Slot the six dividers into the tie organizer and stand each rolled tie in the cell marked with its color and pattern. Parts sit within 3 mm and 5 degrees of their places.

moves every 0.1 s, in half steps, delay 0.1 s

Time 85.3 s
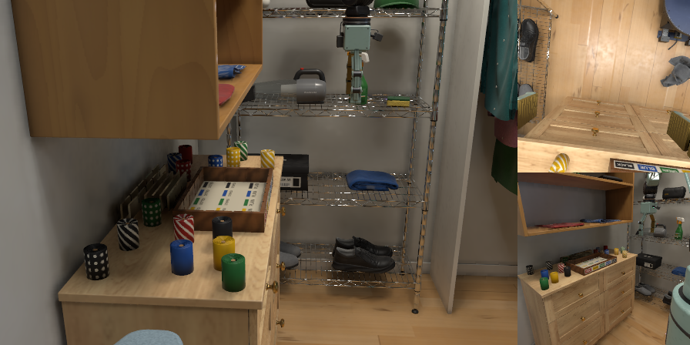C518 R581582693500600500492500400176e641428618

hold
B497500500
B488500500
B475500500
B463500500
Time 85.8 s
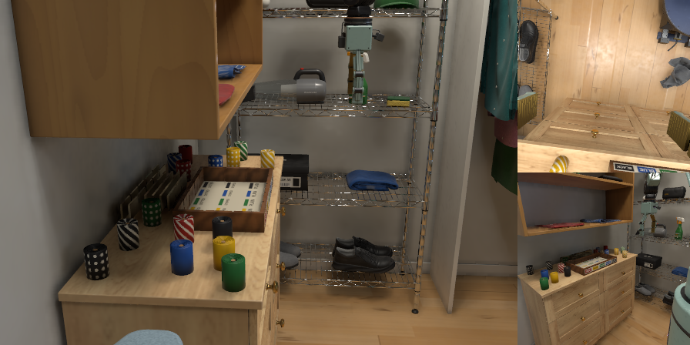C518 R583582692501600500492500400176e643428618

B453500500
B446500500
B442500499
B440500499
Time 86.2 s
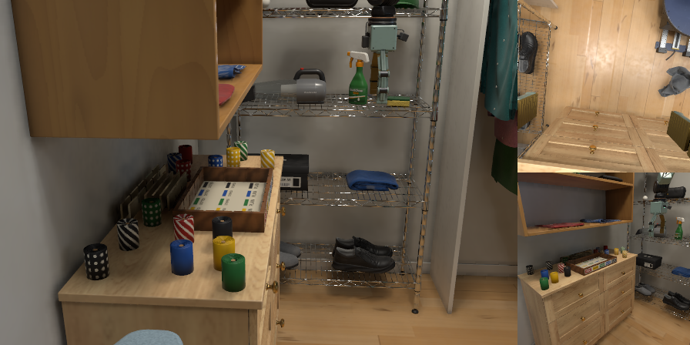C518 R605582691500600500492500400176e661428617

B440500500
B443500500
B449500500
B458500500
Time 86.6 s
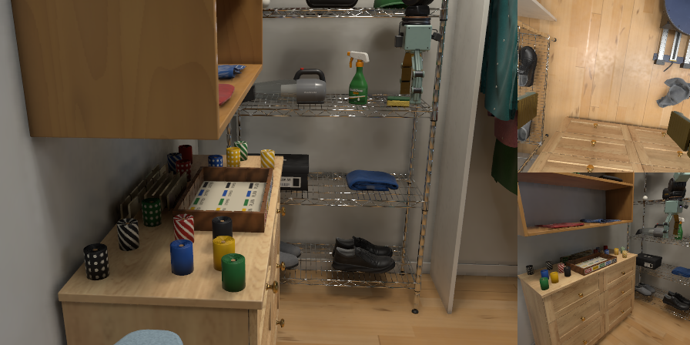C518 R630582689500600500492500400176e687428614

B469500500
B480500500
hold
hold
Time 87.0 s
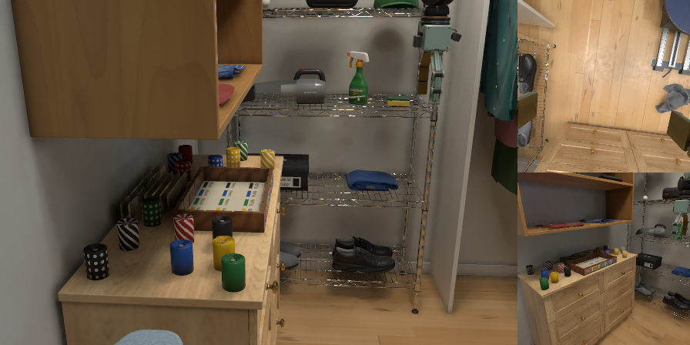C518 R642582688499600500492500400176e702428613

hold
hold
hold
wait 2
R500506500e500506500
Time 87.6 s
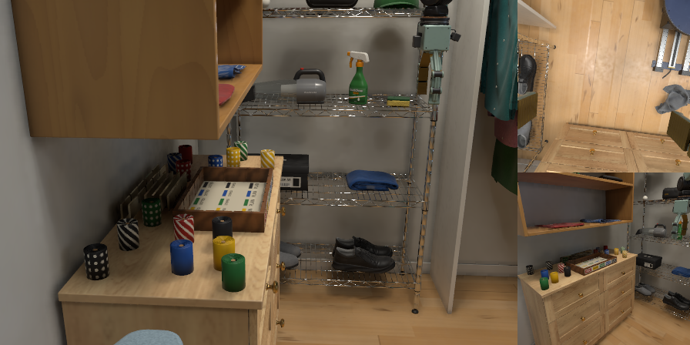C518 R642582688500600500492500400176e702428613

R500520500e500520500
R500534500e500534500
R500546500e498542501
R500552500e497546504
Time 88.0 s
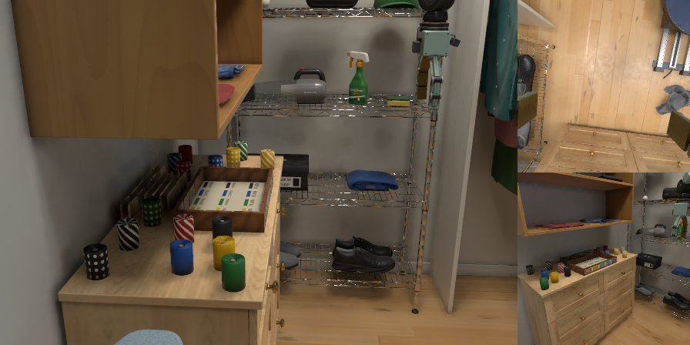C518 R642587688500600500492500400176e702432613

R500548500e499544503
R500542500e500542500
R500538500e502540499
R500544500e500542500
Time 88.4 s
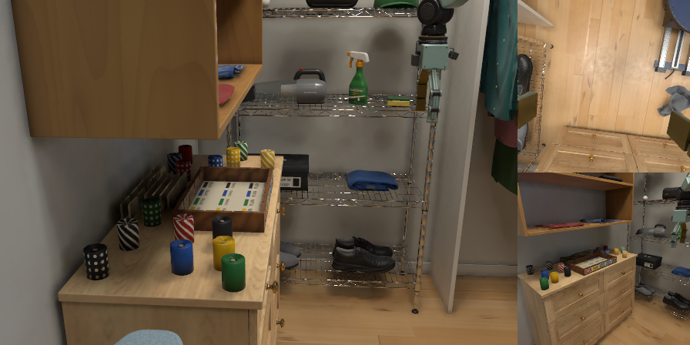C518 R642597688500600500492500400176e701442614

R500542500e500542500
R500540500e502540499
R500538500e502540499
R500540500e502540499
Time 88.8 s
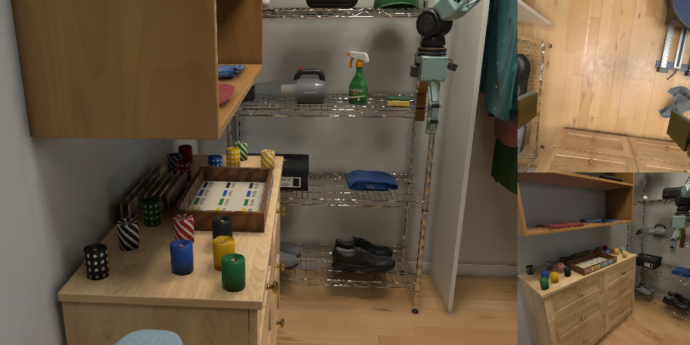C518 R642606688500600500492500400176e701451614

R500542500e500542500
R500540500e502540499
R500532500e503538496
R500516500e504526495
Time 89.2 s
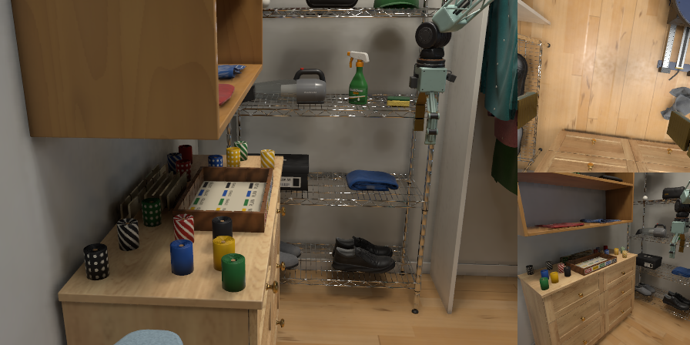C518 R642615688500600500492500400176e701460614

hold
hold
hold
hold
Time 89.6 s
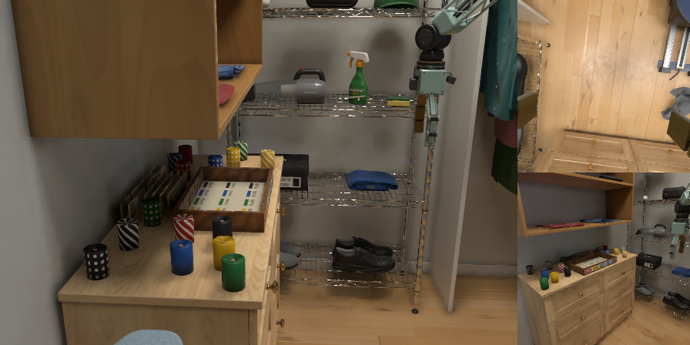C518 R642616688500600500492500400176e702463613

hold
R489504497502496499495
R477504492504492495481
R457506484508486493500
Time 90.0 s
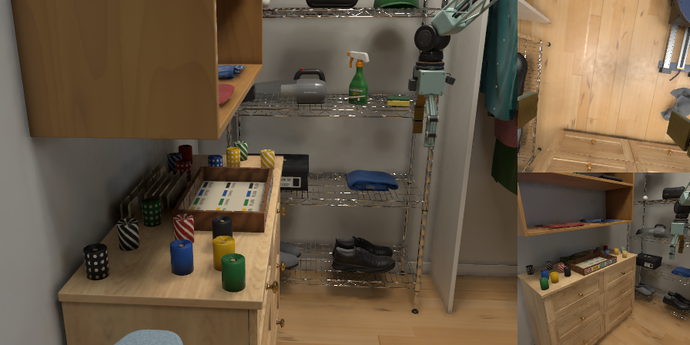C518 R640617688500600501494501400172e701463613

R441508480511480492472
R427510474512476489500
R416512471513472486471
R413512470516470487500
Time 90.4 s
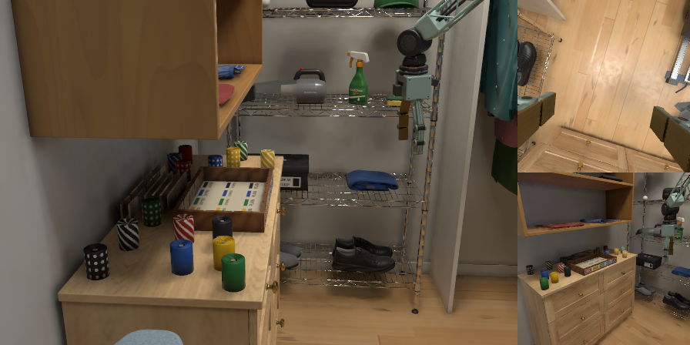C518 R627618683507599509510508401135e692466609

R414512472517470486471
R417508472516468487500
R417512472516468487471
R419510473517470489500
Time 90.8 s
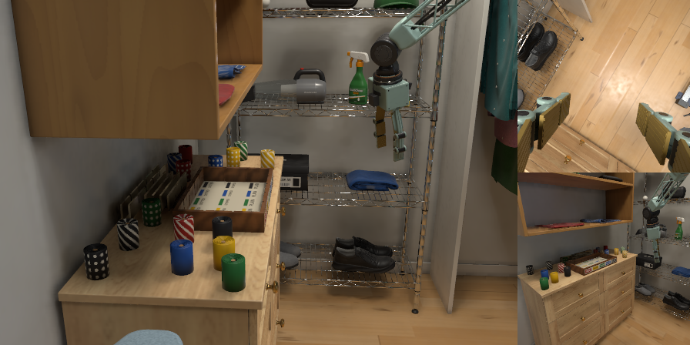C518 R608621677515596522534516407097e677471602

R419510473517470489471
R420510475516470487500
R419508476516470487471
R419508476516470487500
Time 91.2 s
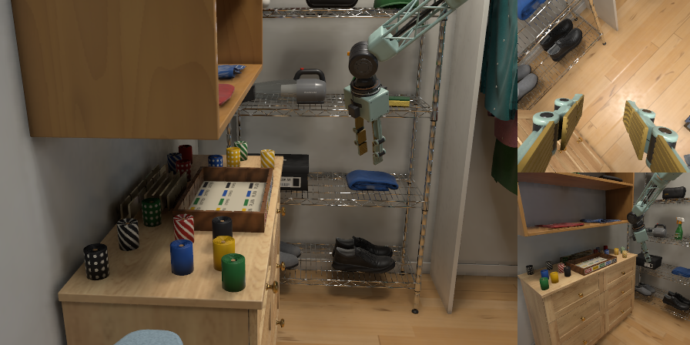C518 R591623671518592536555521419059e663478594

R420508475517470486471
R417508477517470486500
R417506477518470483476
R414506476518472483500
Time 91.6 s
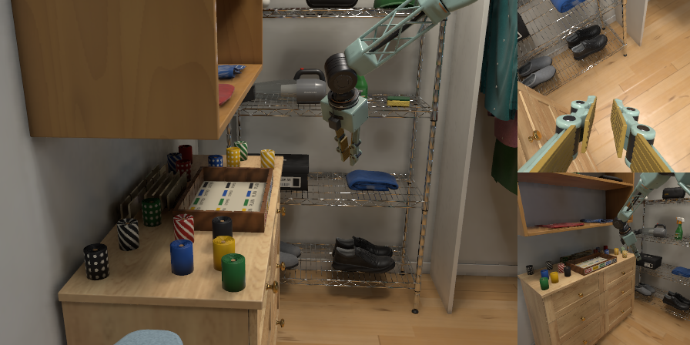C518 R573624666519585550574521436021e650487586

R411508473519472485500
R409508474521472484500
R404506475521472484500
R400508475521474484500
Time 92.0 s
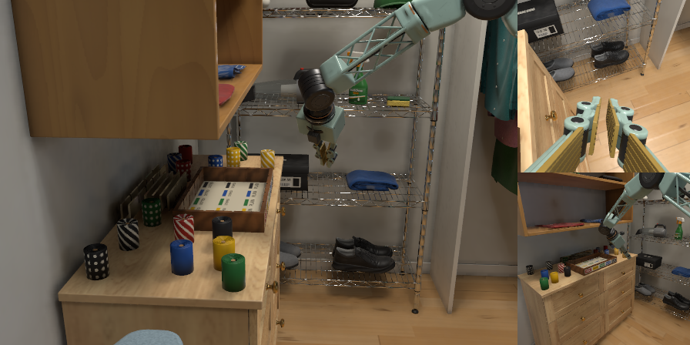C518 R554625660518575564587517455010e637499577

R399506473523474483500
R398508471523474483500
R399506473524476485500
R398506476522478486500
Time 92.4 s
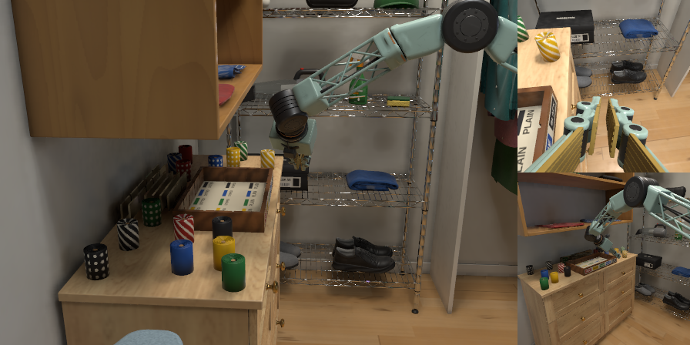C518 R532626654515563576596509473010e623517569

R397508474522480486500
R397508474523480488500
R399510473524480489500
R408508477522484495500
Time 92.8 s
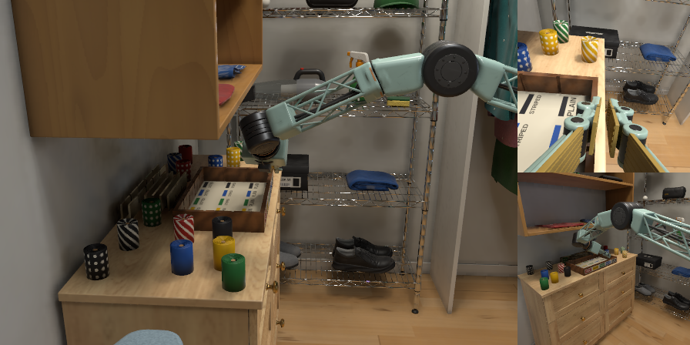C518 R510627648512551585599501486010e612540561

R413510479521486498500
R422508483519486501500
R427512483518486504500
R442506486516490505500
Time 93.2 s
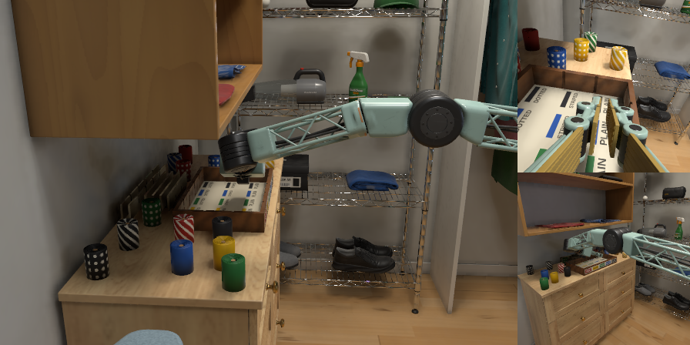C518 R493629643506542591600499494010e604568554

R459510492512492505500
R478504501510494506500
R488500502
hold
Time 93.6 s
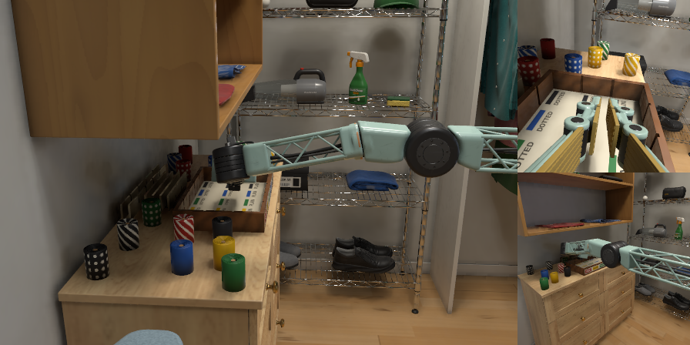C518 R486630641501536593600503498010e602585551

hold
hold
hold
hold
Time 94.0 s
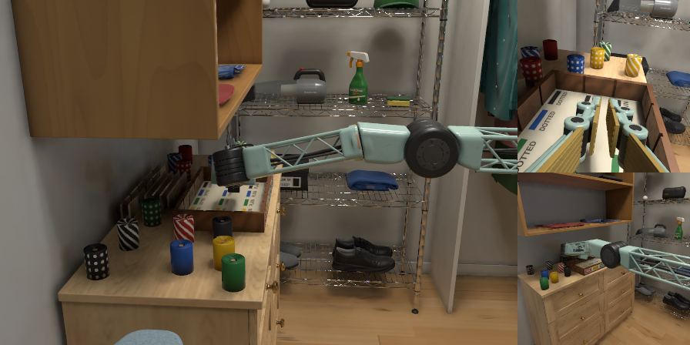C518 R485630641500536593600503499010e602585551

hold
R498500501
hold
hold
hold
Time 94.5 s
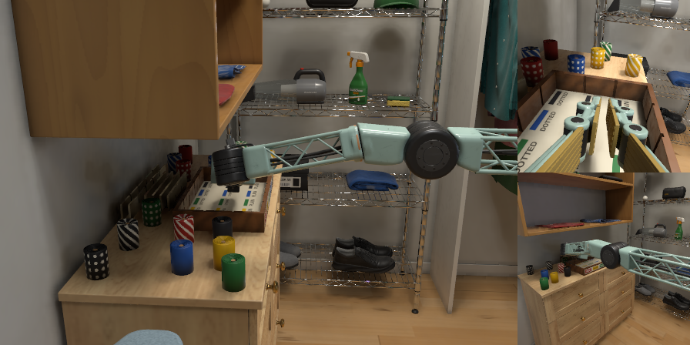C518 R485630641500536593600503499010e602586551

B501500500
B506500500
R500500500 B516500500
B527500500
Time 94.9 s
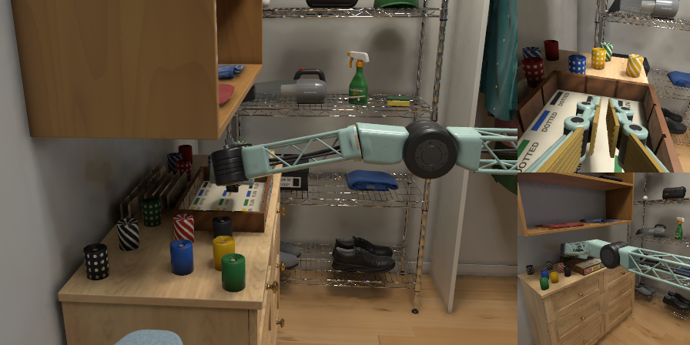C518 R483630641500536593600503499010e601586551

B538500500
B547500500
B554500499
B559500499
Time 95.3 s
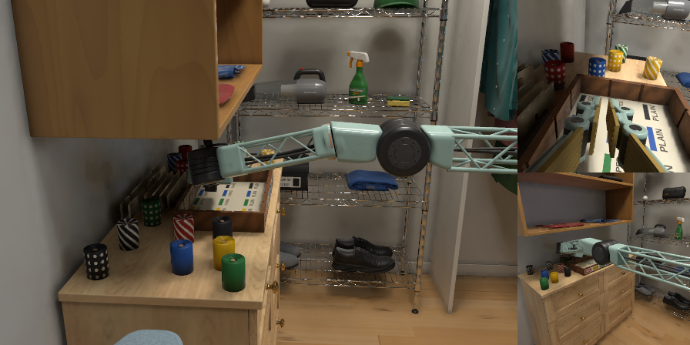C518 R466630643500536593600503499010e586585553

B562500500
B562500500
B561500500
B557500500
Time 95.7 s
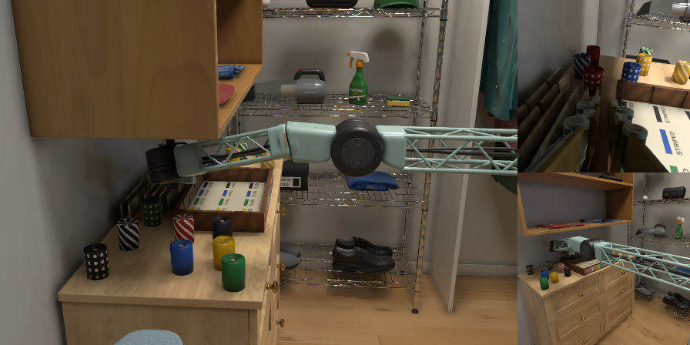C518 R440630645500536593600503499010e560586555

B552500500
B544501499
B535501499
B522500500
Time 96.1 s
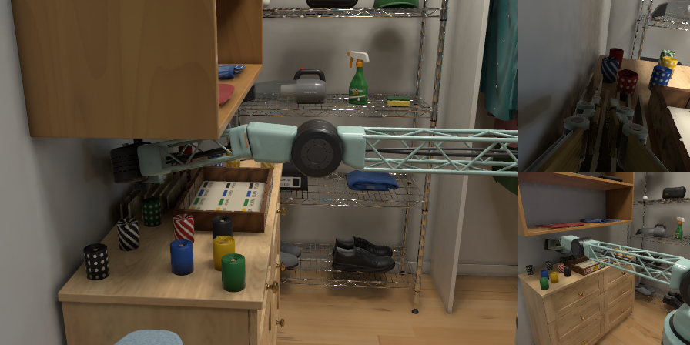C518 R419630647501536593600503498010e537587557

hold
hold
hold
hold
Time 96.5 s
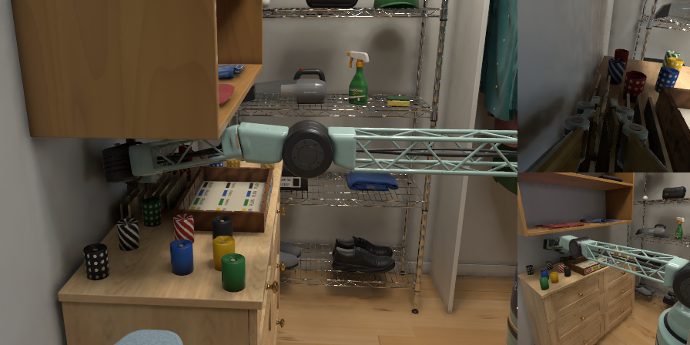C518 R415630647501536593600503498010e532587557

hold
R498508496497500499500
R497516495493500499500
R496520493493498499500
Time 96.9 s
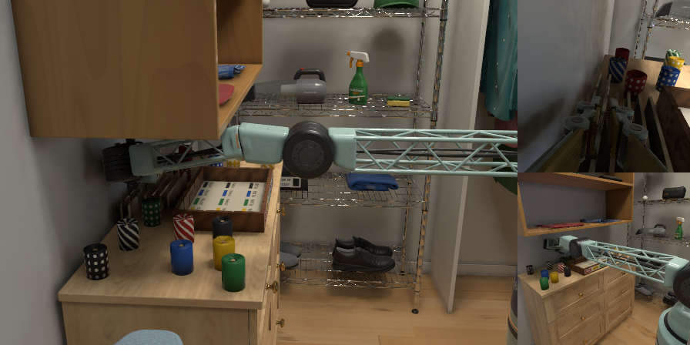C518 R415632647500537593600503498010e532588557

R499516494494498501500
R500516491494500501500
R501516493494500501500
R500508496496500500500
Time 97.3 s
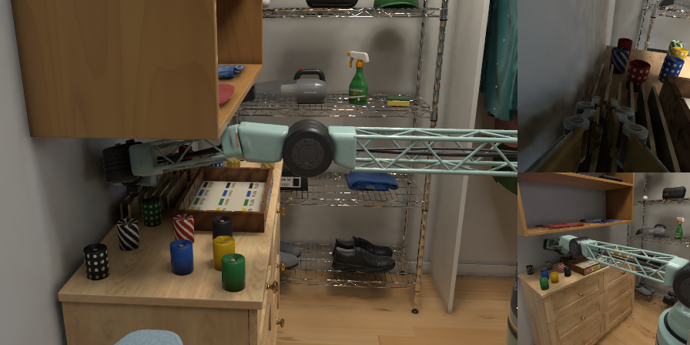C518 R415635645500541591600503499010e532587557

hold
hold
R501500502500500500490
hold
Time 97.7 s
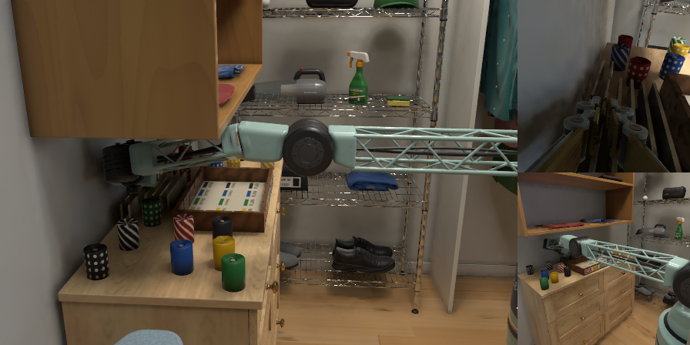C518 R415635645500542591600503499010e532586557

hold
hold
hold
hold
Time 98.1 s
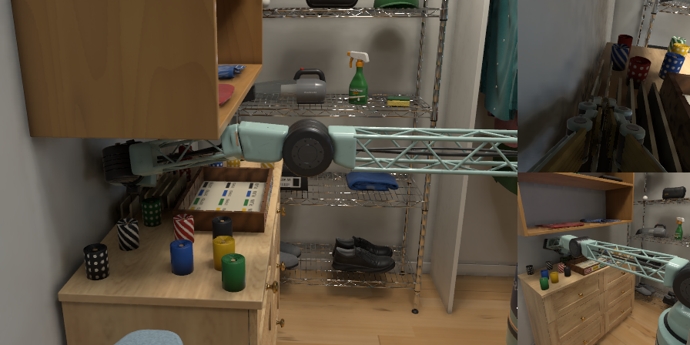C518 R415636645500542591600503499005e532587558

hold
hold
R502500499500500500500
R506500499500502500500
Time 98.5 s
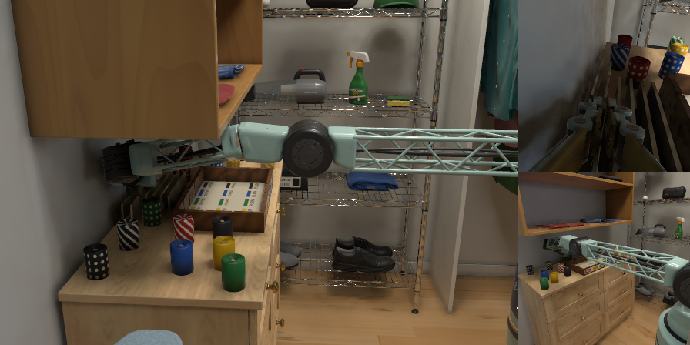C518 R415636645500542591600503498005e532587557

R509500500
R512500500499504498500
R512500500499504498500
R512498500500504500500
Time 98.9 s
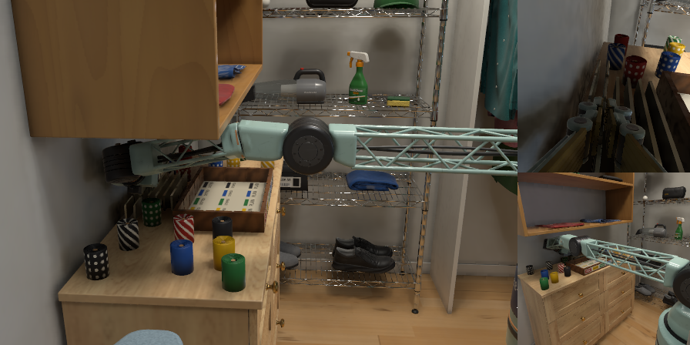C518 R417636645502543590600503496004e532585557

R507494501504504500500
R504486498
R502480499506502499500
R503470496509500500500
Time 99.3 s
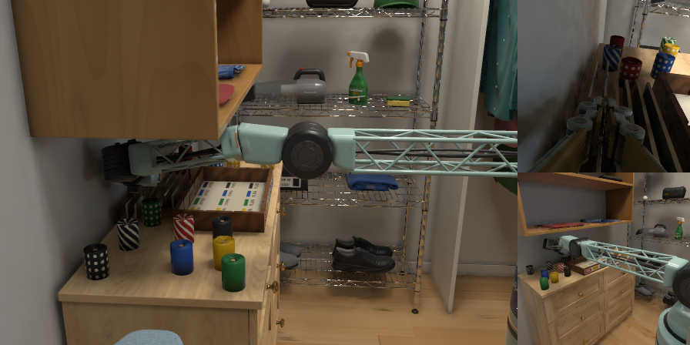C518 R418634645504541591600503494004e532588557

R500464496512500498500
R502452495515500499500
R502442492518502499500
R505434493521502500500
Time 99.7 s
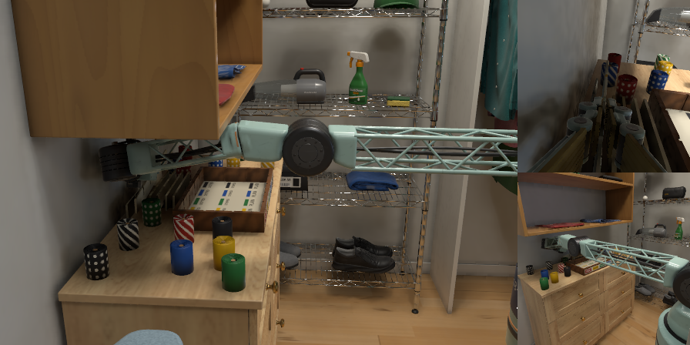C518 R418625644504532595600503495004e532585555

R503432494524502498500
R503432494524502498500
R503438494524502498500
R503442494524500498500
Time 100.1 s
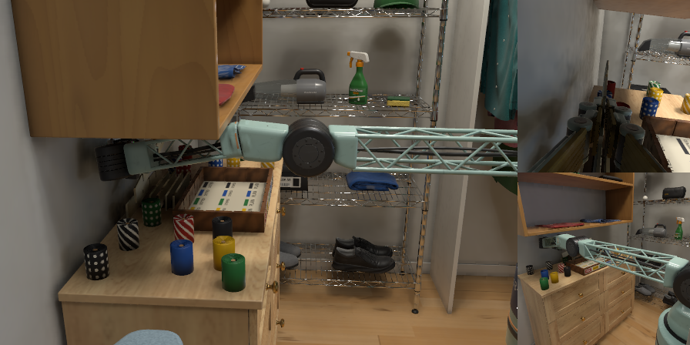C518 R418611642505518598600503494004e531585552

R502458495518500499500
R503472496512502500500
R502486499
hold
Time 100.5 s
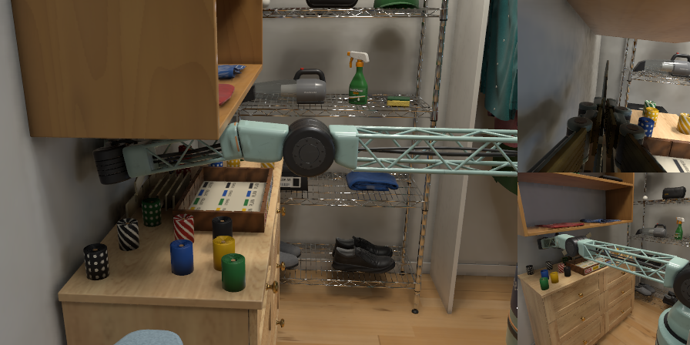C518 R419603642506508600600503494004e531584551

R500500500
R500502500502500499500
hold
B497500500
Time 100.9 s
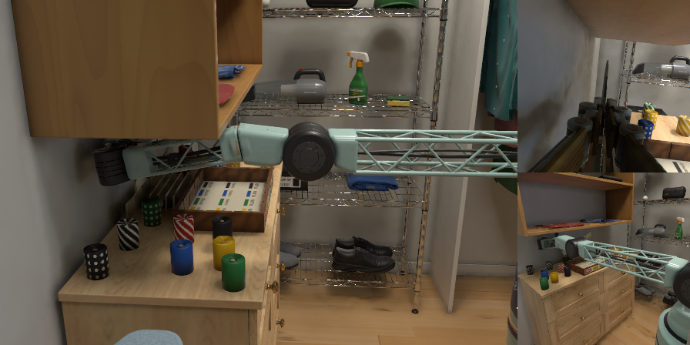C518 R419602642506506600600503494004e531587551

B488499500
B475499500
R498498501500498500500 B461500500
B451500500
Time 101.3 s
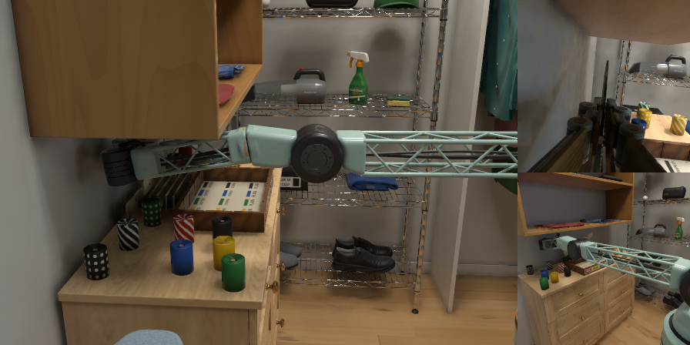C518 R426603641507506600600503493004e536588551

B445500499
B443500499
B444500500
B449500500
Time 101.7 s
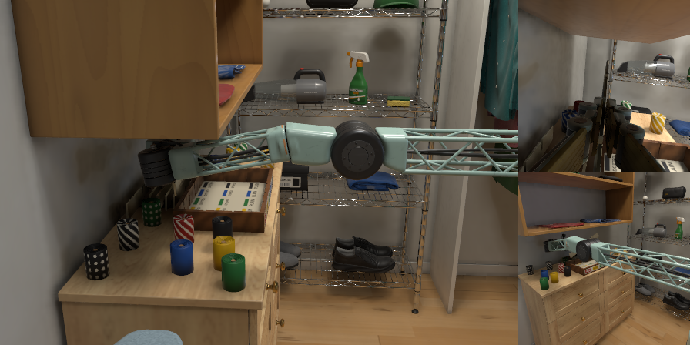C518 R449602640506506600600503494004e559586549

B459499500
B471499500
B484500500
hold
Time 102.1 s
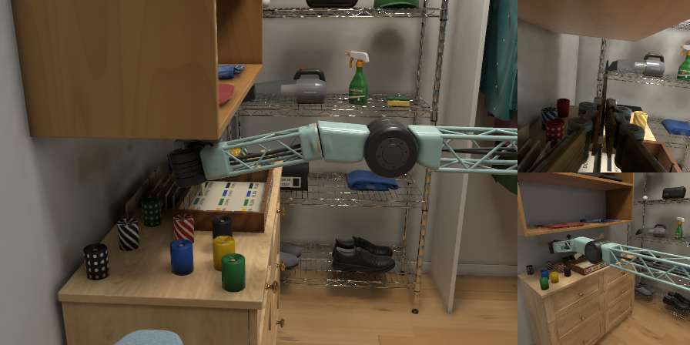C518 R466602638505506600600503494004e577584548

hold
hold
hold
hold
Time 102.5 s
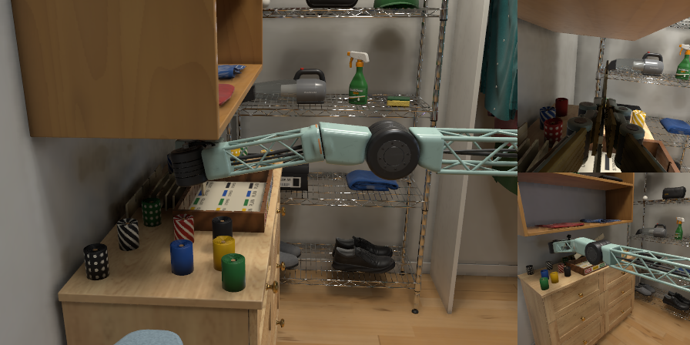C518 R466602638506506600600503494004e578585548

R500506500496500500500
R503514501491500500500
R504526500486500499500
R504536498478500498500
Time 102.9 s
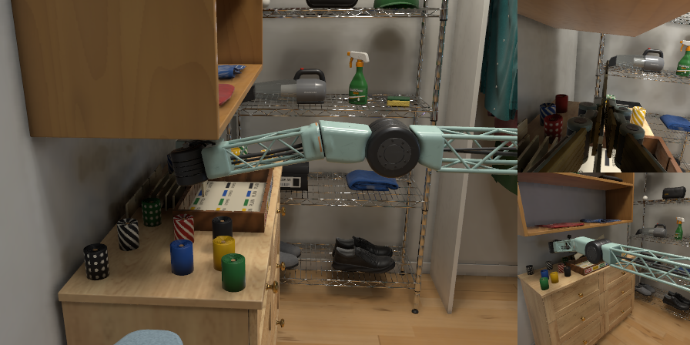C518 R466604638506510599600503494004e578584548

R504542495472502499500
R507546492470502500500
R506544490473502501500
R507536487477500499500
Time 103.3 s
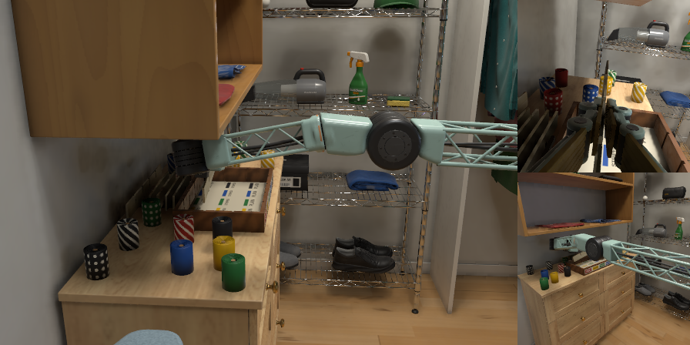C518 R468614637507527596600501492004e579580549

R505530488478500498500
R503524489481500499500
R502520492486502499500
R502512495491502500500
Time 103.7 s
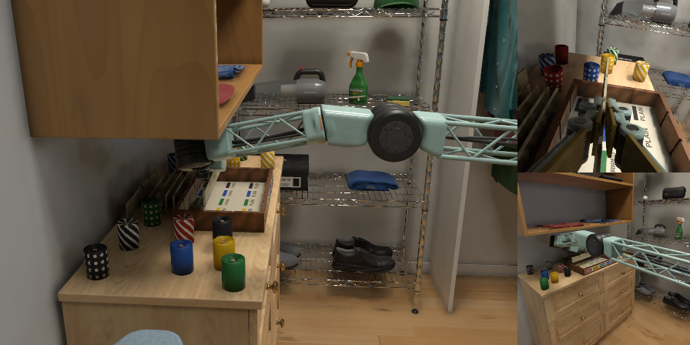C518 R468620635507540591600499492004e579575549

R501506497
hold
hold
R500500500
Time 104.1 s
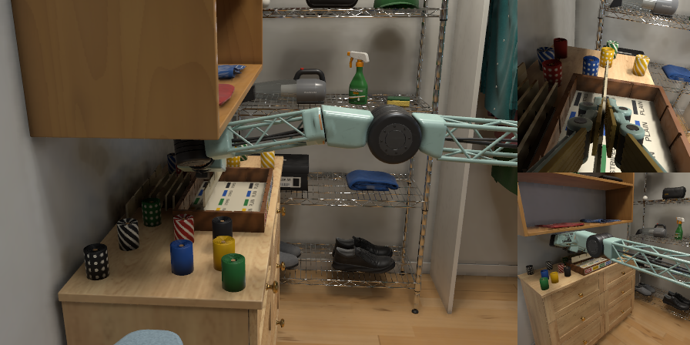C518 R468621634508542590600499492004e579576550

hold
R500502500
R500506500
R499508498
R500508500
R500508500
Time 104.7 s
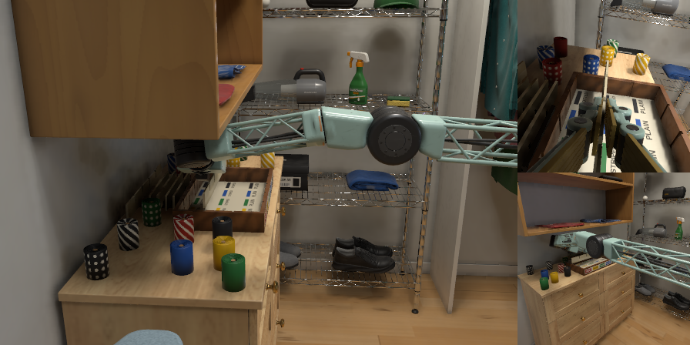C518 R468623634508542590600499492004e579577550

R500510500
R500510500
R500508500
R500506500
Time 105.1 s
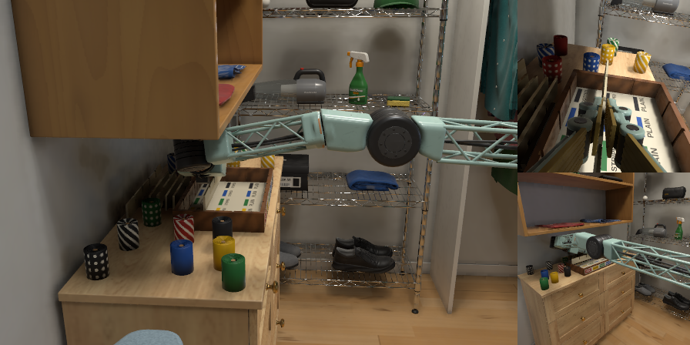C518 R468625634508542590600499492004e579578550

R500502500
hold
hold
R500508500
R500516500
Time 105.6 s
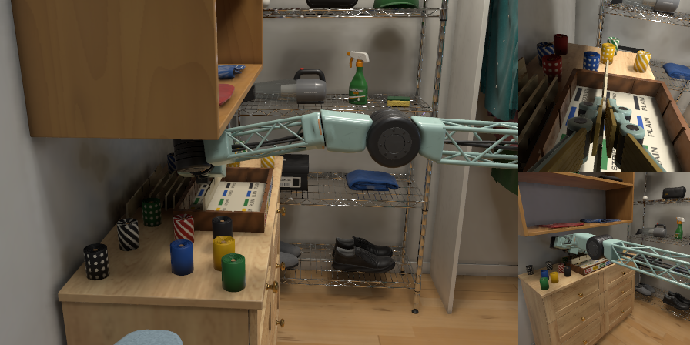C518 R468625634508542590600499492004e579579550

R500526500
R500534500
R500534500
R500530500
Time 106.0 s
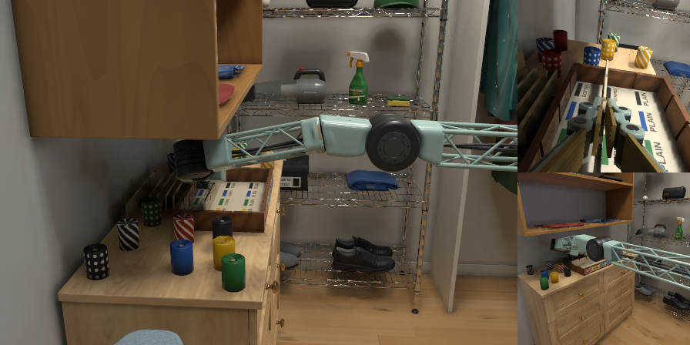C518 R468630634508543590600499492004e579582550

R500520500
R500514500497498499500
R500506500
hold
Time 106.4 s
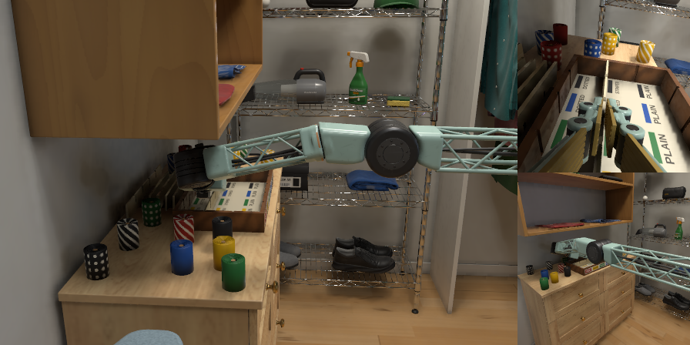C518 R468636634508542590600499492004e579584550

hold
hold
R500502500500500500510
hold
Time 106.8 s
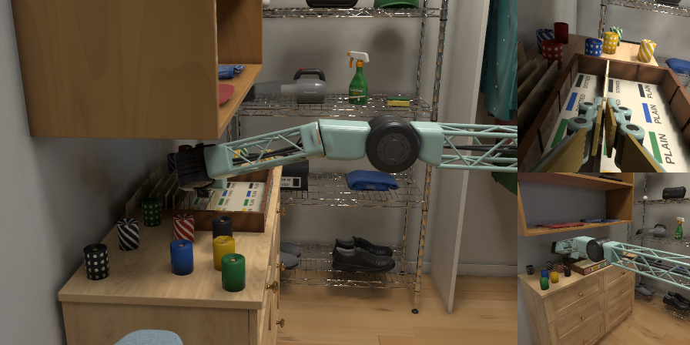C518 R468636634507543590600499493004e579582550

hold
hold
R501494502502500499500
R501484506506500499500
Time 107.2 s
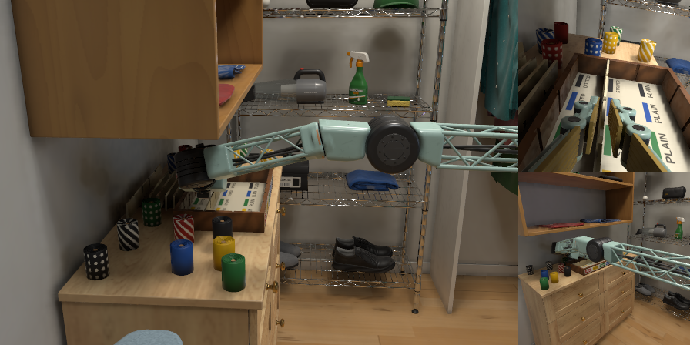C518 R468636634507543590600499493016e579582550

R493480513509498500504
R484482520508496502500
R470488528506490503500
R457488537507484505500
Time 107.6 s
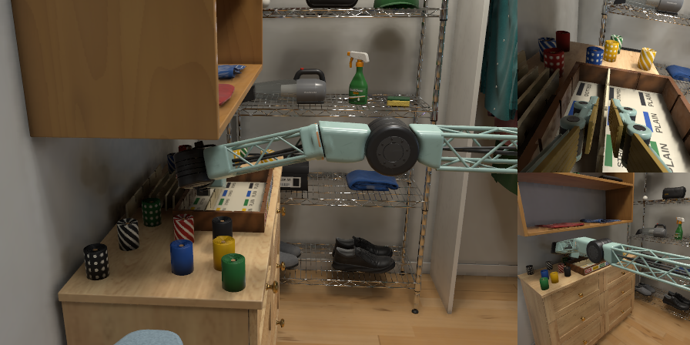C518 R467633637506539592600499494020e579584550

R453490535506484506500
R460494527506486506500
R472496515505490504500
hold
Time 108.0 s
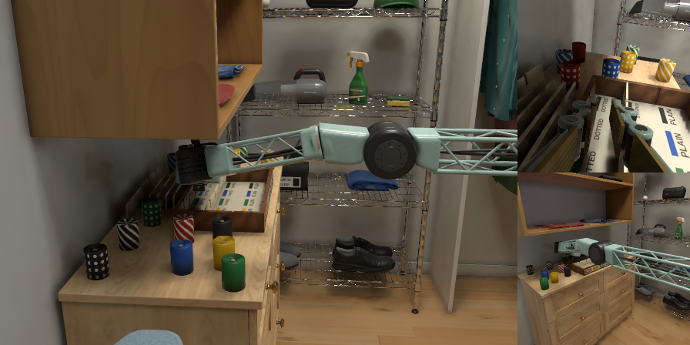C518 R459630644497536593600502503020e579587554

hold
hold
R497502499
hold
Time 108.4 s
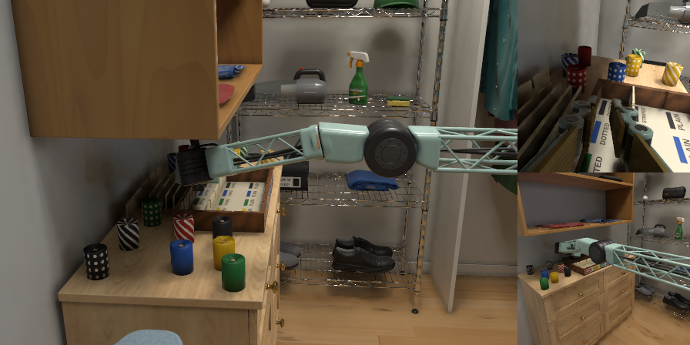C518 R457630644494534594600503505020e579586554

hold
B504500500
B514500500
B528501500
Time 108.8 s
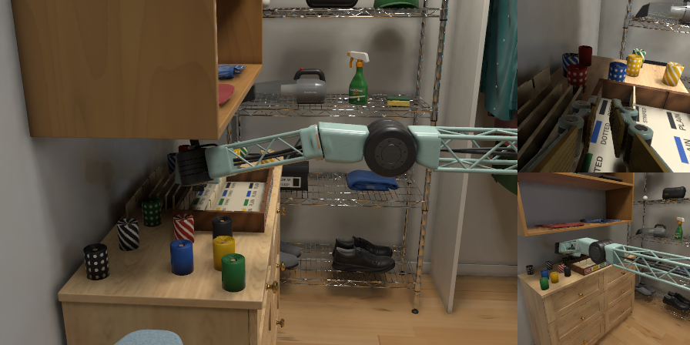C518 R457630644494534594600503505020e578586554

B541501500
B550500500
B555500500
B556500500
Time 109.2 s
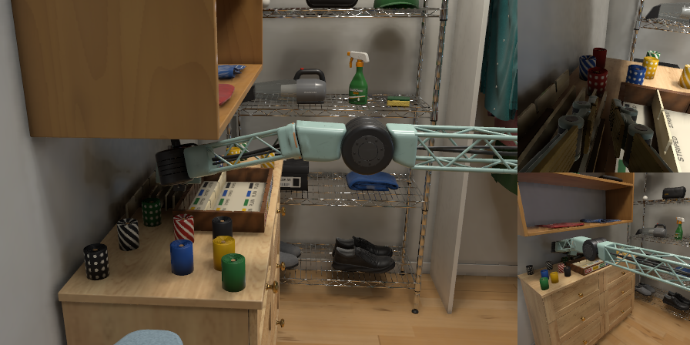C518 R441630646493534594600503506020e563585555

R502500499500500500500 B554500500
B546501500
B535501500
B522500500
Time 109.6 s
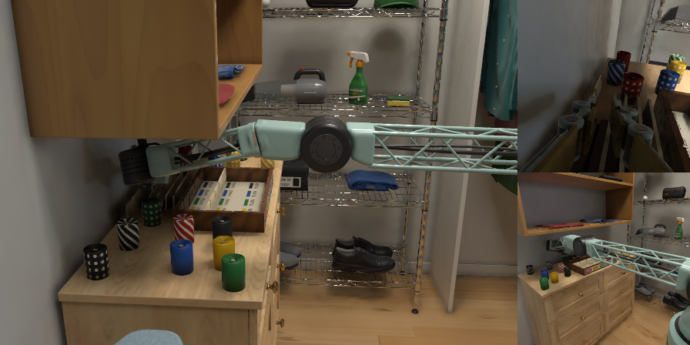C518 R418630647494534594600503505020e540584557

hold
hold
hold
hold
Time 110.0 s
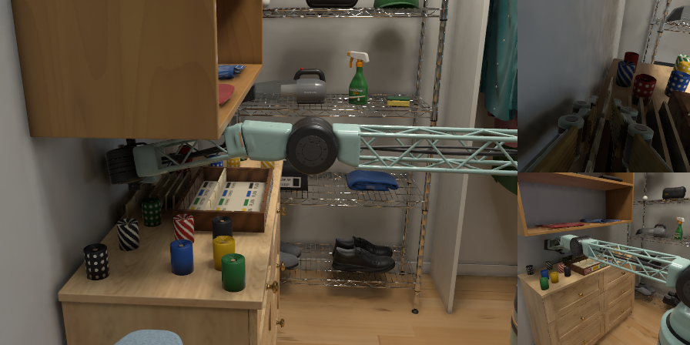C518 R413630648494534594600503505020e534585557

hold
hold
R497506499497500499500
R495512496496500500500
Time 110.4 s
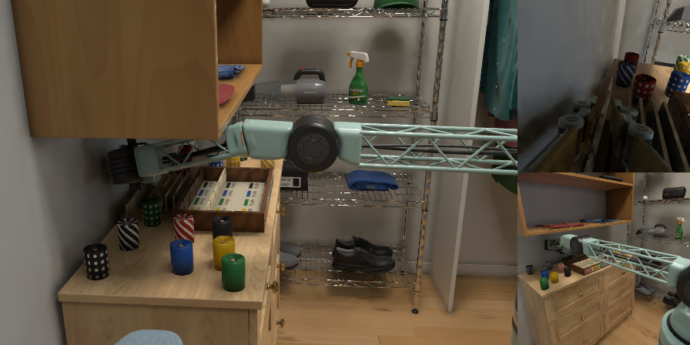C518 R413630648494534594600503506020e535584557

R496518493494500501500
R498518492493498499500
R499518494493498499500
R499514494496500500500
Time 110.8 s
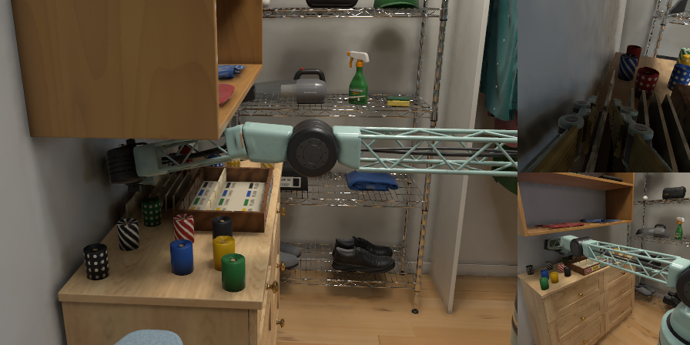C518 R412633646493539592600503506020e534586557

R499512494496500500500
R500512496495500498500
hold
hold
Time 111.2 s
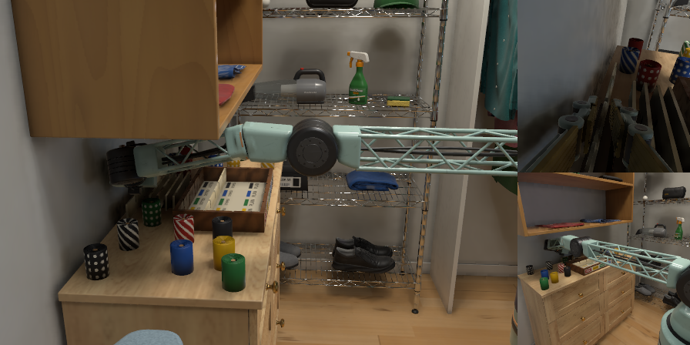C518 R412636645493541591600503506020e534587557

R500500500
R499500498500500500480
hold
R500498500
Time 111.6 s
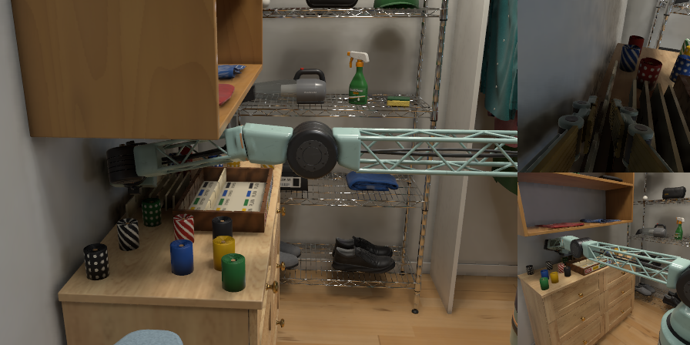C518 R412637645494542590600503506020e534588558

hold
hold
hold
hold
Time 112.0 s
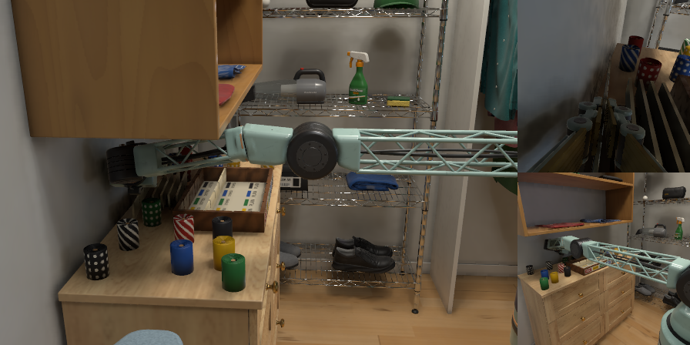C518 R412636645494542590600503505005e534588557

hold
hold
hold
R500500500
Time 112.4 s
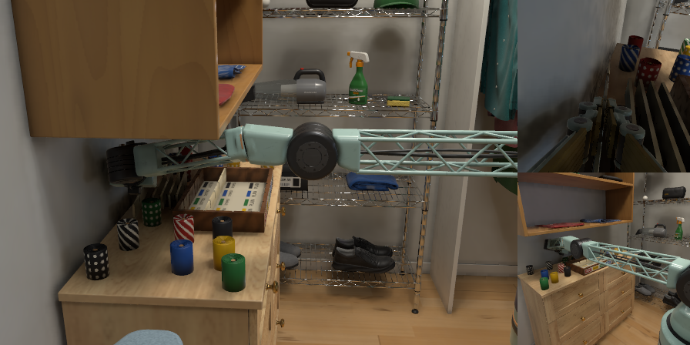C518 R412636645494542590600503505004e534589557

hold
R500500500
hold
hold
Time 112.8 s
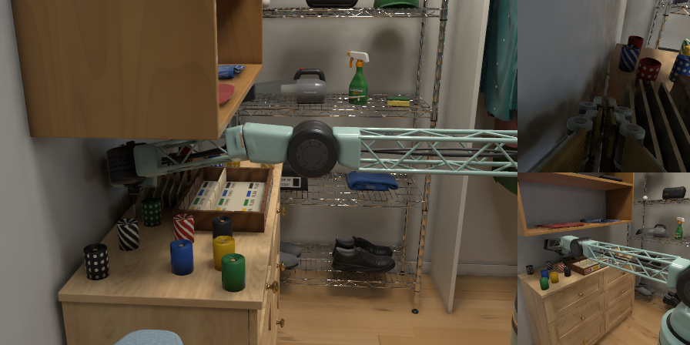C518 R412636645494542590600503505004e534587557

R500494500501500502500
R500486500503500501500
R499478498504500500500
R501474497507500501500
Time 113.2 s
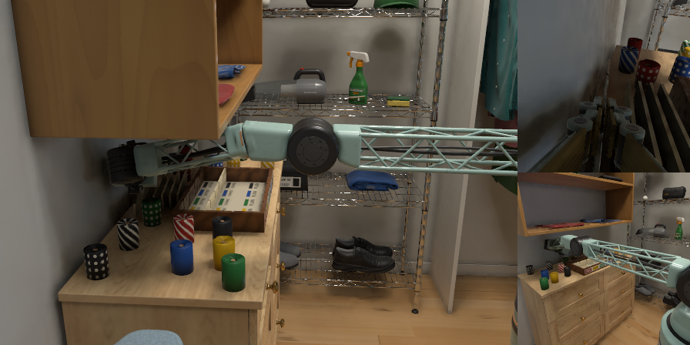C518 R412635645494541591600504505004e534585557

R501466497512502500500
R502454495512502500500
R504446495516502500500
R506436494519502501500
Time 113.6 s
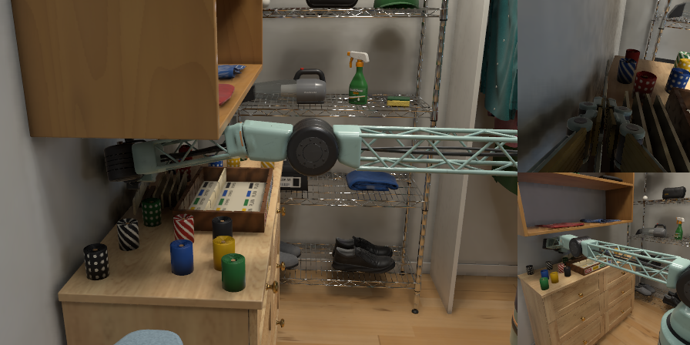C518 R412628645494535593600503505004e534585556

R502434495521502500500
R504434495522504502500
R504438495523502501500
R504448495522502499500
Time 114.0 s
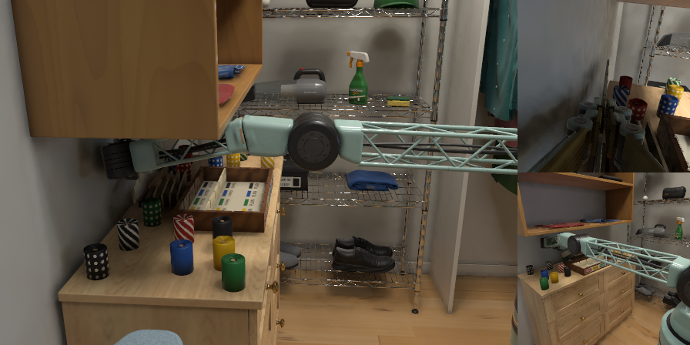C518 R413614643495523597600504504004e534582553

R503460496516502500500
R501474497512502500500
R502486499
hold
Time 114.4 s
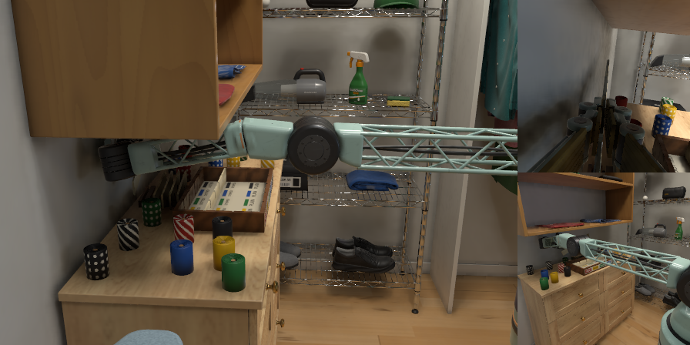C518 R414605643496511599600503503004e534584552

hold
hold
hold
B497500500
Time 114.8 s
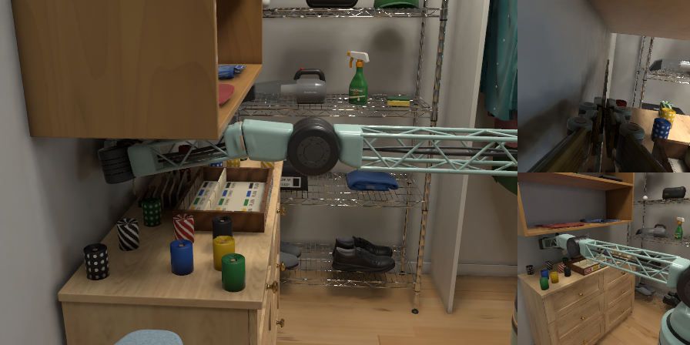C518 R414604643496510599600503503004e534584552

B490500500
B479500500
B467499500
B456499500
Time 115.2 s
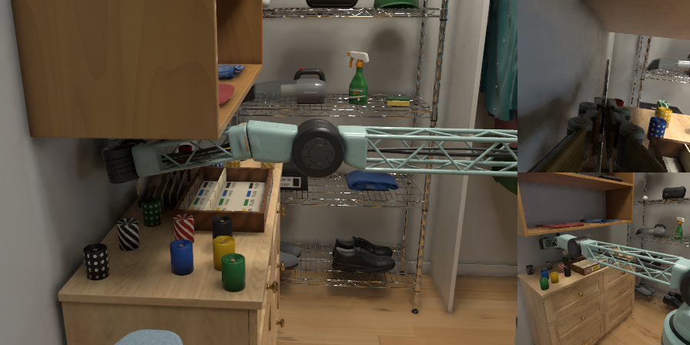C518 R418604642497510599600503503004e538585551

B448500500
B443500500
B440500500
B439500500
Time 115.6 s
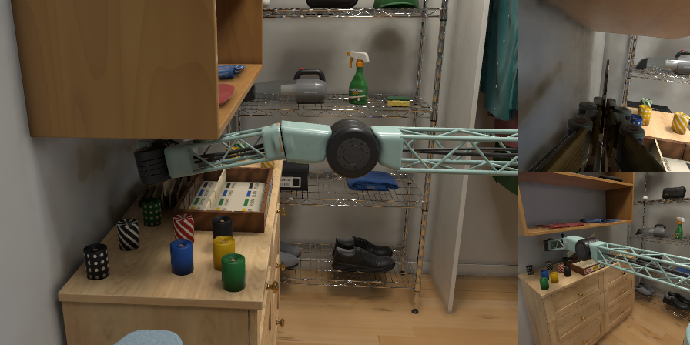C518 R439604640496510599600503503004e559585549

B440499501
B444499501
B451500500
B459500500
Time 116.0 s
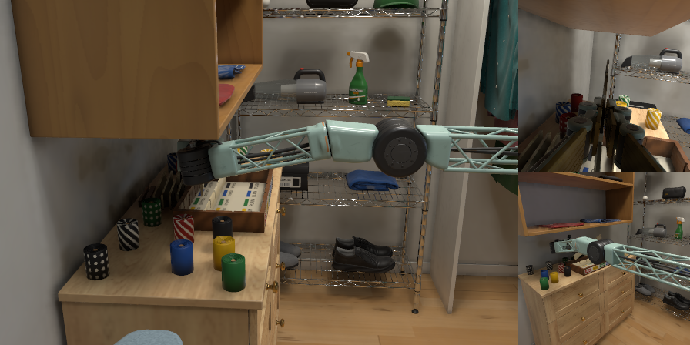C518 R464604638496510599600503504004e585584547

B469500500
B481500500
B493500500
hold
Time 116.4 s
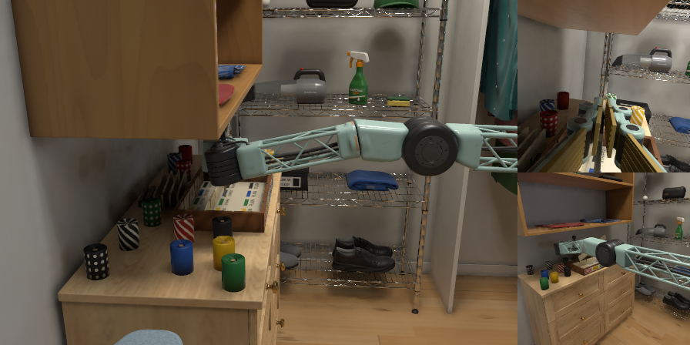C518 R478604637495510599600503504004e599583546

hold
hold
hold
hold
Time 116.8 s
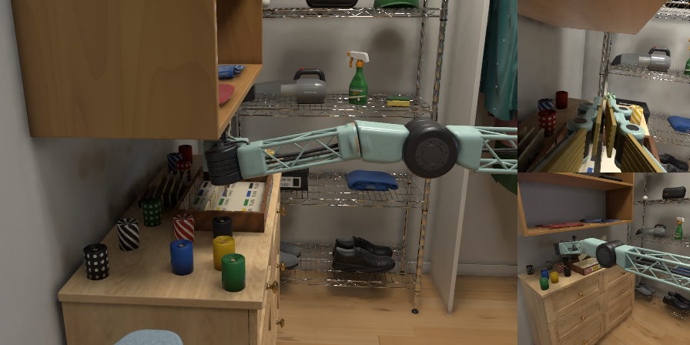C518 R478604637496510599600503504004e599584546

R504506500497502499500
R509514500493502499500
R512524498487504500500
R519534497479506500500
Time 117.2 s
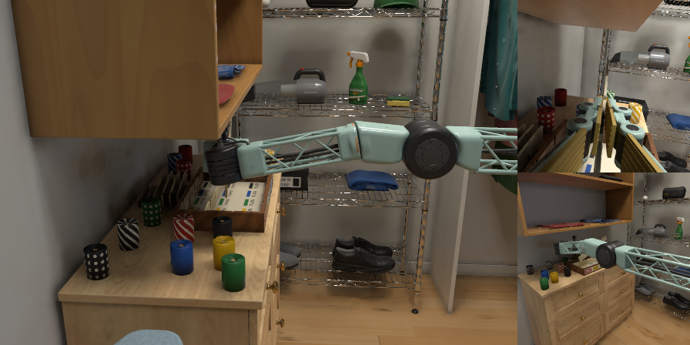C518 R479606637497512599600503503004e599583546

R521540493476508497500
R525542491474508498500
R524540489477508499500
R523534488478506498500
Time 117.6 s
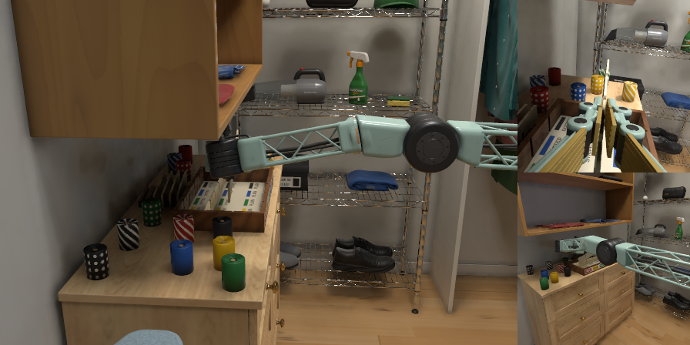C518 R483614635501526596600502498004e600580547

R518528488481506499500
R517522489484506500500
R511518492487504500500
R507512496493502499500
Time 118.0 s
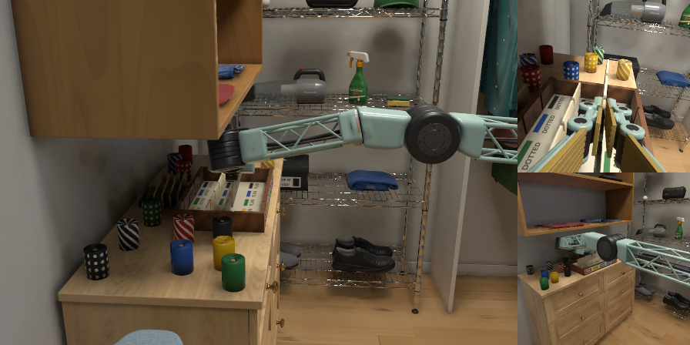C518 R487620633505539592600501494004e600576547

R504506498
R500504500497502499500
hold
hold
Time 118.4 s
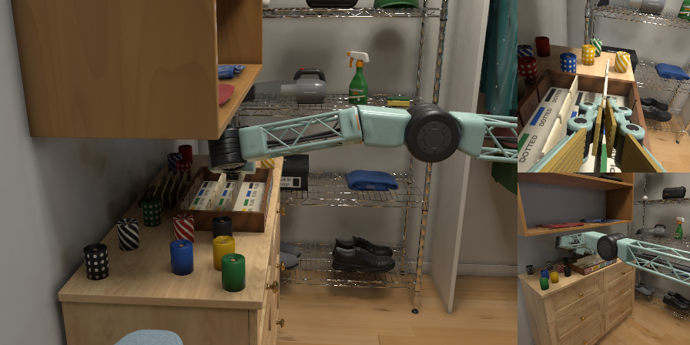C518 R488622632506542590600501493004e600576548

R502502499
R501504497502500499500
R499506498
R500508500
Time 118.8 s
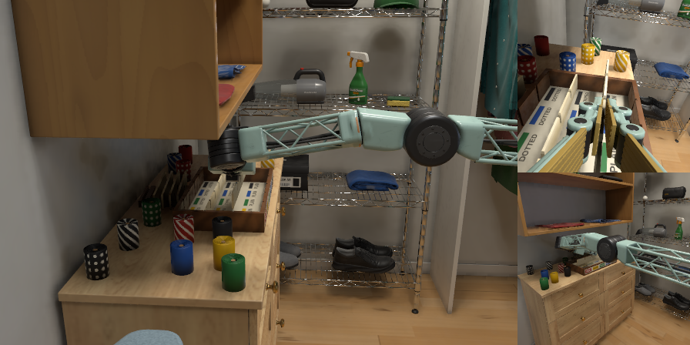C518 R488623632507542590600501492004e600578548

R501510502
R500510500
R500510500
R500510500
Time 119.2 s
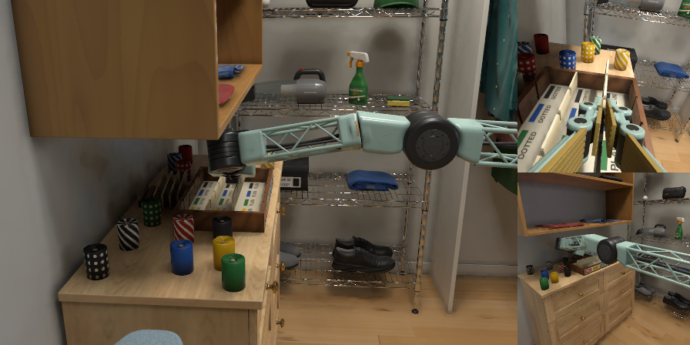C518 R488625632507542591600500492004e600580548

hold
hold
hold
R500508500
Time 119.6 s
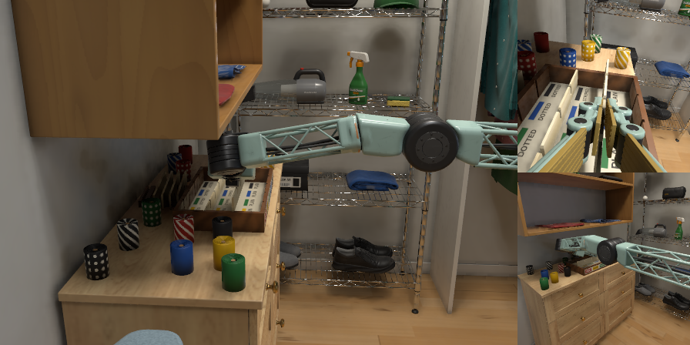C518 R488626632507542591600501492004e600581548

R500516500
R500528500
R500532500
R500532500
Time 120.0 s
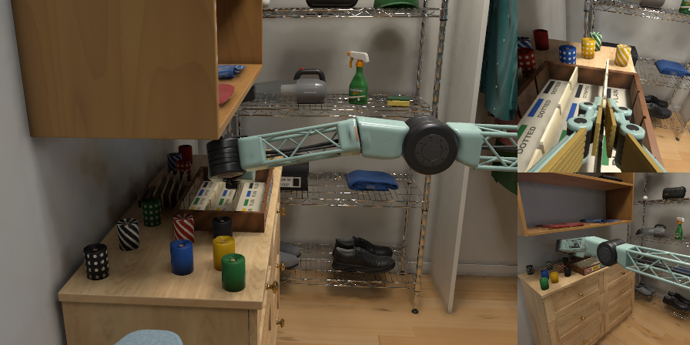C518 R488629632507542590600501492004e599583548

R500528500
R502522499
R500516500
R500506500
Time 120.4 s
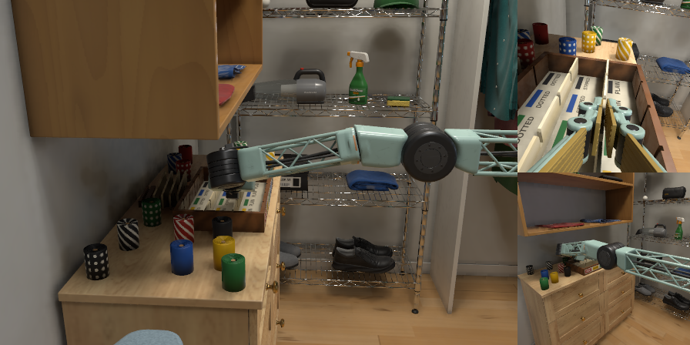C518 R488635632507542591600501492004e599586548

R501502502
hold
hold
R500500500500500500510
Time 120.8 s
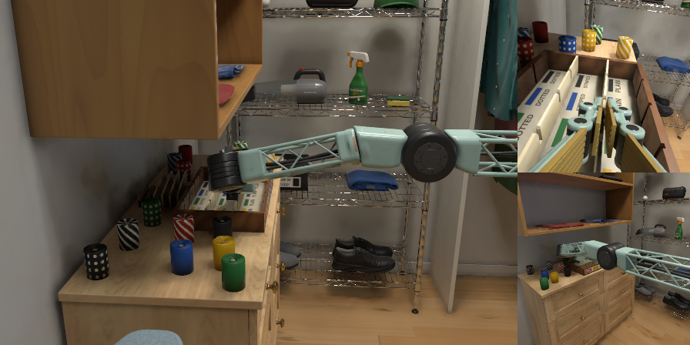C518 R488636632507542591600501492004e599587548

hold
hold
hold
hold
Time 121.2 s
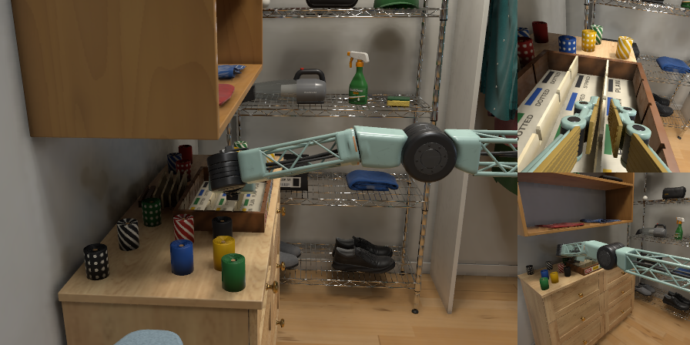C518 R488636632507542591600501492016e599587548

R502492504503500501500
R499484507506498499500
R494478510506496499500
R484482513506494499494
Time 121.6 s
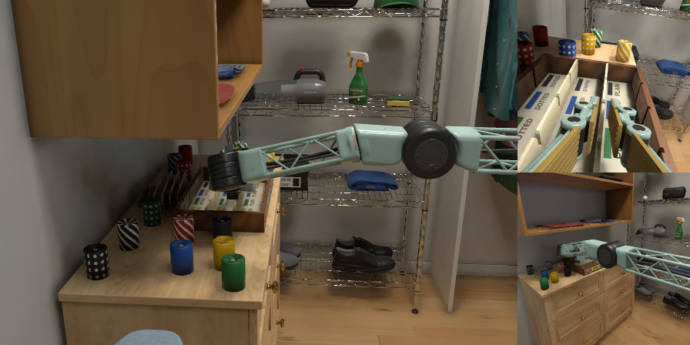C518 R488634633506540592600501493016e599585548

R474480519504490500500
R465486519504486500500
R467486515504486500500
R474492510502488499500
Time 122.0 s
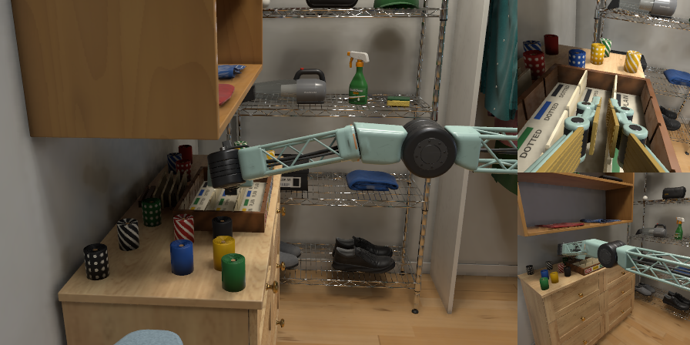C518 R483631636501536593600500499010e599584549

R485494506
hold
hold
hold
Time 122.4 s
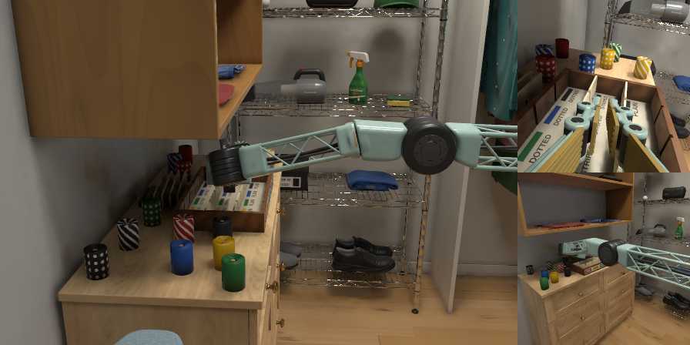C518 R480629638497536593600499504010e600583550

hold
hold
hold
R497502499
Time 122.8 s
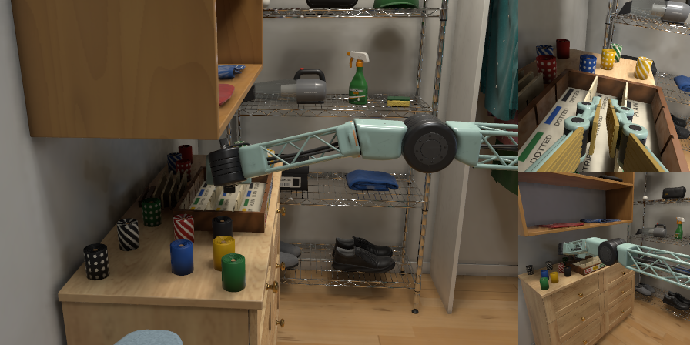C518 R480629638496536593600500504010e600582550

hold
hold
hold
R500500500
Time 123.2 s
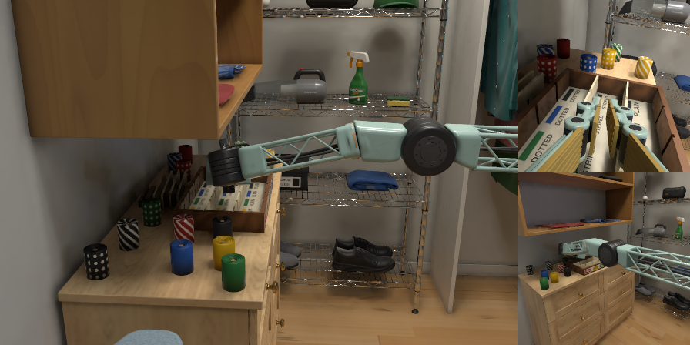C518 R480629638496536593600500504010e599584550

B504500500
B512500500
B524500500
B537500500
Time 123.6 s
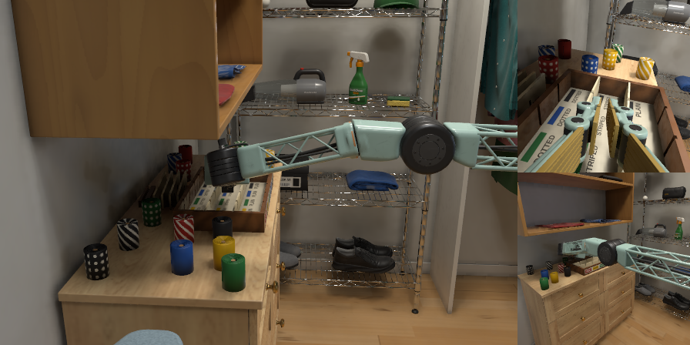C518 R478629638496536593600500505010e598583550

B547500500
B554500500
B559500499
B560501499
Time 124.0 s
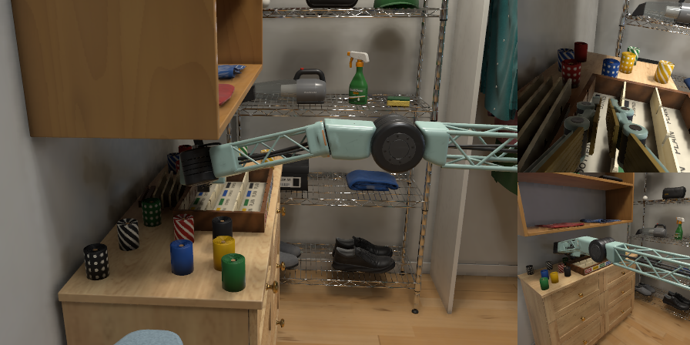C518 R459629639496536593600500505010e579582551

B559501500
B554500500
B547500500
B537500500
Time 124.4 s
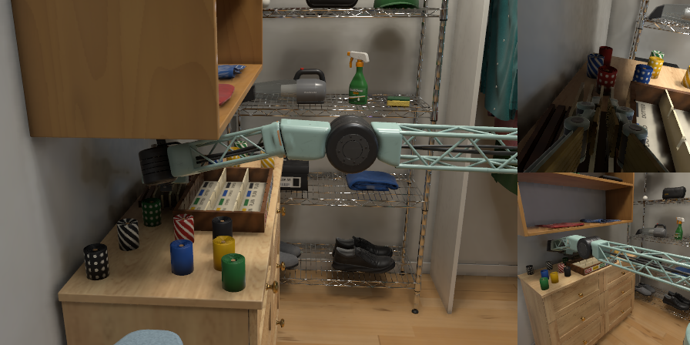C518 R434630642496536593600500504010e554583554

B525500500
B513500500
hold
hold
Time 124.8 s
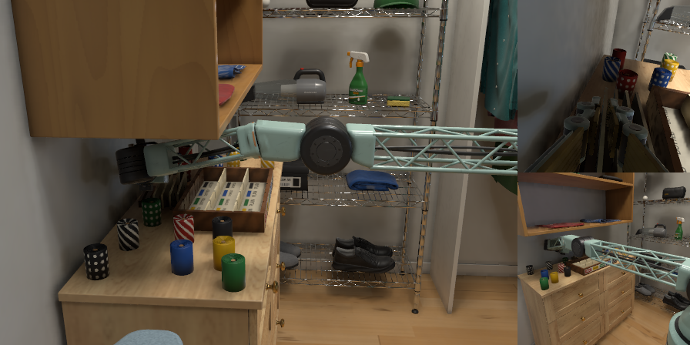C518 R422630643497536593600499504010e542584555

hold
hold
hold
R502500499
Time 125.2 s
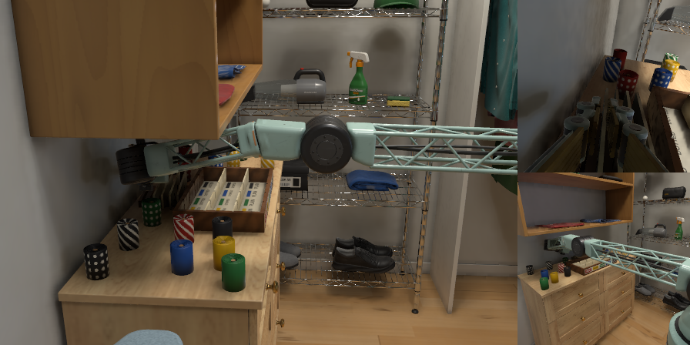C518 R422630643496536593600500504010e542583555

R504502495498502501500
R506506490
R506514490496502500500
R506514490493502499500
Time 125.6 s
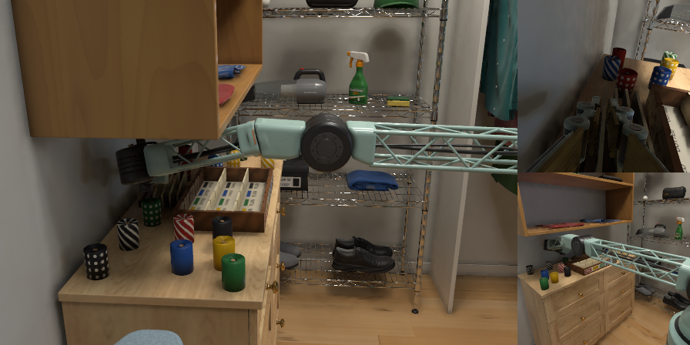C518 R423630642497536593600500503010e542582554

R502518492493502499500
R501516493495500498500
R500514496495500498500
R501508497496500500500
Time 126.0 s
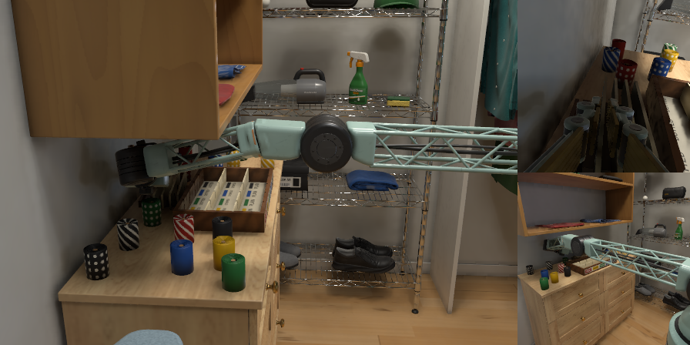C518 R423634640498540592600500503010e542583554

R499506498
R499500498498500501500
R499500498498500501490
hold
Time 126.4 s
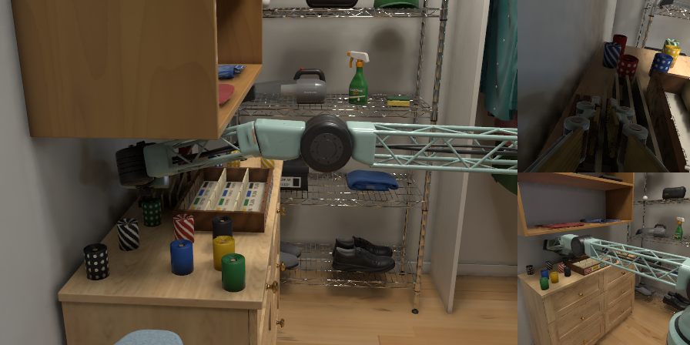C518 R423635639498542591600500503010e542583554

hold
hold
hold
hold
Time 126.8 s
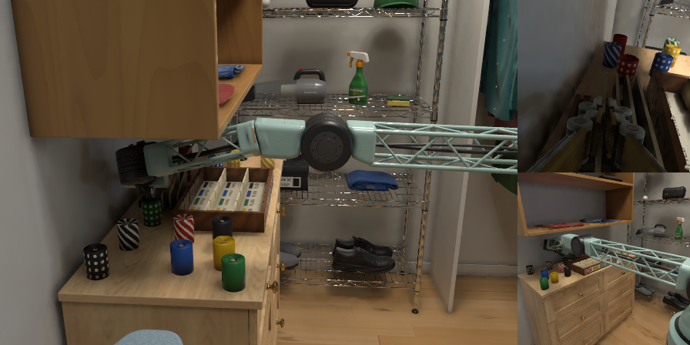C518 R423635639498542591600500503004e542582554

hold
hold
R504502500
hold
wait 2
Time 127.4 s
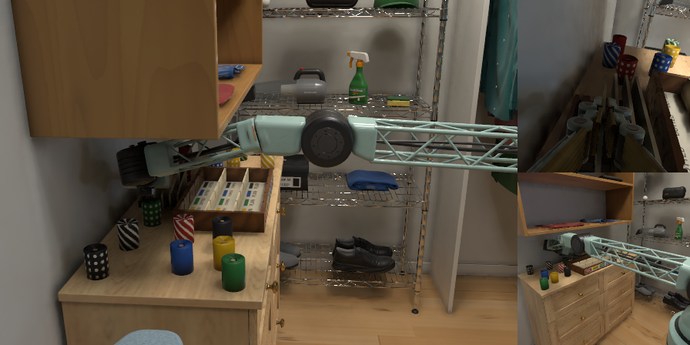C518 R424635639497542591600500503004e542580554

R500494500
R500486500502502499500
R499478498504502500500
R499476498507502501500
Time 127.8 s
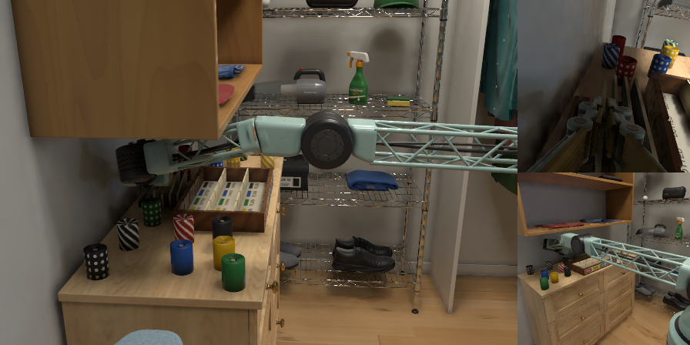C518 R424633639498542591600500502004e542581554

R501466497509500500500
R501456497511502499500
R502446495513502500500
R500450496516502500500
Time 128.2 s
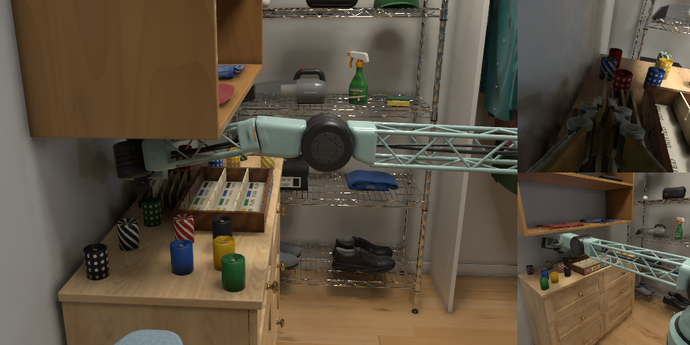C518 R424625639499537593600500501004e542582552

R502458495516500500500
R500474496512500500500
R501486497
hold
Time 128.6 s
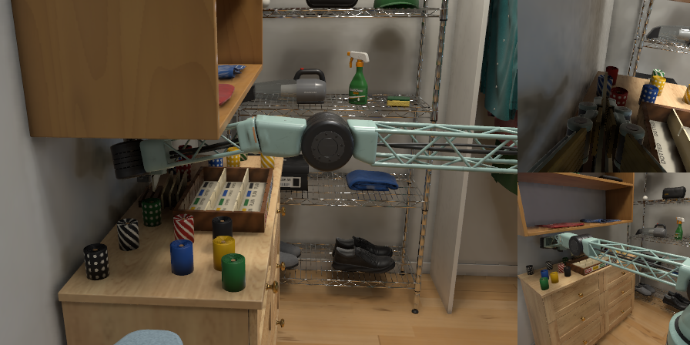C518 R424617638499528596600500501004e542581550

hold
hold
B499500500
B493500500
B482500500
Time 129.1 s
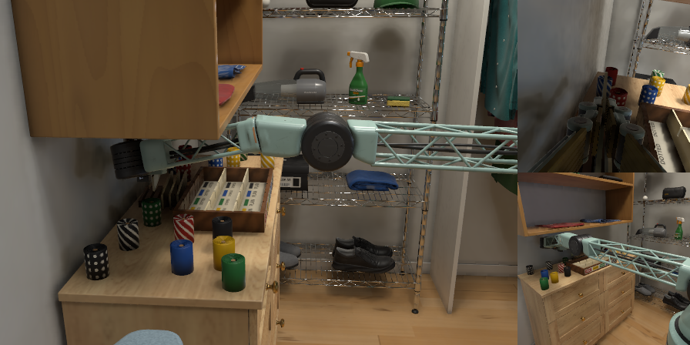C518 R424617638499528596600500501004e542581550

B470500500
B459500500
B450500500
B443500500
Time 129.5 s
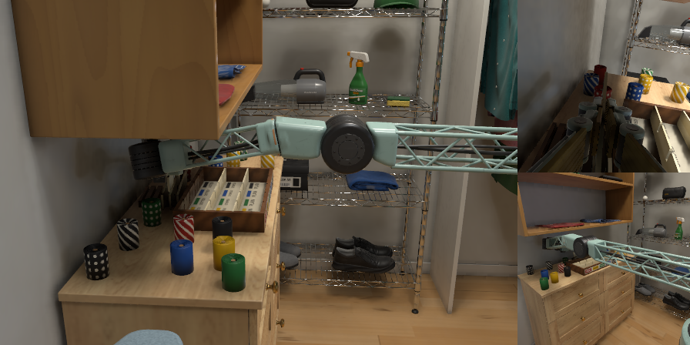C518 R438617637500528596600500500004e553582549

B440499500
B439499500
B442500500
B446500500
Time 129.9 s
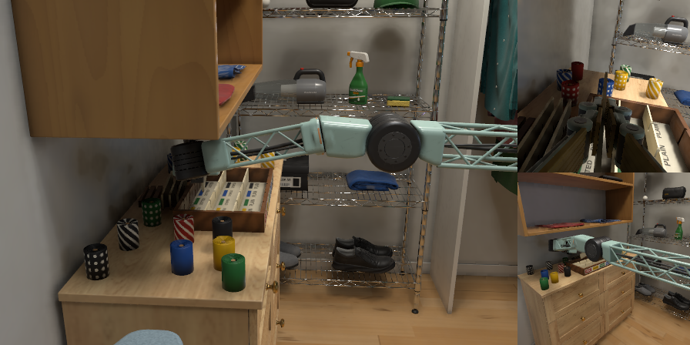C518 R464617635499528596600500501004e578581547

B453500500
B462500500
B474500500
B486500500
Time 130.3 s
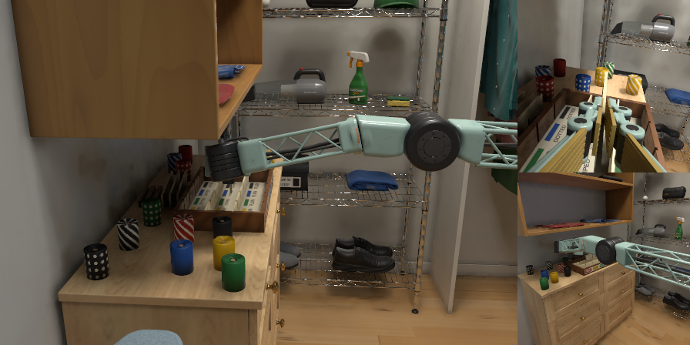C518 R483617633499528596600500501004e599580545

hold
hold
hold
hold
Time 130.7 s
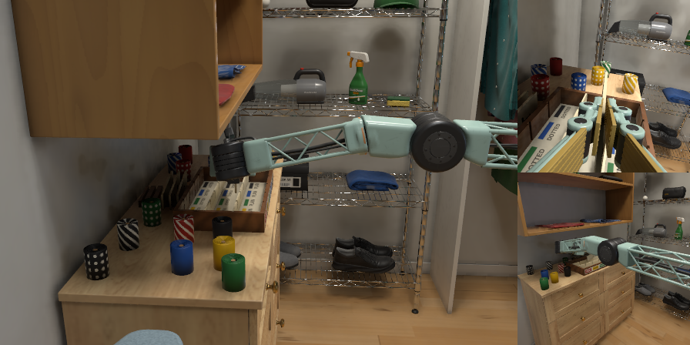C518 R485617633499528596600500501004e603580545

hold
R494498506499496498500
R488496511498492496500
R479496520494484494500
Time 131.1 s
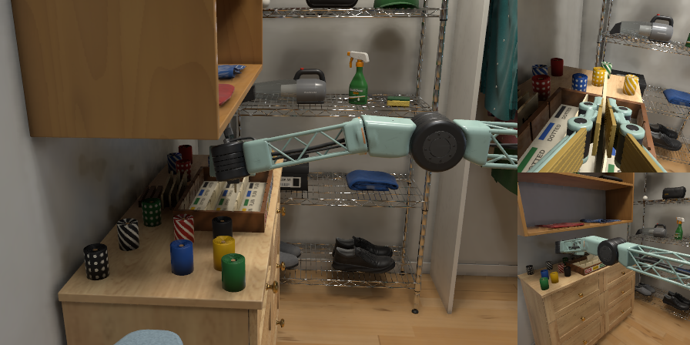C518 R484617633498528596600499502004e603580545

R470496528493478492500
R464498534489470492500
R459498538489464492500
R460498540488462491500
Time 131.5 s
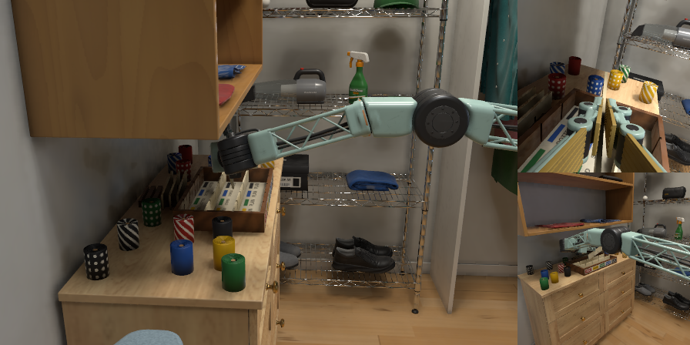C518 R478616640485531594598493518004e605567549

R461500537490460490500
R463498536492460489500
R465498535493462488500
R465498535494462485500
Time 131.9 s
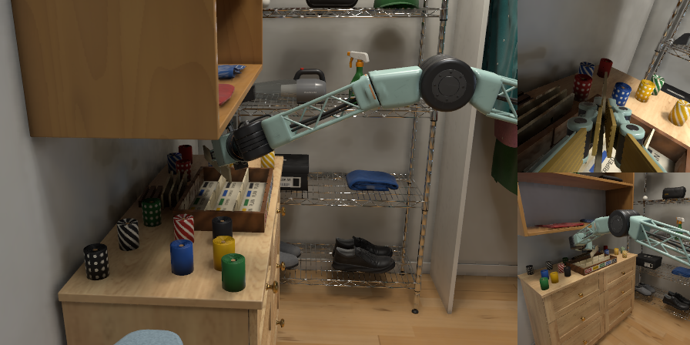C518 R469616648464536586589486543004e610548558

R465498533497462486500
R467494532500462487500
R469494531501464486500
R472496531503464485500
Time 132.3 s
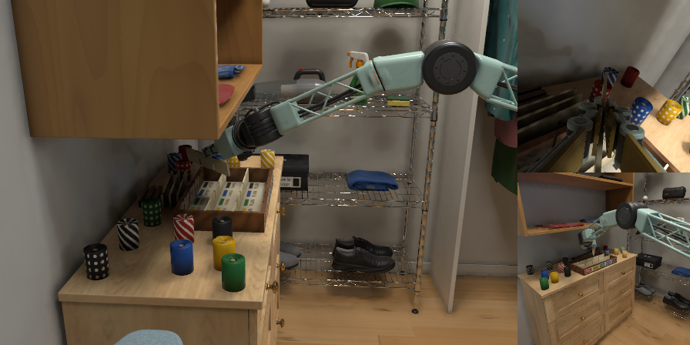C518 R462616655448541575573477564004e614540567

R471494530504462486500
R473492531503462489500
R475492530504462491500
R481494528505462493500
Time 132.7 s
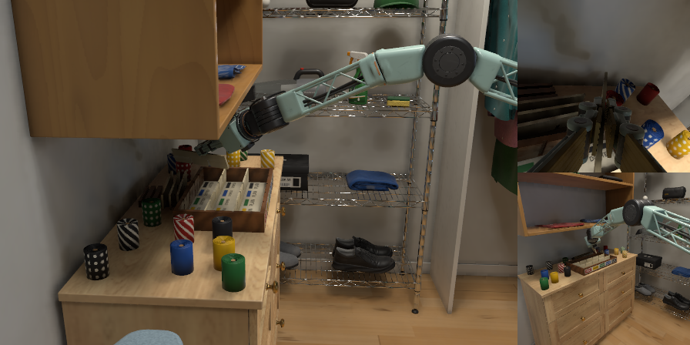C518 R456615661435545561552468579004e617537577

R487496523505460493500
R497498520503460496500
R509498516500460500500
R523498513496462502500
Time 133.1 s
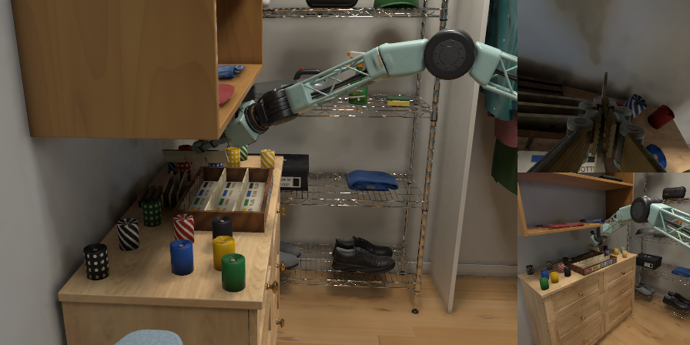C518 R454615665423546544528463588004e622535588

R541498507492466502500
R567500498482470505500
R591502491475474505500
R605498488469482506500
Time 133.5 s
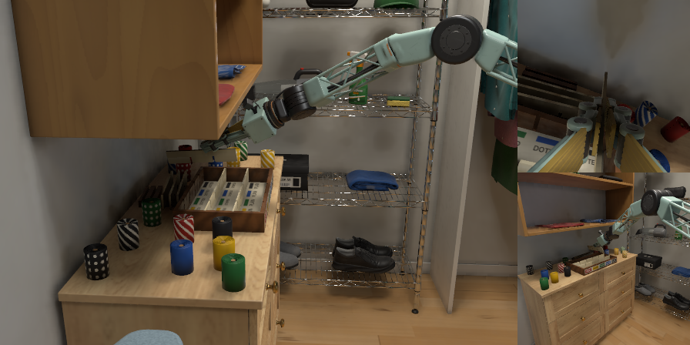C518 R463614667414545523510470595004e630527599

R605504484466488505500
R588508486469496506500
R568512488473500505500
R550518491480502504500
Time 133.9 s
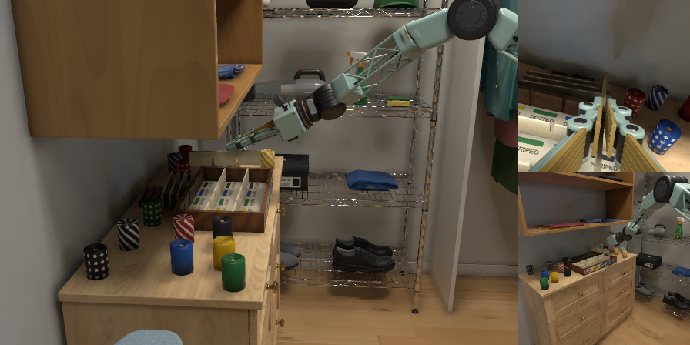C518 R483615665410543510506491599004e642512607

R534526495485504501500
R517526498491502500500
R504520500
R500512500
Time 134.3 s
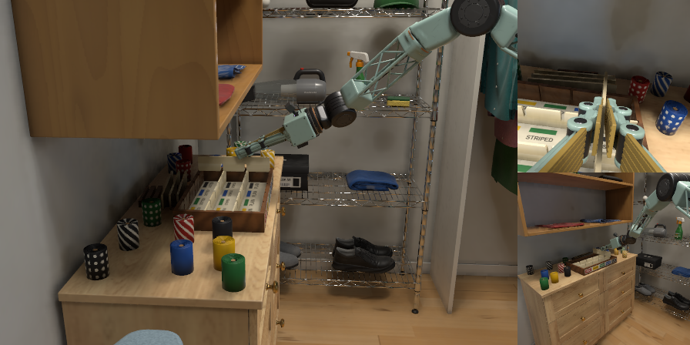C518 R489620664410542507508500600004e644510609

hold
hold
hold
hold
hold
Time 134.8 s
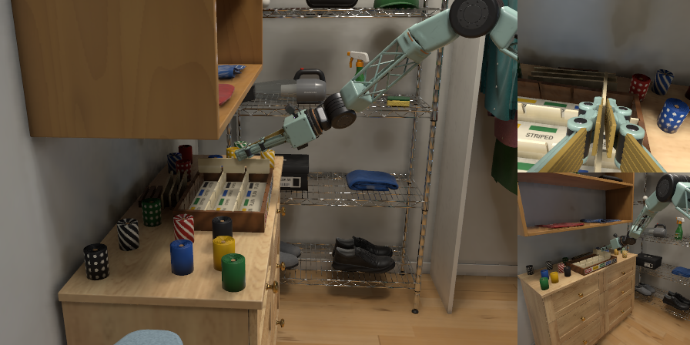C518 R489621663410543507508500600004e644511609

R498500501
hold
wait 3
R500502500
R498504501501500502500
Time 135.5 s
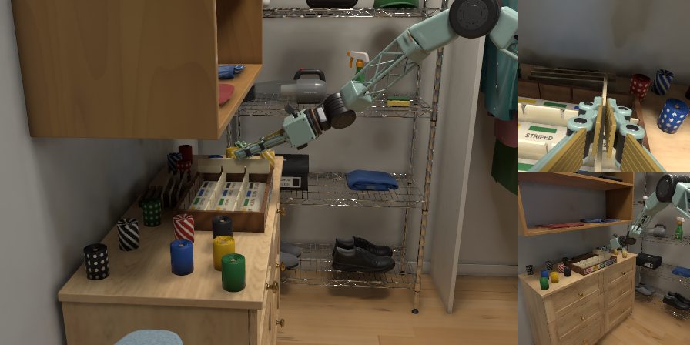C518 R488621664410542507508500600004e644512609

R498506501
R500508500
R502510499
R500512500
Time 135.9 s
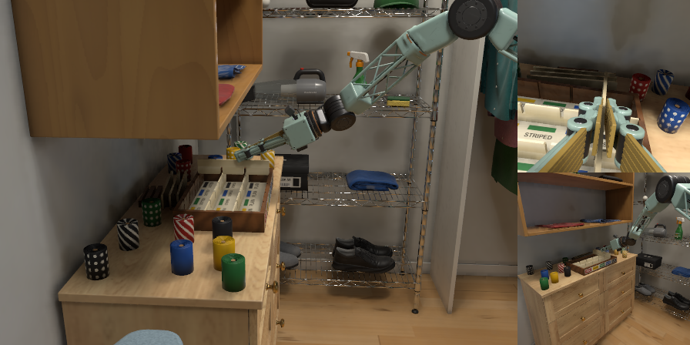C518 R488622664409542507508500600004e644512610

R500512500
R500510500
hold
R500502500
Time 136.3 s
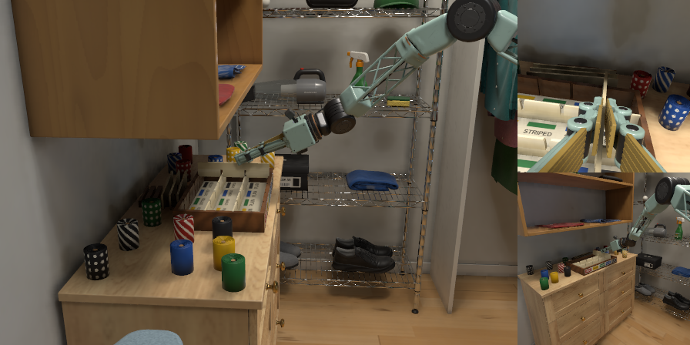C518 R488624664409542507508500600004e643514610

hold
hold
R500506500
R500516500
R500528500
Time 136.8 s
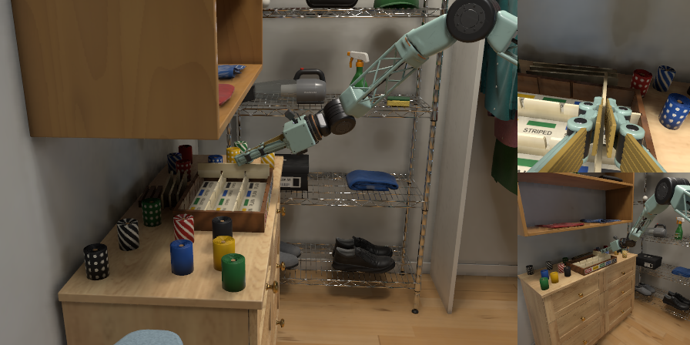C518 R488625664410542507508500600004e643514610

R500532500
R500532500
R500530500
R500522500
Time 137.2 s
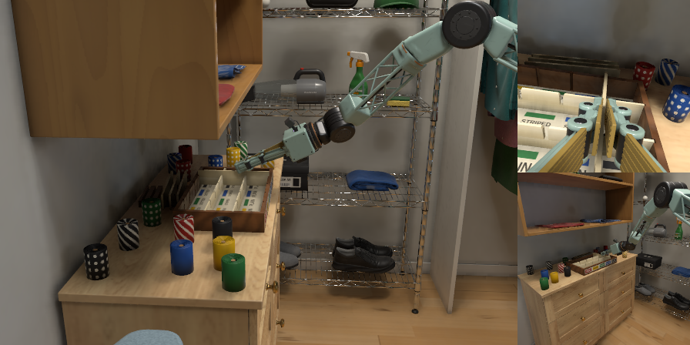C518 R488632664409542507508500600004e641518611

R500514500
R500506500
hold
hold
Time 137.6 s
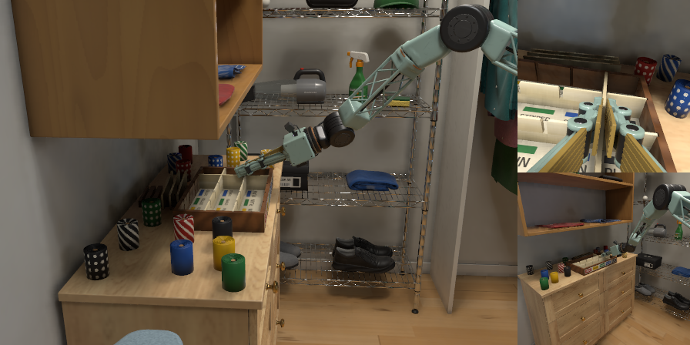C518 R488635664409542507508500600004e640521612

hold
hold
R500500500500500500510
hold
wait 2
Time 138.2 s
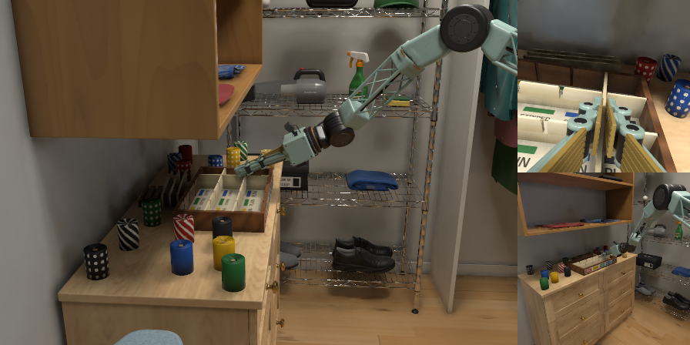C518 R488635664409542507508500600008e640520612

hold
hold
R498496501
R496488500500500504500
R489480501500502504494
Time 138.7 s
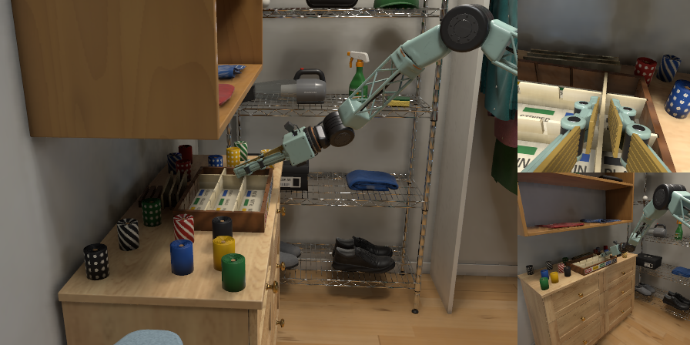C518 R488634664409541507508500600016e640520612

R480476504498506501500
R468476508499512494500
R455482513500518484500
R448488513502526478500
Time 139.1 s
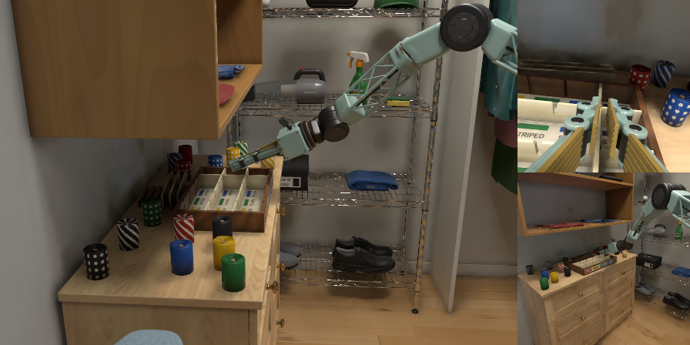C518 R483630665411543512514501599010e639520610

R446492514503532480500
R448494513502536483500
R453498510501538486500
R456498508500538488500
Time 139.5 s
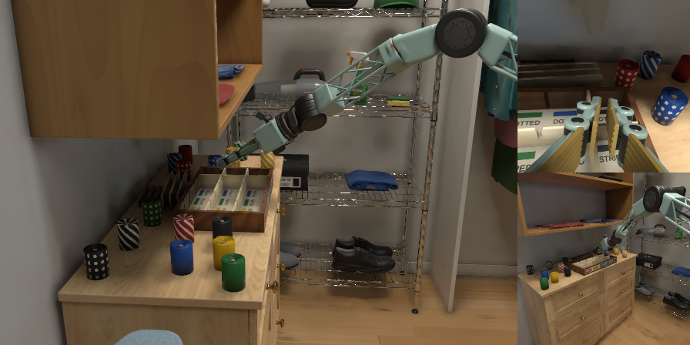C518 R473629667422555530534498594010e632523600

R457492510501540493500
R464494506504542495500
R473494497509540495500
R483498489514540497500
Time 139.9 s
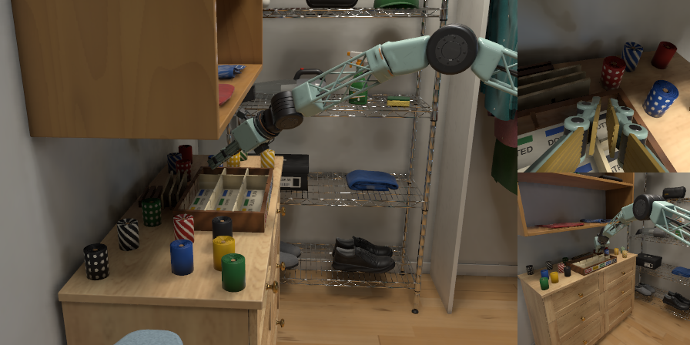C518 R466628668436559549558495582010e624532590

R490498482520538498500
R498498476522538499500
R509498470517540502500
R515502465513540507500
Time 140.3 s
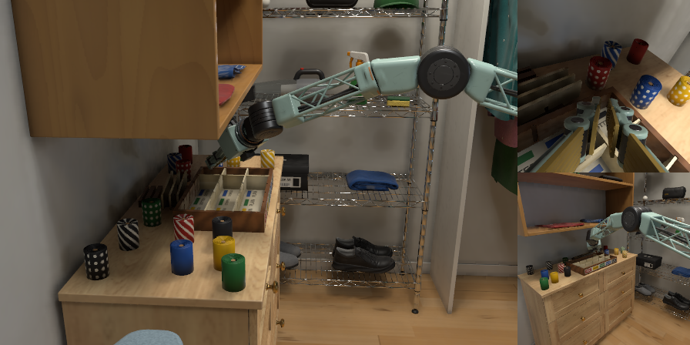C518 R465628664453555569576487563010e615545578

R522502461509540509500
R528504455508540510500
R534504450508540511500
R541506446510540510500
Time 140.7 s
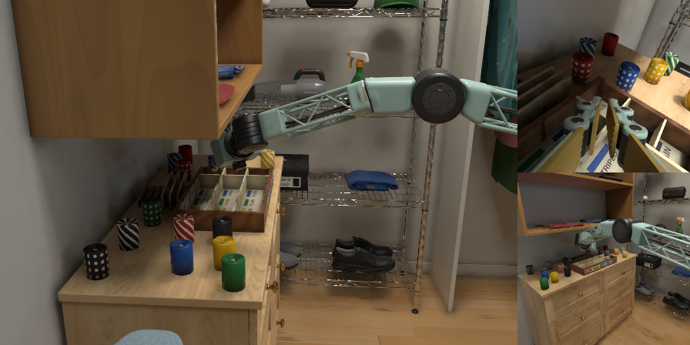C518 R470628655470549582591490539010e609557567

R545506441512540509500
R545506441515538510500
R544506446514532508500
R538506457513526507500
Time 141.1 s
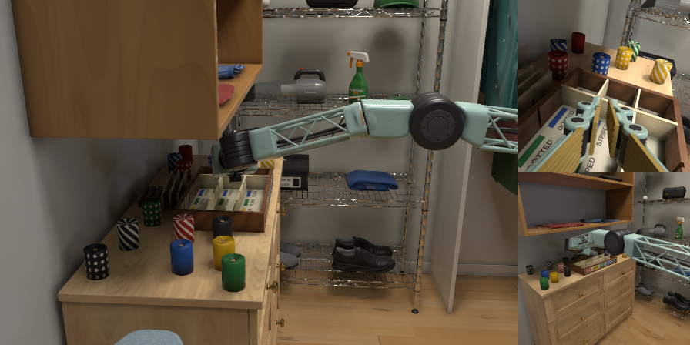C518 R478629643488542590599497515010e605570556

R531502469512520505500
R521506480508514502500
hold
R505502497
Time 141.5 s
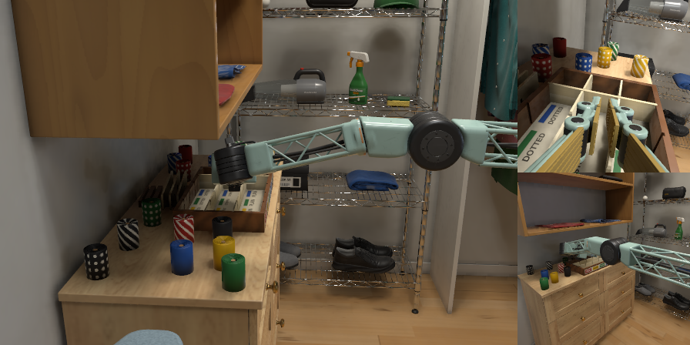C518 R483629637496537593600500504010e603580550

hold
hold
B502500500
B509500500
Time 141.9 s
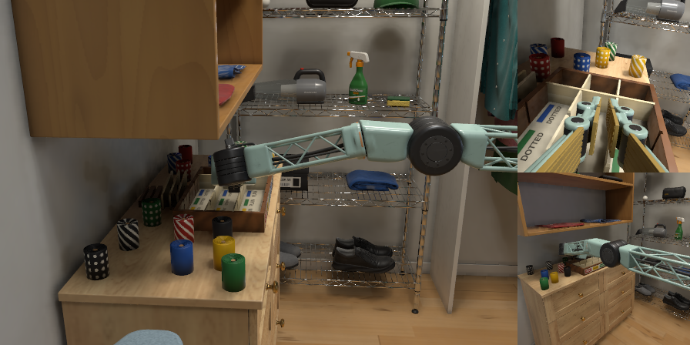C518 R484629637497536593600500503010e603583549

B521500500
B534500499
B545500499
B552500499
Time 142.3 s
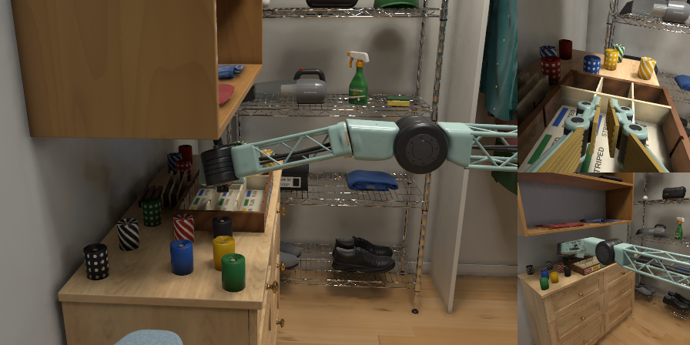C518 R474629638497536593600500503010e595583550

B557500499
B559501499
B559501499
B554500499
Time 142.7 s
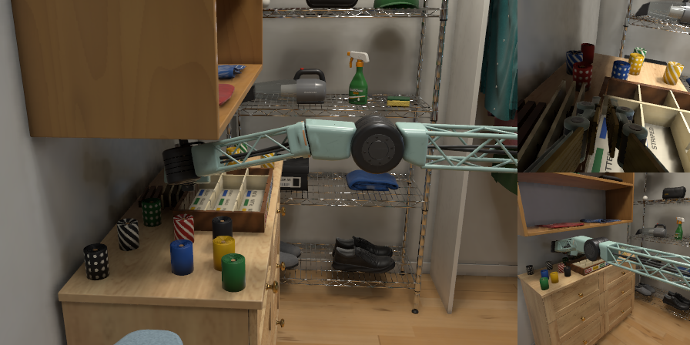C518 R449629641498536593600500502010e571583552

B546500499
B536501500
B525501500
B512500500
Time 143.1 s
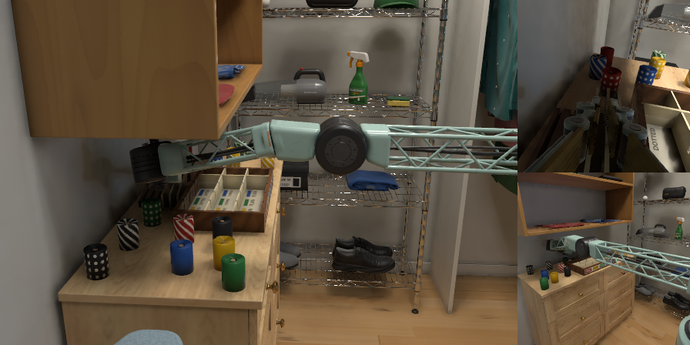C518 R431629643498536593600500502010e551584554

hold
hold
hold
hold
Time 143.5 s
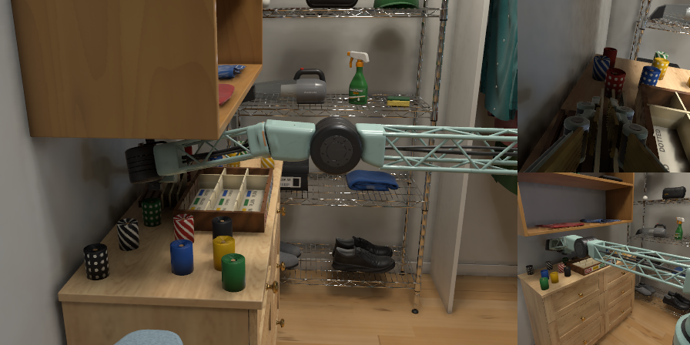C518 R430629643498536593600500502010e548584555

hold
R500502496
R500504491498498501500
R499510487496498500500
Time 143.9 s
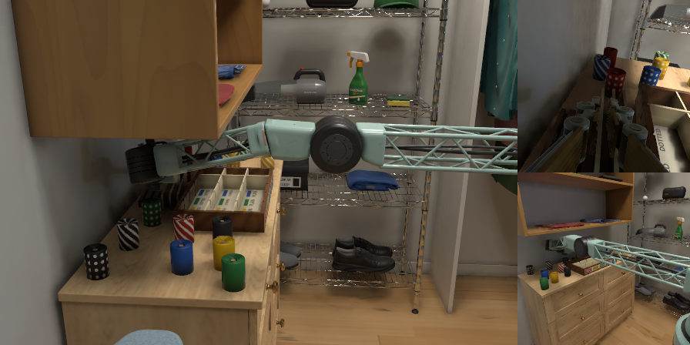C518 R429630643498536593600500502010e548584555

R501514486493498499500
R499522489493500499500
R501514493493500499500
R500516496493500499500
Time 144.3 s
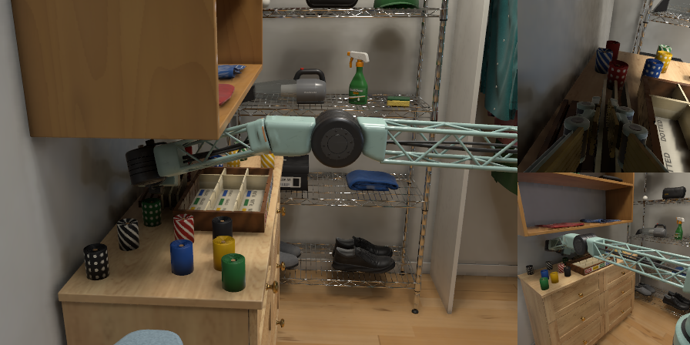C518 R429633640497539592600500503010e548580554

R503510496
R500508496497500499500
hold
R500500500
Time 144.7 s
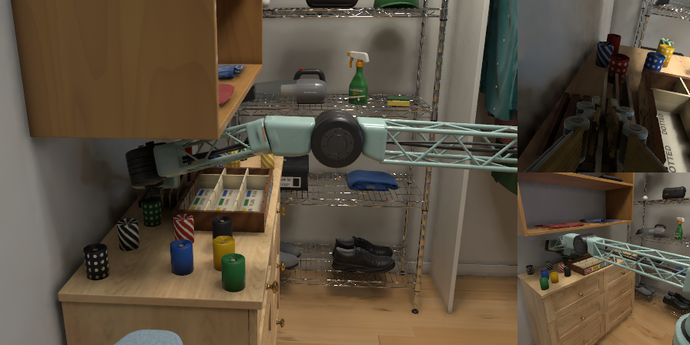C518 R429635639497542591600500503010e548580554

R501502502498500501490
hold
R500498500
hold
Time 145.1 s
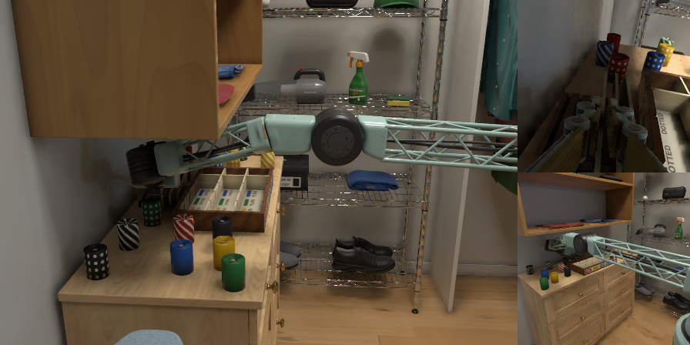C518 R429635639497542591600500503006e548579554

hold
hold
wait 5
R502500499
hold
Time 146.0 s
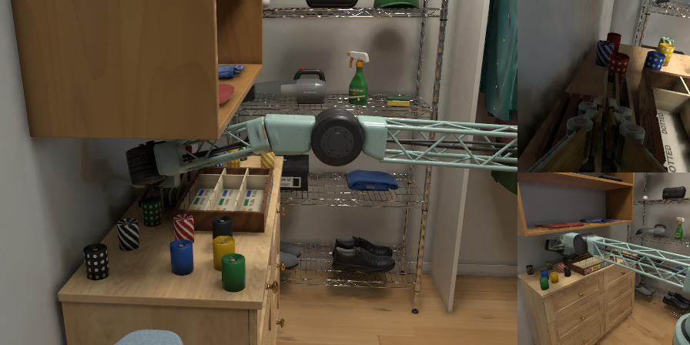C518 R429635639497542590600500503004e548579554

hold
hold
R500492500502500499500
R500486500
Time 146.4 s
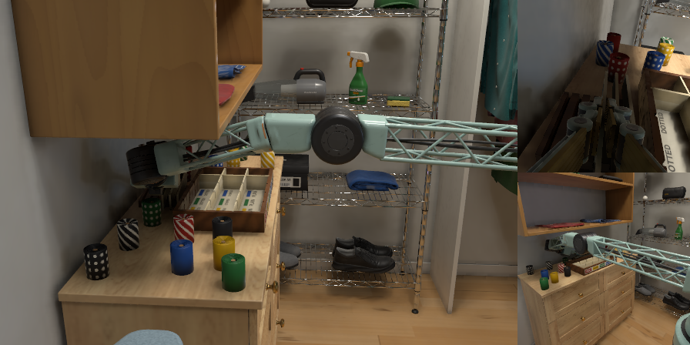C518 R430635639497542591600500503004e548578554

R500480500504502500500
R500474500504502500500
R499466498507502501500
R501454497510504501500
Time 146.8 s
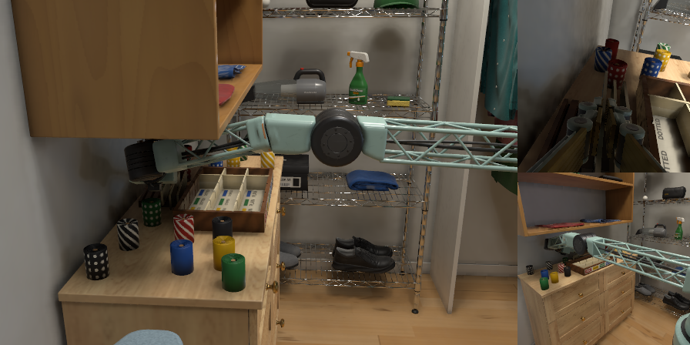C518 R430630639498540592600500502004e548579553

R500450496513504499500
R502452495518502499500
R502462495518500499500
R502474495512500500500
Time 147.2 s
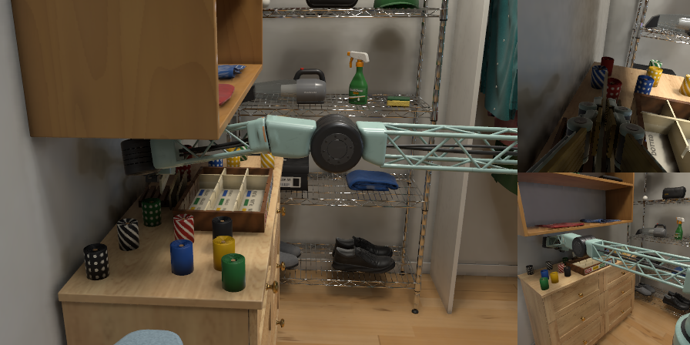C518 R430619639499532595600500501004e547582552

R499488498
R500496500
hold
R500500500502500499500
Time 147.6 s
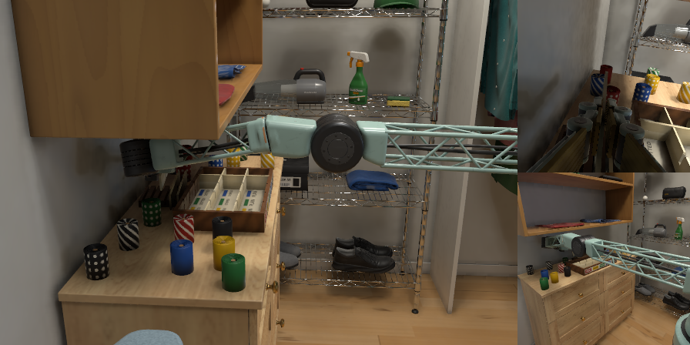C518 R430617638500529596600500500004e547582550

R500500500
hold
hold
B499500500
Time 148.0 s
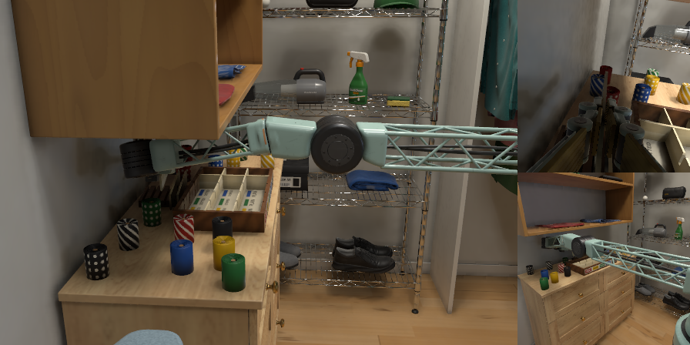C518 R430617638500528596600500501004e547583550

B493500500
B482500500
B468499501
B457499501
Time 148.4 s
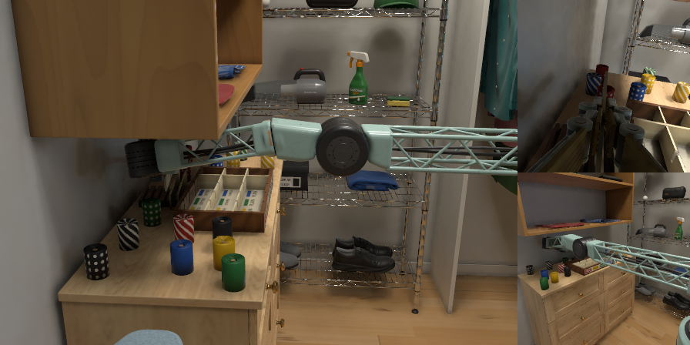C518 R435617638500529596600499500004e551584550

B449500501
B443500501
B441499501
B442499500
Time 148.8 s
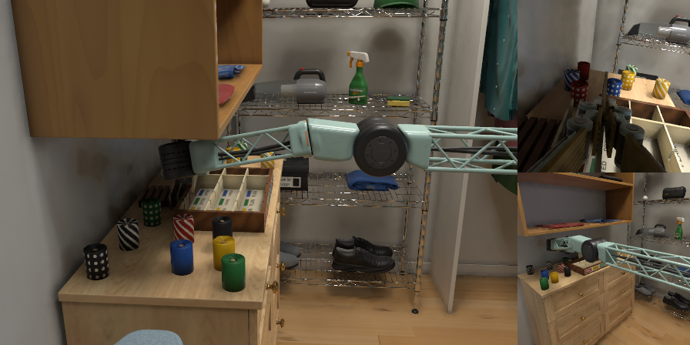C518 R457617635500528596600500501004e571583548

B446500500
B452500501
B462499501
B474500500
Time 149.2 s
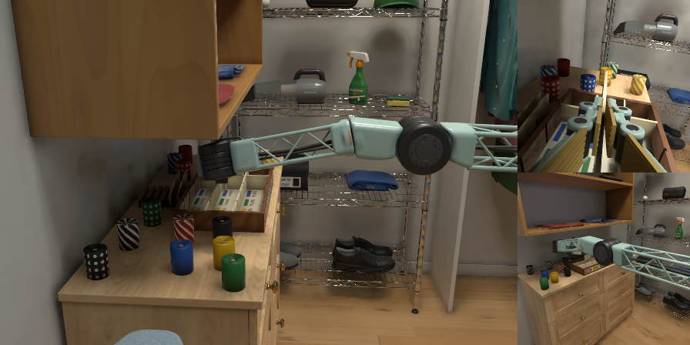C518 R479617633499528596600500501004e595582546

B487500500
hold
hold
hold
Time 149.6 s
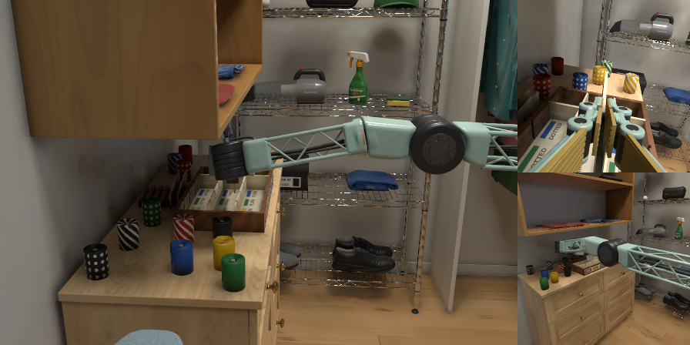C518 R484617632499529596600500501004e602581545

hold
hold
R492498502499496498500
R485496506498490496500
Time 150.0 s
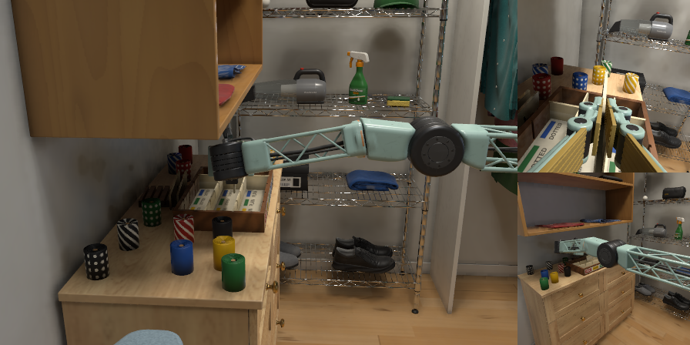C518 R483617632499529596600500501004e602583545

R476494511495484496500
R468494513493476495500
R459496513490468494500
R458496514490464494500
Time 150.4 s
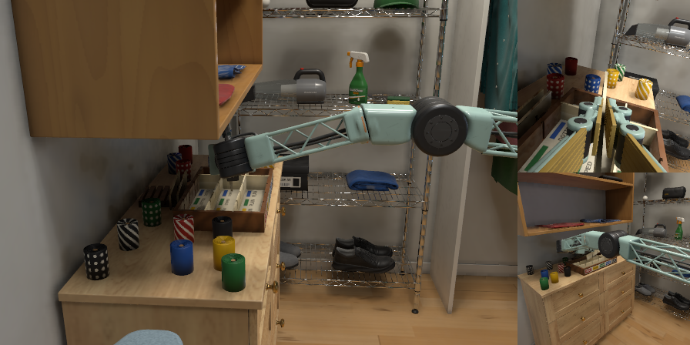C518 R478616635488529595599495514004e603571547

R458496514489462492500
R461496512488460491500
R463498511489460488500
R466500509492462486500
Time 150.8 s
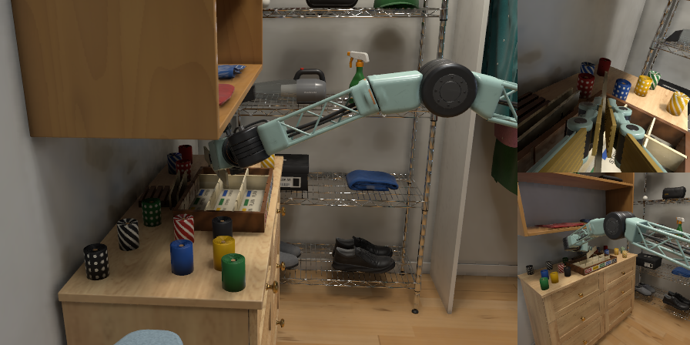C518 R469616638466535588592490539004e608550552

R467502511494464485500
R470500512496464484500
R472500511498462483500
R472500511499462485500
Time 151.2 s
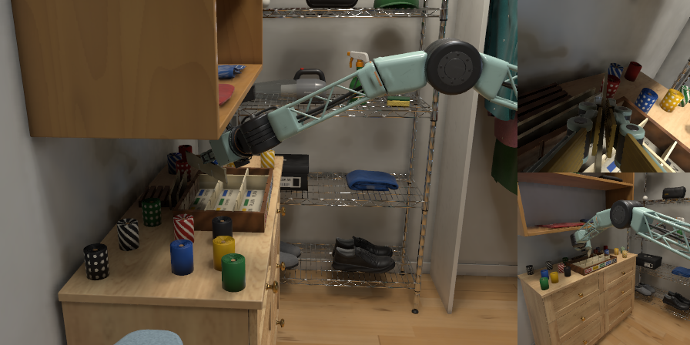C518 R462616640450541576577481561004e612539558

R474500510499464485500
R474502512500464484500
R475502513501464486500
R478500514502462487500
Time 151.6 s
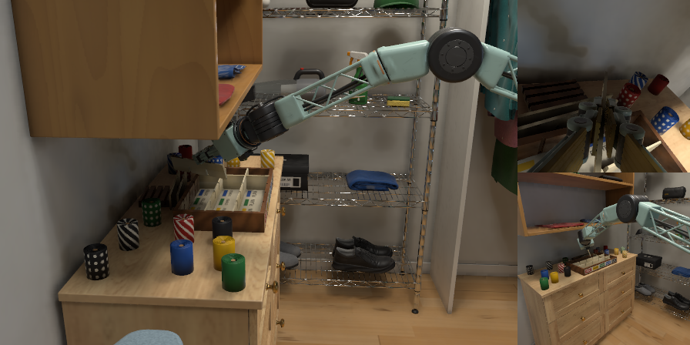C518 R457617642438547563557472577004e616533566

R484500513501462490500
R490500510502460492500
R499500510503460494500
R508498510503462496500
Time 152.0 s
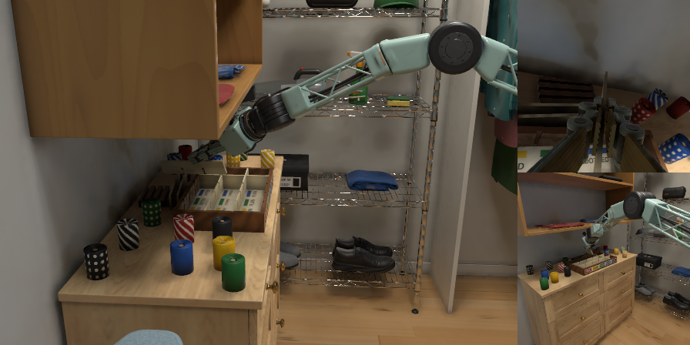C518 R453617644427551546532466588004e619530575

R522494506496464500500
R538498502490466503500
R561498499484470504500
R580494497479476507500
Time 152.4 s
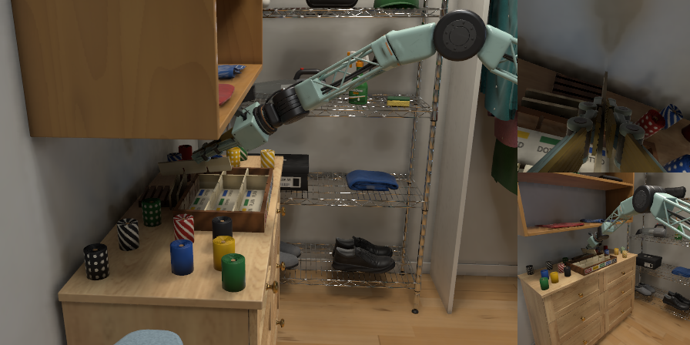C518 R458616646418551527511468594004e625523585

R595490494474484510500
R602496490471490509500
R590500489471496509500
R573506492474502510500
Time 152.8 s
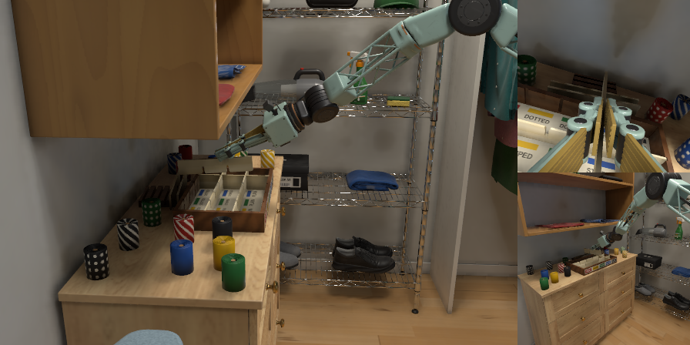C518 R477615645412547511505486599004e637509594

R552516494480504509500
R534520500487504505500
R519524501492502502500
R506524499
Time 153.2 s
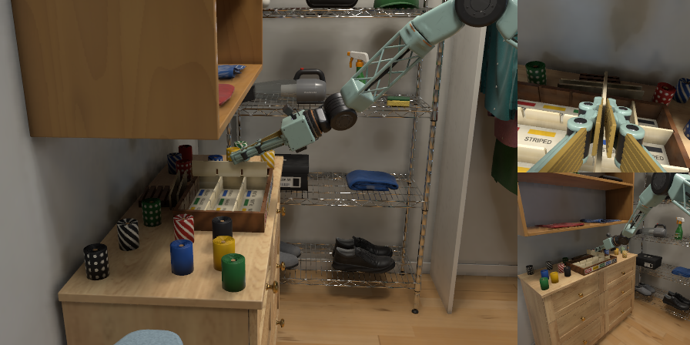C518 R487618644410543507508499600004e642504598

R500516500
hold
hold
hold
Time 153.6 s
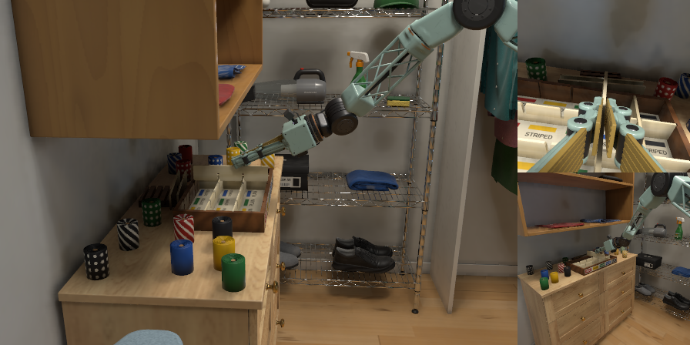C518 R487621644410543507508500600004e641506599

hold
hold
hold
R497498499
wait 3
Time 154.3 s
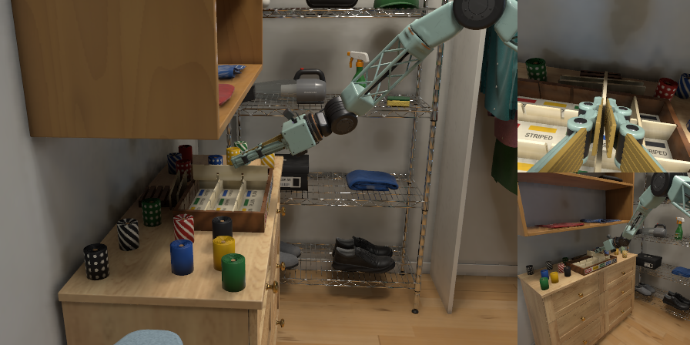C518 R487621644410543507508500600004e641506598

R500504500
R500506500
R500508500
R500508500
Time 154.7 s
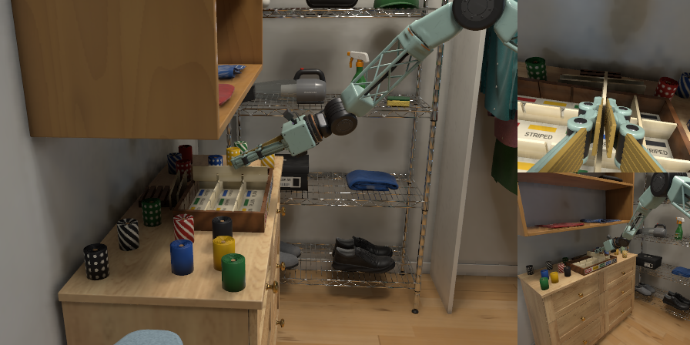C518 R487621644410543507508500600004e641506599

R500510500500502500500
R500510500
R500510500
R501510502
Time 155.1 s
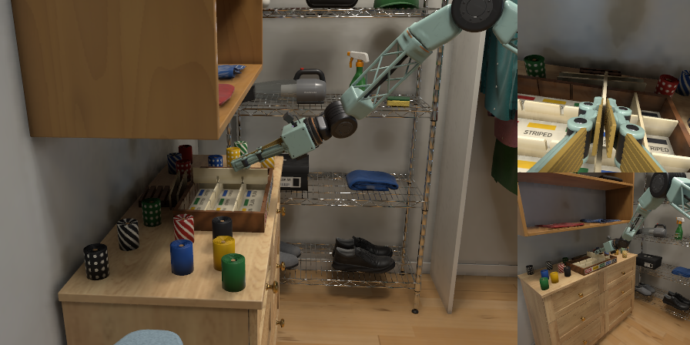C518 R487623644410543508509500600004e640507599

hold
R500502500
hold
hold
R500508500
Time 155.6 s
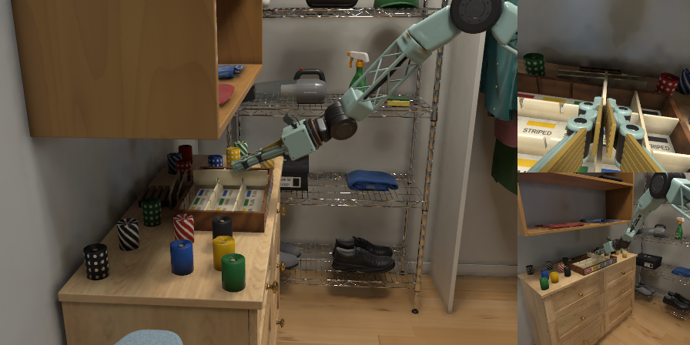C518 R487625644410543508509500600004e640508599

R500518500
R500528500
R500532500
R501532502
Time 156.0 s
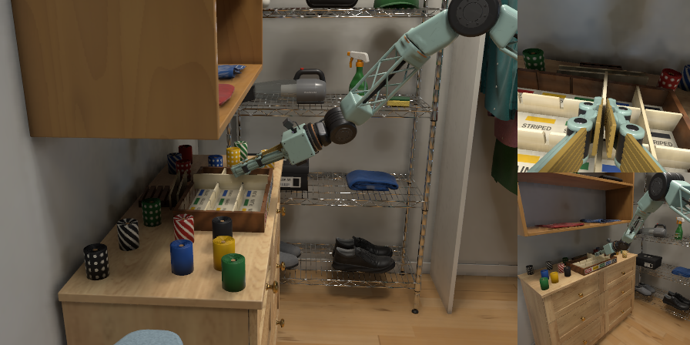C518 R487629644410543508509500600004e639510599

R500530500
R502522499
R500516500
hold
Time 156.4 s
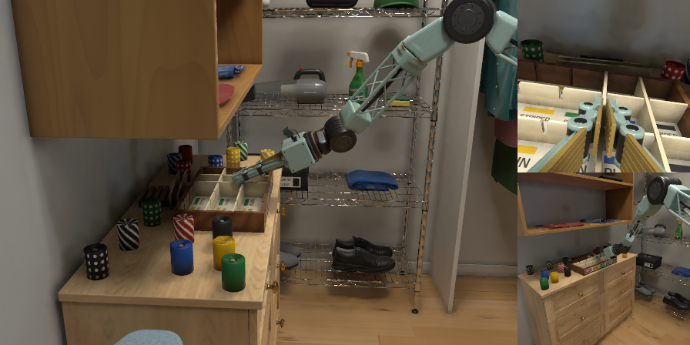C518 R487635644410542508509500600004e637514600

R500502500
hold
hold
R500500500500500500510
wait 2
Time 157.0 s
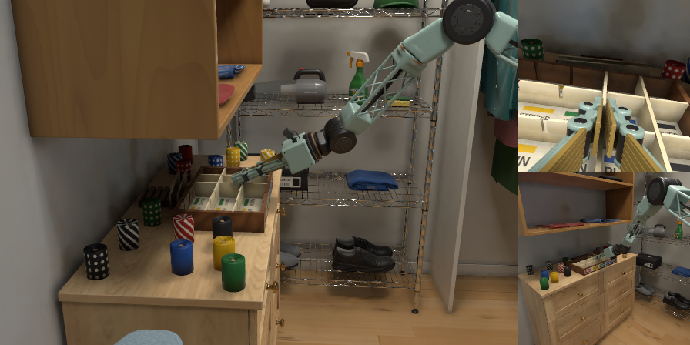C518 R487635644410542508509500600007e637515601

hold
R497496499501500502500
R494486501500500504500
R489478501500500504494
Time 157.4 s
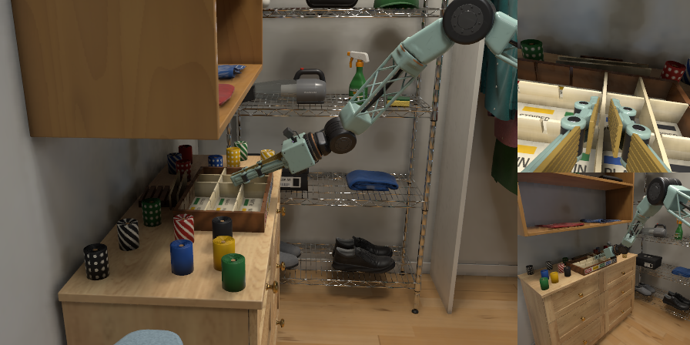C518 R486635644409542508509499600016e637515601

R483472502500502500500
R479474500500506491500
R479484500498512480500
R480490504498520476500
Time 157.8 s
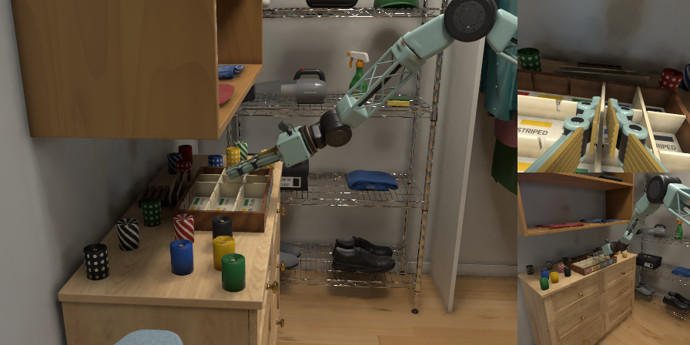C518 R483629644411544510511500599010e637513599

R482496505495526475500
R483498502495530478500
R486498503494532481500
R487500501493532483500
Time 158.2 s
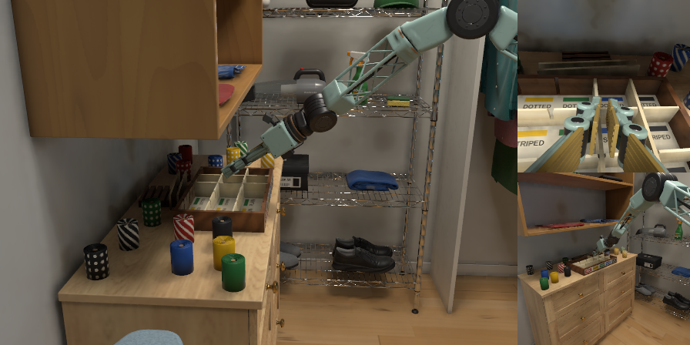C518 R479629645422559523529501596010e634511591

R488496507494530489500
R489494508496526493500
R490496508498526492500
R491498500500530491500
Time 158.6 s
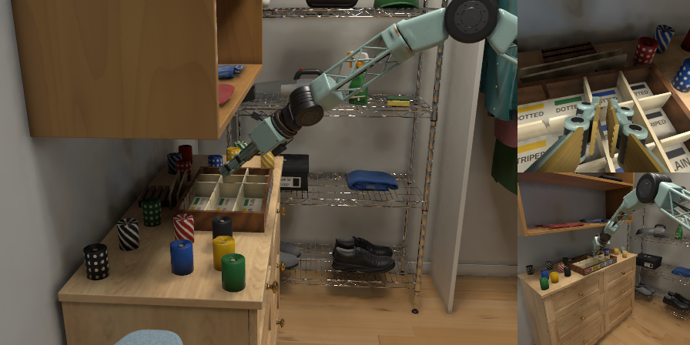C518 R478628646433566534547502588010e631512584

R493500499504536491500
R496498500511538492500
R499498498516538491500
R503500496519536494500
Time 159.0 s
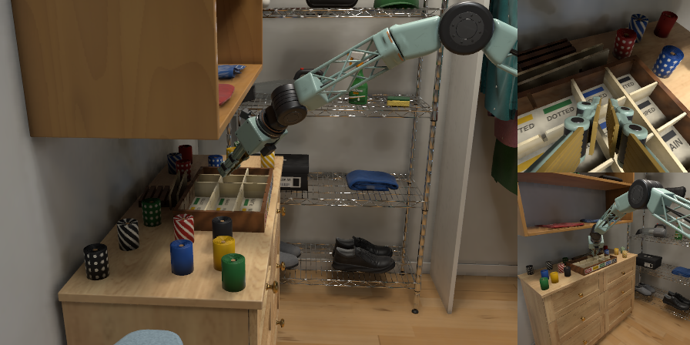C518 R477628646448569551567496574010e625519576

R506500494524534498500
R507502492528534501500
R509502491527534503500
R509504488523534505500
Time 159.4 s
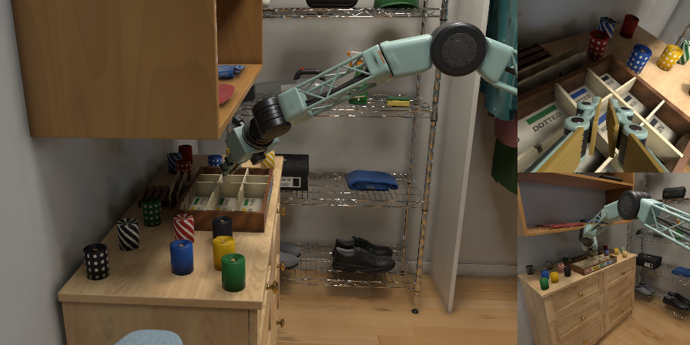C518 R478628645463560571582486555010e617529566

R509504488520536507500
R508506486517536511500
R510508485518536513500
R512506484519534514500
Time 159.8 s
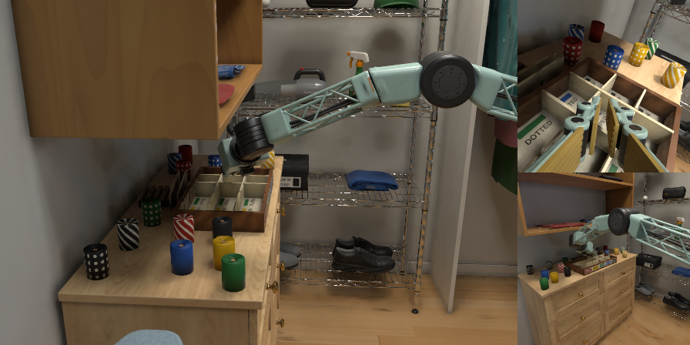C518 R480628642479550584594487531010e610546558

R510510485518532515500
R513508486517528514500
R512510489514522513500
R510510490512516509500
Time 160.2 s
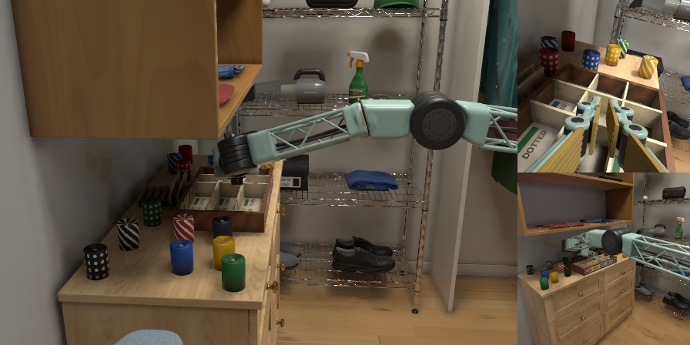C518 R482629639493541591599496509010e604569552

R508506493510510506500
hold
R502502499
hold
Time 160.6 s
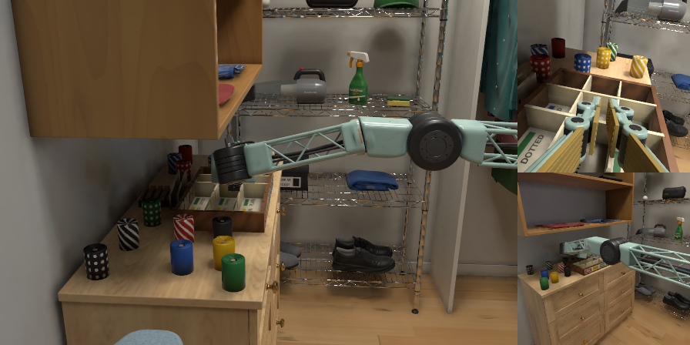C518 R483629638497536593600500503010e603581550

hold
hold
hold
B505500500
B515500500
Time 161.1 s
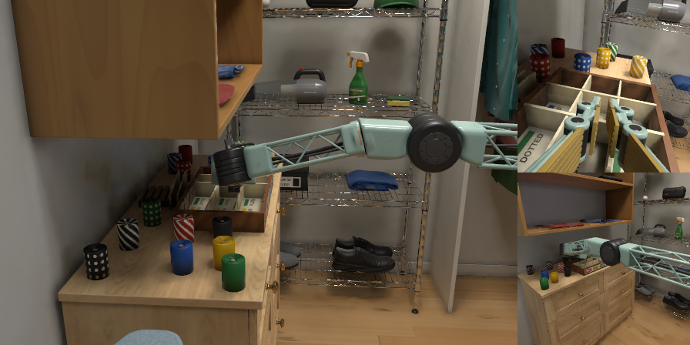C518 R484630638497536593600500503010e602582550

B528501500
B540501500
R500500500500502500500 B550500501
R501502502 B556500500
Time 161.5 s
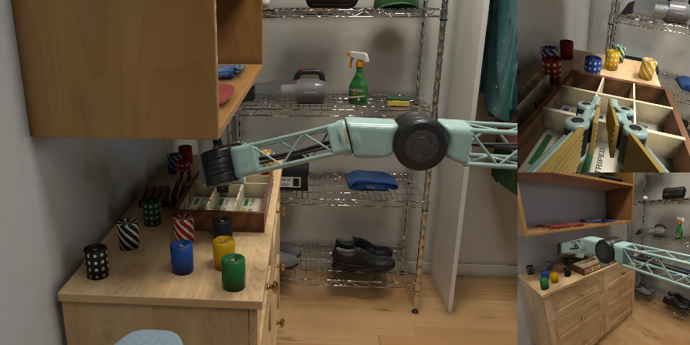C518 R473629638496536593600500504010e592581550

B558500500
B556500500
R500498500 B550501501
B541501501
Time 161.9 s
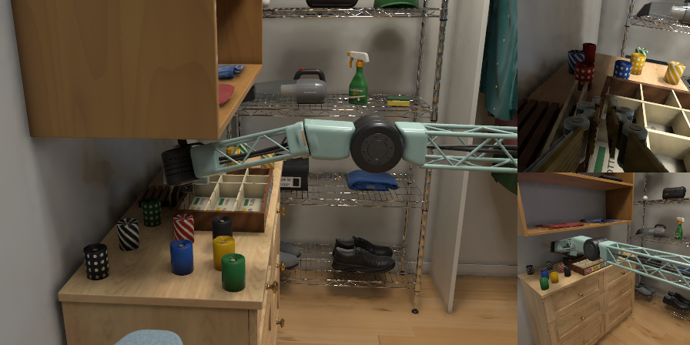C518 R449630641497536593600500503010e568583552

B529500500
B516499500
hold
hold
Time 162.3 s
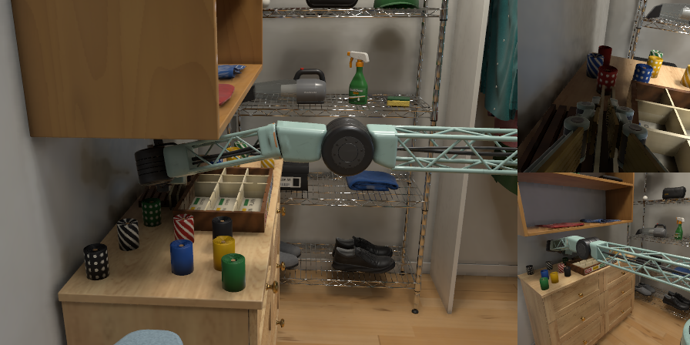C518 R435630641498536593600500503010e554585553

hold
hold
hold
hold
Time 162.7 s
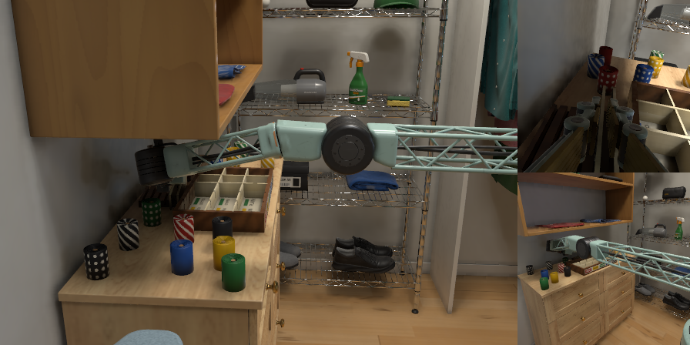C518 R435630641497536593600500503010e554584553

R500508500497500499500
R502516499494500501500
R501520497493500499500
R501514493493500499500
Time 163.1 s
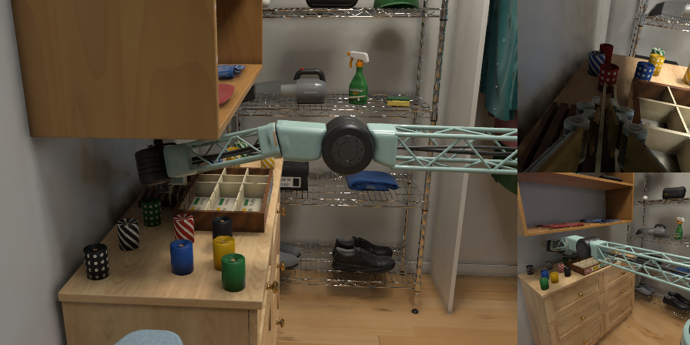C518 R435632641497537593600500503010e554583553

R500518491493500499500
R502510495494500501500
R500508496
hold
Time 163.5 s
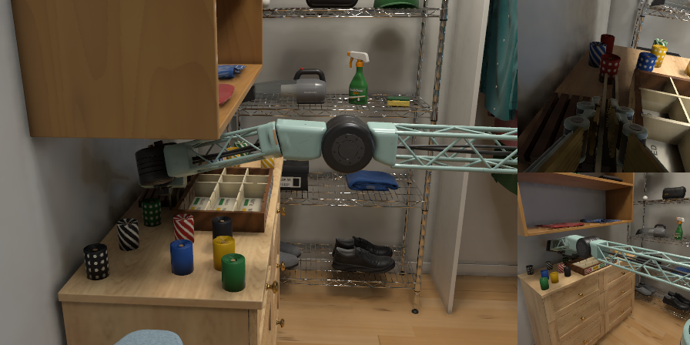C518 R435635640497542591600500503010e554583554

hold
R501500502500500500490
hold
R500502500
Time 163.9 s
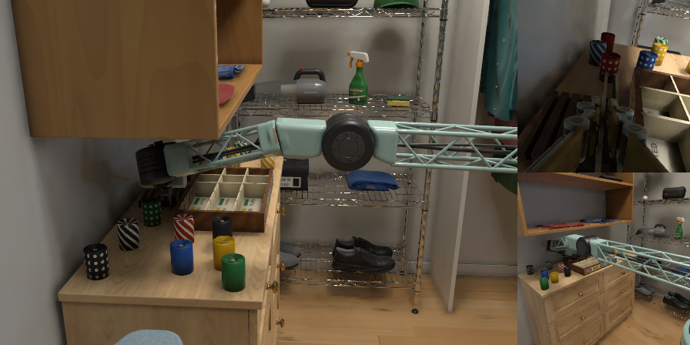C518 R435635640497542591600500503010e554582553

hold
hold
hold
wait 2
R500496500
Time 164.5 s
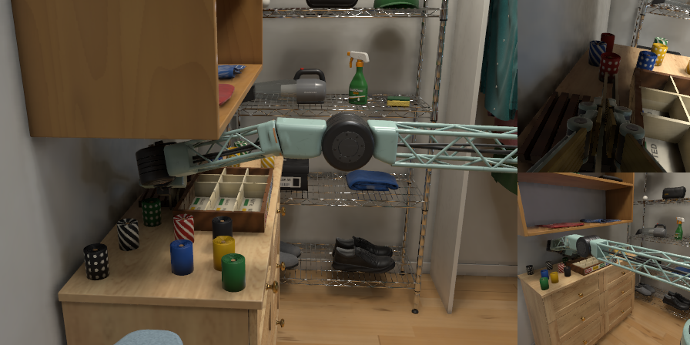C518 R435635640497542591600500503004e554582554

R499488498502500499500
R499478498
R499474498504502500500
R500464500507502501500
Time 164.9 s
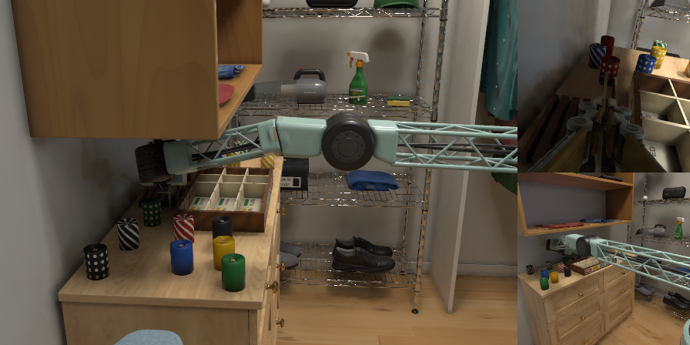C518 R435632639497541591600500503004e554581553

R499456498512502500500
R503448496514502501500
R502450495516502500500
R500460496513502500500
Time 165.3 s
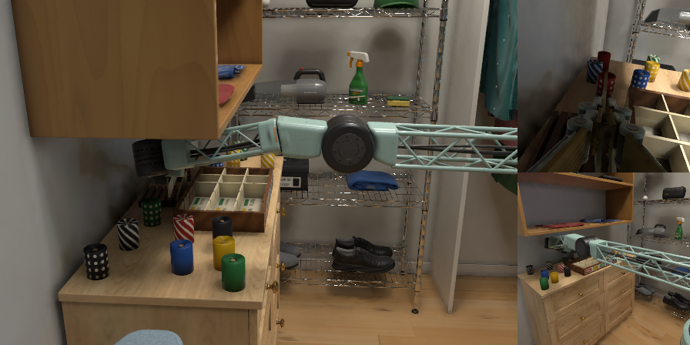C518 R435622639498534594600500502004e554583552

R501474497511502499500
R502488499509500500500
hold
hold
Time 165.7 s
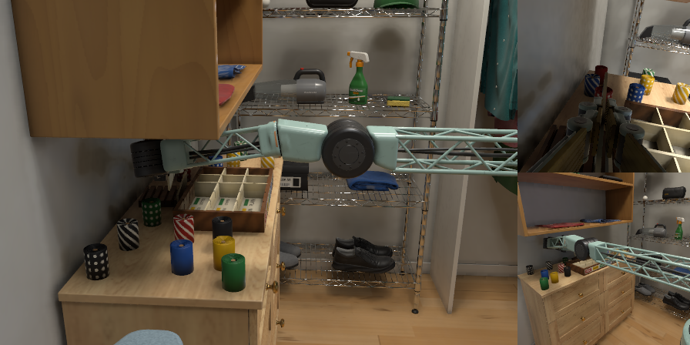C518 R435617638499528596600500501004e554585550

hold
hold
hold
R501500502
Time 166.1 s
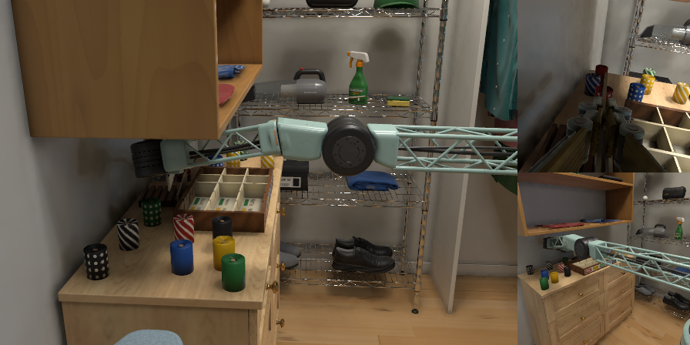C518 R435617638499529596600500501004e554584550

R503500501
hold
hold
hold
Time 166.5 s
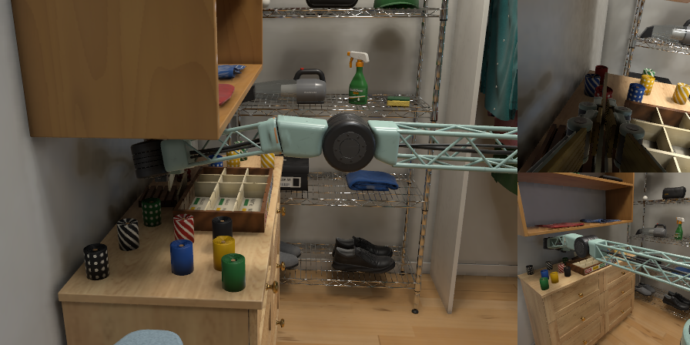C518 R435617638499528596600500502004e554581550

hold
B496500500
B487500500
B474500500
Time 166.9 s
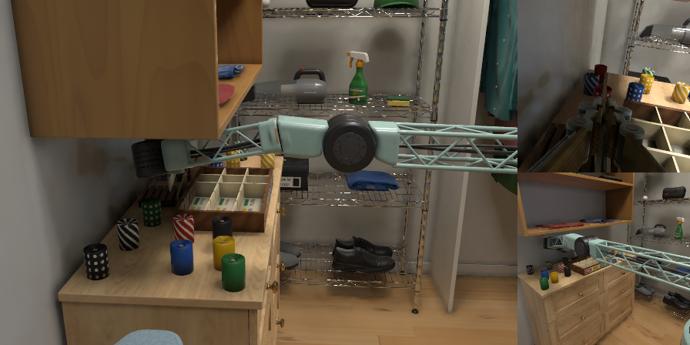C518 R437617638499529596600500501004e554582550

B461500500
B451500500
B445500499
B442500499
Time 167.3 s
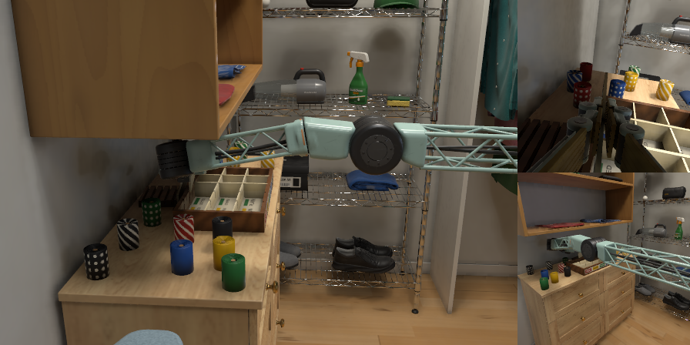C518 R454617637499528596600500501004e569583549

B443500500
B449500500
B457500500
B467500500
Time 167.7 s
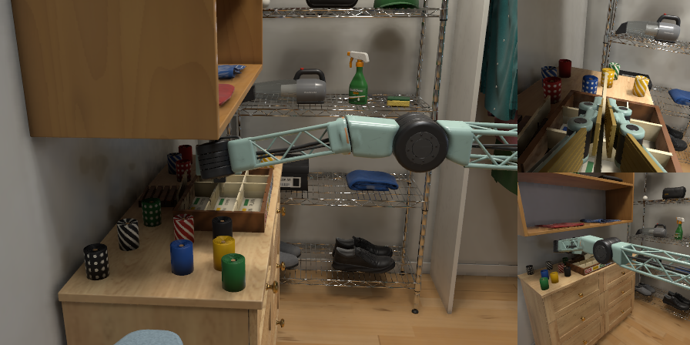C518 R477617635498528596600500502004e594581547

R503502501500502500500 B480500500
hold
R500502500
hold
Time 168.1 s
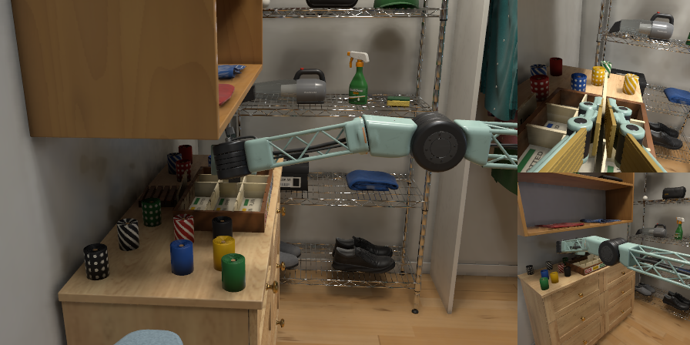C518 R485617635499529596600500501004e603580546

hold
hold
R500500500
hold
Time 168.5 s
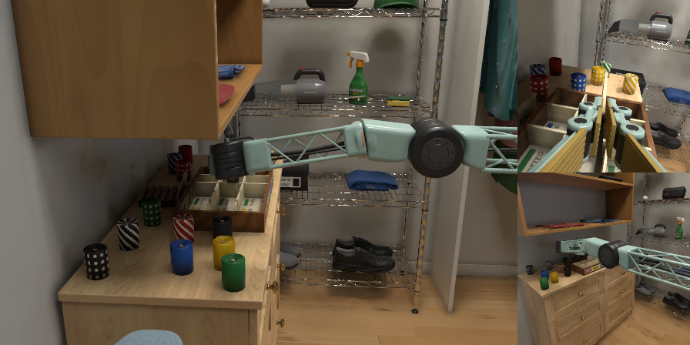C518 R484617635499528596600500501004e603584546

hold
R495498503499496498500
R488496507499492498500
R480494509496484497500
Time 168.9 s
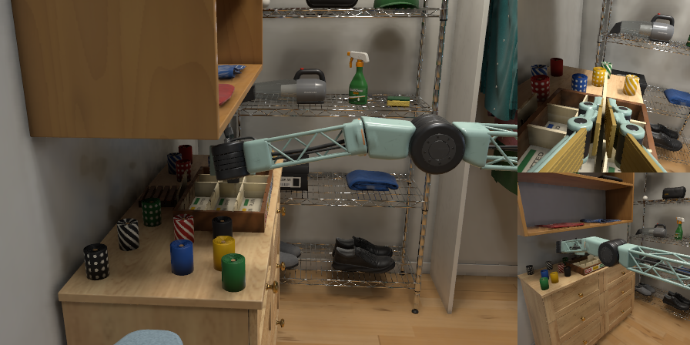C518 R484617635498528596600499502004e603582546

R472494511495476496500
R466490514493468495500
R463490516490464494500
R466492516490462490500
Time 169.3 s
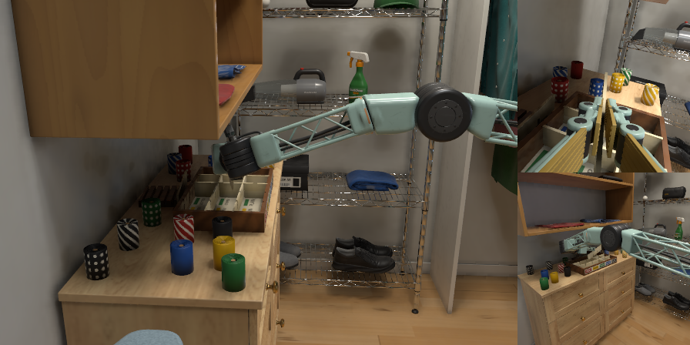C518 R477616638482528594598496520004e605563548

R466492514492460486500
R469494510495462482500
R474496510496464480500
R474498510498468476500
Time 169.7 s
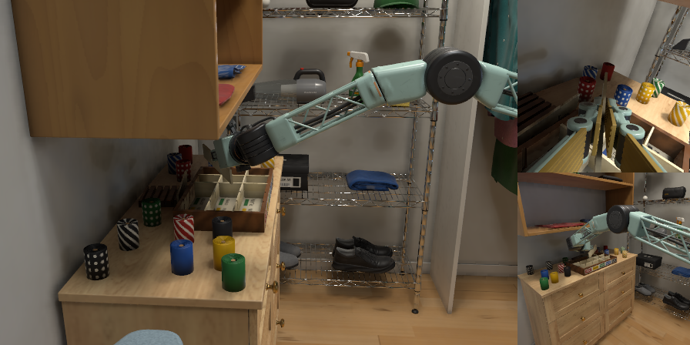C518 R470614640462533586588486544004e611543554

R475498509500468475500
R476498506503468476500
R480498509505468477500
R481502506505468477500
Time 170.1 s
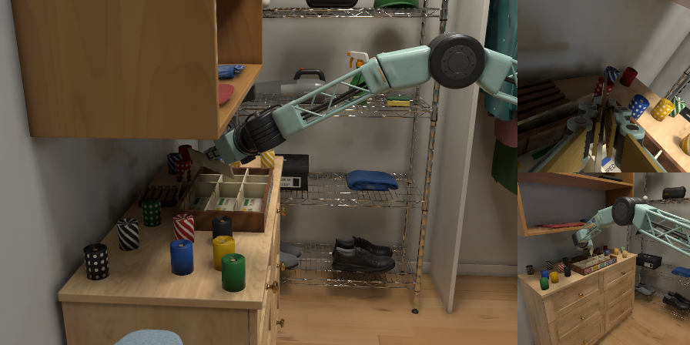C518 R465614642450540577572470562004e614535559

R481502506505468477500
R482502505504468477500
R482506505502466478500
R485508501499464482500
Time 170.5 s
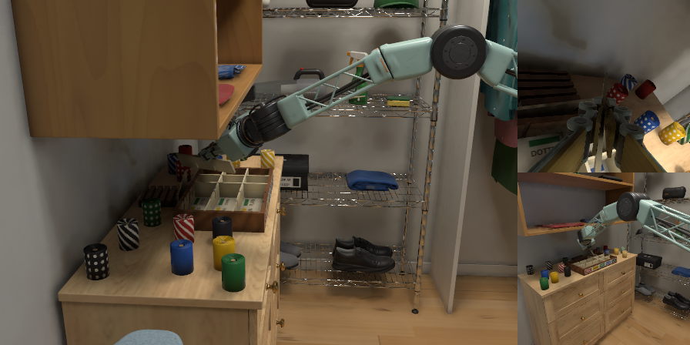C518 R461615643442546567551456574004e617531565

R487508500499464485500
R491504496498462488500
R494504494497460490500
R501502490500460491500
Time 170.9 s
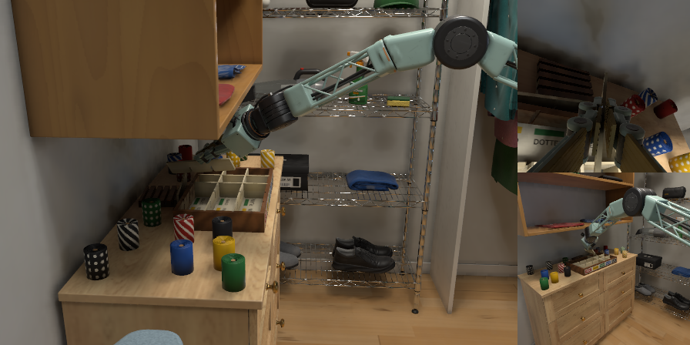C518 R458616642432552551525451584004e621526572

R508500486504460491500
R515496482506464494500
R523498480504470495500
R535498472496474500500
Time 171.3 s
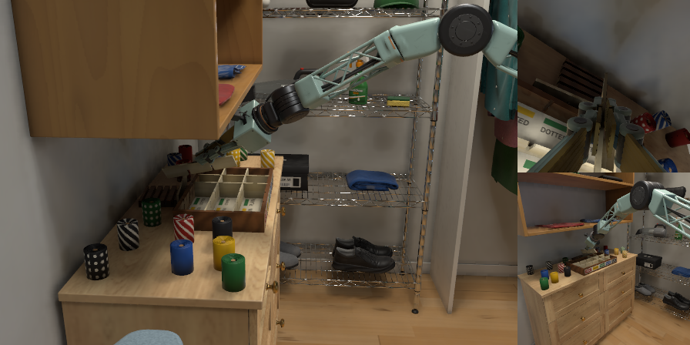C518 R460616639423554534500447585004e626520579

R552494462484480504500
R570494457471486509500
R579498457465492510500
R570502462463498511500
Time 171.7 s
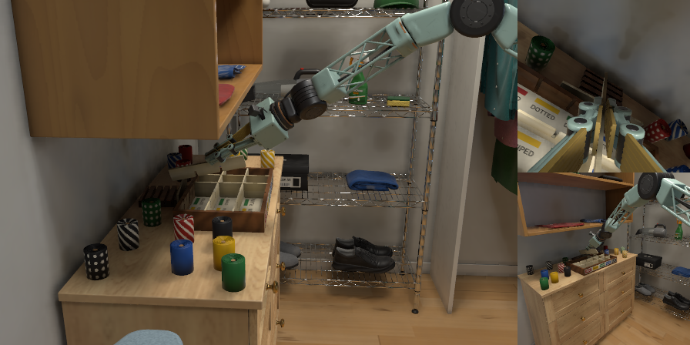C518 R469613633417553518493458590004e633509583

R559510466462502509500
R546512475463506511500
R534510484466508512500
R526508488472510511500
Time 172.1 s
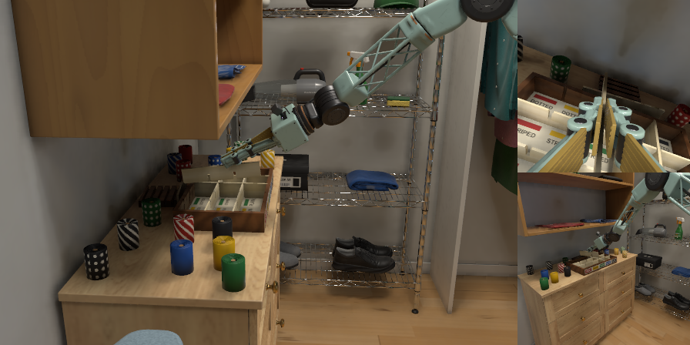C518 R481615626413548508499482598004e640501586

R519508489478510510500
R514512492484510509500
R510518497488508507500
R504524500493504504500
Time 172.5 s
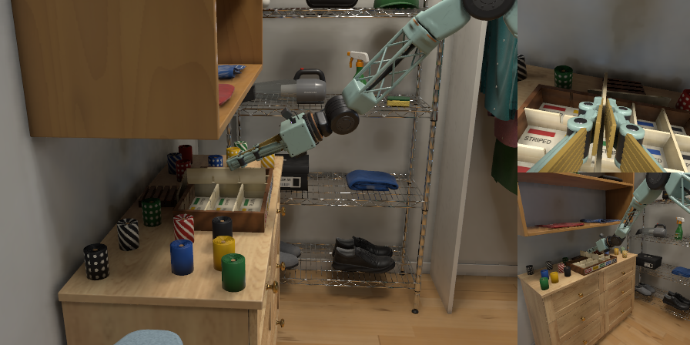C518 R485617625410543507507498600004e641500586

R503522501
R500514500
hold
hold
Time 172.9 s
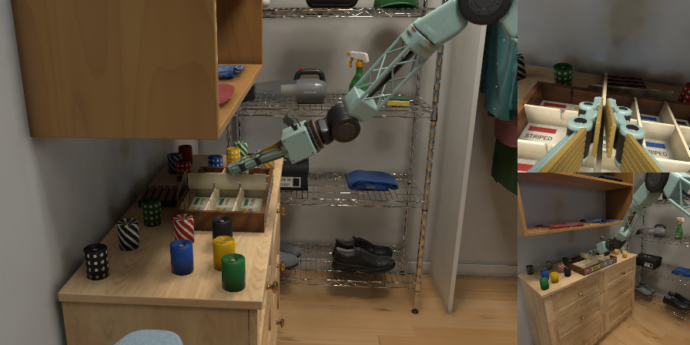C518 R485621625409542507508500600004e639502587

hold
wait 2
R498500501
hold
hold
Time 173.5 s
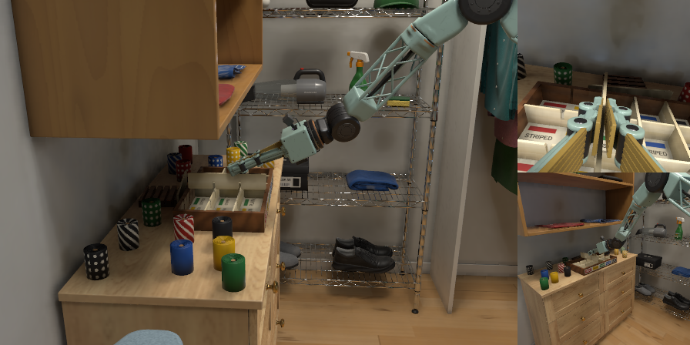C518 R485621625410542507508499600004e639502587

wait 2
R500502500
R500506500
R500510500
R500510500
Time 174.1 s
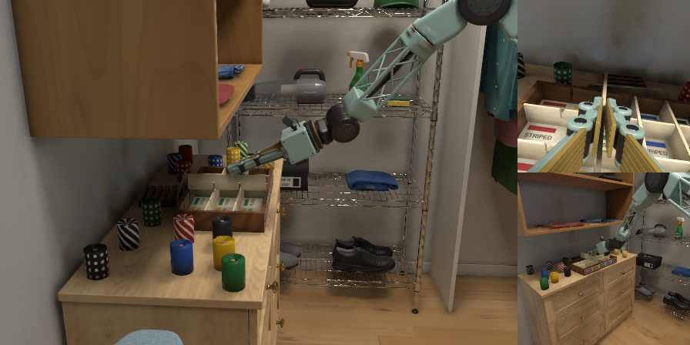C518 R485621625410542507508499600004e639503587

R500510500
R500510500
R500510500
hold
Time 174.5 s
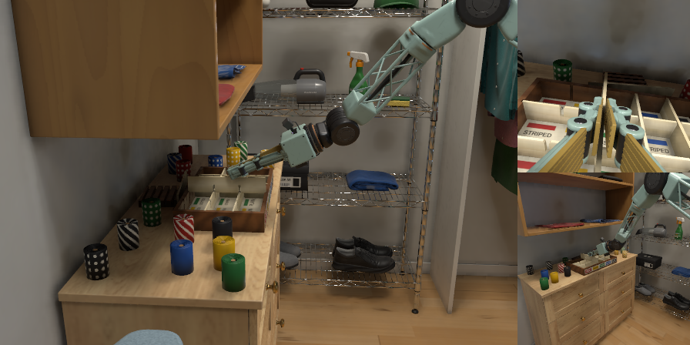C518 R485624625409542507508500600004e638504587

R502504499
hold
R500500500
R500500500
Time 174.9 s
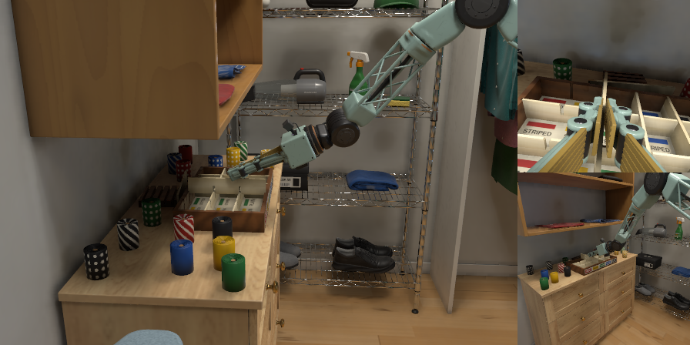C518 R485624625409542507508499600004e638504587

R500506500
R500516500
R500528500
R500534500
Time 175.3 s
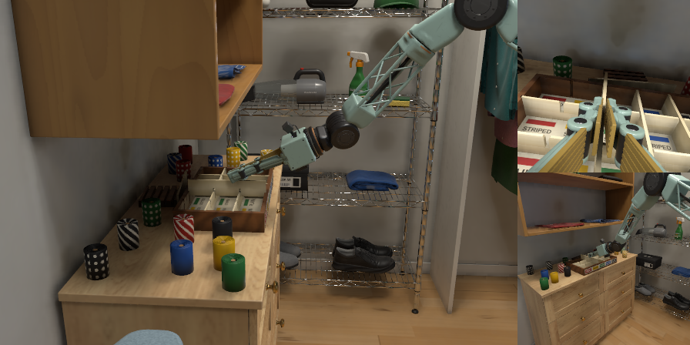C518 R485627625410542507508499600004e637505588

R500532500
R500528500
R502522499
R500516500
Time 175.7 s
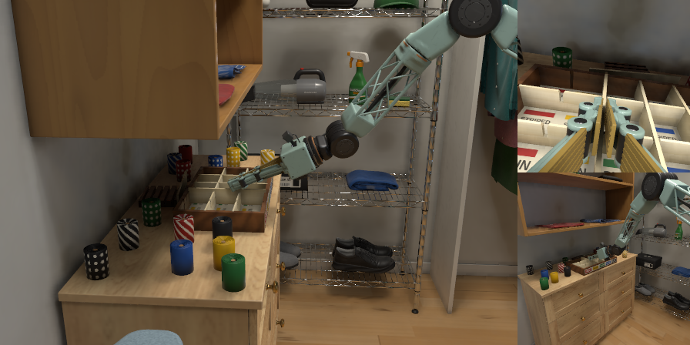C518 R485633625409542507508499600004e635510589

R500506500
R500502500499502498500
hold
hold
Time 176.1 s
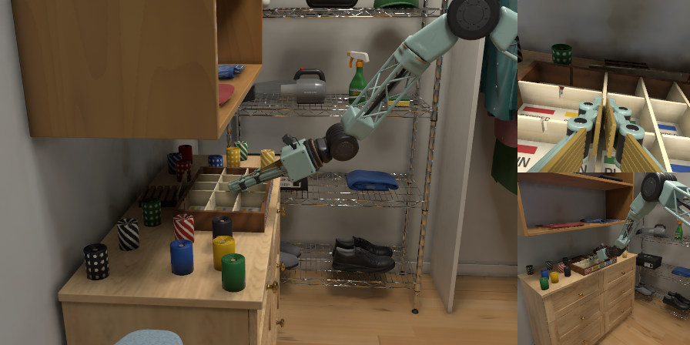C518 R485635625410542508509500600004e634511589

R500500500500500500510
hold
hold
hold
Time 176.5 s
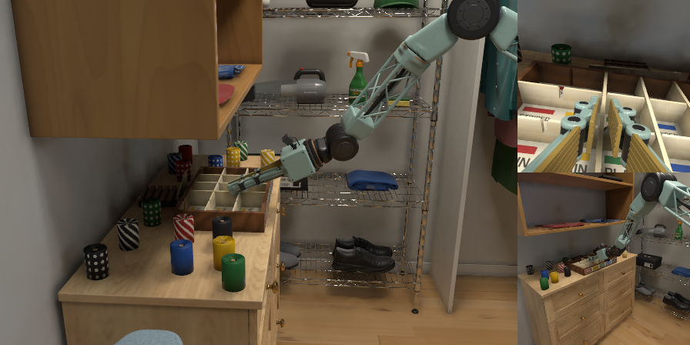C518 R485635625410542508509500600016e634511589

R500498500
R496492500500500504500
R492482502501500506494
R488476502501500502500
R484472504500500496500
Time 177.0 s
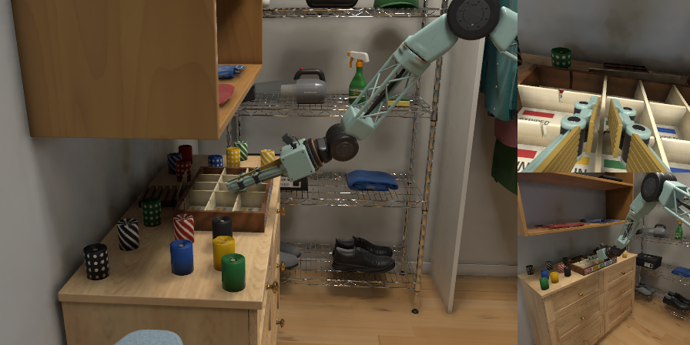C518 R484633625409540508509500600016e634511589

R483480507500502487500
R485490510501506477500
R486494512499514473500
R488496516496522472500
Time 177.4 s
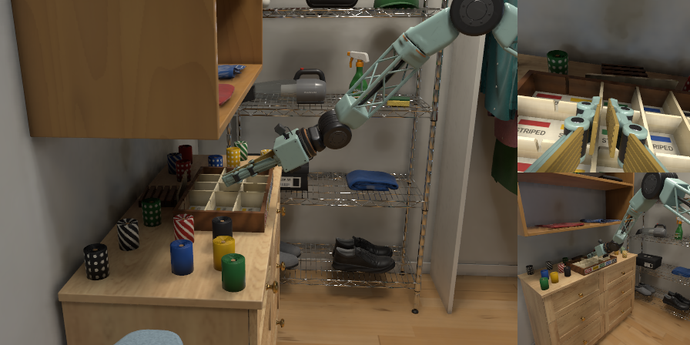C518 R481629626413548509510499599010e635508587

R491498516494528476500
R493498515494532481500
R492498511493534483500
R490496515494536485500
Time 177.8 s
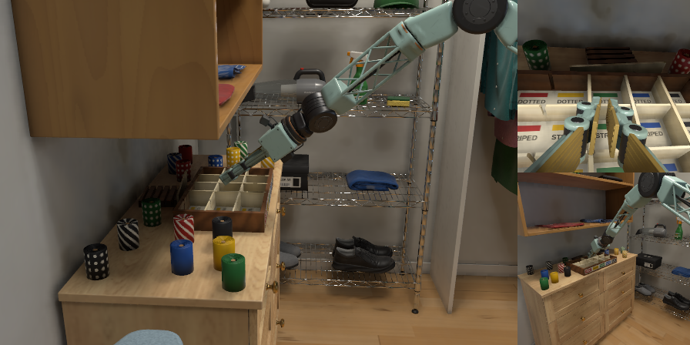C518 R479629629425562521528500596010e634507581

R489496517495536487500
R493500515499538489500
R497500515504538491500
R498498513510536492500
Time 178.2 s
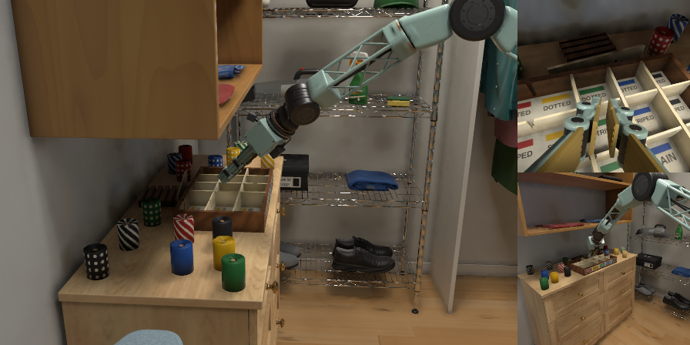C518 R478628632439571535551501586010e629511574

R500500513515536494500
R502500512519536497500
R504500511522536499500
R506502511523534501500
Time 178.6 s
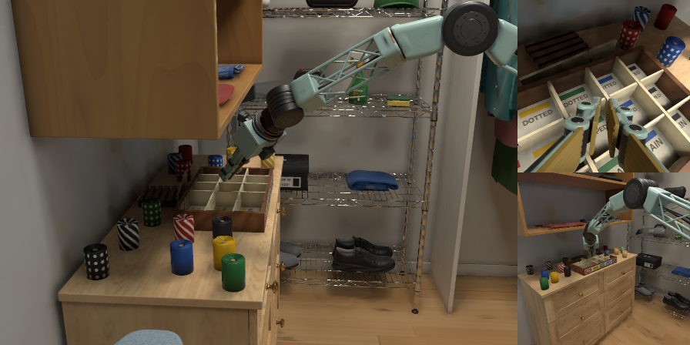C518 R478628635453570554570493571010e623519567

R507504508525534504500
R507502508524534507500
R507504505523534508500
R507504505519534510500
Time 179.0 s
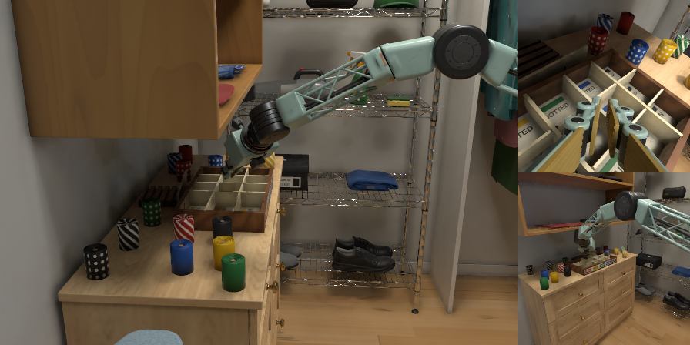C518 R479627637467560573585486550010e616532559

R506506503517534511500
R508508502517534511500
R509510500518532513500
R512510500519530515500
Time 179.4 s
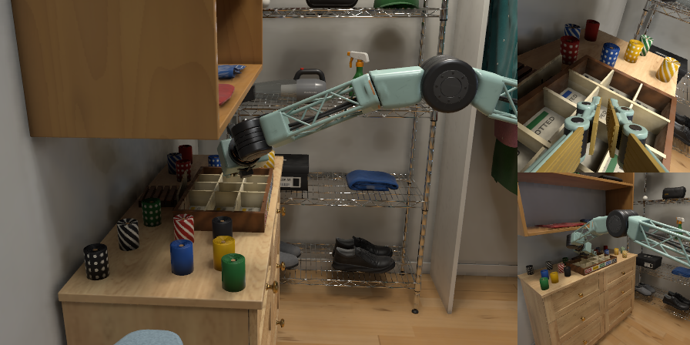C518 R481627639482550585596489527010e609551554

R513510502519526515500
R510510501516522512500
R508510498512516509500
R506510499510510506500
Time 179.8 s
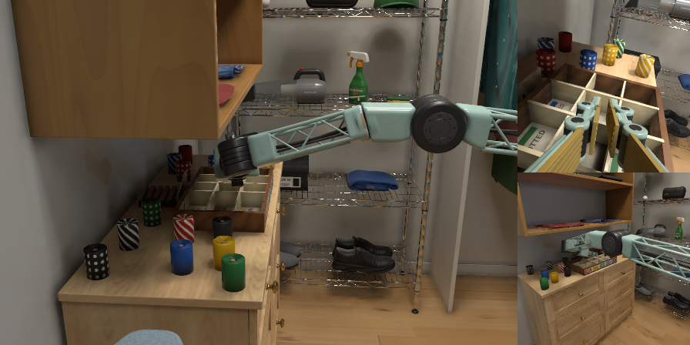C518 R483628639494540591600497507010e604574551

hold
hold
R502502499
hold
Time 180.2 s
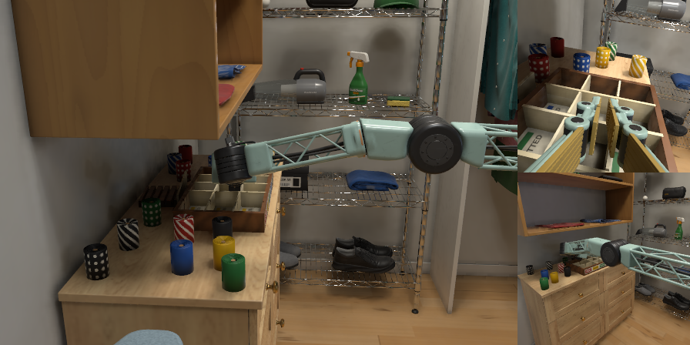C518 R484629639497537593600500503010e603583550

hold
B501500500
B508500500
B520500500
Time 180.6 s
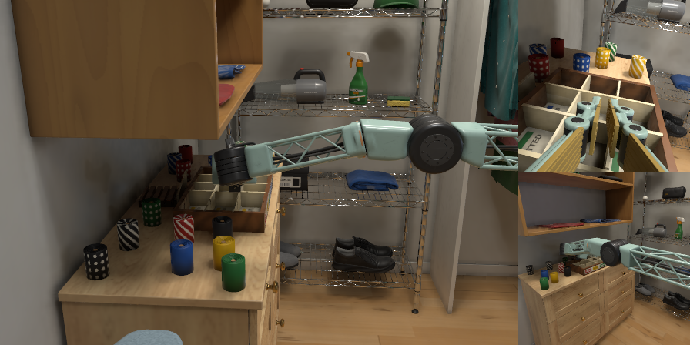C518 R484629638497536593600500503010e603582550

B535500500
B546500500
B553500500
B556500500
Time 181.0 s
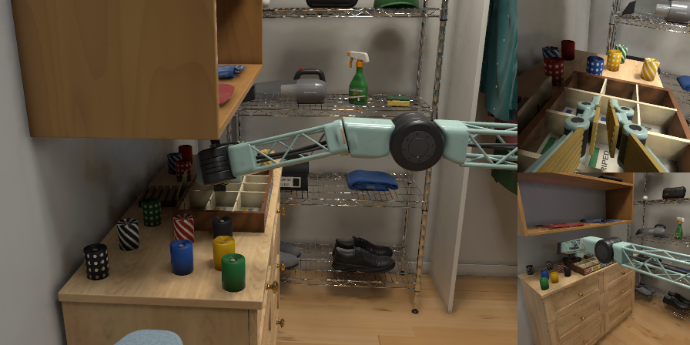C518 R471629640497536593600500504010e590581551

B554500500
B548500501
B538500501
B525500500
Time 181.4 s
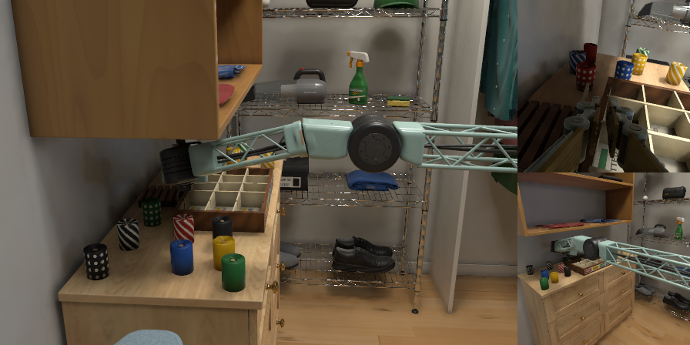C518 R448630641497536593600500503010e567583553

B510500499
hold
hold
hold
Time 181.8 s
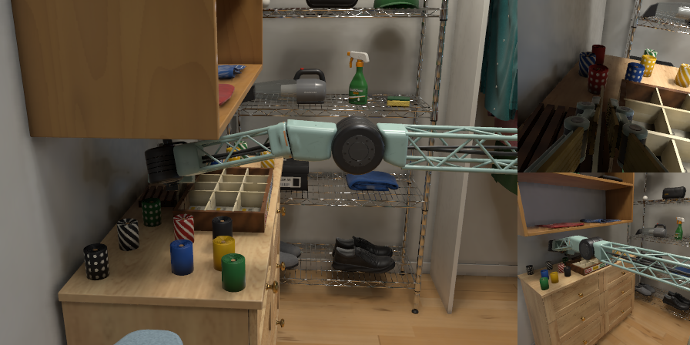C518 R442629642498536593600500503010e560584554

hold
hold
R498502501
R496504500
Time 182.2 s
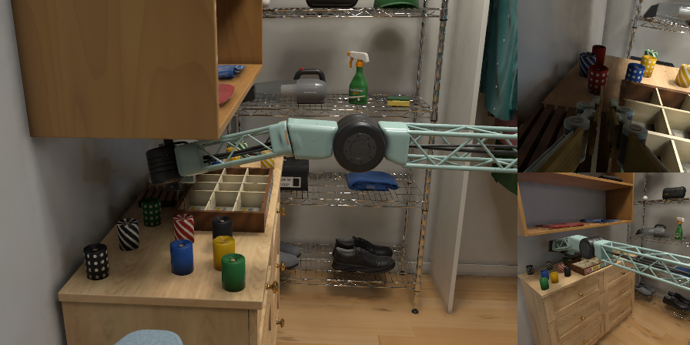C518 R442629642497536593600500503010e561583553

R495512496496500500500
R496518493494500501500
R499518494496500500500
R499518494495500498500
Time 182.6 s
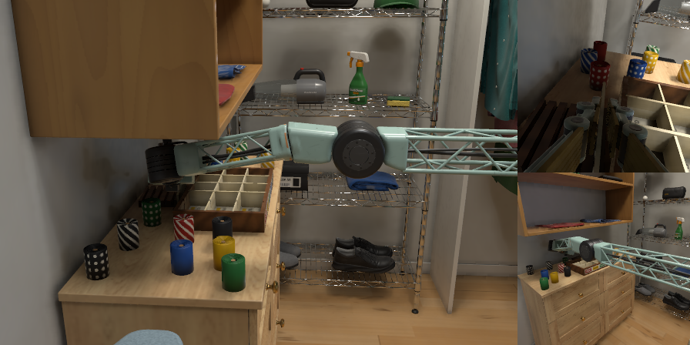C518 R441631641497539592600500503010e560587554

R499512494496500500500
R500510496496500500500
hold
hold
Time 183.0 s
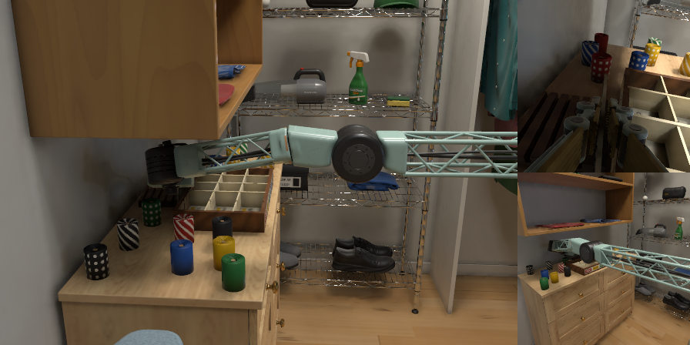C518 R441635640497542591600500503010e560589554

R500500500500500500490
hold
hold
hold
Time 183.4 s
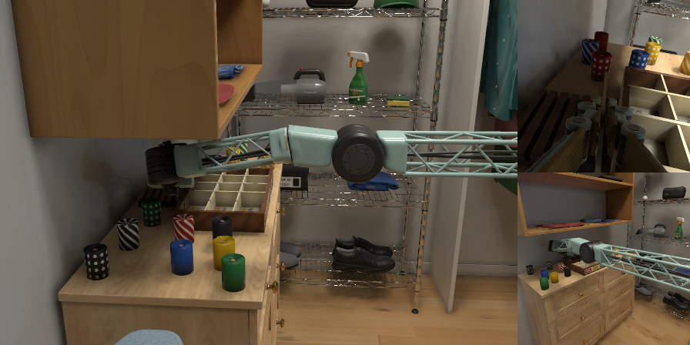C518 R441635640497542591600500503005e560589554

hold
hold
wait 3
R502500499
hold
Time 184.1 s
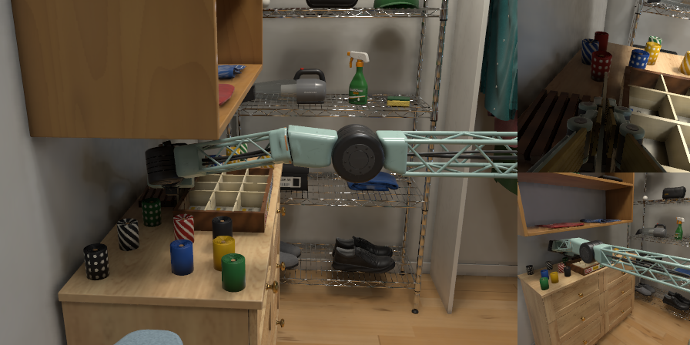C518 R441635640497542591600500503004e560589554

hold
hold
R500494500
R500486500503500501500
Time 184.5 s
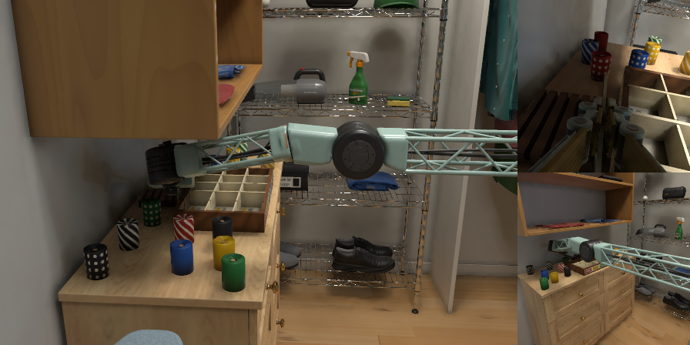C518 R441635640497542591600500503004e560587554

R500478500
R499476498504500500500
R501466497506500499500
R501456497509500500500
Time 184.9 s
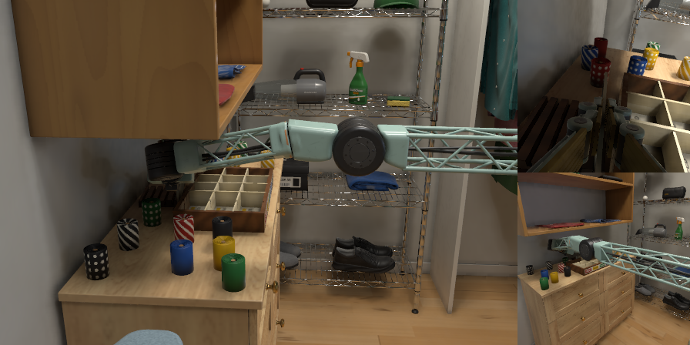C518 R441630640497540592600500503004e560585553

R502448495512502500500
R500448496514502501500
R501460497514502501500
R501472497512500500500
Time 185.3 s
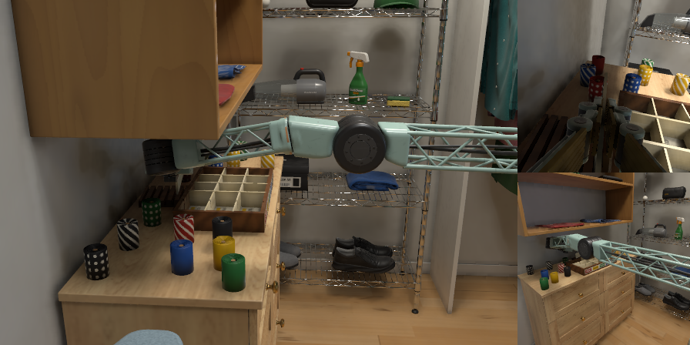C518 R441619639498532595600500502004e560583551

hold
R502496499
R500500500502500499500
hold
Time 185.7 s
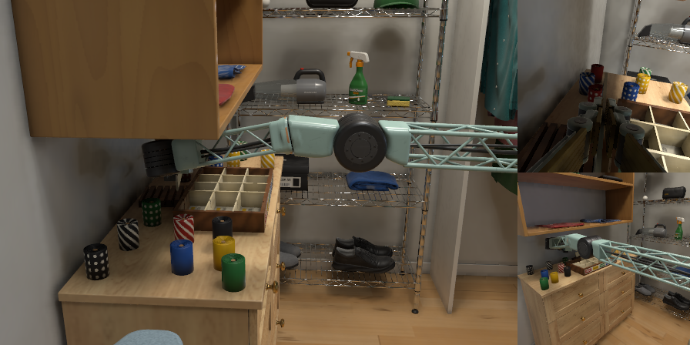C518 R441617639498529596600500502004e560581550

hold
B499500500
B493500500
B482500500
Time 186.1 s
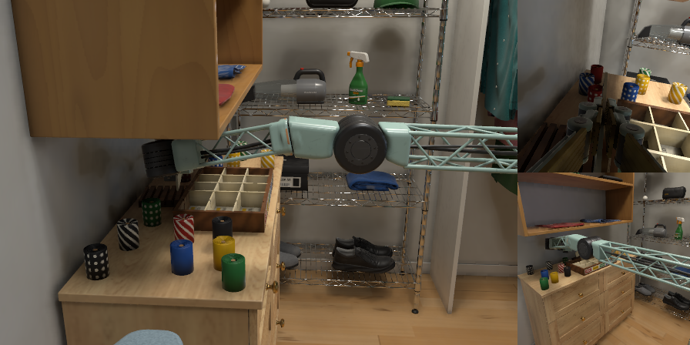C518 R441617639498528596600500502004e560582550

B469500500
B458500500
B449500500
B443500500
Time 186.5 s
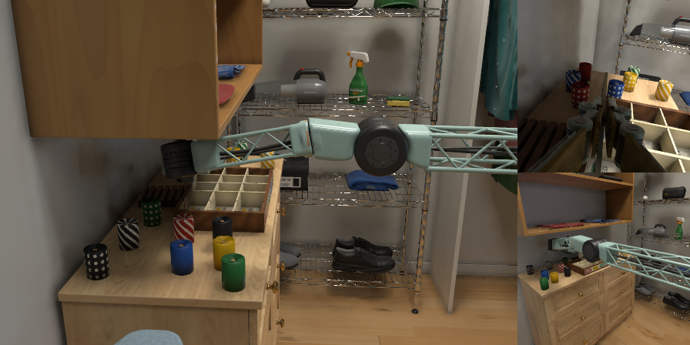C518 R456617637498528596600500502004e572584549

B440500499
B441500499
B445499500
B451499500
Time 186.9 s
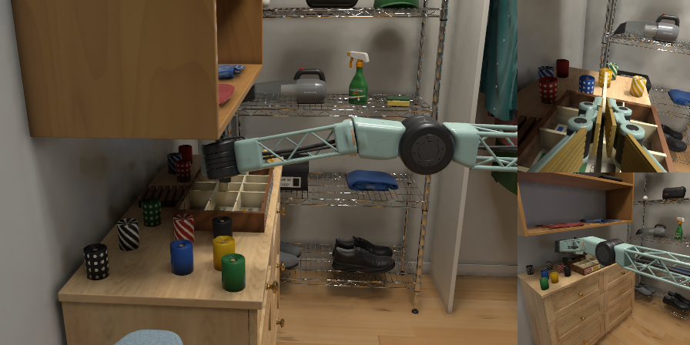C518 R481617636498528596600500502004e597582547

B459500500
B470500500
B483500500
hold
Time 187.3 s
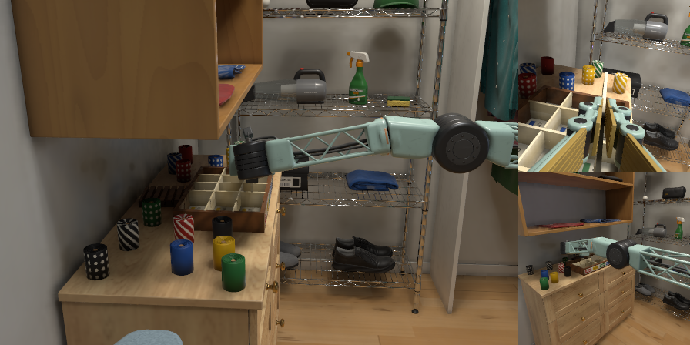C518 R497617634497528596600500503004e616581546

hold
hold
hold
hold
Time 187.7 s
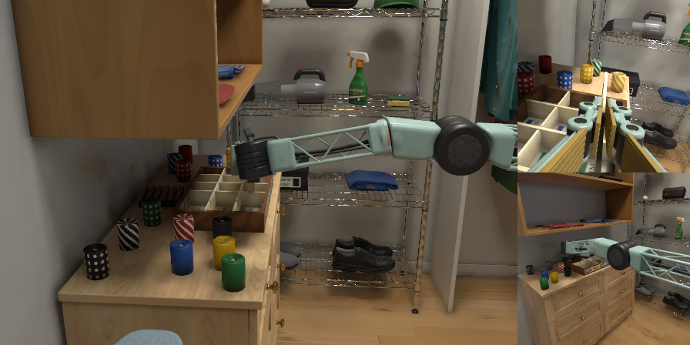C518 R497617634498528596600500502004e617582546

R494500501499496498500
R485498501495492496500
R474498503492486493500
R463498504490482490500
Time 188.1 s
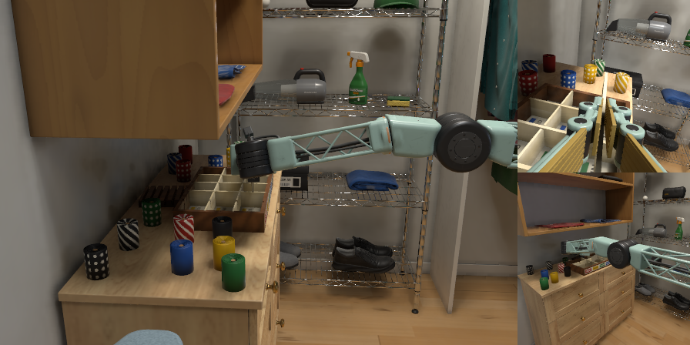C518 R495617634495530595600497506004e617580546

R452498504489474488500
R443498504488468486500
R443498504489464488500
R441500505489462488500
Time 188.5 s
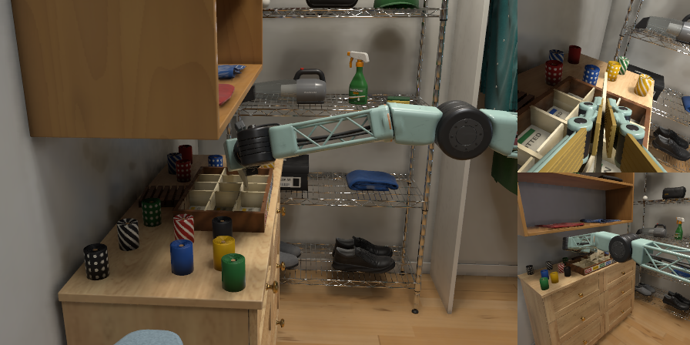C518 R486617635482537591596488524004e618574548

R442500502490462490500
R441498500491462491500
R444500501493460492500
R446500502493460492500
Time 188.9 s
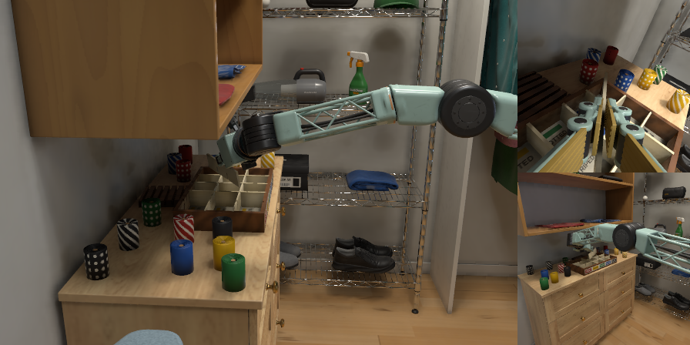C518 R474617636464543582586482547004e620562552

R452502499493460492500
R454500495494460494500
R460500494495458496500
R465502494495458496500
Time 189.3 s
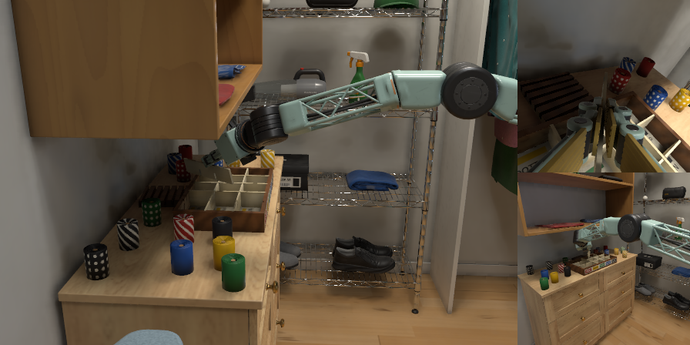C518 R463617635446548569569479569004e623553558

R471502493495460496500
R475502491496460497500
R482502487494460501500
R490502482490462503500
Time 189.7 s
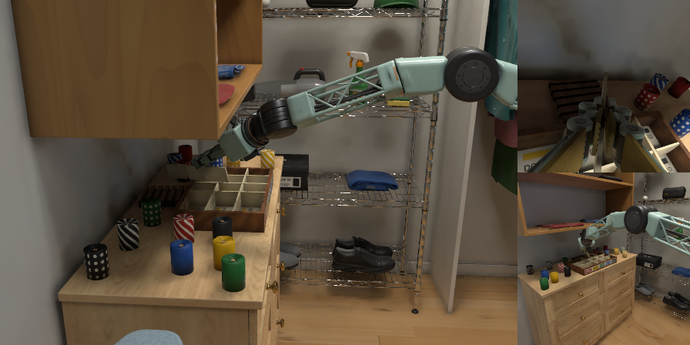C518 R457618633430550552547478585004e626544566

R502500478487468505500
R515498473483474507500
R536492462482480505500
R558492448485482501500
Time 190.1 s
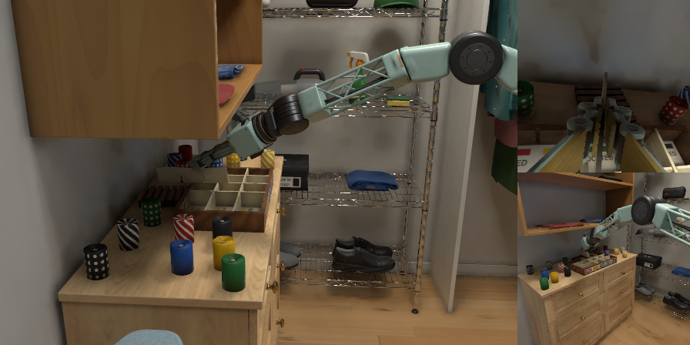C518 R457617629419550532530488595004e631535573

R576490435492478498500
R590494428498476496500
R596502425500474500500
R590508428501476502500
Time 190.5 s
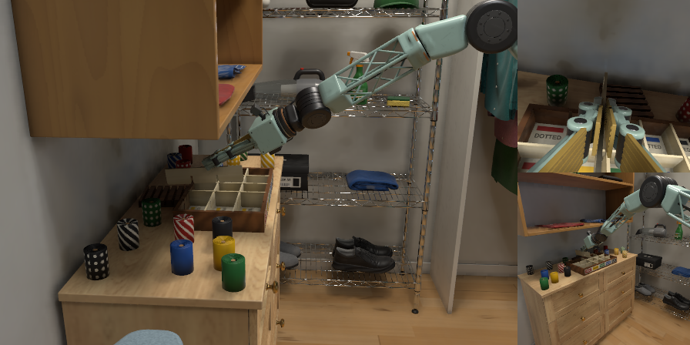C518 R470614617415550517515491598004e640518574

R566512441495482507500
R547514453487492509500
R529522470487498509500
R518522483489502508500
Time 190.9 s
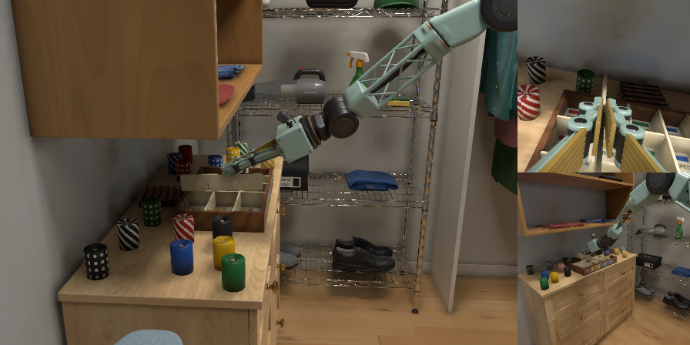C518 R483616607411544508507496600004e647505574

R508524493
R504522498
R500514500
hold
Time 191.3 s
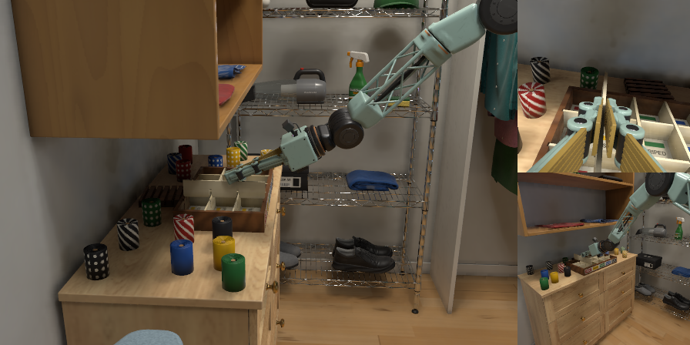C518 R484621605409542507508499600004e646507574

hold
hold
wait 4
R497502499
R497506499501502502500
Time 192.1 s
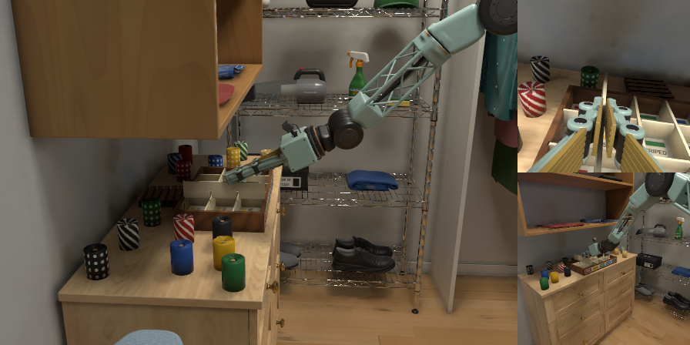C518 R484621605410542507508500600004e646507574

R498508501
R500508500
R500510500
R500510500
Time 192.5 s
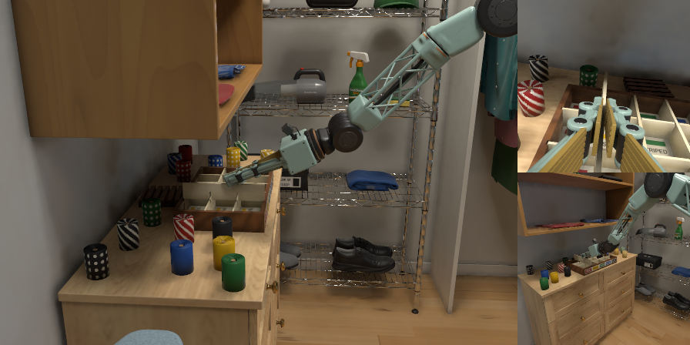C518 R484622605409541508509499600004e645508574

R500510500
R500510500
hold
hold
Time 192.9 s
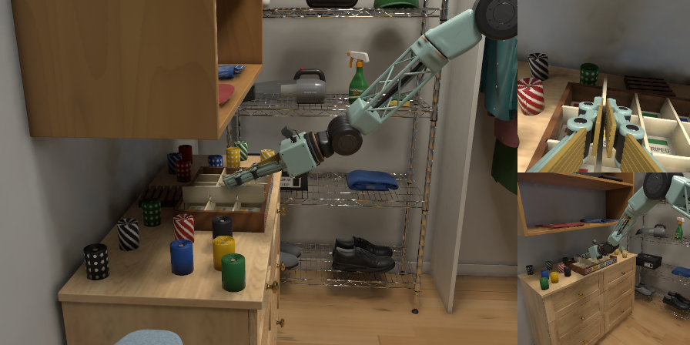C518 R483624605409541508509499600004e644510574

hold
R504498500500500500500
R504492500499500503500
R504488500500500504500
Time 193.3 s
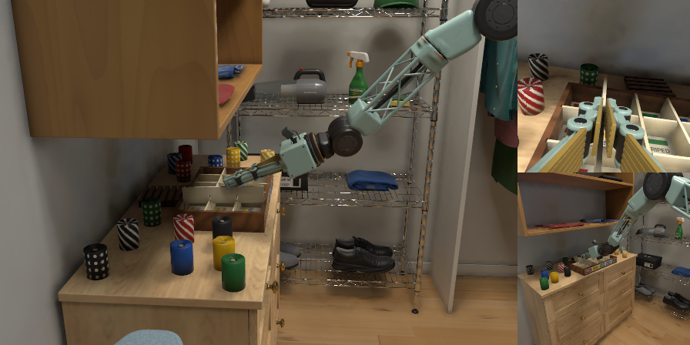C518 R483624605409540508509499600004e644510574

R504484500500500504500
R502486499500500504500
R500490500
hold
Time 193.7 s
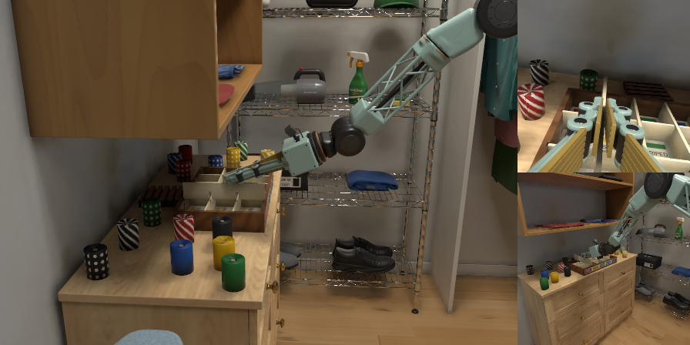C518 R484621605407537508509500600004e645509574

R500498500501500502500
R500500500
hold
hold
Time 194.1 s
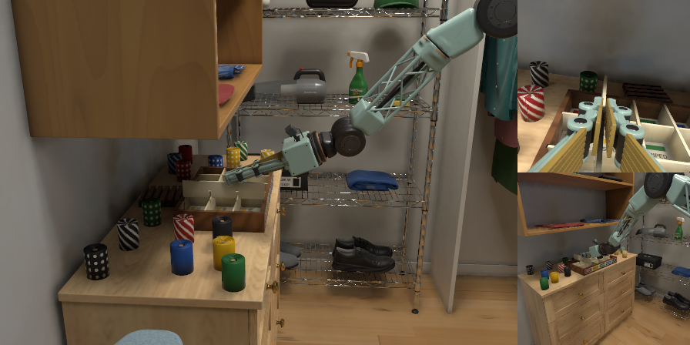C518 R484621605407536508509499600004e645509574

R498502501497498499500
R496502502
R496502502
R500502500
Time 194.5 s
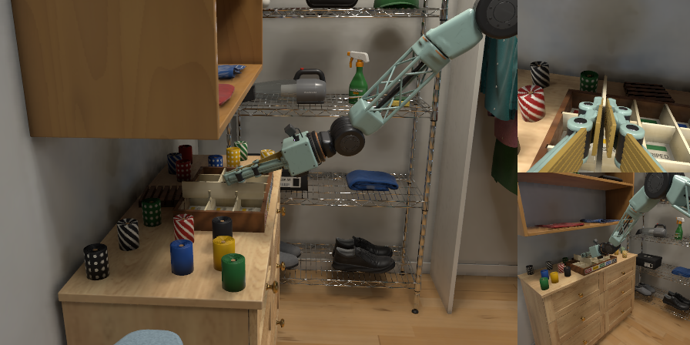C518 R483621605407537507508500600004e645509575

R500506500
R500508500
R500510500
R500510500
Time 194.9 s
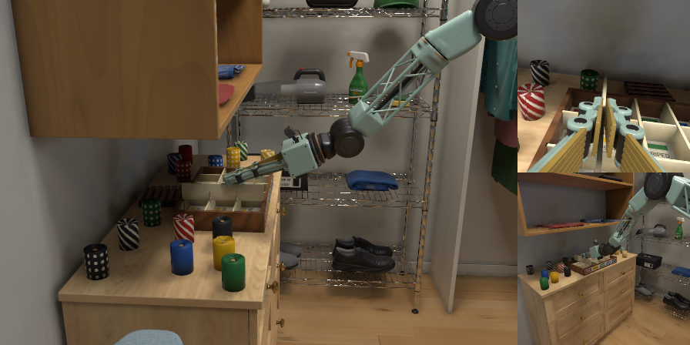C518 R483623605407537507508500600004e644510575

R500510500
R500510500
hold
hold
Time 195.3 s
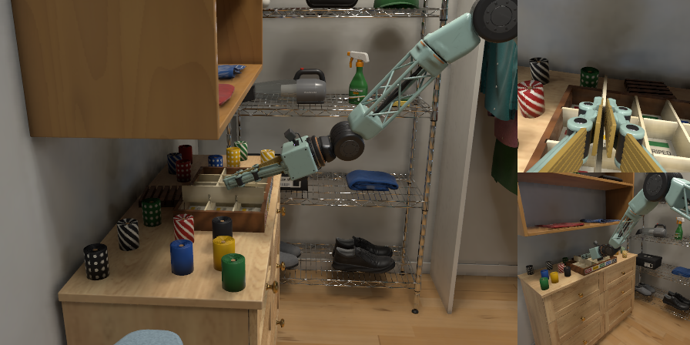C518 R483625605407536507508500600004e643512575

hold
R500506500
R500512500
R500514500
R500510500
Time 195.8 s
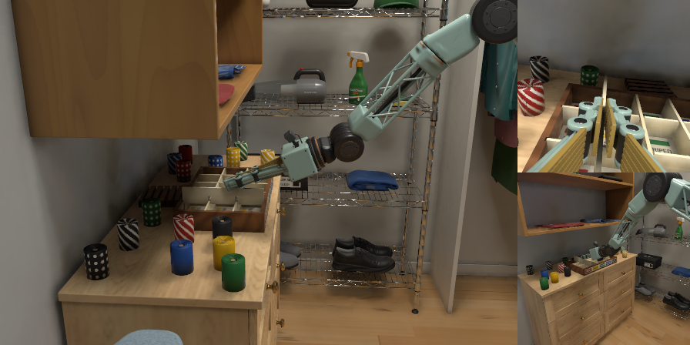C518 R483626605407537507508500600004e643512575

hold
hold
hold
R500506500
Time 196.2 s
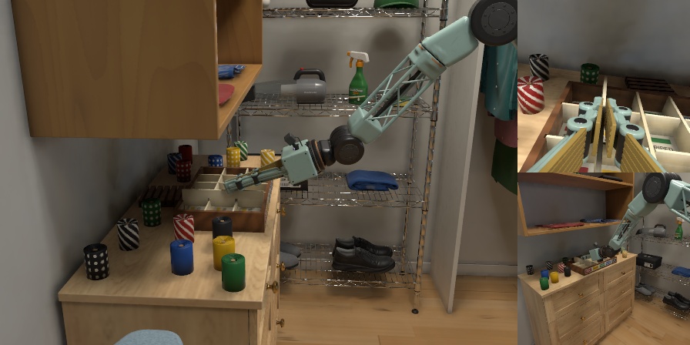C518 R483627605407536507508500600004e642513575

R500512500
R500514500
R502510499
hold
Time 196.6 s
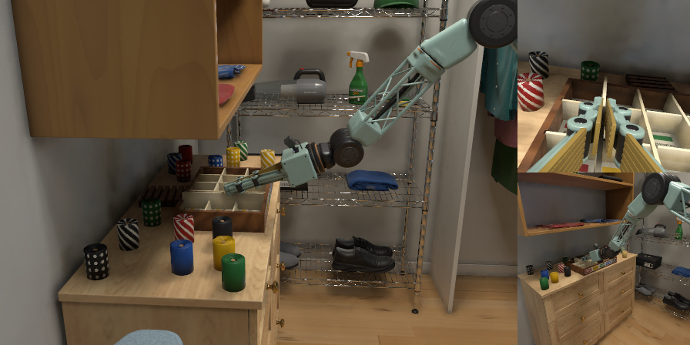C518 R483629605407536507508500600004e642515576

hold
hold
R500506500
R500512500
R500520500
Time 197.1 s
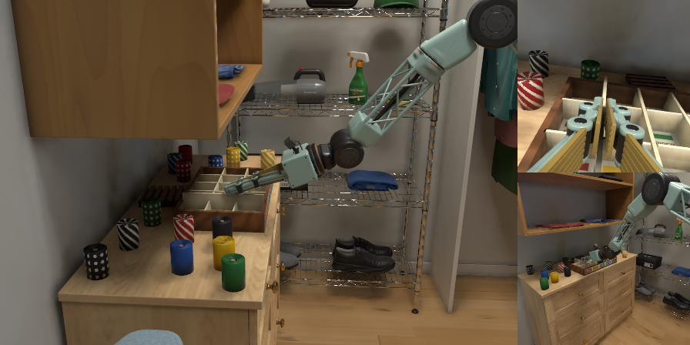C518 R483630605407537507508500600004e641515576

R500522500
R500520500
R500514500
hold
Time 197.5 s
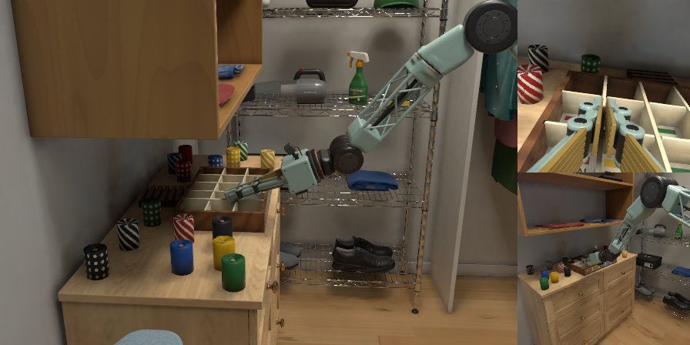C518 R483634605407536507508500600004e640518576

hold
hold
R500500500500500500510
hold
hold
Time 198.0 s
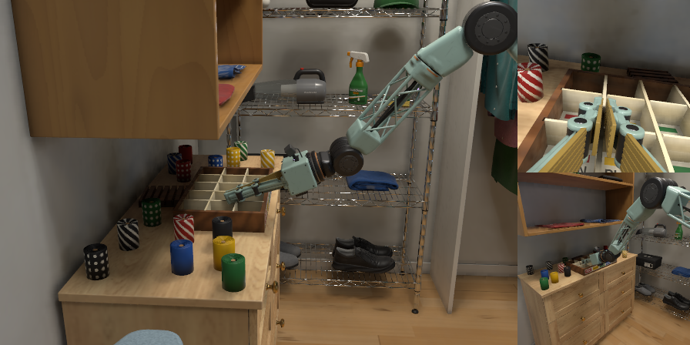C518 R483635605407536507508500600004e640519576

hold
hold
hold
R497494499501500502500
R494482501501500506500
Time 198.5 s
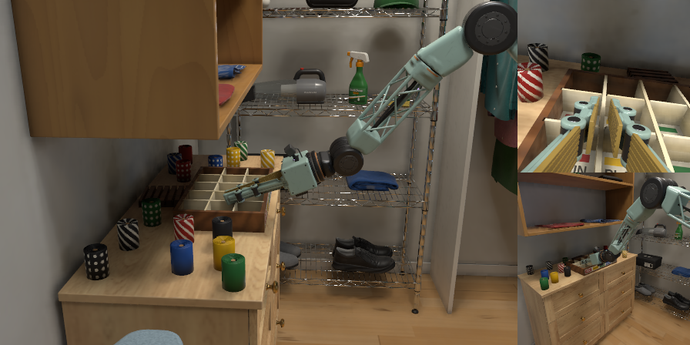C518 R483635605407536507508500600016e640519576

R492476493498500508500
R490474478493498508500
R490476453494494506540
R492478427498488501540
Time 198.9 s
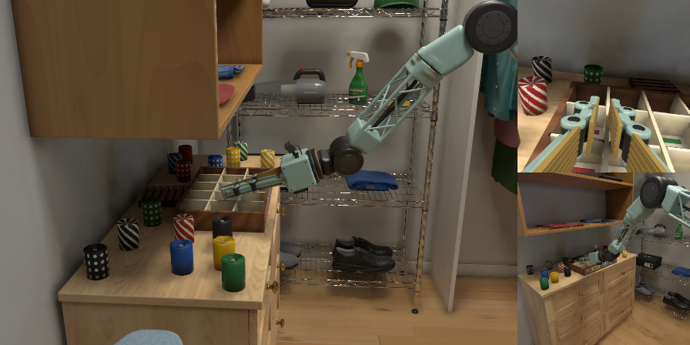C518 R482630602405532505507503600016e640518576

R492480406504484498540
R493484396505482497540
R495490391503480496540
R497492390502480495540
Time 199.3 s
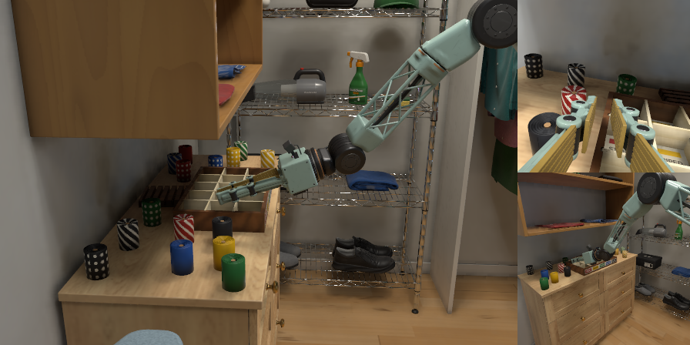C518 R480626582406533495496501600030e640514568

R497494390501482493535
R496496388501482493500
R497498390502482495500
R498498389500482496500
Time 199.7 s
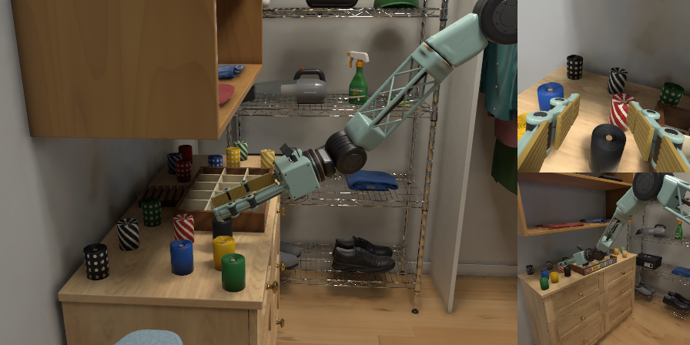C518 R479625558408537485483500599072e640511559

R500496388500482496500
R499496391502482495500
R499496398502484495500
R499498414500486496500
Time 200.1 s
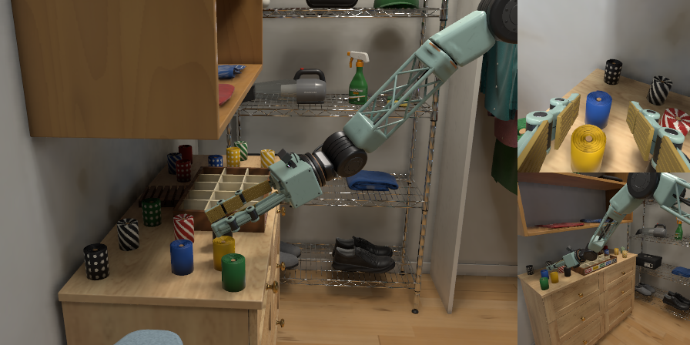C518 R479624534412540474472500596072e639510549

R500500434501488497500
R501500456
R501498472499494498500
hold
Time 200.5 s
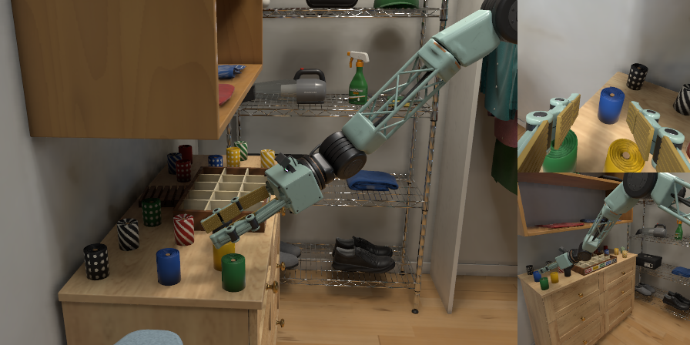C518 R479624521415542470466500594072e639510543

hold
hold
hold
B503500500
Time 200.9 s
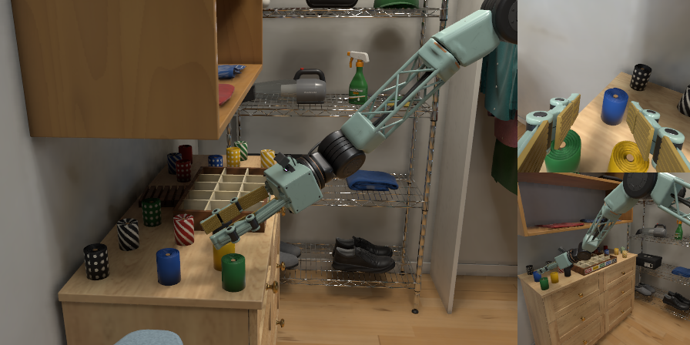C518 R479624521415543468465500594072e639510543

B512500500
B524500500
R497504499500500500500 B535500500
B545500500
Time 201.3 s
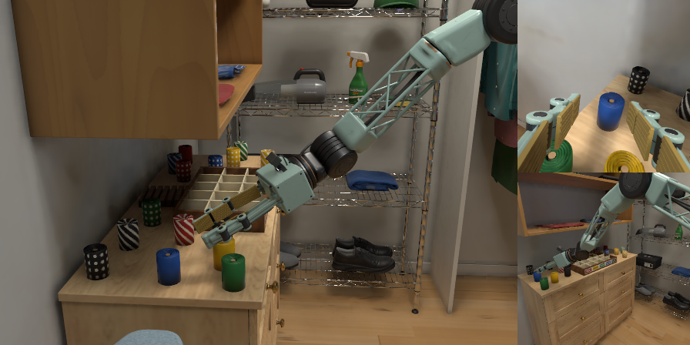C518 R472624521415542468465500594072e634510543

B553501499
B558501499
B561500500
B561500500
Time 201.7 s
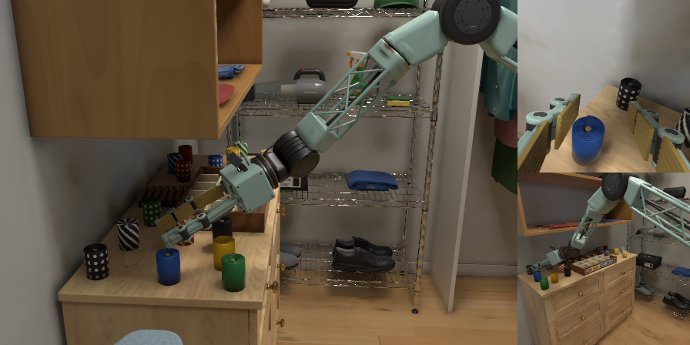C518 R449624523415542468465500594072e612510545

B558501499
B552501499
B545500500
B536500500
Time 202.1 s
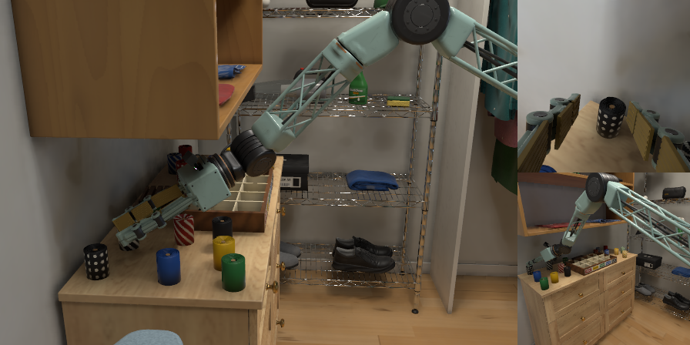C518 R425624526415543468465500594072e587510547

B525500500
B512500500
hold
hold
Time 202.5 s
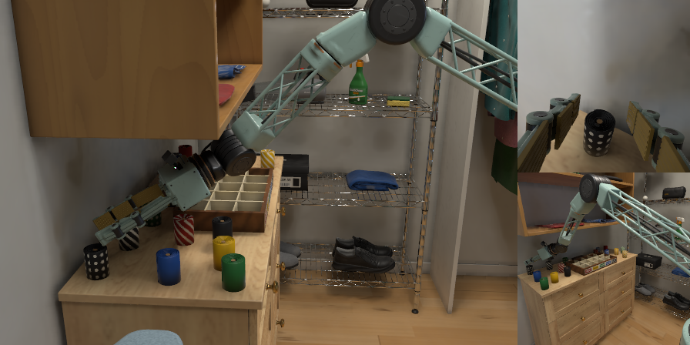C518 R416624527415543468465500594072e576510548

hold
hold
hold
R495508498
R488516495
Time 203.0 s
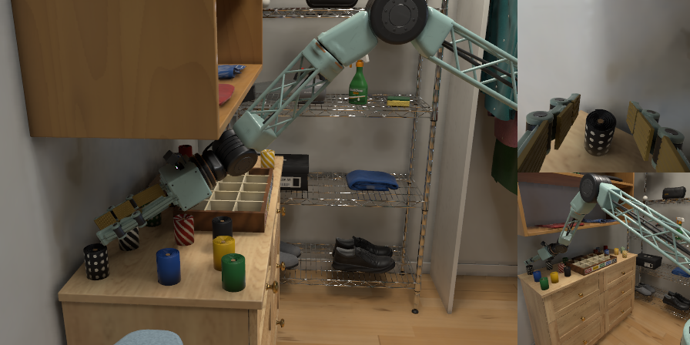C518 R416624527415542468465500594072e576510548

R482526492
R482528492
R485530494
R488526495
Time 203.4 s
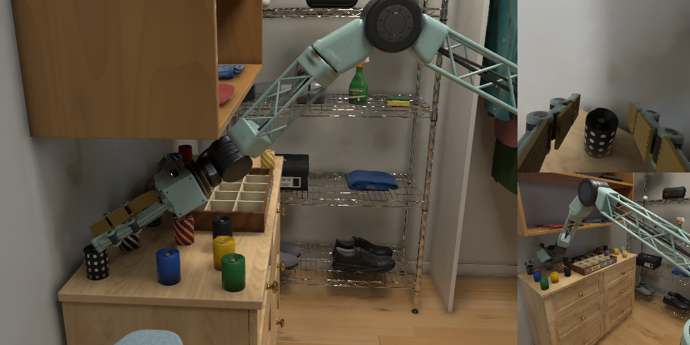C518 R413629525415543468465500594072e573515547

R492518498
R496516500
hold
R500502500
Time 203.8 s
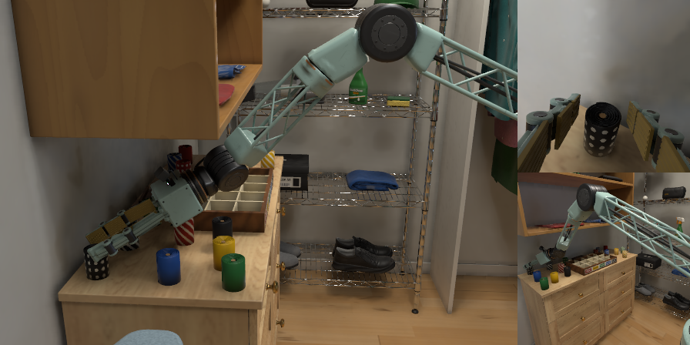C518 R411634524415542468465500594072e571519547

hold
R500500500500500500478
R500500500
hold
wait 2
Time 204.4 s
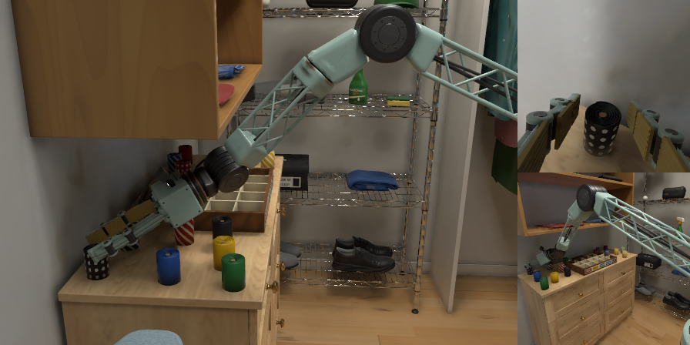C518 R411634524415542468465500594072e571520547

hold
hold
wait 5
R503500501
hold
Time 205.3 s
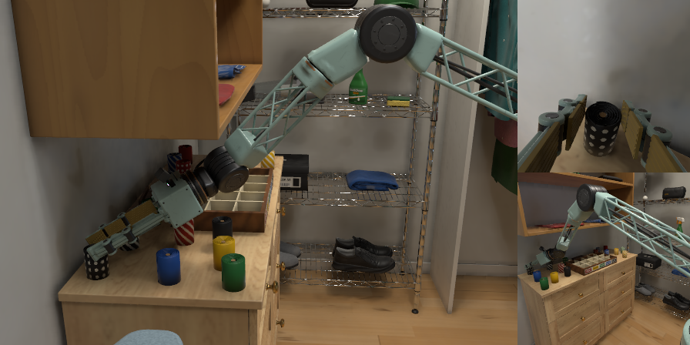C518 R411634524415542468465500594053e571520547

hold
hold
R499488498
R500474500
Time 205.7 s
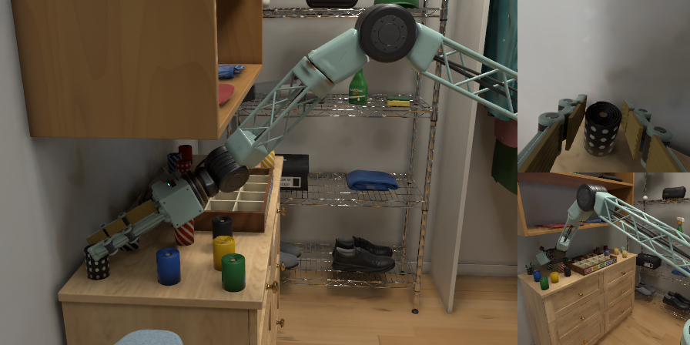C518 R411634525415542468465500594053e571519547

R507466505
R518468515499502503500
R530466534498504505500
R541458553497504506500
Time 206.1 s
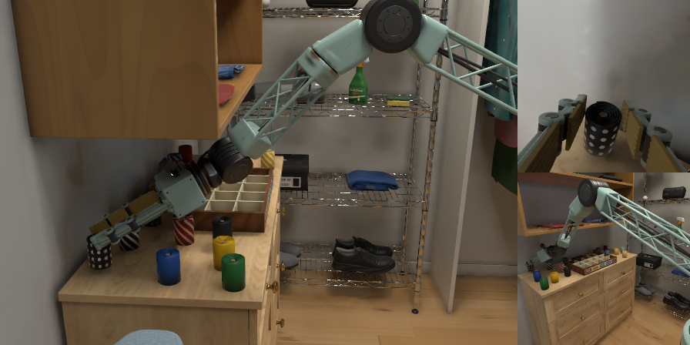C518 R414627527414541469466500594053e573514548

R543452570497506506500
R543450582497506504500
R540454592499506503500
R536462599498506501500
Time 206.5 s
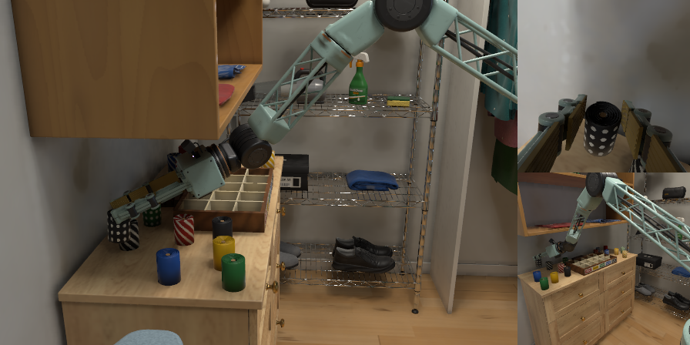C518 R423617542411536473471500596053e580504555

R529476603499508498500
R526484609501508497500
R524494610501508497500
R524498610500510496500
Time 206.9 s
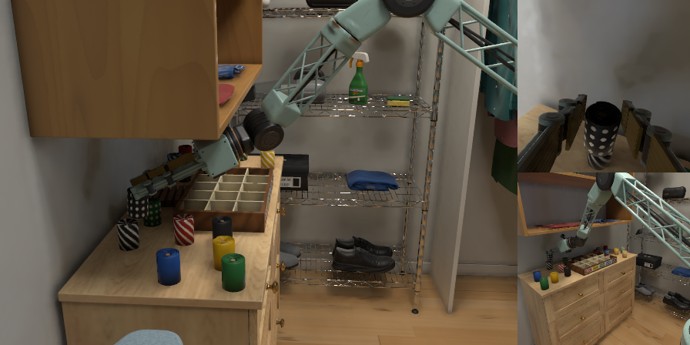C518 R430612565410537478476501597053e587497565

R523502608502510495500
R523504608502510495500
R523508608500512496500
R526506609501512497500
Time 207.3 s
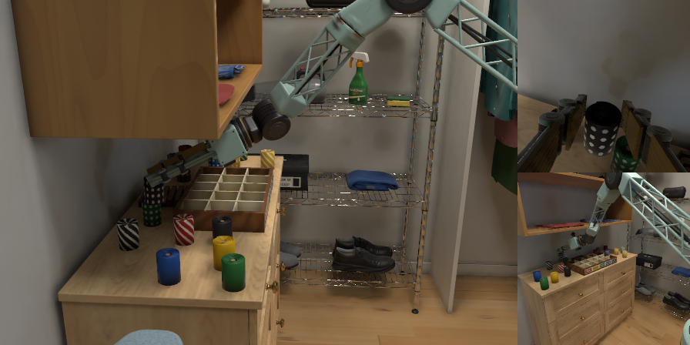C518 R435613589410540484483501599053e591495577

R528504608501512497500
R529504607501514497500
R531504606501514497500
R534502607503514496500
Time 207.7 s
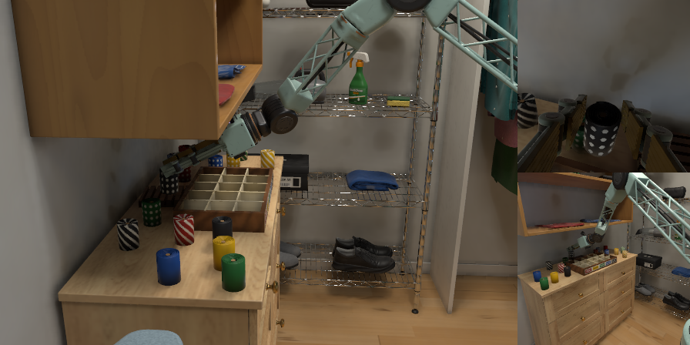C518 R441614612409541492492502600053e595495587

R536502606501514497500
R537502605502514499500
R540504606502514499500
R541504603502514499500
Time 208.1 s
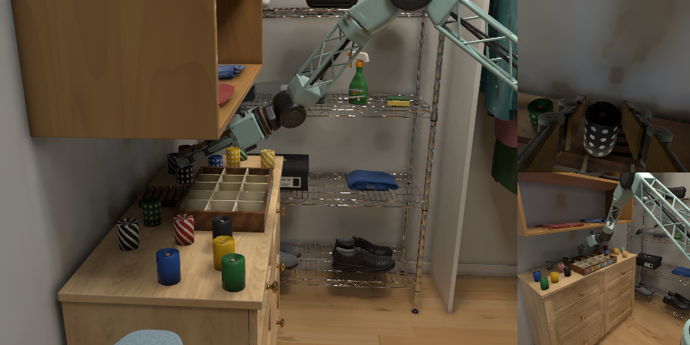C518 R449614635410543500501501600053e599494597

R539504604502514499500
R538504602502514499500
R538504598501512502500
R537506592501510502500
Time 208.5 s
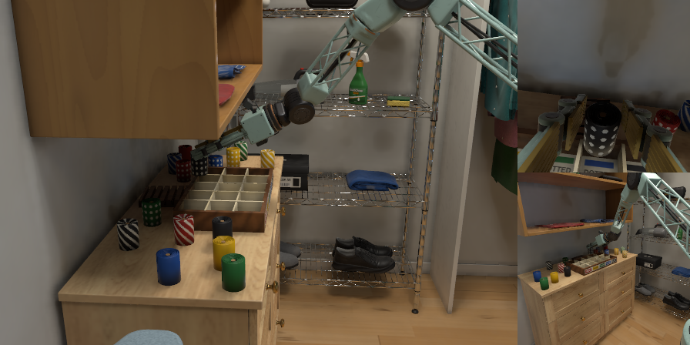C518 R458615657410543509510501600053e604494606

R532508578502510499500
R524506560502508499500
R517504543502506499500
R511504528500506500500
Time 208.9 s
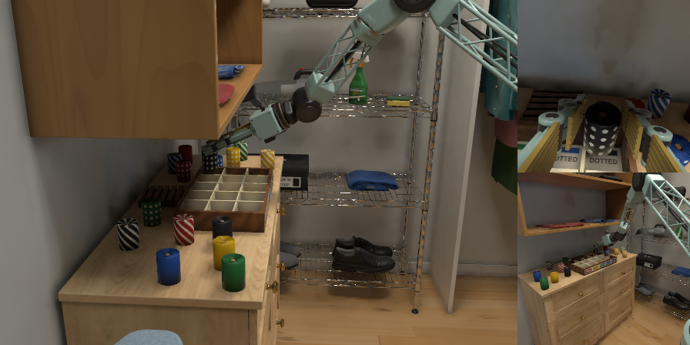C518 R464616672411543513515500599053e608496614

R504500511
hold
hold
hold
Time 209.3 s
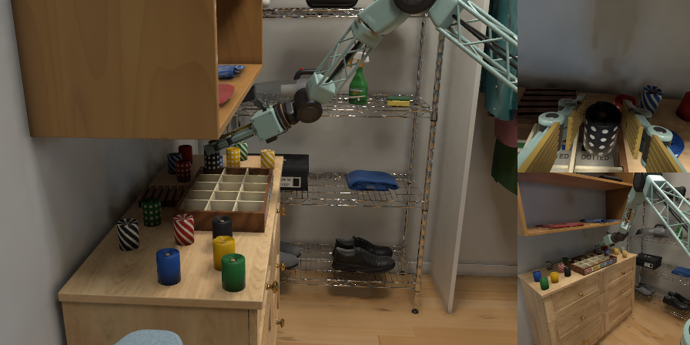C518 R465617675411542515517500599053e608497615

R500510500
R500526500
R500542500
R500548500501500502500
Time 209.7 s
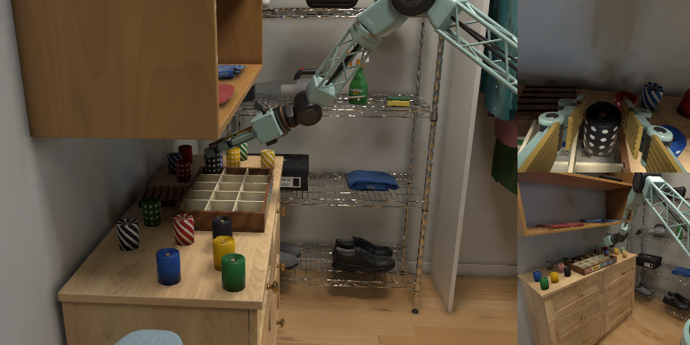C518 R465621675411543515517500599053e607498616

R500546500
R500540500
R500528500
R500520500500500500510
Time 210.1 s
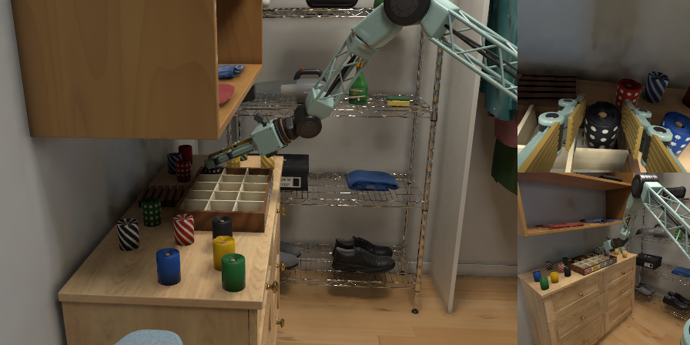C518 R465630675410542515517500599053e604504618

R500510500
hold
hold
hold
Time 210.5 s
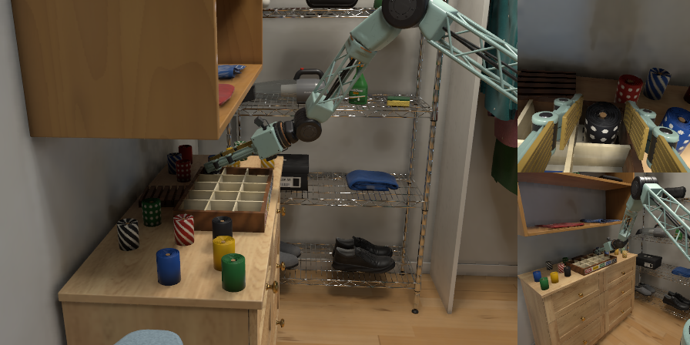C518 R465632675410542515517500599063e603506619

hold
R500488500
R500476500
R496468502
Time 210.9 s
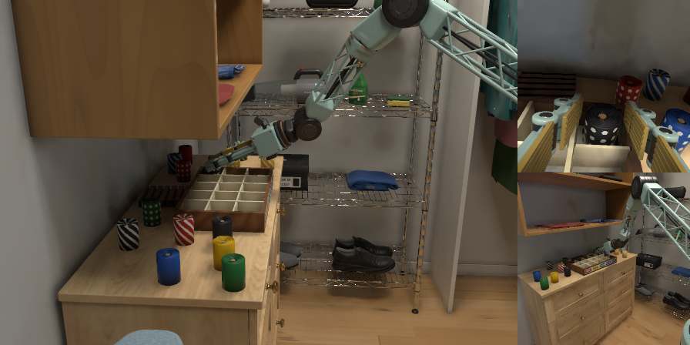C518 R465630675410542515517500599063e603505619

R487470509497502499509
R470478521497504499500
R453488535497506499500
R438500548500508500500
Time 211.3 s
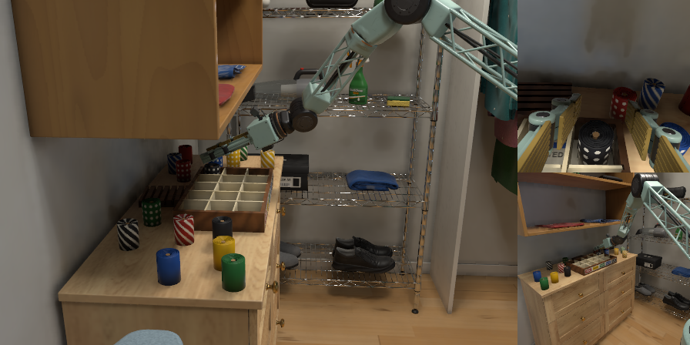C518 R460624678411542516519501598072e604503618

R430506555501508502500
R434508550503508501500
R445510542503508501500
R461506528504506503500
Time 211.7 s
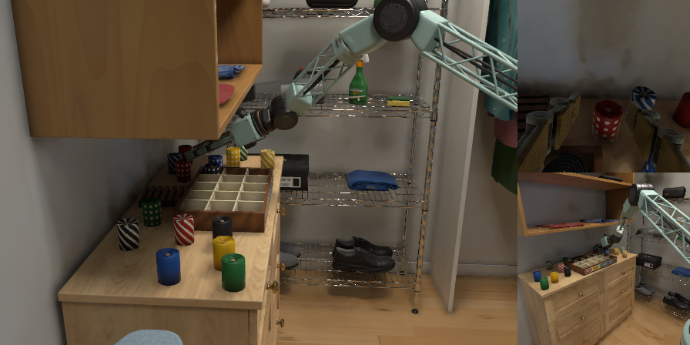C518 R447626689412544520523501597072e598514620

R475504521
R488502511
hold
hold
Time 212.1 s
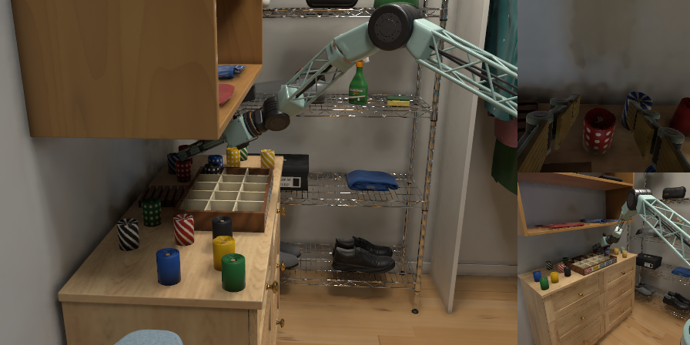C518 R442627693412543522525500597072e595520621

hold
R491508500
R484518500502502499500
R480528502
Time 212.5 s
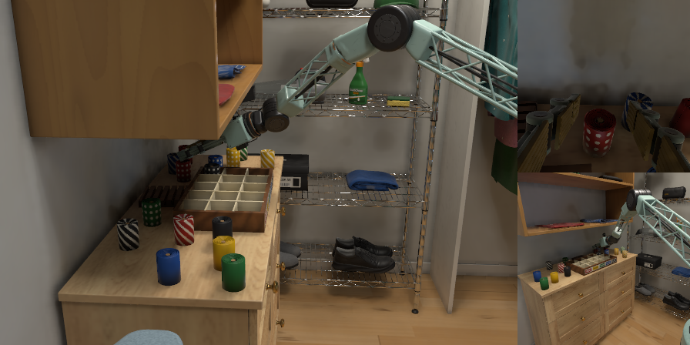C518 R441627693412542523525500597072e594521621

R484528504
R491524505
R496518500
hold
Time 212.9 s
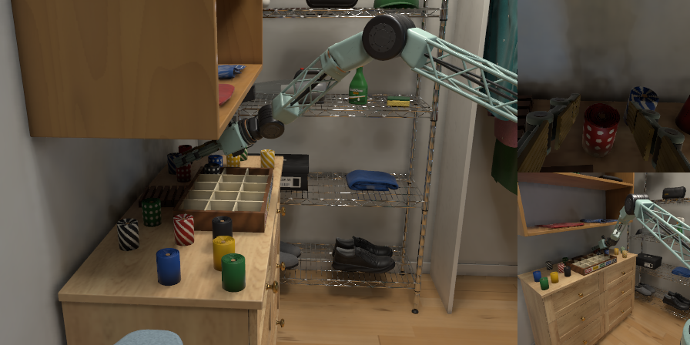C518 R438633693413543523526499597072e591526622

hold
hold
R500500500500500500478
hold
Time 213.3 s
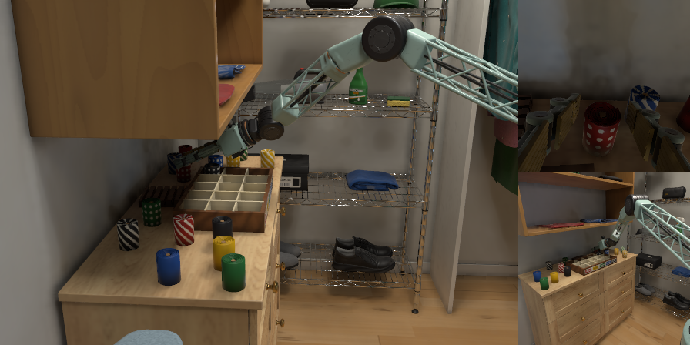C518 R438634693413543524526499597072e591527622

hold
hold
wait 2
R500488500
R500476500
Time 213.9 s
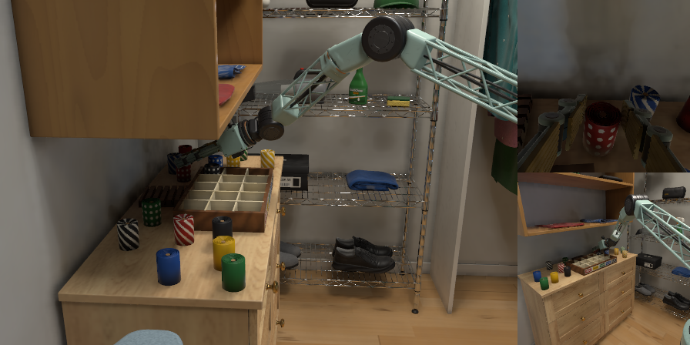C518 R438634693413542524526499597053e591527622

R502464492500498500500
R503462480499494498500
R503460455499488498500
R505464431498482496500
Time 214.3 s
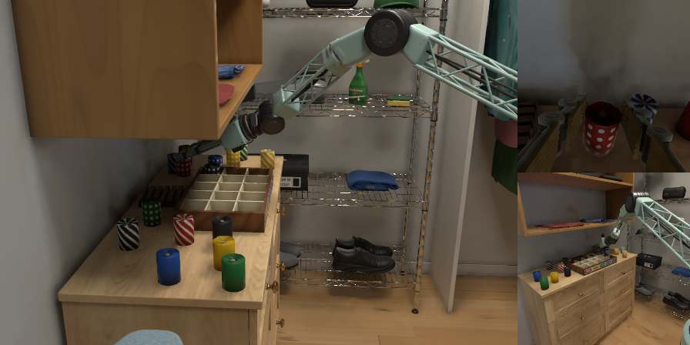C518 R438627691412542522524499597053e593523620

R506468412500476496500
R507474400499472494500
R507480393497470495500
R509484392498468496500
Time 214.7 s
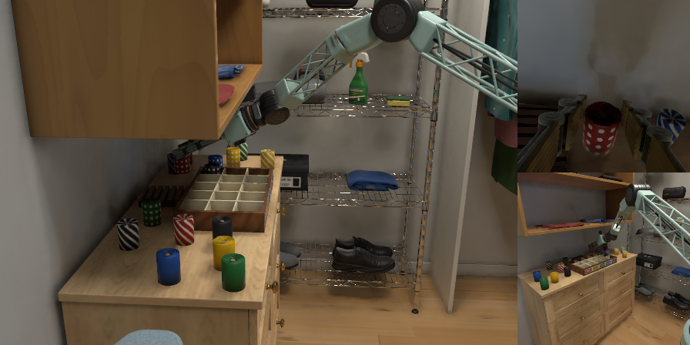C518 R439620674411544509510498600053e595513616

R510486394499466498500
R512488393499466498500
R513494392499464498500
R518496392497464499500
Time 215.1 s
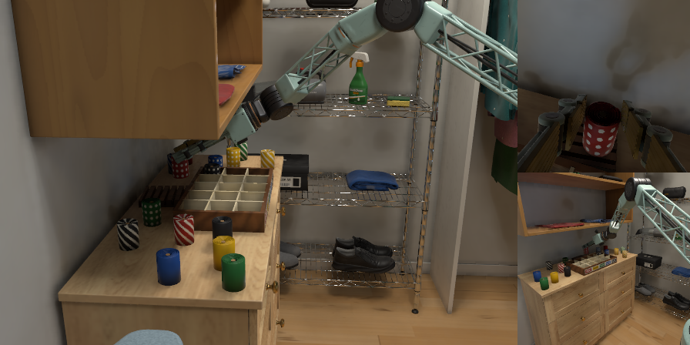C518 R441617652412546491489498599053e597507611

R522496394497464499500
R526496394497464499500
R532500396497466499500
R536500400496470500500
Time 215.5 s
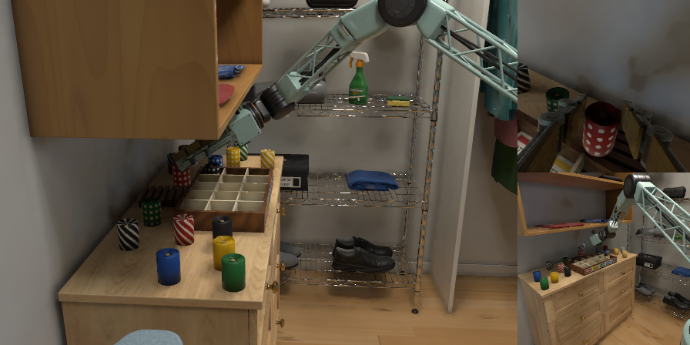C518 R446616629416546471466498594053e597504608

R537502406495472503500
R535504414495476503500
R531506428496480502500
R525504443496484502500
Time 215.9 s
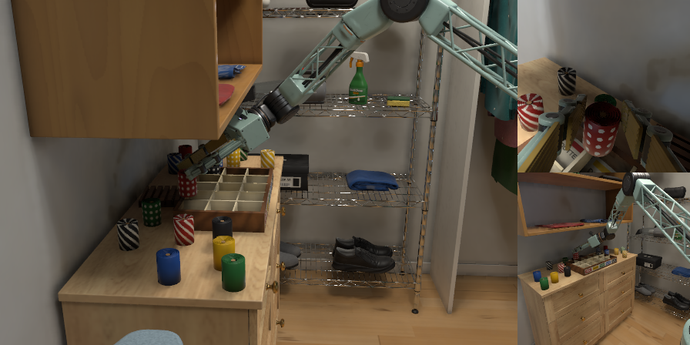C518 R453616609422544456450499587053e598501604

R518506463496488500500
R512506475497490499500
R507504487
hold
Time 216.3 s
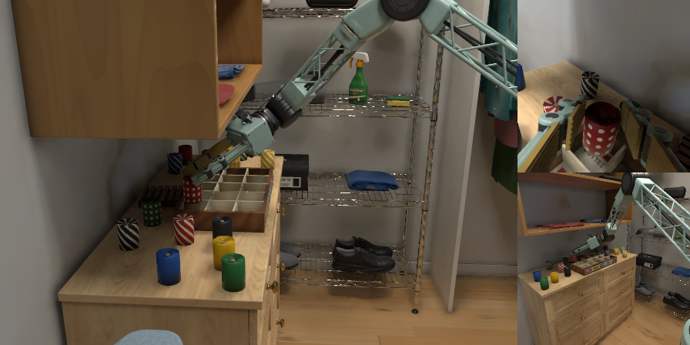C518 R458617600426543449443500582053e597501603

hold
hold
R501512502
R501526502499500503500
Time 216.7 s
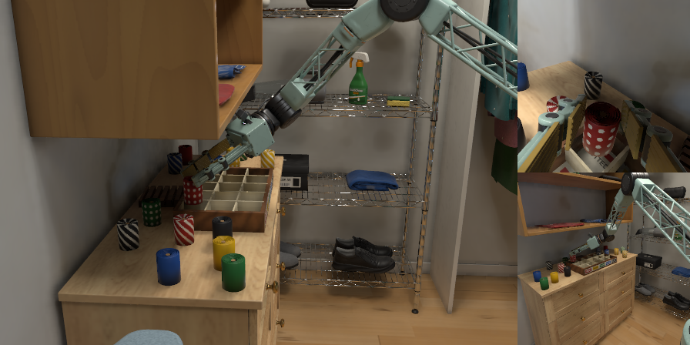C518 R458617599426543448442500582053e597501603

R498540501
R500548500
R500548500
R501540502
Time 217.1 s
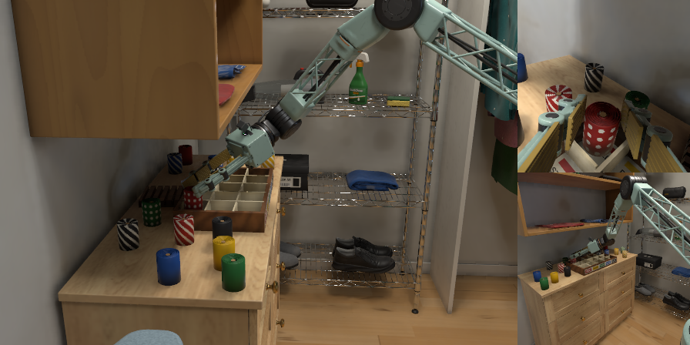C518 R458626599426542447442500581053e594506605

R500528500
R500520500502500499510
hold
hold
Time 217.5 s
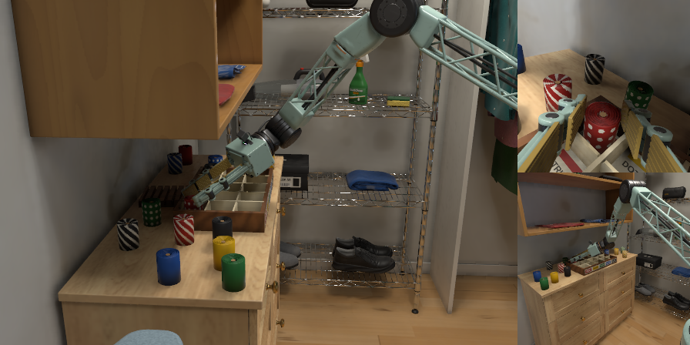C518 R458632599426542447442499581053e592510606

hold
hold
hold
R500490500
R500478500
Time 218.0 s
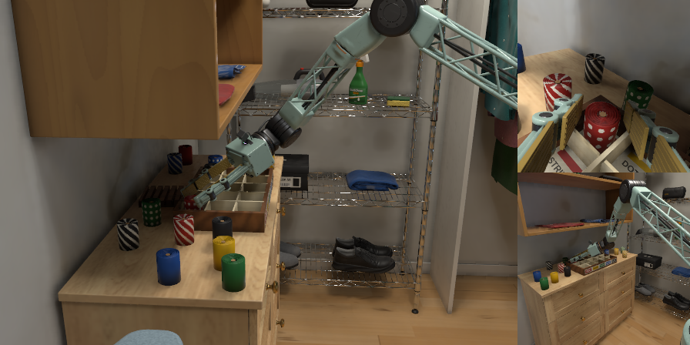C518 R458632599426542448442499581063e592510606

R500468496
R499466487504500498509
R499474464505500497500
R498482442508498493500
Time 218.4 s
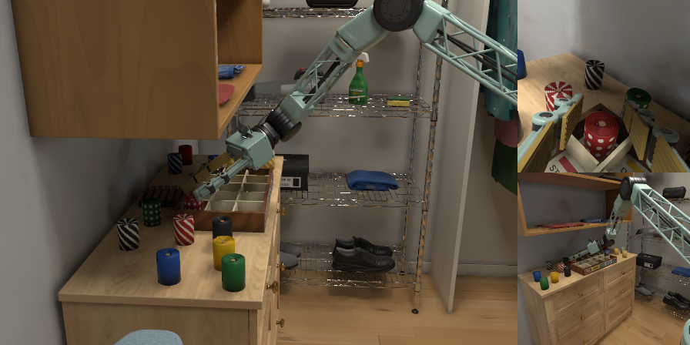C518 R458626598426543448442499582063e594506604

R496498422508500489500
R498504414507502484500
R500508418507502484500
R501508431507500487500
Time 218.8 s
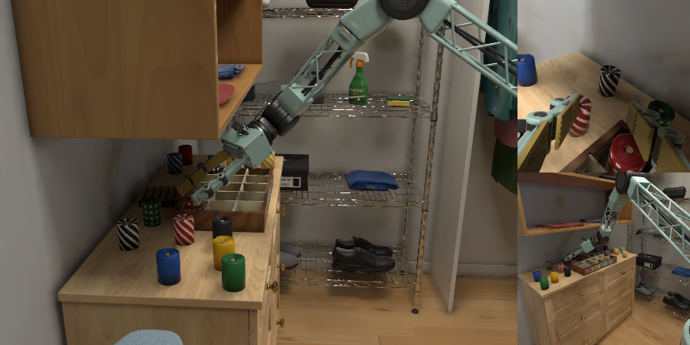C518 R457625583429550450442499582072e594498592

R502508453504500491500
R500506470503500494500
R501502486
hold
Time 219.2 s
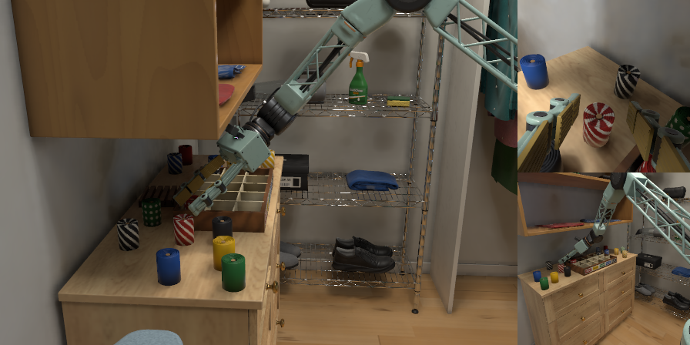C518 R457626572432557453443500582072e593495584

hold
hold
R493510495
R486518492500498500500
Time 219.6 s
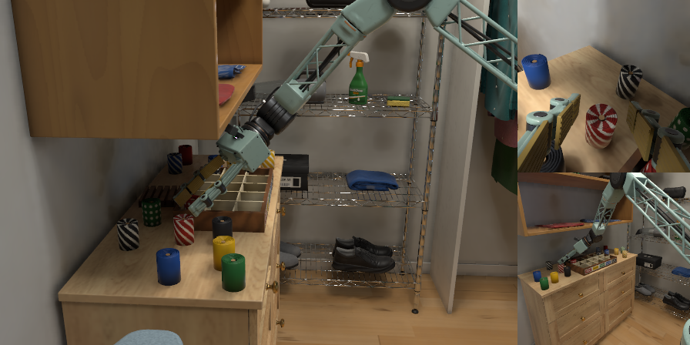C518 R458626571433557453443500582072e593494583

R483528489
R486528492
R492524493
R496516497
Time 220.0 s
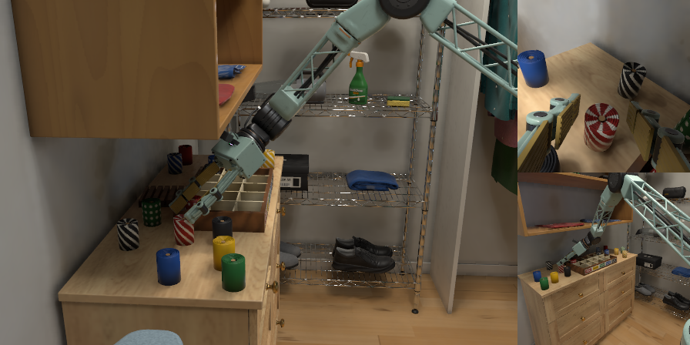C518 R455631569434558452442500581072e590499583

R500508500
hold
hold
R500500500500500500478
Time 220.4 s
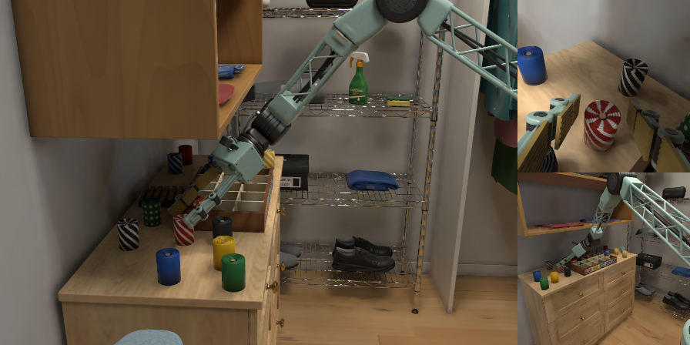C518 R454633569433557452442500581072e589501583

hold
hold
hold
hold
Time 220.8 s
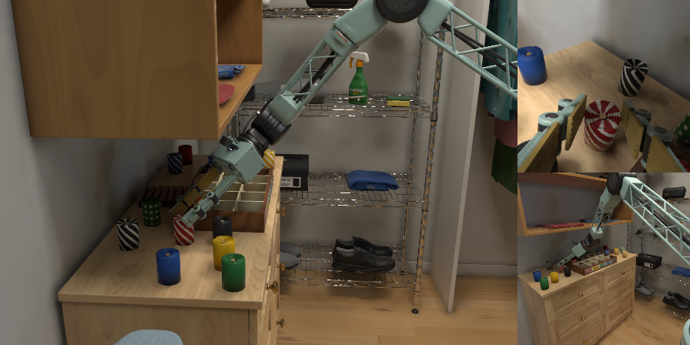C518 R454633569433557452442500581053e589501583

hold
R500488500
R500476500
R505462504
R514456513
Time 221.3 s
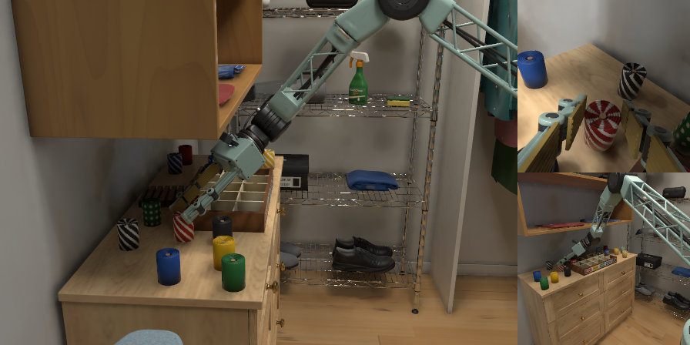C518 R454630569433557452442500581053e590499583

R531448526499502503500
R544446542497504504500
R552452553497508504500
R554462561497510504500
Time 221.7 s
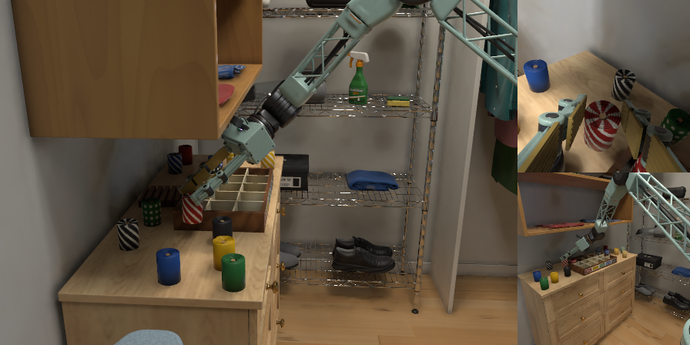C518 R461619576431555454444499583053e597491585

R553478567500512500500
R547494568500512496500
R539502558502512495500
R530508550502510495500
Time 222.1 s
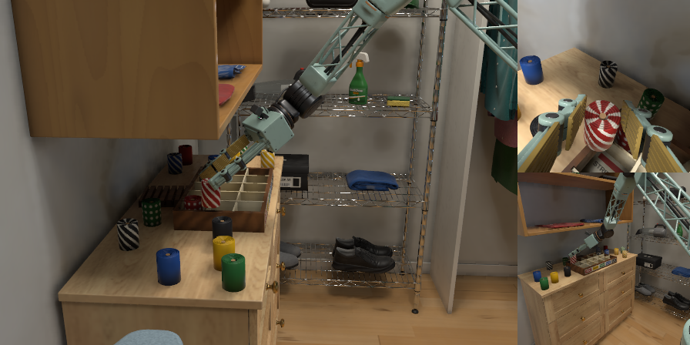C518 R472615590426555461453499588053e607482589

R523506533502508495500
R513506523
R508504510
hold
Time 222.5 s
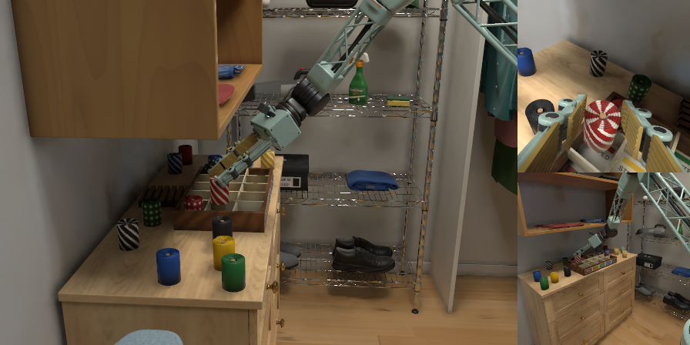C518 R476616597426557464457500590053e610480592

hold
hold
R500512500500502500500
R500526500
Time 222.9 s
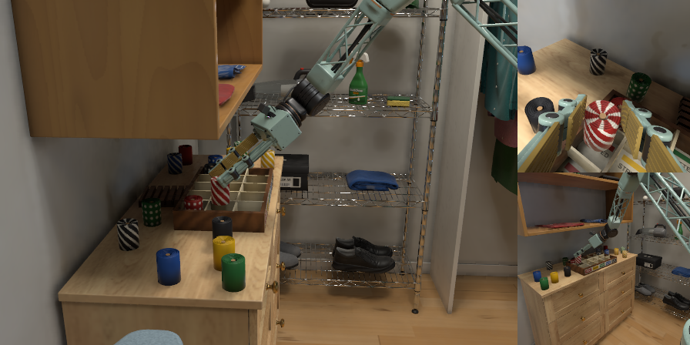C518 R477617597426557465457500590053e610480592

R500542500
R500548500
R500546500
R500540500
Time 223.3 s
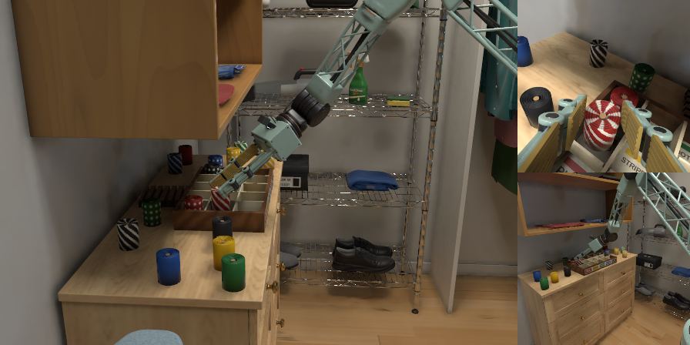C518 R477626597426557465457500590053e607484594

R501526502
R501518502502500499510
R500510500
hold
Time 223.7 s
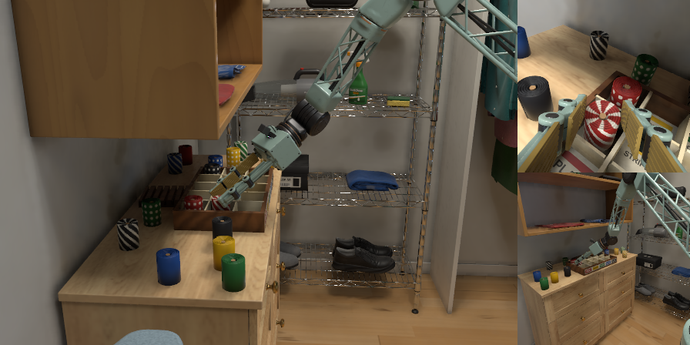C518 R477631597426557465457500590057e604488595

hold
hold
hold
R500488500
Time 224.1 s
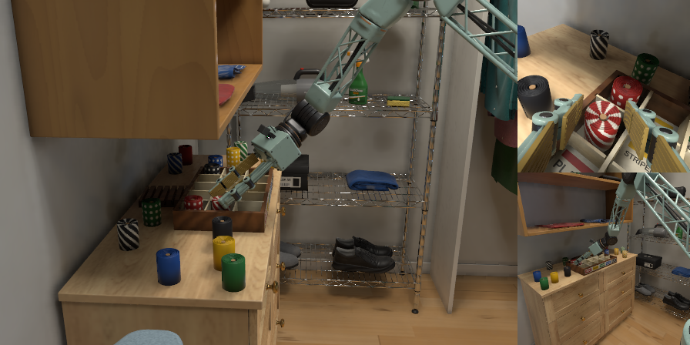C518 R477631597426558465457499590063e603489595

R500476500
R499464507497502499500
R499464519496506500509
R500466541496510502500
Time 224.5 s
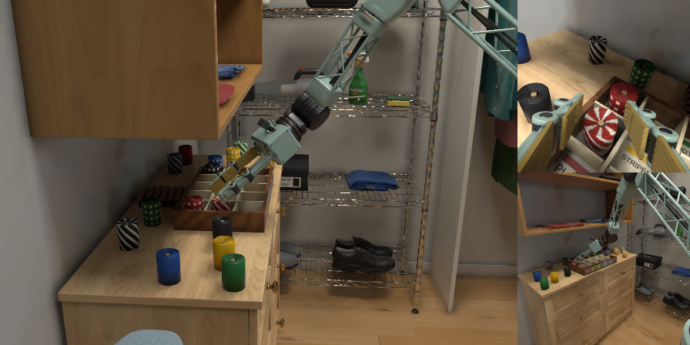C518 R476626598426557466459501591063e606486594

R499474564499514503500
R498484588500518504500
R498492599501520506500
R500498607500522504500
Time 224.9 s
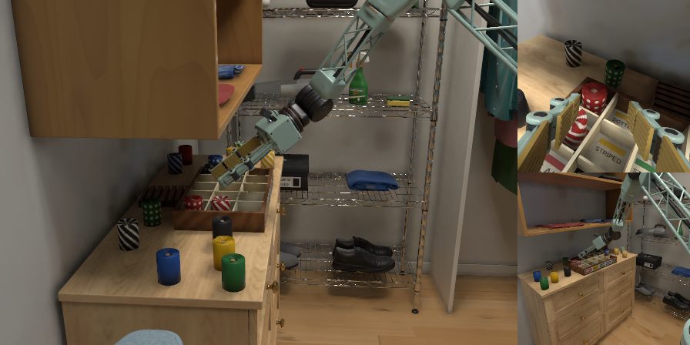C518 R476621613421555474469501595072e610484598

R500500607502522504500
R500502607502522504500
R500504607502522504500
R501504609502524504500
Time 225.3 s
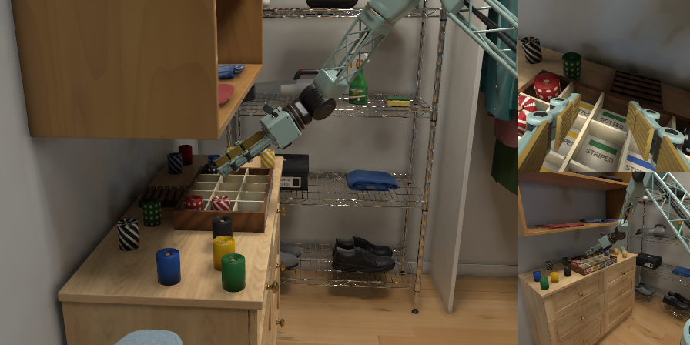C518 R476621636417554485483500599072e612486606

R502504606502524504500
R504506607502522504500
R504506607502522504500
R503504608501522506500
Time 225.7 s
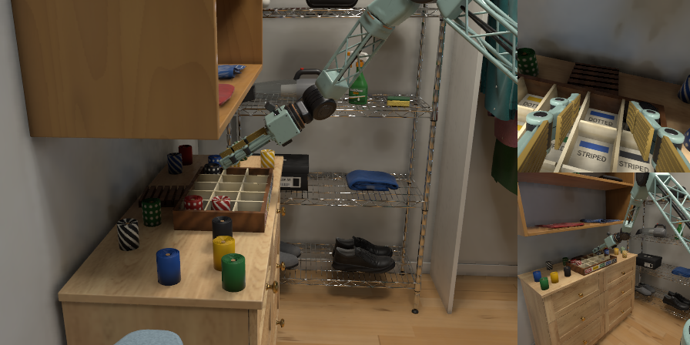C518 R477622659415552498498500600072e613490614

R503504605503522505500
R505508609502524504500
R506502606503522505500
R507506608503522505500
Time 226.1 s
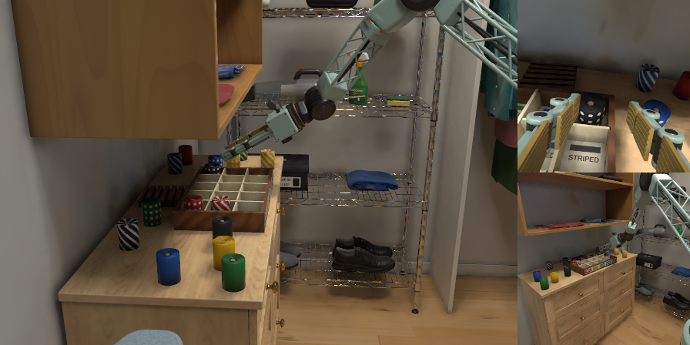C518 R478623682414549510512501599072e614495622

R507506608503522505500
R506504606505522504500
R509506607505522504500
R510506604503520505500
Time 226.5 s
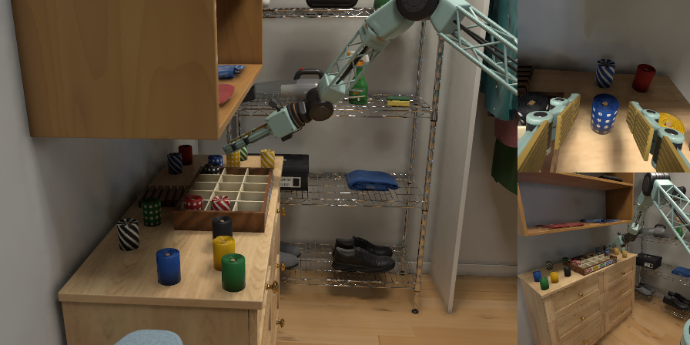C518 R480625706415547523526500597072e615501630

R509506603504520507500
R509508591503520505500
R506506572503516505500
R503502551502512504500
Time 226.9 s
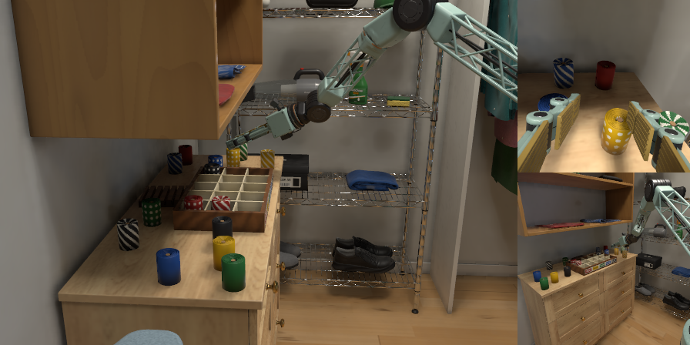C518 R482626726416544533537500593072e615509637

R503504535503510501500
R502500515503506501500
R500500504
hold
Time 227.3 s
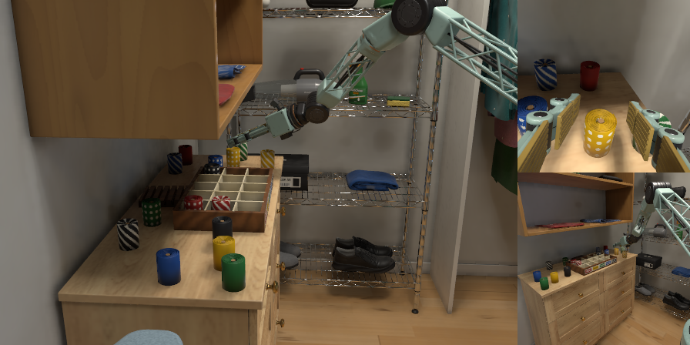C518 R483627732418543537541500591072e615512639

hold
R494510501
R488520502
R484528504
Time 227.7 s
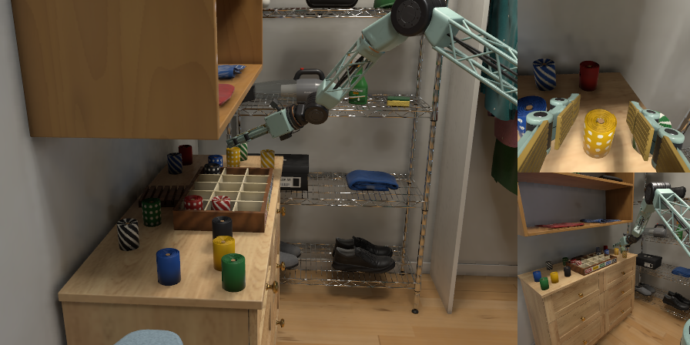C518 R482628733418543538542500591072e615512639

R487526505
R491522505
R496516502
R498508501
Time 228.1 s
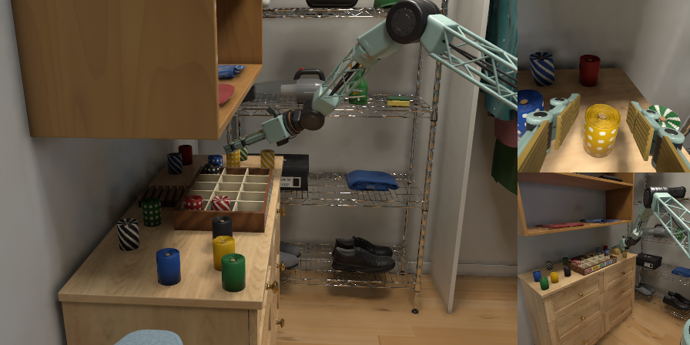C518 R479633733418543538542500591072e612518641

hold
R500500500
R500500500500500500478
hold
hold
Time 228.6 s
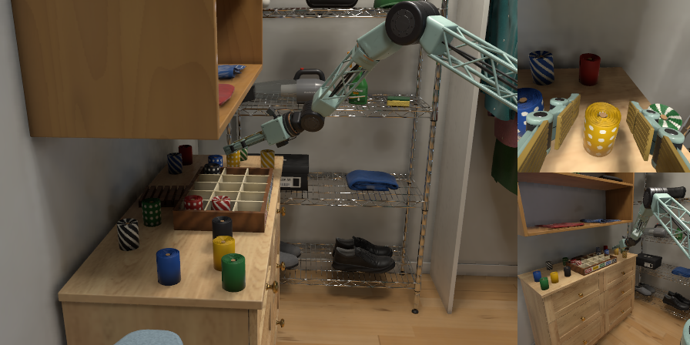C518 R479634733418542538542500591072e612518641

hold
hold
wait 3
R500490500
R500476500
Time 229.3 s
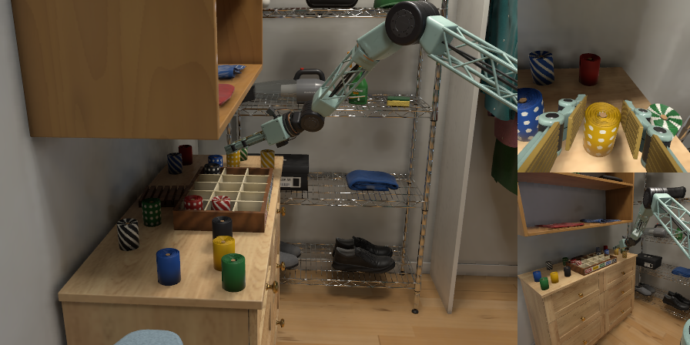C518 R479634733418542538542500591053e612518641

R498460492500498500500
R492450482498496501500
R482440464498490501500
R473436447498484501500
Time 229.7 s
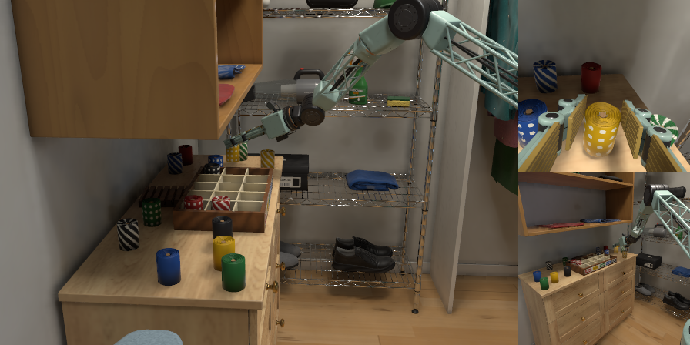C518 R478626732417542537541500591053e613514639

R466440430499480503500
R462448418497478504500
R461464409499474503500
R463478404498472501500
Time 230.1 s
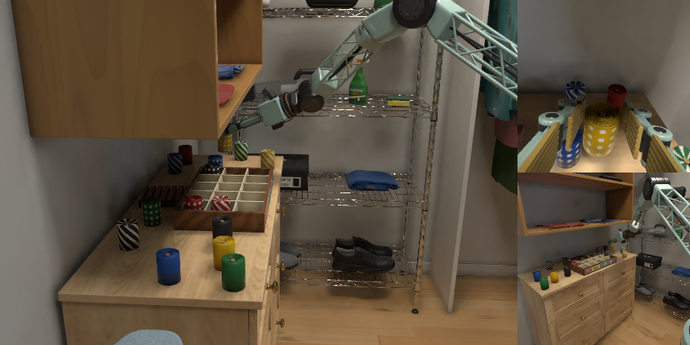C518 R472613718413541526529501596053e614506633

R467492399498472501500
R472500395499470498500
R476502394499470498500
R480504394498468496500
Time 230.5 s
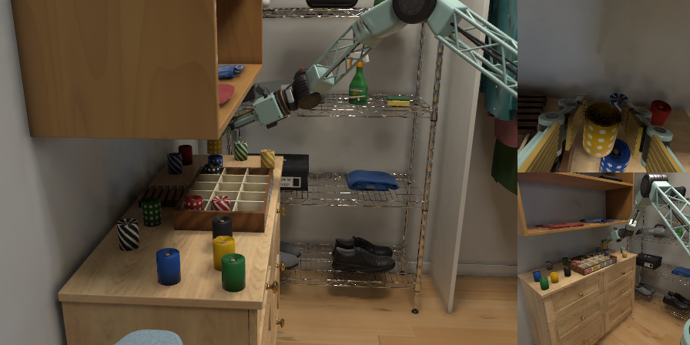C518 R464610696409541510511501599053e612503628

R484504392499468498500
R489504394499468498500
R496504393500468500500
R497506392497466499500
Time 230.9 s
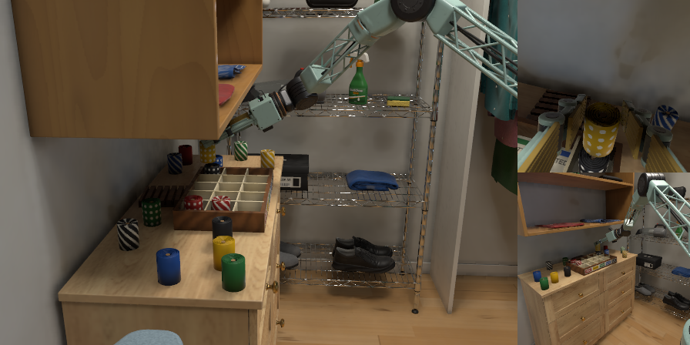C518 R461611674410543491490500600053e610502624

R496508390497466499500
R498510394499468498500
R498510394500470500500
R497512395498470501500
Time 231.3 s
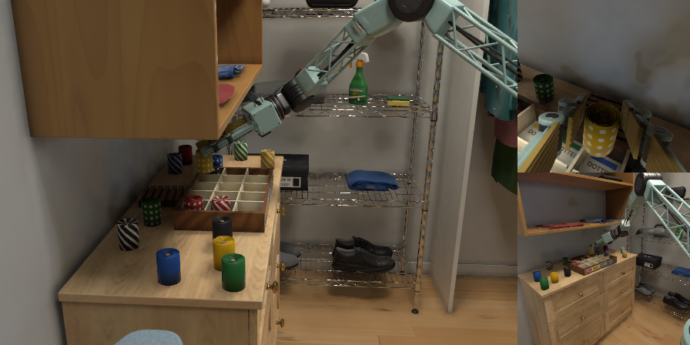C518 R460612651415544472469500595053e607502620

R497514399498472501500
R495514409498474501500
R496512422498476501500
R497512440498480501500
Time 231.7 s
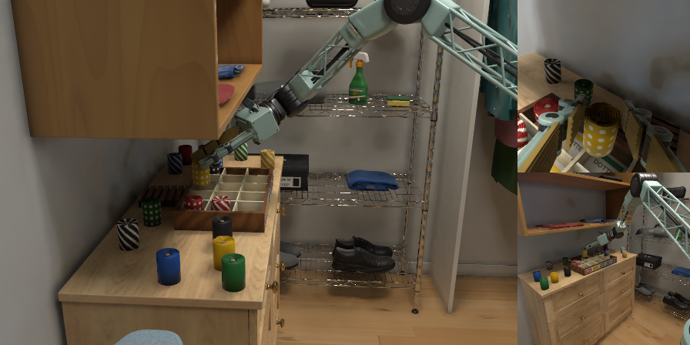C518 R460615629421543457452500588053e603503616

R497508458497486504500
R498506471499492503500
R499504487498496501500
hold
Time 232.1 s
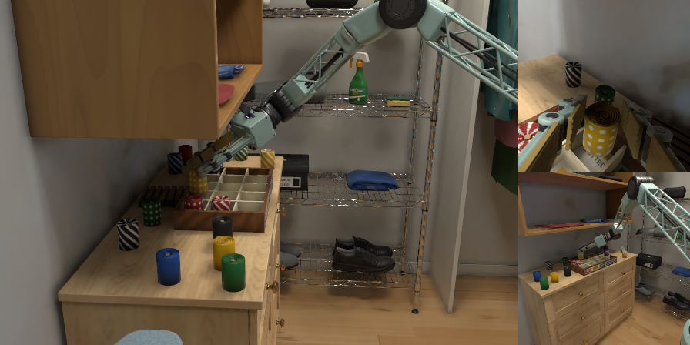C518 R459617619425542449443500582053e599506614

hold
hold
R501512497
R501526497
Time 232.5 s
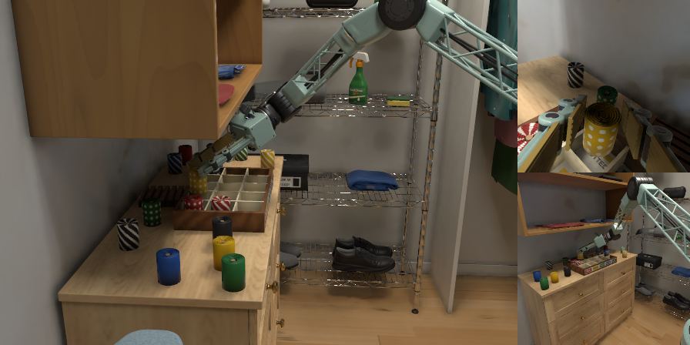C518 R459617619426542448442500582053e599507614

R499540498
R500548500
R500548500
R500540500
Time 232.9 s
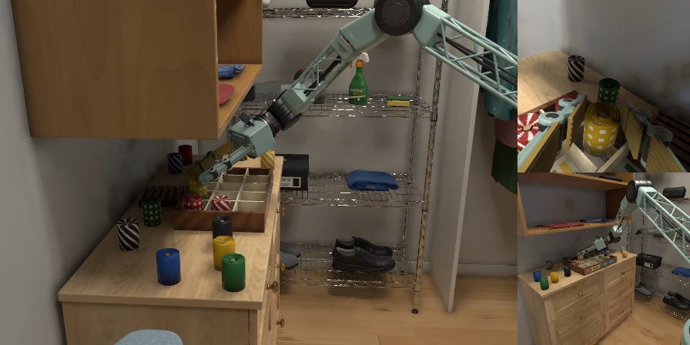C518 R459625618426542448442500582053e597511615

R502528499
R502520499502500499510
hold
R500502500
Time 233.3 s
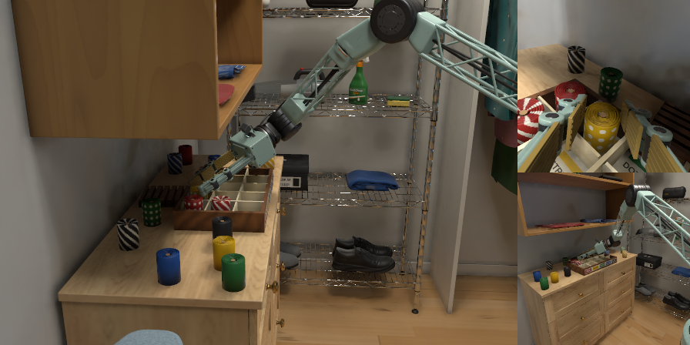C518 R459632618426542448442500582053e595515617

R500500500
hold
hold
R500488500
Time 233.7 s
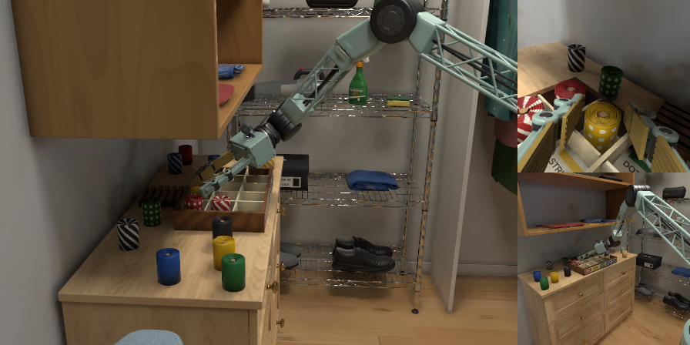C518 R459632618426542448442500582063e595515617

R500476500
R494466497500502500500
R484470491497506499509
R464478476497512499500
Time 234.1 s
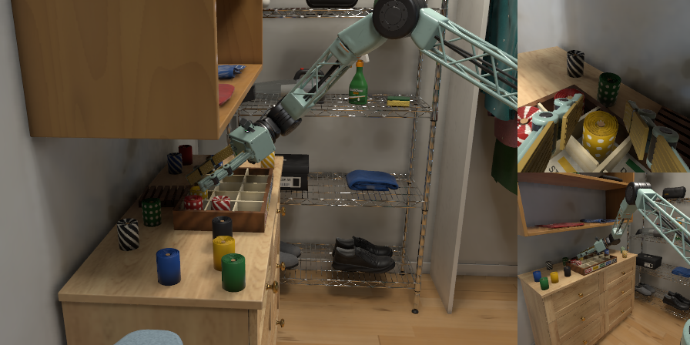C518 R458626618425542449443500582063e596512616

R444488465500518500500
R425498450501522502500
R417506445503524501500
R425510450503522501500
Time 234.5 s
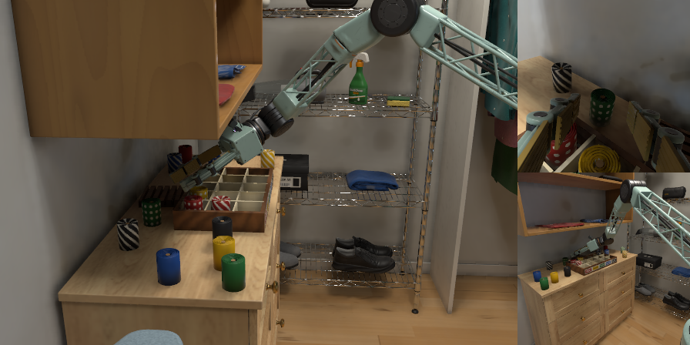C518 R445625610420542458454501589072e592510607

R437508457503518501500
R455508472501514502500
R471506480501510502500
R486502492
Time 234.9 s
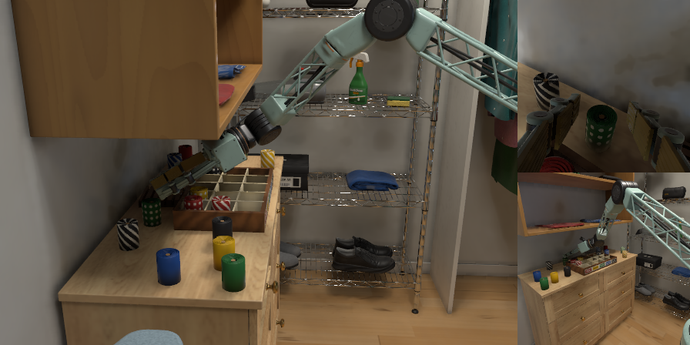C518 R433626602416542466463500593072e586512596

hold
R499502503500502500500
R500500500
hold
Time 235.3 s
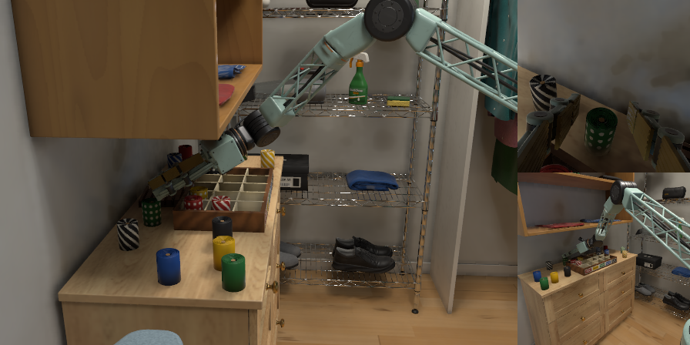C518 R432627601415542468465500594072e585512594

R498500501
hold
hold
hold
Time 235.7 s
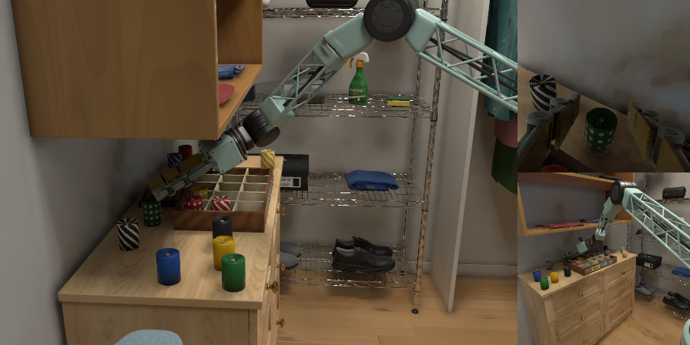C518 R432627601415542468465500594072e585512594

R497498504
R496498505
R497500506
R497502506
hold
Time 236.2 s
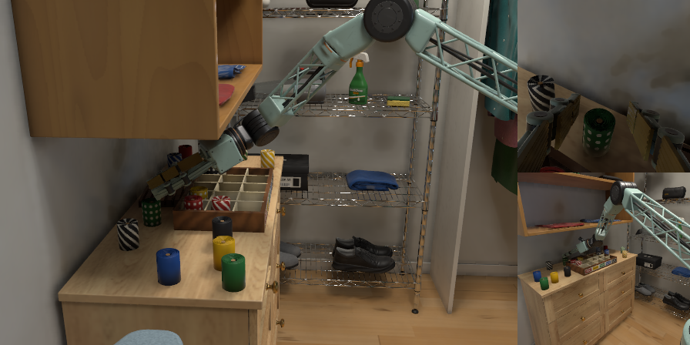C518 R431627602415542468465500594072e585513595

hold
hold
R496508493
R492516486
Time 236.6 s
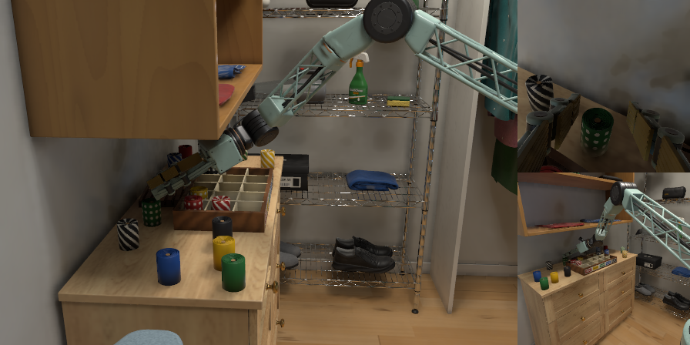C518 R431627602415542468465500594072e585513595

R488526486
R488528491
R491524496
R496518497
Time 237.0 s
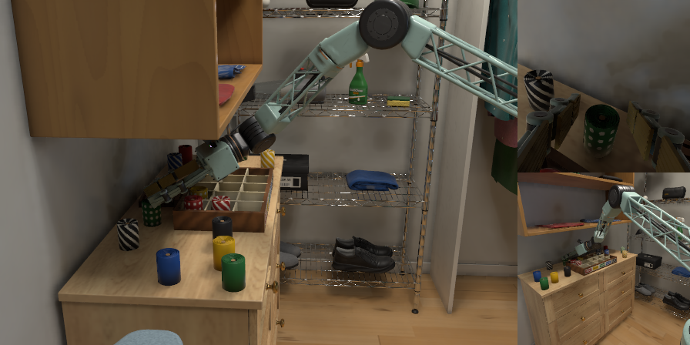C518 R429632600415542468465500594072e582517594

hold
hold
hold
R498500501502500499478
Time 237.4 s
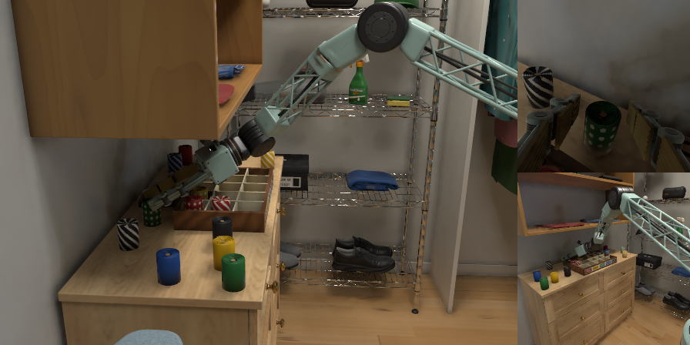C518 R429634600415542468465500594072e581519594

hold
hold
hold
hold
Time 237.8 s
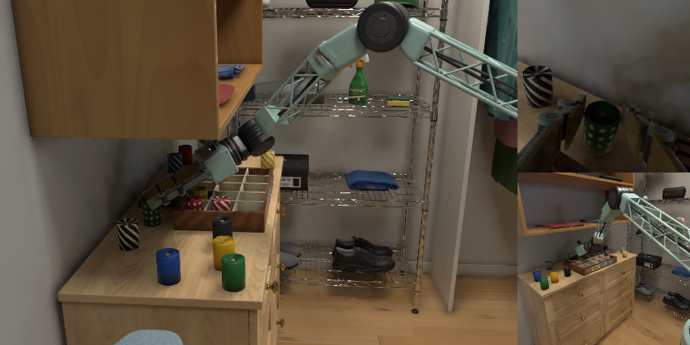C518 R428634600415543469465500594053e581518594

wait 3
R500488500
R502474499
R506462506
R512456518500502500500
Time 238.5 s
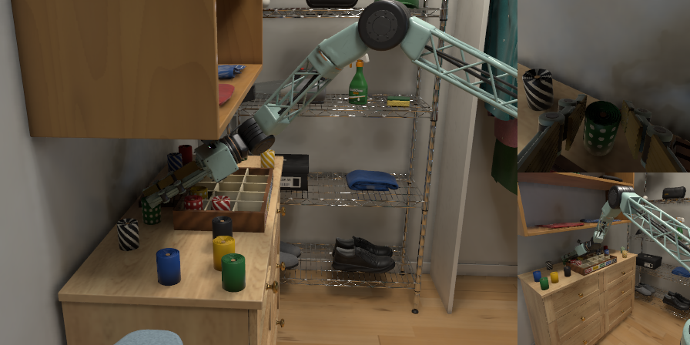C518 R428631600415542469465500594053e582517594

R526450538
R540448556498502501500
R550452573498504501500
R553456580498506501500
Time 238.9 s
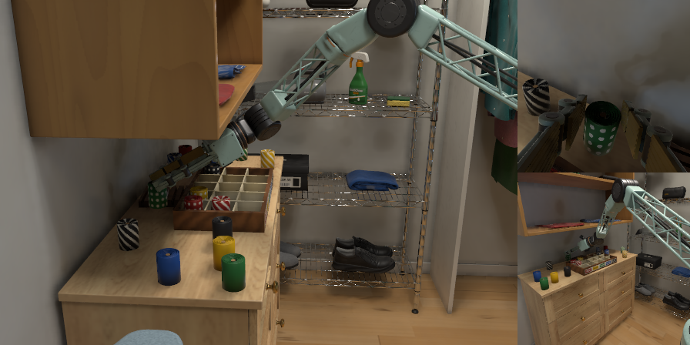C518 R434621607414542471467499595053e588509596

R556466585499506503500
R558476584499506503500
R561492578501506502500
R565504564501504497500
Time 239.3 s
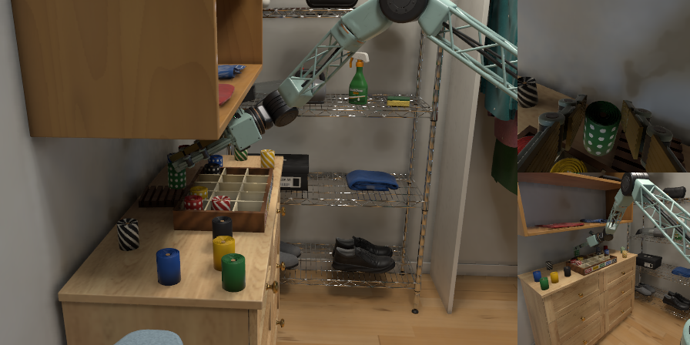C518 R446614625412540475472500596053e598501604

R560514547
R550516532
R536516519501500497500
R525510512
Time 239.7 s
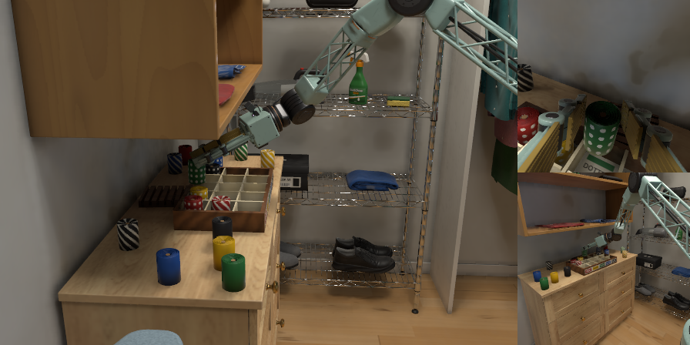C518 R459615636412541477474499597053e604498611

R512506505500498496500
hold
hold
hold
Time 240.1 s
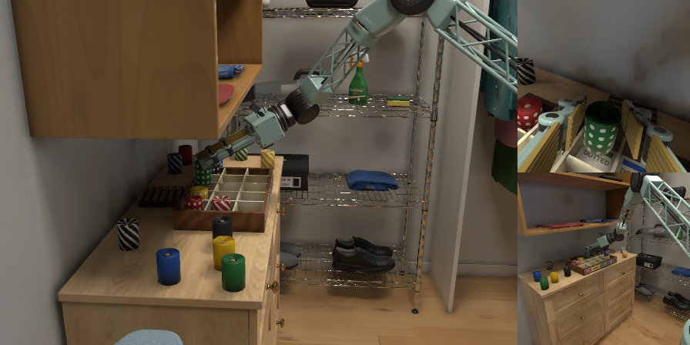C518 R462617637413543476473500596053e605497612

R500514500501502502500
R499528498
R499544498
R500550500
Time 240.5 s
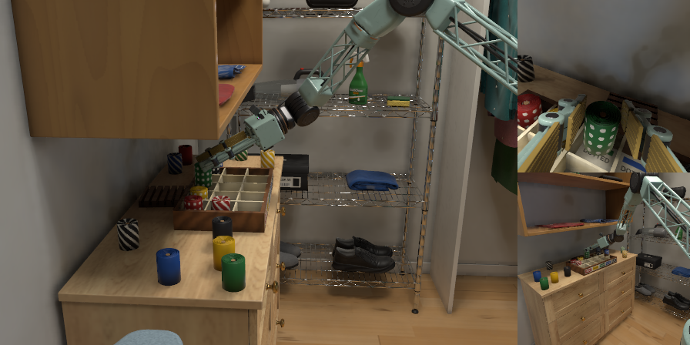C518 R462620637413542477474499597053e604499613

R501548502
R500538500
R500526500
R500518500500500500510
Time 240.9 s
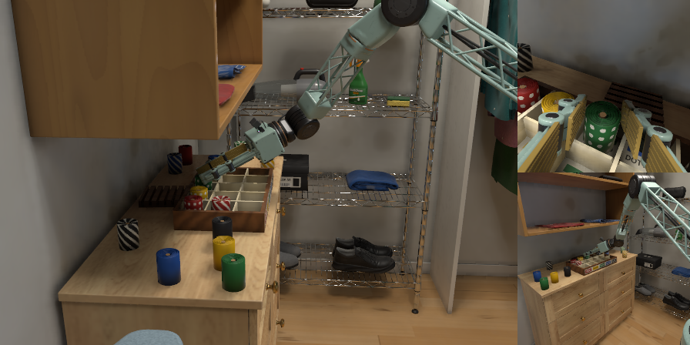C518 R462629637412542477474499597053e601505615

R500508500
hold
hold
hold
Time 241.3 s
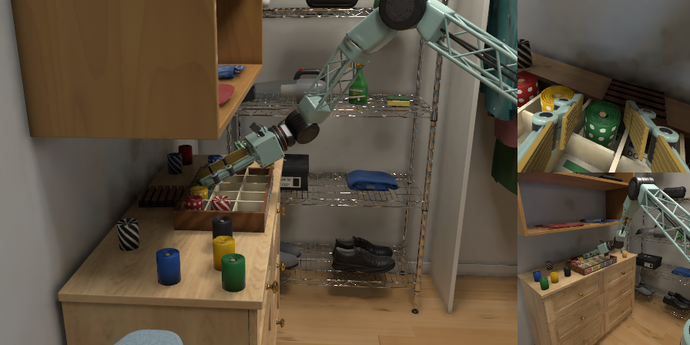C518 R462632637412542476474499597063e600507616

hold
R500488500
R500476500
R502466508499504498500
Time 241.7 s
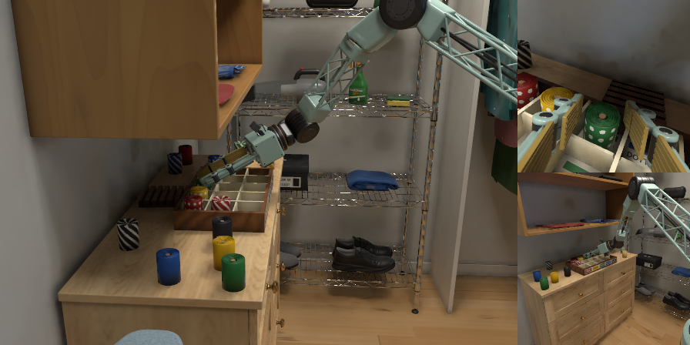C518 R462630637412542477474499597063e600506615

R502468520497508499509
R504474544495516498500
R504482569495522498500
R506486590499526498500
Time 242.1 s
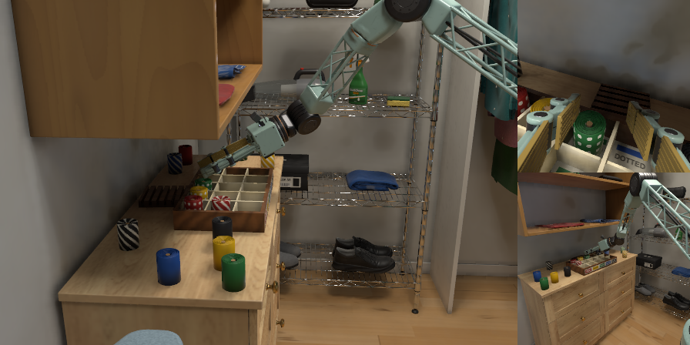C518 R462624644411542483482503598072e603502614

R508494605504528498500
R508500610506526499500
R509504612507526501500
R509506612504528500500
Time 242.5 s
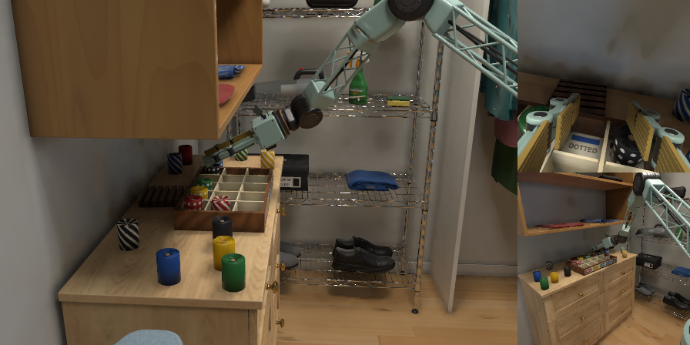C518 R464623666410543499500501600072e606501618

R509504612501532502500
R513506610499532503500
R515510606499532503500
R513512593501528502500
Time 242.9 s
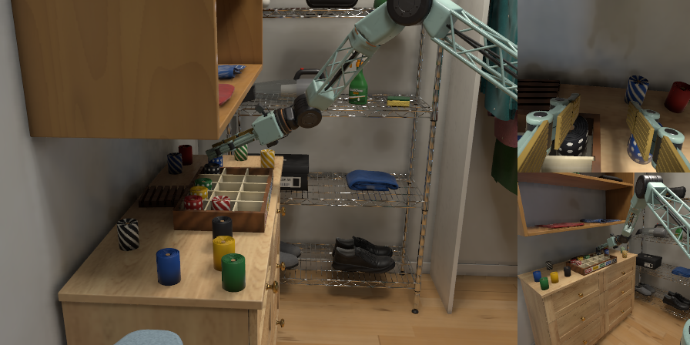C518 R466624690411542517520502598072e607504624

R509514575504522500500
R508510555504516500500
R506506536504512498500
R505504518
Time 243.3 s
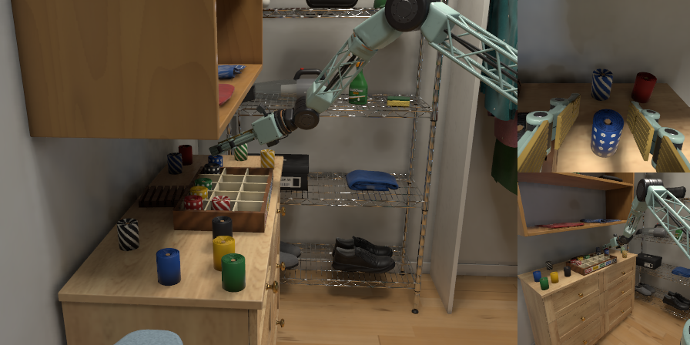C518 R468626705414542529532501595072e607508627

hold
hold
hold
R492510502
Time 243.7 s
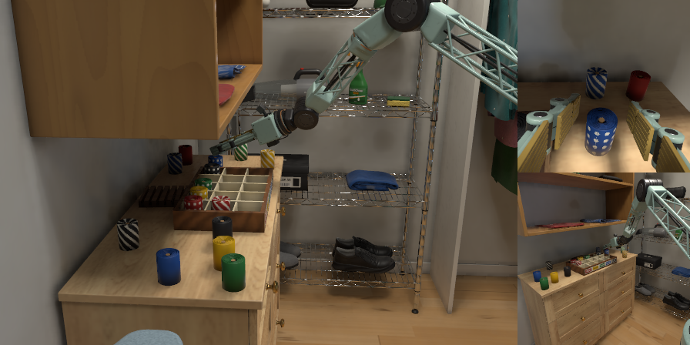C518 R469627706415542531534500594072e607509627

R485518506
R482528508
R485524506
R490524503
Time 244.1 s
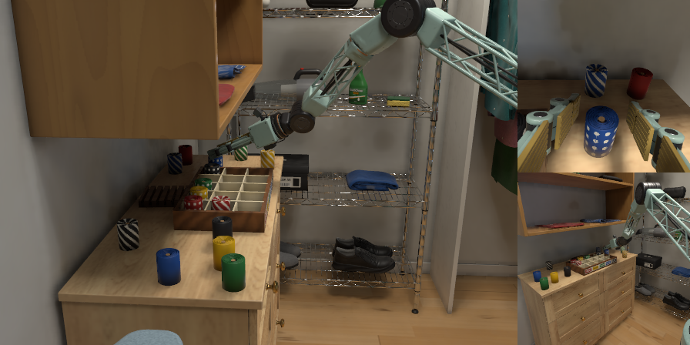C518 R466631707415542531534500594072e605512628

R496518500
hold
hold
R500500500
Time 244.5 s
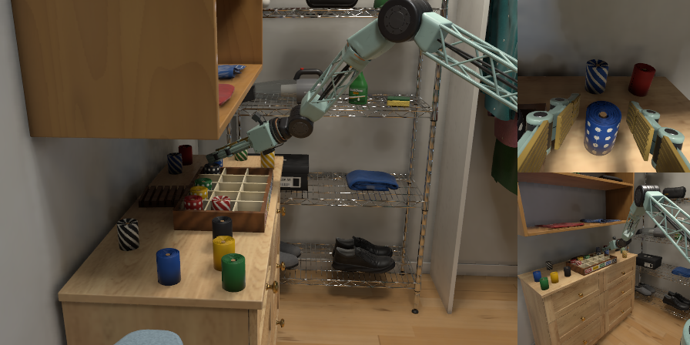C518 R465634707415542531534500594072e603516629

R498500501500500500478
hold
R500500500
hold
hold
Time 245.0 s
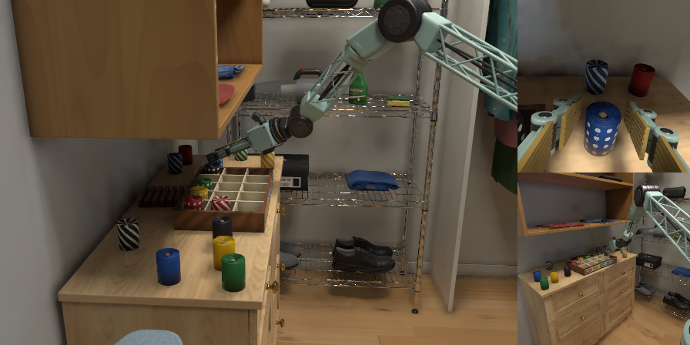C518 R465634707415542531534500594058e603516629

hold
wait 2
R500488500
R499474498
R501456490500498500500
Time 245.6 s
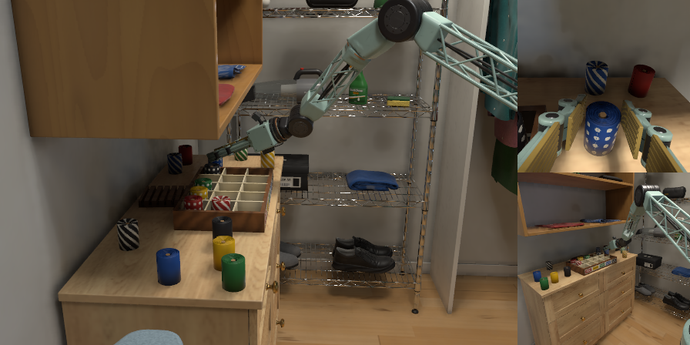C518 R465632707415542531534500594053e603515629

R501446477500496500500
R502436453500492500500
R499434432500490500500
R498438414500486500500
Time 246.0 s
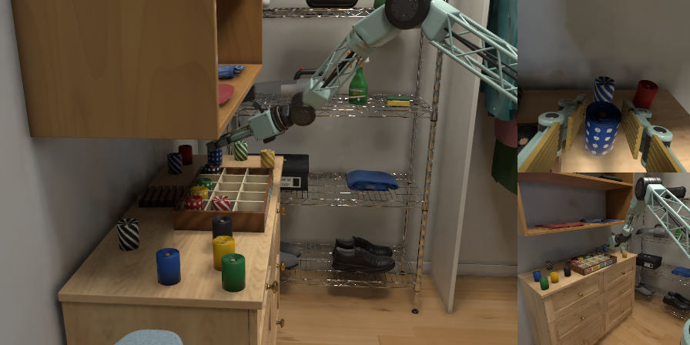C518 R465620700413541528531500595053e607507625

R496450402497484499500
R497466395497482499500
R495482391497482499500
R493500396498482501500
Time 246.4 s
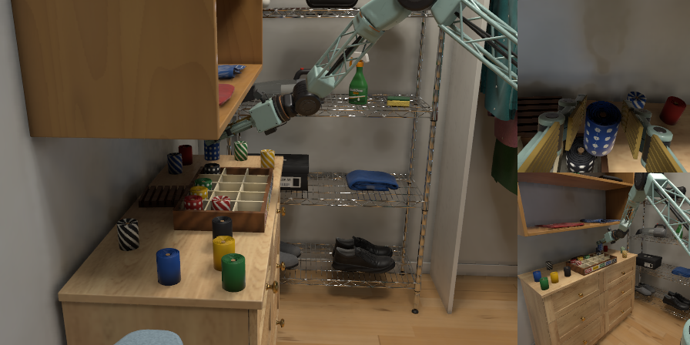C518 R464610679411542519521500598053e610495615

R494512403500482500500
R495524421499486498500
R497530440499490498500
R498530460499492498500
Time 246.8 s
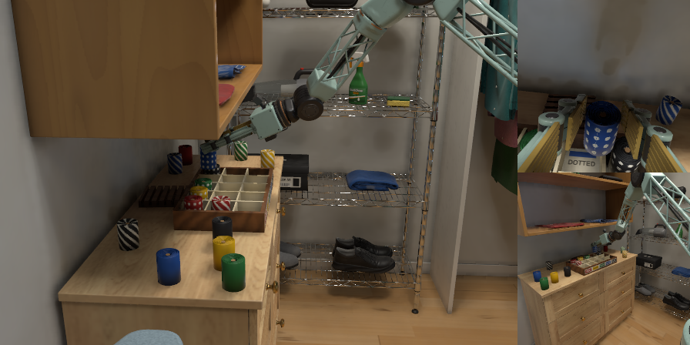C518 R463613660410542511512500599053e608491609

R499522478500494500500
R501512490
hold
R500500500
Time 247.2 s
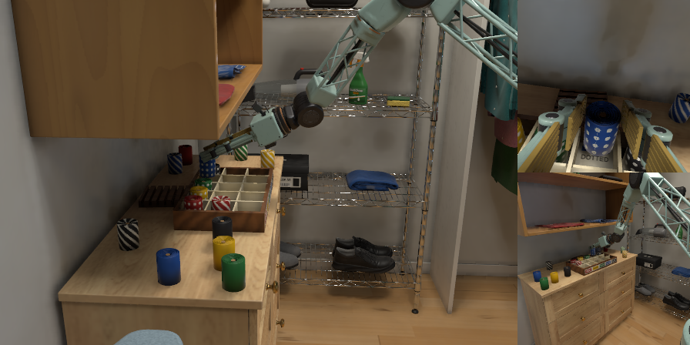C518 R463617656410542508509500600053e606493608

hold
R500502500
R500512500
R500524500
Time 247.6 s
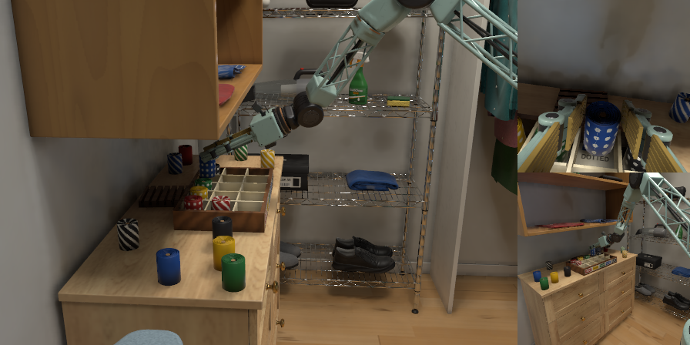C518 R463617656410542508509500600053e606493608

R500540500
R501550502
R501550502
R500540500
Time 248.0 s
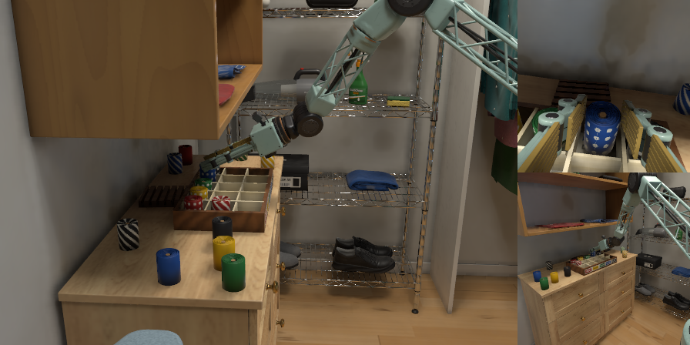C518 R463626656410542508509500600053e603498610

R502526499
R500520500499500498510
R500508500
hold
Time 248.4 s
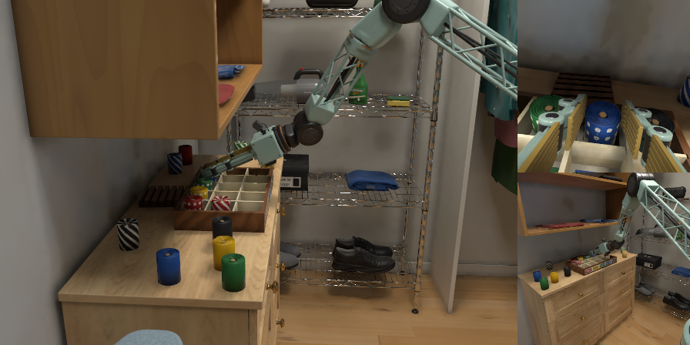C518 R463632656410542508509500600053e601502612

hold
hold
hold
R500490500
R500478500
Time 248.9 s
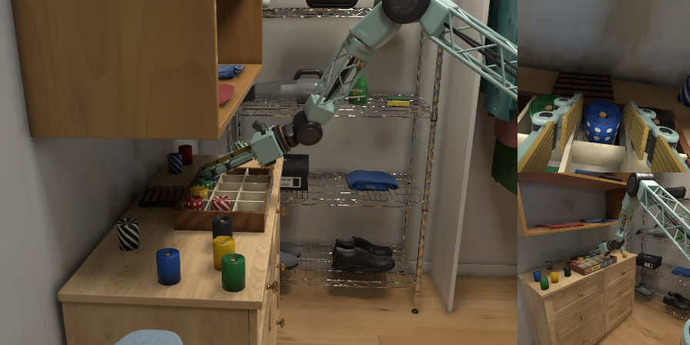C518 R463632656410542508509500600063e601502612

R505466504
R509466513500500500509
R524470530500502500500
R536480549500506500500
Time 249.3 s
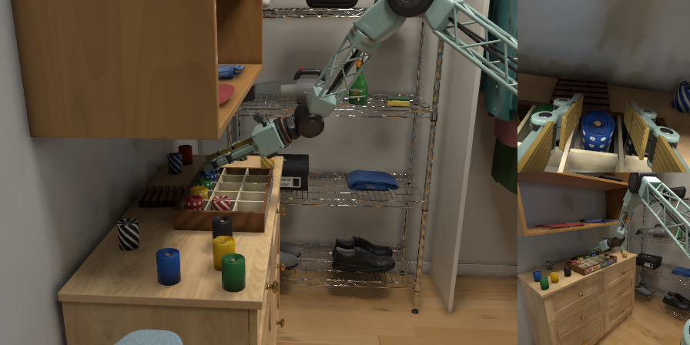C518 R465625658410542508509500600069e603498611

R549486564498508501500
R556494576500508500500
R562498583500508500500
R563502582500508500500
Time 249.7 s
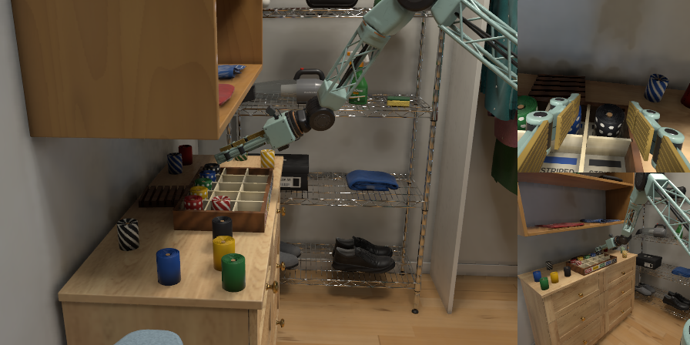C518 R476622673410542513515500599072e610495616

R564504583500508500500
R563504584502510499500
R562506583502510499500
R561506581502510499500
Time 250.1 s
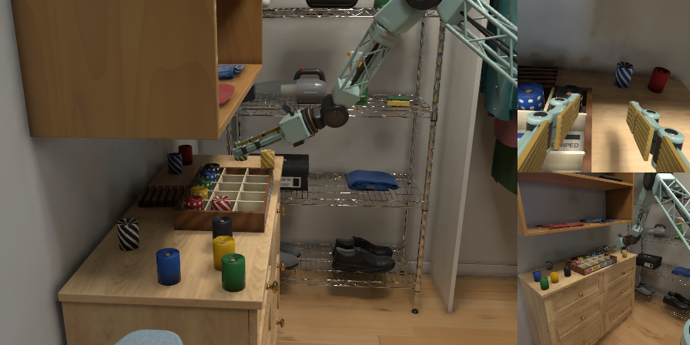C518 R490623690411542519521500598072e618494625

R564508583500510500500
R563508582500510500500
R563510582499510498500
R559508577500510500500
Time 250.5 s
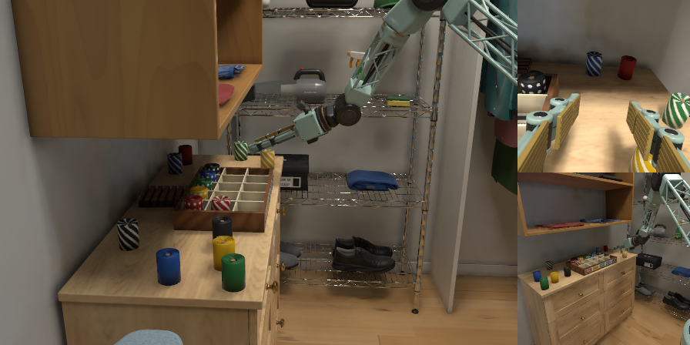C518 R503625708413542524527500596072e625495634

R551506568502510499500
R542508555502508499500
R530504538500506500500
R522504527500506500500
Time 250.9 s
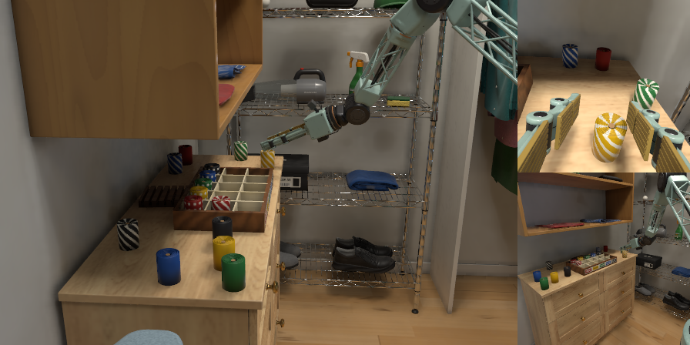C518 R514627721414542529532500595072e631497641

hold
R501500502
hold
hold
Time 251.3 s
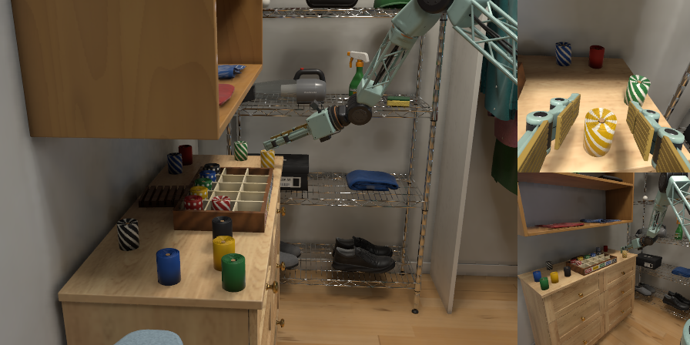C518 R515627724415542530534500594072e633497643

R493508504
R487518505
R485526506
R487526505
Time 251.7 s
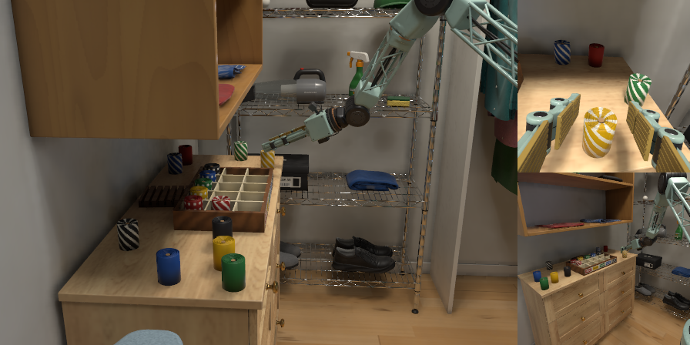C518 R514629724415542531534500594072e632499643

R490524503
R496518500500500500500
R500508500
R500504500
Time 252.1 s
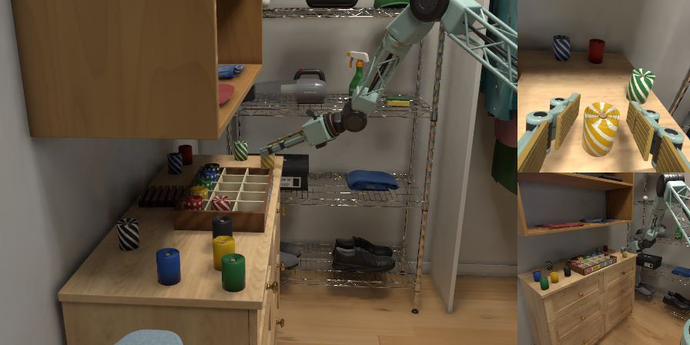C518 R512634725415542531534500594072e629503645

hold
R500500500500500500478
R500500500
hold
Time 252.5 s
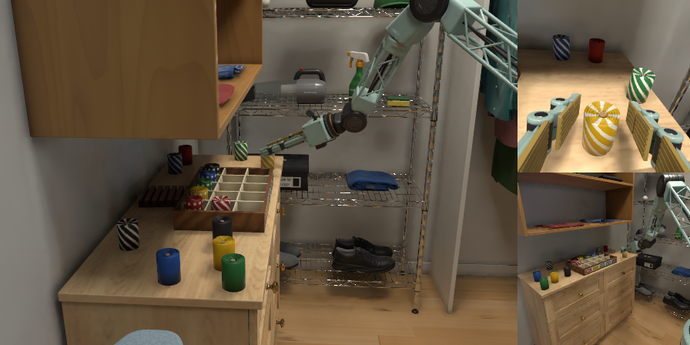C518 R512634725415542531534500594066e629503645

hold
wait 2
R500488500
R500476500
R498464492499498498500
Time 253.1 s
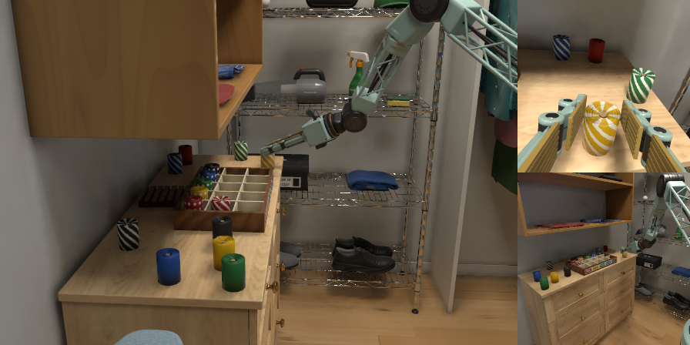C518 R512633725415542531534500594053e629503645

R493458479499494498500
R486456453499486498500
R477460430500480500500
R472462413498476501500
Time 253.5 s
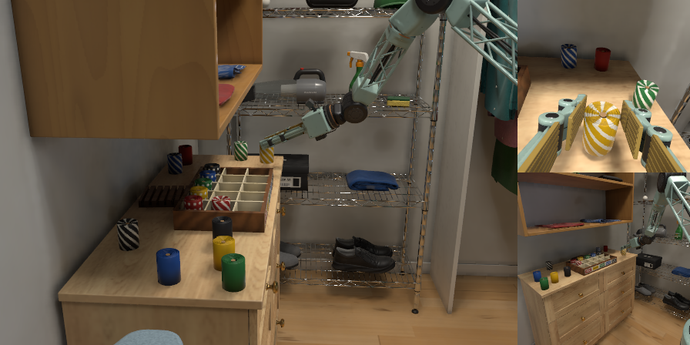C518 R511625720414543526529500596053e631497641

R471470402498472501500
R468474397497470499500
R465480396497470499500
R467484395497472499500
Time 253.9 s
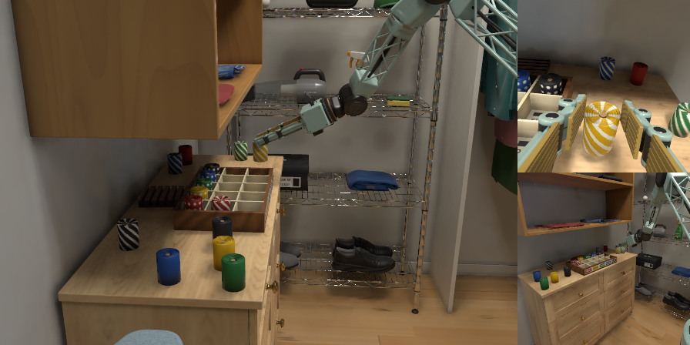C518 R504618700411543511512500599053e631491634

R467486395498474501500
R467490395498474501500
R467496395498472501500
R466498393498472501500
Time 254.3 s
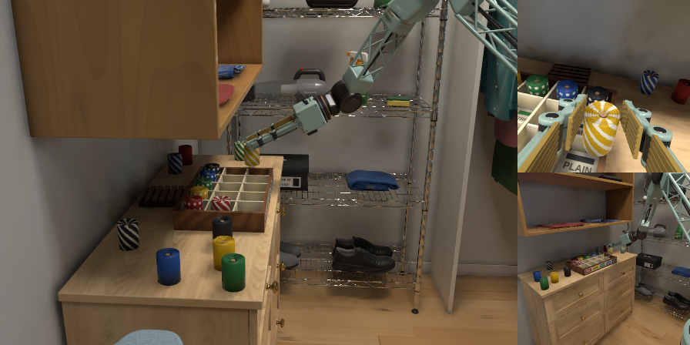C518 R497615678410544495495500600053e627488628

R467500395498474501500
R467502395498474501500
R469504394498474501500
R468504392498474501500
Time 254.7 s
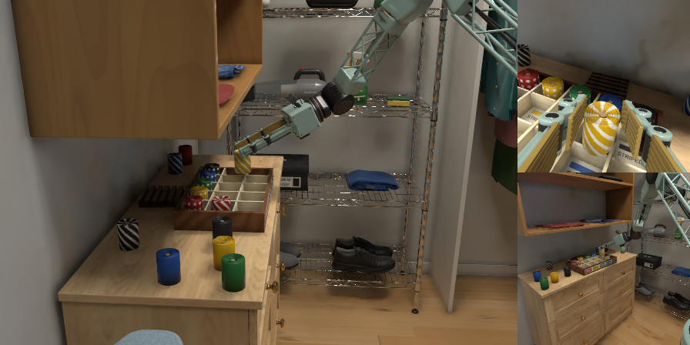C518 R490614655412544479477500597053e622488622

R469504394498474501500
R470506400498476501500
R475506409499478503500
R480508422499482503500
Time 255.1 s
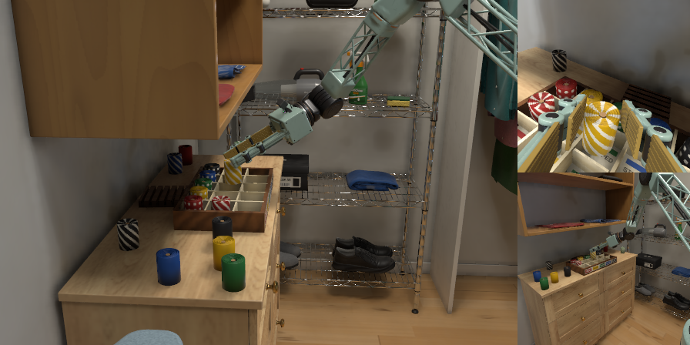C518 R483615633417544464461501592053e615489616

R484508438498484501500
R487506457498488501500
R492504473498492501500
R497502486
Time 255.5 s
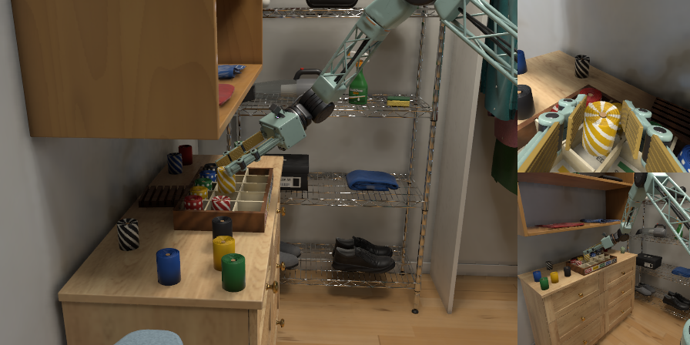C518 R480617619421543456451500587053e611492612

hold
R500500500
hold
hold
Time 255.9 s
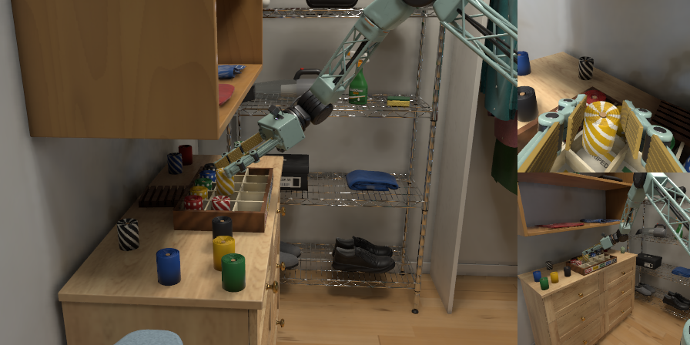C518 R479617617422542454450501586053e610492612

hold
R502512499501500502500
R502526499
R500542500
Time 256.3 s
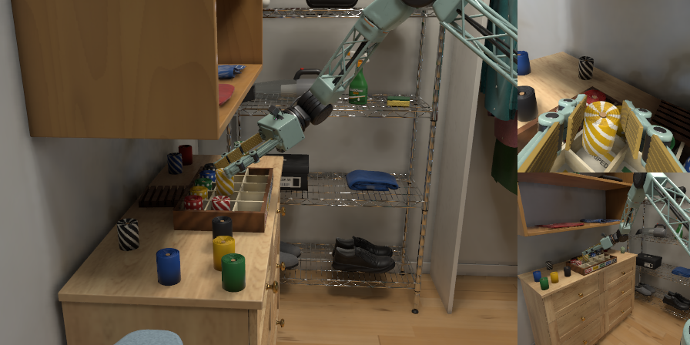C518 R479618617422543454449500586053e609493612

R498548501
R498548501
R500540500
R502528499
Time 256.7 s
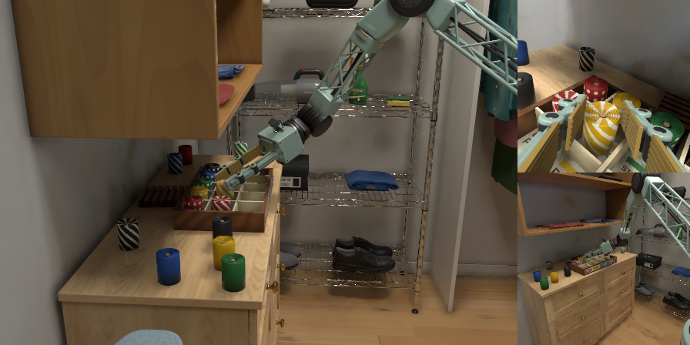C518 R479627617422542454449500586053e606499615

R500518500502502499510
R500508500
R500502500
hold
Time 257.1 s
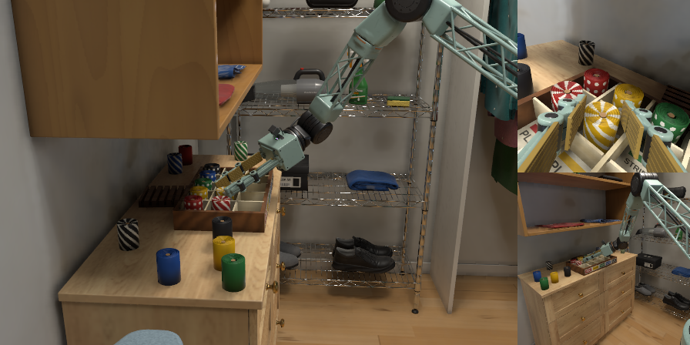C518 R479632617421542455450499587059e604502616

hold
hold
R500488500
R500476500
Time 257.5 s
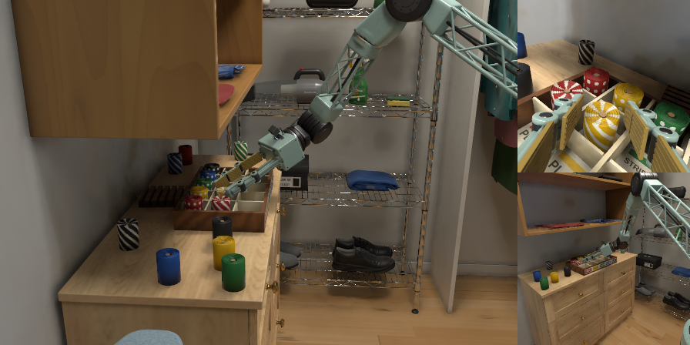C518 R479632617421542455450500587063e604502616

R501464506497502499500
R501462518497504499509
R501466543497510499500
R499472569499514498500
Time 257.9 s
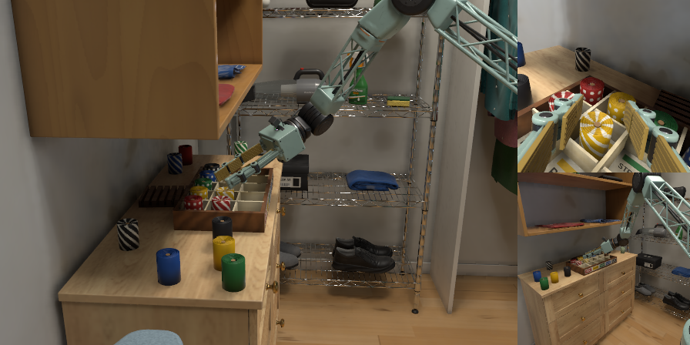C518 R479624620420542456452501588066e607497615

R500484591502518499500
R501492605502520499500
R503500608502522499500
R502502611502524499500
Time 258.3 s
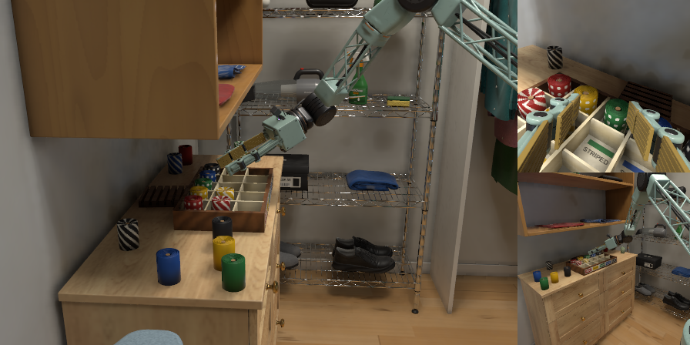C518 R479621640416543467464501593072e612496619

R503502608502526499500
R504504610502526499500
R504504610503526501500
R505506609503526501500
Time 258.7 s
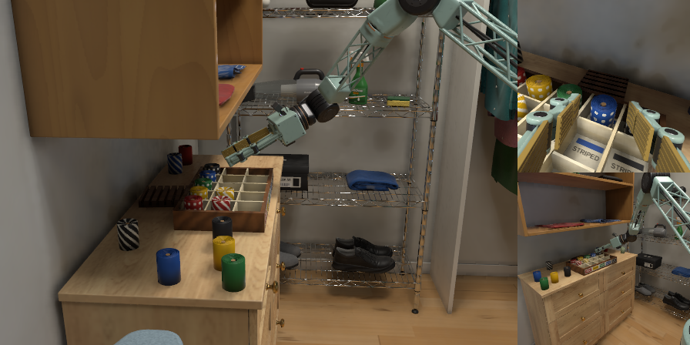C518 R480622663412544481479501598072e615498626

R505506609502526499500
R505506609502526499500
R508506610503526501500
R510504609503526501500
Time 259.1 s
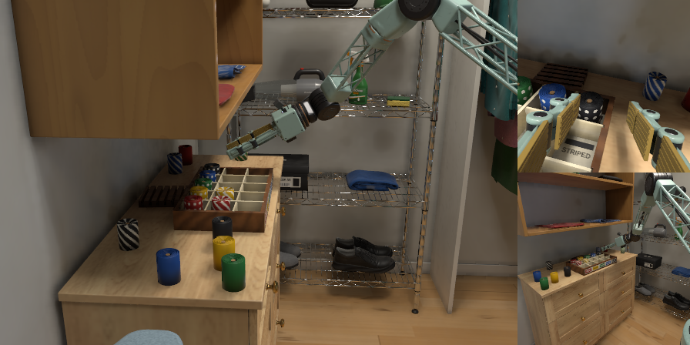C518 R481623687411544495496501600072e617501632

R510504609503524501500
R510506609503524501500
R511508611503526501500
R512504608503526501500
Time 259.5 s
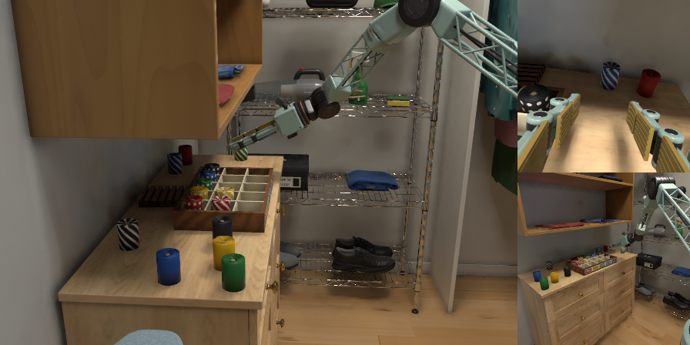C518 R483624710411544509511501599072e619506639

R513504610503524501500
R515506610503524501500
R514508609504524503500
R514506604504524503500
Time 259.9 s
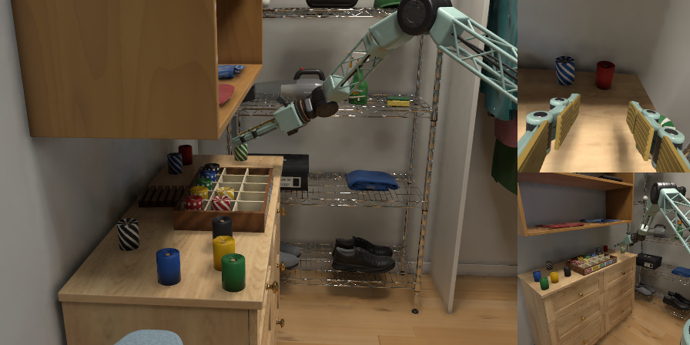C518 R486625733413544523526500597072e621512645

R512508592504522503500
R509504575504520503500
R508504555501516502500
R506504536501512502500
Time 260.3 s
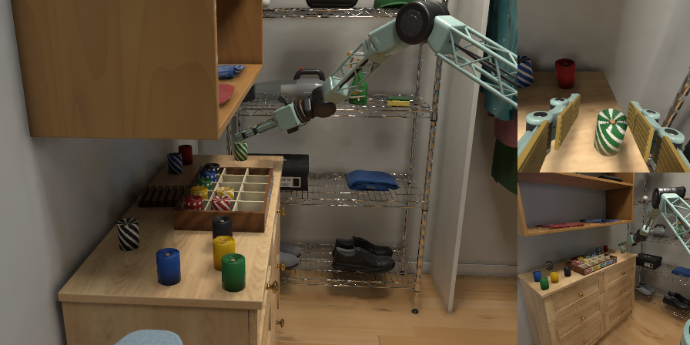C518 R489626751416543534538500592072e621519650

R502500517
hold
hold
R500500500
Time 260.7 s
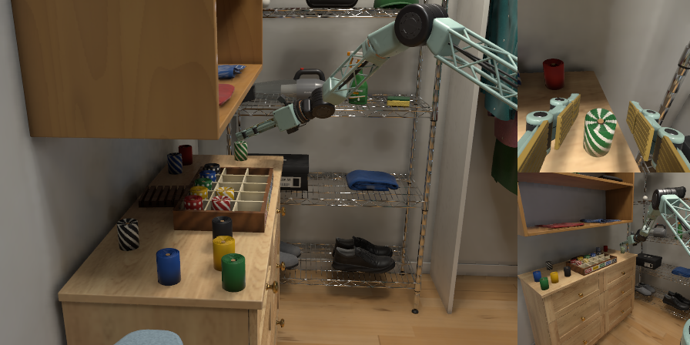C518 R489626755417542538541500591072e621520651

R498502501
R494510501
R489518504
R485526506
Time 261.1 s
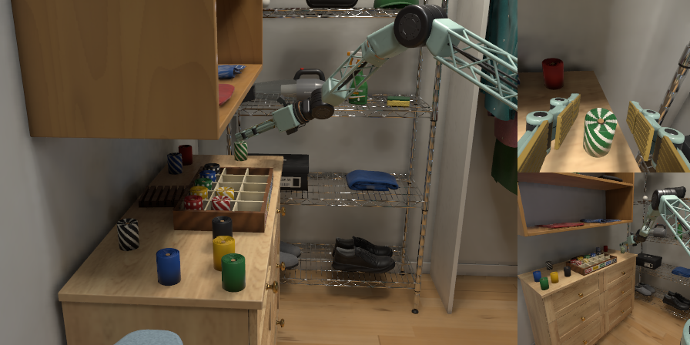C518 R489628755418542538542500591072e621521651

R487528505
R490524503
R496516502
R498510501
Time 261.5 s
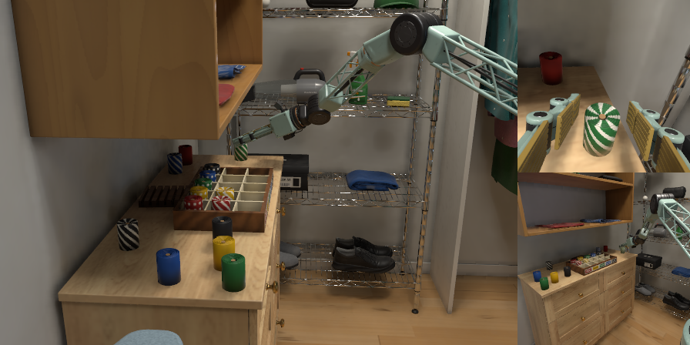C518 R486633756418542538542500591072e618526653

hold
hold
R500498500500500500478
hold
R500500500
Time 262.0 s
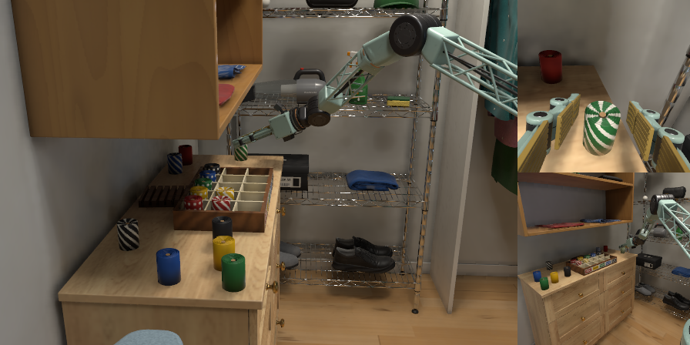C518 R486634756418542538542500591072e618528653

hold
hold
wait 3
R500490500
R500476500
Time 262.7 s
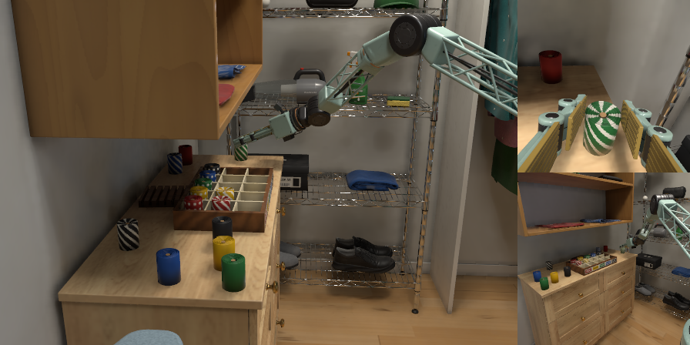C518 R486634756418542538542500591053e618527653

R500464491499498498500
R497460479499494498500
R495460455499488498500
R492462431499480498500
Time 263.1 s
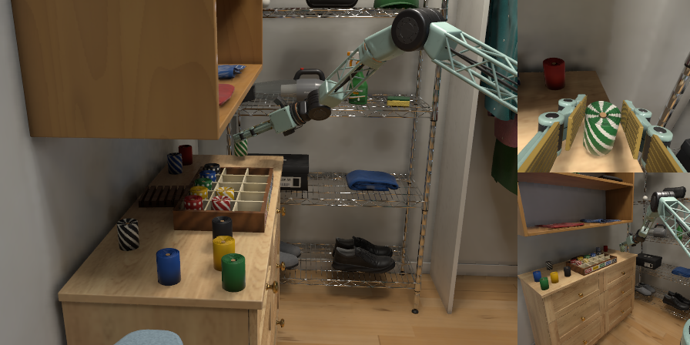C518 R486627754417542537540500592053e619523651

R490466412499476498500
R489470401497474499500
R488474395497472499500
R488478395497472499500
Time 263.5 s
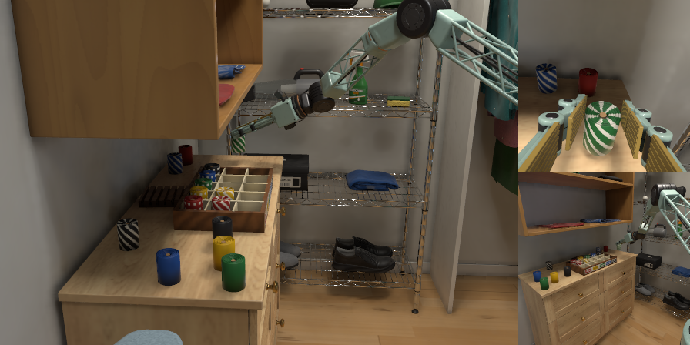C518 R484620737413543525527499596053e621513646

R488480395497472499500
R489482394497472499500
R489484394497472499500
R491486393497472499500
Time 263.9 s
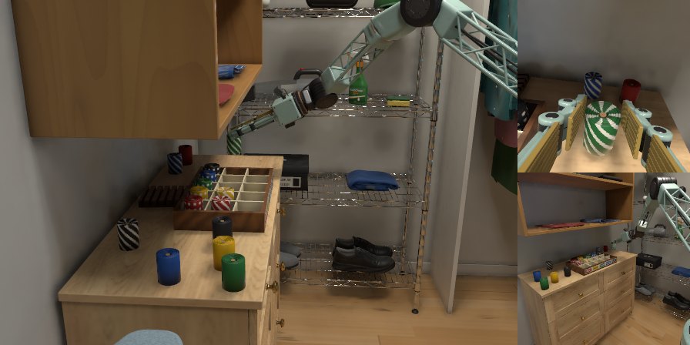C518 R481615714410543509510500600053e621505640

R491488393497472499500
R493490392497472499500
R495492391497472499500
R497496392500472500500
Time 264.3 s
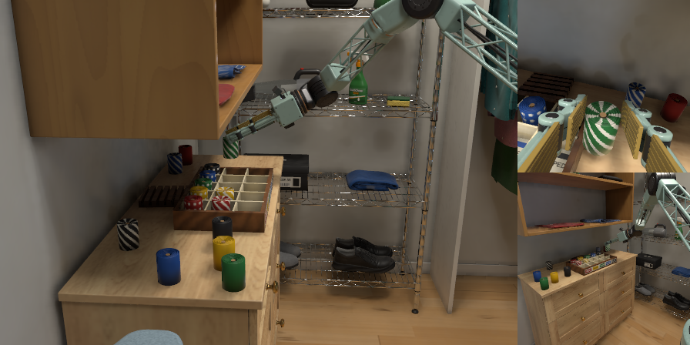C518 R480612691410543493492500600053e620500634

R498502394498472501500
R499504391498472501500
R500508393497470499500
R501512394497472499500
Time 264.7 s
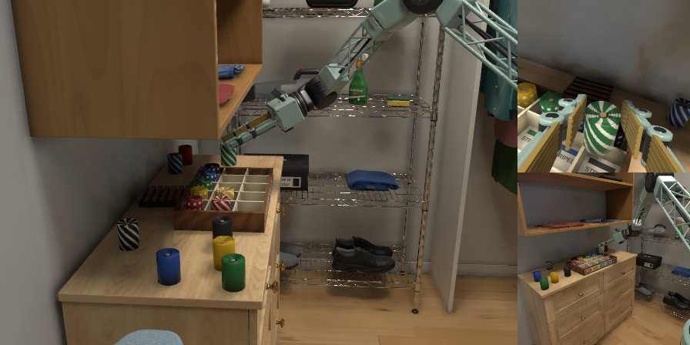C518 R479612668413543477474500597053e618497629

R502516401498474501500
R504516409498476501500
R506514424498480501500
R503512439498482501500
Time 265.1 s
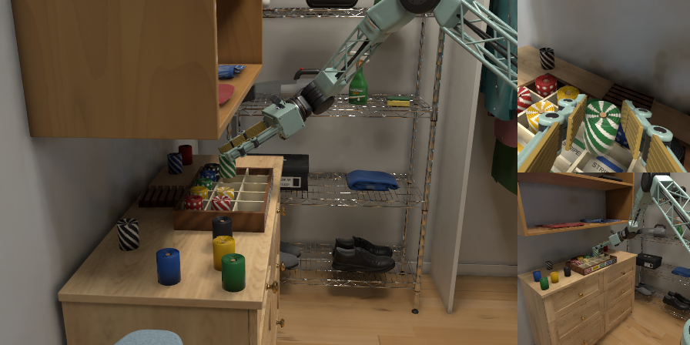C518 R480615647418543462458500591053e615497624

R502508458498488501500
R502506474500492500500
R502502487
hold
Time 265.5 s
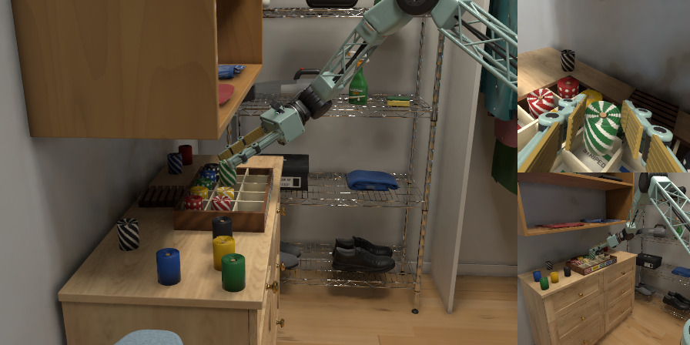C518 R480617637421542455451500587053e613498623

hold
R502512499498498501500
R502526499
R500542500
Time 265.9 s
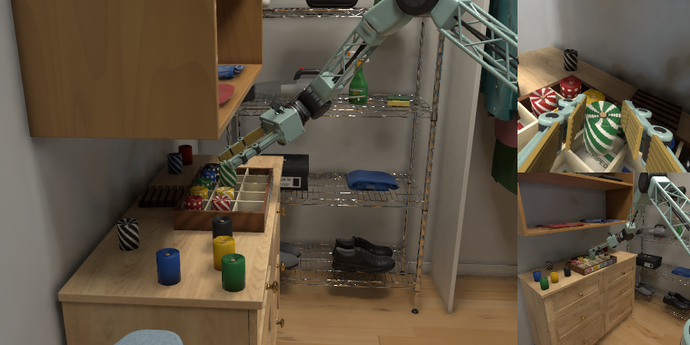C518 R481618636422543454449500586053e612498623

R500550500
R500550500
R500540500
R500528500
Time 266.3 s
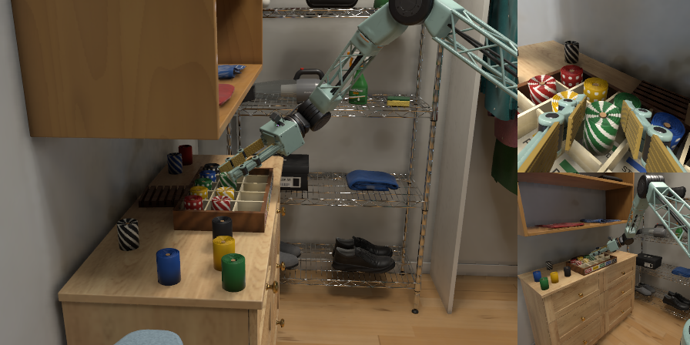C518 R481627636422542454449500586053e609505626

R502518499502500499510
R502508499
hold
hold
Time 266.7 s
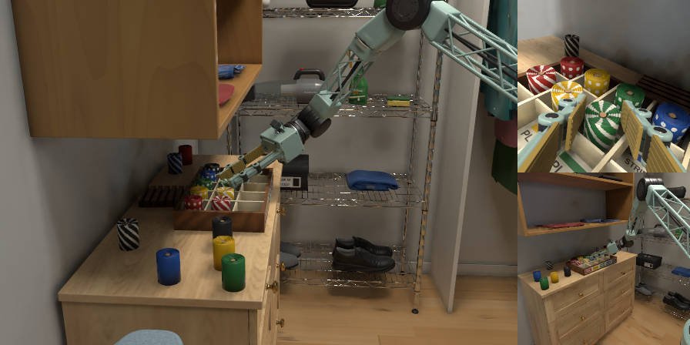C518 R481632636422542454449500586057e608507627

hold
hold
R500488500
R499476503
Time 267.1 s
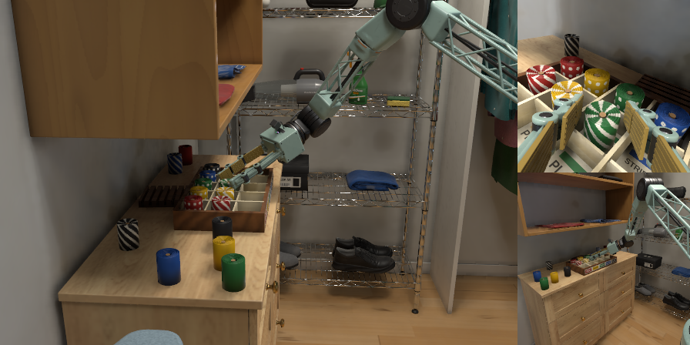C518 R481632636422542454449500586063e608507627

R495464507497504499500
R488462516496508497509
R474468535496512497500
R459478559496516497500
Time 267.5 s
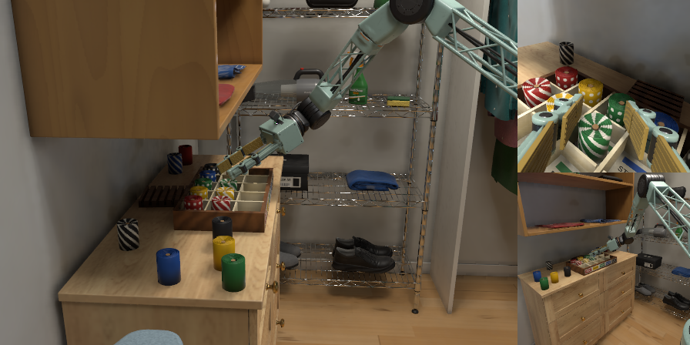C518 R479624639421542456453502588063e610503625

R447490577499520498500
R439496588502524499500
R437502592504526500500
R438504594504526500500
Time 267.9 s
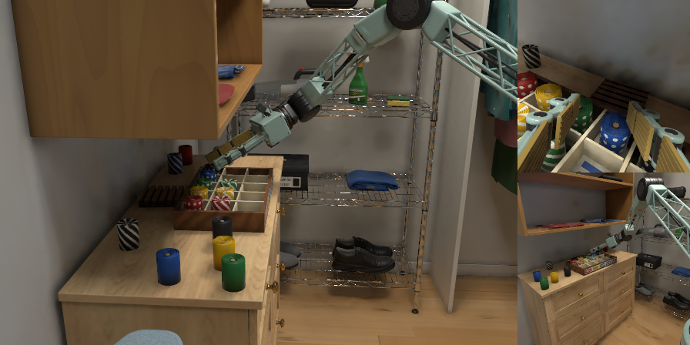C518 R467622656417544467465504593072e608507627

R438504594503528501500
R439506596504528503500
R440508595505528502500
R439508596505528502500
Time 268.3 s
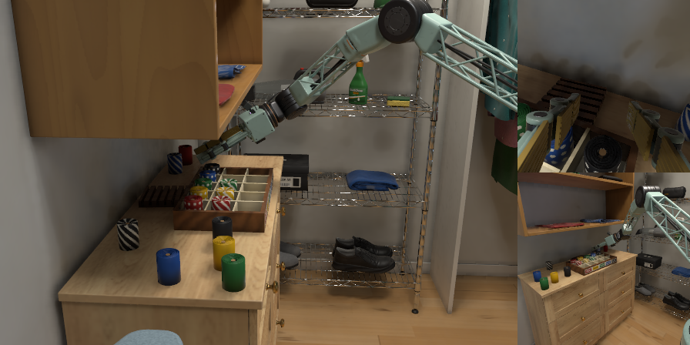C518 R454623676413545481480503598072e604516631

R439506593505528504500
R440506595505528504500
R440508595505530504500
R442508594503530505500
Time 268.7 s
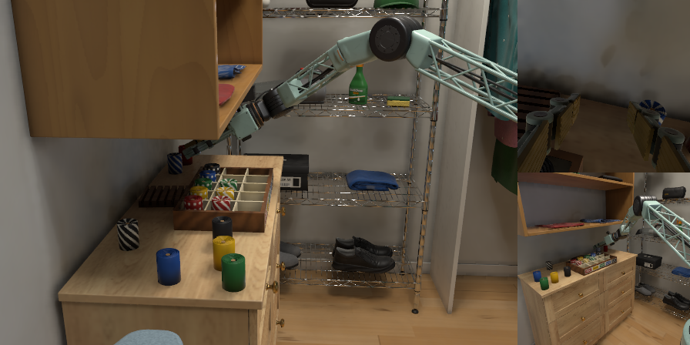C518 R442625696411546496497501600072e599529634

R449508581504526507500
R458506569504524507500
R467504548504518507500
R476502531503514505500
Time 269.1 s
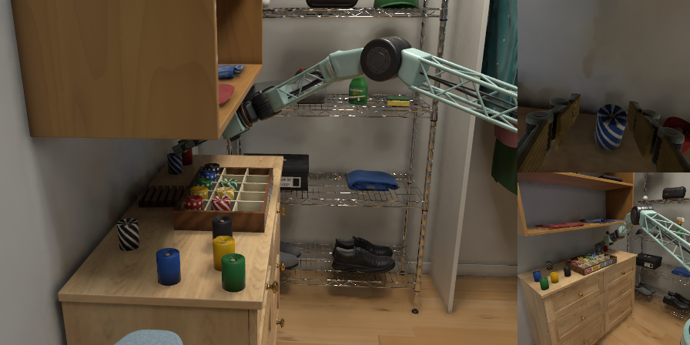C518 R432627712411545510512501599072e594543636

R486500517
hold
hold
hold
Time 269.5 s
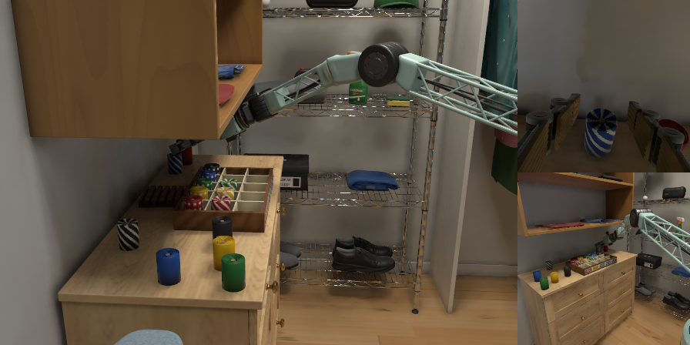C518 R430627715411543515516500599072e592547636

hold
R493510504
R489518504
R484528504
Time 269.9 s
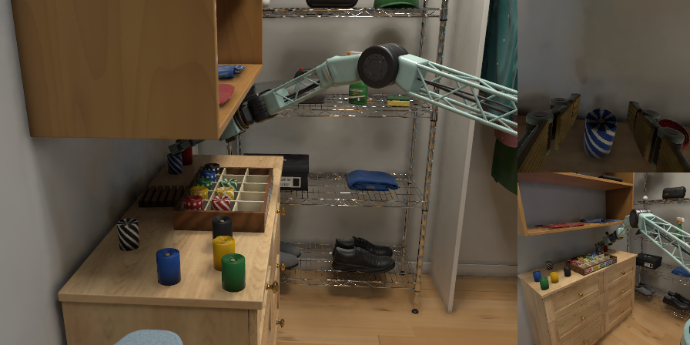C518 R429628715411543515517500599072e592548636

R486524503
R490526503
R495516503
R498506501
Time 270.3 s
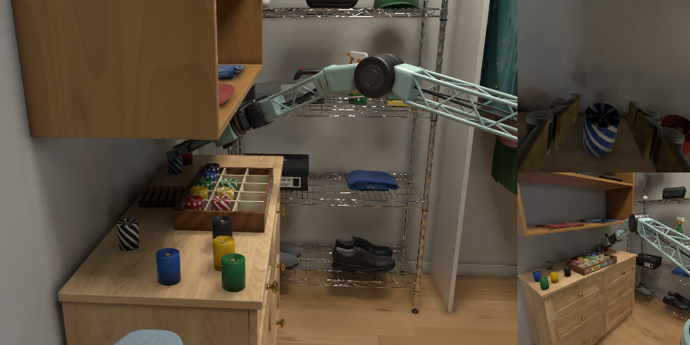C518 R427633716411543515516500599072e590555636

R500504500
hold
R500500500500502500478
hold
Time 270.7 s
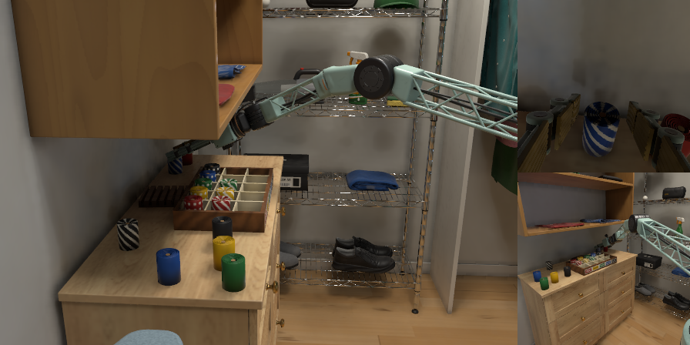C518 R427634716411543515517500599072e590556636

hold
R501502502
hold
hold
R500490500
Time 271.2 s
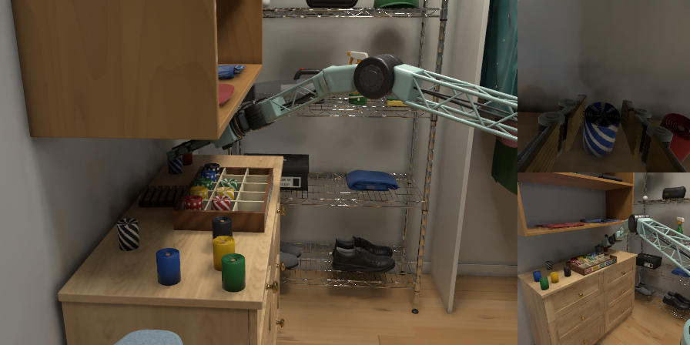C518 R427634716411542516517500598053e590555636

R502476499500498500500
R507462492500496500500
R516458484499494498500
R533454466501488497500
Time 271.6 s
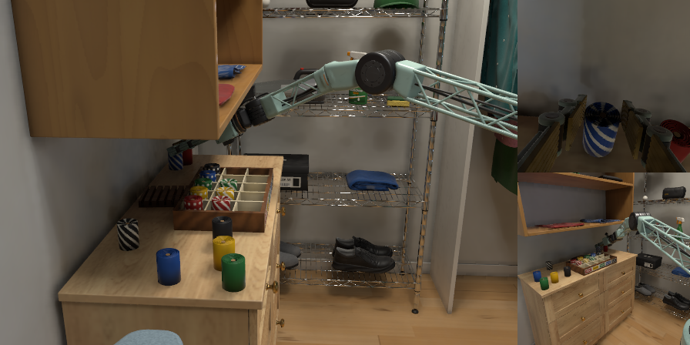C518 R428629715410542514516500599053e591552636

R552458449501480497500
R562456434501470497500
R563462428498464496500
R560466430499460498500
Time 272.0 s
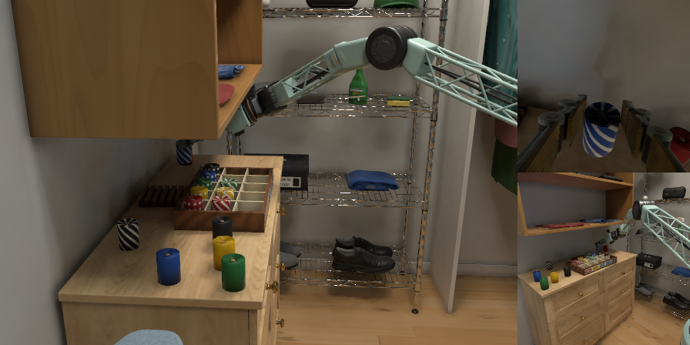C518 R438619704410543502501498600053e597535635

R555472438498458501500
R556478440497456504500
R562480438497458506500
R572482433497462506500
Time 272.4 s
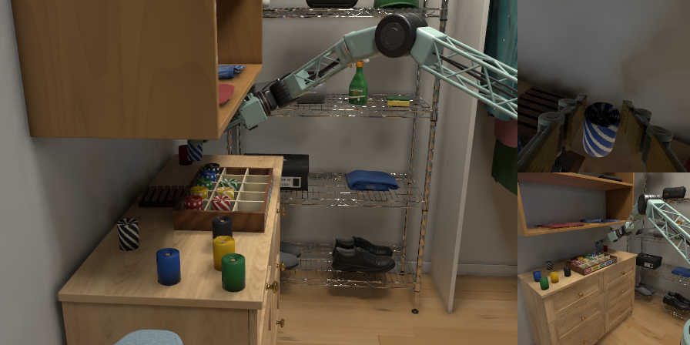C518 R451613690411541478474497597053e604527638

R578486427496466505500
R582490425496470500500
R580500426498470496500
R572510424499468494500
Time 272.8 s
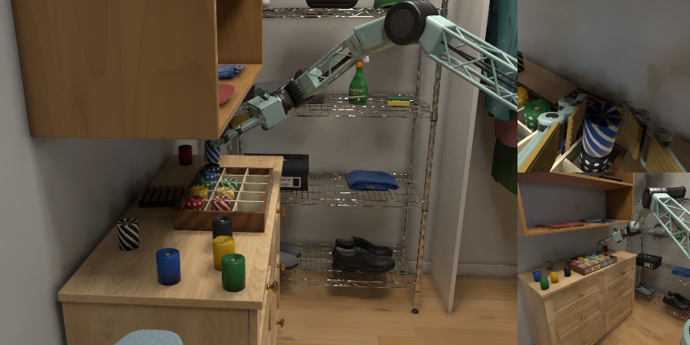C518 R468611675416538460456497590053e611518640

R563520428498470492500
R548524437498472492500
R535524447499476494500
R520522462500482496500
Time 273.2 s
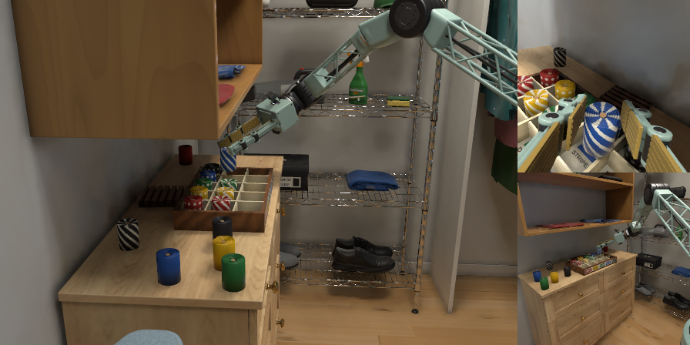C518 R480614661426541447441499581053e613513639

R512514473500486496500
R507508487
hold
hold
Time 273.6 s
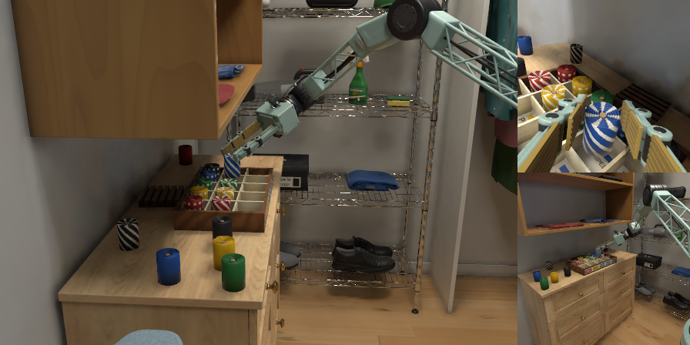C518 R482617656431542442436500577053e612515639

hold
R499512498
R498526496
R499542498
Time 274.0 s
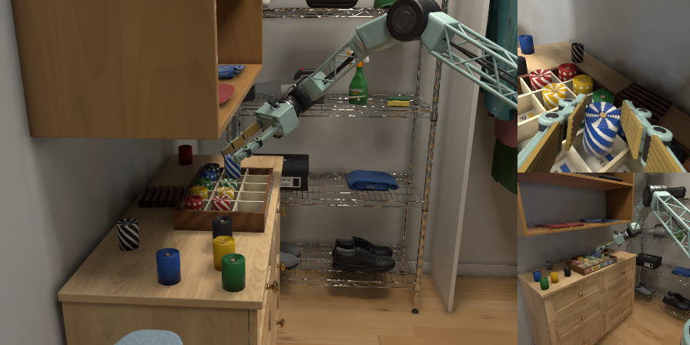C518 R482619656431542441435500576053e612516639

R500548500
R500548500
R500538500
R500528500
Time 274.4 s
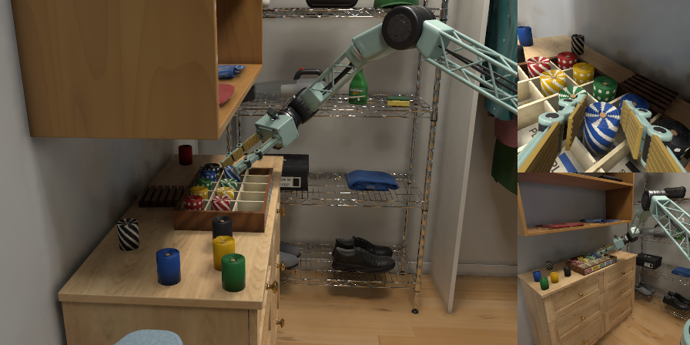C518 R482628656431542441435500576053e609522641

R500520500500500500510
R500508500
hold
R500500500
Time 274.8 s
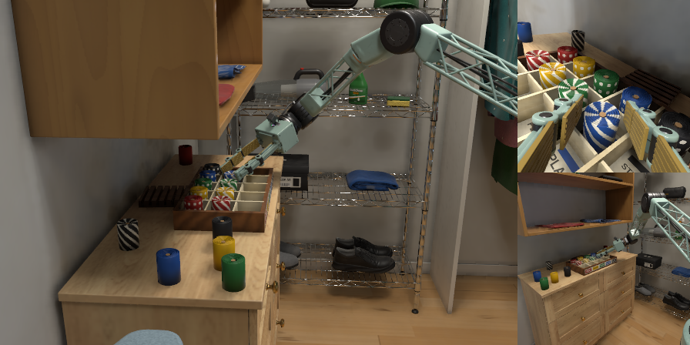C518 R482632656431542441435500576063e608525642

hold
hold
hold
R500488500
R500476500
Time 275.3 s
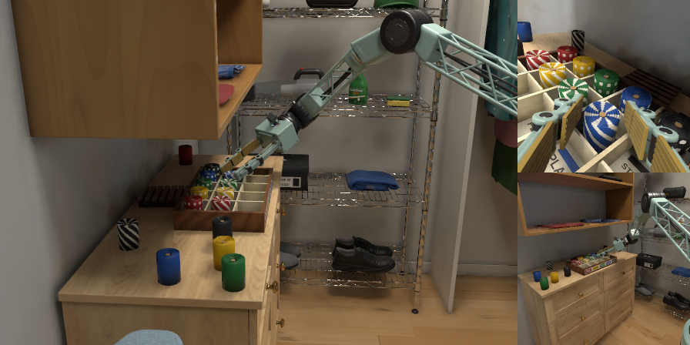C518 R482632656431542441435500576063e608524642

R497466504500502500500
R492464514497506499509
R479468532498514501500
R466476551498520501500
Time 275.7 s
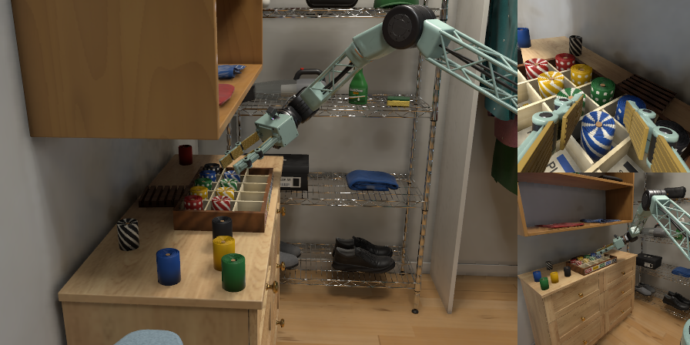C518 R481626657430542442437501577063e610521641

R455484568499526503500
R447492582499530503500
R445498587499534503500
R446504592499536503500
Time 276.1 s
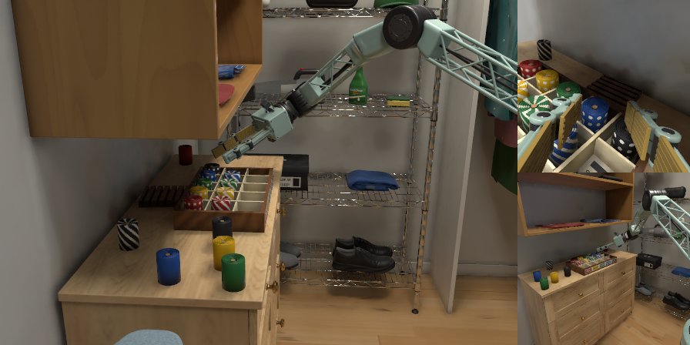C518 R472622671421541454450502587072e610522642

R447504594500536504500
R447506593500538504500
R448508593502538504500
R449508594502538504500
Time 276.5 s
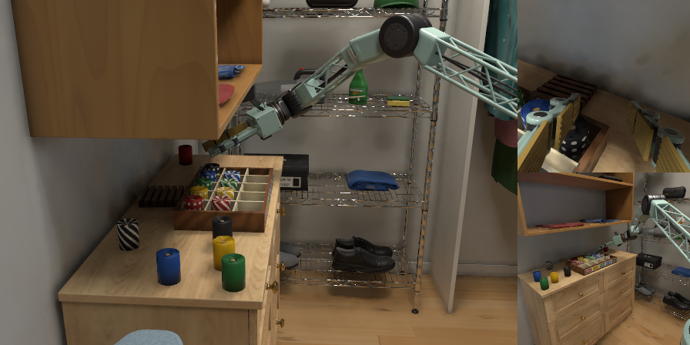C518 R461622690412539472471503596072e608528644

R452506595505538504500
R452508595505538504500
R454508594505538504500
R455510596505538504500
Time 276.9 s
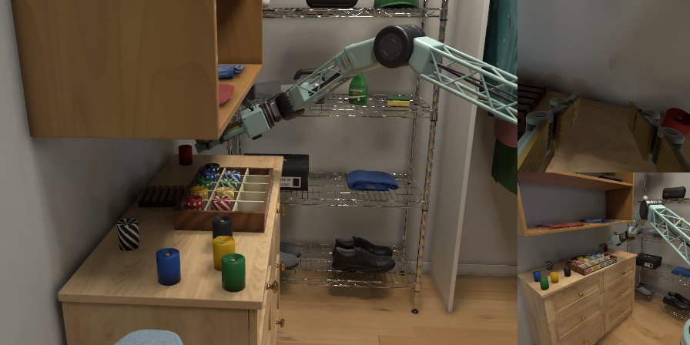C518 R450624710408538494494502600072e604536644

R456508595506538506500
R460508593506538506500
R466508583504534507500
R473506567504530507500
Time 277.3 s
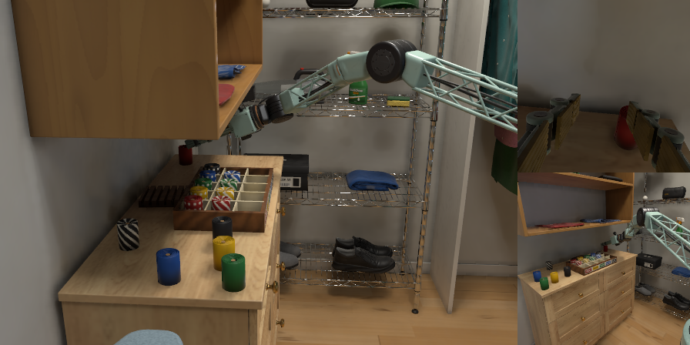C518 R441626730408536516517500598072e599547644

R479504548504524507500
R484504529503516505500
R492502518
hold
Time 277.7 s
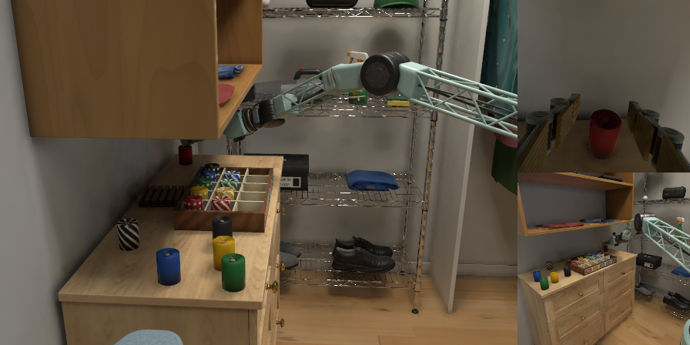C518 R437627740411533530531500595072e596555644

hold
hold
hold
hold
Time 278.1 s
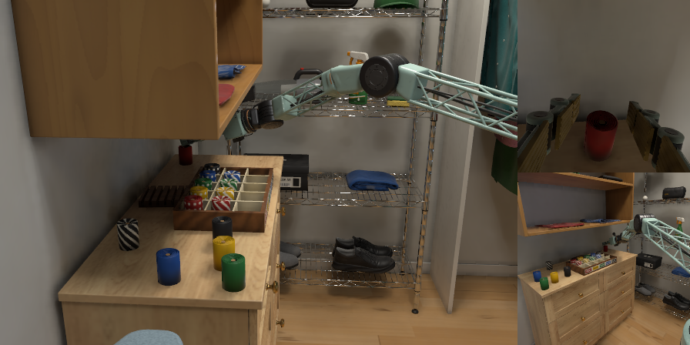C518 R437627741411533531533500594072e596556643

R493510504500502500500
R488518507
R485528506
R486526508
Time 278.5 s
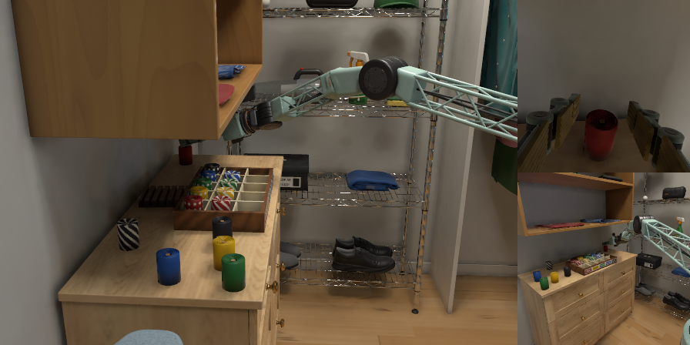C518 R436629742411533532534500594072e595559643

R489526506
R495518503
R498506501
hold
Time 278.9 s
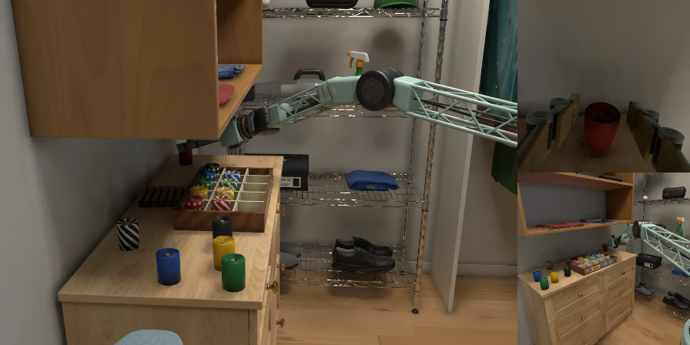C518 R434634743411533532534500594072e593566644

hold
R500498500500500500479
hold
hold
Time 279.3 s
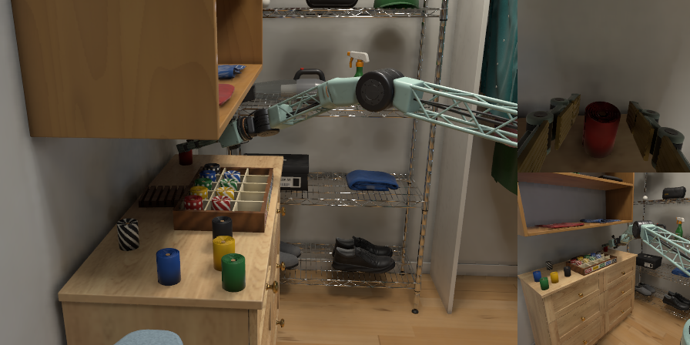C518 R433634743411533532534500594072e593566644

hold
hold
hold
hold
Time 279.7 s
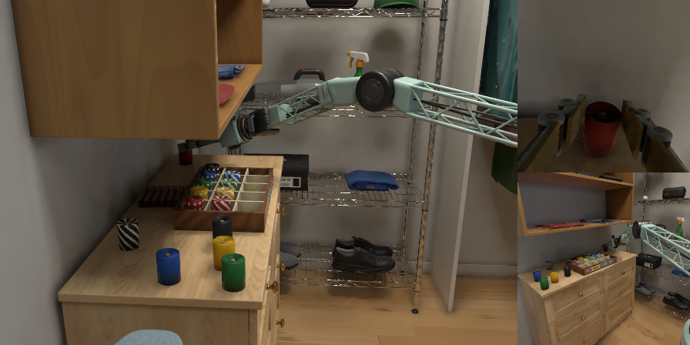C518 R433634743411533532534500594053e593566644

hold
R500488500
R499474498
R501464490500496500500
R505462477500492500500
R510462451500484500500
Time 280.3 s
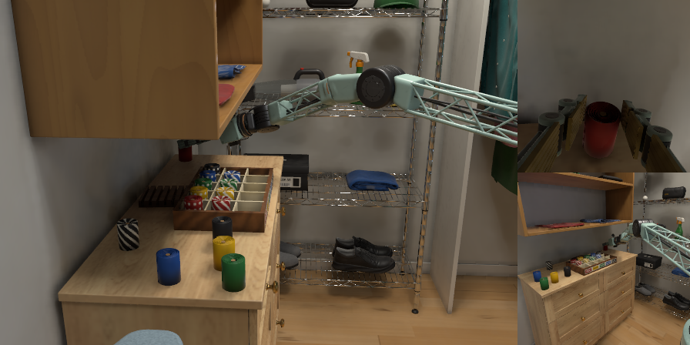C518 R433630742411532531533500594053e594563644

R513462424497476499500
R515470407496470497500
R517474395498468496500
R516478388499466498500
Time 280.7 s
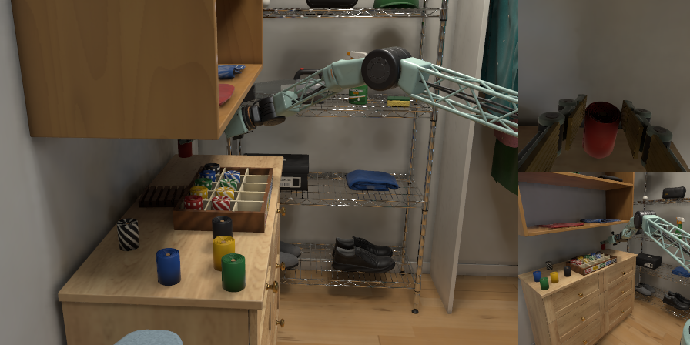C518 R436622728407532518519500598053e597549642

R515478387499466498500
R516482388498466496500
R518482387498466496500
R520486388496466497500
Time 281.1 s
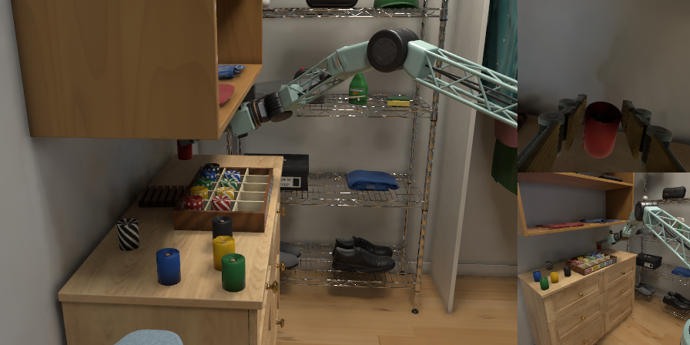C518 R439617705405532499498499600053e599536638

R522486387497466499500
R526486390499466498500
R530486390499466498500
R536488391497466499500
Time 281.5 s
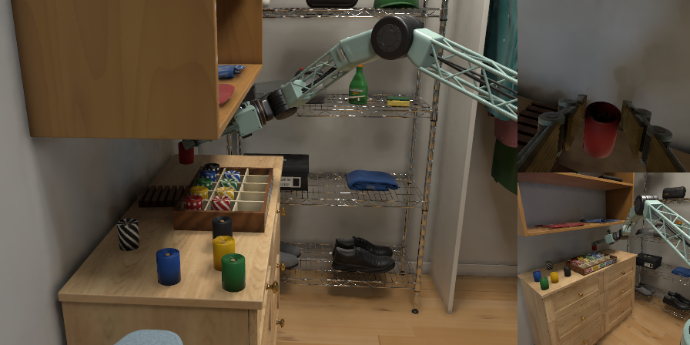C518 R444614681408533479478499598053e601527635

R540490394497466499500
R543490396499466498500
R549490398499464498500
R552492400497464499500
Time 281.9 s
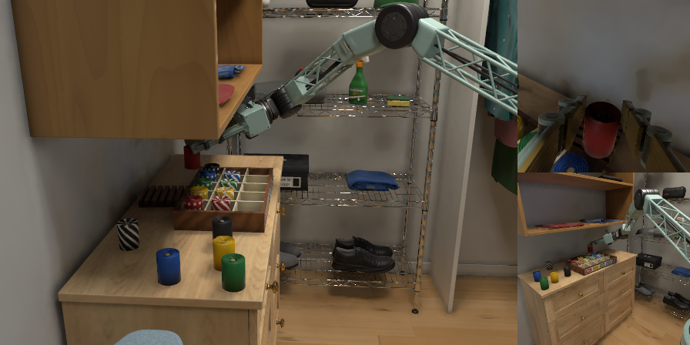C518 R452612659414533461458499591053e602519631

R558496402497464499500
R561496404497466499500
R565494407499466498500
R569498409498464496500
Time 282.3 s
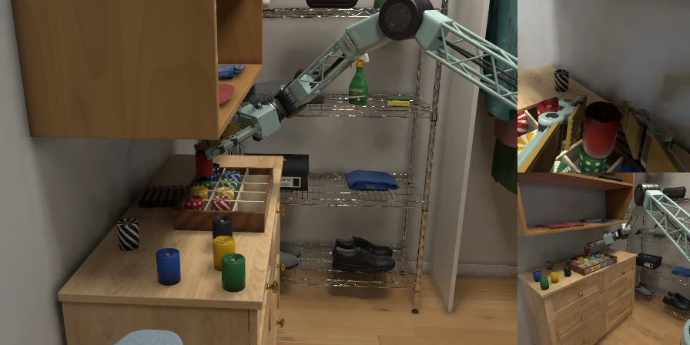C518 R464610638424532443440499580053e604513628

R572502412498464496500
R573506414497464499500
R573508414497464499500
R567520419499466498500
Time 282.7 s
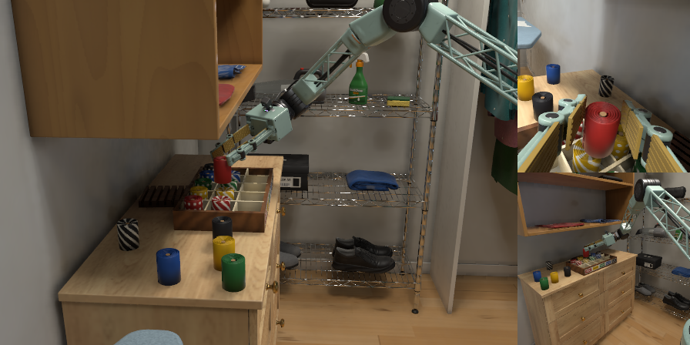C518 R480610619438532428424499565053e605508624

R560524426499468498500
R547526435499474498500
R535526447499478498500
R524520461499482498500
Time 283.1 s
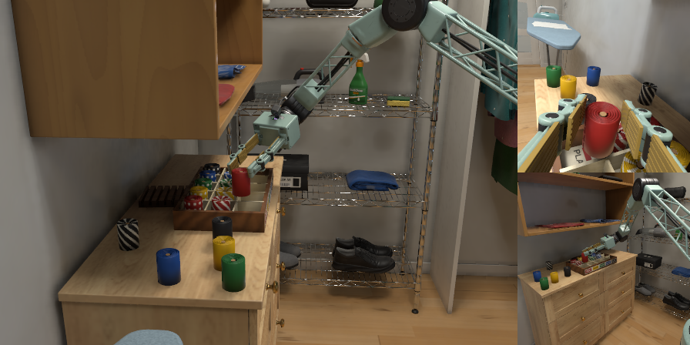C518 R492614604453532418413499550053e603508622

R514516476499488498500
R508508489
hold
hold
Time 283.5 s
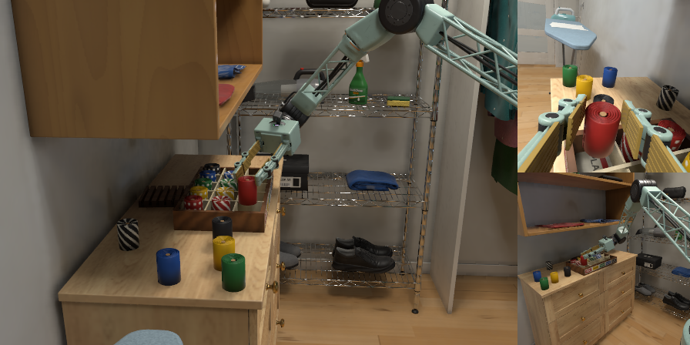C518 R496617598459532415410500543053e601509620

R500500500500498500500
R500502500500498500500
R500514500
R502528499
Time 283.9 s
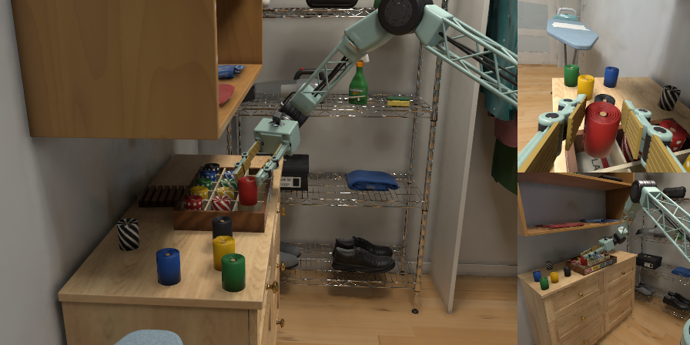C518 R496617598460532414409500542053e601510621

R501542497
R500550500
R500548500
R500538500
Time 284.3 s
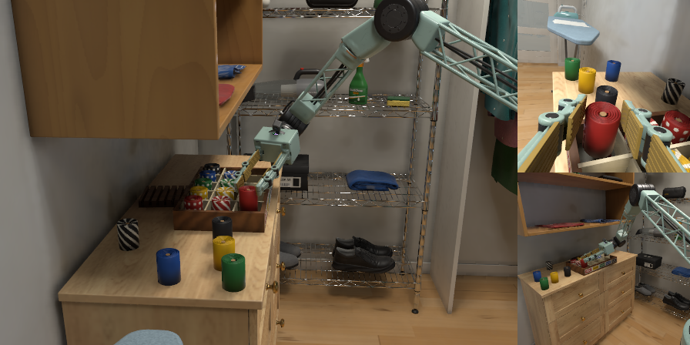C518 R496626597461532414409500542053e598515622

R500526500
R500520500502500499510
hold
R500502500
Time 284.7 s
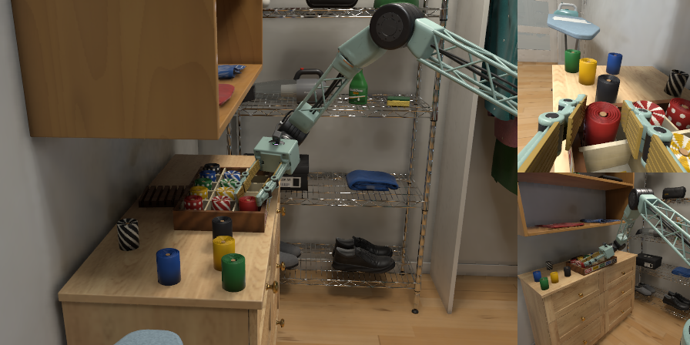C518 R496632597461532414409500542053e596520624

hold
hold
hold
hold
hold
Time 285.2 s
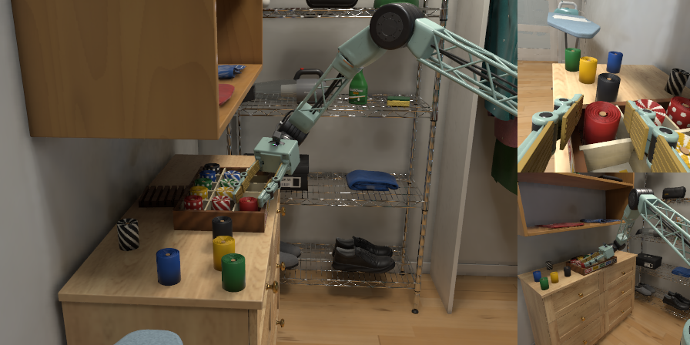C518 R496632597461533414409500542063e596520623

R500490500
R500478500
R500468496
R498468488500500500509
R493474467502500499500
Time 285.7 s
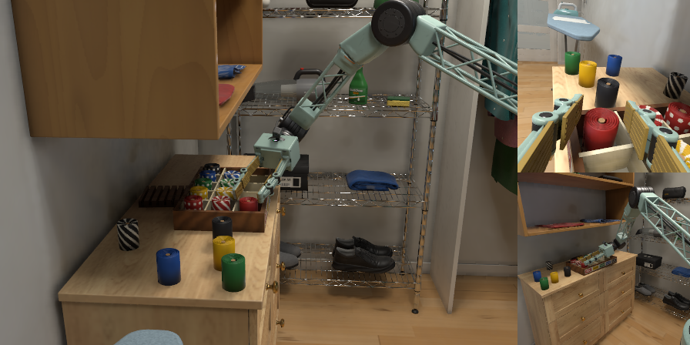C518 R496628597460533414409500542063e598517622

R489482447
R485488424504498498500
R481496412503498496500
R480498401504500495500
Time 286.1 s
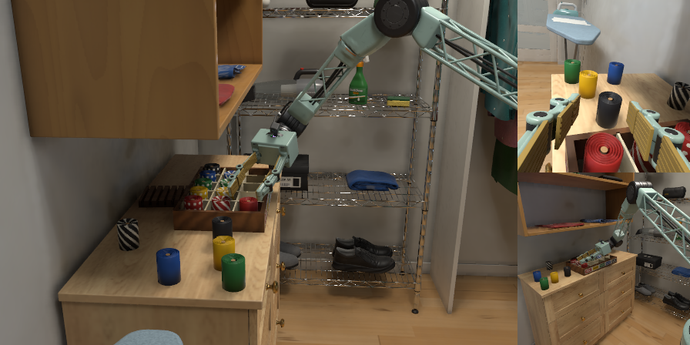C518 R494624587461534415409500542072e597511615

R479502404505500497500
R481504403506500499500
R479508404
R483506402504500498500
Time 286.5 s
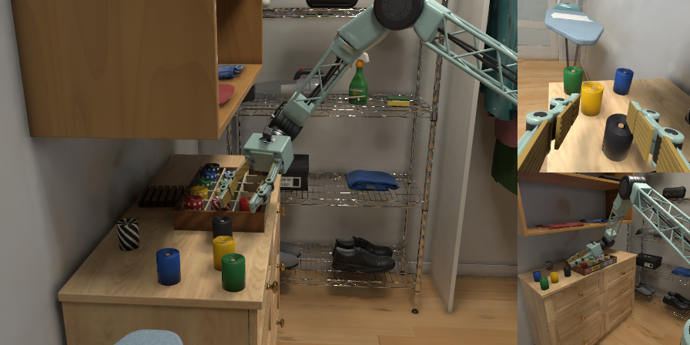C518 R489625566462538416409501541072e593505601

R482508409505500497500
R484506422506500499500
R487506439
R492504456
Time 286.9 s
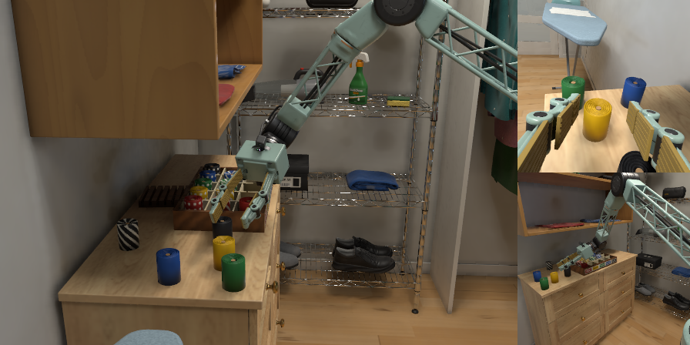C518 R485626546462541417409500541072e589502589

R495502471502500499500
R498500488
R499500498
hold
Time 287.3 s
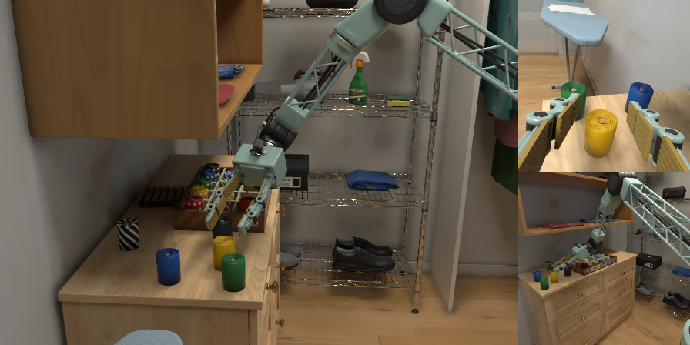C518 R484627539463542418409500541072e588501584

hold
R496508493
R493518488
R491526484
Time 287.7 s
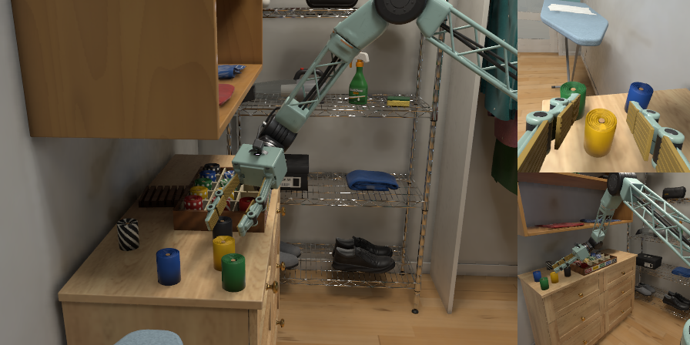C518 R484627539463542418409500541072e588502584

R495526487
R497524490
R500518496
R499508498
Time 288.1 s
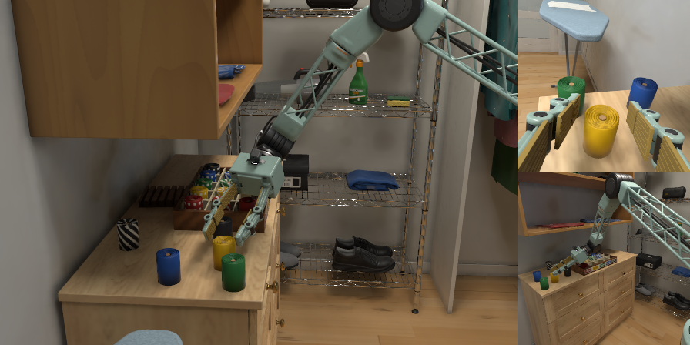C518 R482633536463542417409500541072e585506583

R500502500
hold
R500500500500500500478
hold
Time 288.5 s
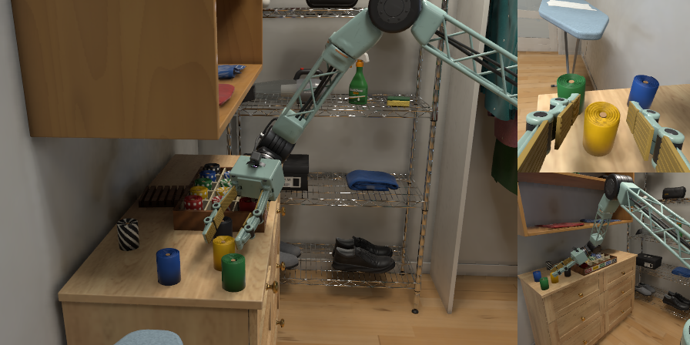C518 R482634536463542417409500541072e585506583

hold
hold
hold
hold
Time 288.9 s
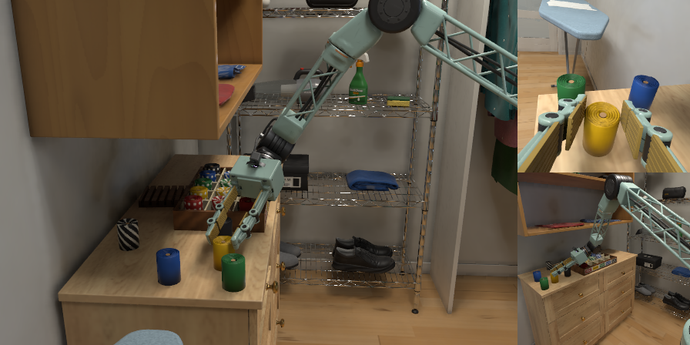C518 R482634536463542417409500541053e585506583

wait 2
R500488500
R501474502
R505460509500502500500
R508454518
R515446540500504500500
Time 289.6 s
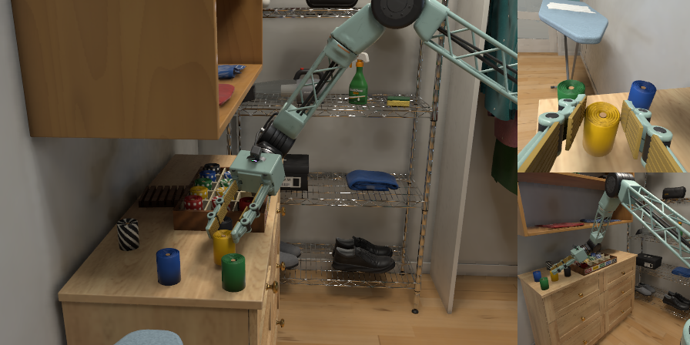C518 R483629536462542418409500542053e587503583

R519442560500506500500
R524444580500508500500
R524452589499510498500
R521462596497510499500
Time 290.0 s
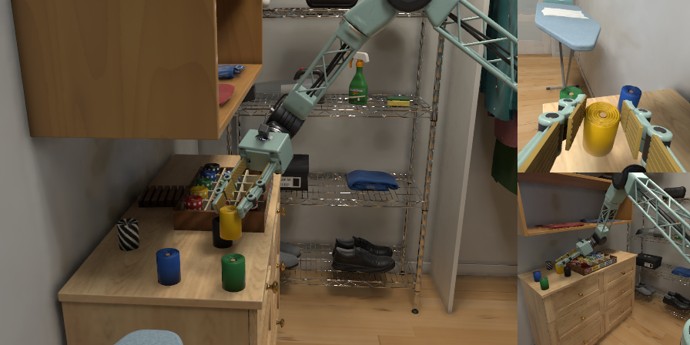C518 R487617548458542420411500546053e596494587

R518472600500512500500
R513482602500512500500
R516482603500512500500
R512490605500514500500
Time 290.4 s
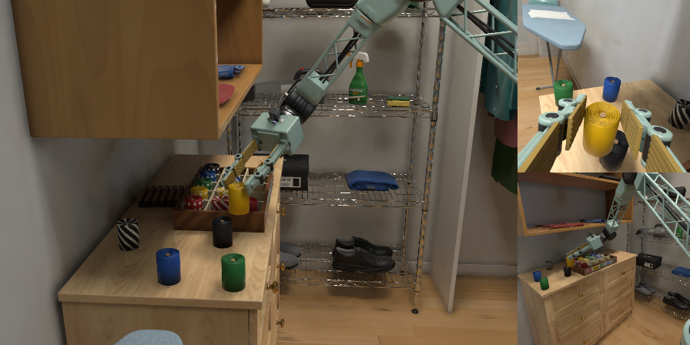C518 R491610570451542424416500554053e604489597

R514492604501514502500
R514500604500514500500
R516506603500514500500
R515514597502514499500
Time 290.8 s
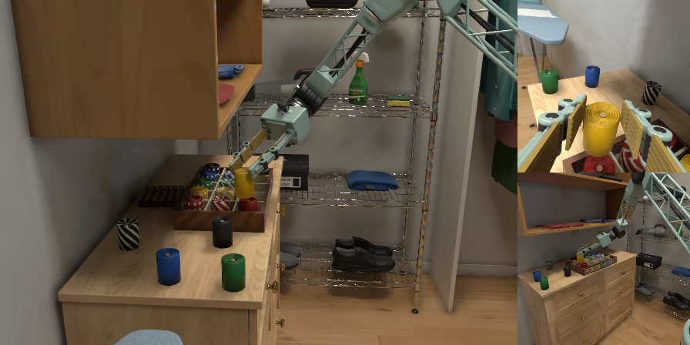C518 R494609593443542429422500562053e611488608

R513518586502512499500
R512526567502510499500
R511530549
R508526532501504502500
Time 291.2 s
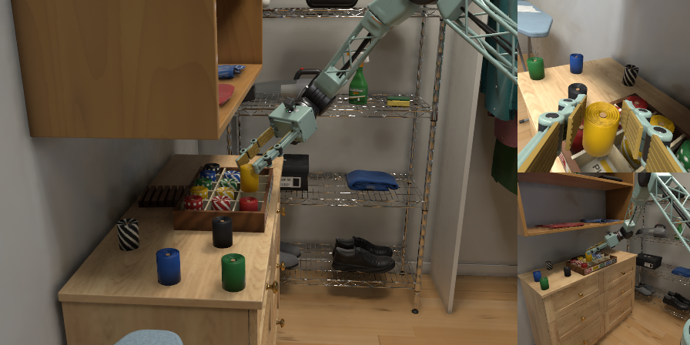C518 R497613611438542434427500569053e614491618

R504520520
R502510508500502500500
hold
R500500500502502499500
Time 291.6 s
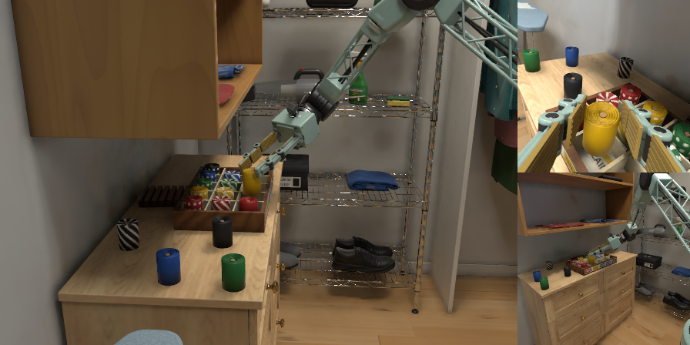C518 R498617616436542435428500570053e614495621

hold
hold
R499510498
R499524498
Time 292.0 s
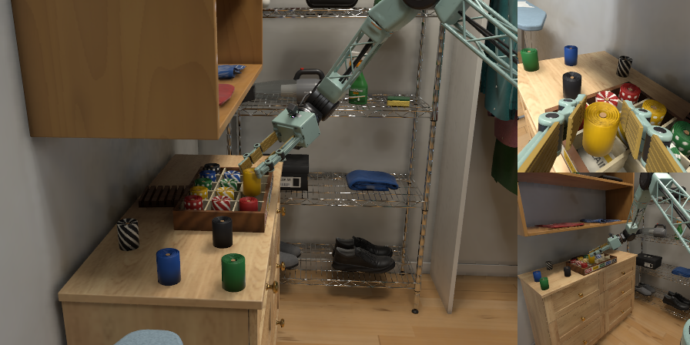C518 R498617616436542436429500570053e615494621

R499542498
R500550500
R500548500
R500538500
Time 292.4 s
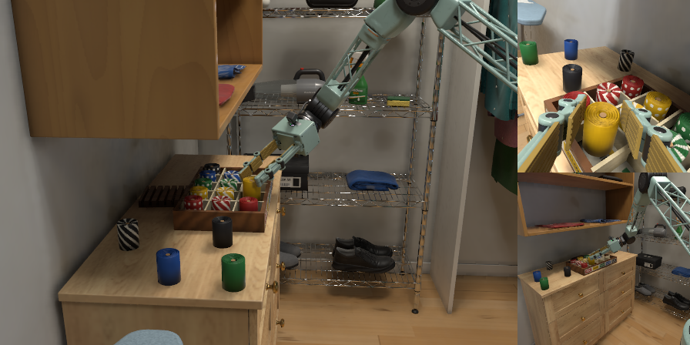C518 R498625616436542436429500570053e612499623

R502528499
R500518500500500500510
R500508500
hold
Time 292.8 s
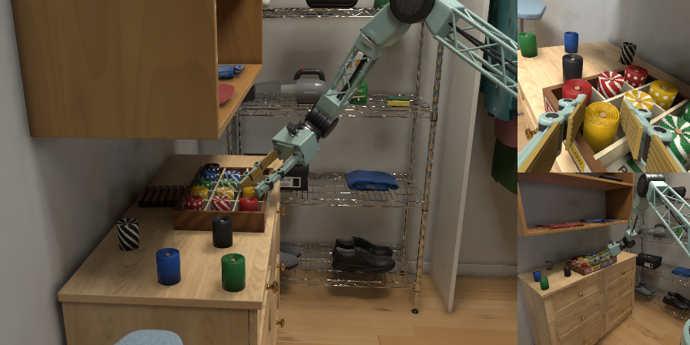C518 R498631616436542435429500570053e609503625

hold
hold
hold
R500488500
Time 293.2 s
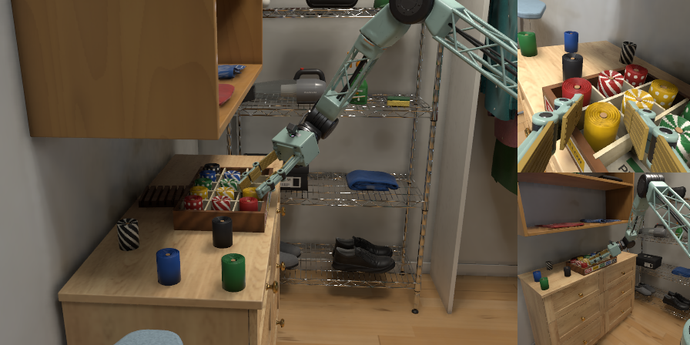C518 R498632616436542436429500570063e609503625

R500476500
R499466494
R498464483502498499509
R496470459502496499500
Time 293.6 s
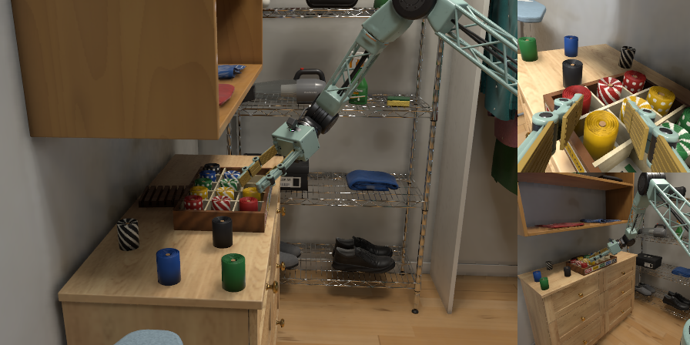C518 R498626615436542436429500570063e611500624

R495480437499494498500
R493490413499492498500
R493496401499492498500
R494502394500490500500
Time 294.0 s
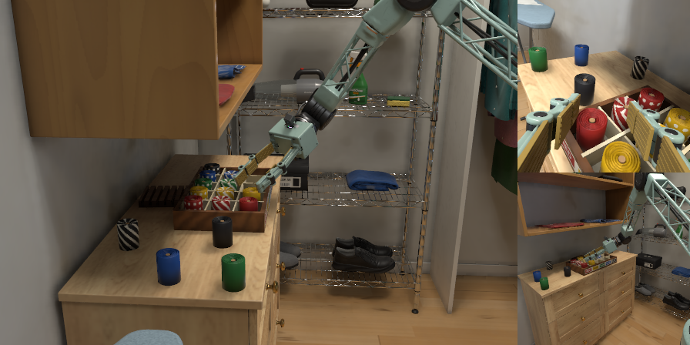C518 R497622600439543433426500567072e610495616

R494504394500488500500
R494504394500486500500
R494506394500486500500
R492506395498488501500
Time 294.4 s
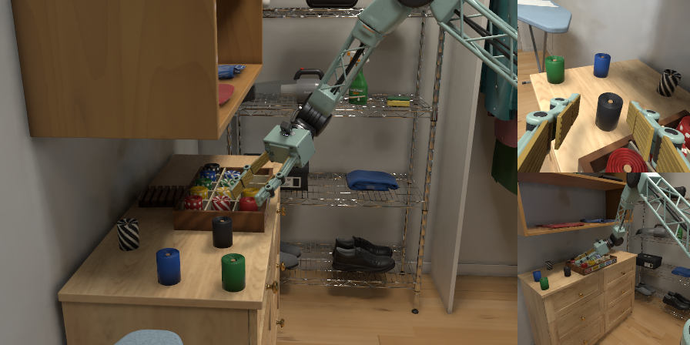C518 R495623577445543429421500561072e605492604

R492506395498488501500
R492506395500488500500
R492506395499488498500
R492506395497488499500
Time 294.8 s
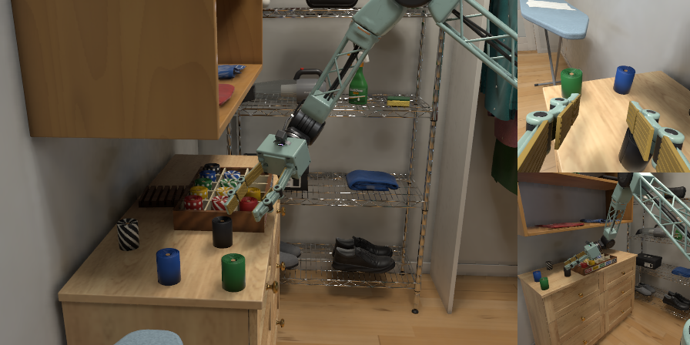C518 R494625554451543424416500554072e599492592

R493506396498488501500
R493504396498488501500
R492502399500490500500
R493504413500490500500
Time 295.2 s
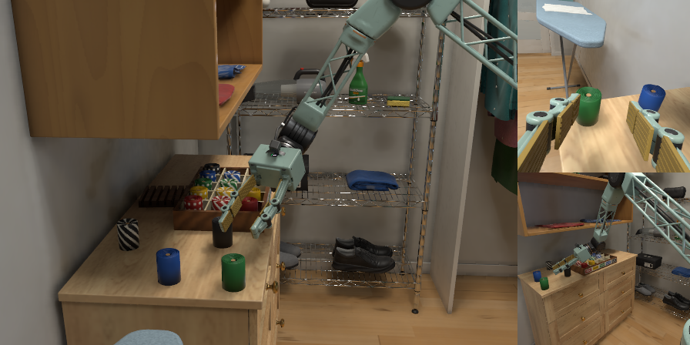C518 R492626531458543420412500547072e593493580

R496502427498492501500
R497504449498494501500
R500502466
R499500487
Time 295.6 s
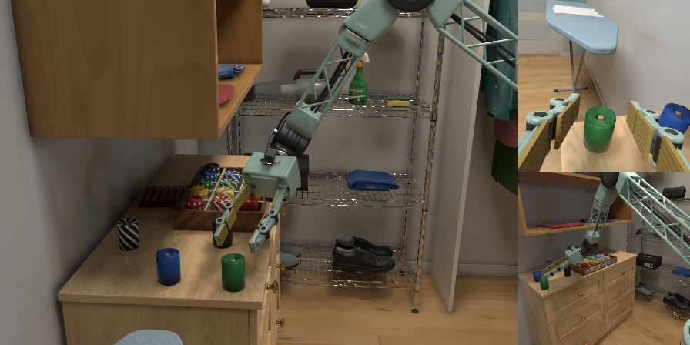C518 R491627517462543418409500542072e590494571

hold
hold
hold
R497508495
R493518488
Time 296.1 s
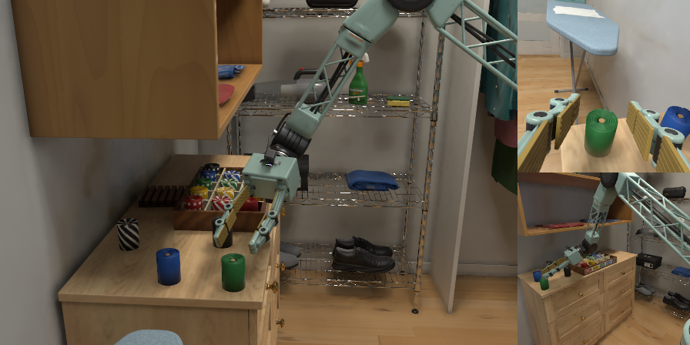C518 R491627516462543418409500542072e590494570

R491528484
R494528485
R495524491
R498516496
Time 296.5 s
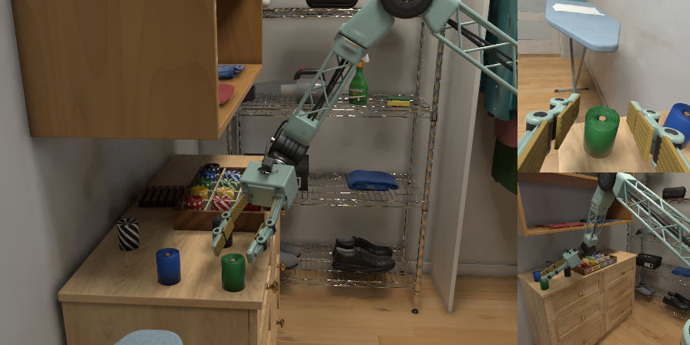C518 R489632513462542418409500542072e586498568

hold
R500502500500500500500
hold
R500502500500500500478
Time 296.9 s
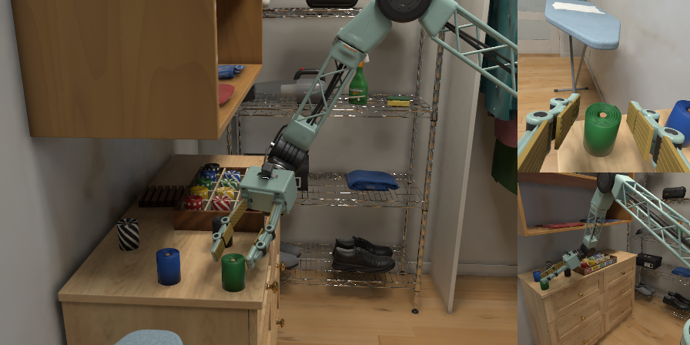C518 R489634512462542418409500542072e585500568

hold
hold
hold
hold
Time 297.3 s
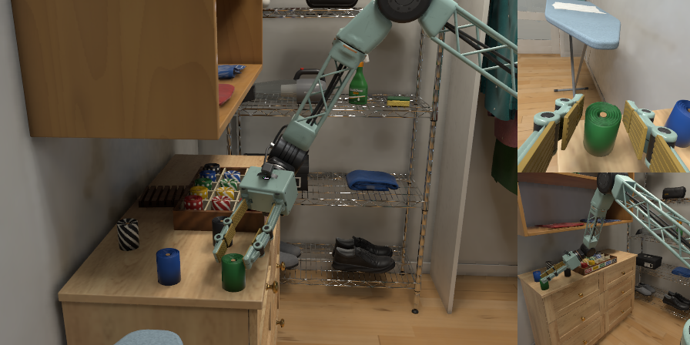C518 R489634512462542418409500542054e585500568

hold
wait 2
R500488500
R499474503
R501462511
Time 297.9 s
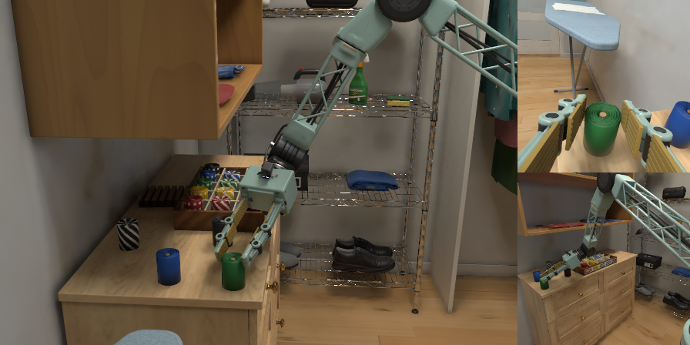C518 R489632512462542418409500542053e586499568

R501458522500504500500
R502456549500508500500
R504460573500512500500
R506464593500514500500
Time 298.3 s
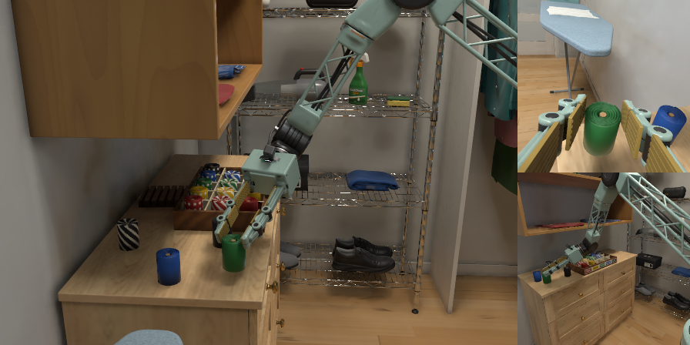C518 R489623520458543420411500546053e591493570

R505468600500516500500
R504472607500518500500
R505476609500518500500
R504480607500518500500
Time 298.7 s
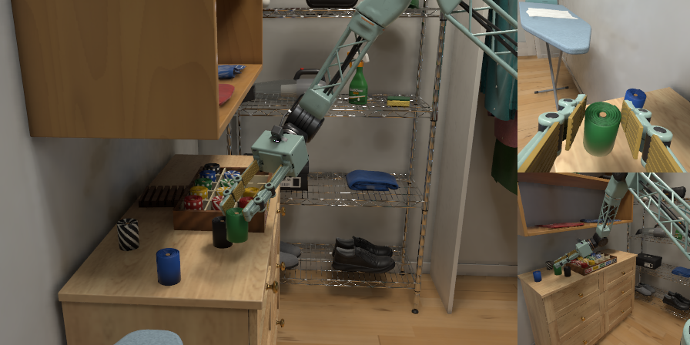C518 R491617542449542425418500557053e599487580

R506482606500518500500
R508484605502518499500
R507486608503518501500
R507488608500518500500
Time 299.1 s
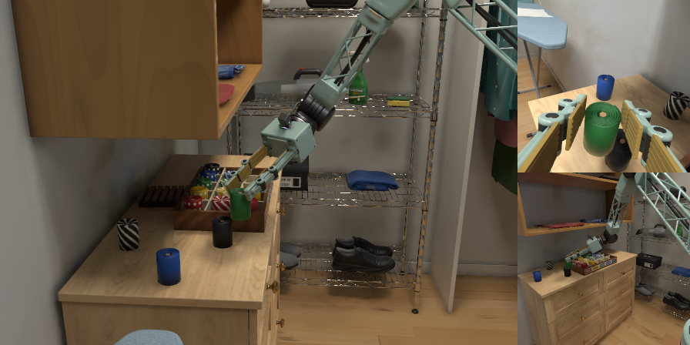C518 R492613565439542433426500567053e607483591

R508490610500520500500
R510490609500520500500
R512490608502520499500
R512492608502520499500
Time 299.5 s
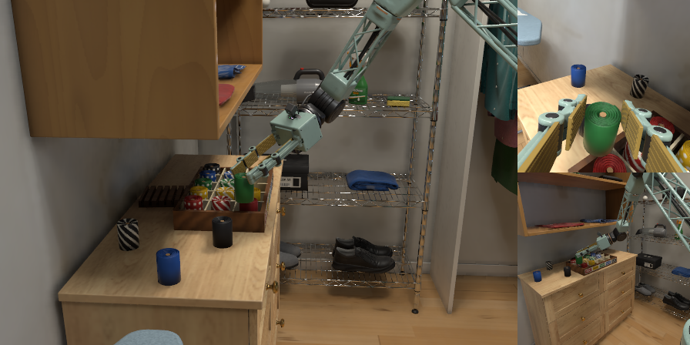C518 R494611589431542441435500576053e613482601

R512492608500520500500
R512494608500520500500
R513500607501518502500
R513508602503518501500
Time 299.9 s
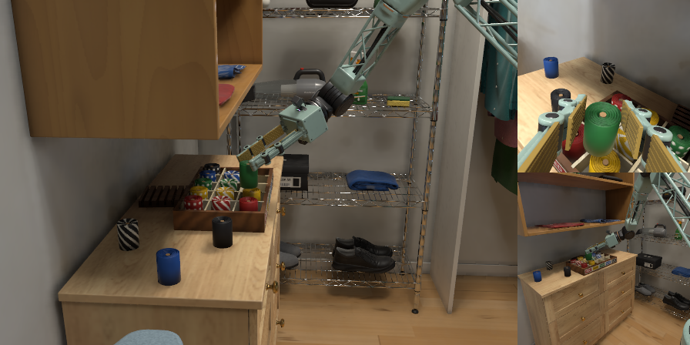C518 R497609613424542451446501584053e620481610

R511518594500516500500
R508524573500514500500
R506530556502510499500
R504528532502506499500
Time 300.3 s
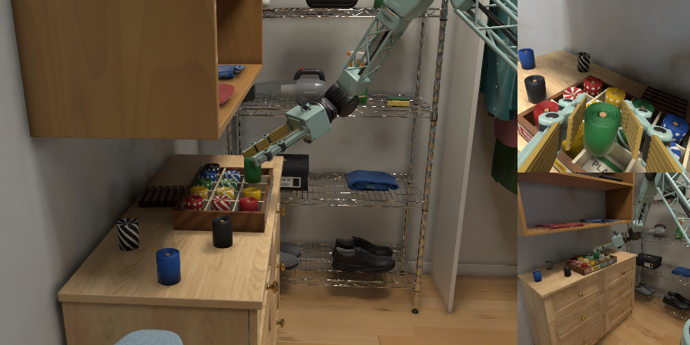C518 R500613631419542458455501589053e623484618

R504522520502504499500
R502510508
R501502502500502500500
hold
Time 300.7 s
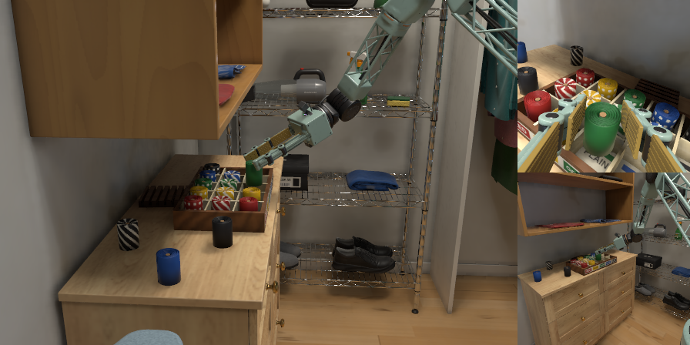C518 R500617635418542461457500590053e623487622

hold
R501512497
R501528497502500499500
R500542500
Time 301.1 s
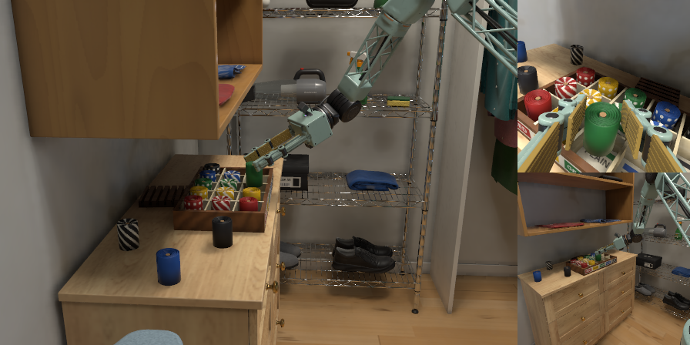C518 R500619635418542461457500590053e622487622

R500550500
R501546502
R500538500
R500528500
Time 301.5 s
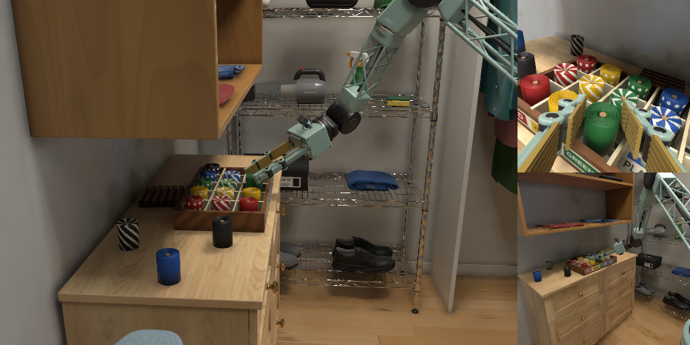C518 R500628635418542461457500590053e619493625

R500520500500500500510
hold
hold
R500500500
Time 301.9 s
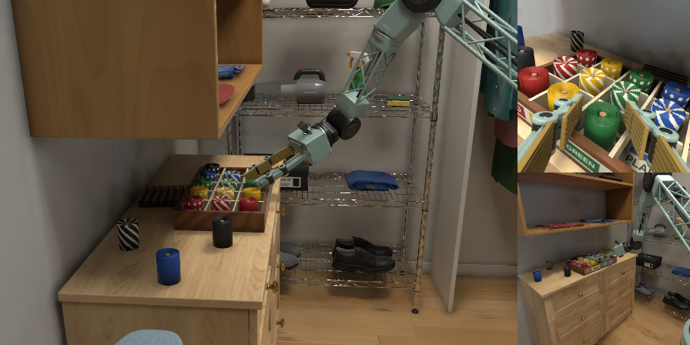C518 R500632635418542461457500590063e617496627

hold
hold
hold
R500488500
R499474498
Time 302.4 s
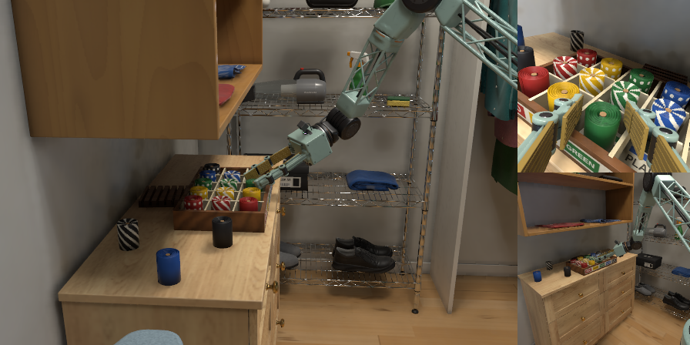C518 R500632635418542461457500590063e617496626

R494464494499502498500
R483464486497502499509
R465468469498502501500
R447478454498504501500
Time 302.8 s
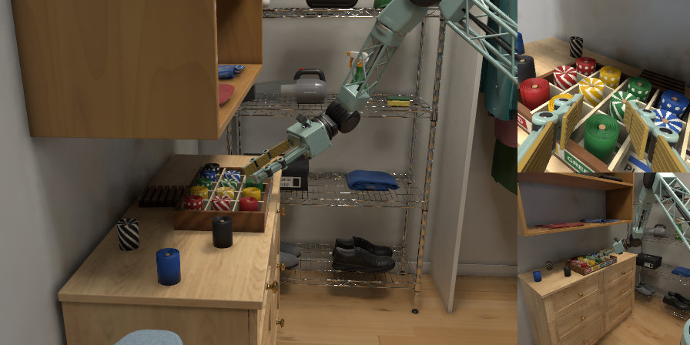C518 R499625633418542461458501591063e619492623

R431488437500504500500
R424496432500504500500
R418502426501504502500
R418504426
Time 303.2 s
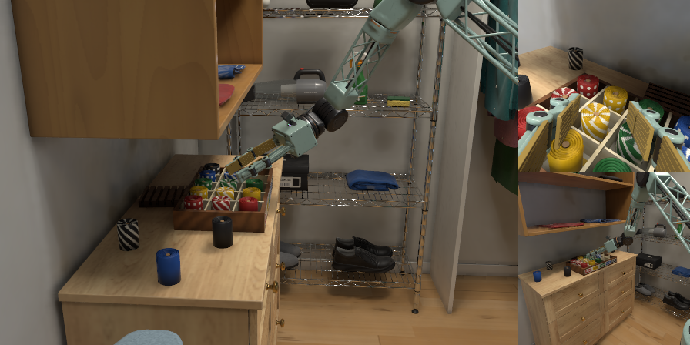C518 R485622621417542463459502591072e612491613

R418506426501504502500
R420508425501504502500
R419508424
R420508425
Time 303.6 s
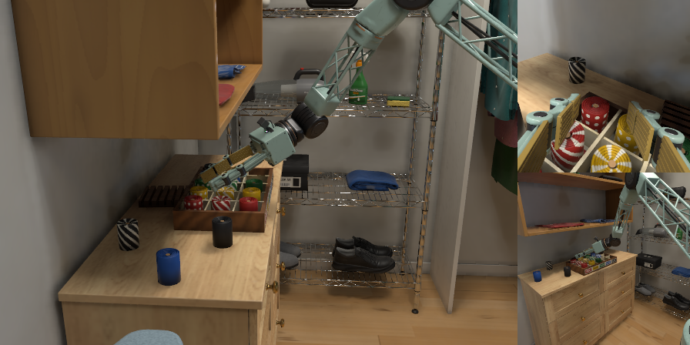C518 R467623605417542464461501592072e602494602

R422508424503504501500
R421506423
R422506422501504502500
R422508424500504500500
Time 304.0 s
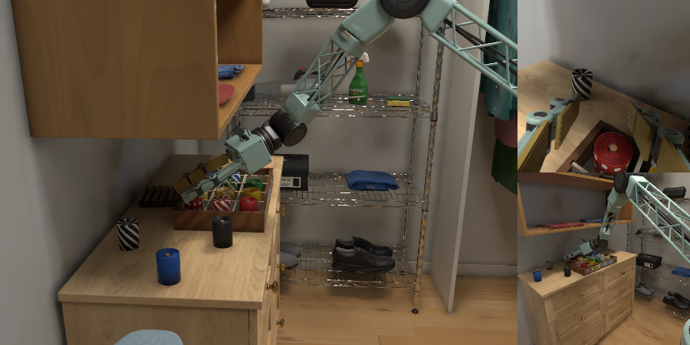C518 R450625589416542465462500592072e592499590

R423506423501506502500
R426504424
R435506433501504502500
R444506444
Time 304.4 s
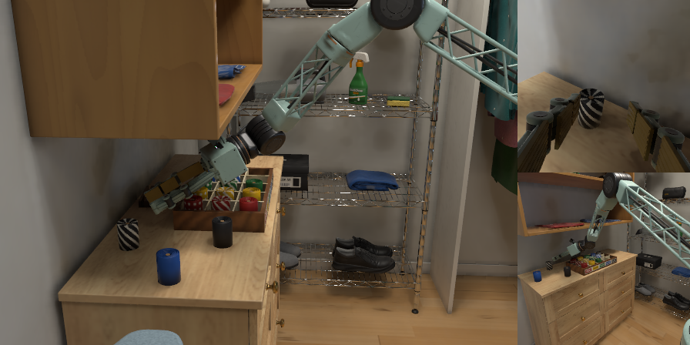C518 R434626572416543467463500593072e584505578

R460502460
R475502475501504502500
R490500490
R498500496
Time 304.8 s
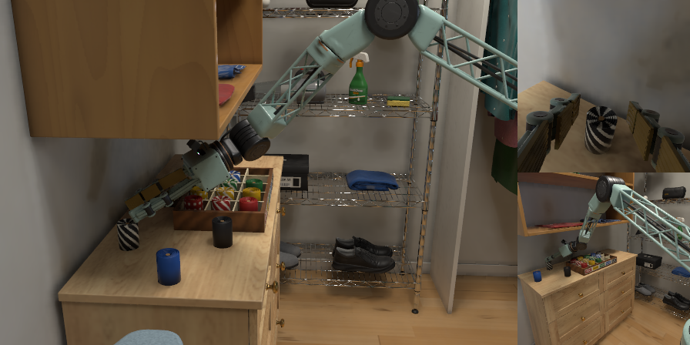C518 R424627563415543468465500594072e580509571

hold
hold
R495510498
R487518498
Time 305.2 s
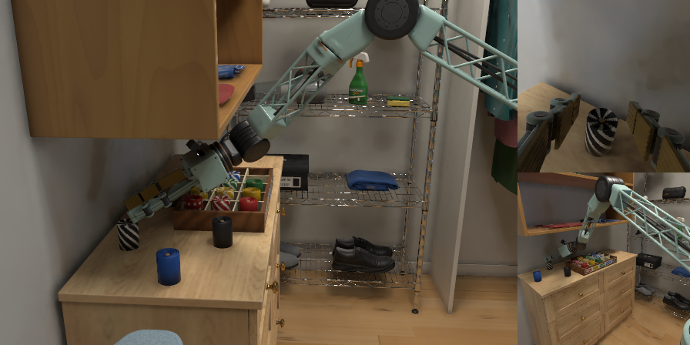C518 R424627563415542469466500594072e579509571

R484526495
R488526495498500501500
R492524498
R496518500
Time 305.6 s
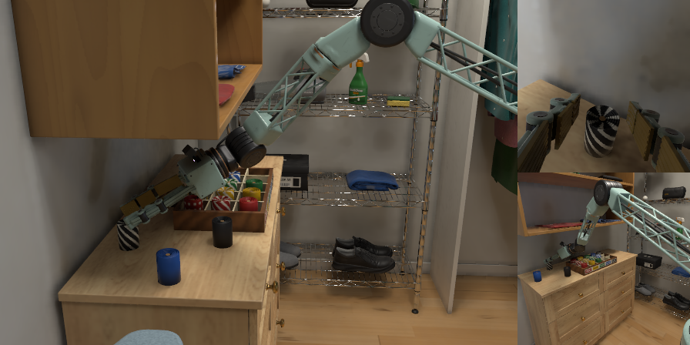C518 R421631562415543469465500594072e577514571

hold
R500502500
hold
R500500500500500500478
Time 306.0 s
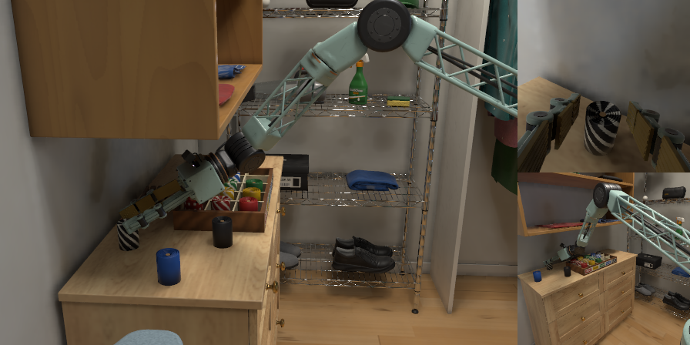C518 R421634562415542468465500594072e576516571

R500500500
hold
hold
hold
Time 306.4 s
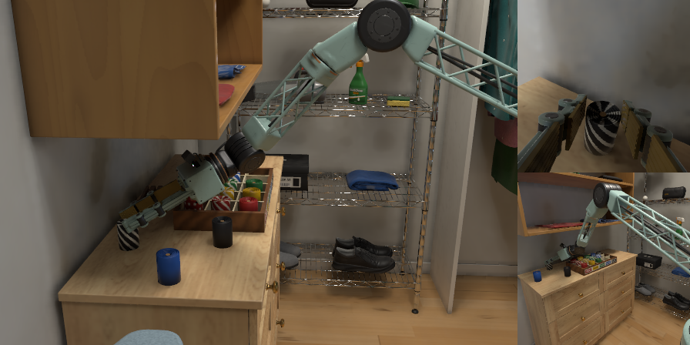C518 R421634562415542468465500594053e576516571

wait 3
R500490500
R500476500
R504464507
R510458518
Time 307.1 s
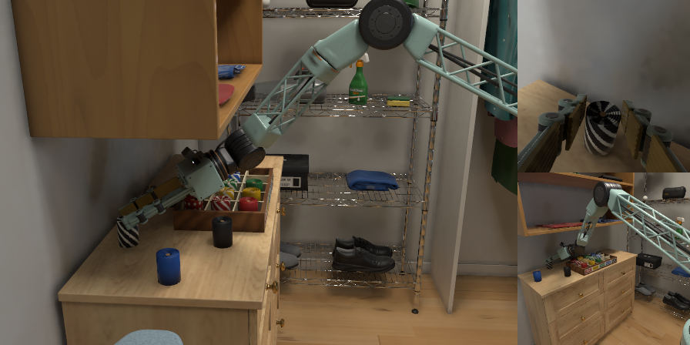C518 R421631562415542469465500594053e576515571

R523456538500502500500
R535458559500506500500
R543460574498508501500
R548464583500508500500
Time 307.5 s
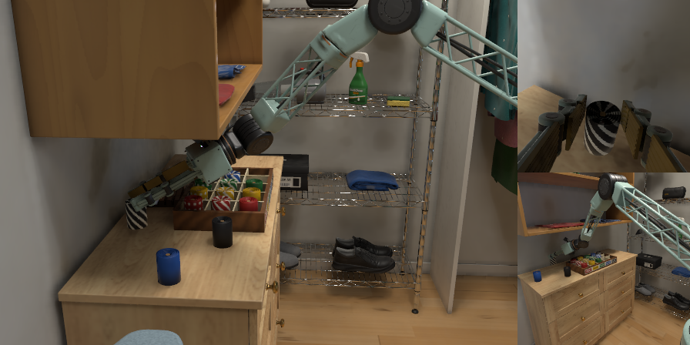C518 R427621572414541472469500595053e582507574

R550468587501508502500
R550472591501508502500
R550478591498510501500
R550480591498510501500
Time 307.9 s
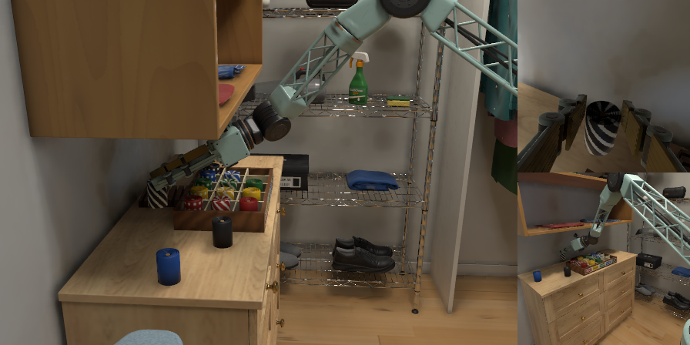C518 R437615591411540477475500597053e590498582

R553484592500510500500
R553490592502512499500
R553492592502512499500
R551494593501514497500
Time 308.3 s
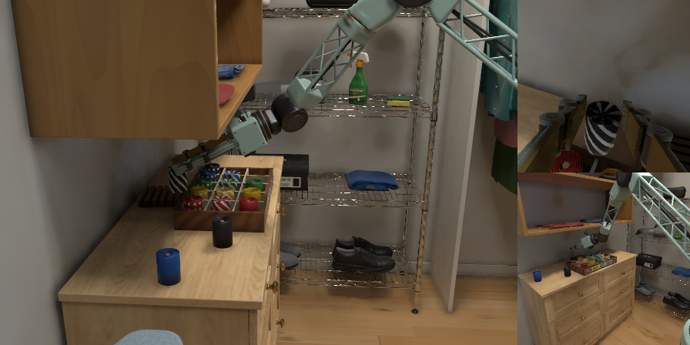C518 R449612610409539484483500599053e598492590

R549498594501514497500
R547496593501514497500
R545496598501514497500
R544496597501512497500
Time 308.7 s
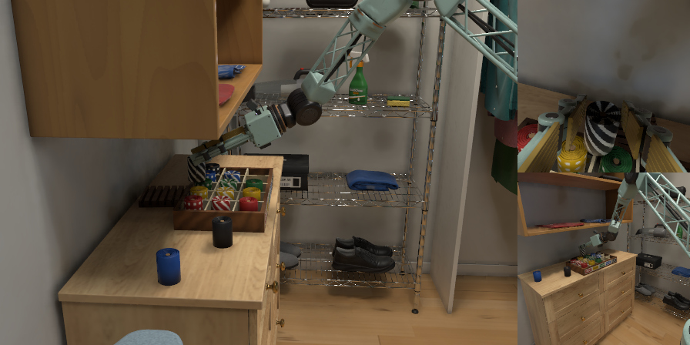C518 R460611630409540493492500600053e605488598

R544498597501512497500
R544496597502512499500
R544498597502512499500
R545502594500512500500
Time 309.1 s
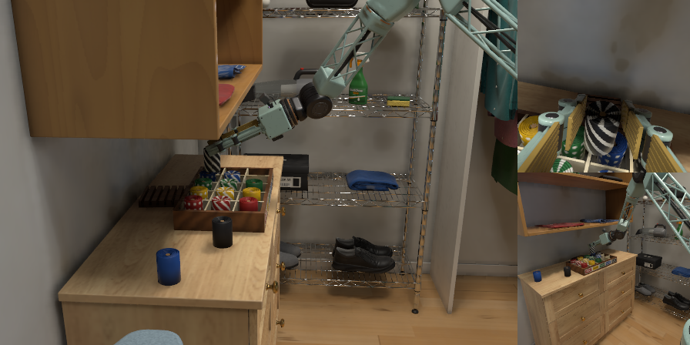C518 R469610651409541501500499600053e612487607

R547510586500512500500
R548518574500508500500
R540524556500506500500
R533528539499504498500
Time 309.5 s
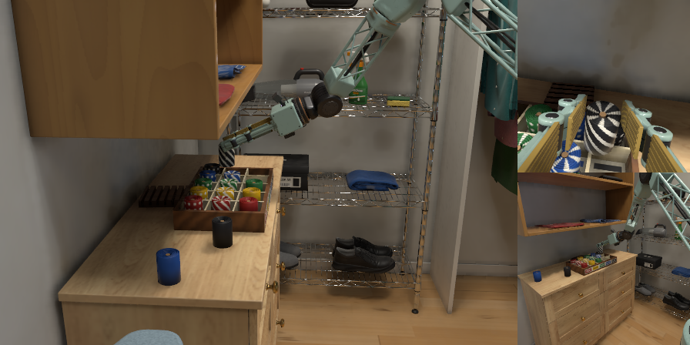C518 R479613669409541506507500600053e617488616

R524524523
R518516515
R508508507
hold
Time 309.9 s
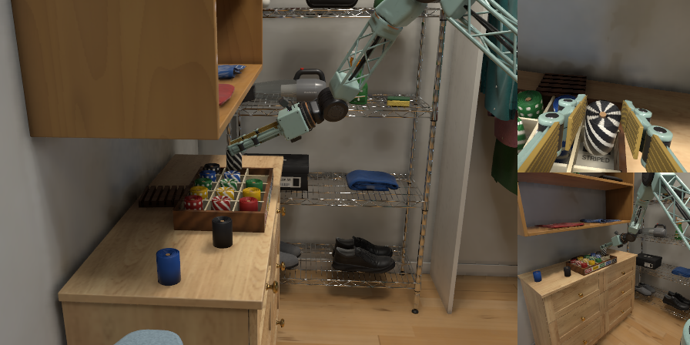C518 R484617674409542507508500600053e618490620

hold
R500498500
hold
hold
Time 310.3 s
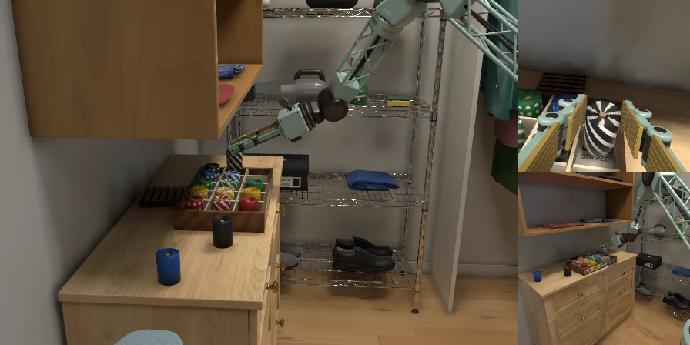C518 R484617674410542507508500600053e618490620

R500512500
R500526500
R500542500
R502550499
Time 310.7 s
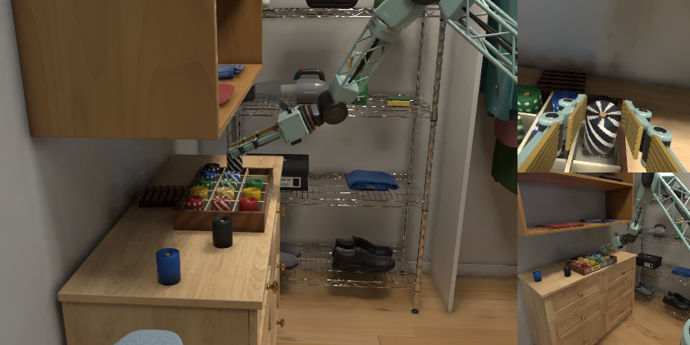C518 R484621674410542507508500600053e618491621

R500548500
R500538500
R500528500
R500518500500500500510
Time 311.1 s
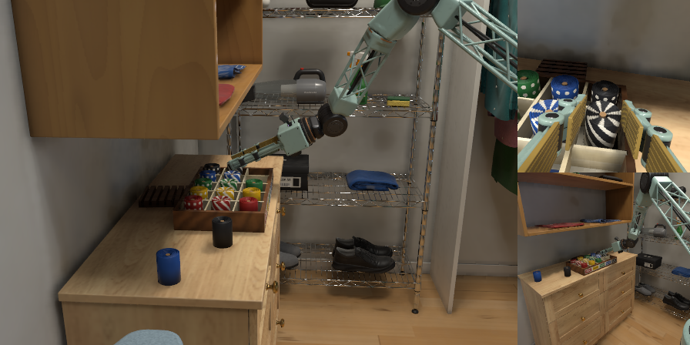C518 R484630674410542507508500600053e614498624

hold
R500504500
hold
hold
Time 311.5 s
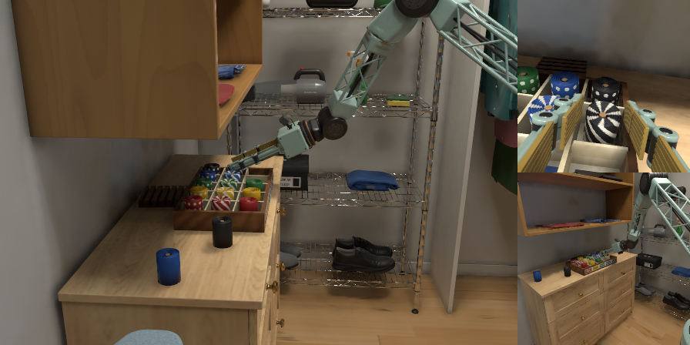C518 R484632674409542507508500600063e613499625

hold
R502488499
R502474499
R498464492
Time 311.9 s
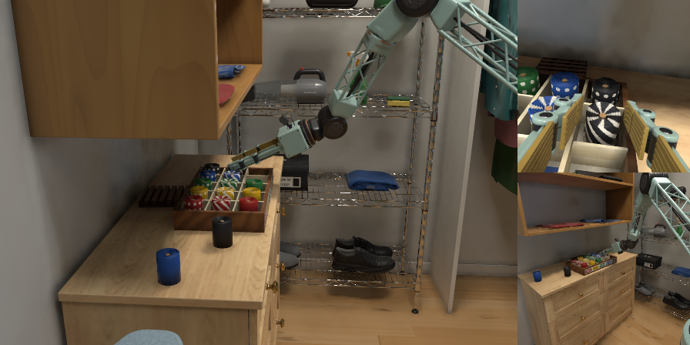C518 R484630674409542507508500600063e613499625

R494464481501496497509
R486470453502490499500
R480480431502486499500
R471492411500484500500
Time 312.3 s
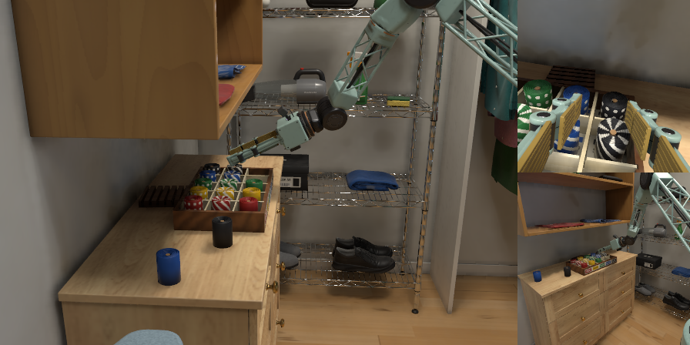C518 R483624667410543503503499600072e615494621

R471494397500480500500
R471500393498478501500
R471502390498478501500
R472506392497478499500
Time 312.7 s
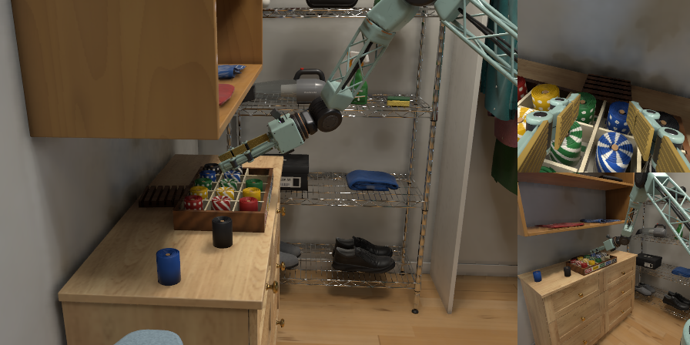C518 R476622645410542491490499600072e611492613

R471506390496478500500
R473504394496478502500
R474506391498476501500
R477504392498476501500
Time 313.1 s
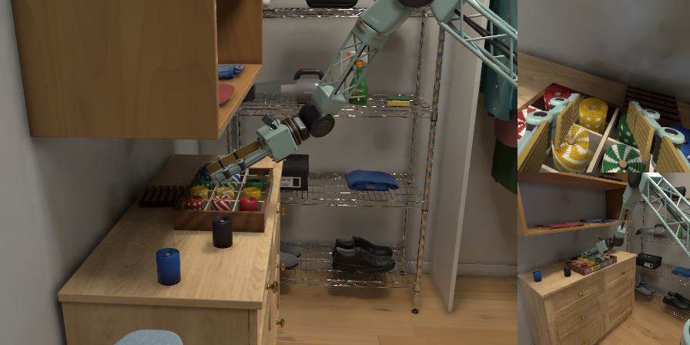C518 R470624622412542478476500597072e606492606

R477502392498476501500
R478500389501476502500
R479500391501476502500
R480500390500478500500
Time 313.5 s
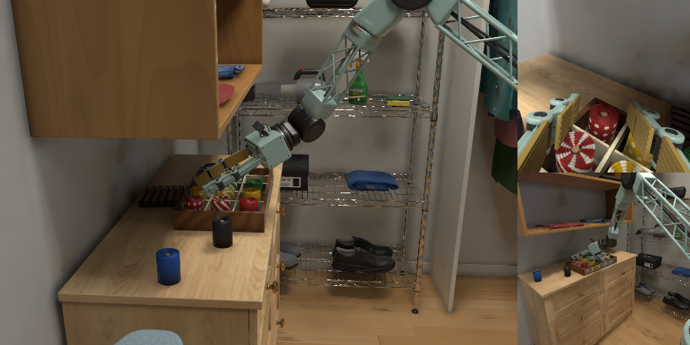C518 R465624598417542464460499592072e600494598

R481502392498478501500
R482502389498480501500
R484504392497480499500
R485502390499480498500
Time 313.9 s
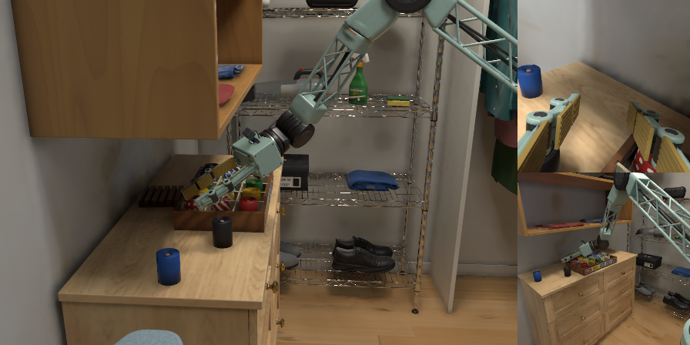C518 R461624574423542452447499585072e595495589

R486506391499480498500
R486506389497480499500
R487504390498480501500
R487504390498480501500
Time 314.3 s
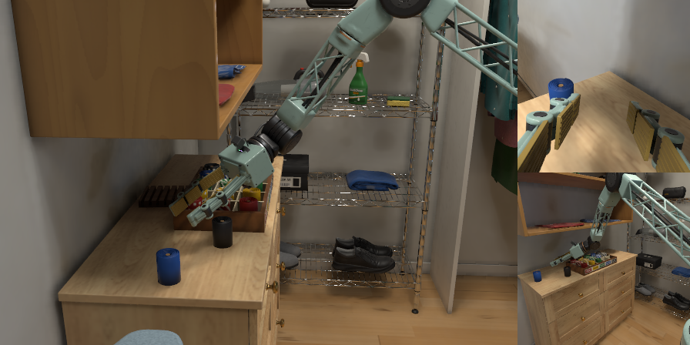C518 R458626550431543442436501577072e589498579

R488504395500480500500
R490506407500482500500
R493502422499484503500
R495502446498488501500
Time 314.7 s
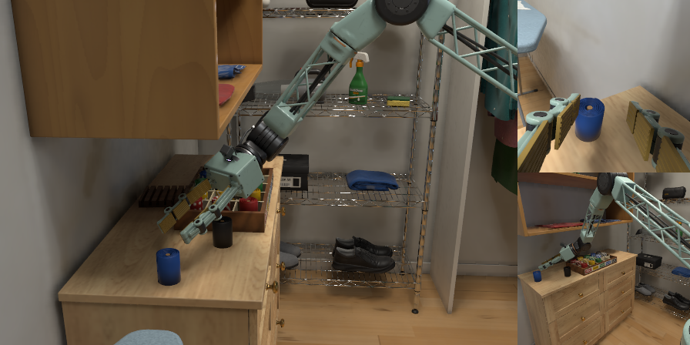C518 R456626529439543433426500567072e584501569

R495500466498494501500
R498500485
hold
hold
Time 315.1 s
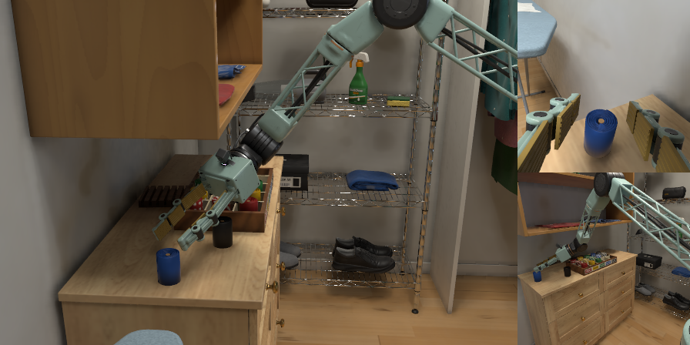C518 R455627522442543431423500564072e582503566

hold
R495510496
R492518490500498500500
R491528487
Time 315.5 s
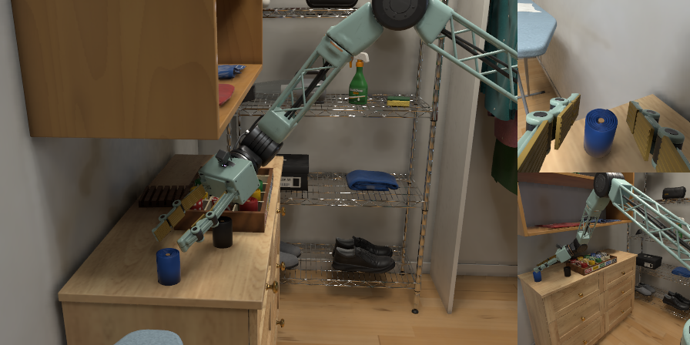C518 R455628521442543430423500564072e582504566

R491526489
R493522492
R496516497
R498510501
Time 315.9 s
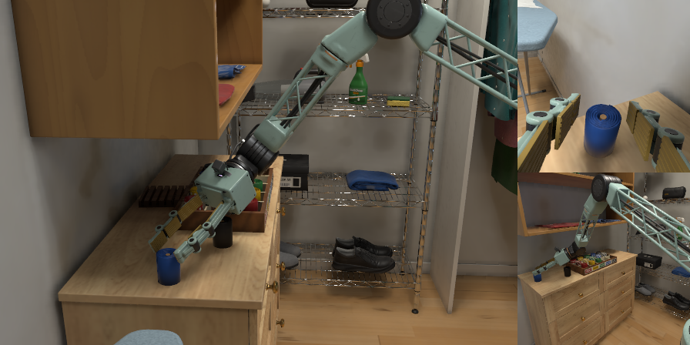C518 R453633519443543430423500563072e579509565

hold
hold
R500500500500500500478
hold
hold
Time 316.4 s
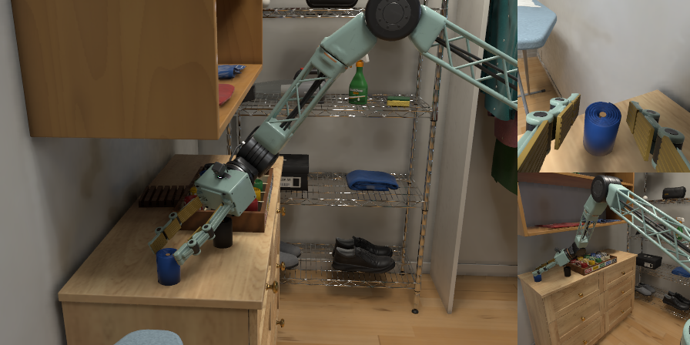C518 R453634519443542430423500563071e578509565

hold
hold
hold
R500488500
R501474502
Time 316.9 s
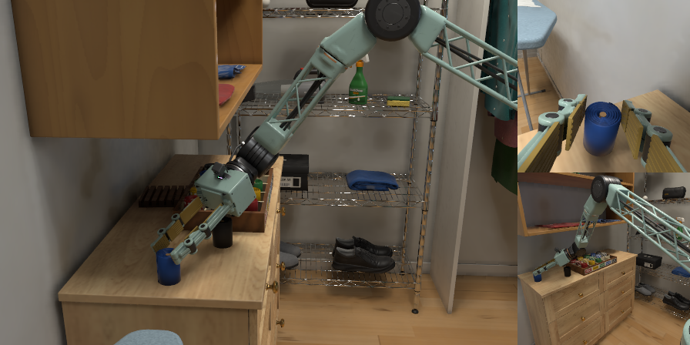C518 R453634519443542430423500563053e578510565

R505462509500502500500
R509460520
R515458544500504500500
R522460568500508500500
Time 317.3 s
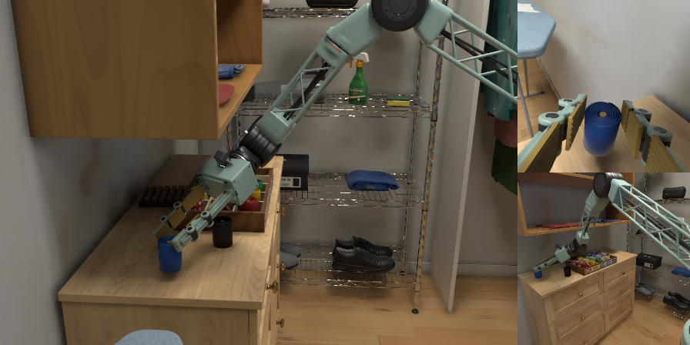C518 R454626522441542431424500565053e582504565

R531464586500510500500
R533466594500510500500
R534472598500510500500
R532476599500510500500
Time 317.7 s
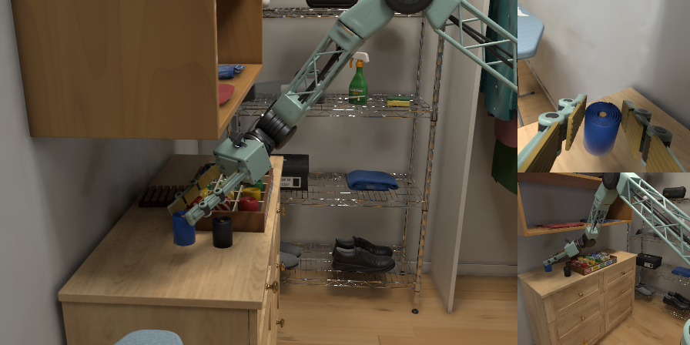C518 R461618541436542436429500571053e590495573

R533478601500510500500
R533478601499510498500
R533482601501510497500
R531486602502510499500
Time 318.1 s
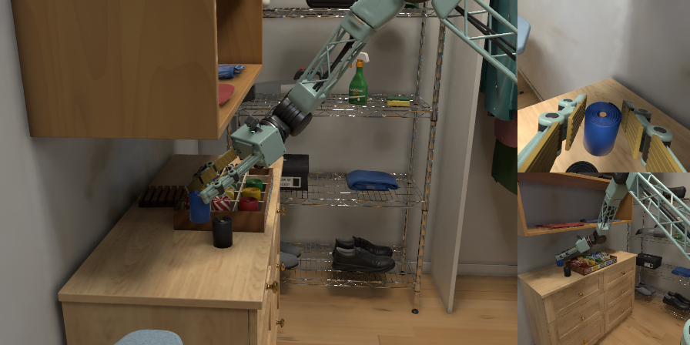C518 R468614563431542441435500576053e598490584

R532486603500510500500
R532490603500510500500
R531490602500512500500
R531490602500512500500
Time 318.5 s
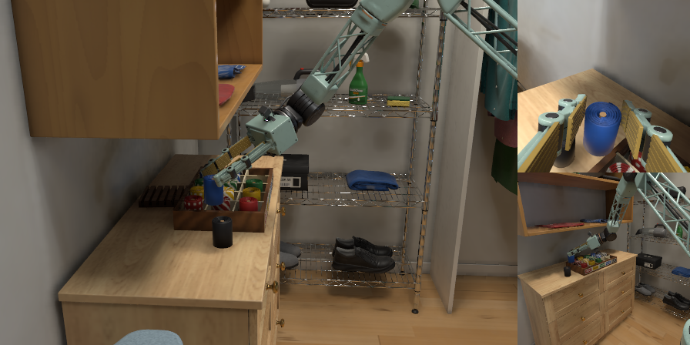C518 R475611585426542447441500581053e605486594

R531490602500512500500
R532492603500512500500
R533494601502512499500
R534494602502514499500
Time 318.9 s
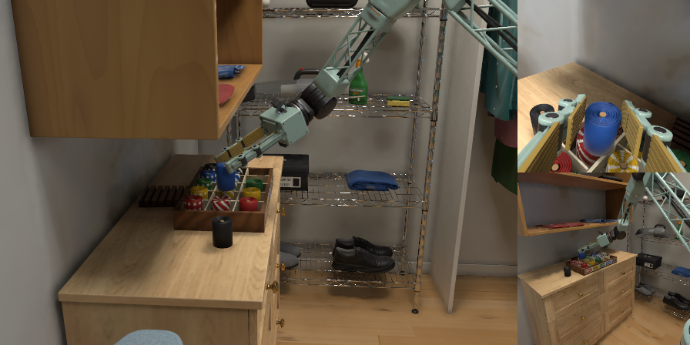C518 R482609607422541453449500586053e612485604

R535494601501514502500
R535500601501514502500
R535504601500512500500
R538508598500512500500
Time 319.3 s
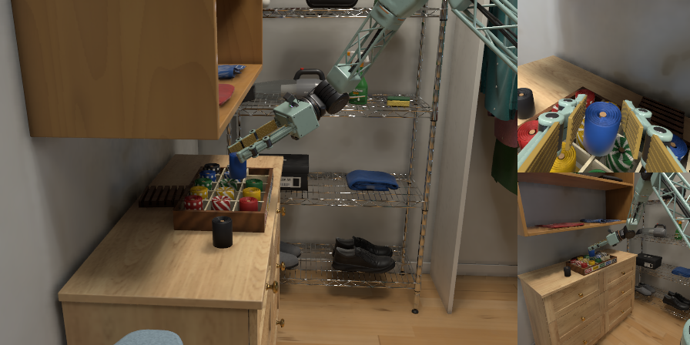C518 R490608629417541461457499590053e619484614

R540516592501512497500
R537522580501510497500
R532528562
R526530547500504500500
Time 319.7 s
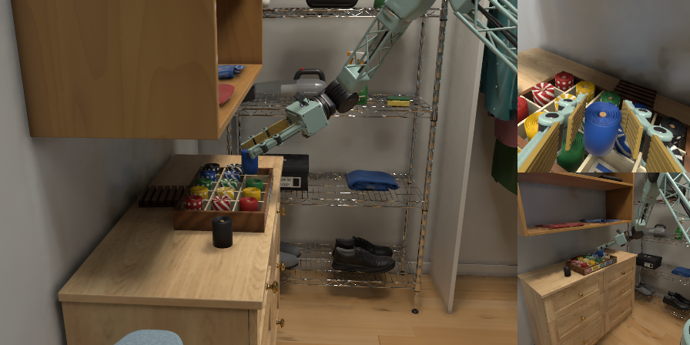C518 R498612648416542467463500593053e625486623

R519526531500504500500
R514520517
hold
R501502502
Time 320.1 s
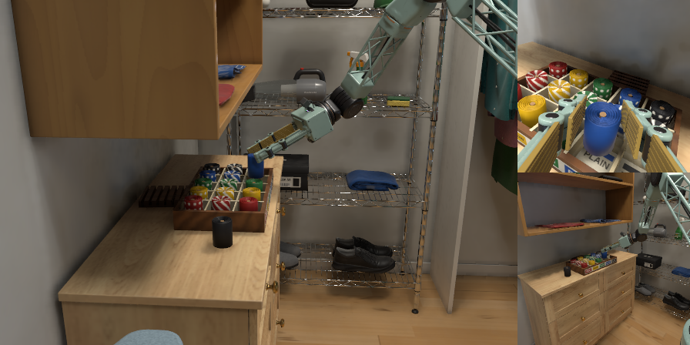C518 R502617654415541468465500594053e626490629

hold
hold
R502510499501500497500
R503526501
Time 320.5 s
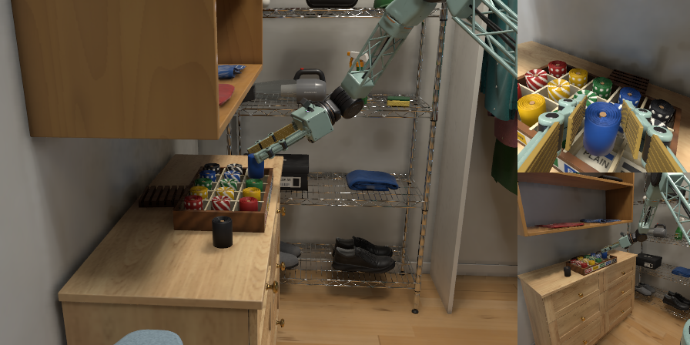C518 R502617654415542468465500594053e626490629

R502540499
R500548500
R500548500
R501540502
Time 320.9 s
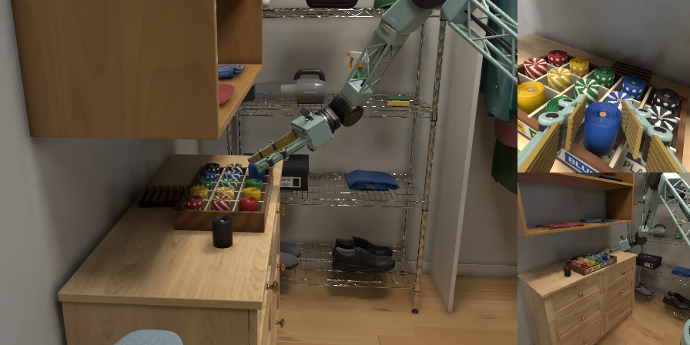C518 R502626654415543468465500594053e624494631

R500528500
R500518500500502500510
R500508500
hold
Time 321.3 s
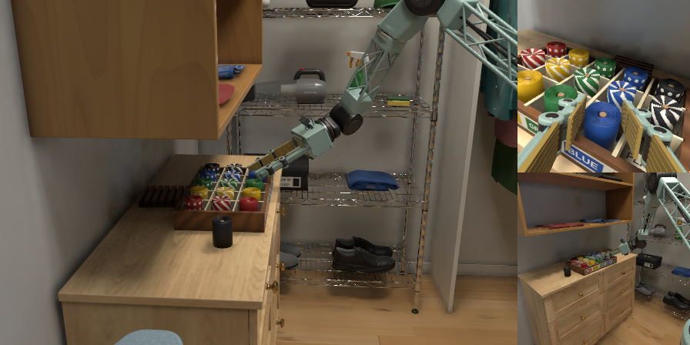C518 R502632654415542469465500594057e622498634

hold
hold
hold
R500488500
R499476498
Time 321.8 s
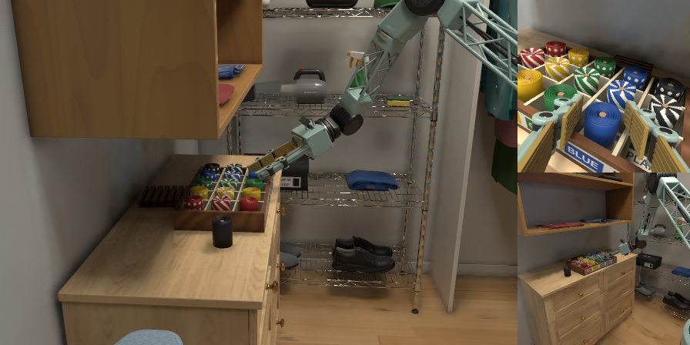C518 R502632654415542469466500594063e621498634

R499466494500498500500
R496464484500498500509
R492468461500496500500
R486474437501492502500
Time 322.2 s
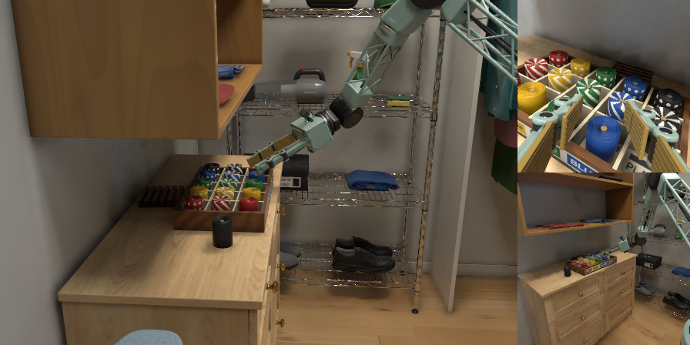C518 R502624652415542468465500594063e623494631

R479484416501490502500
R476490403501488502500
R477496396501486502500
R478500398500486500500
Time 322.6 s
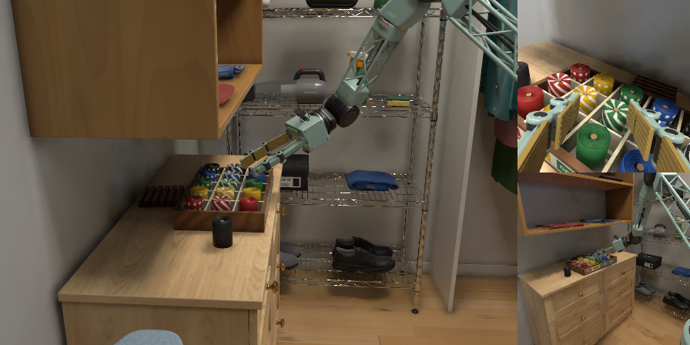C518 R497621633417542462458499591072e620490622

R477502396497486499500
R477504396497486499500
R478506398500486500500
R478506398500484500500
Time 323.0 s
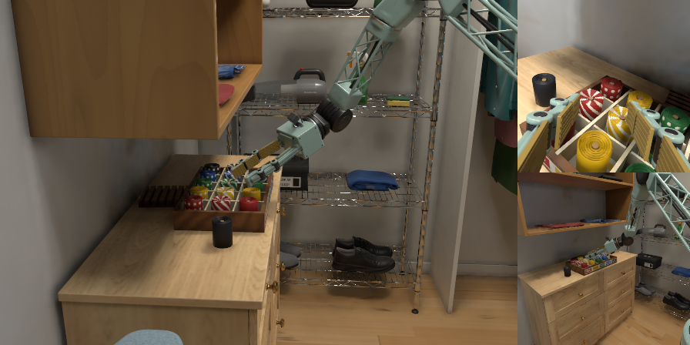C518 R492622611421542455450499587072e614488612

R478508398500484500500
R478510398500486500500
R478512398498486501500
R479512404498488501500
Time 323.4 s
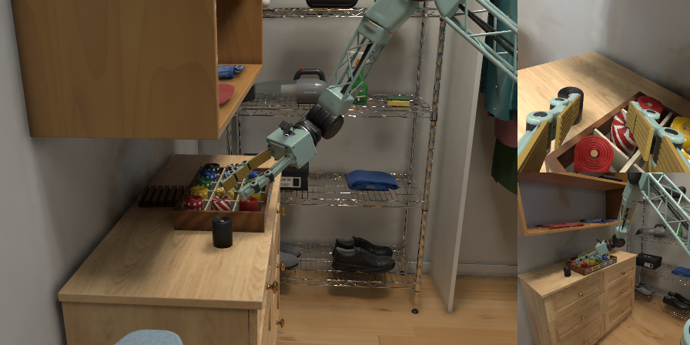C518 R487624588426543447441499581072e607489603

R481514417499490498500
R486508430499492498500
R490508453497494499500
R494506469
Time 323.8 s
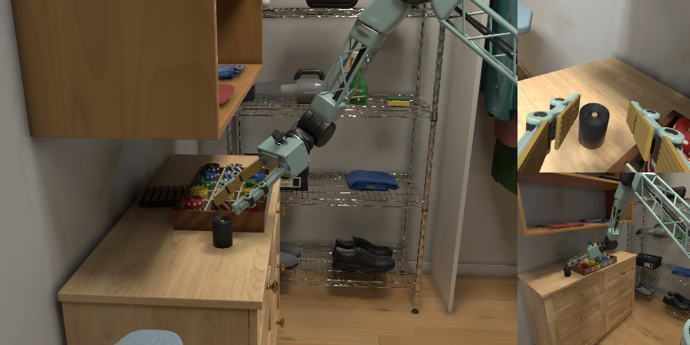C518 R484626571430543443436500577072e601490594

R498504488
hold
hold
R500500500
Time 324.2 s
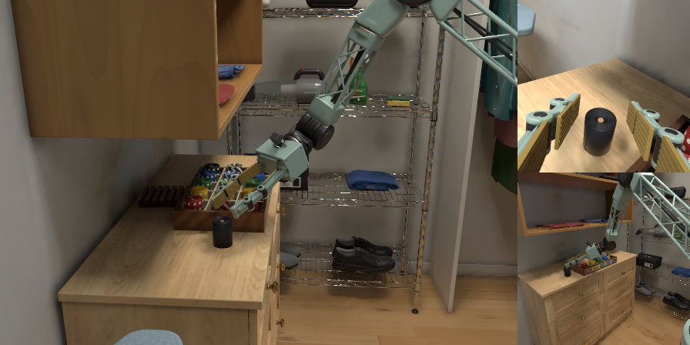C518 R483627569431542442436500577072e600491592

R499500498
R495508496
R491518491
R489526488
R491526489
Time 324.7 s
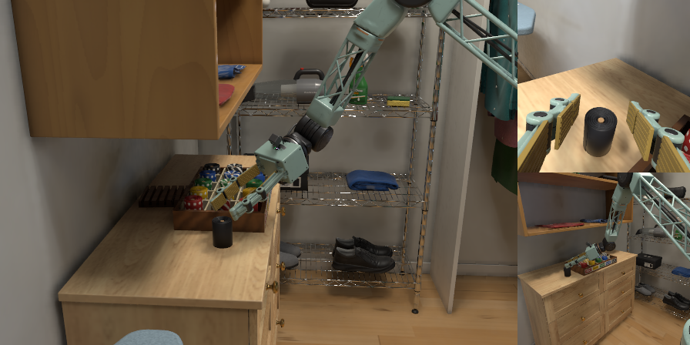C518 R482629568431542441435500576072e598493592

R494522494
R496516497
R497510499
hold
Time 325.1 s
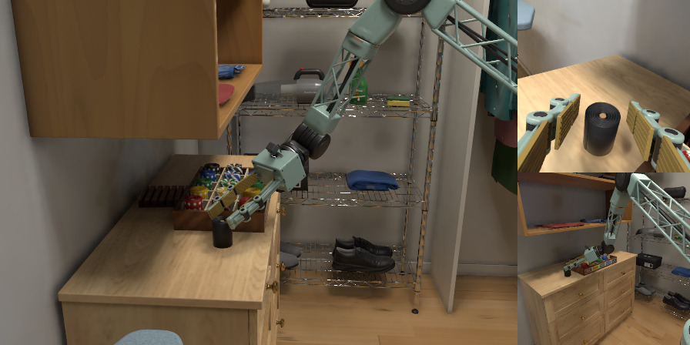C518 R481633566431542441435500576072e595497592

hold
R502498499502498499478
hold
R500500500500500500500
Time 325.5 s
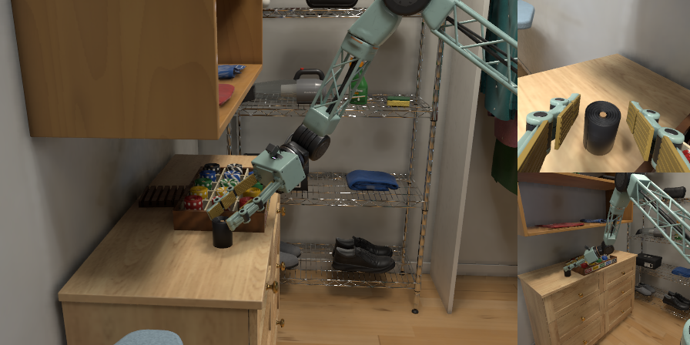C518 R481634566431543441435500576071e595497592

hold
hold
hold
R500488500
R501474502
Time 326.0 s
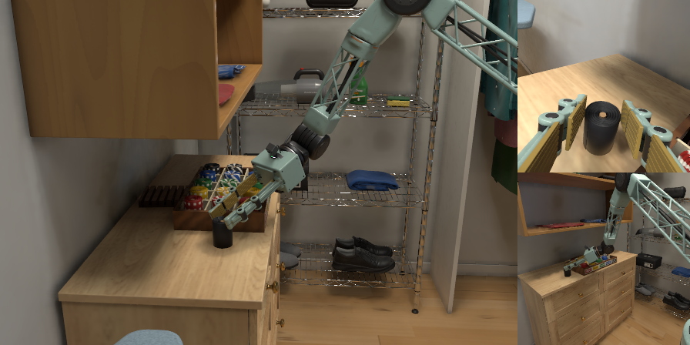C518 R481634566431543441435500576053e595497592

R501458511500502500500
R501450522500506500500
R505438543501510502500
R510434563503512501500
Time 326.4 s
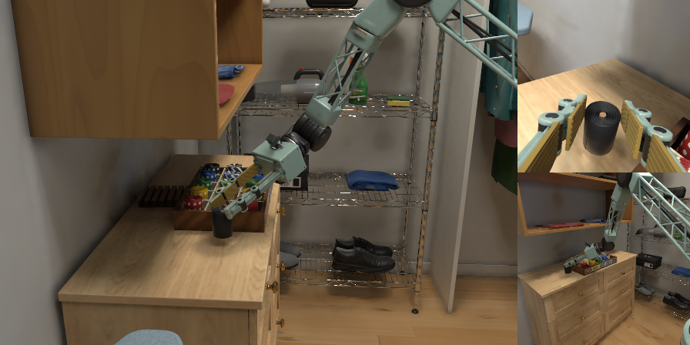C518 R481626568430542443437500577053e599491591

R511436583501514502500
R513444593501516502500
R514458600502518504500
R516472603502520504500
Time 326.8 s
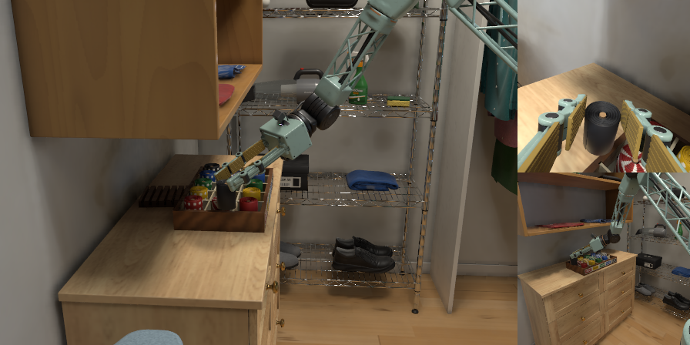C518 R483613585424543451445499583053e610482595

R516486608501520502500
R518492607500520500500
R519494608500522500500
R519496608502522499500
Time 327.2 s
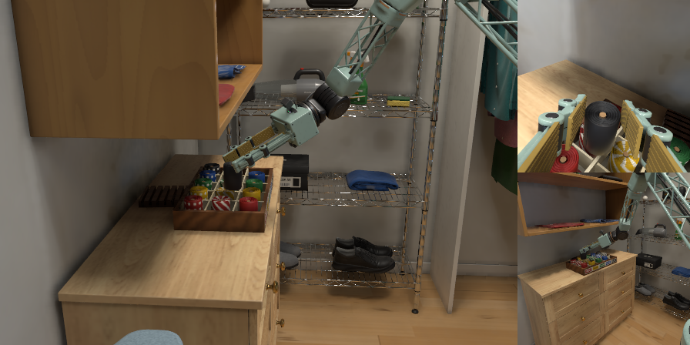C518 R487608608418542461457498590053e617479602

R521498607502522499500
R521500607500522500500
R523500608500522500500
R522502607500522500500
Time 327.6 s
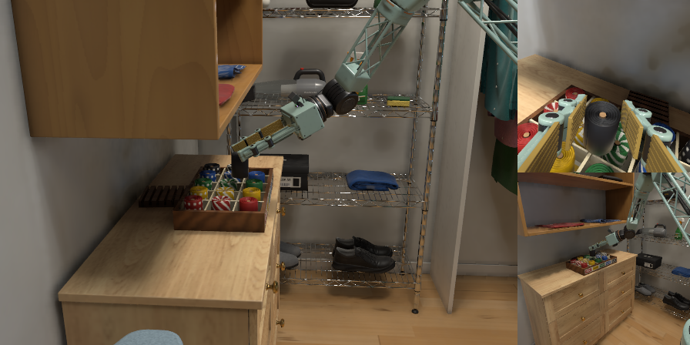C518 R491608631413542474471498596053e623479610

R524504606500524500500
R524510606500524500500
R527516599502522499500
R527522590501520497500
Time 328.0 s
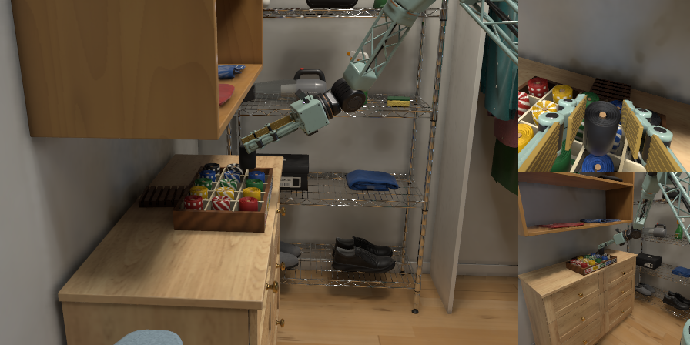C518 R497609654410542487486499599053e627480617

R525526571499518498500
R522530552500514500500
R516526532
R508520518500506500500
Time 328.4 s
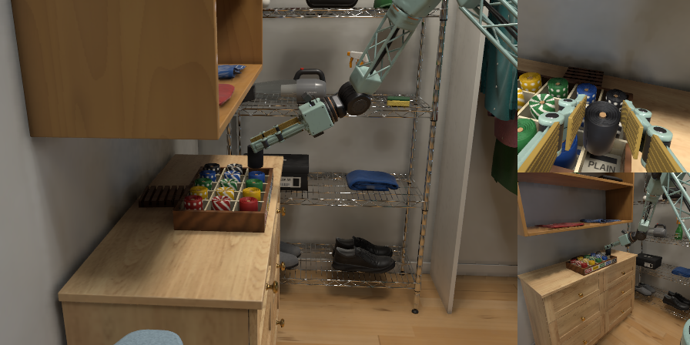C518 R502614670409542497497500600053e629483624

R505512509
hold
R500500500501500497500
hold
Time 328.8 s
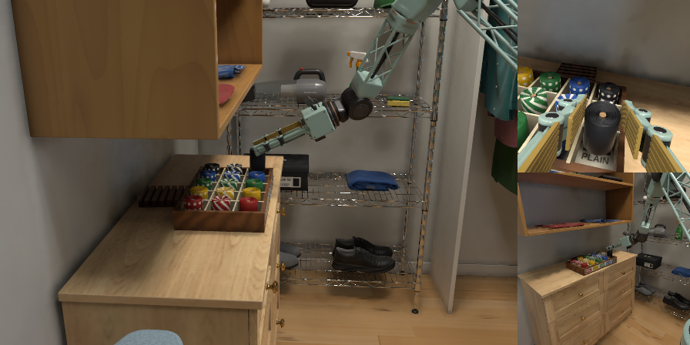C518 R504617673409542499499500600053e629485626

hold
R500512500
R502528499
R500544500499500503500
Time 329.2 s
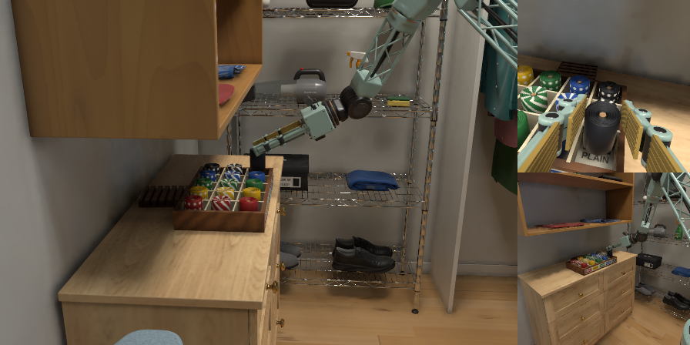C518 R504618672410543499499500600053e629485625

R500548500
R500548500
R502538499
R502528499
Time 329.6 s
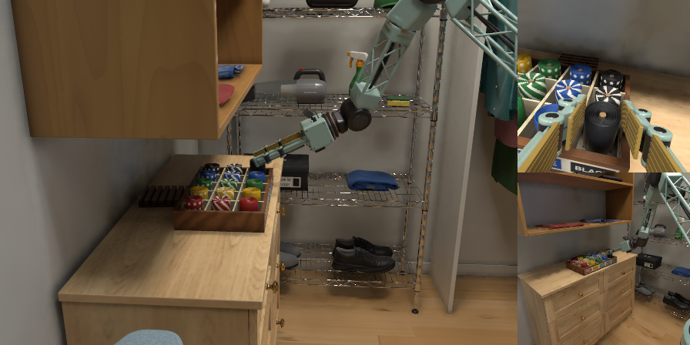C518 R503627672409542499499500600053e625491630

R500518500500500500510
R500508500
hold
hold
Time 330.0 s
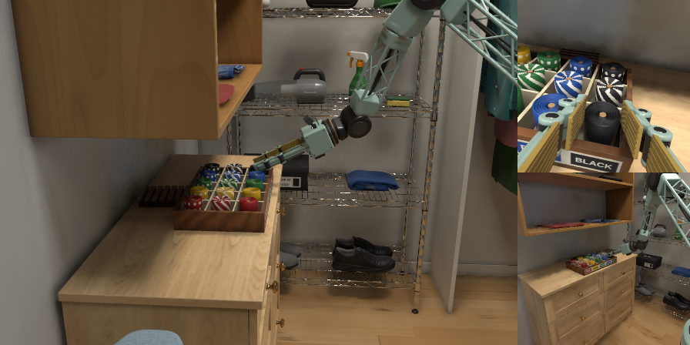C518 R504632672409541499499500600056e623495631

R500502500
hold
hold
hold
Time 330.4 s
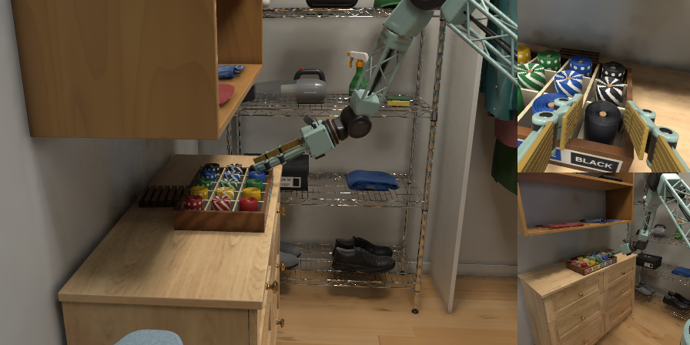C518 R504632672409542499499500600063e623495631

R500488500
R500474500
R506462494501502497500
R513456486501502497540
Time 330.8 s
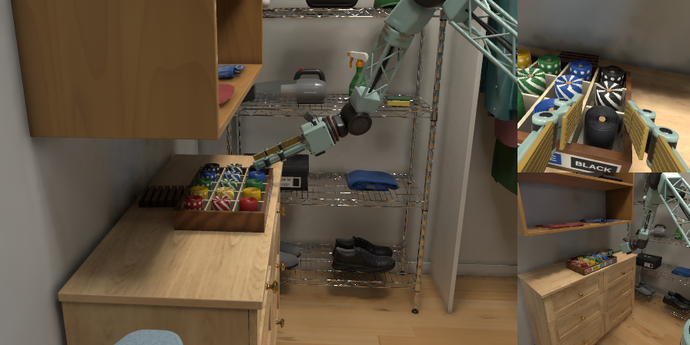C518 R504628672409542499499500600063e624493630

R526452469500502496540
R539450455500504496540
R552450437499506494540
R560454430499506494533
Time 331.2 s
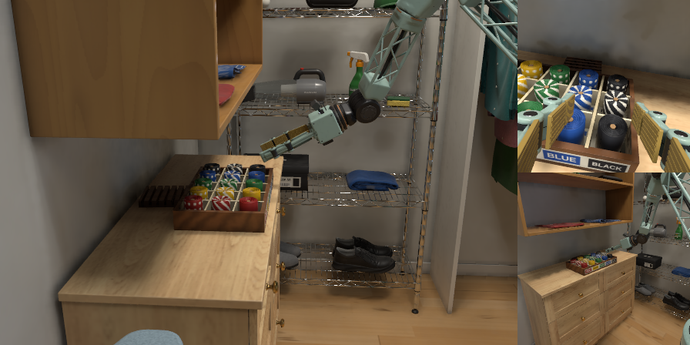C518 R511618665410544502502500600094e630482623

R561456428499504494500
R557460430498502492500
R550466438498502492500
R543472449499502494500
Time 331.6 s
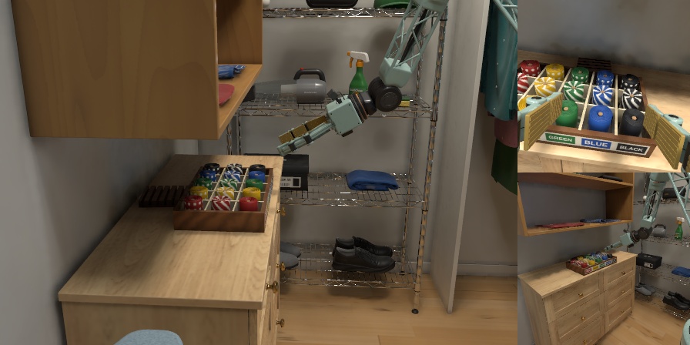C518 R524609650412548506507500600120e639466609

R530482463
R519488476
R508496489499498498500
hold
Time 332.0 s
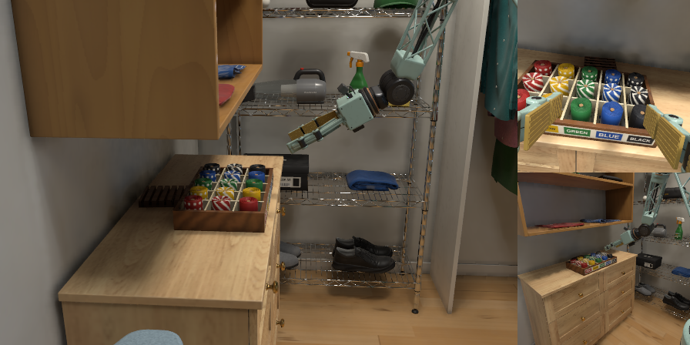C518 R529605643413549508509500600120e645459601

hold
hold
hold
hold
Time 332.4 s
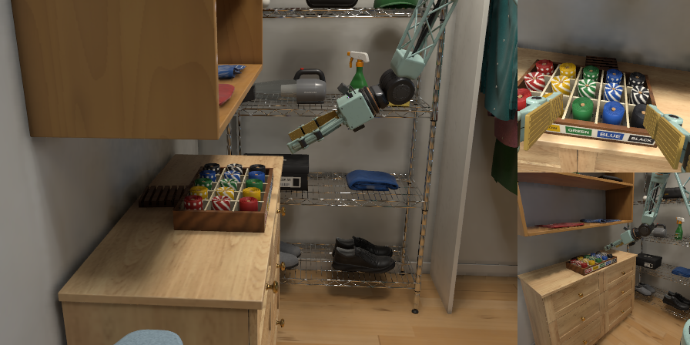C518 R529605643414550507508500600120e645459600

hold
hold
hold
hold
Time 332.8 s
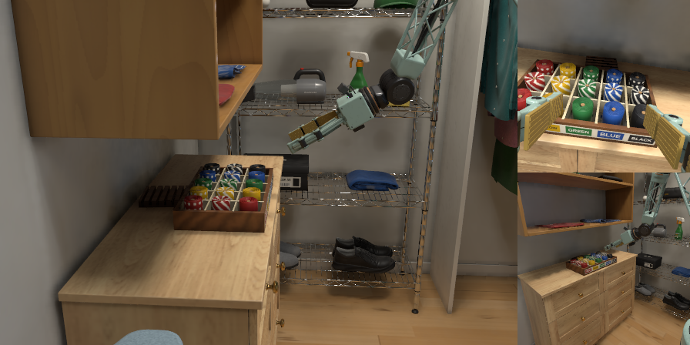C518 R529605643414550507508500600120e645459601

hold
hold
hold
hold
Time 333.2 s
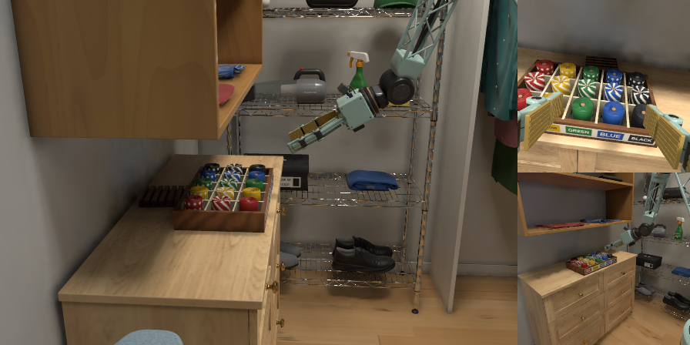C518 R529605643414550507508500600120e645459601

done
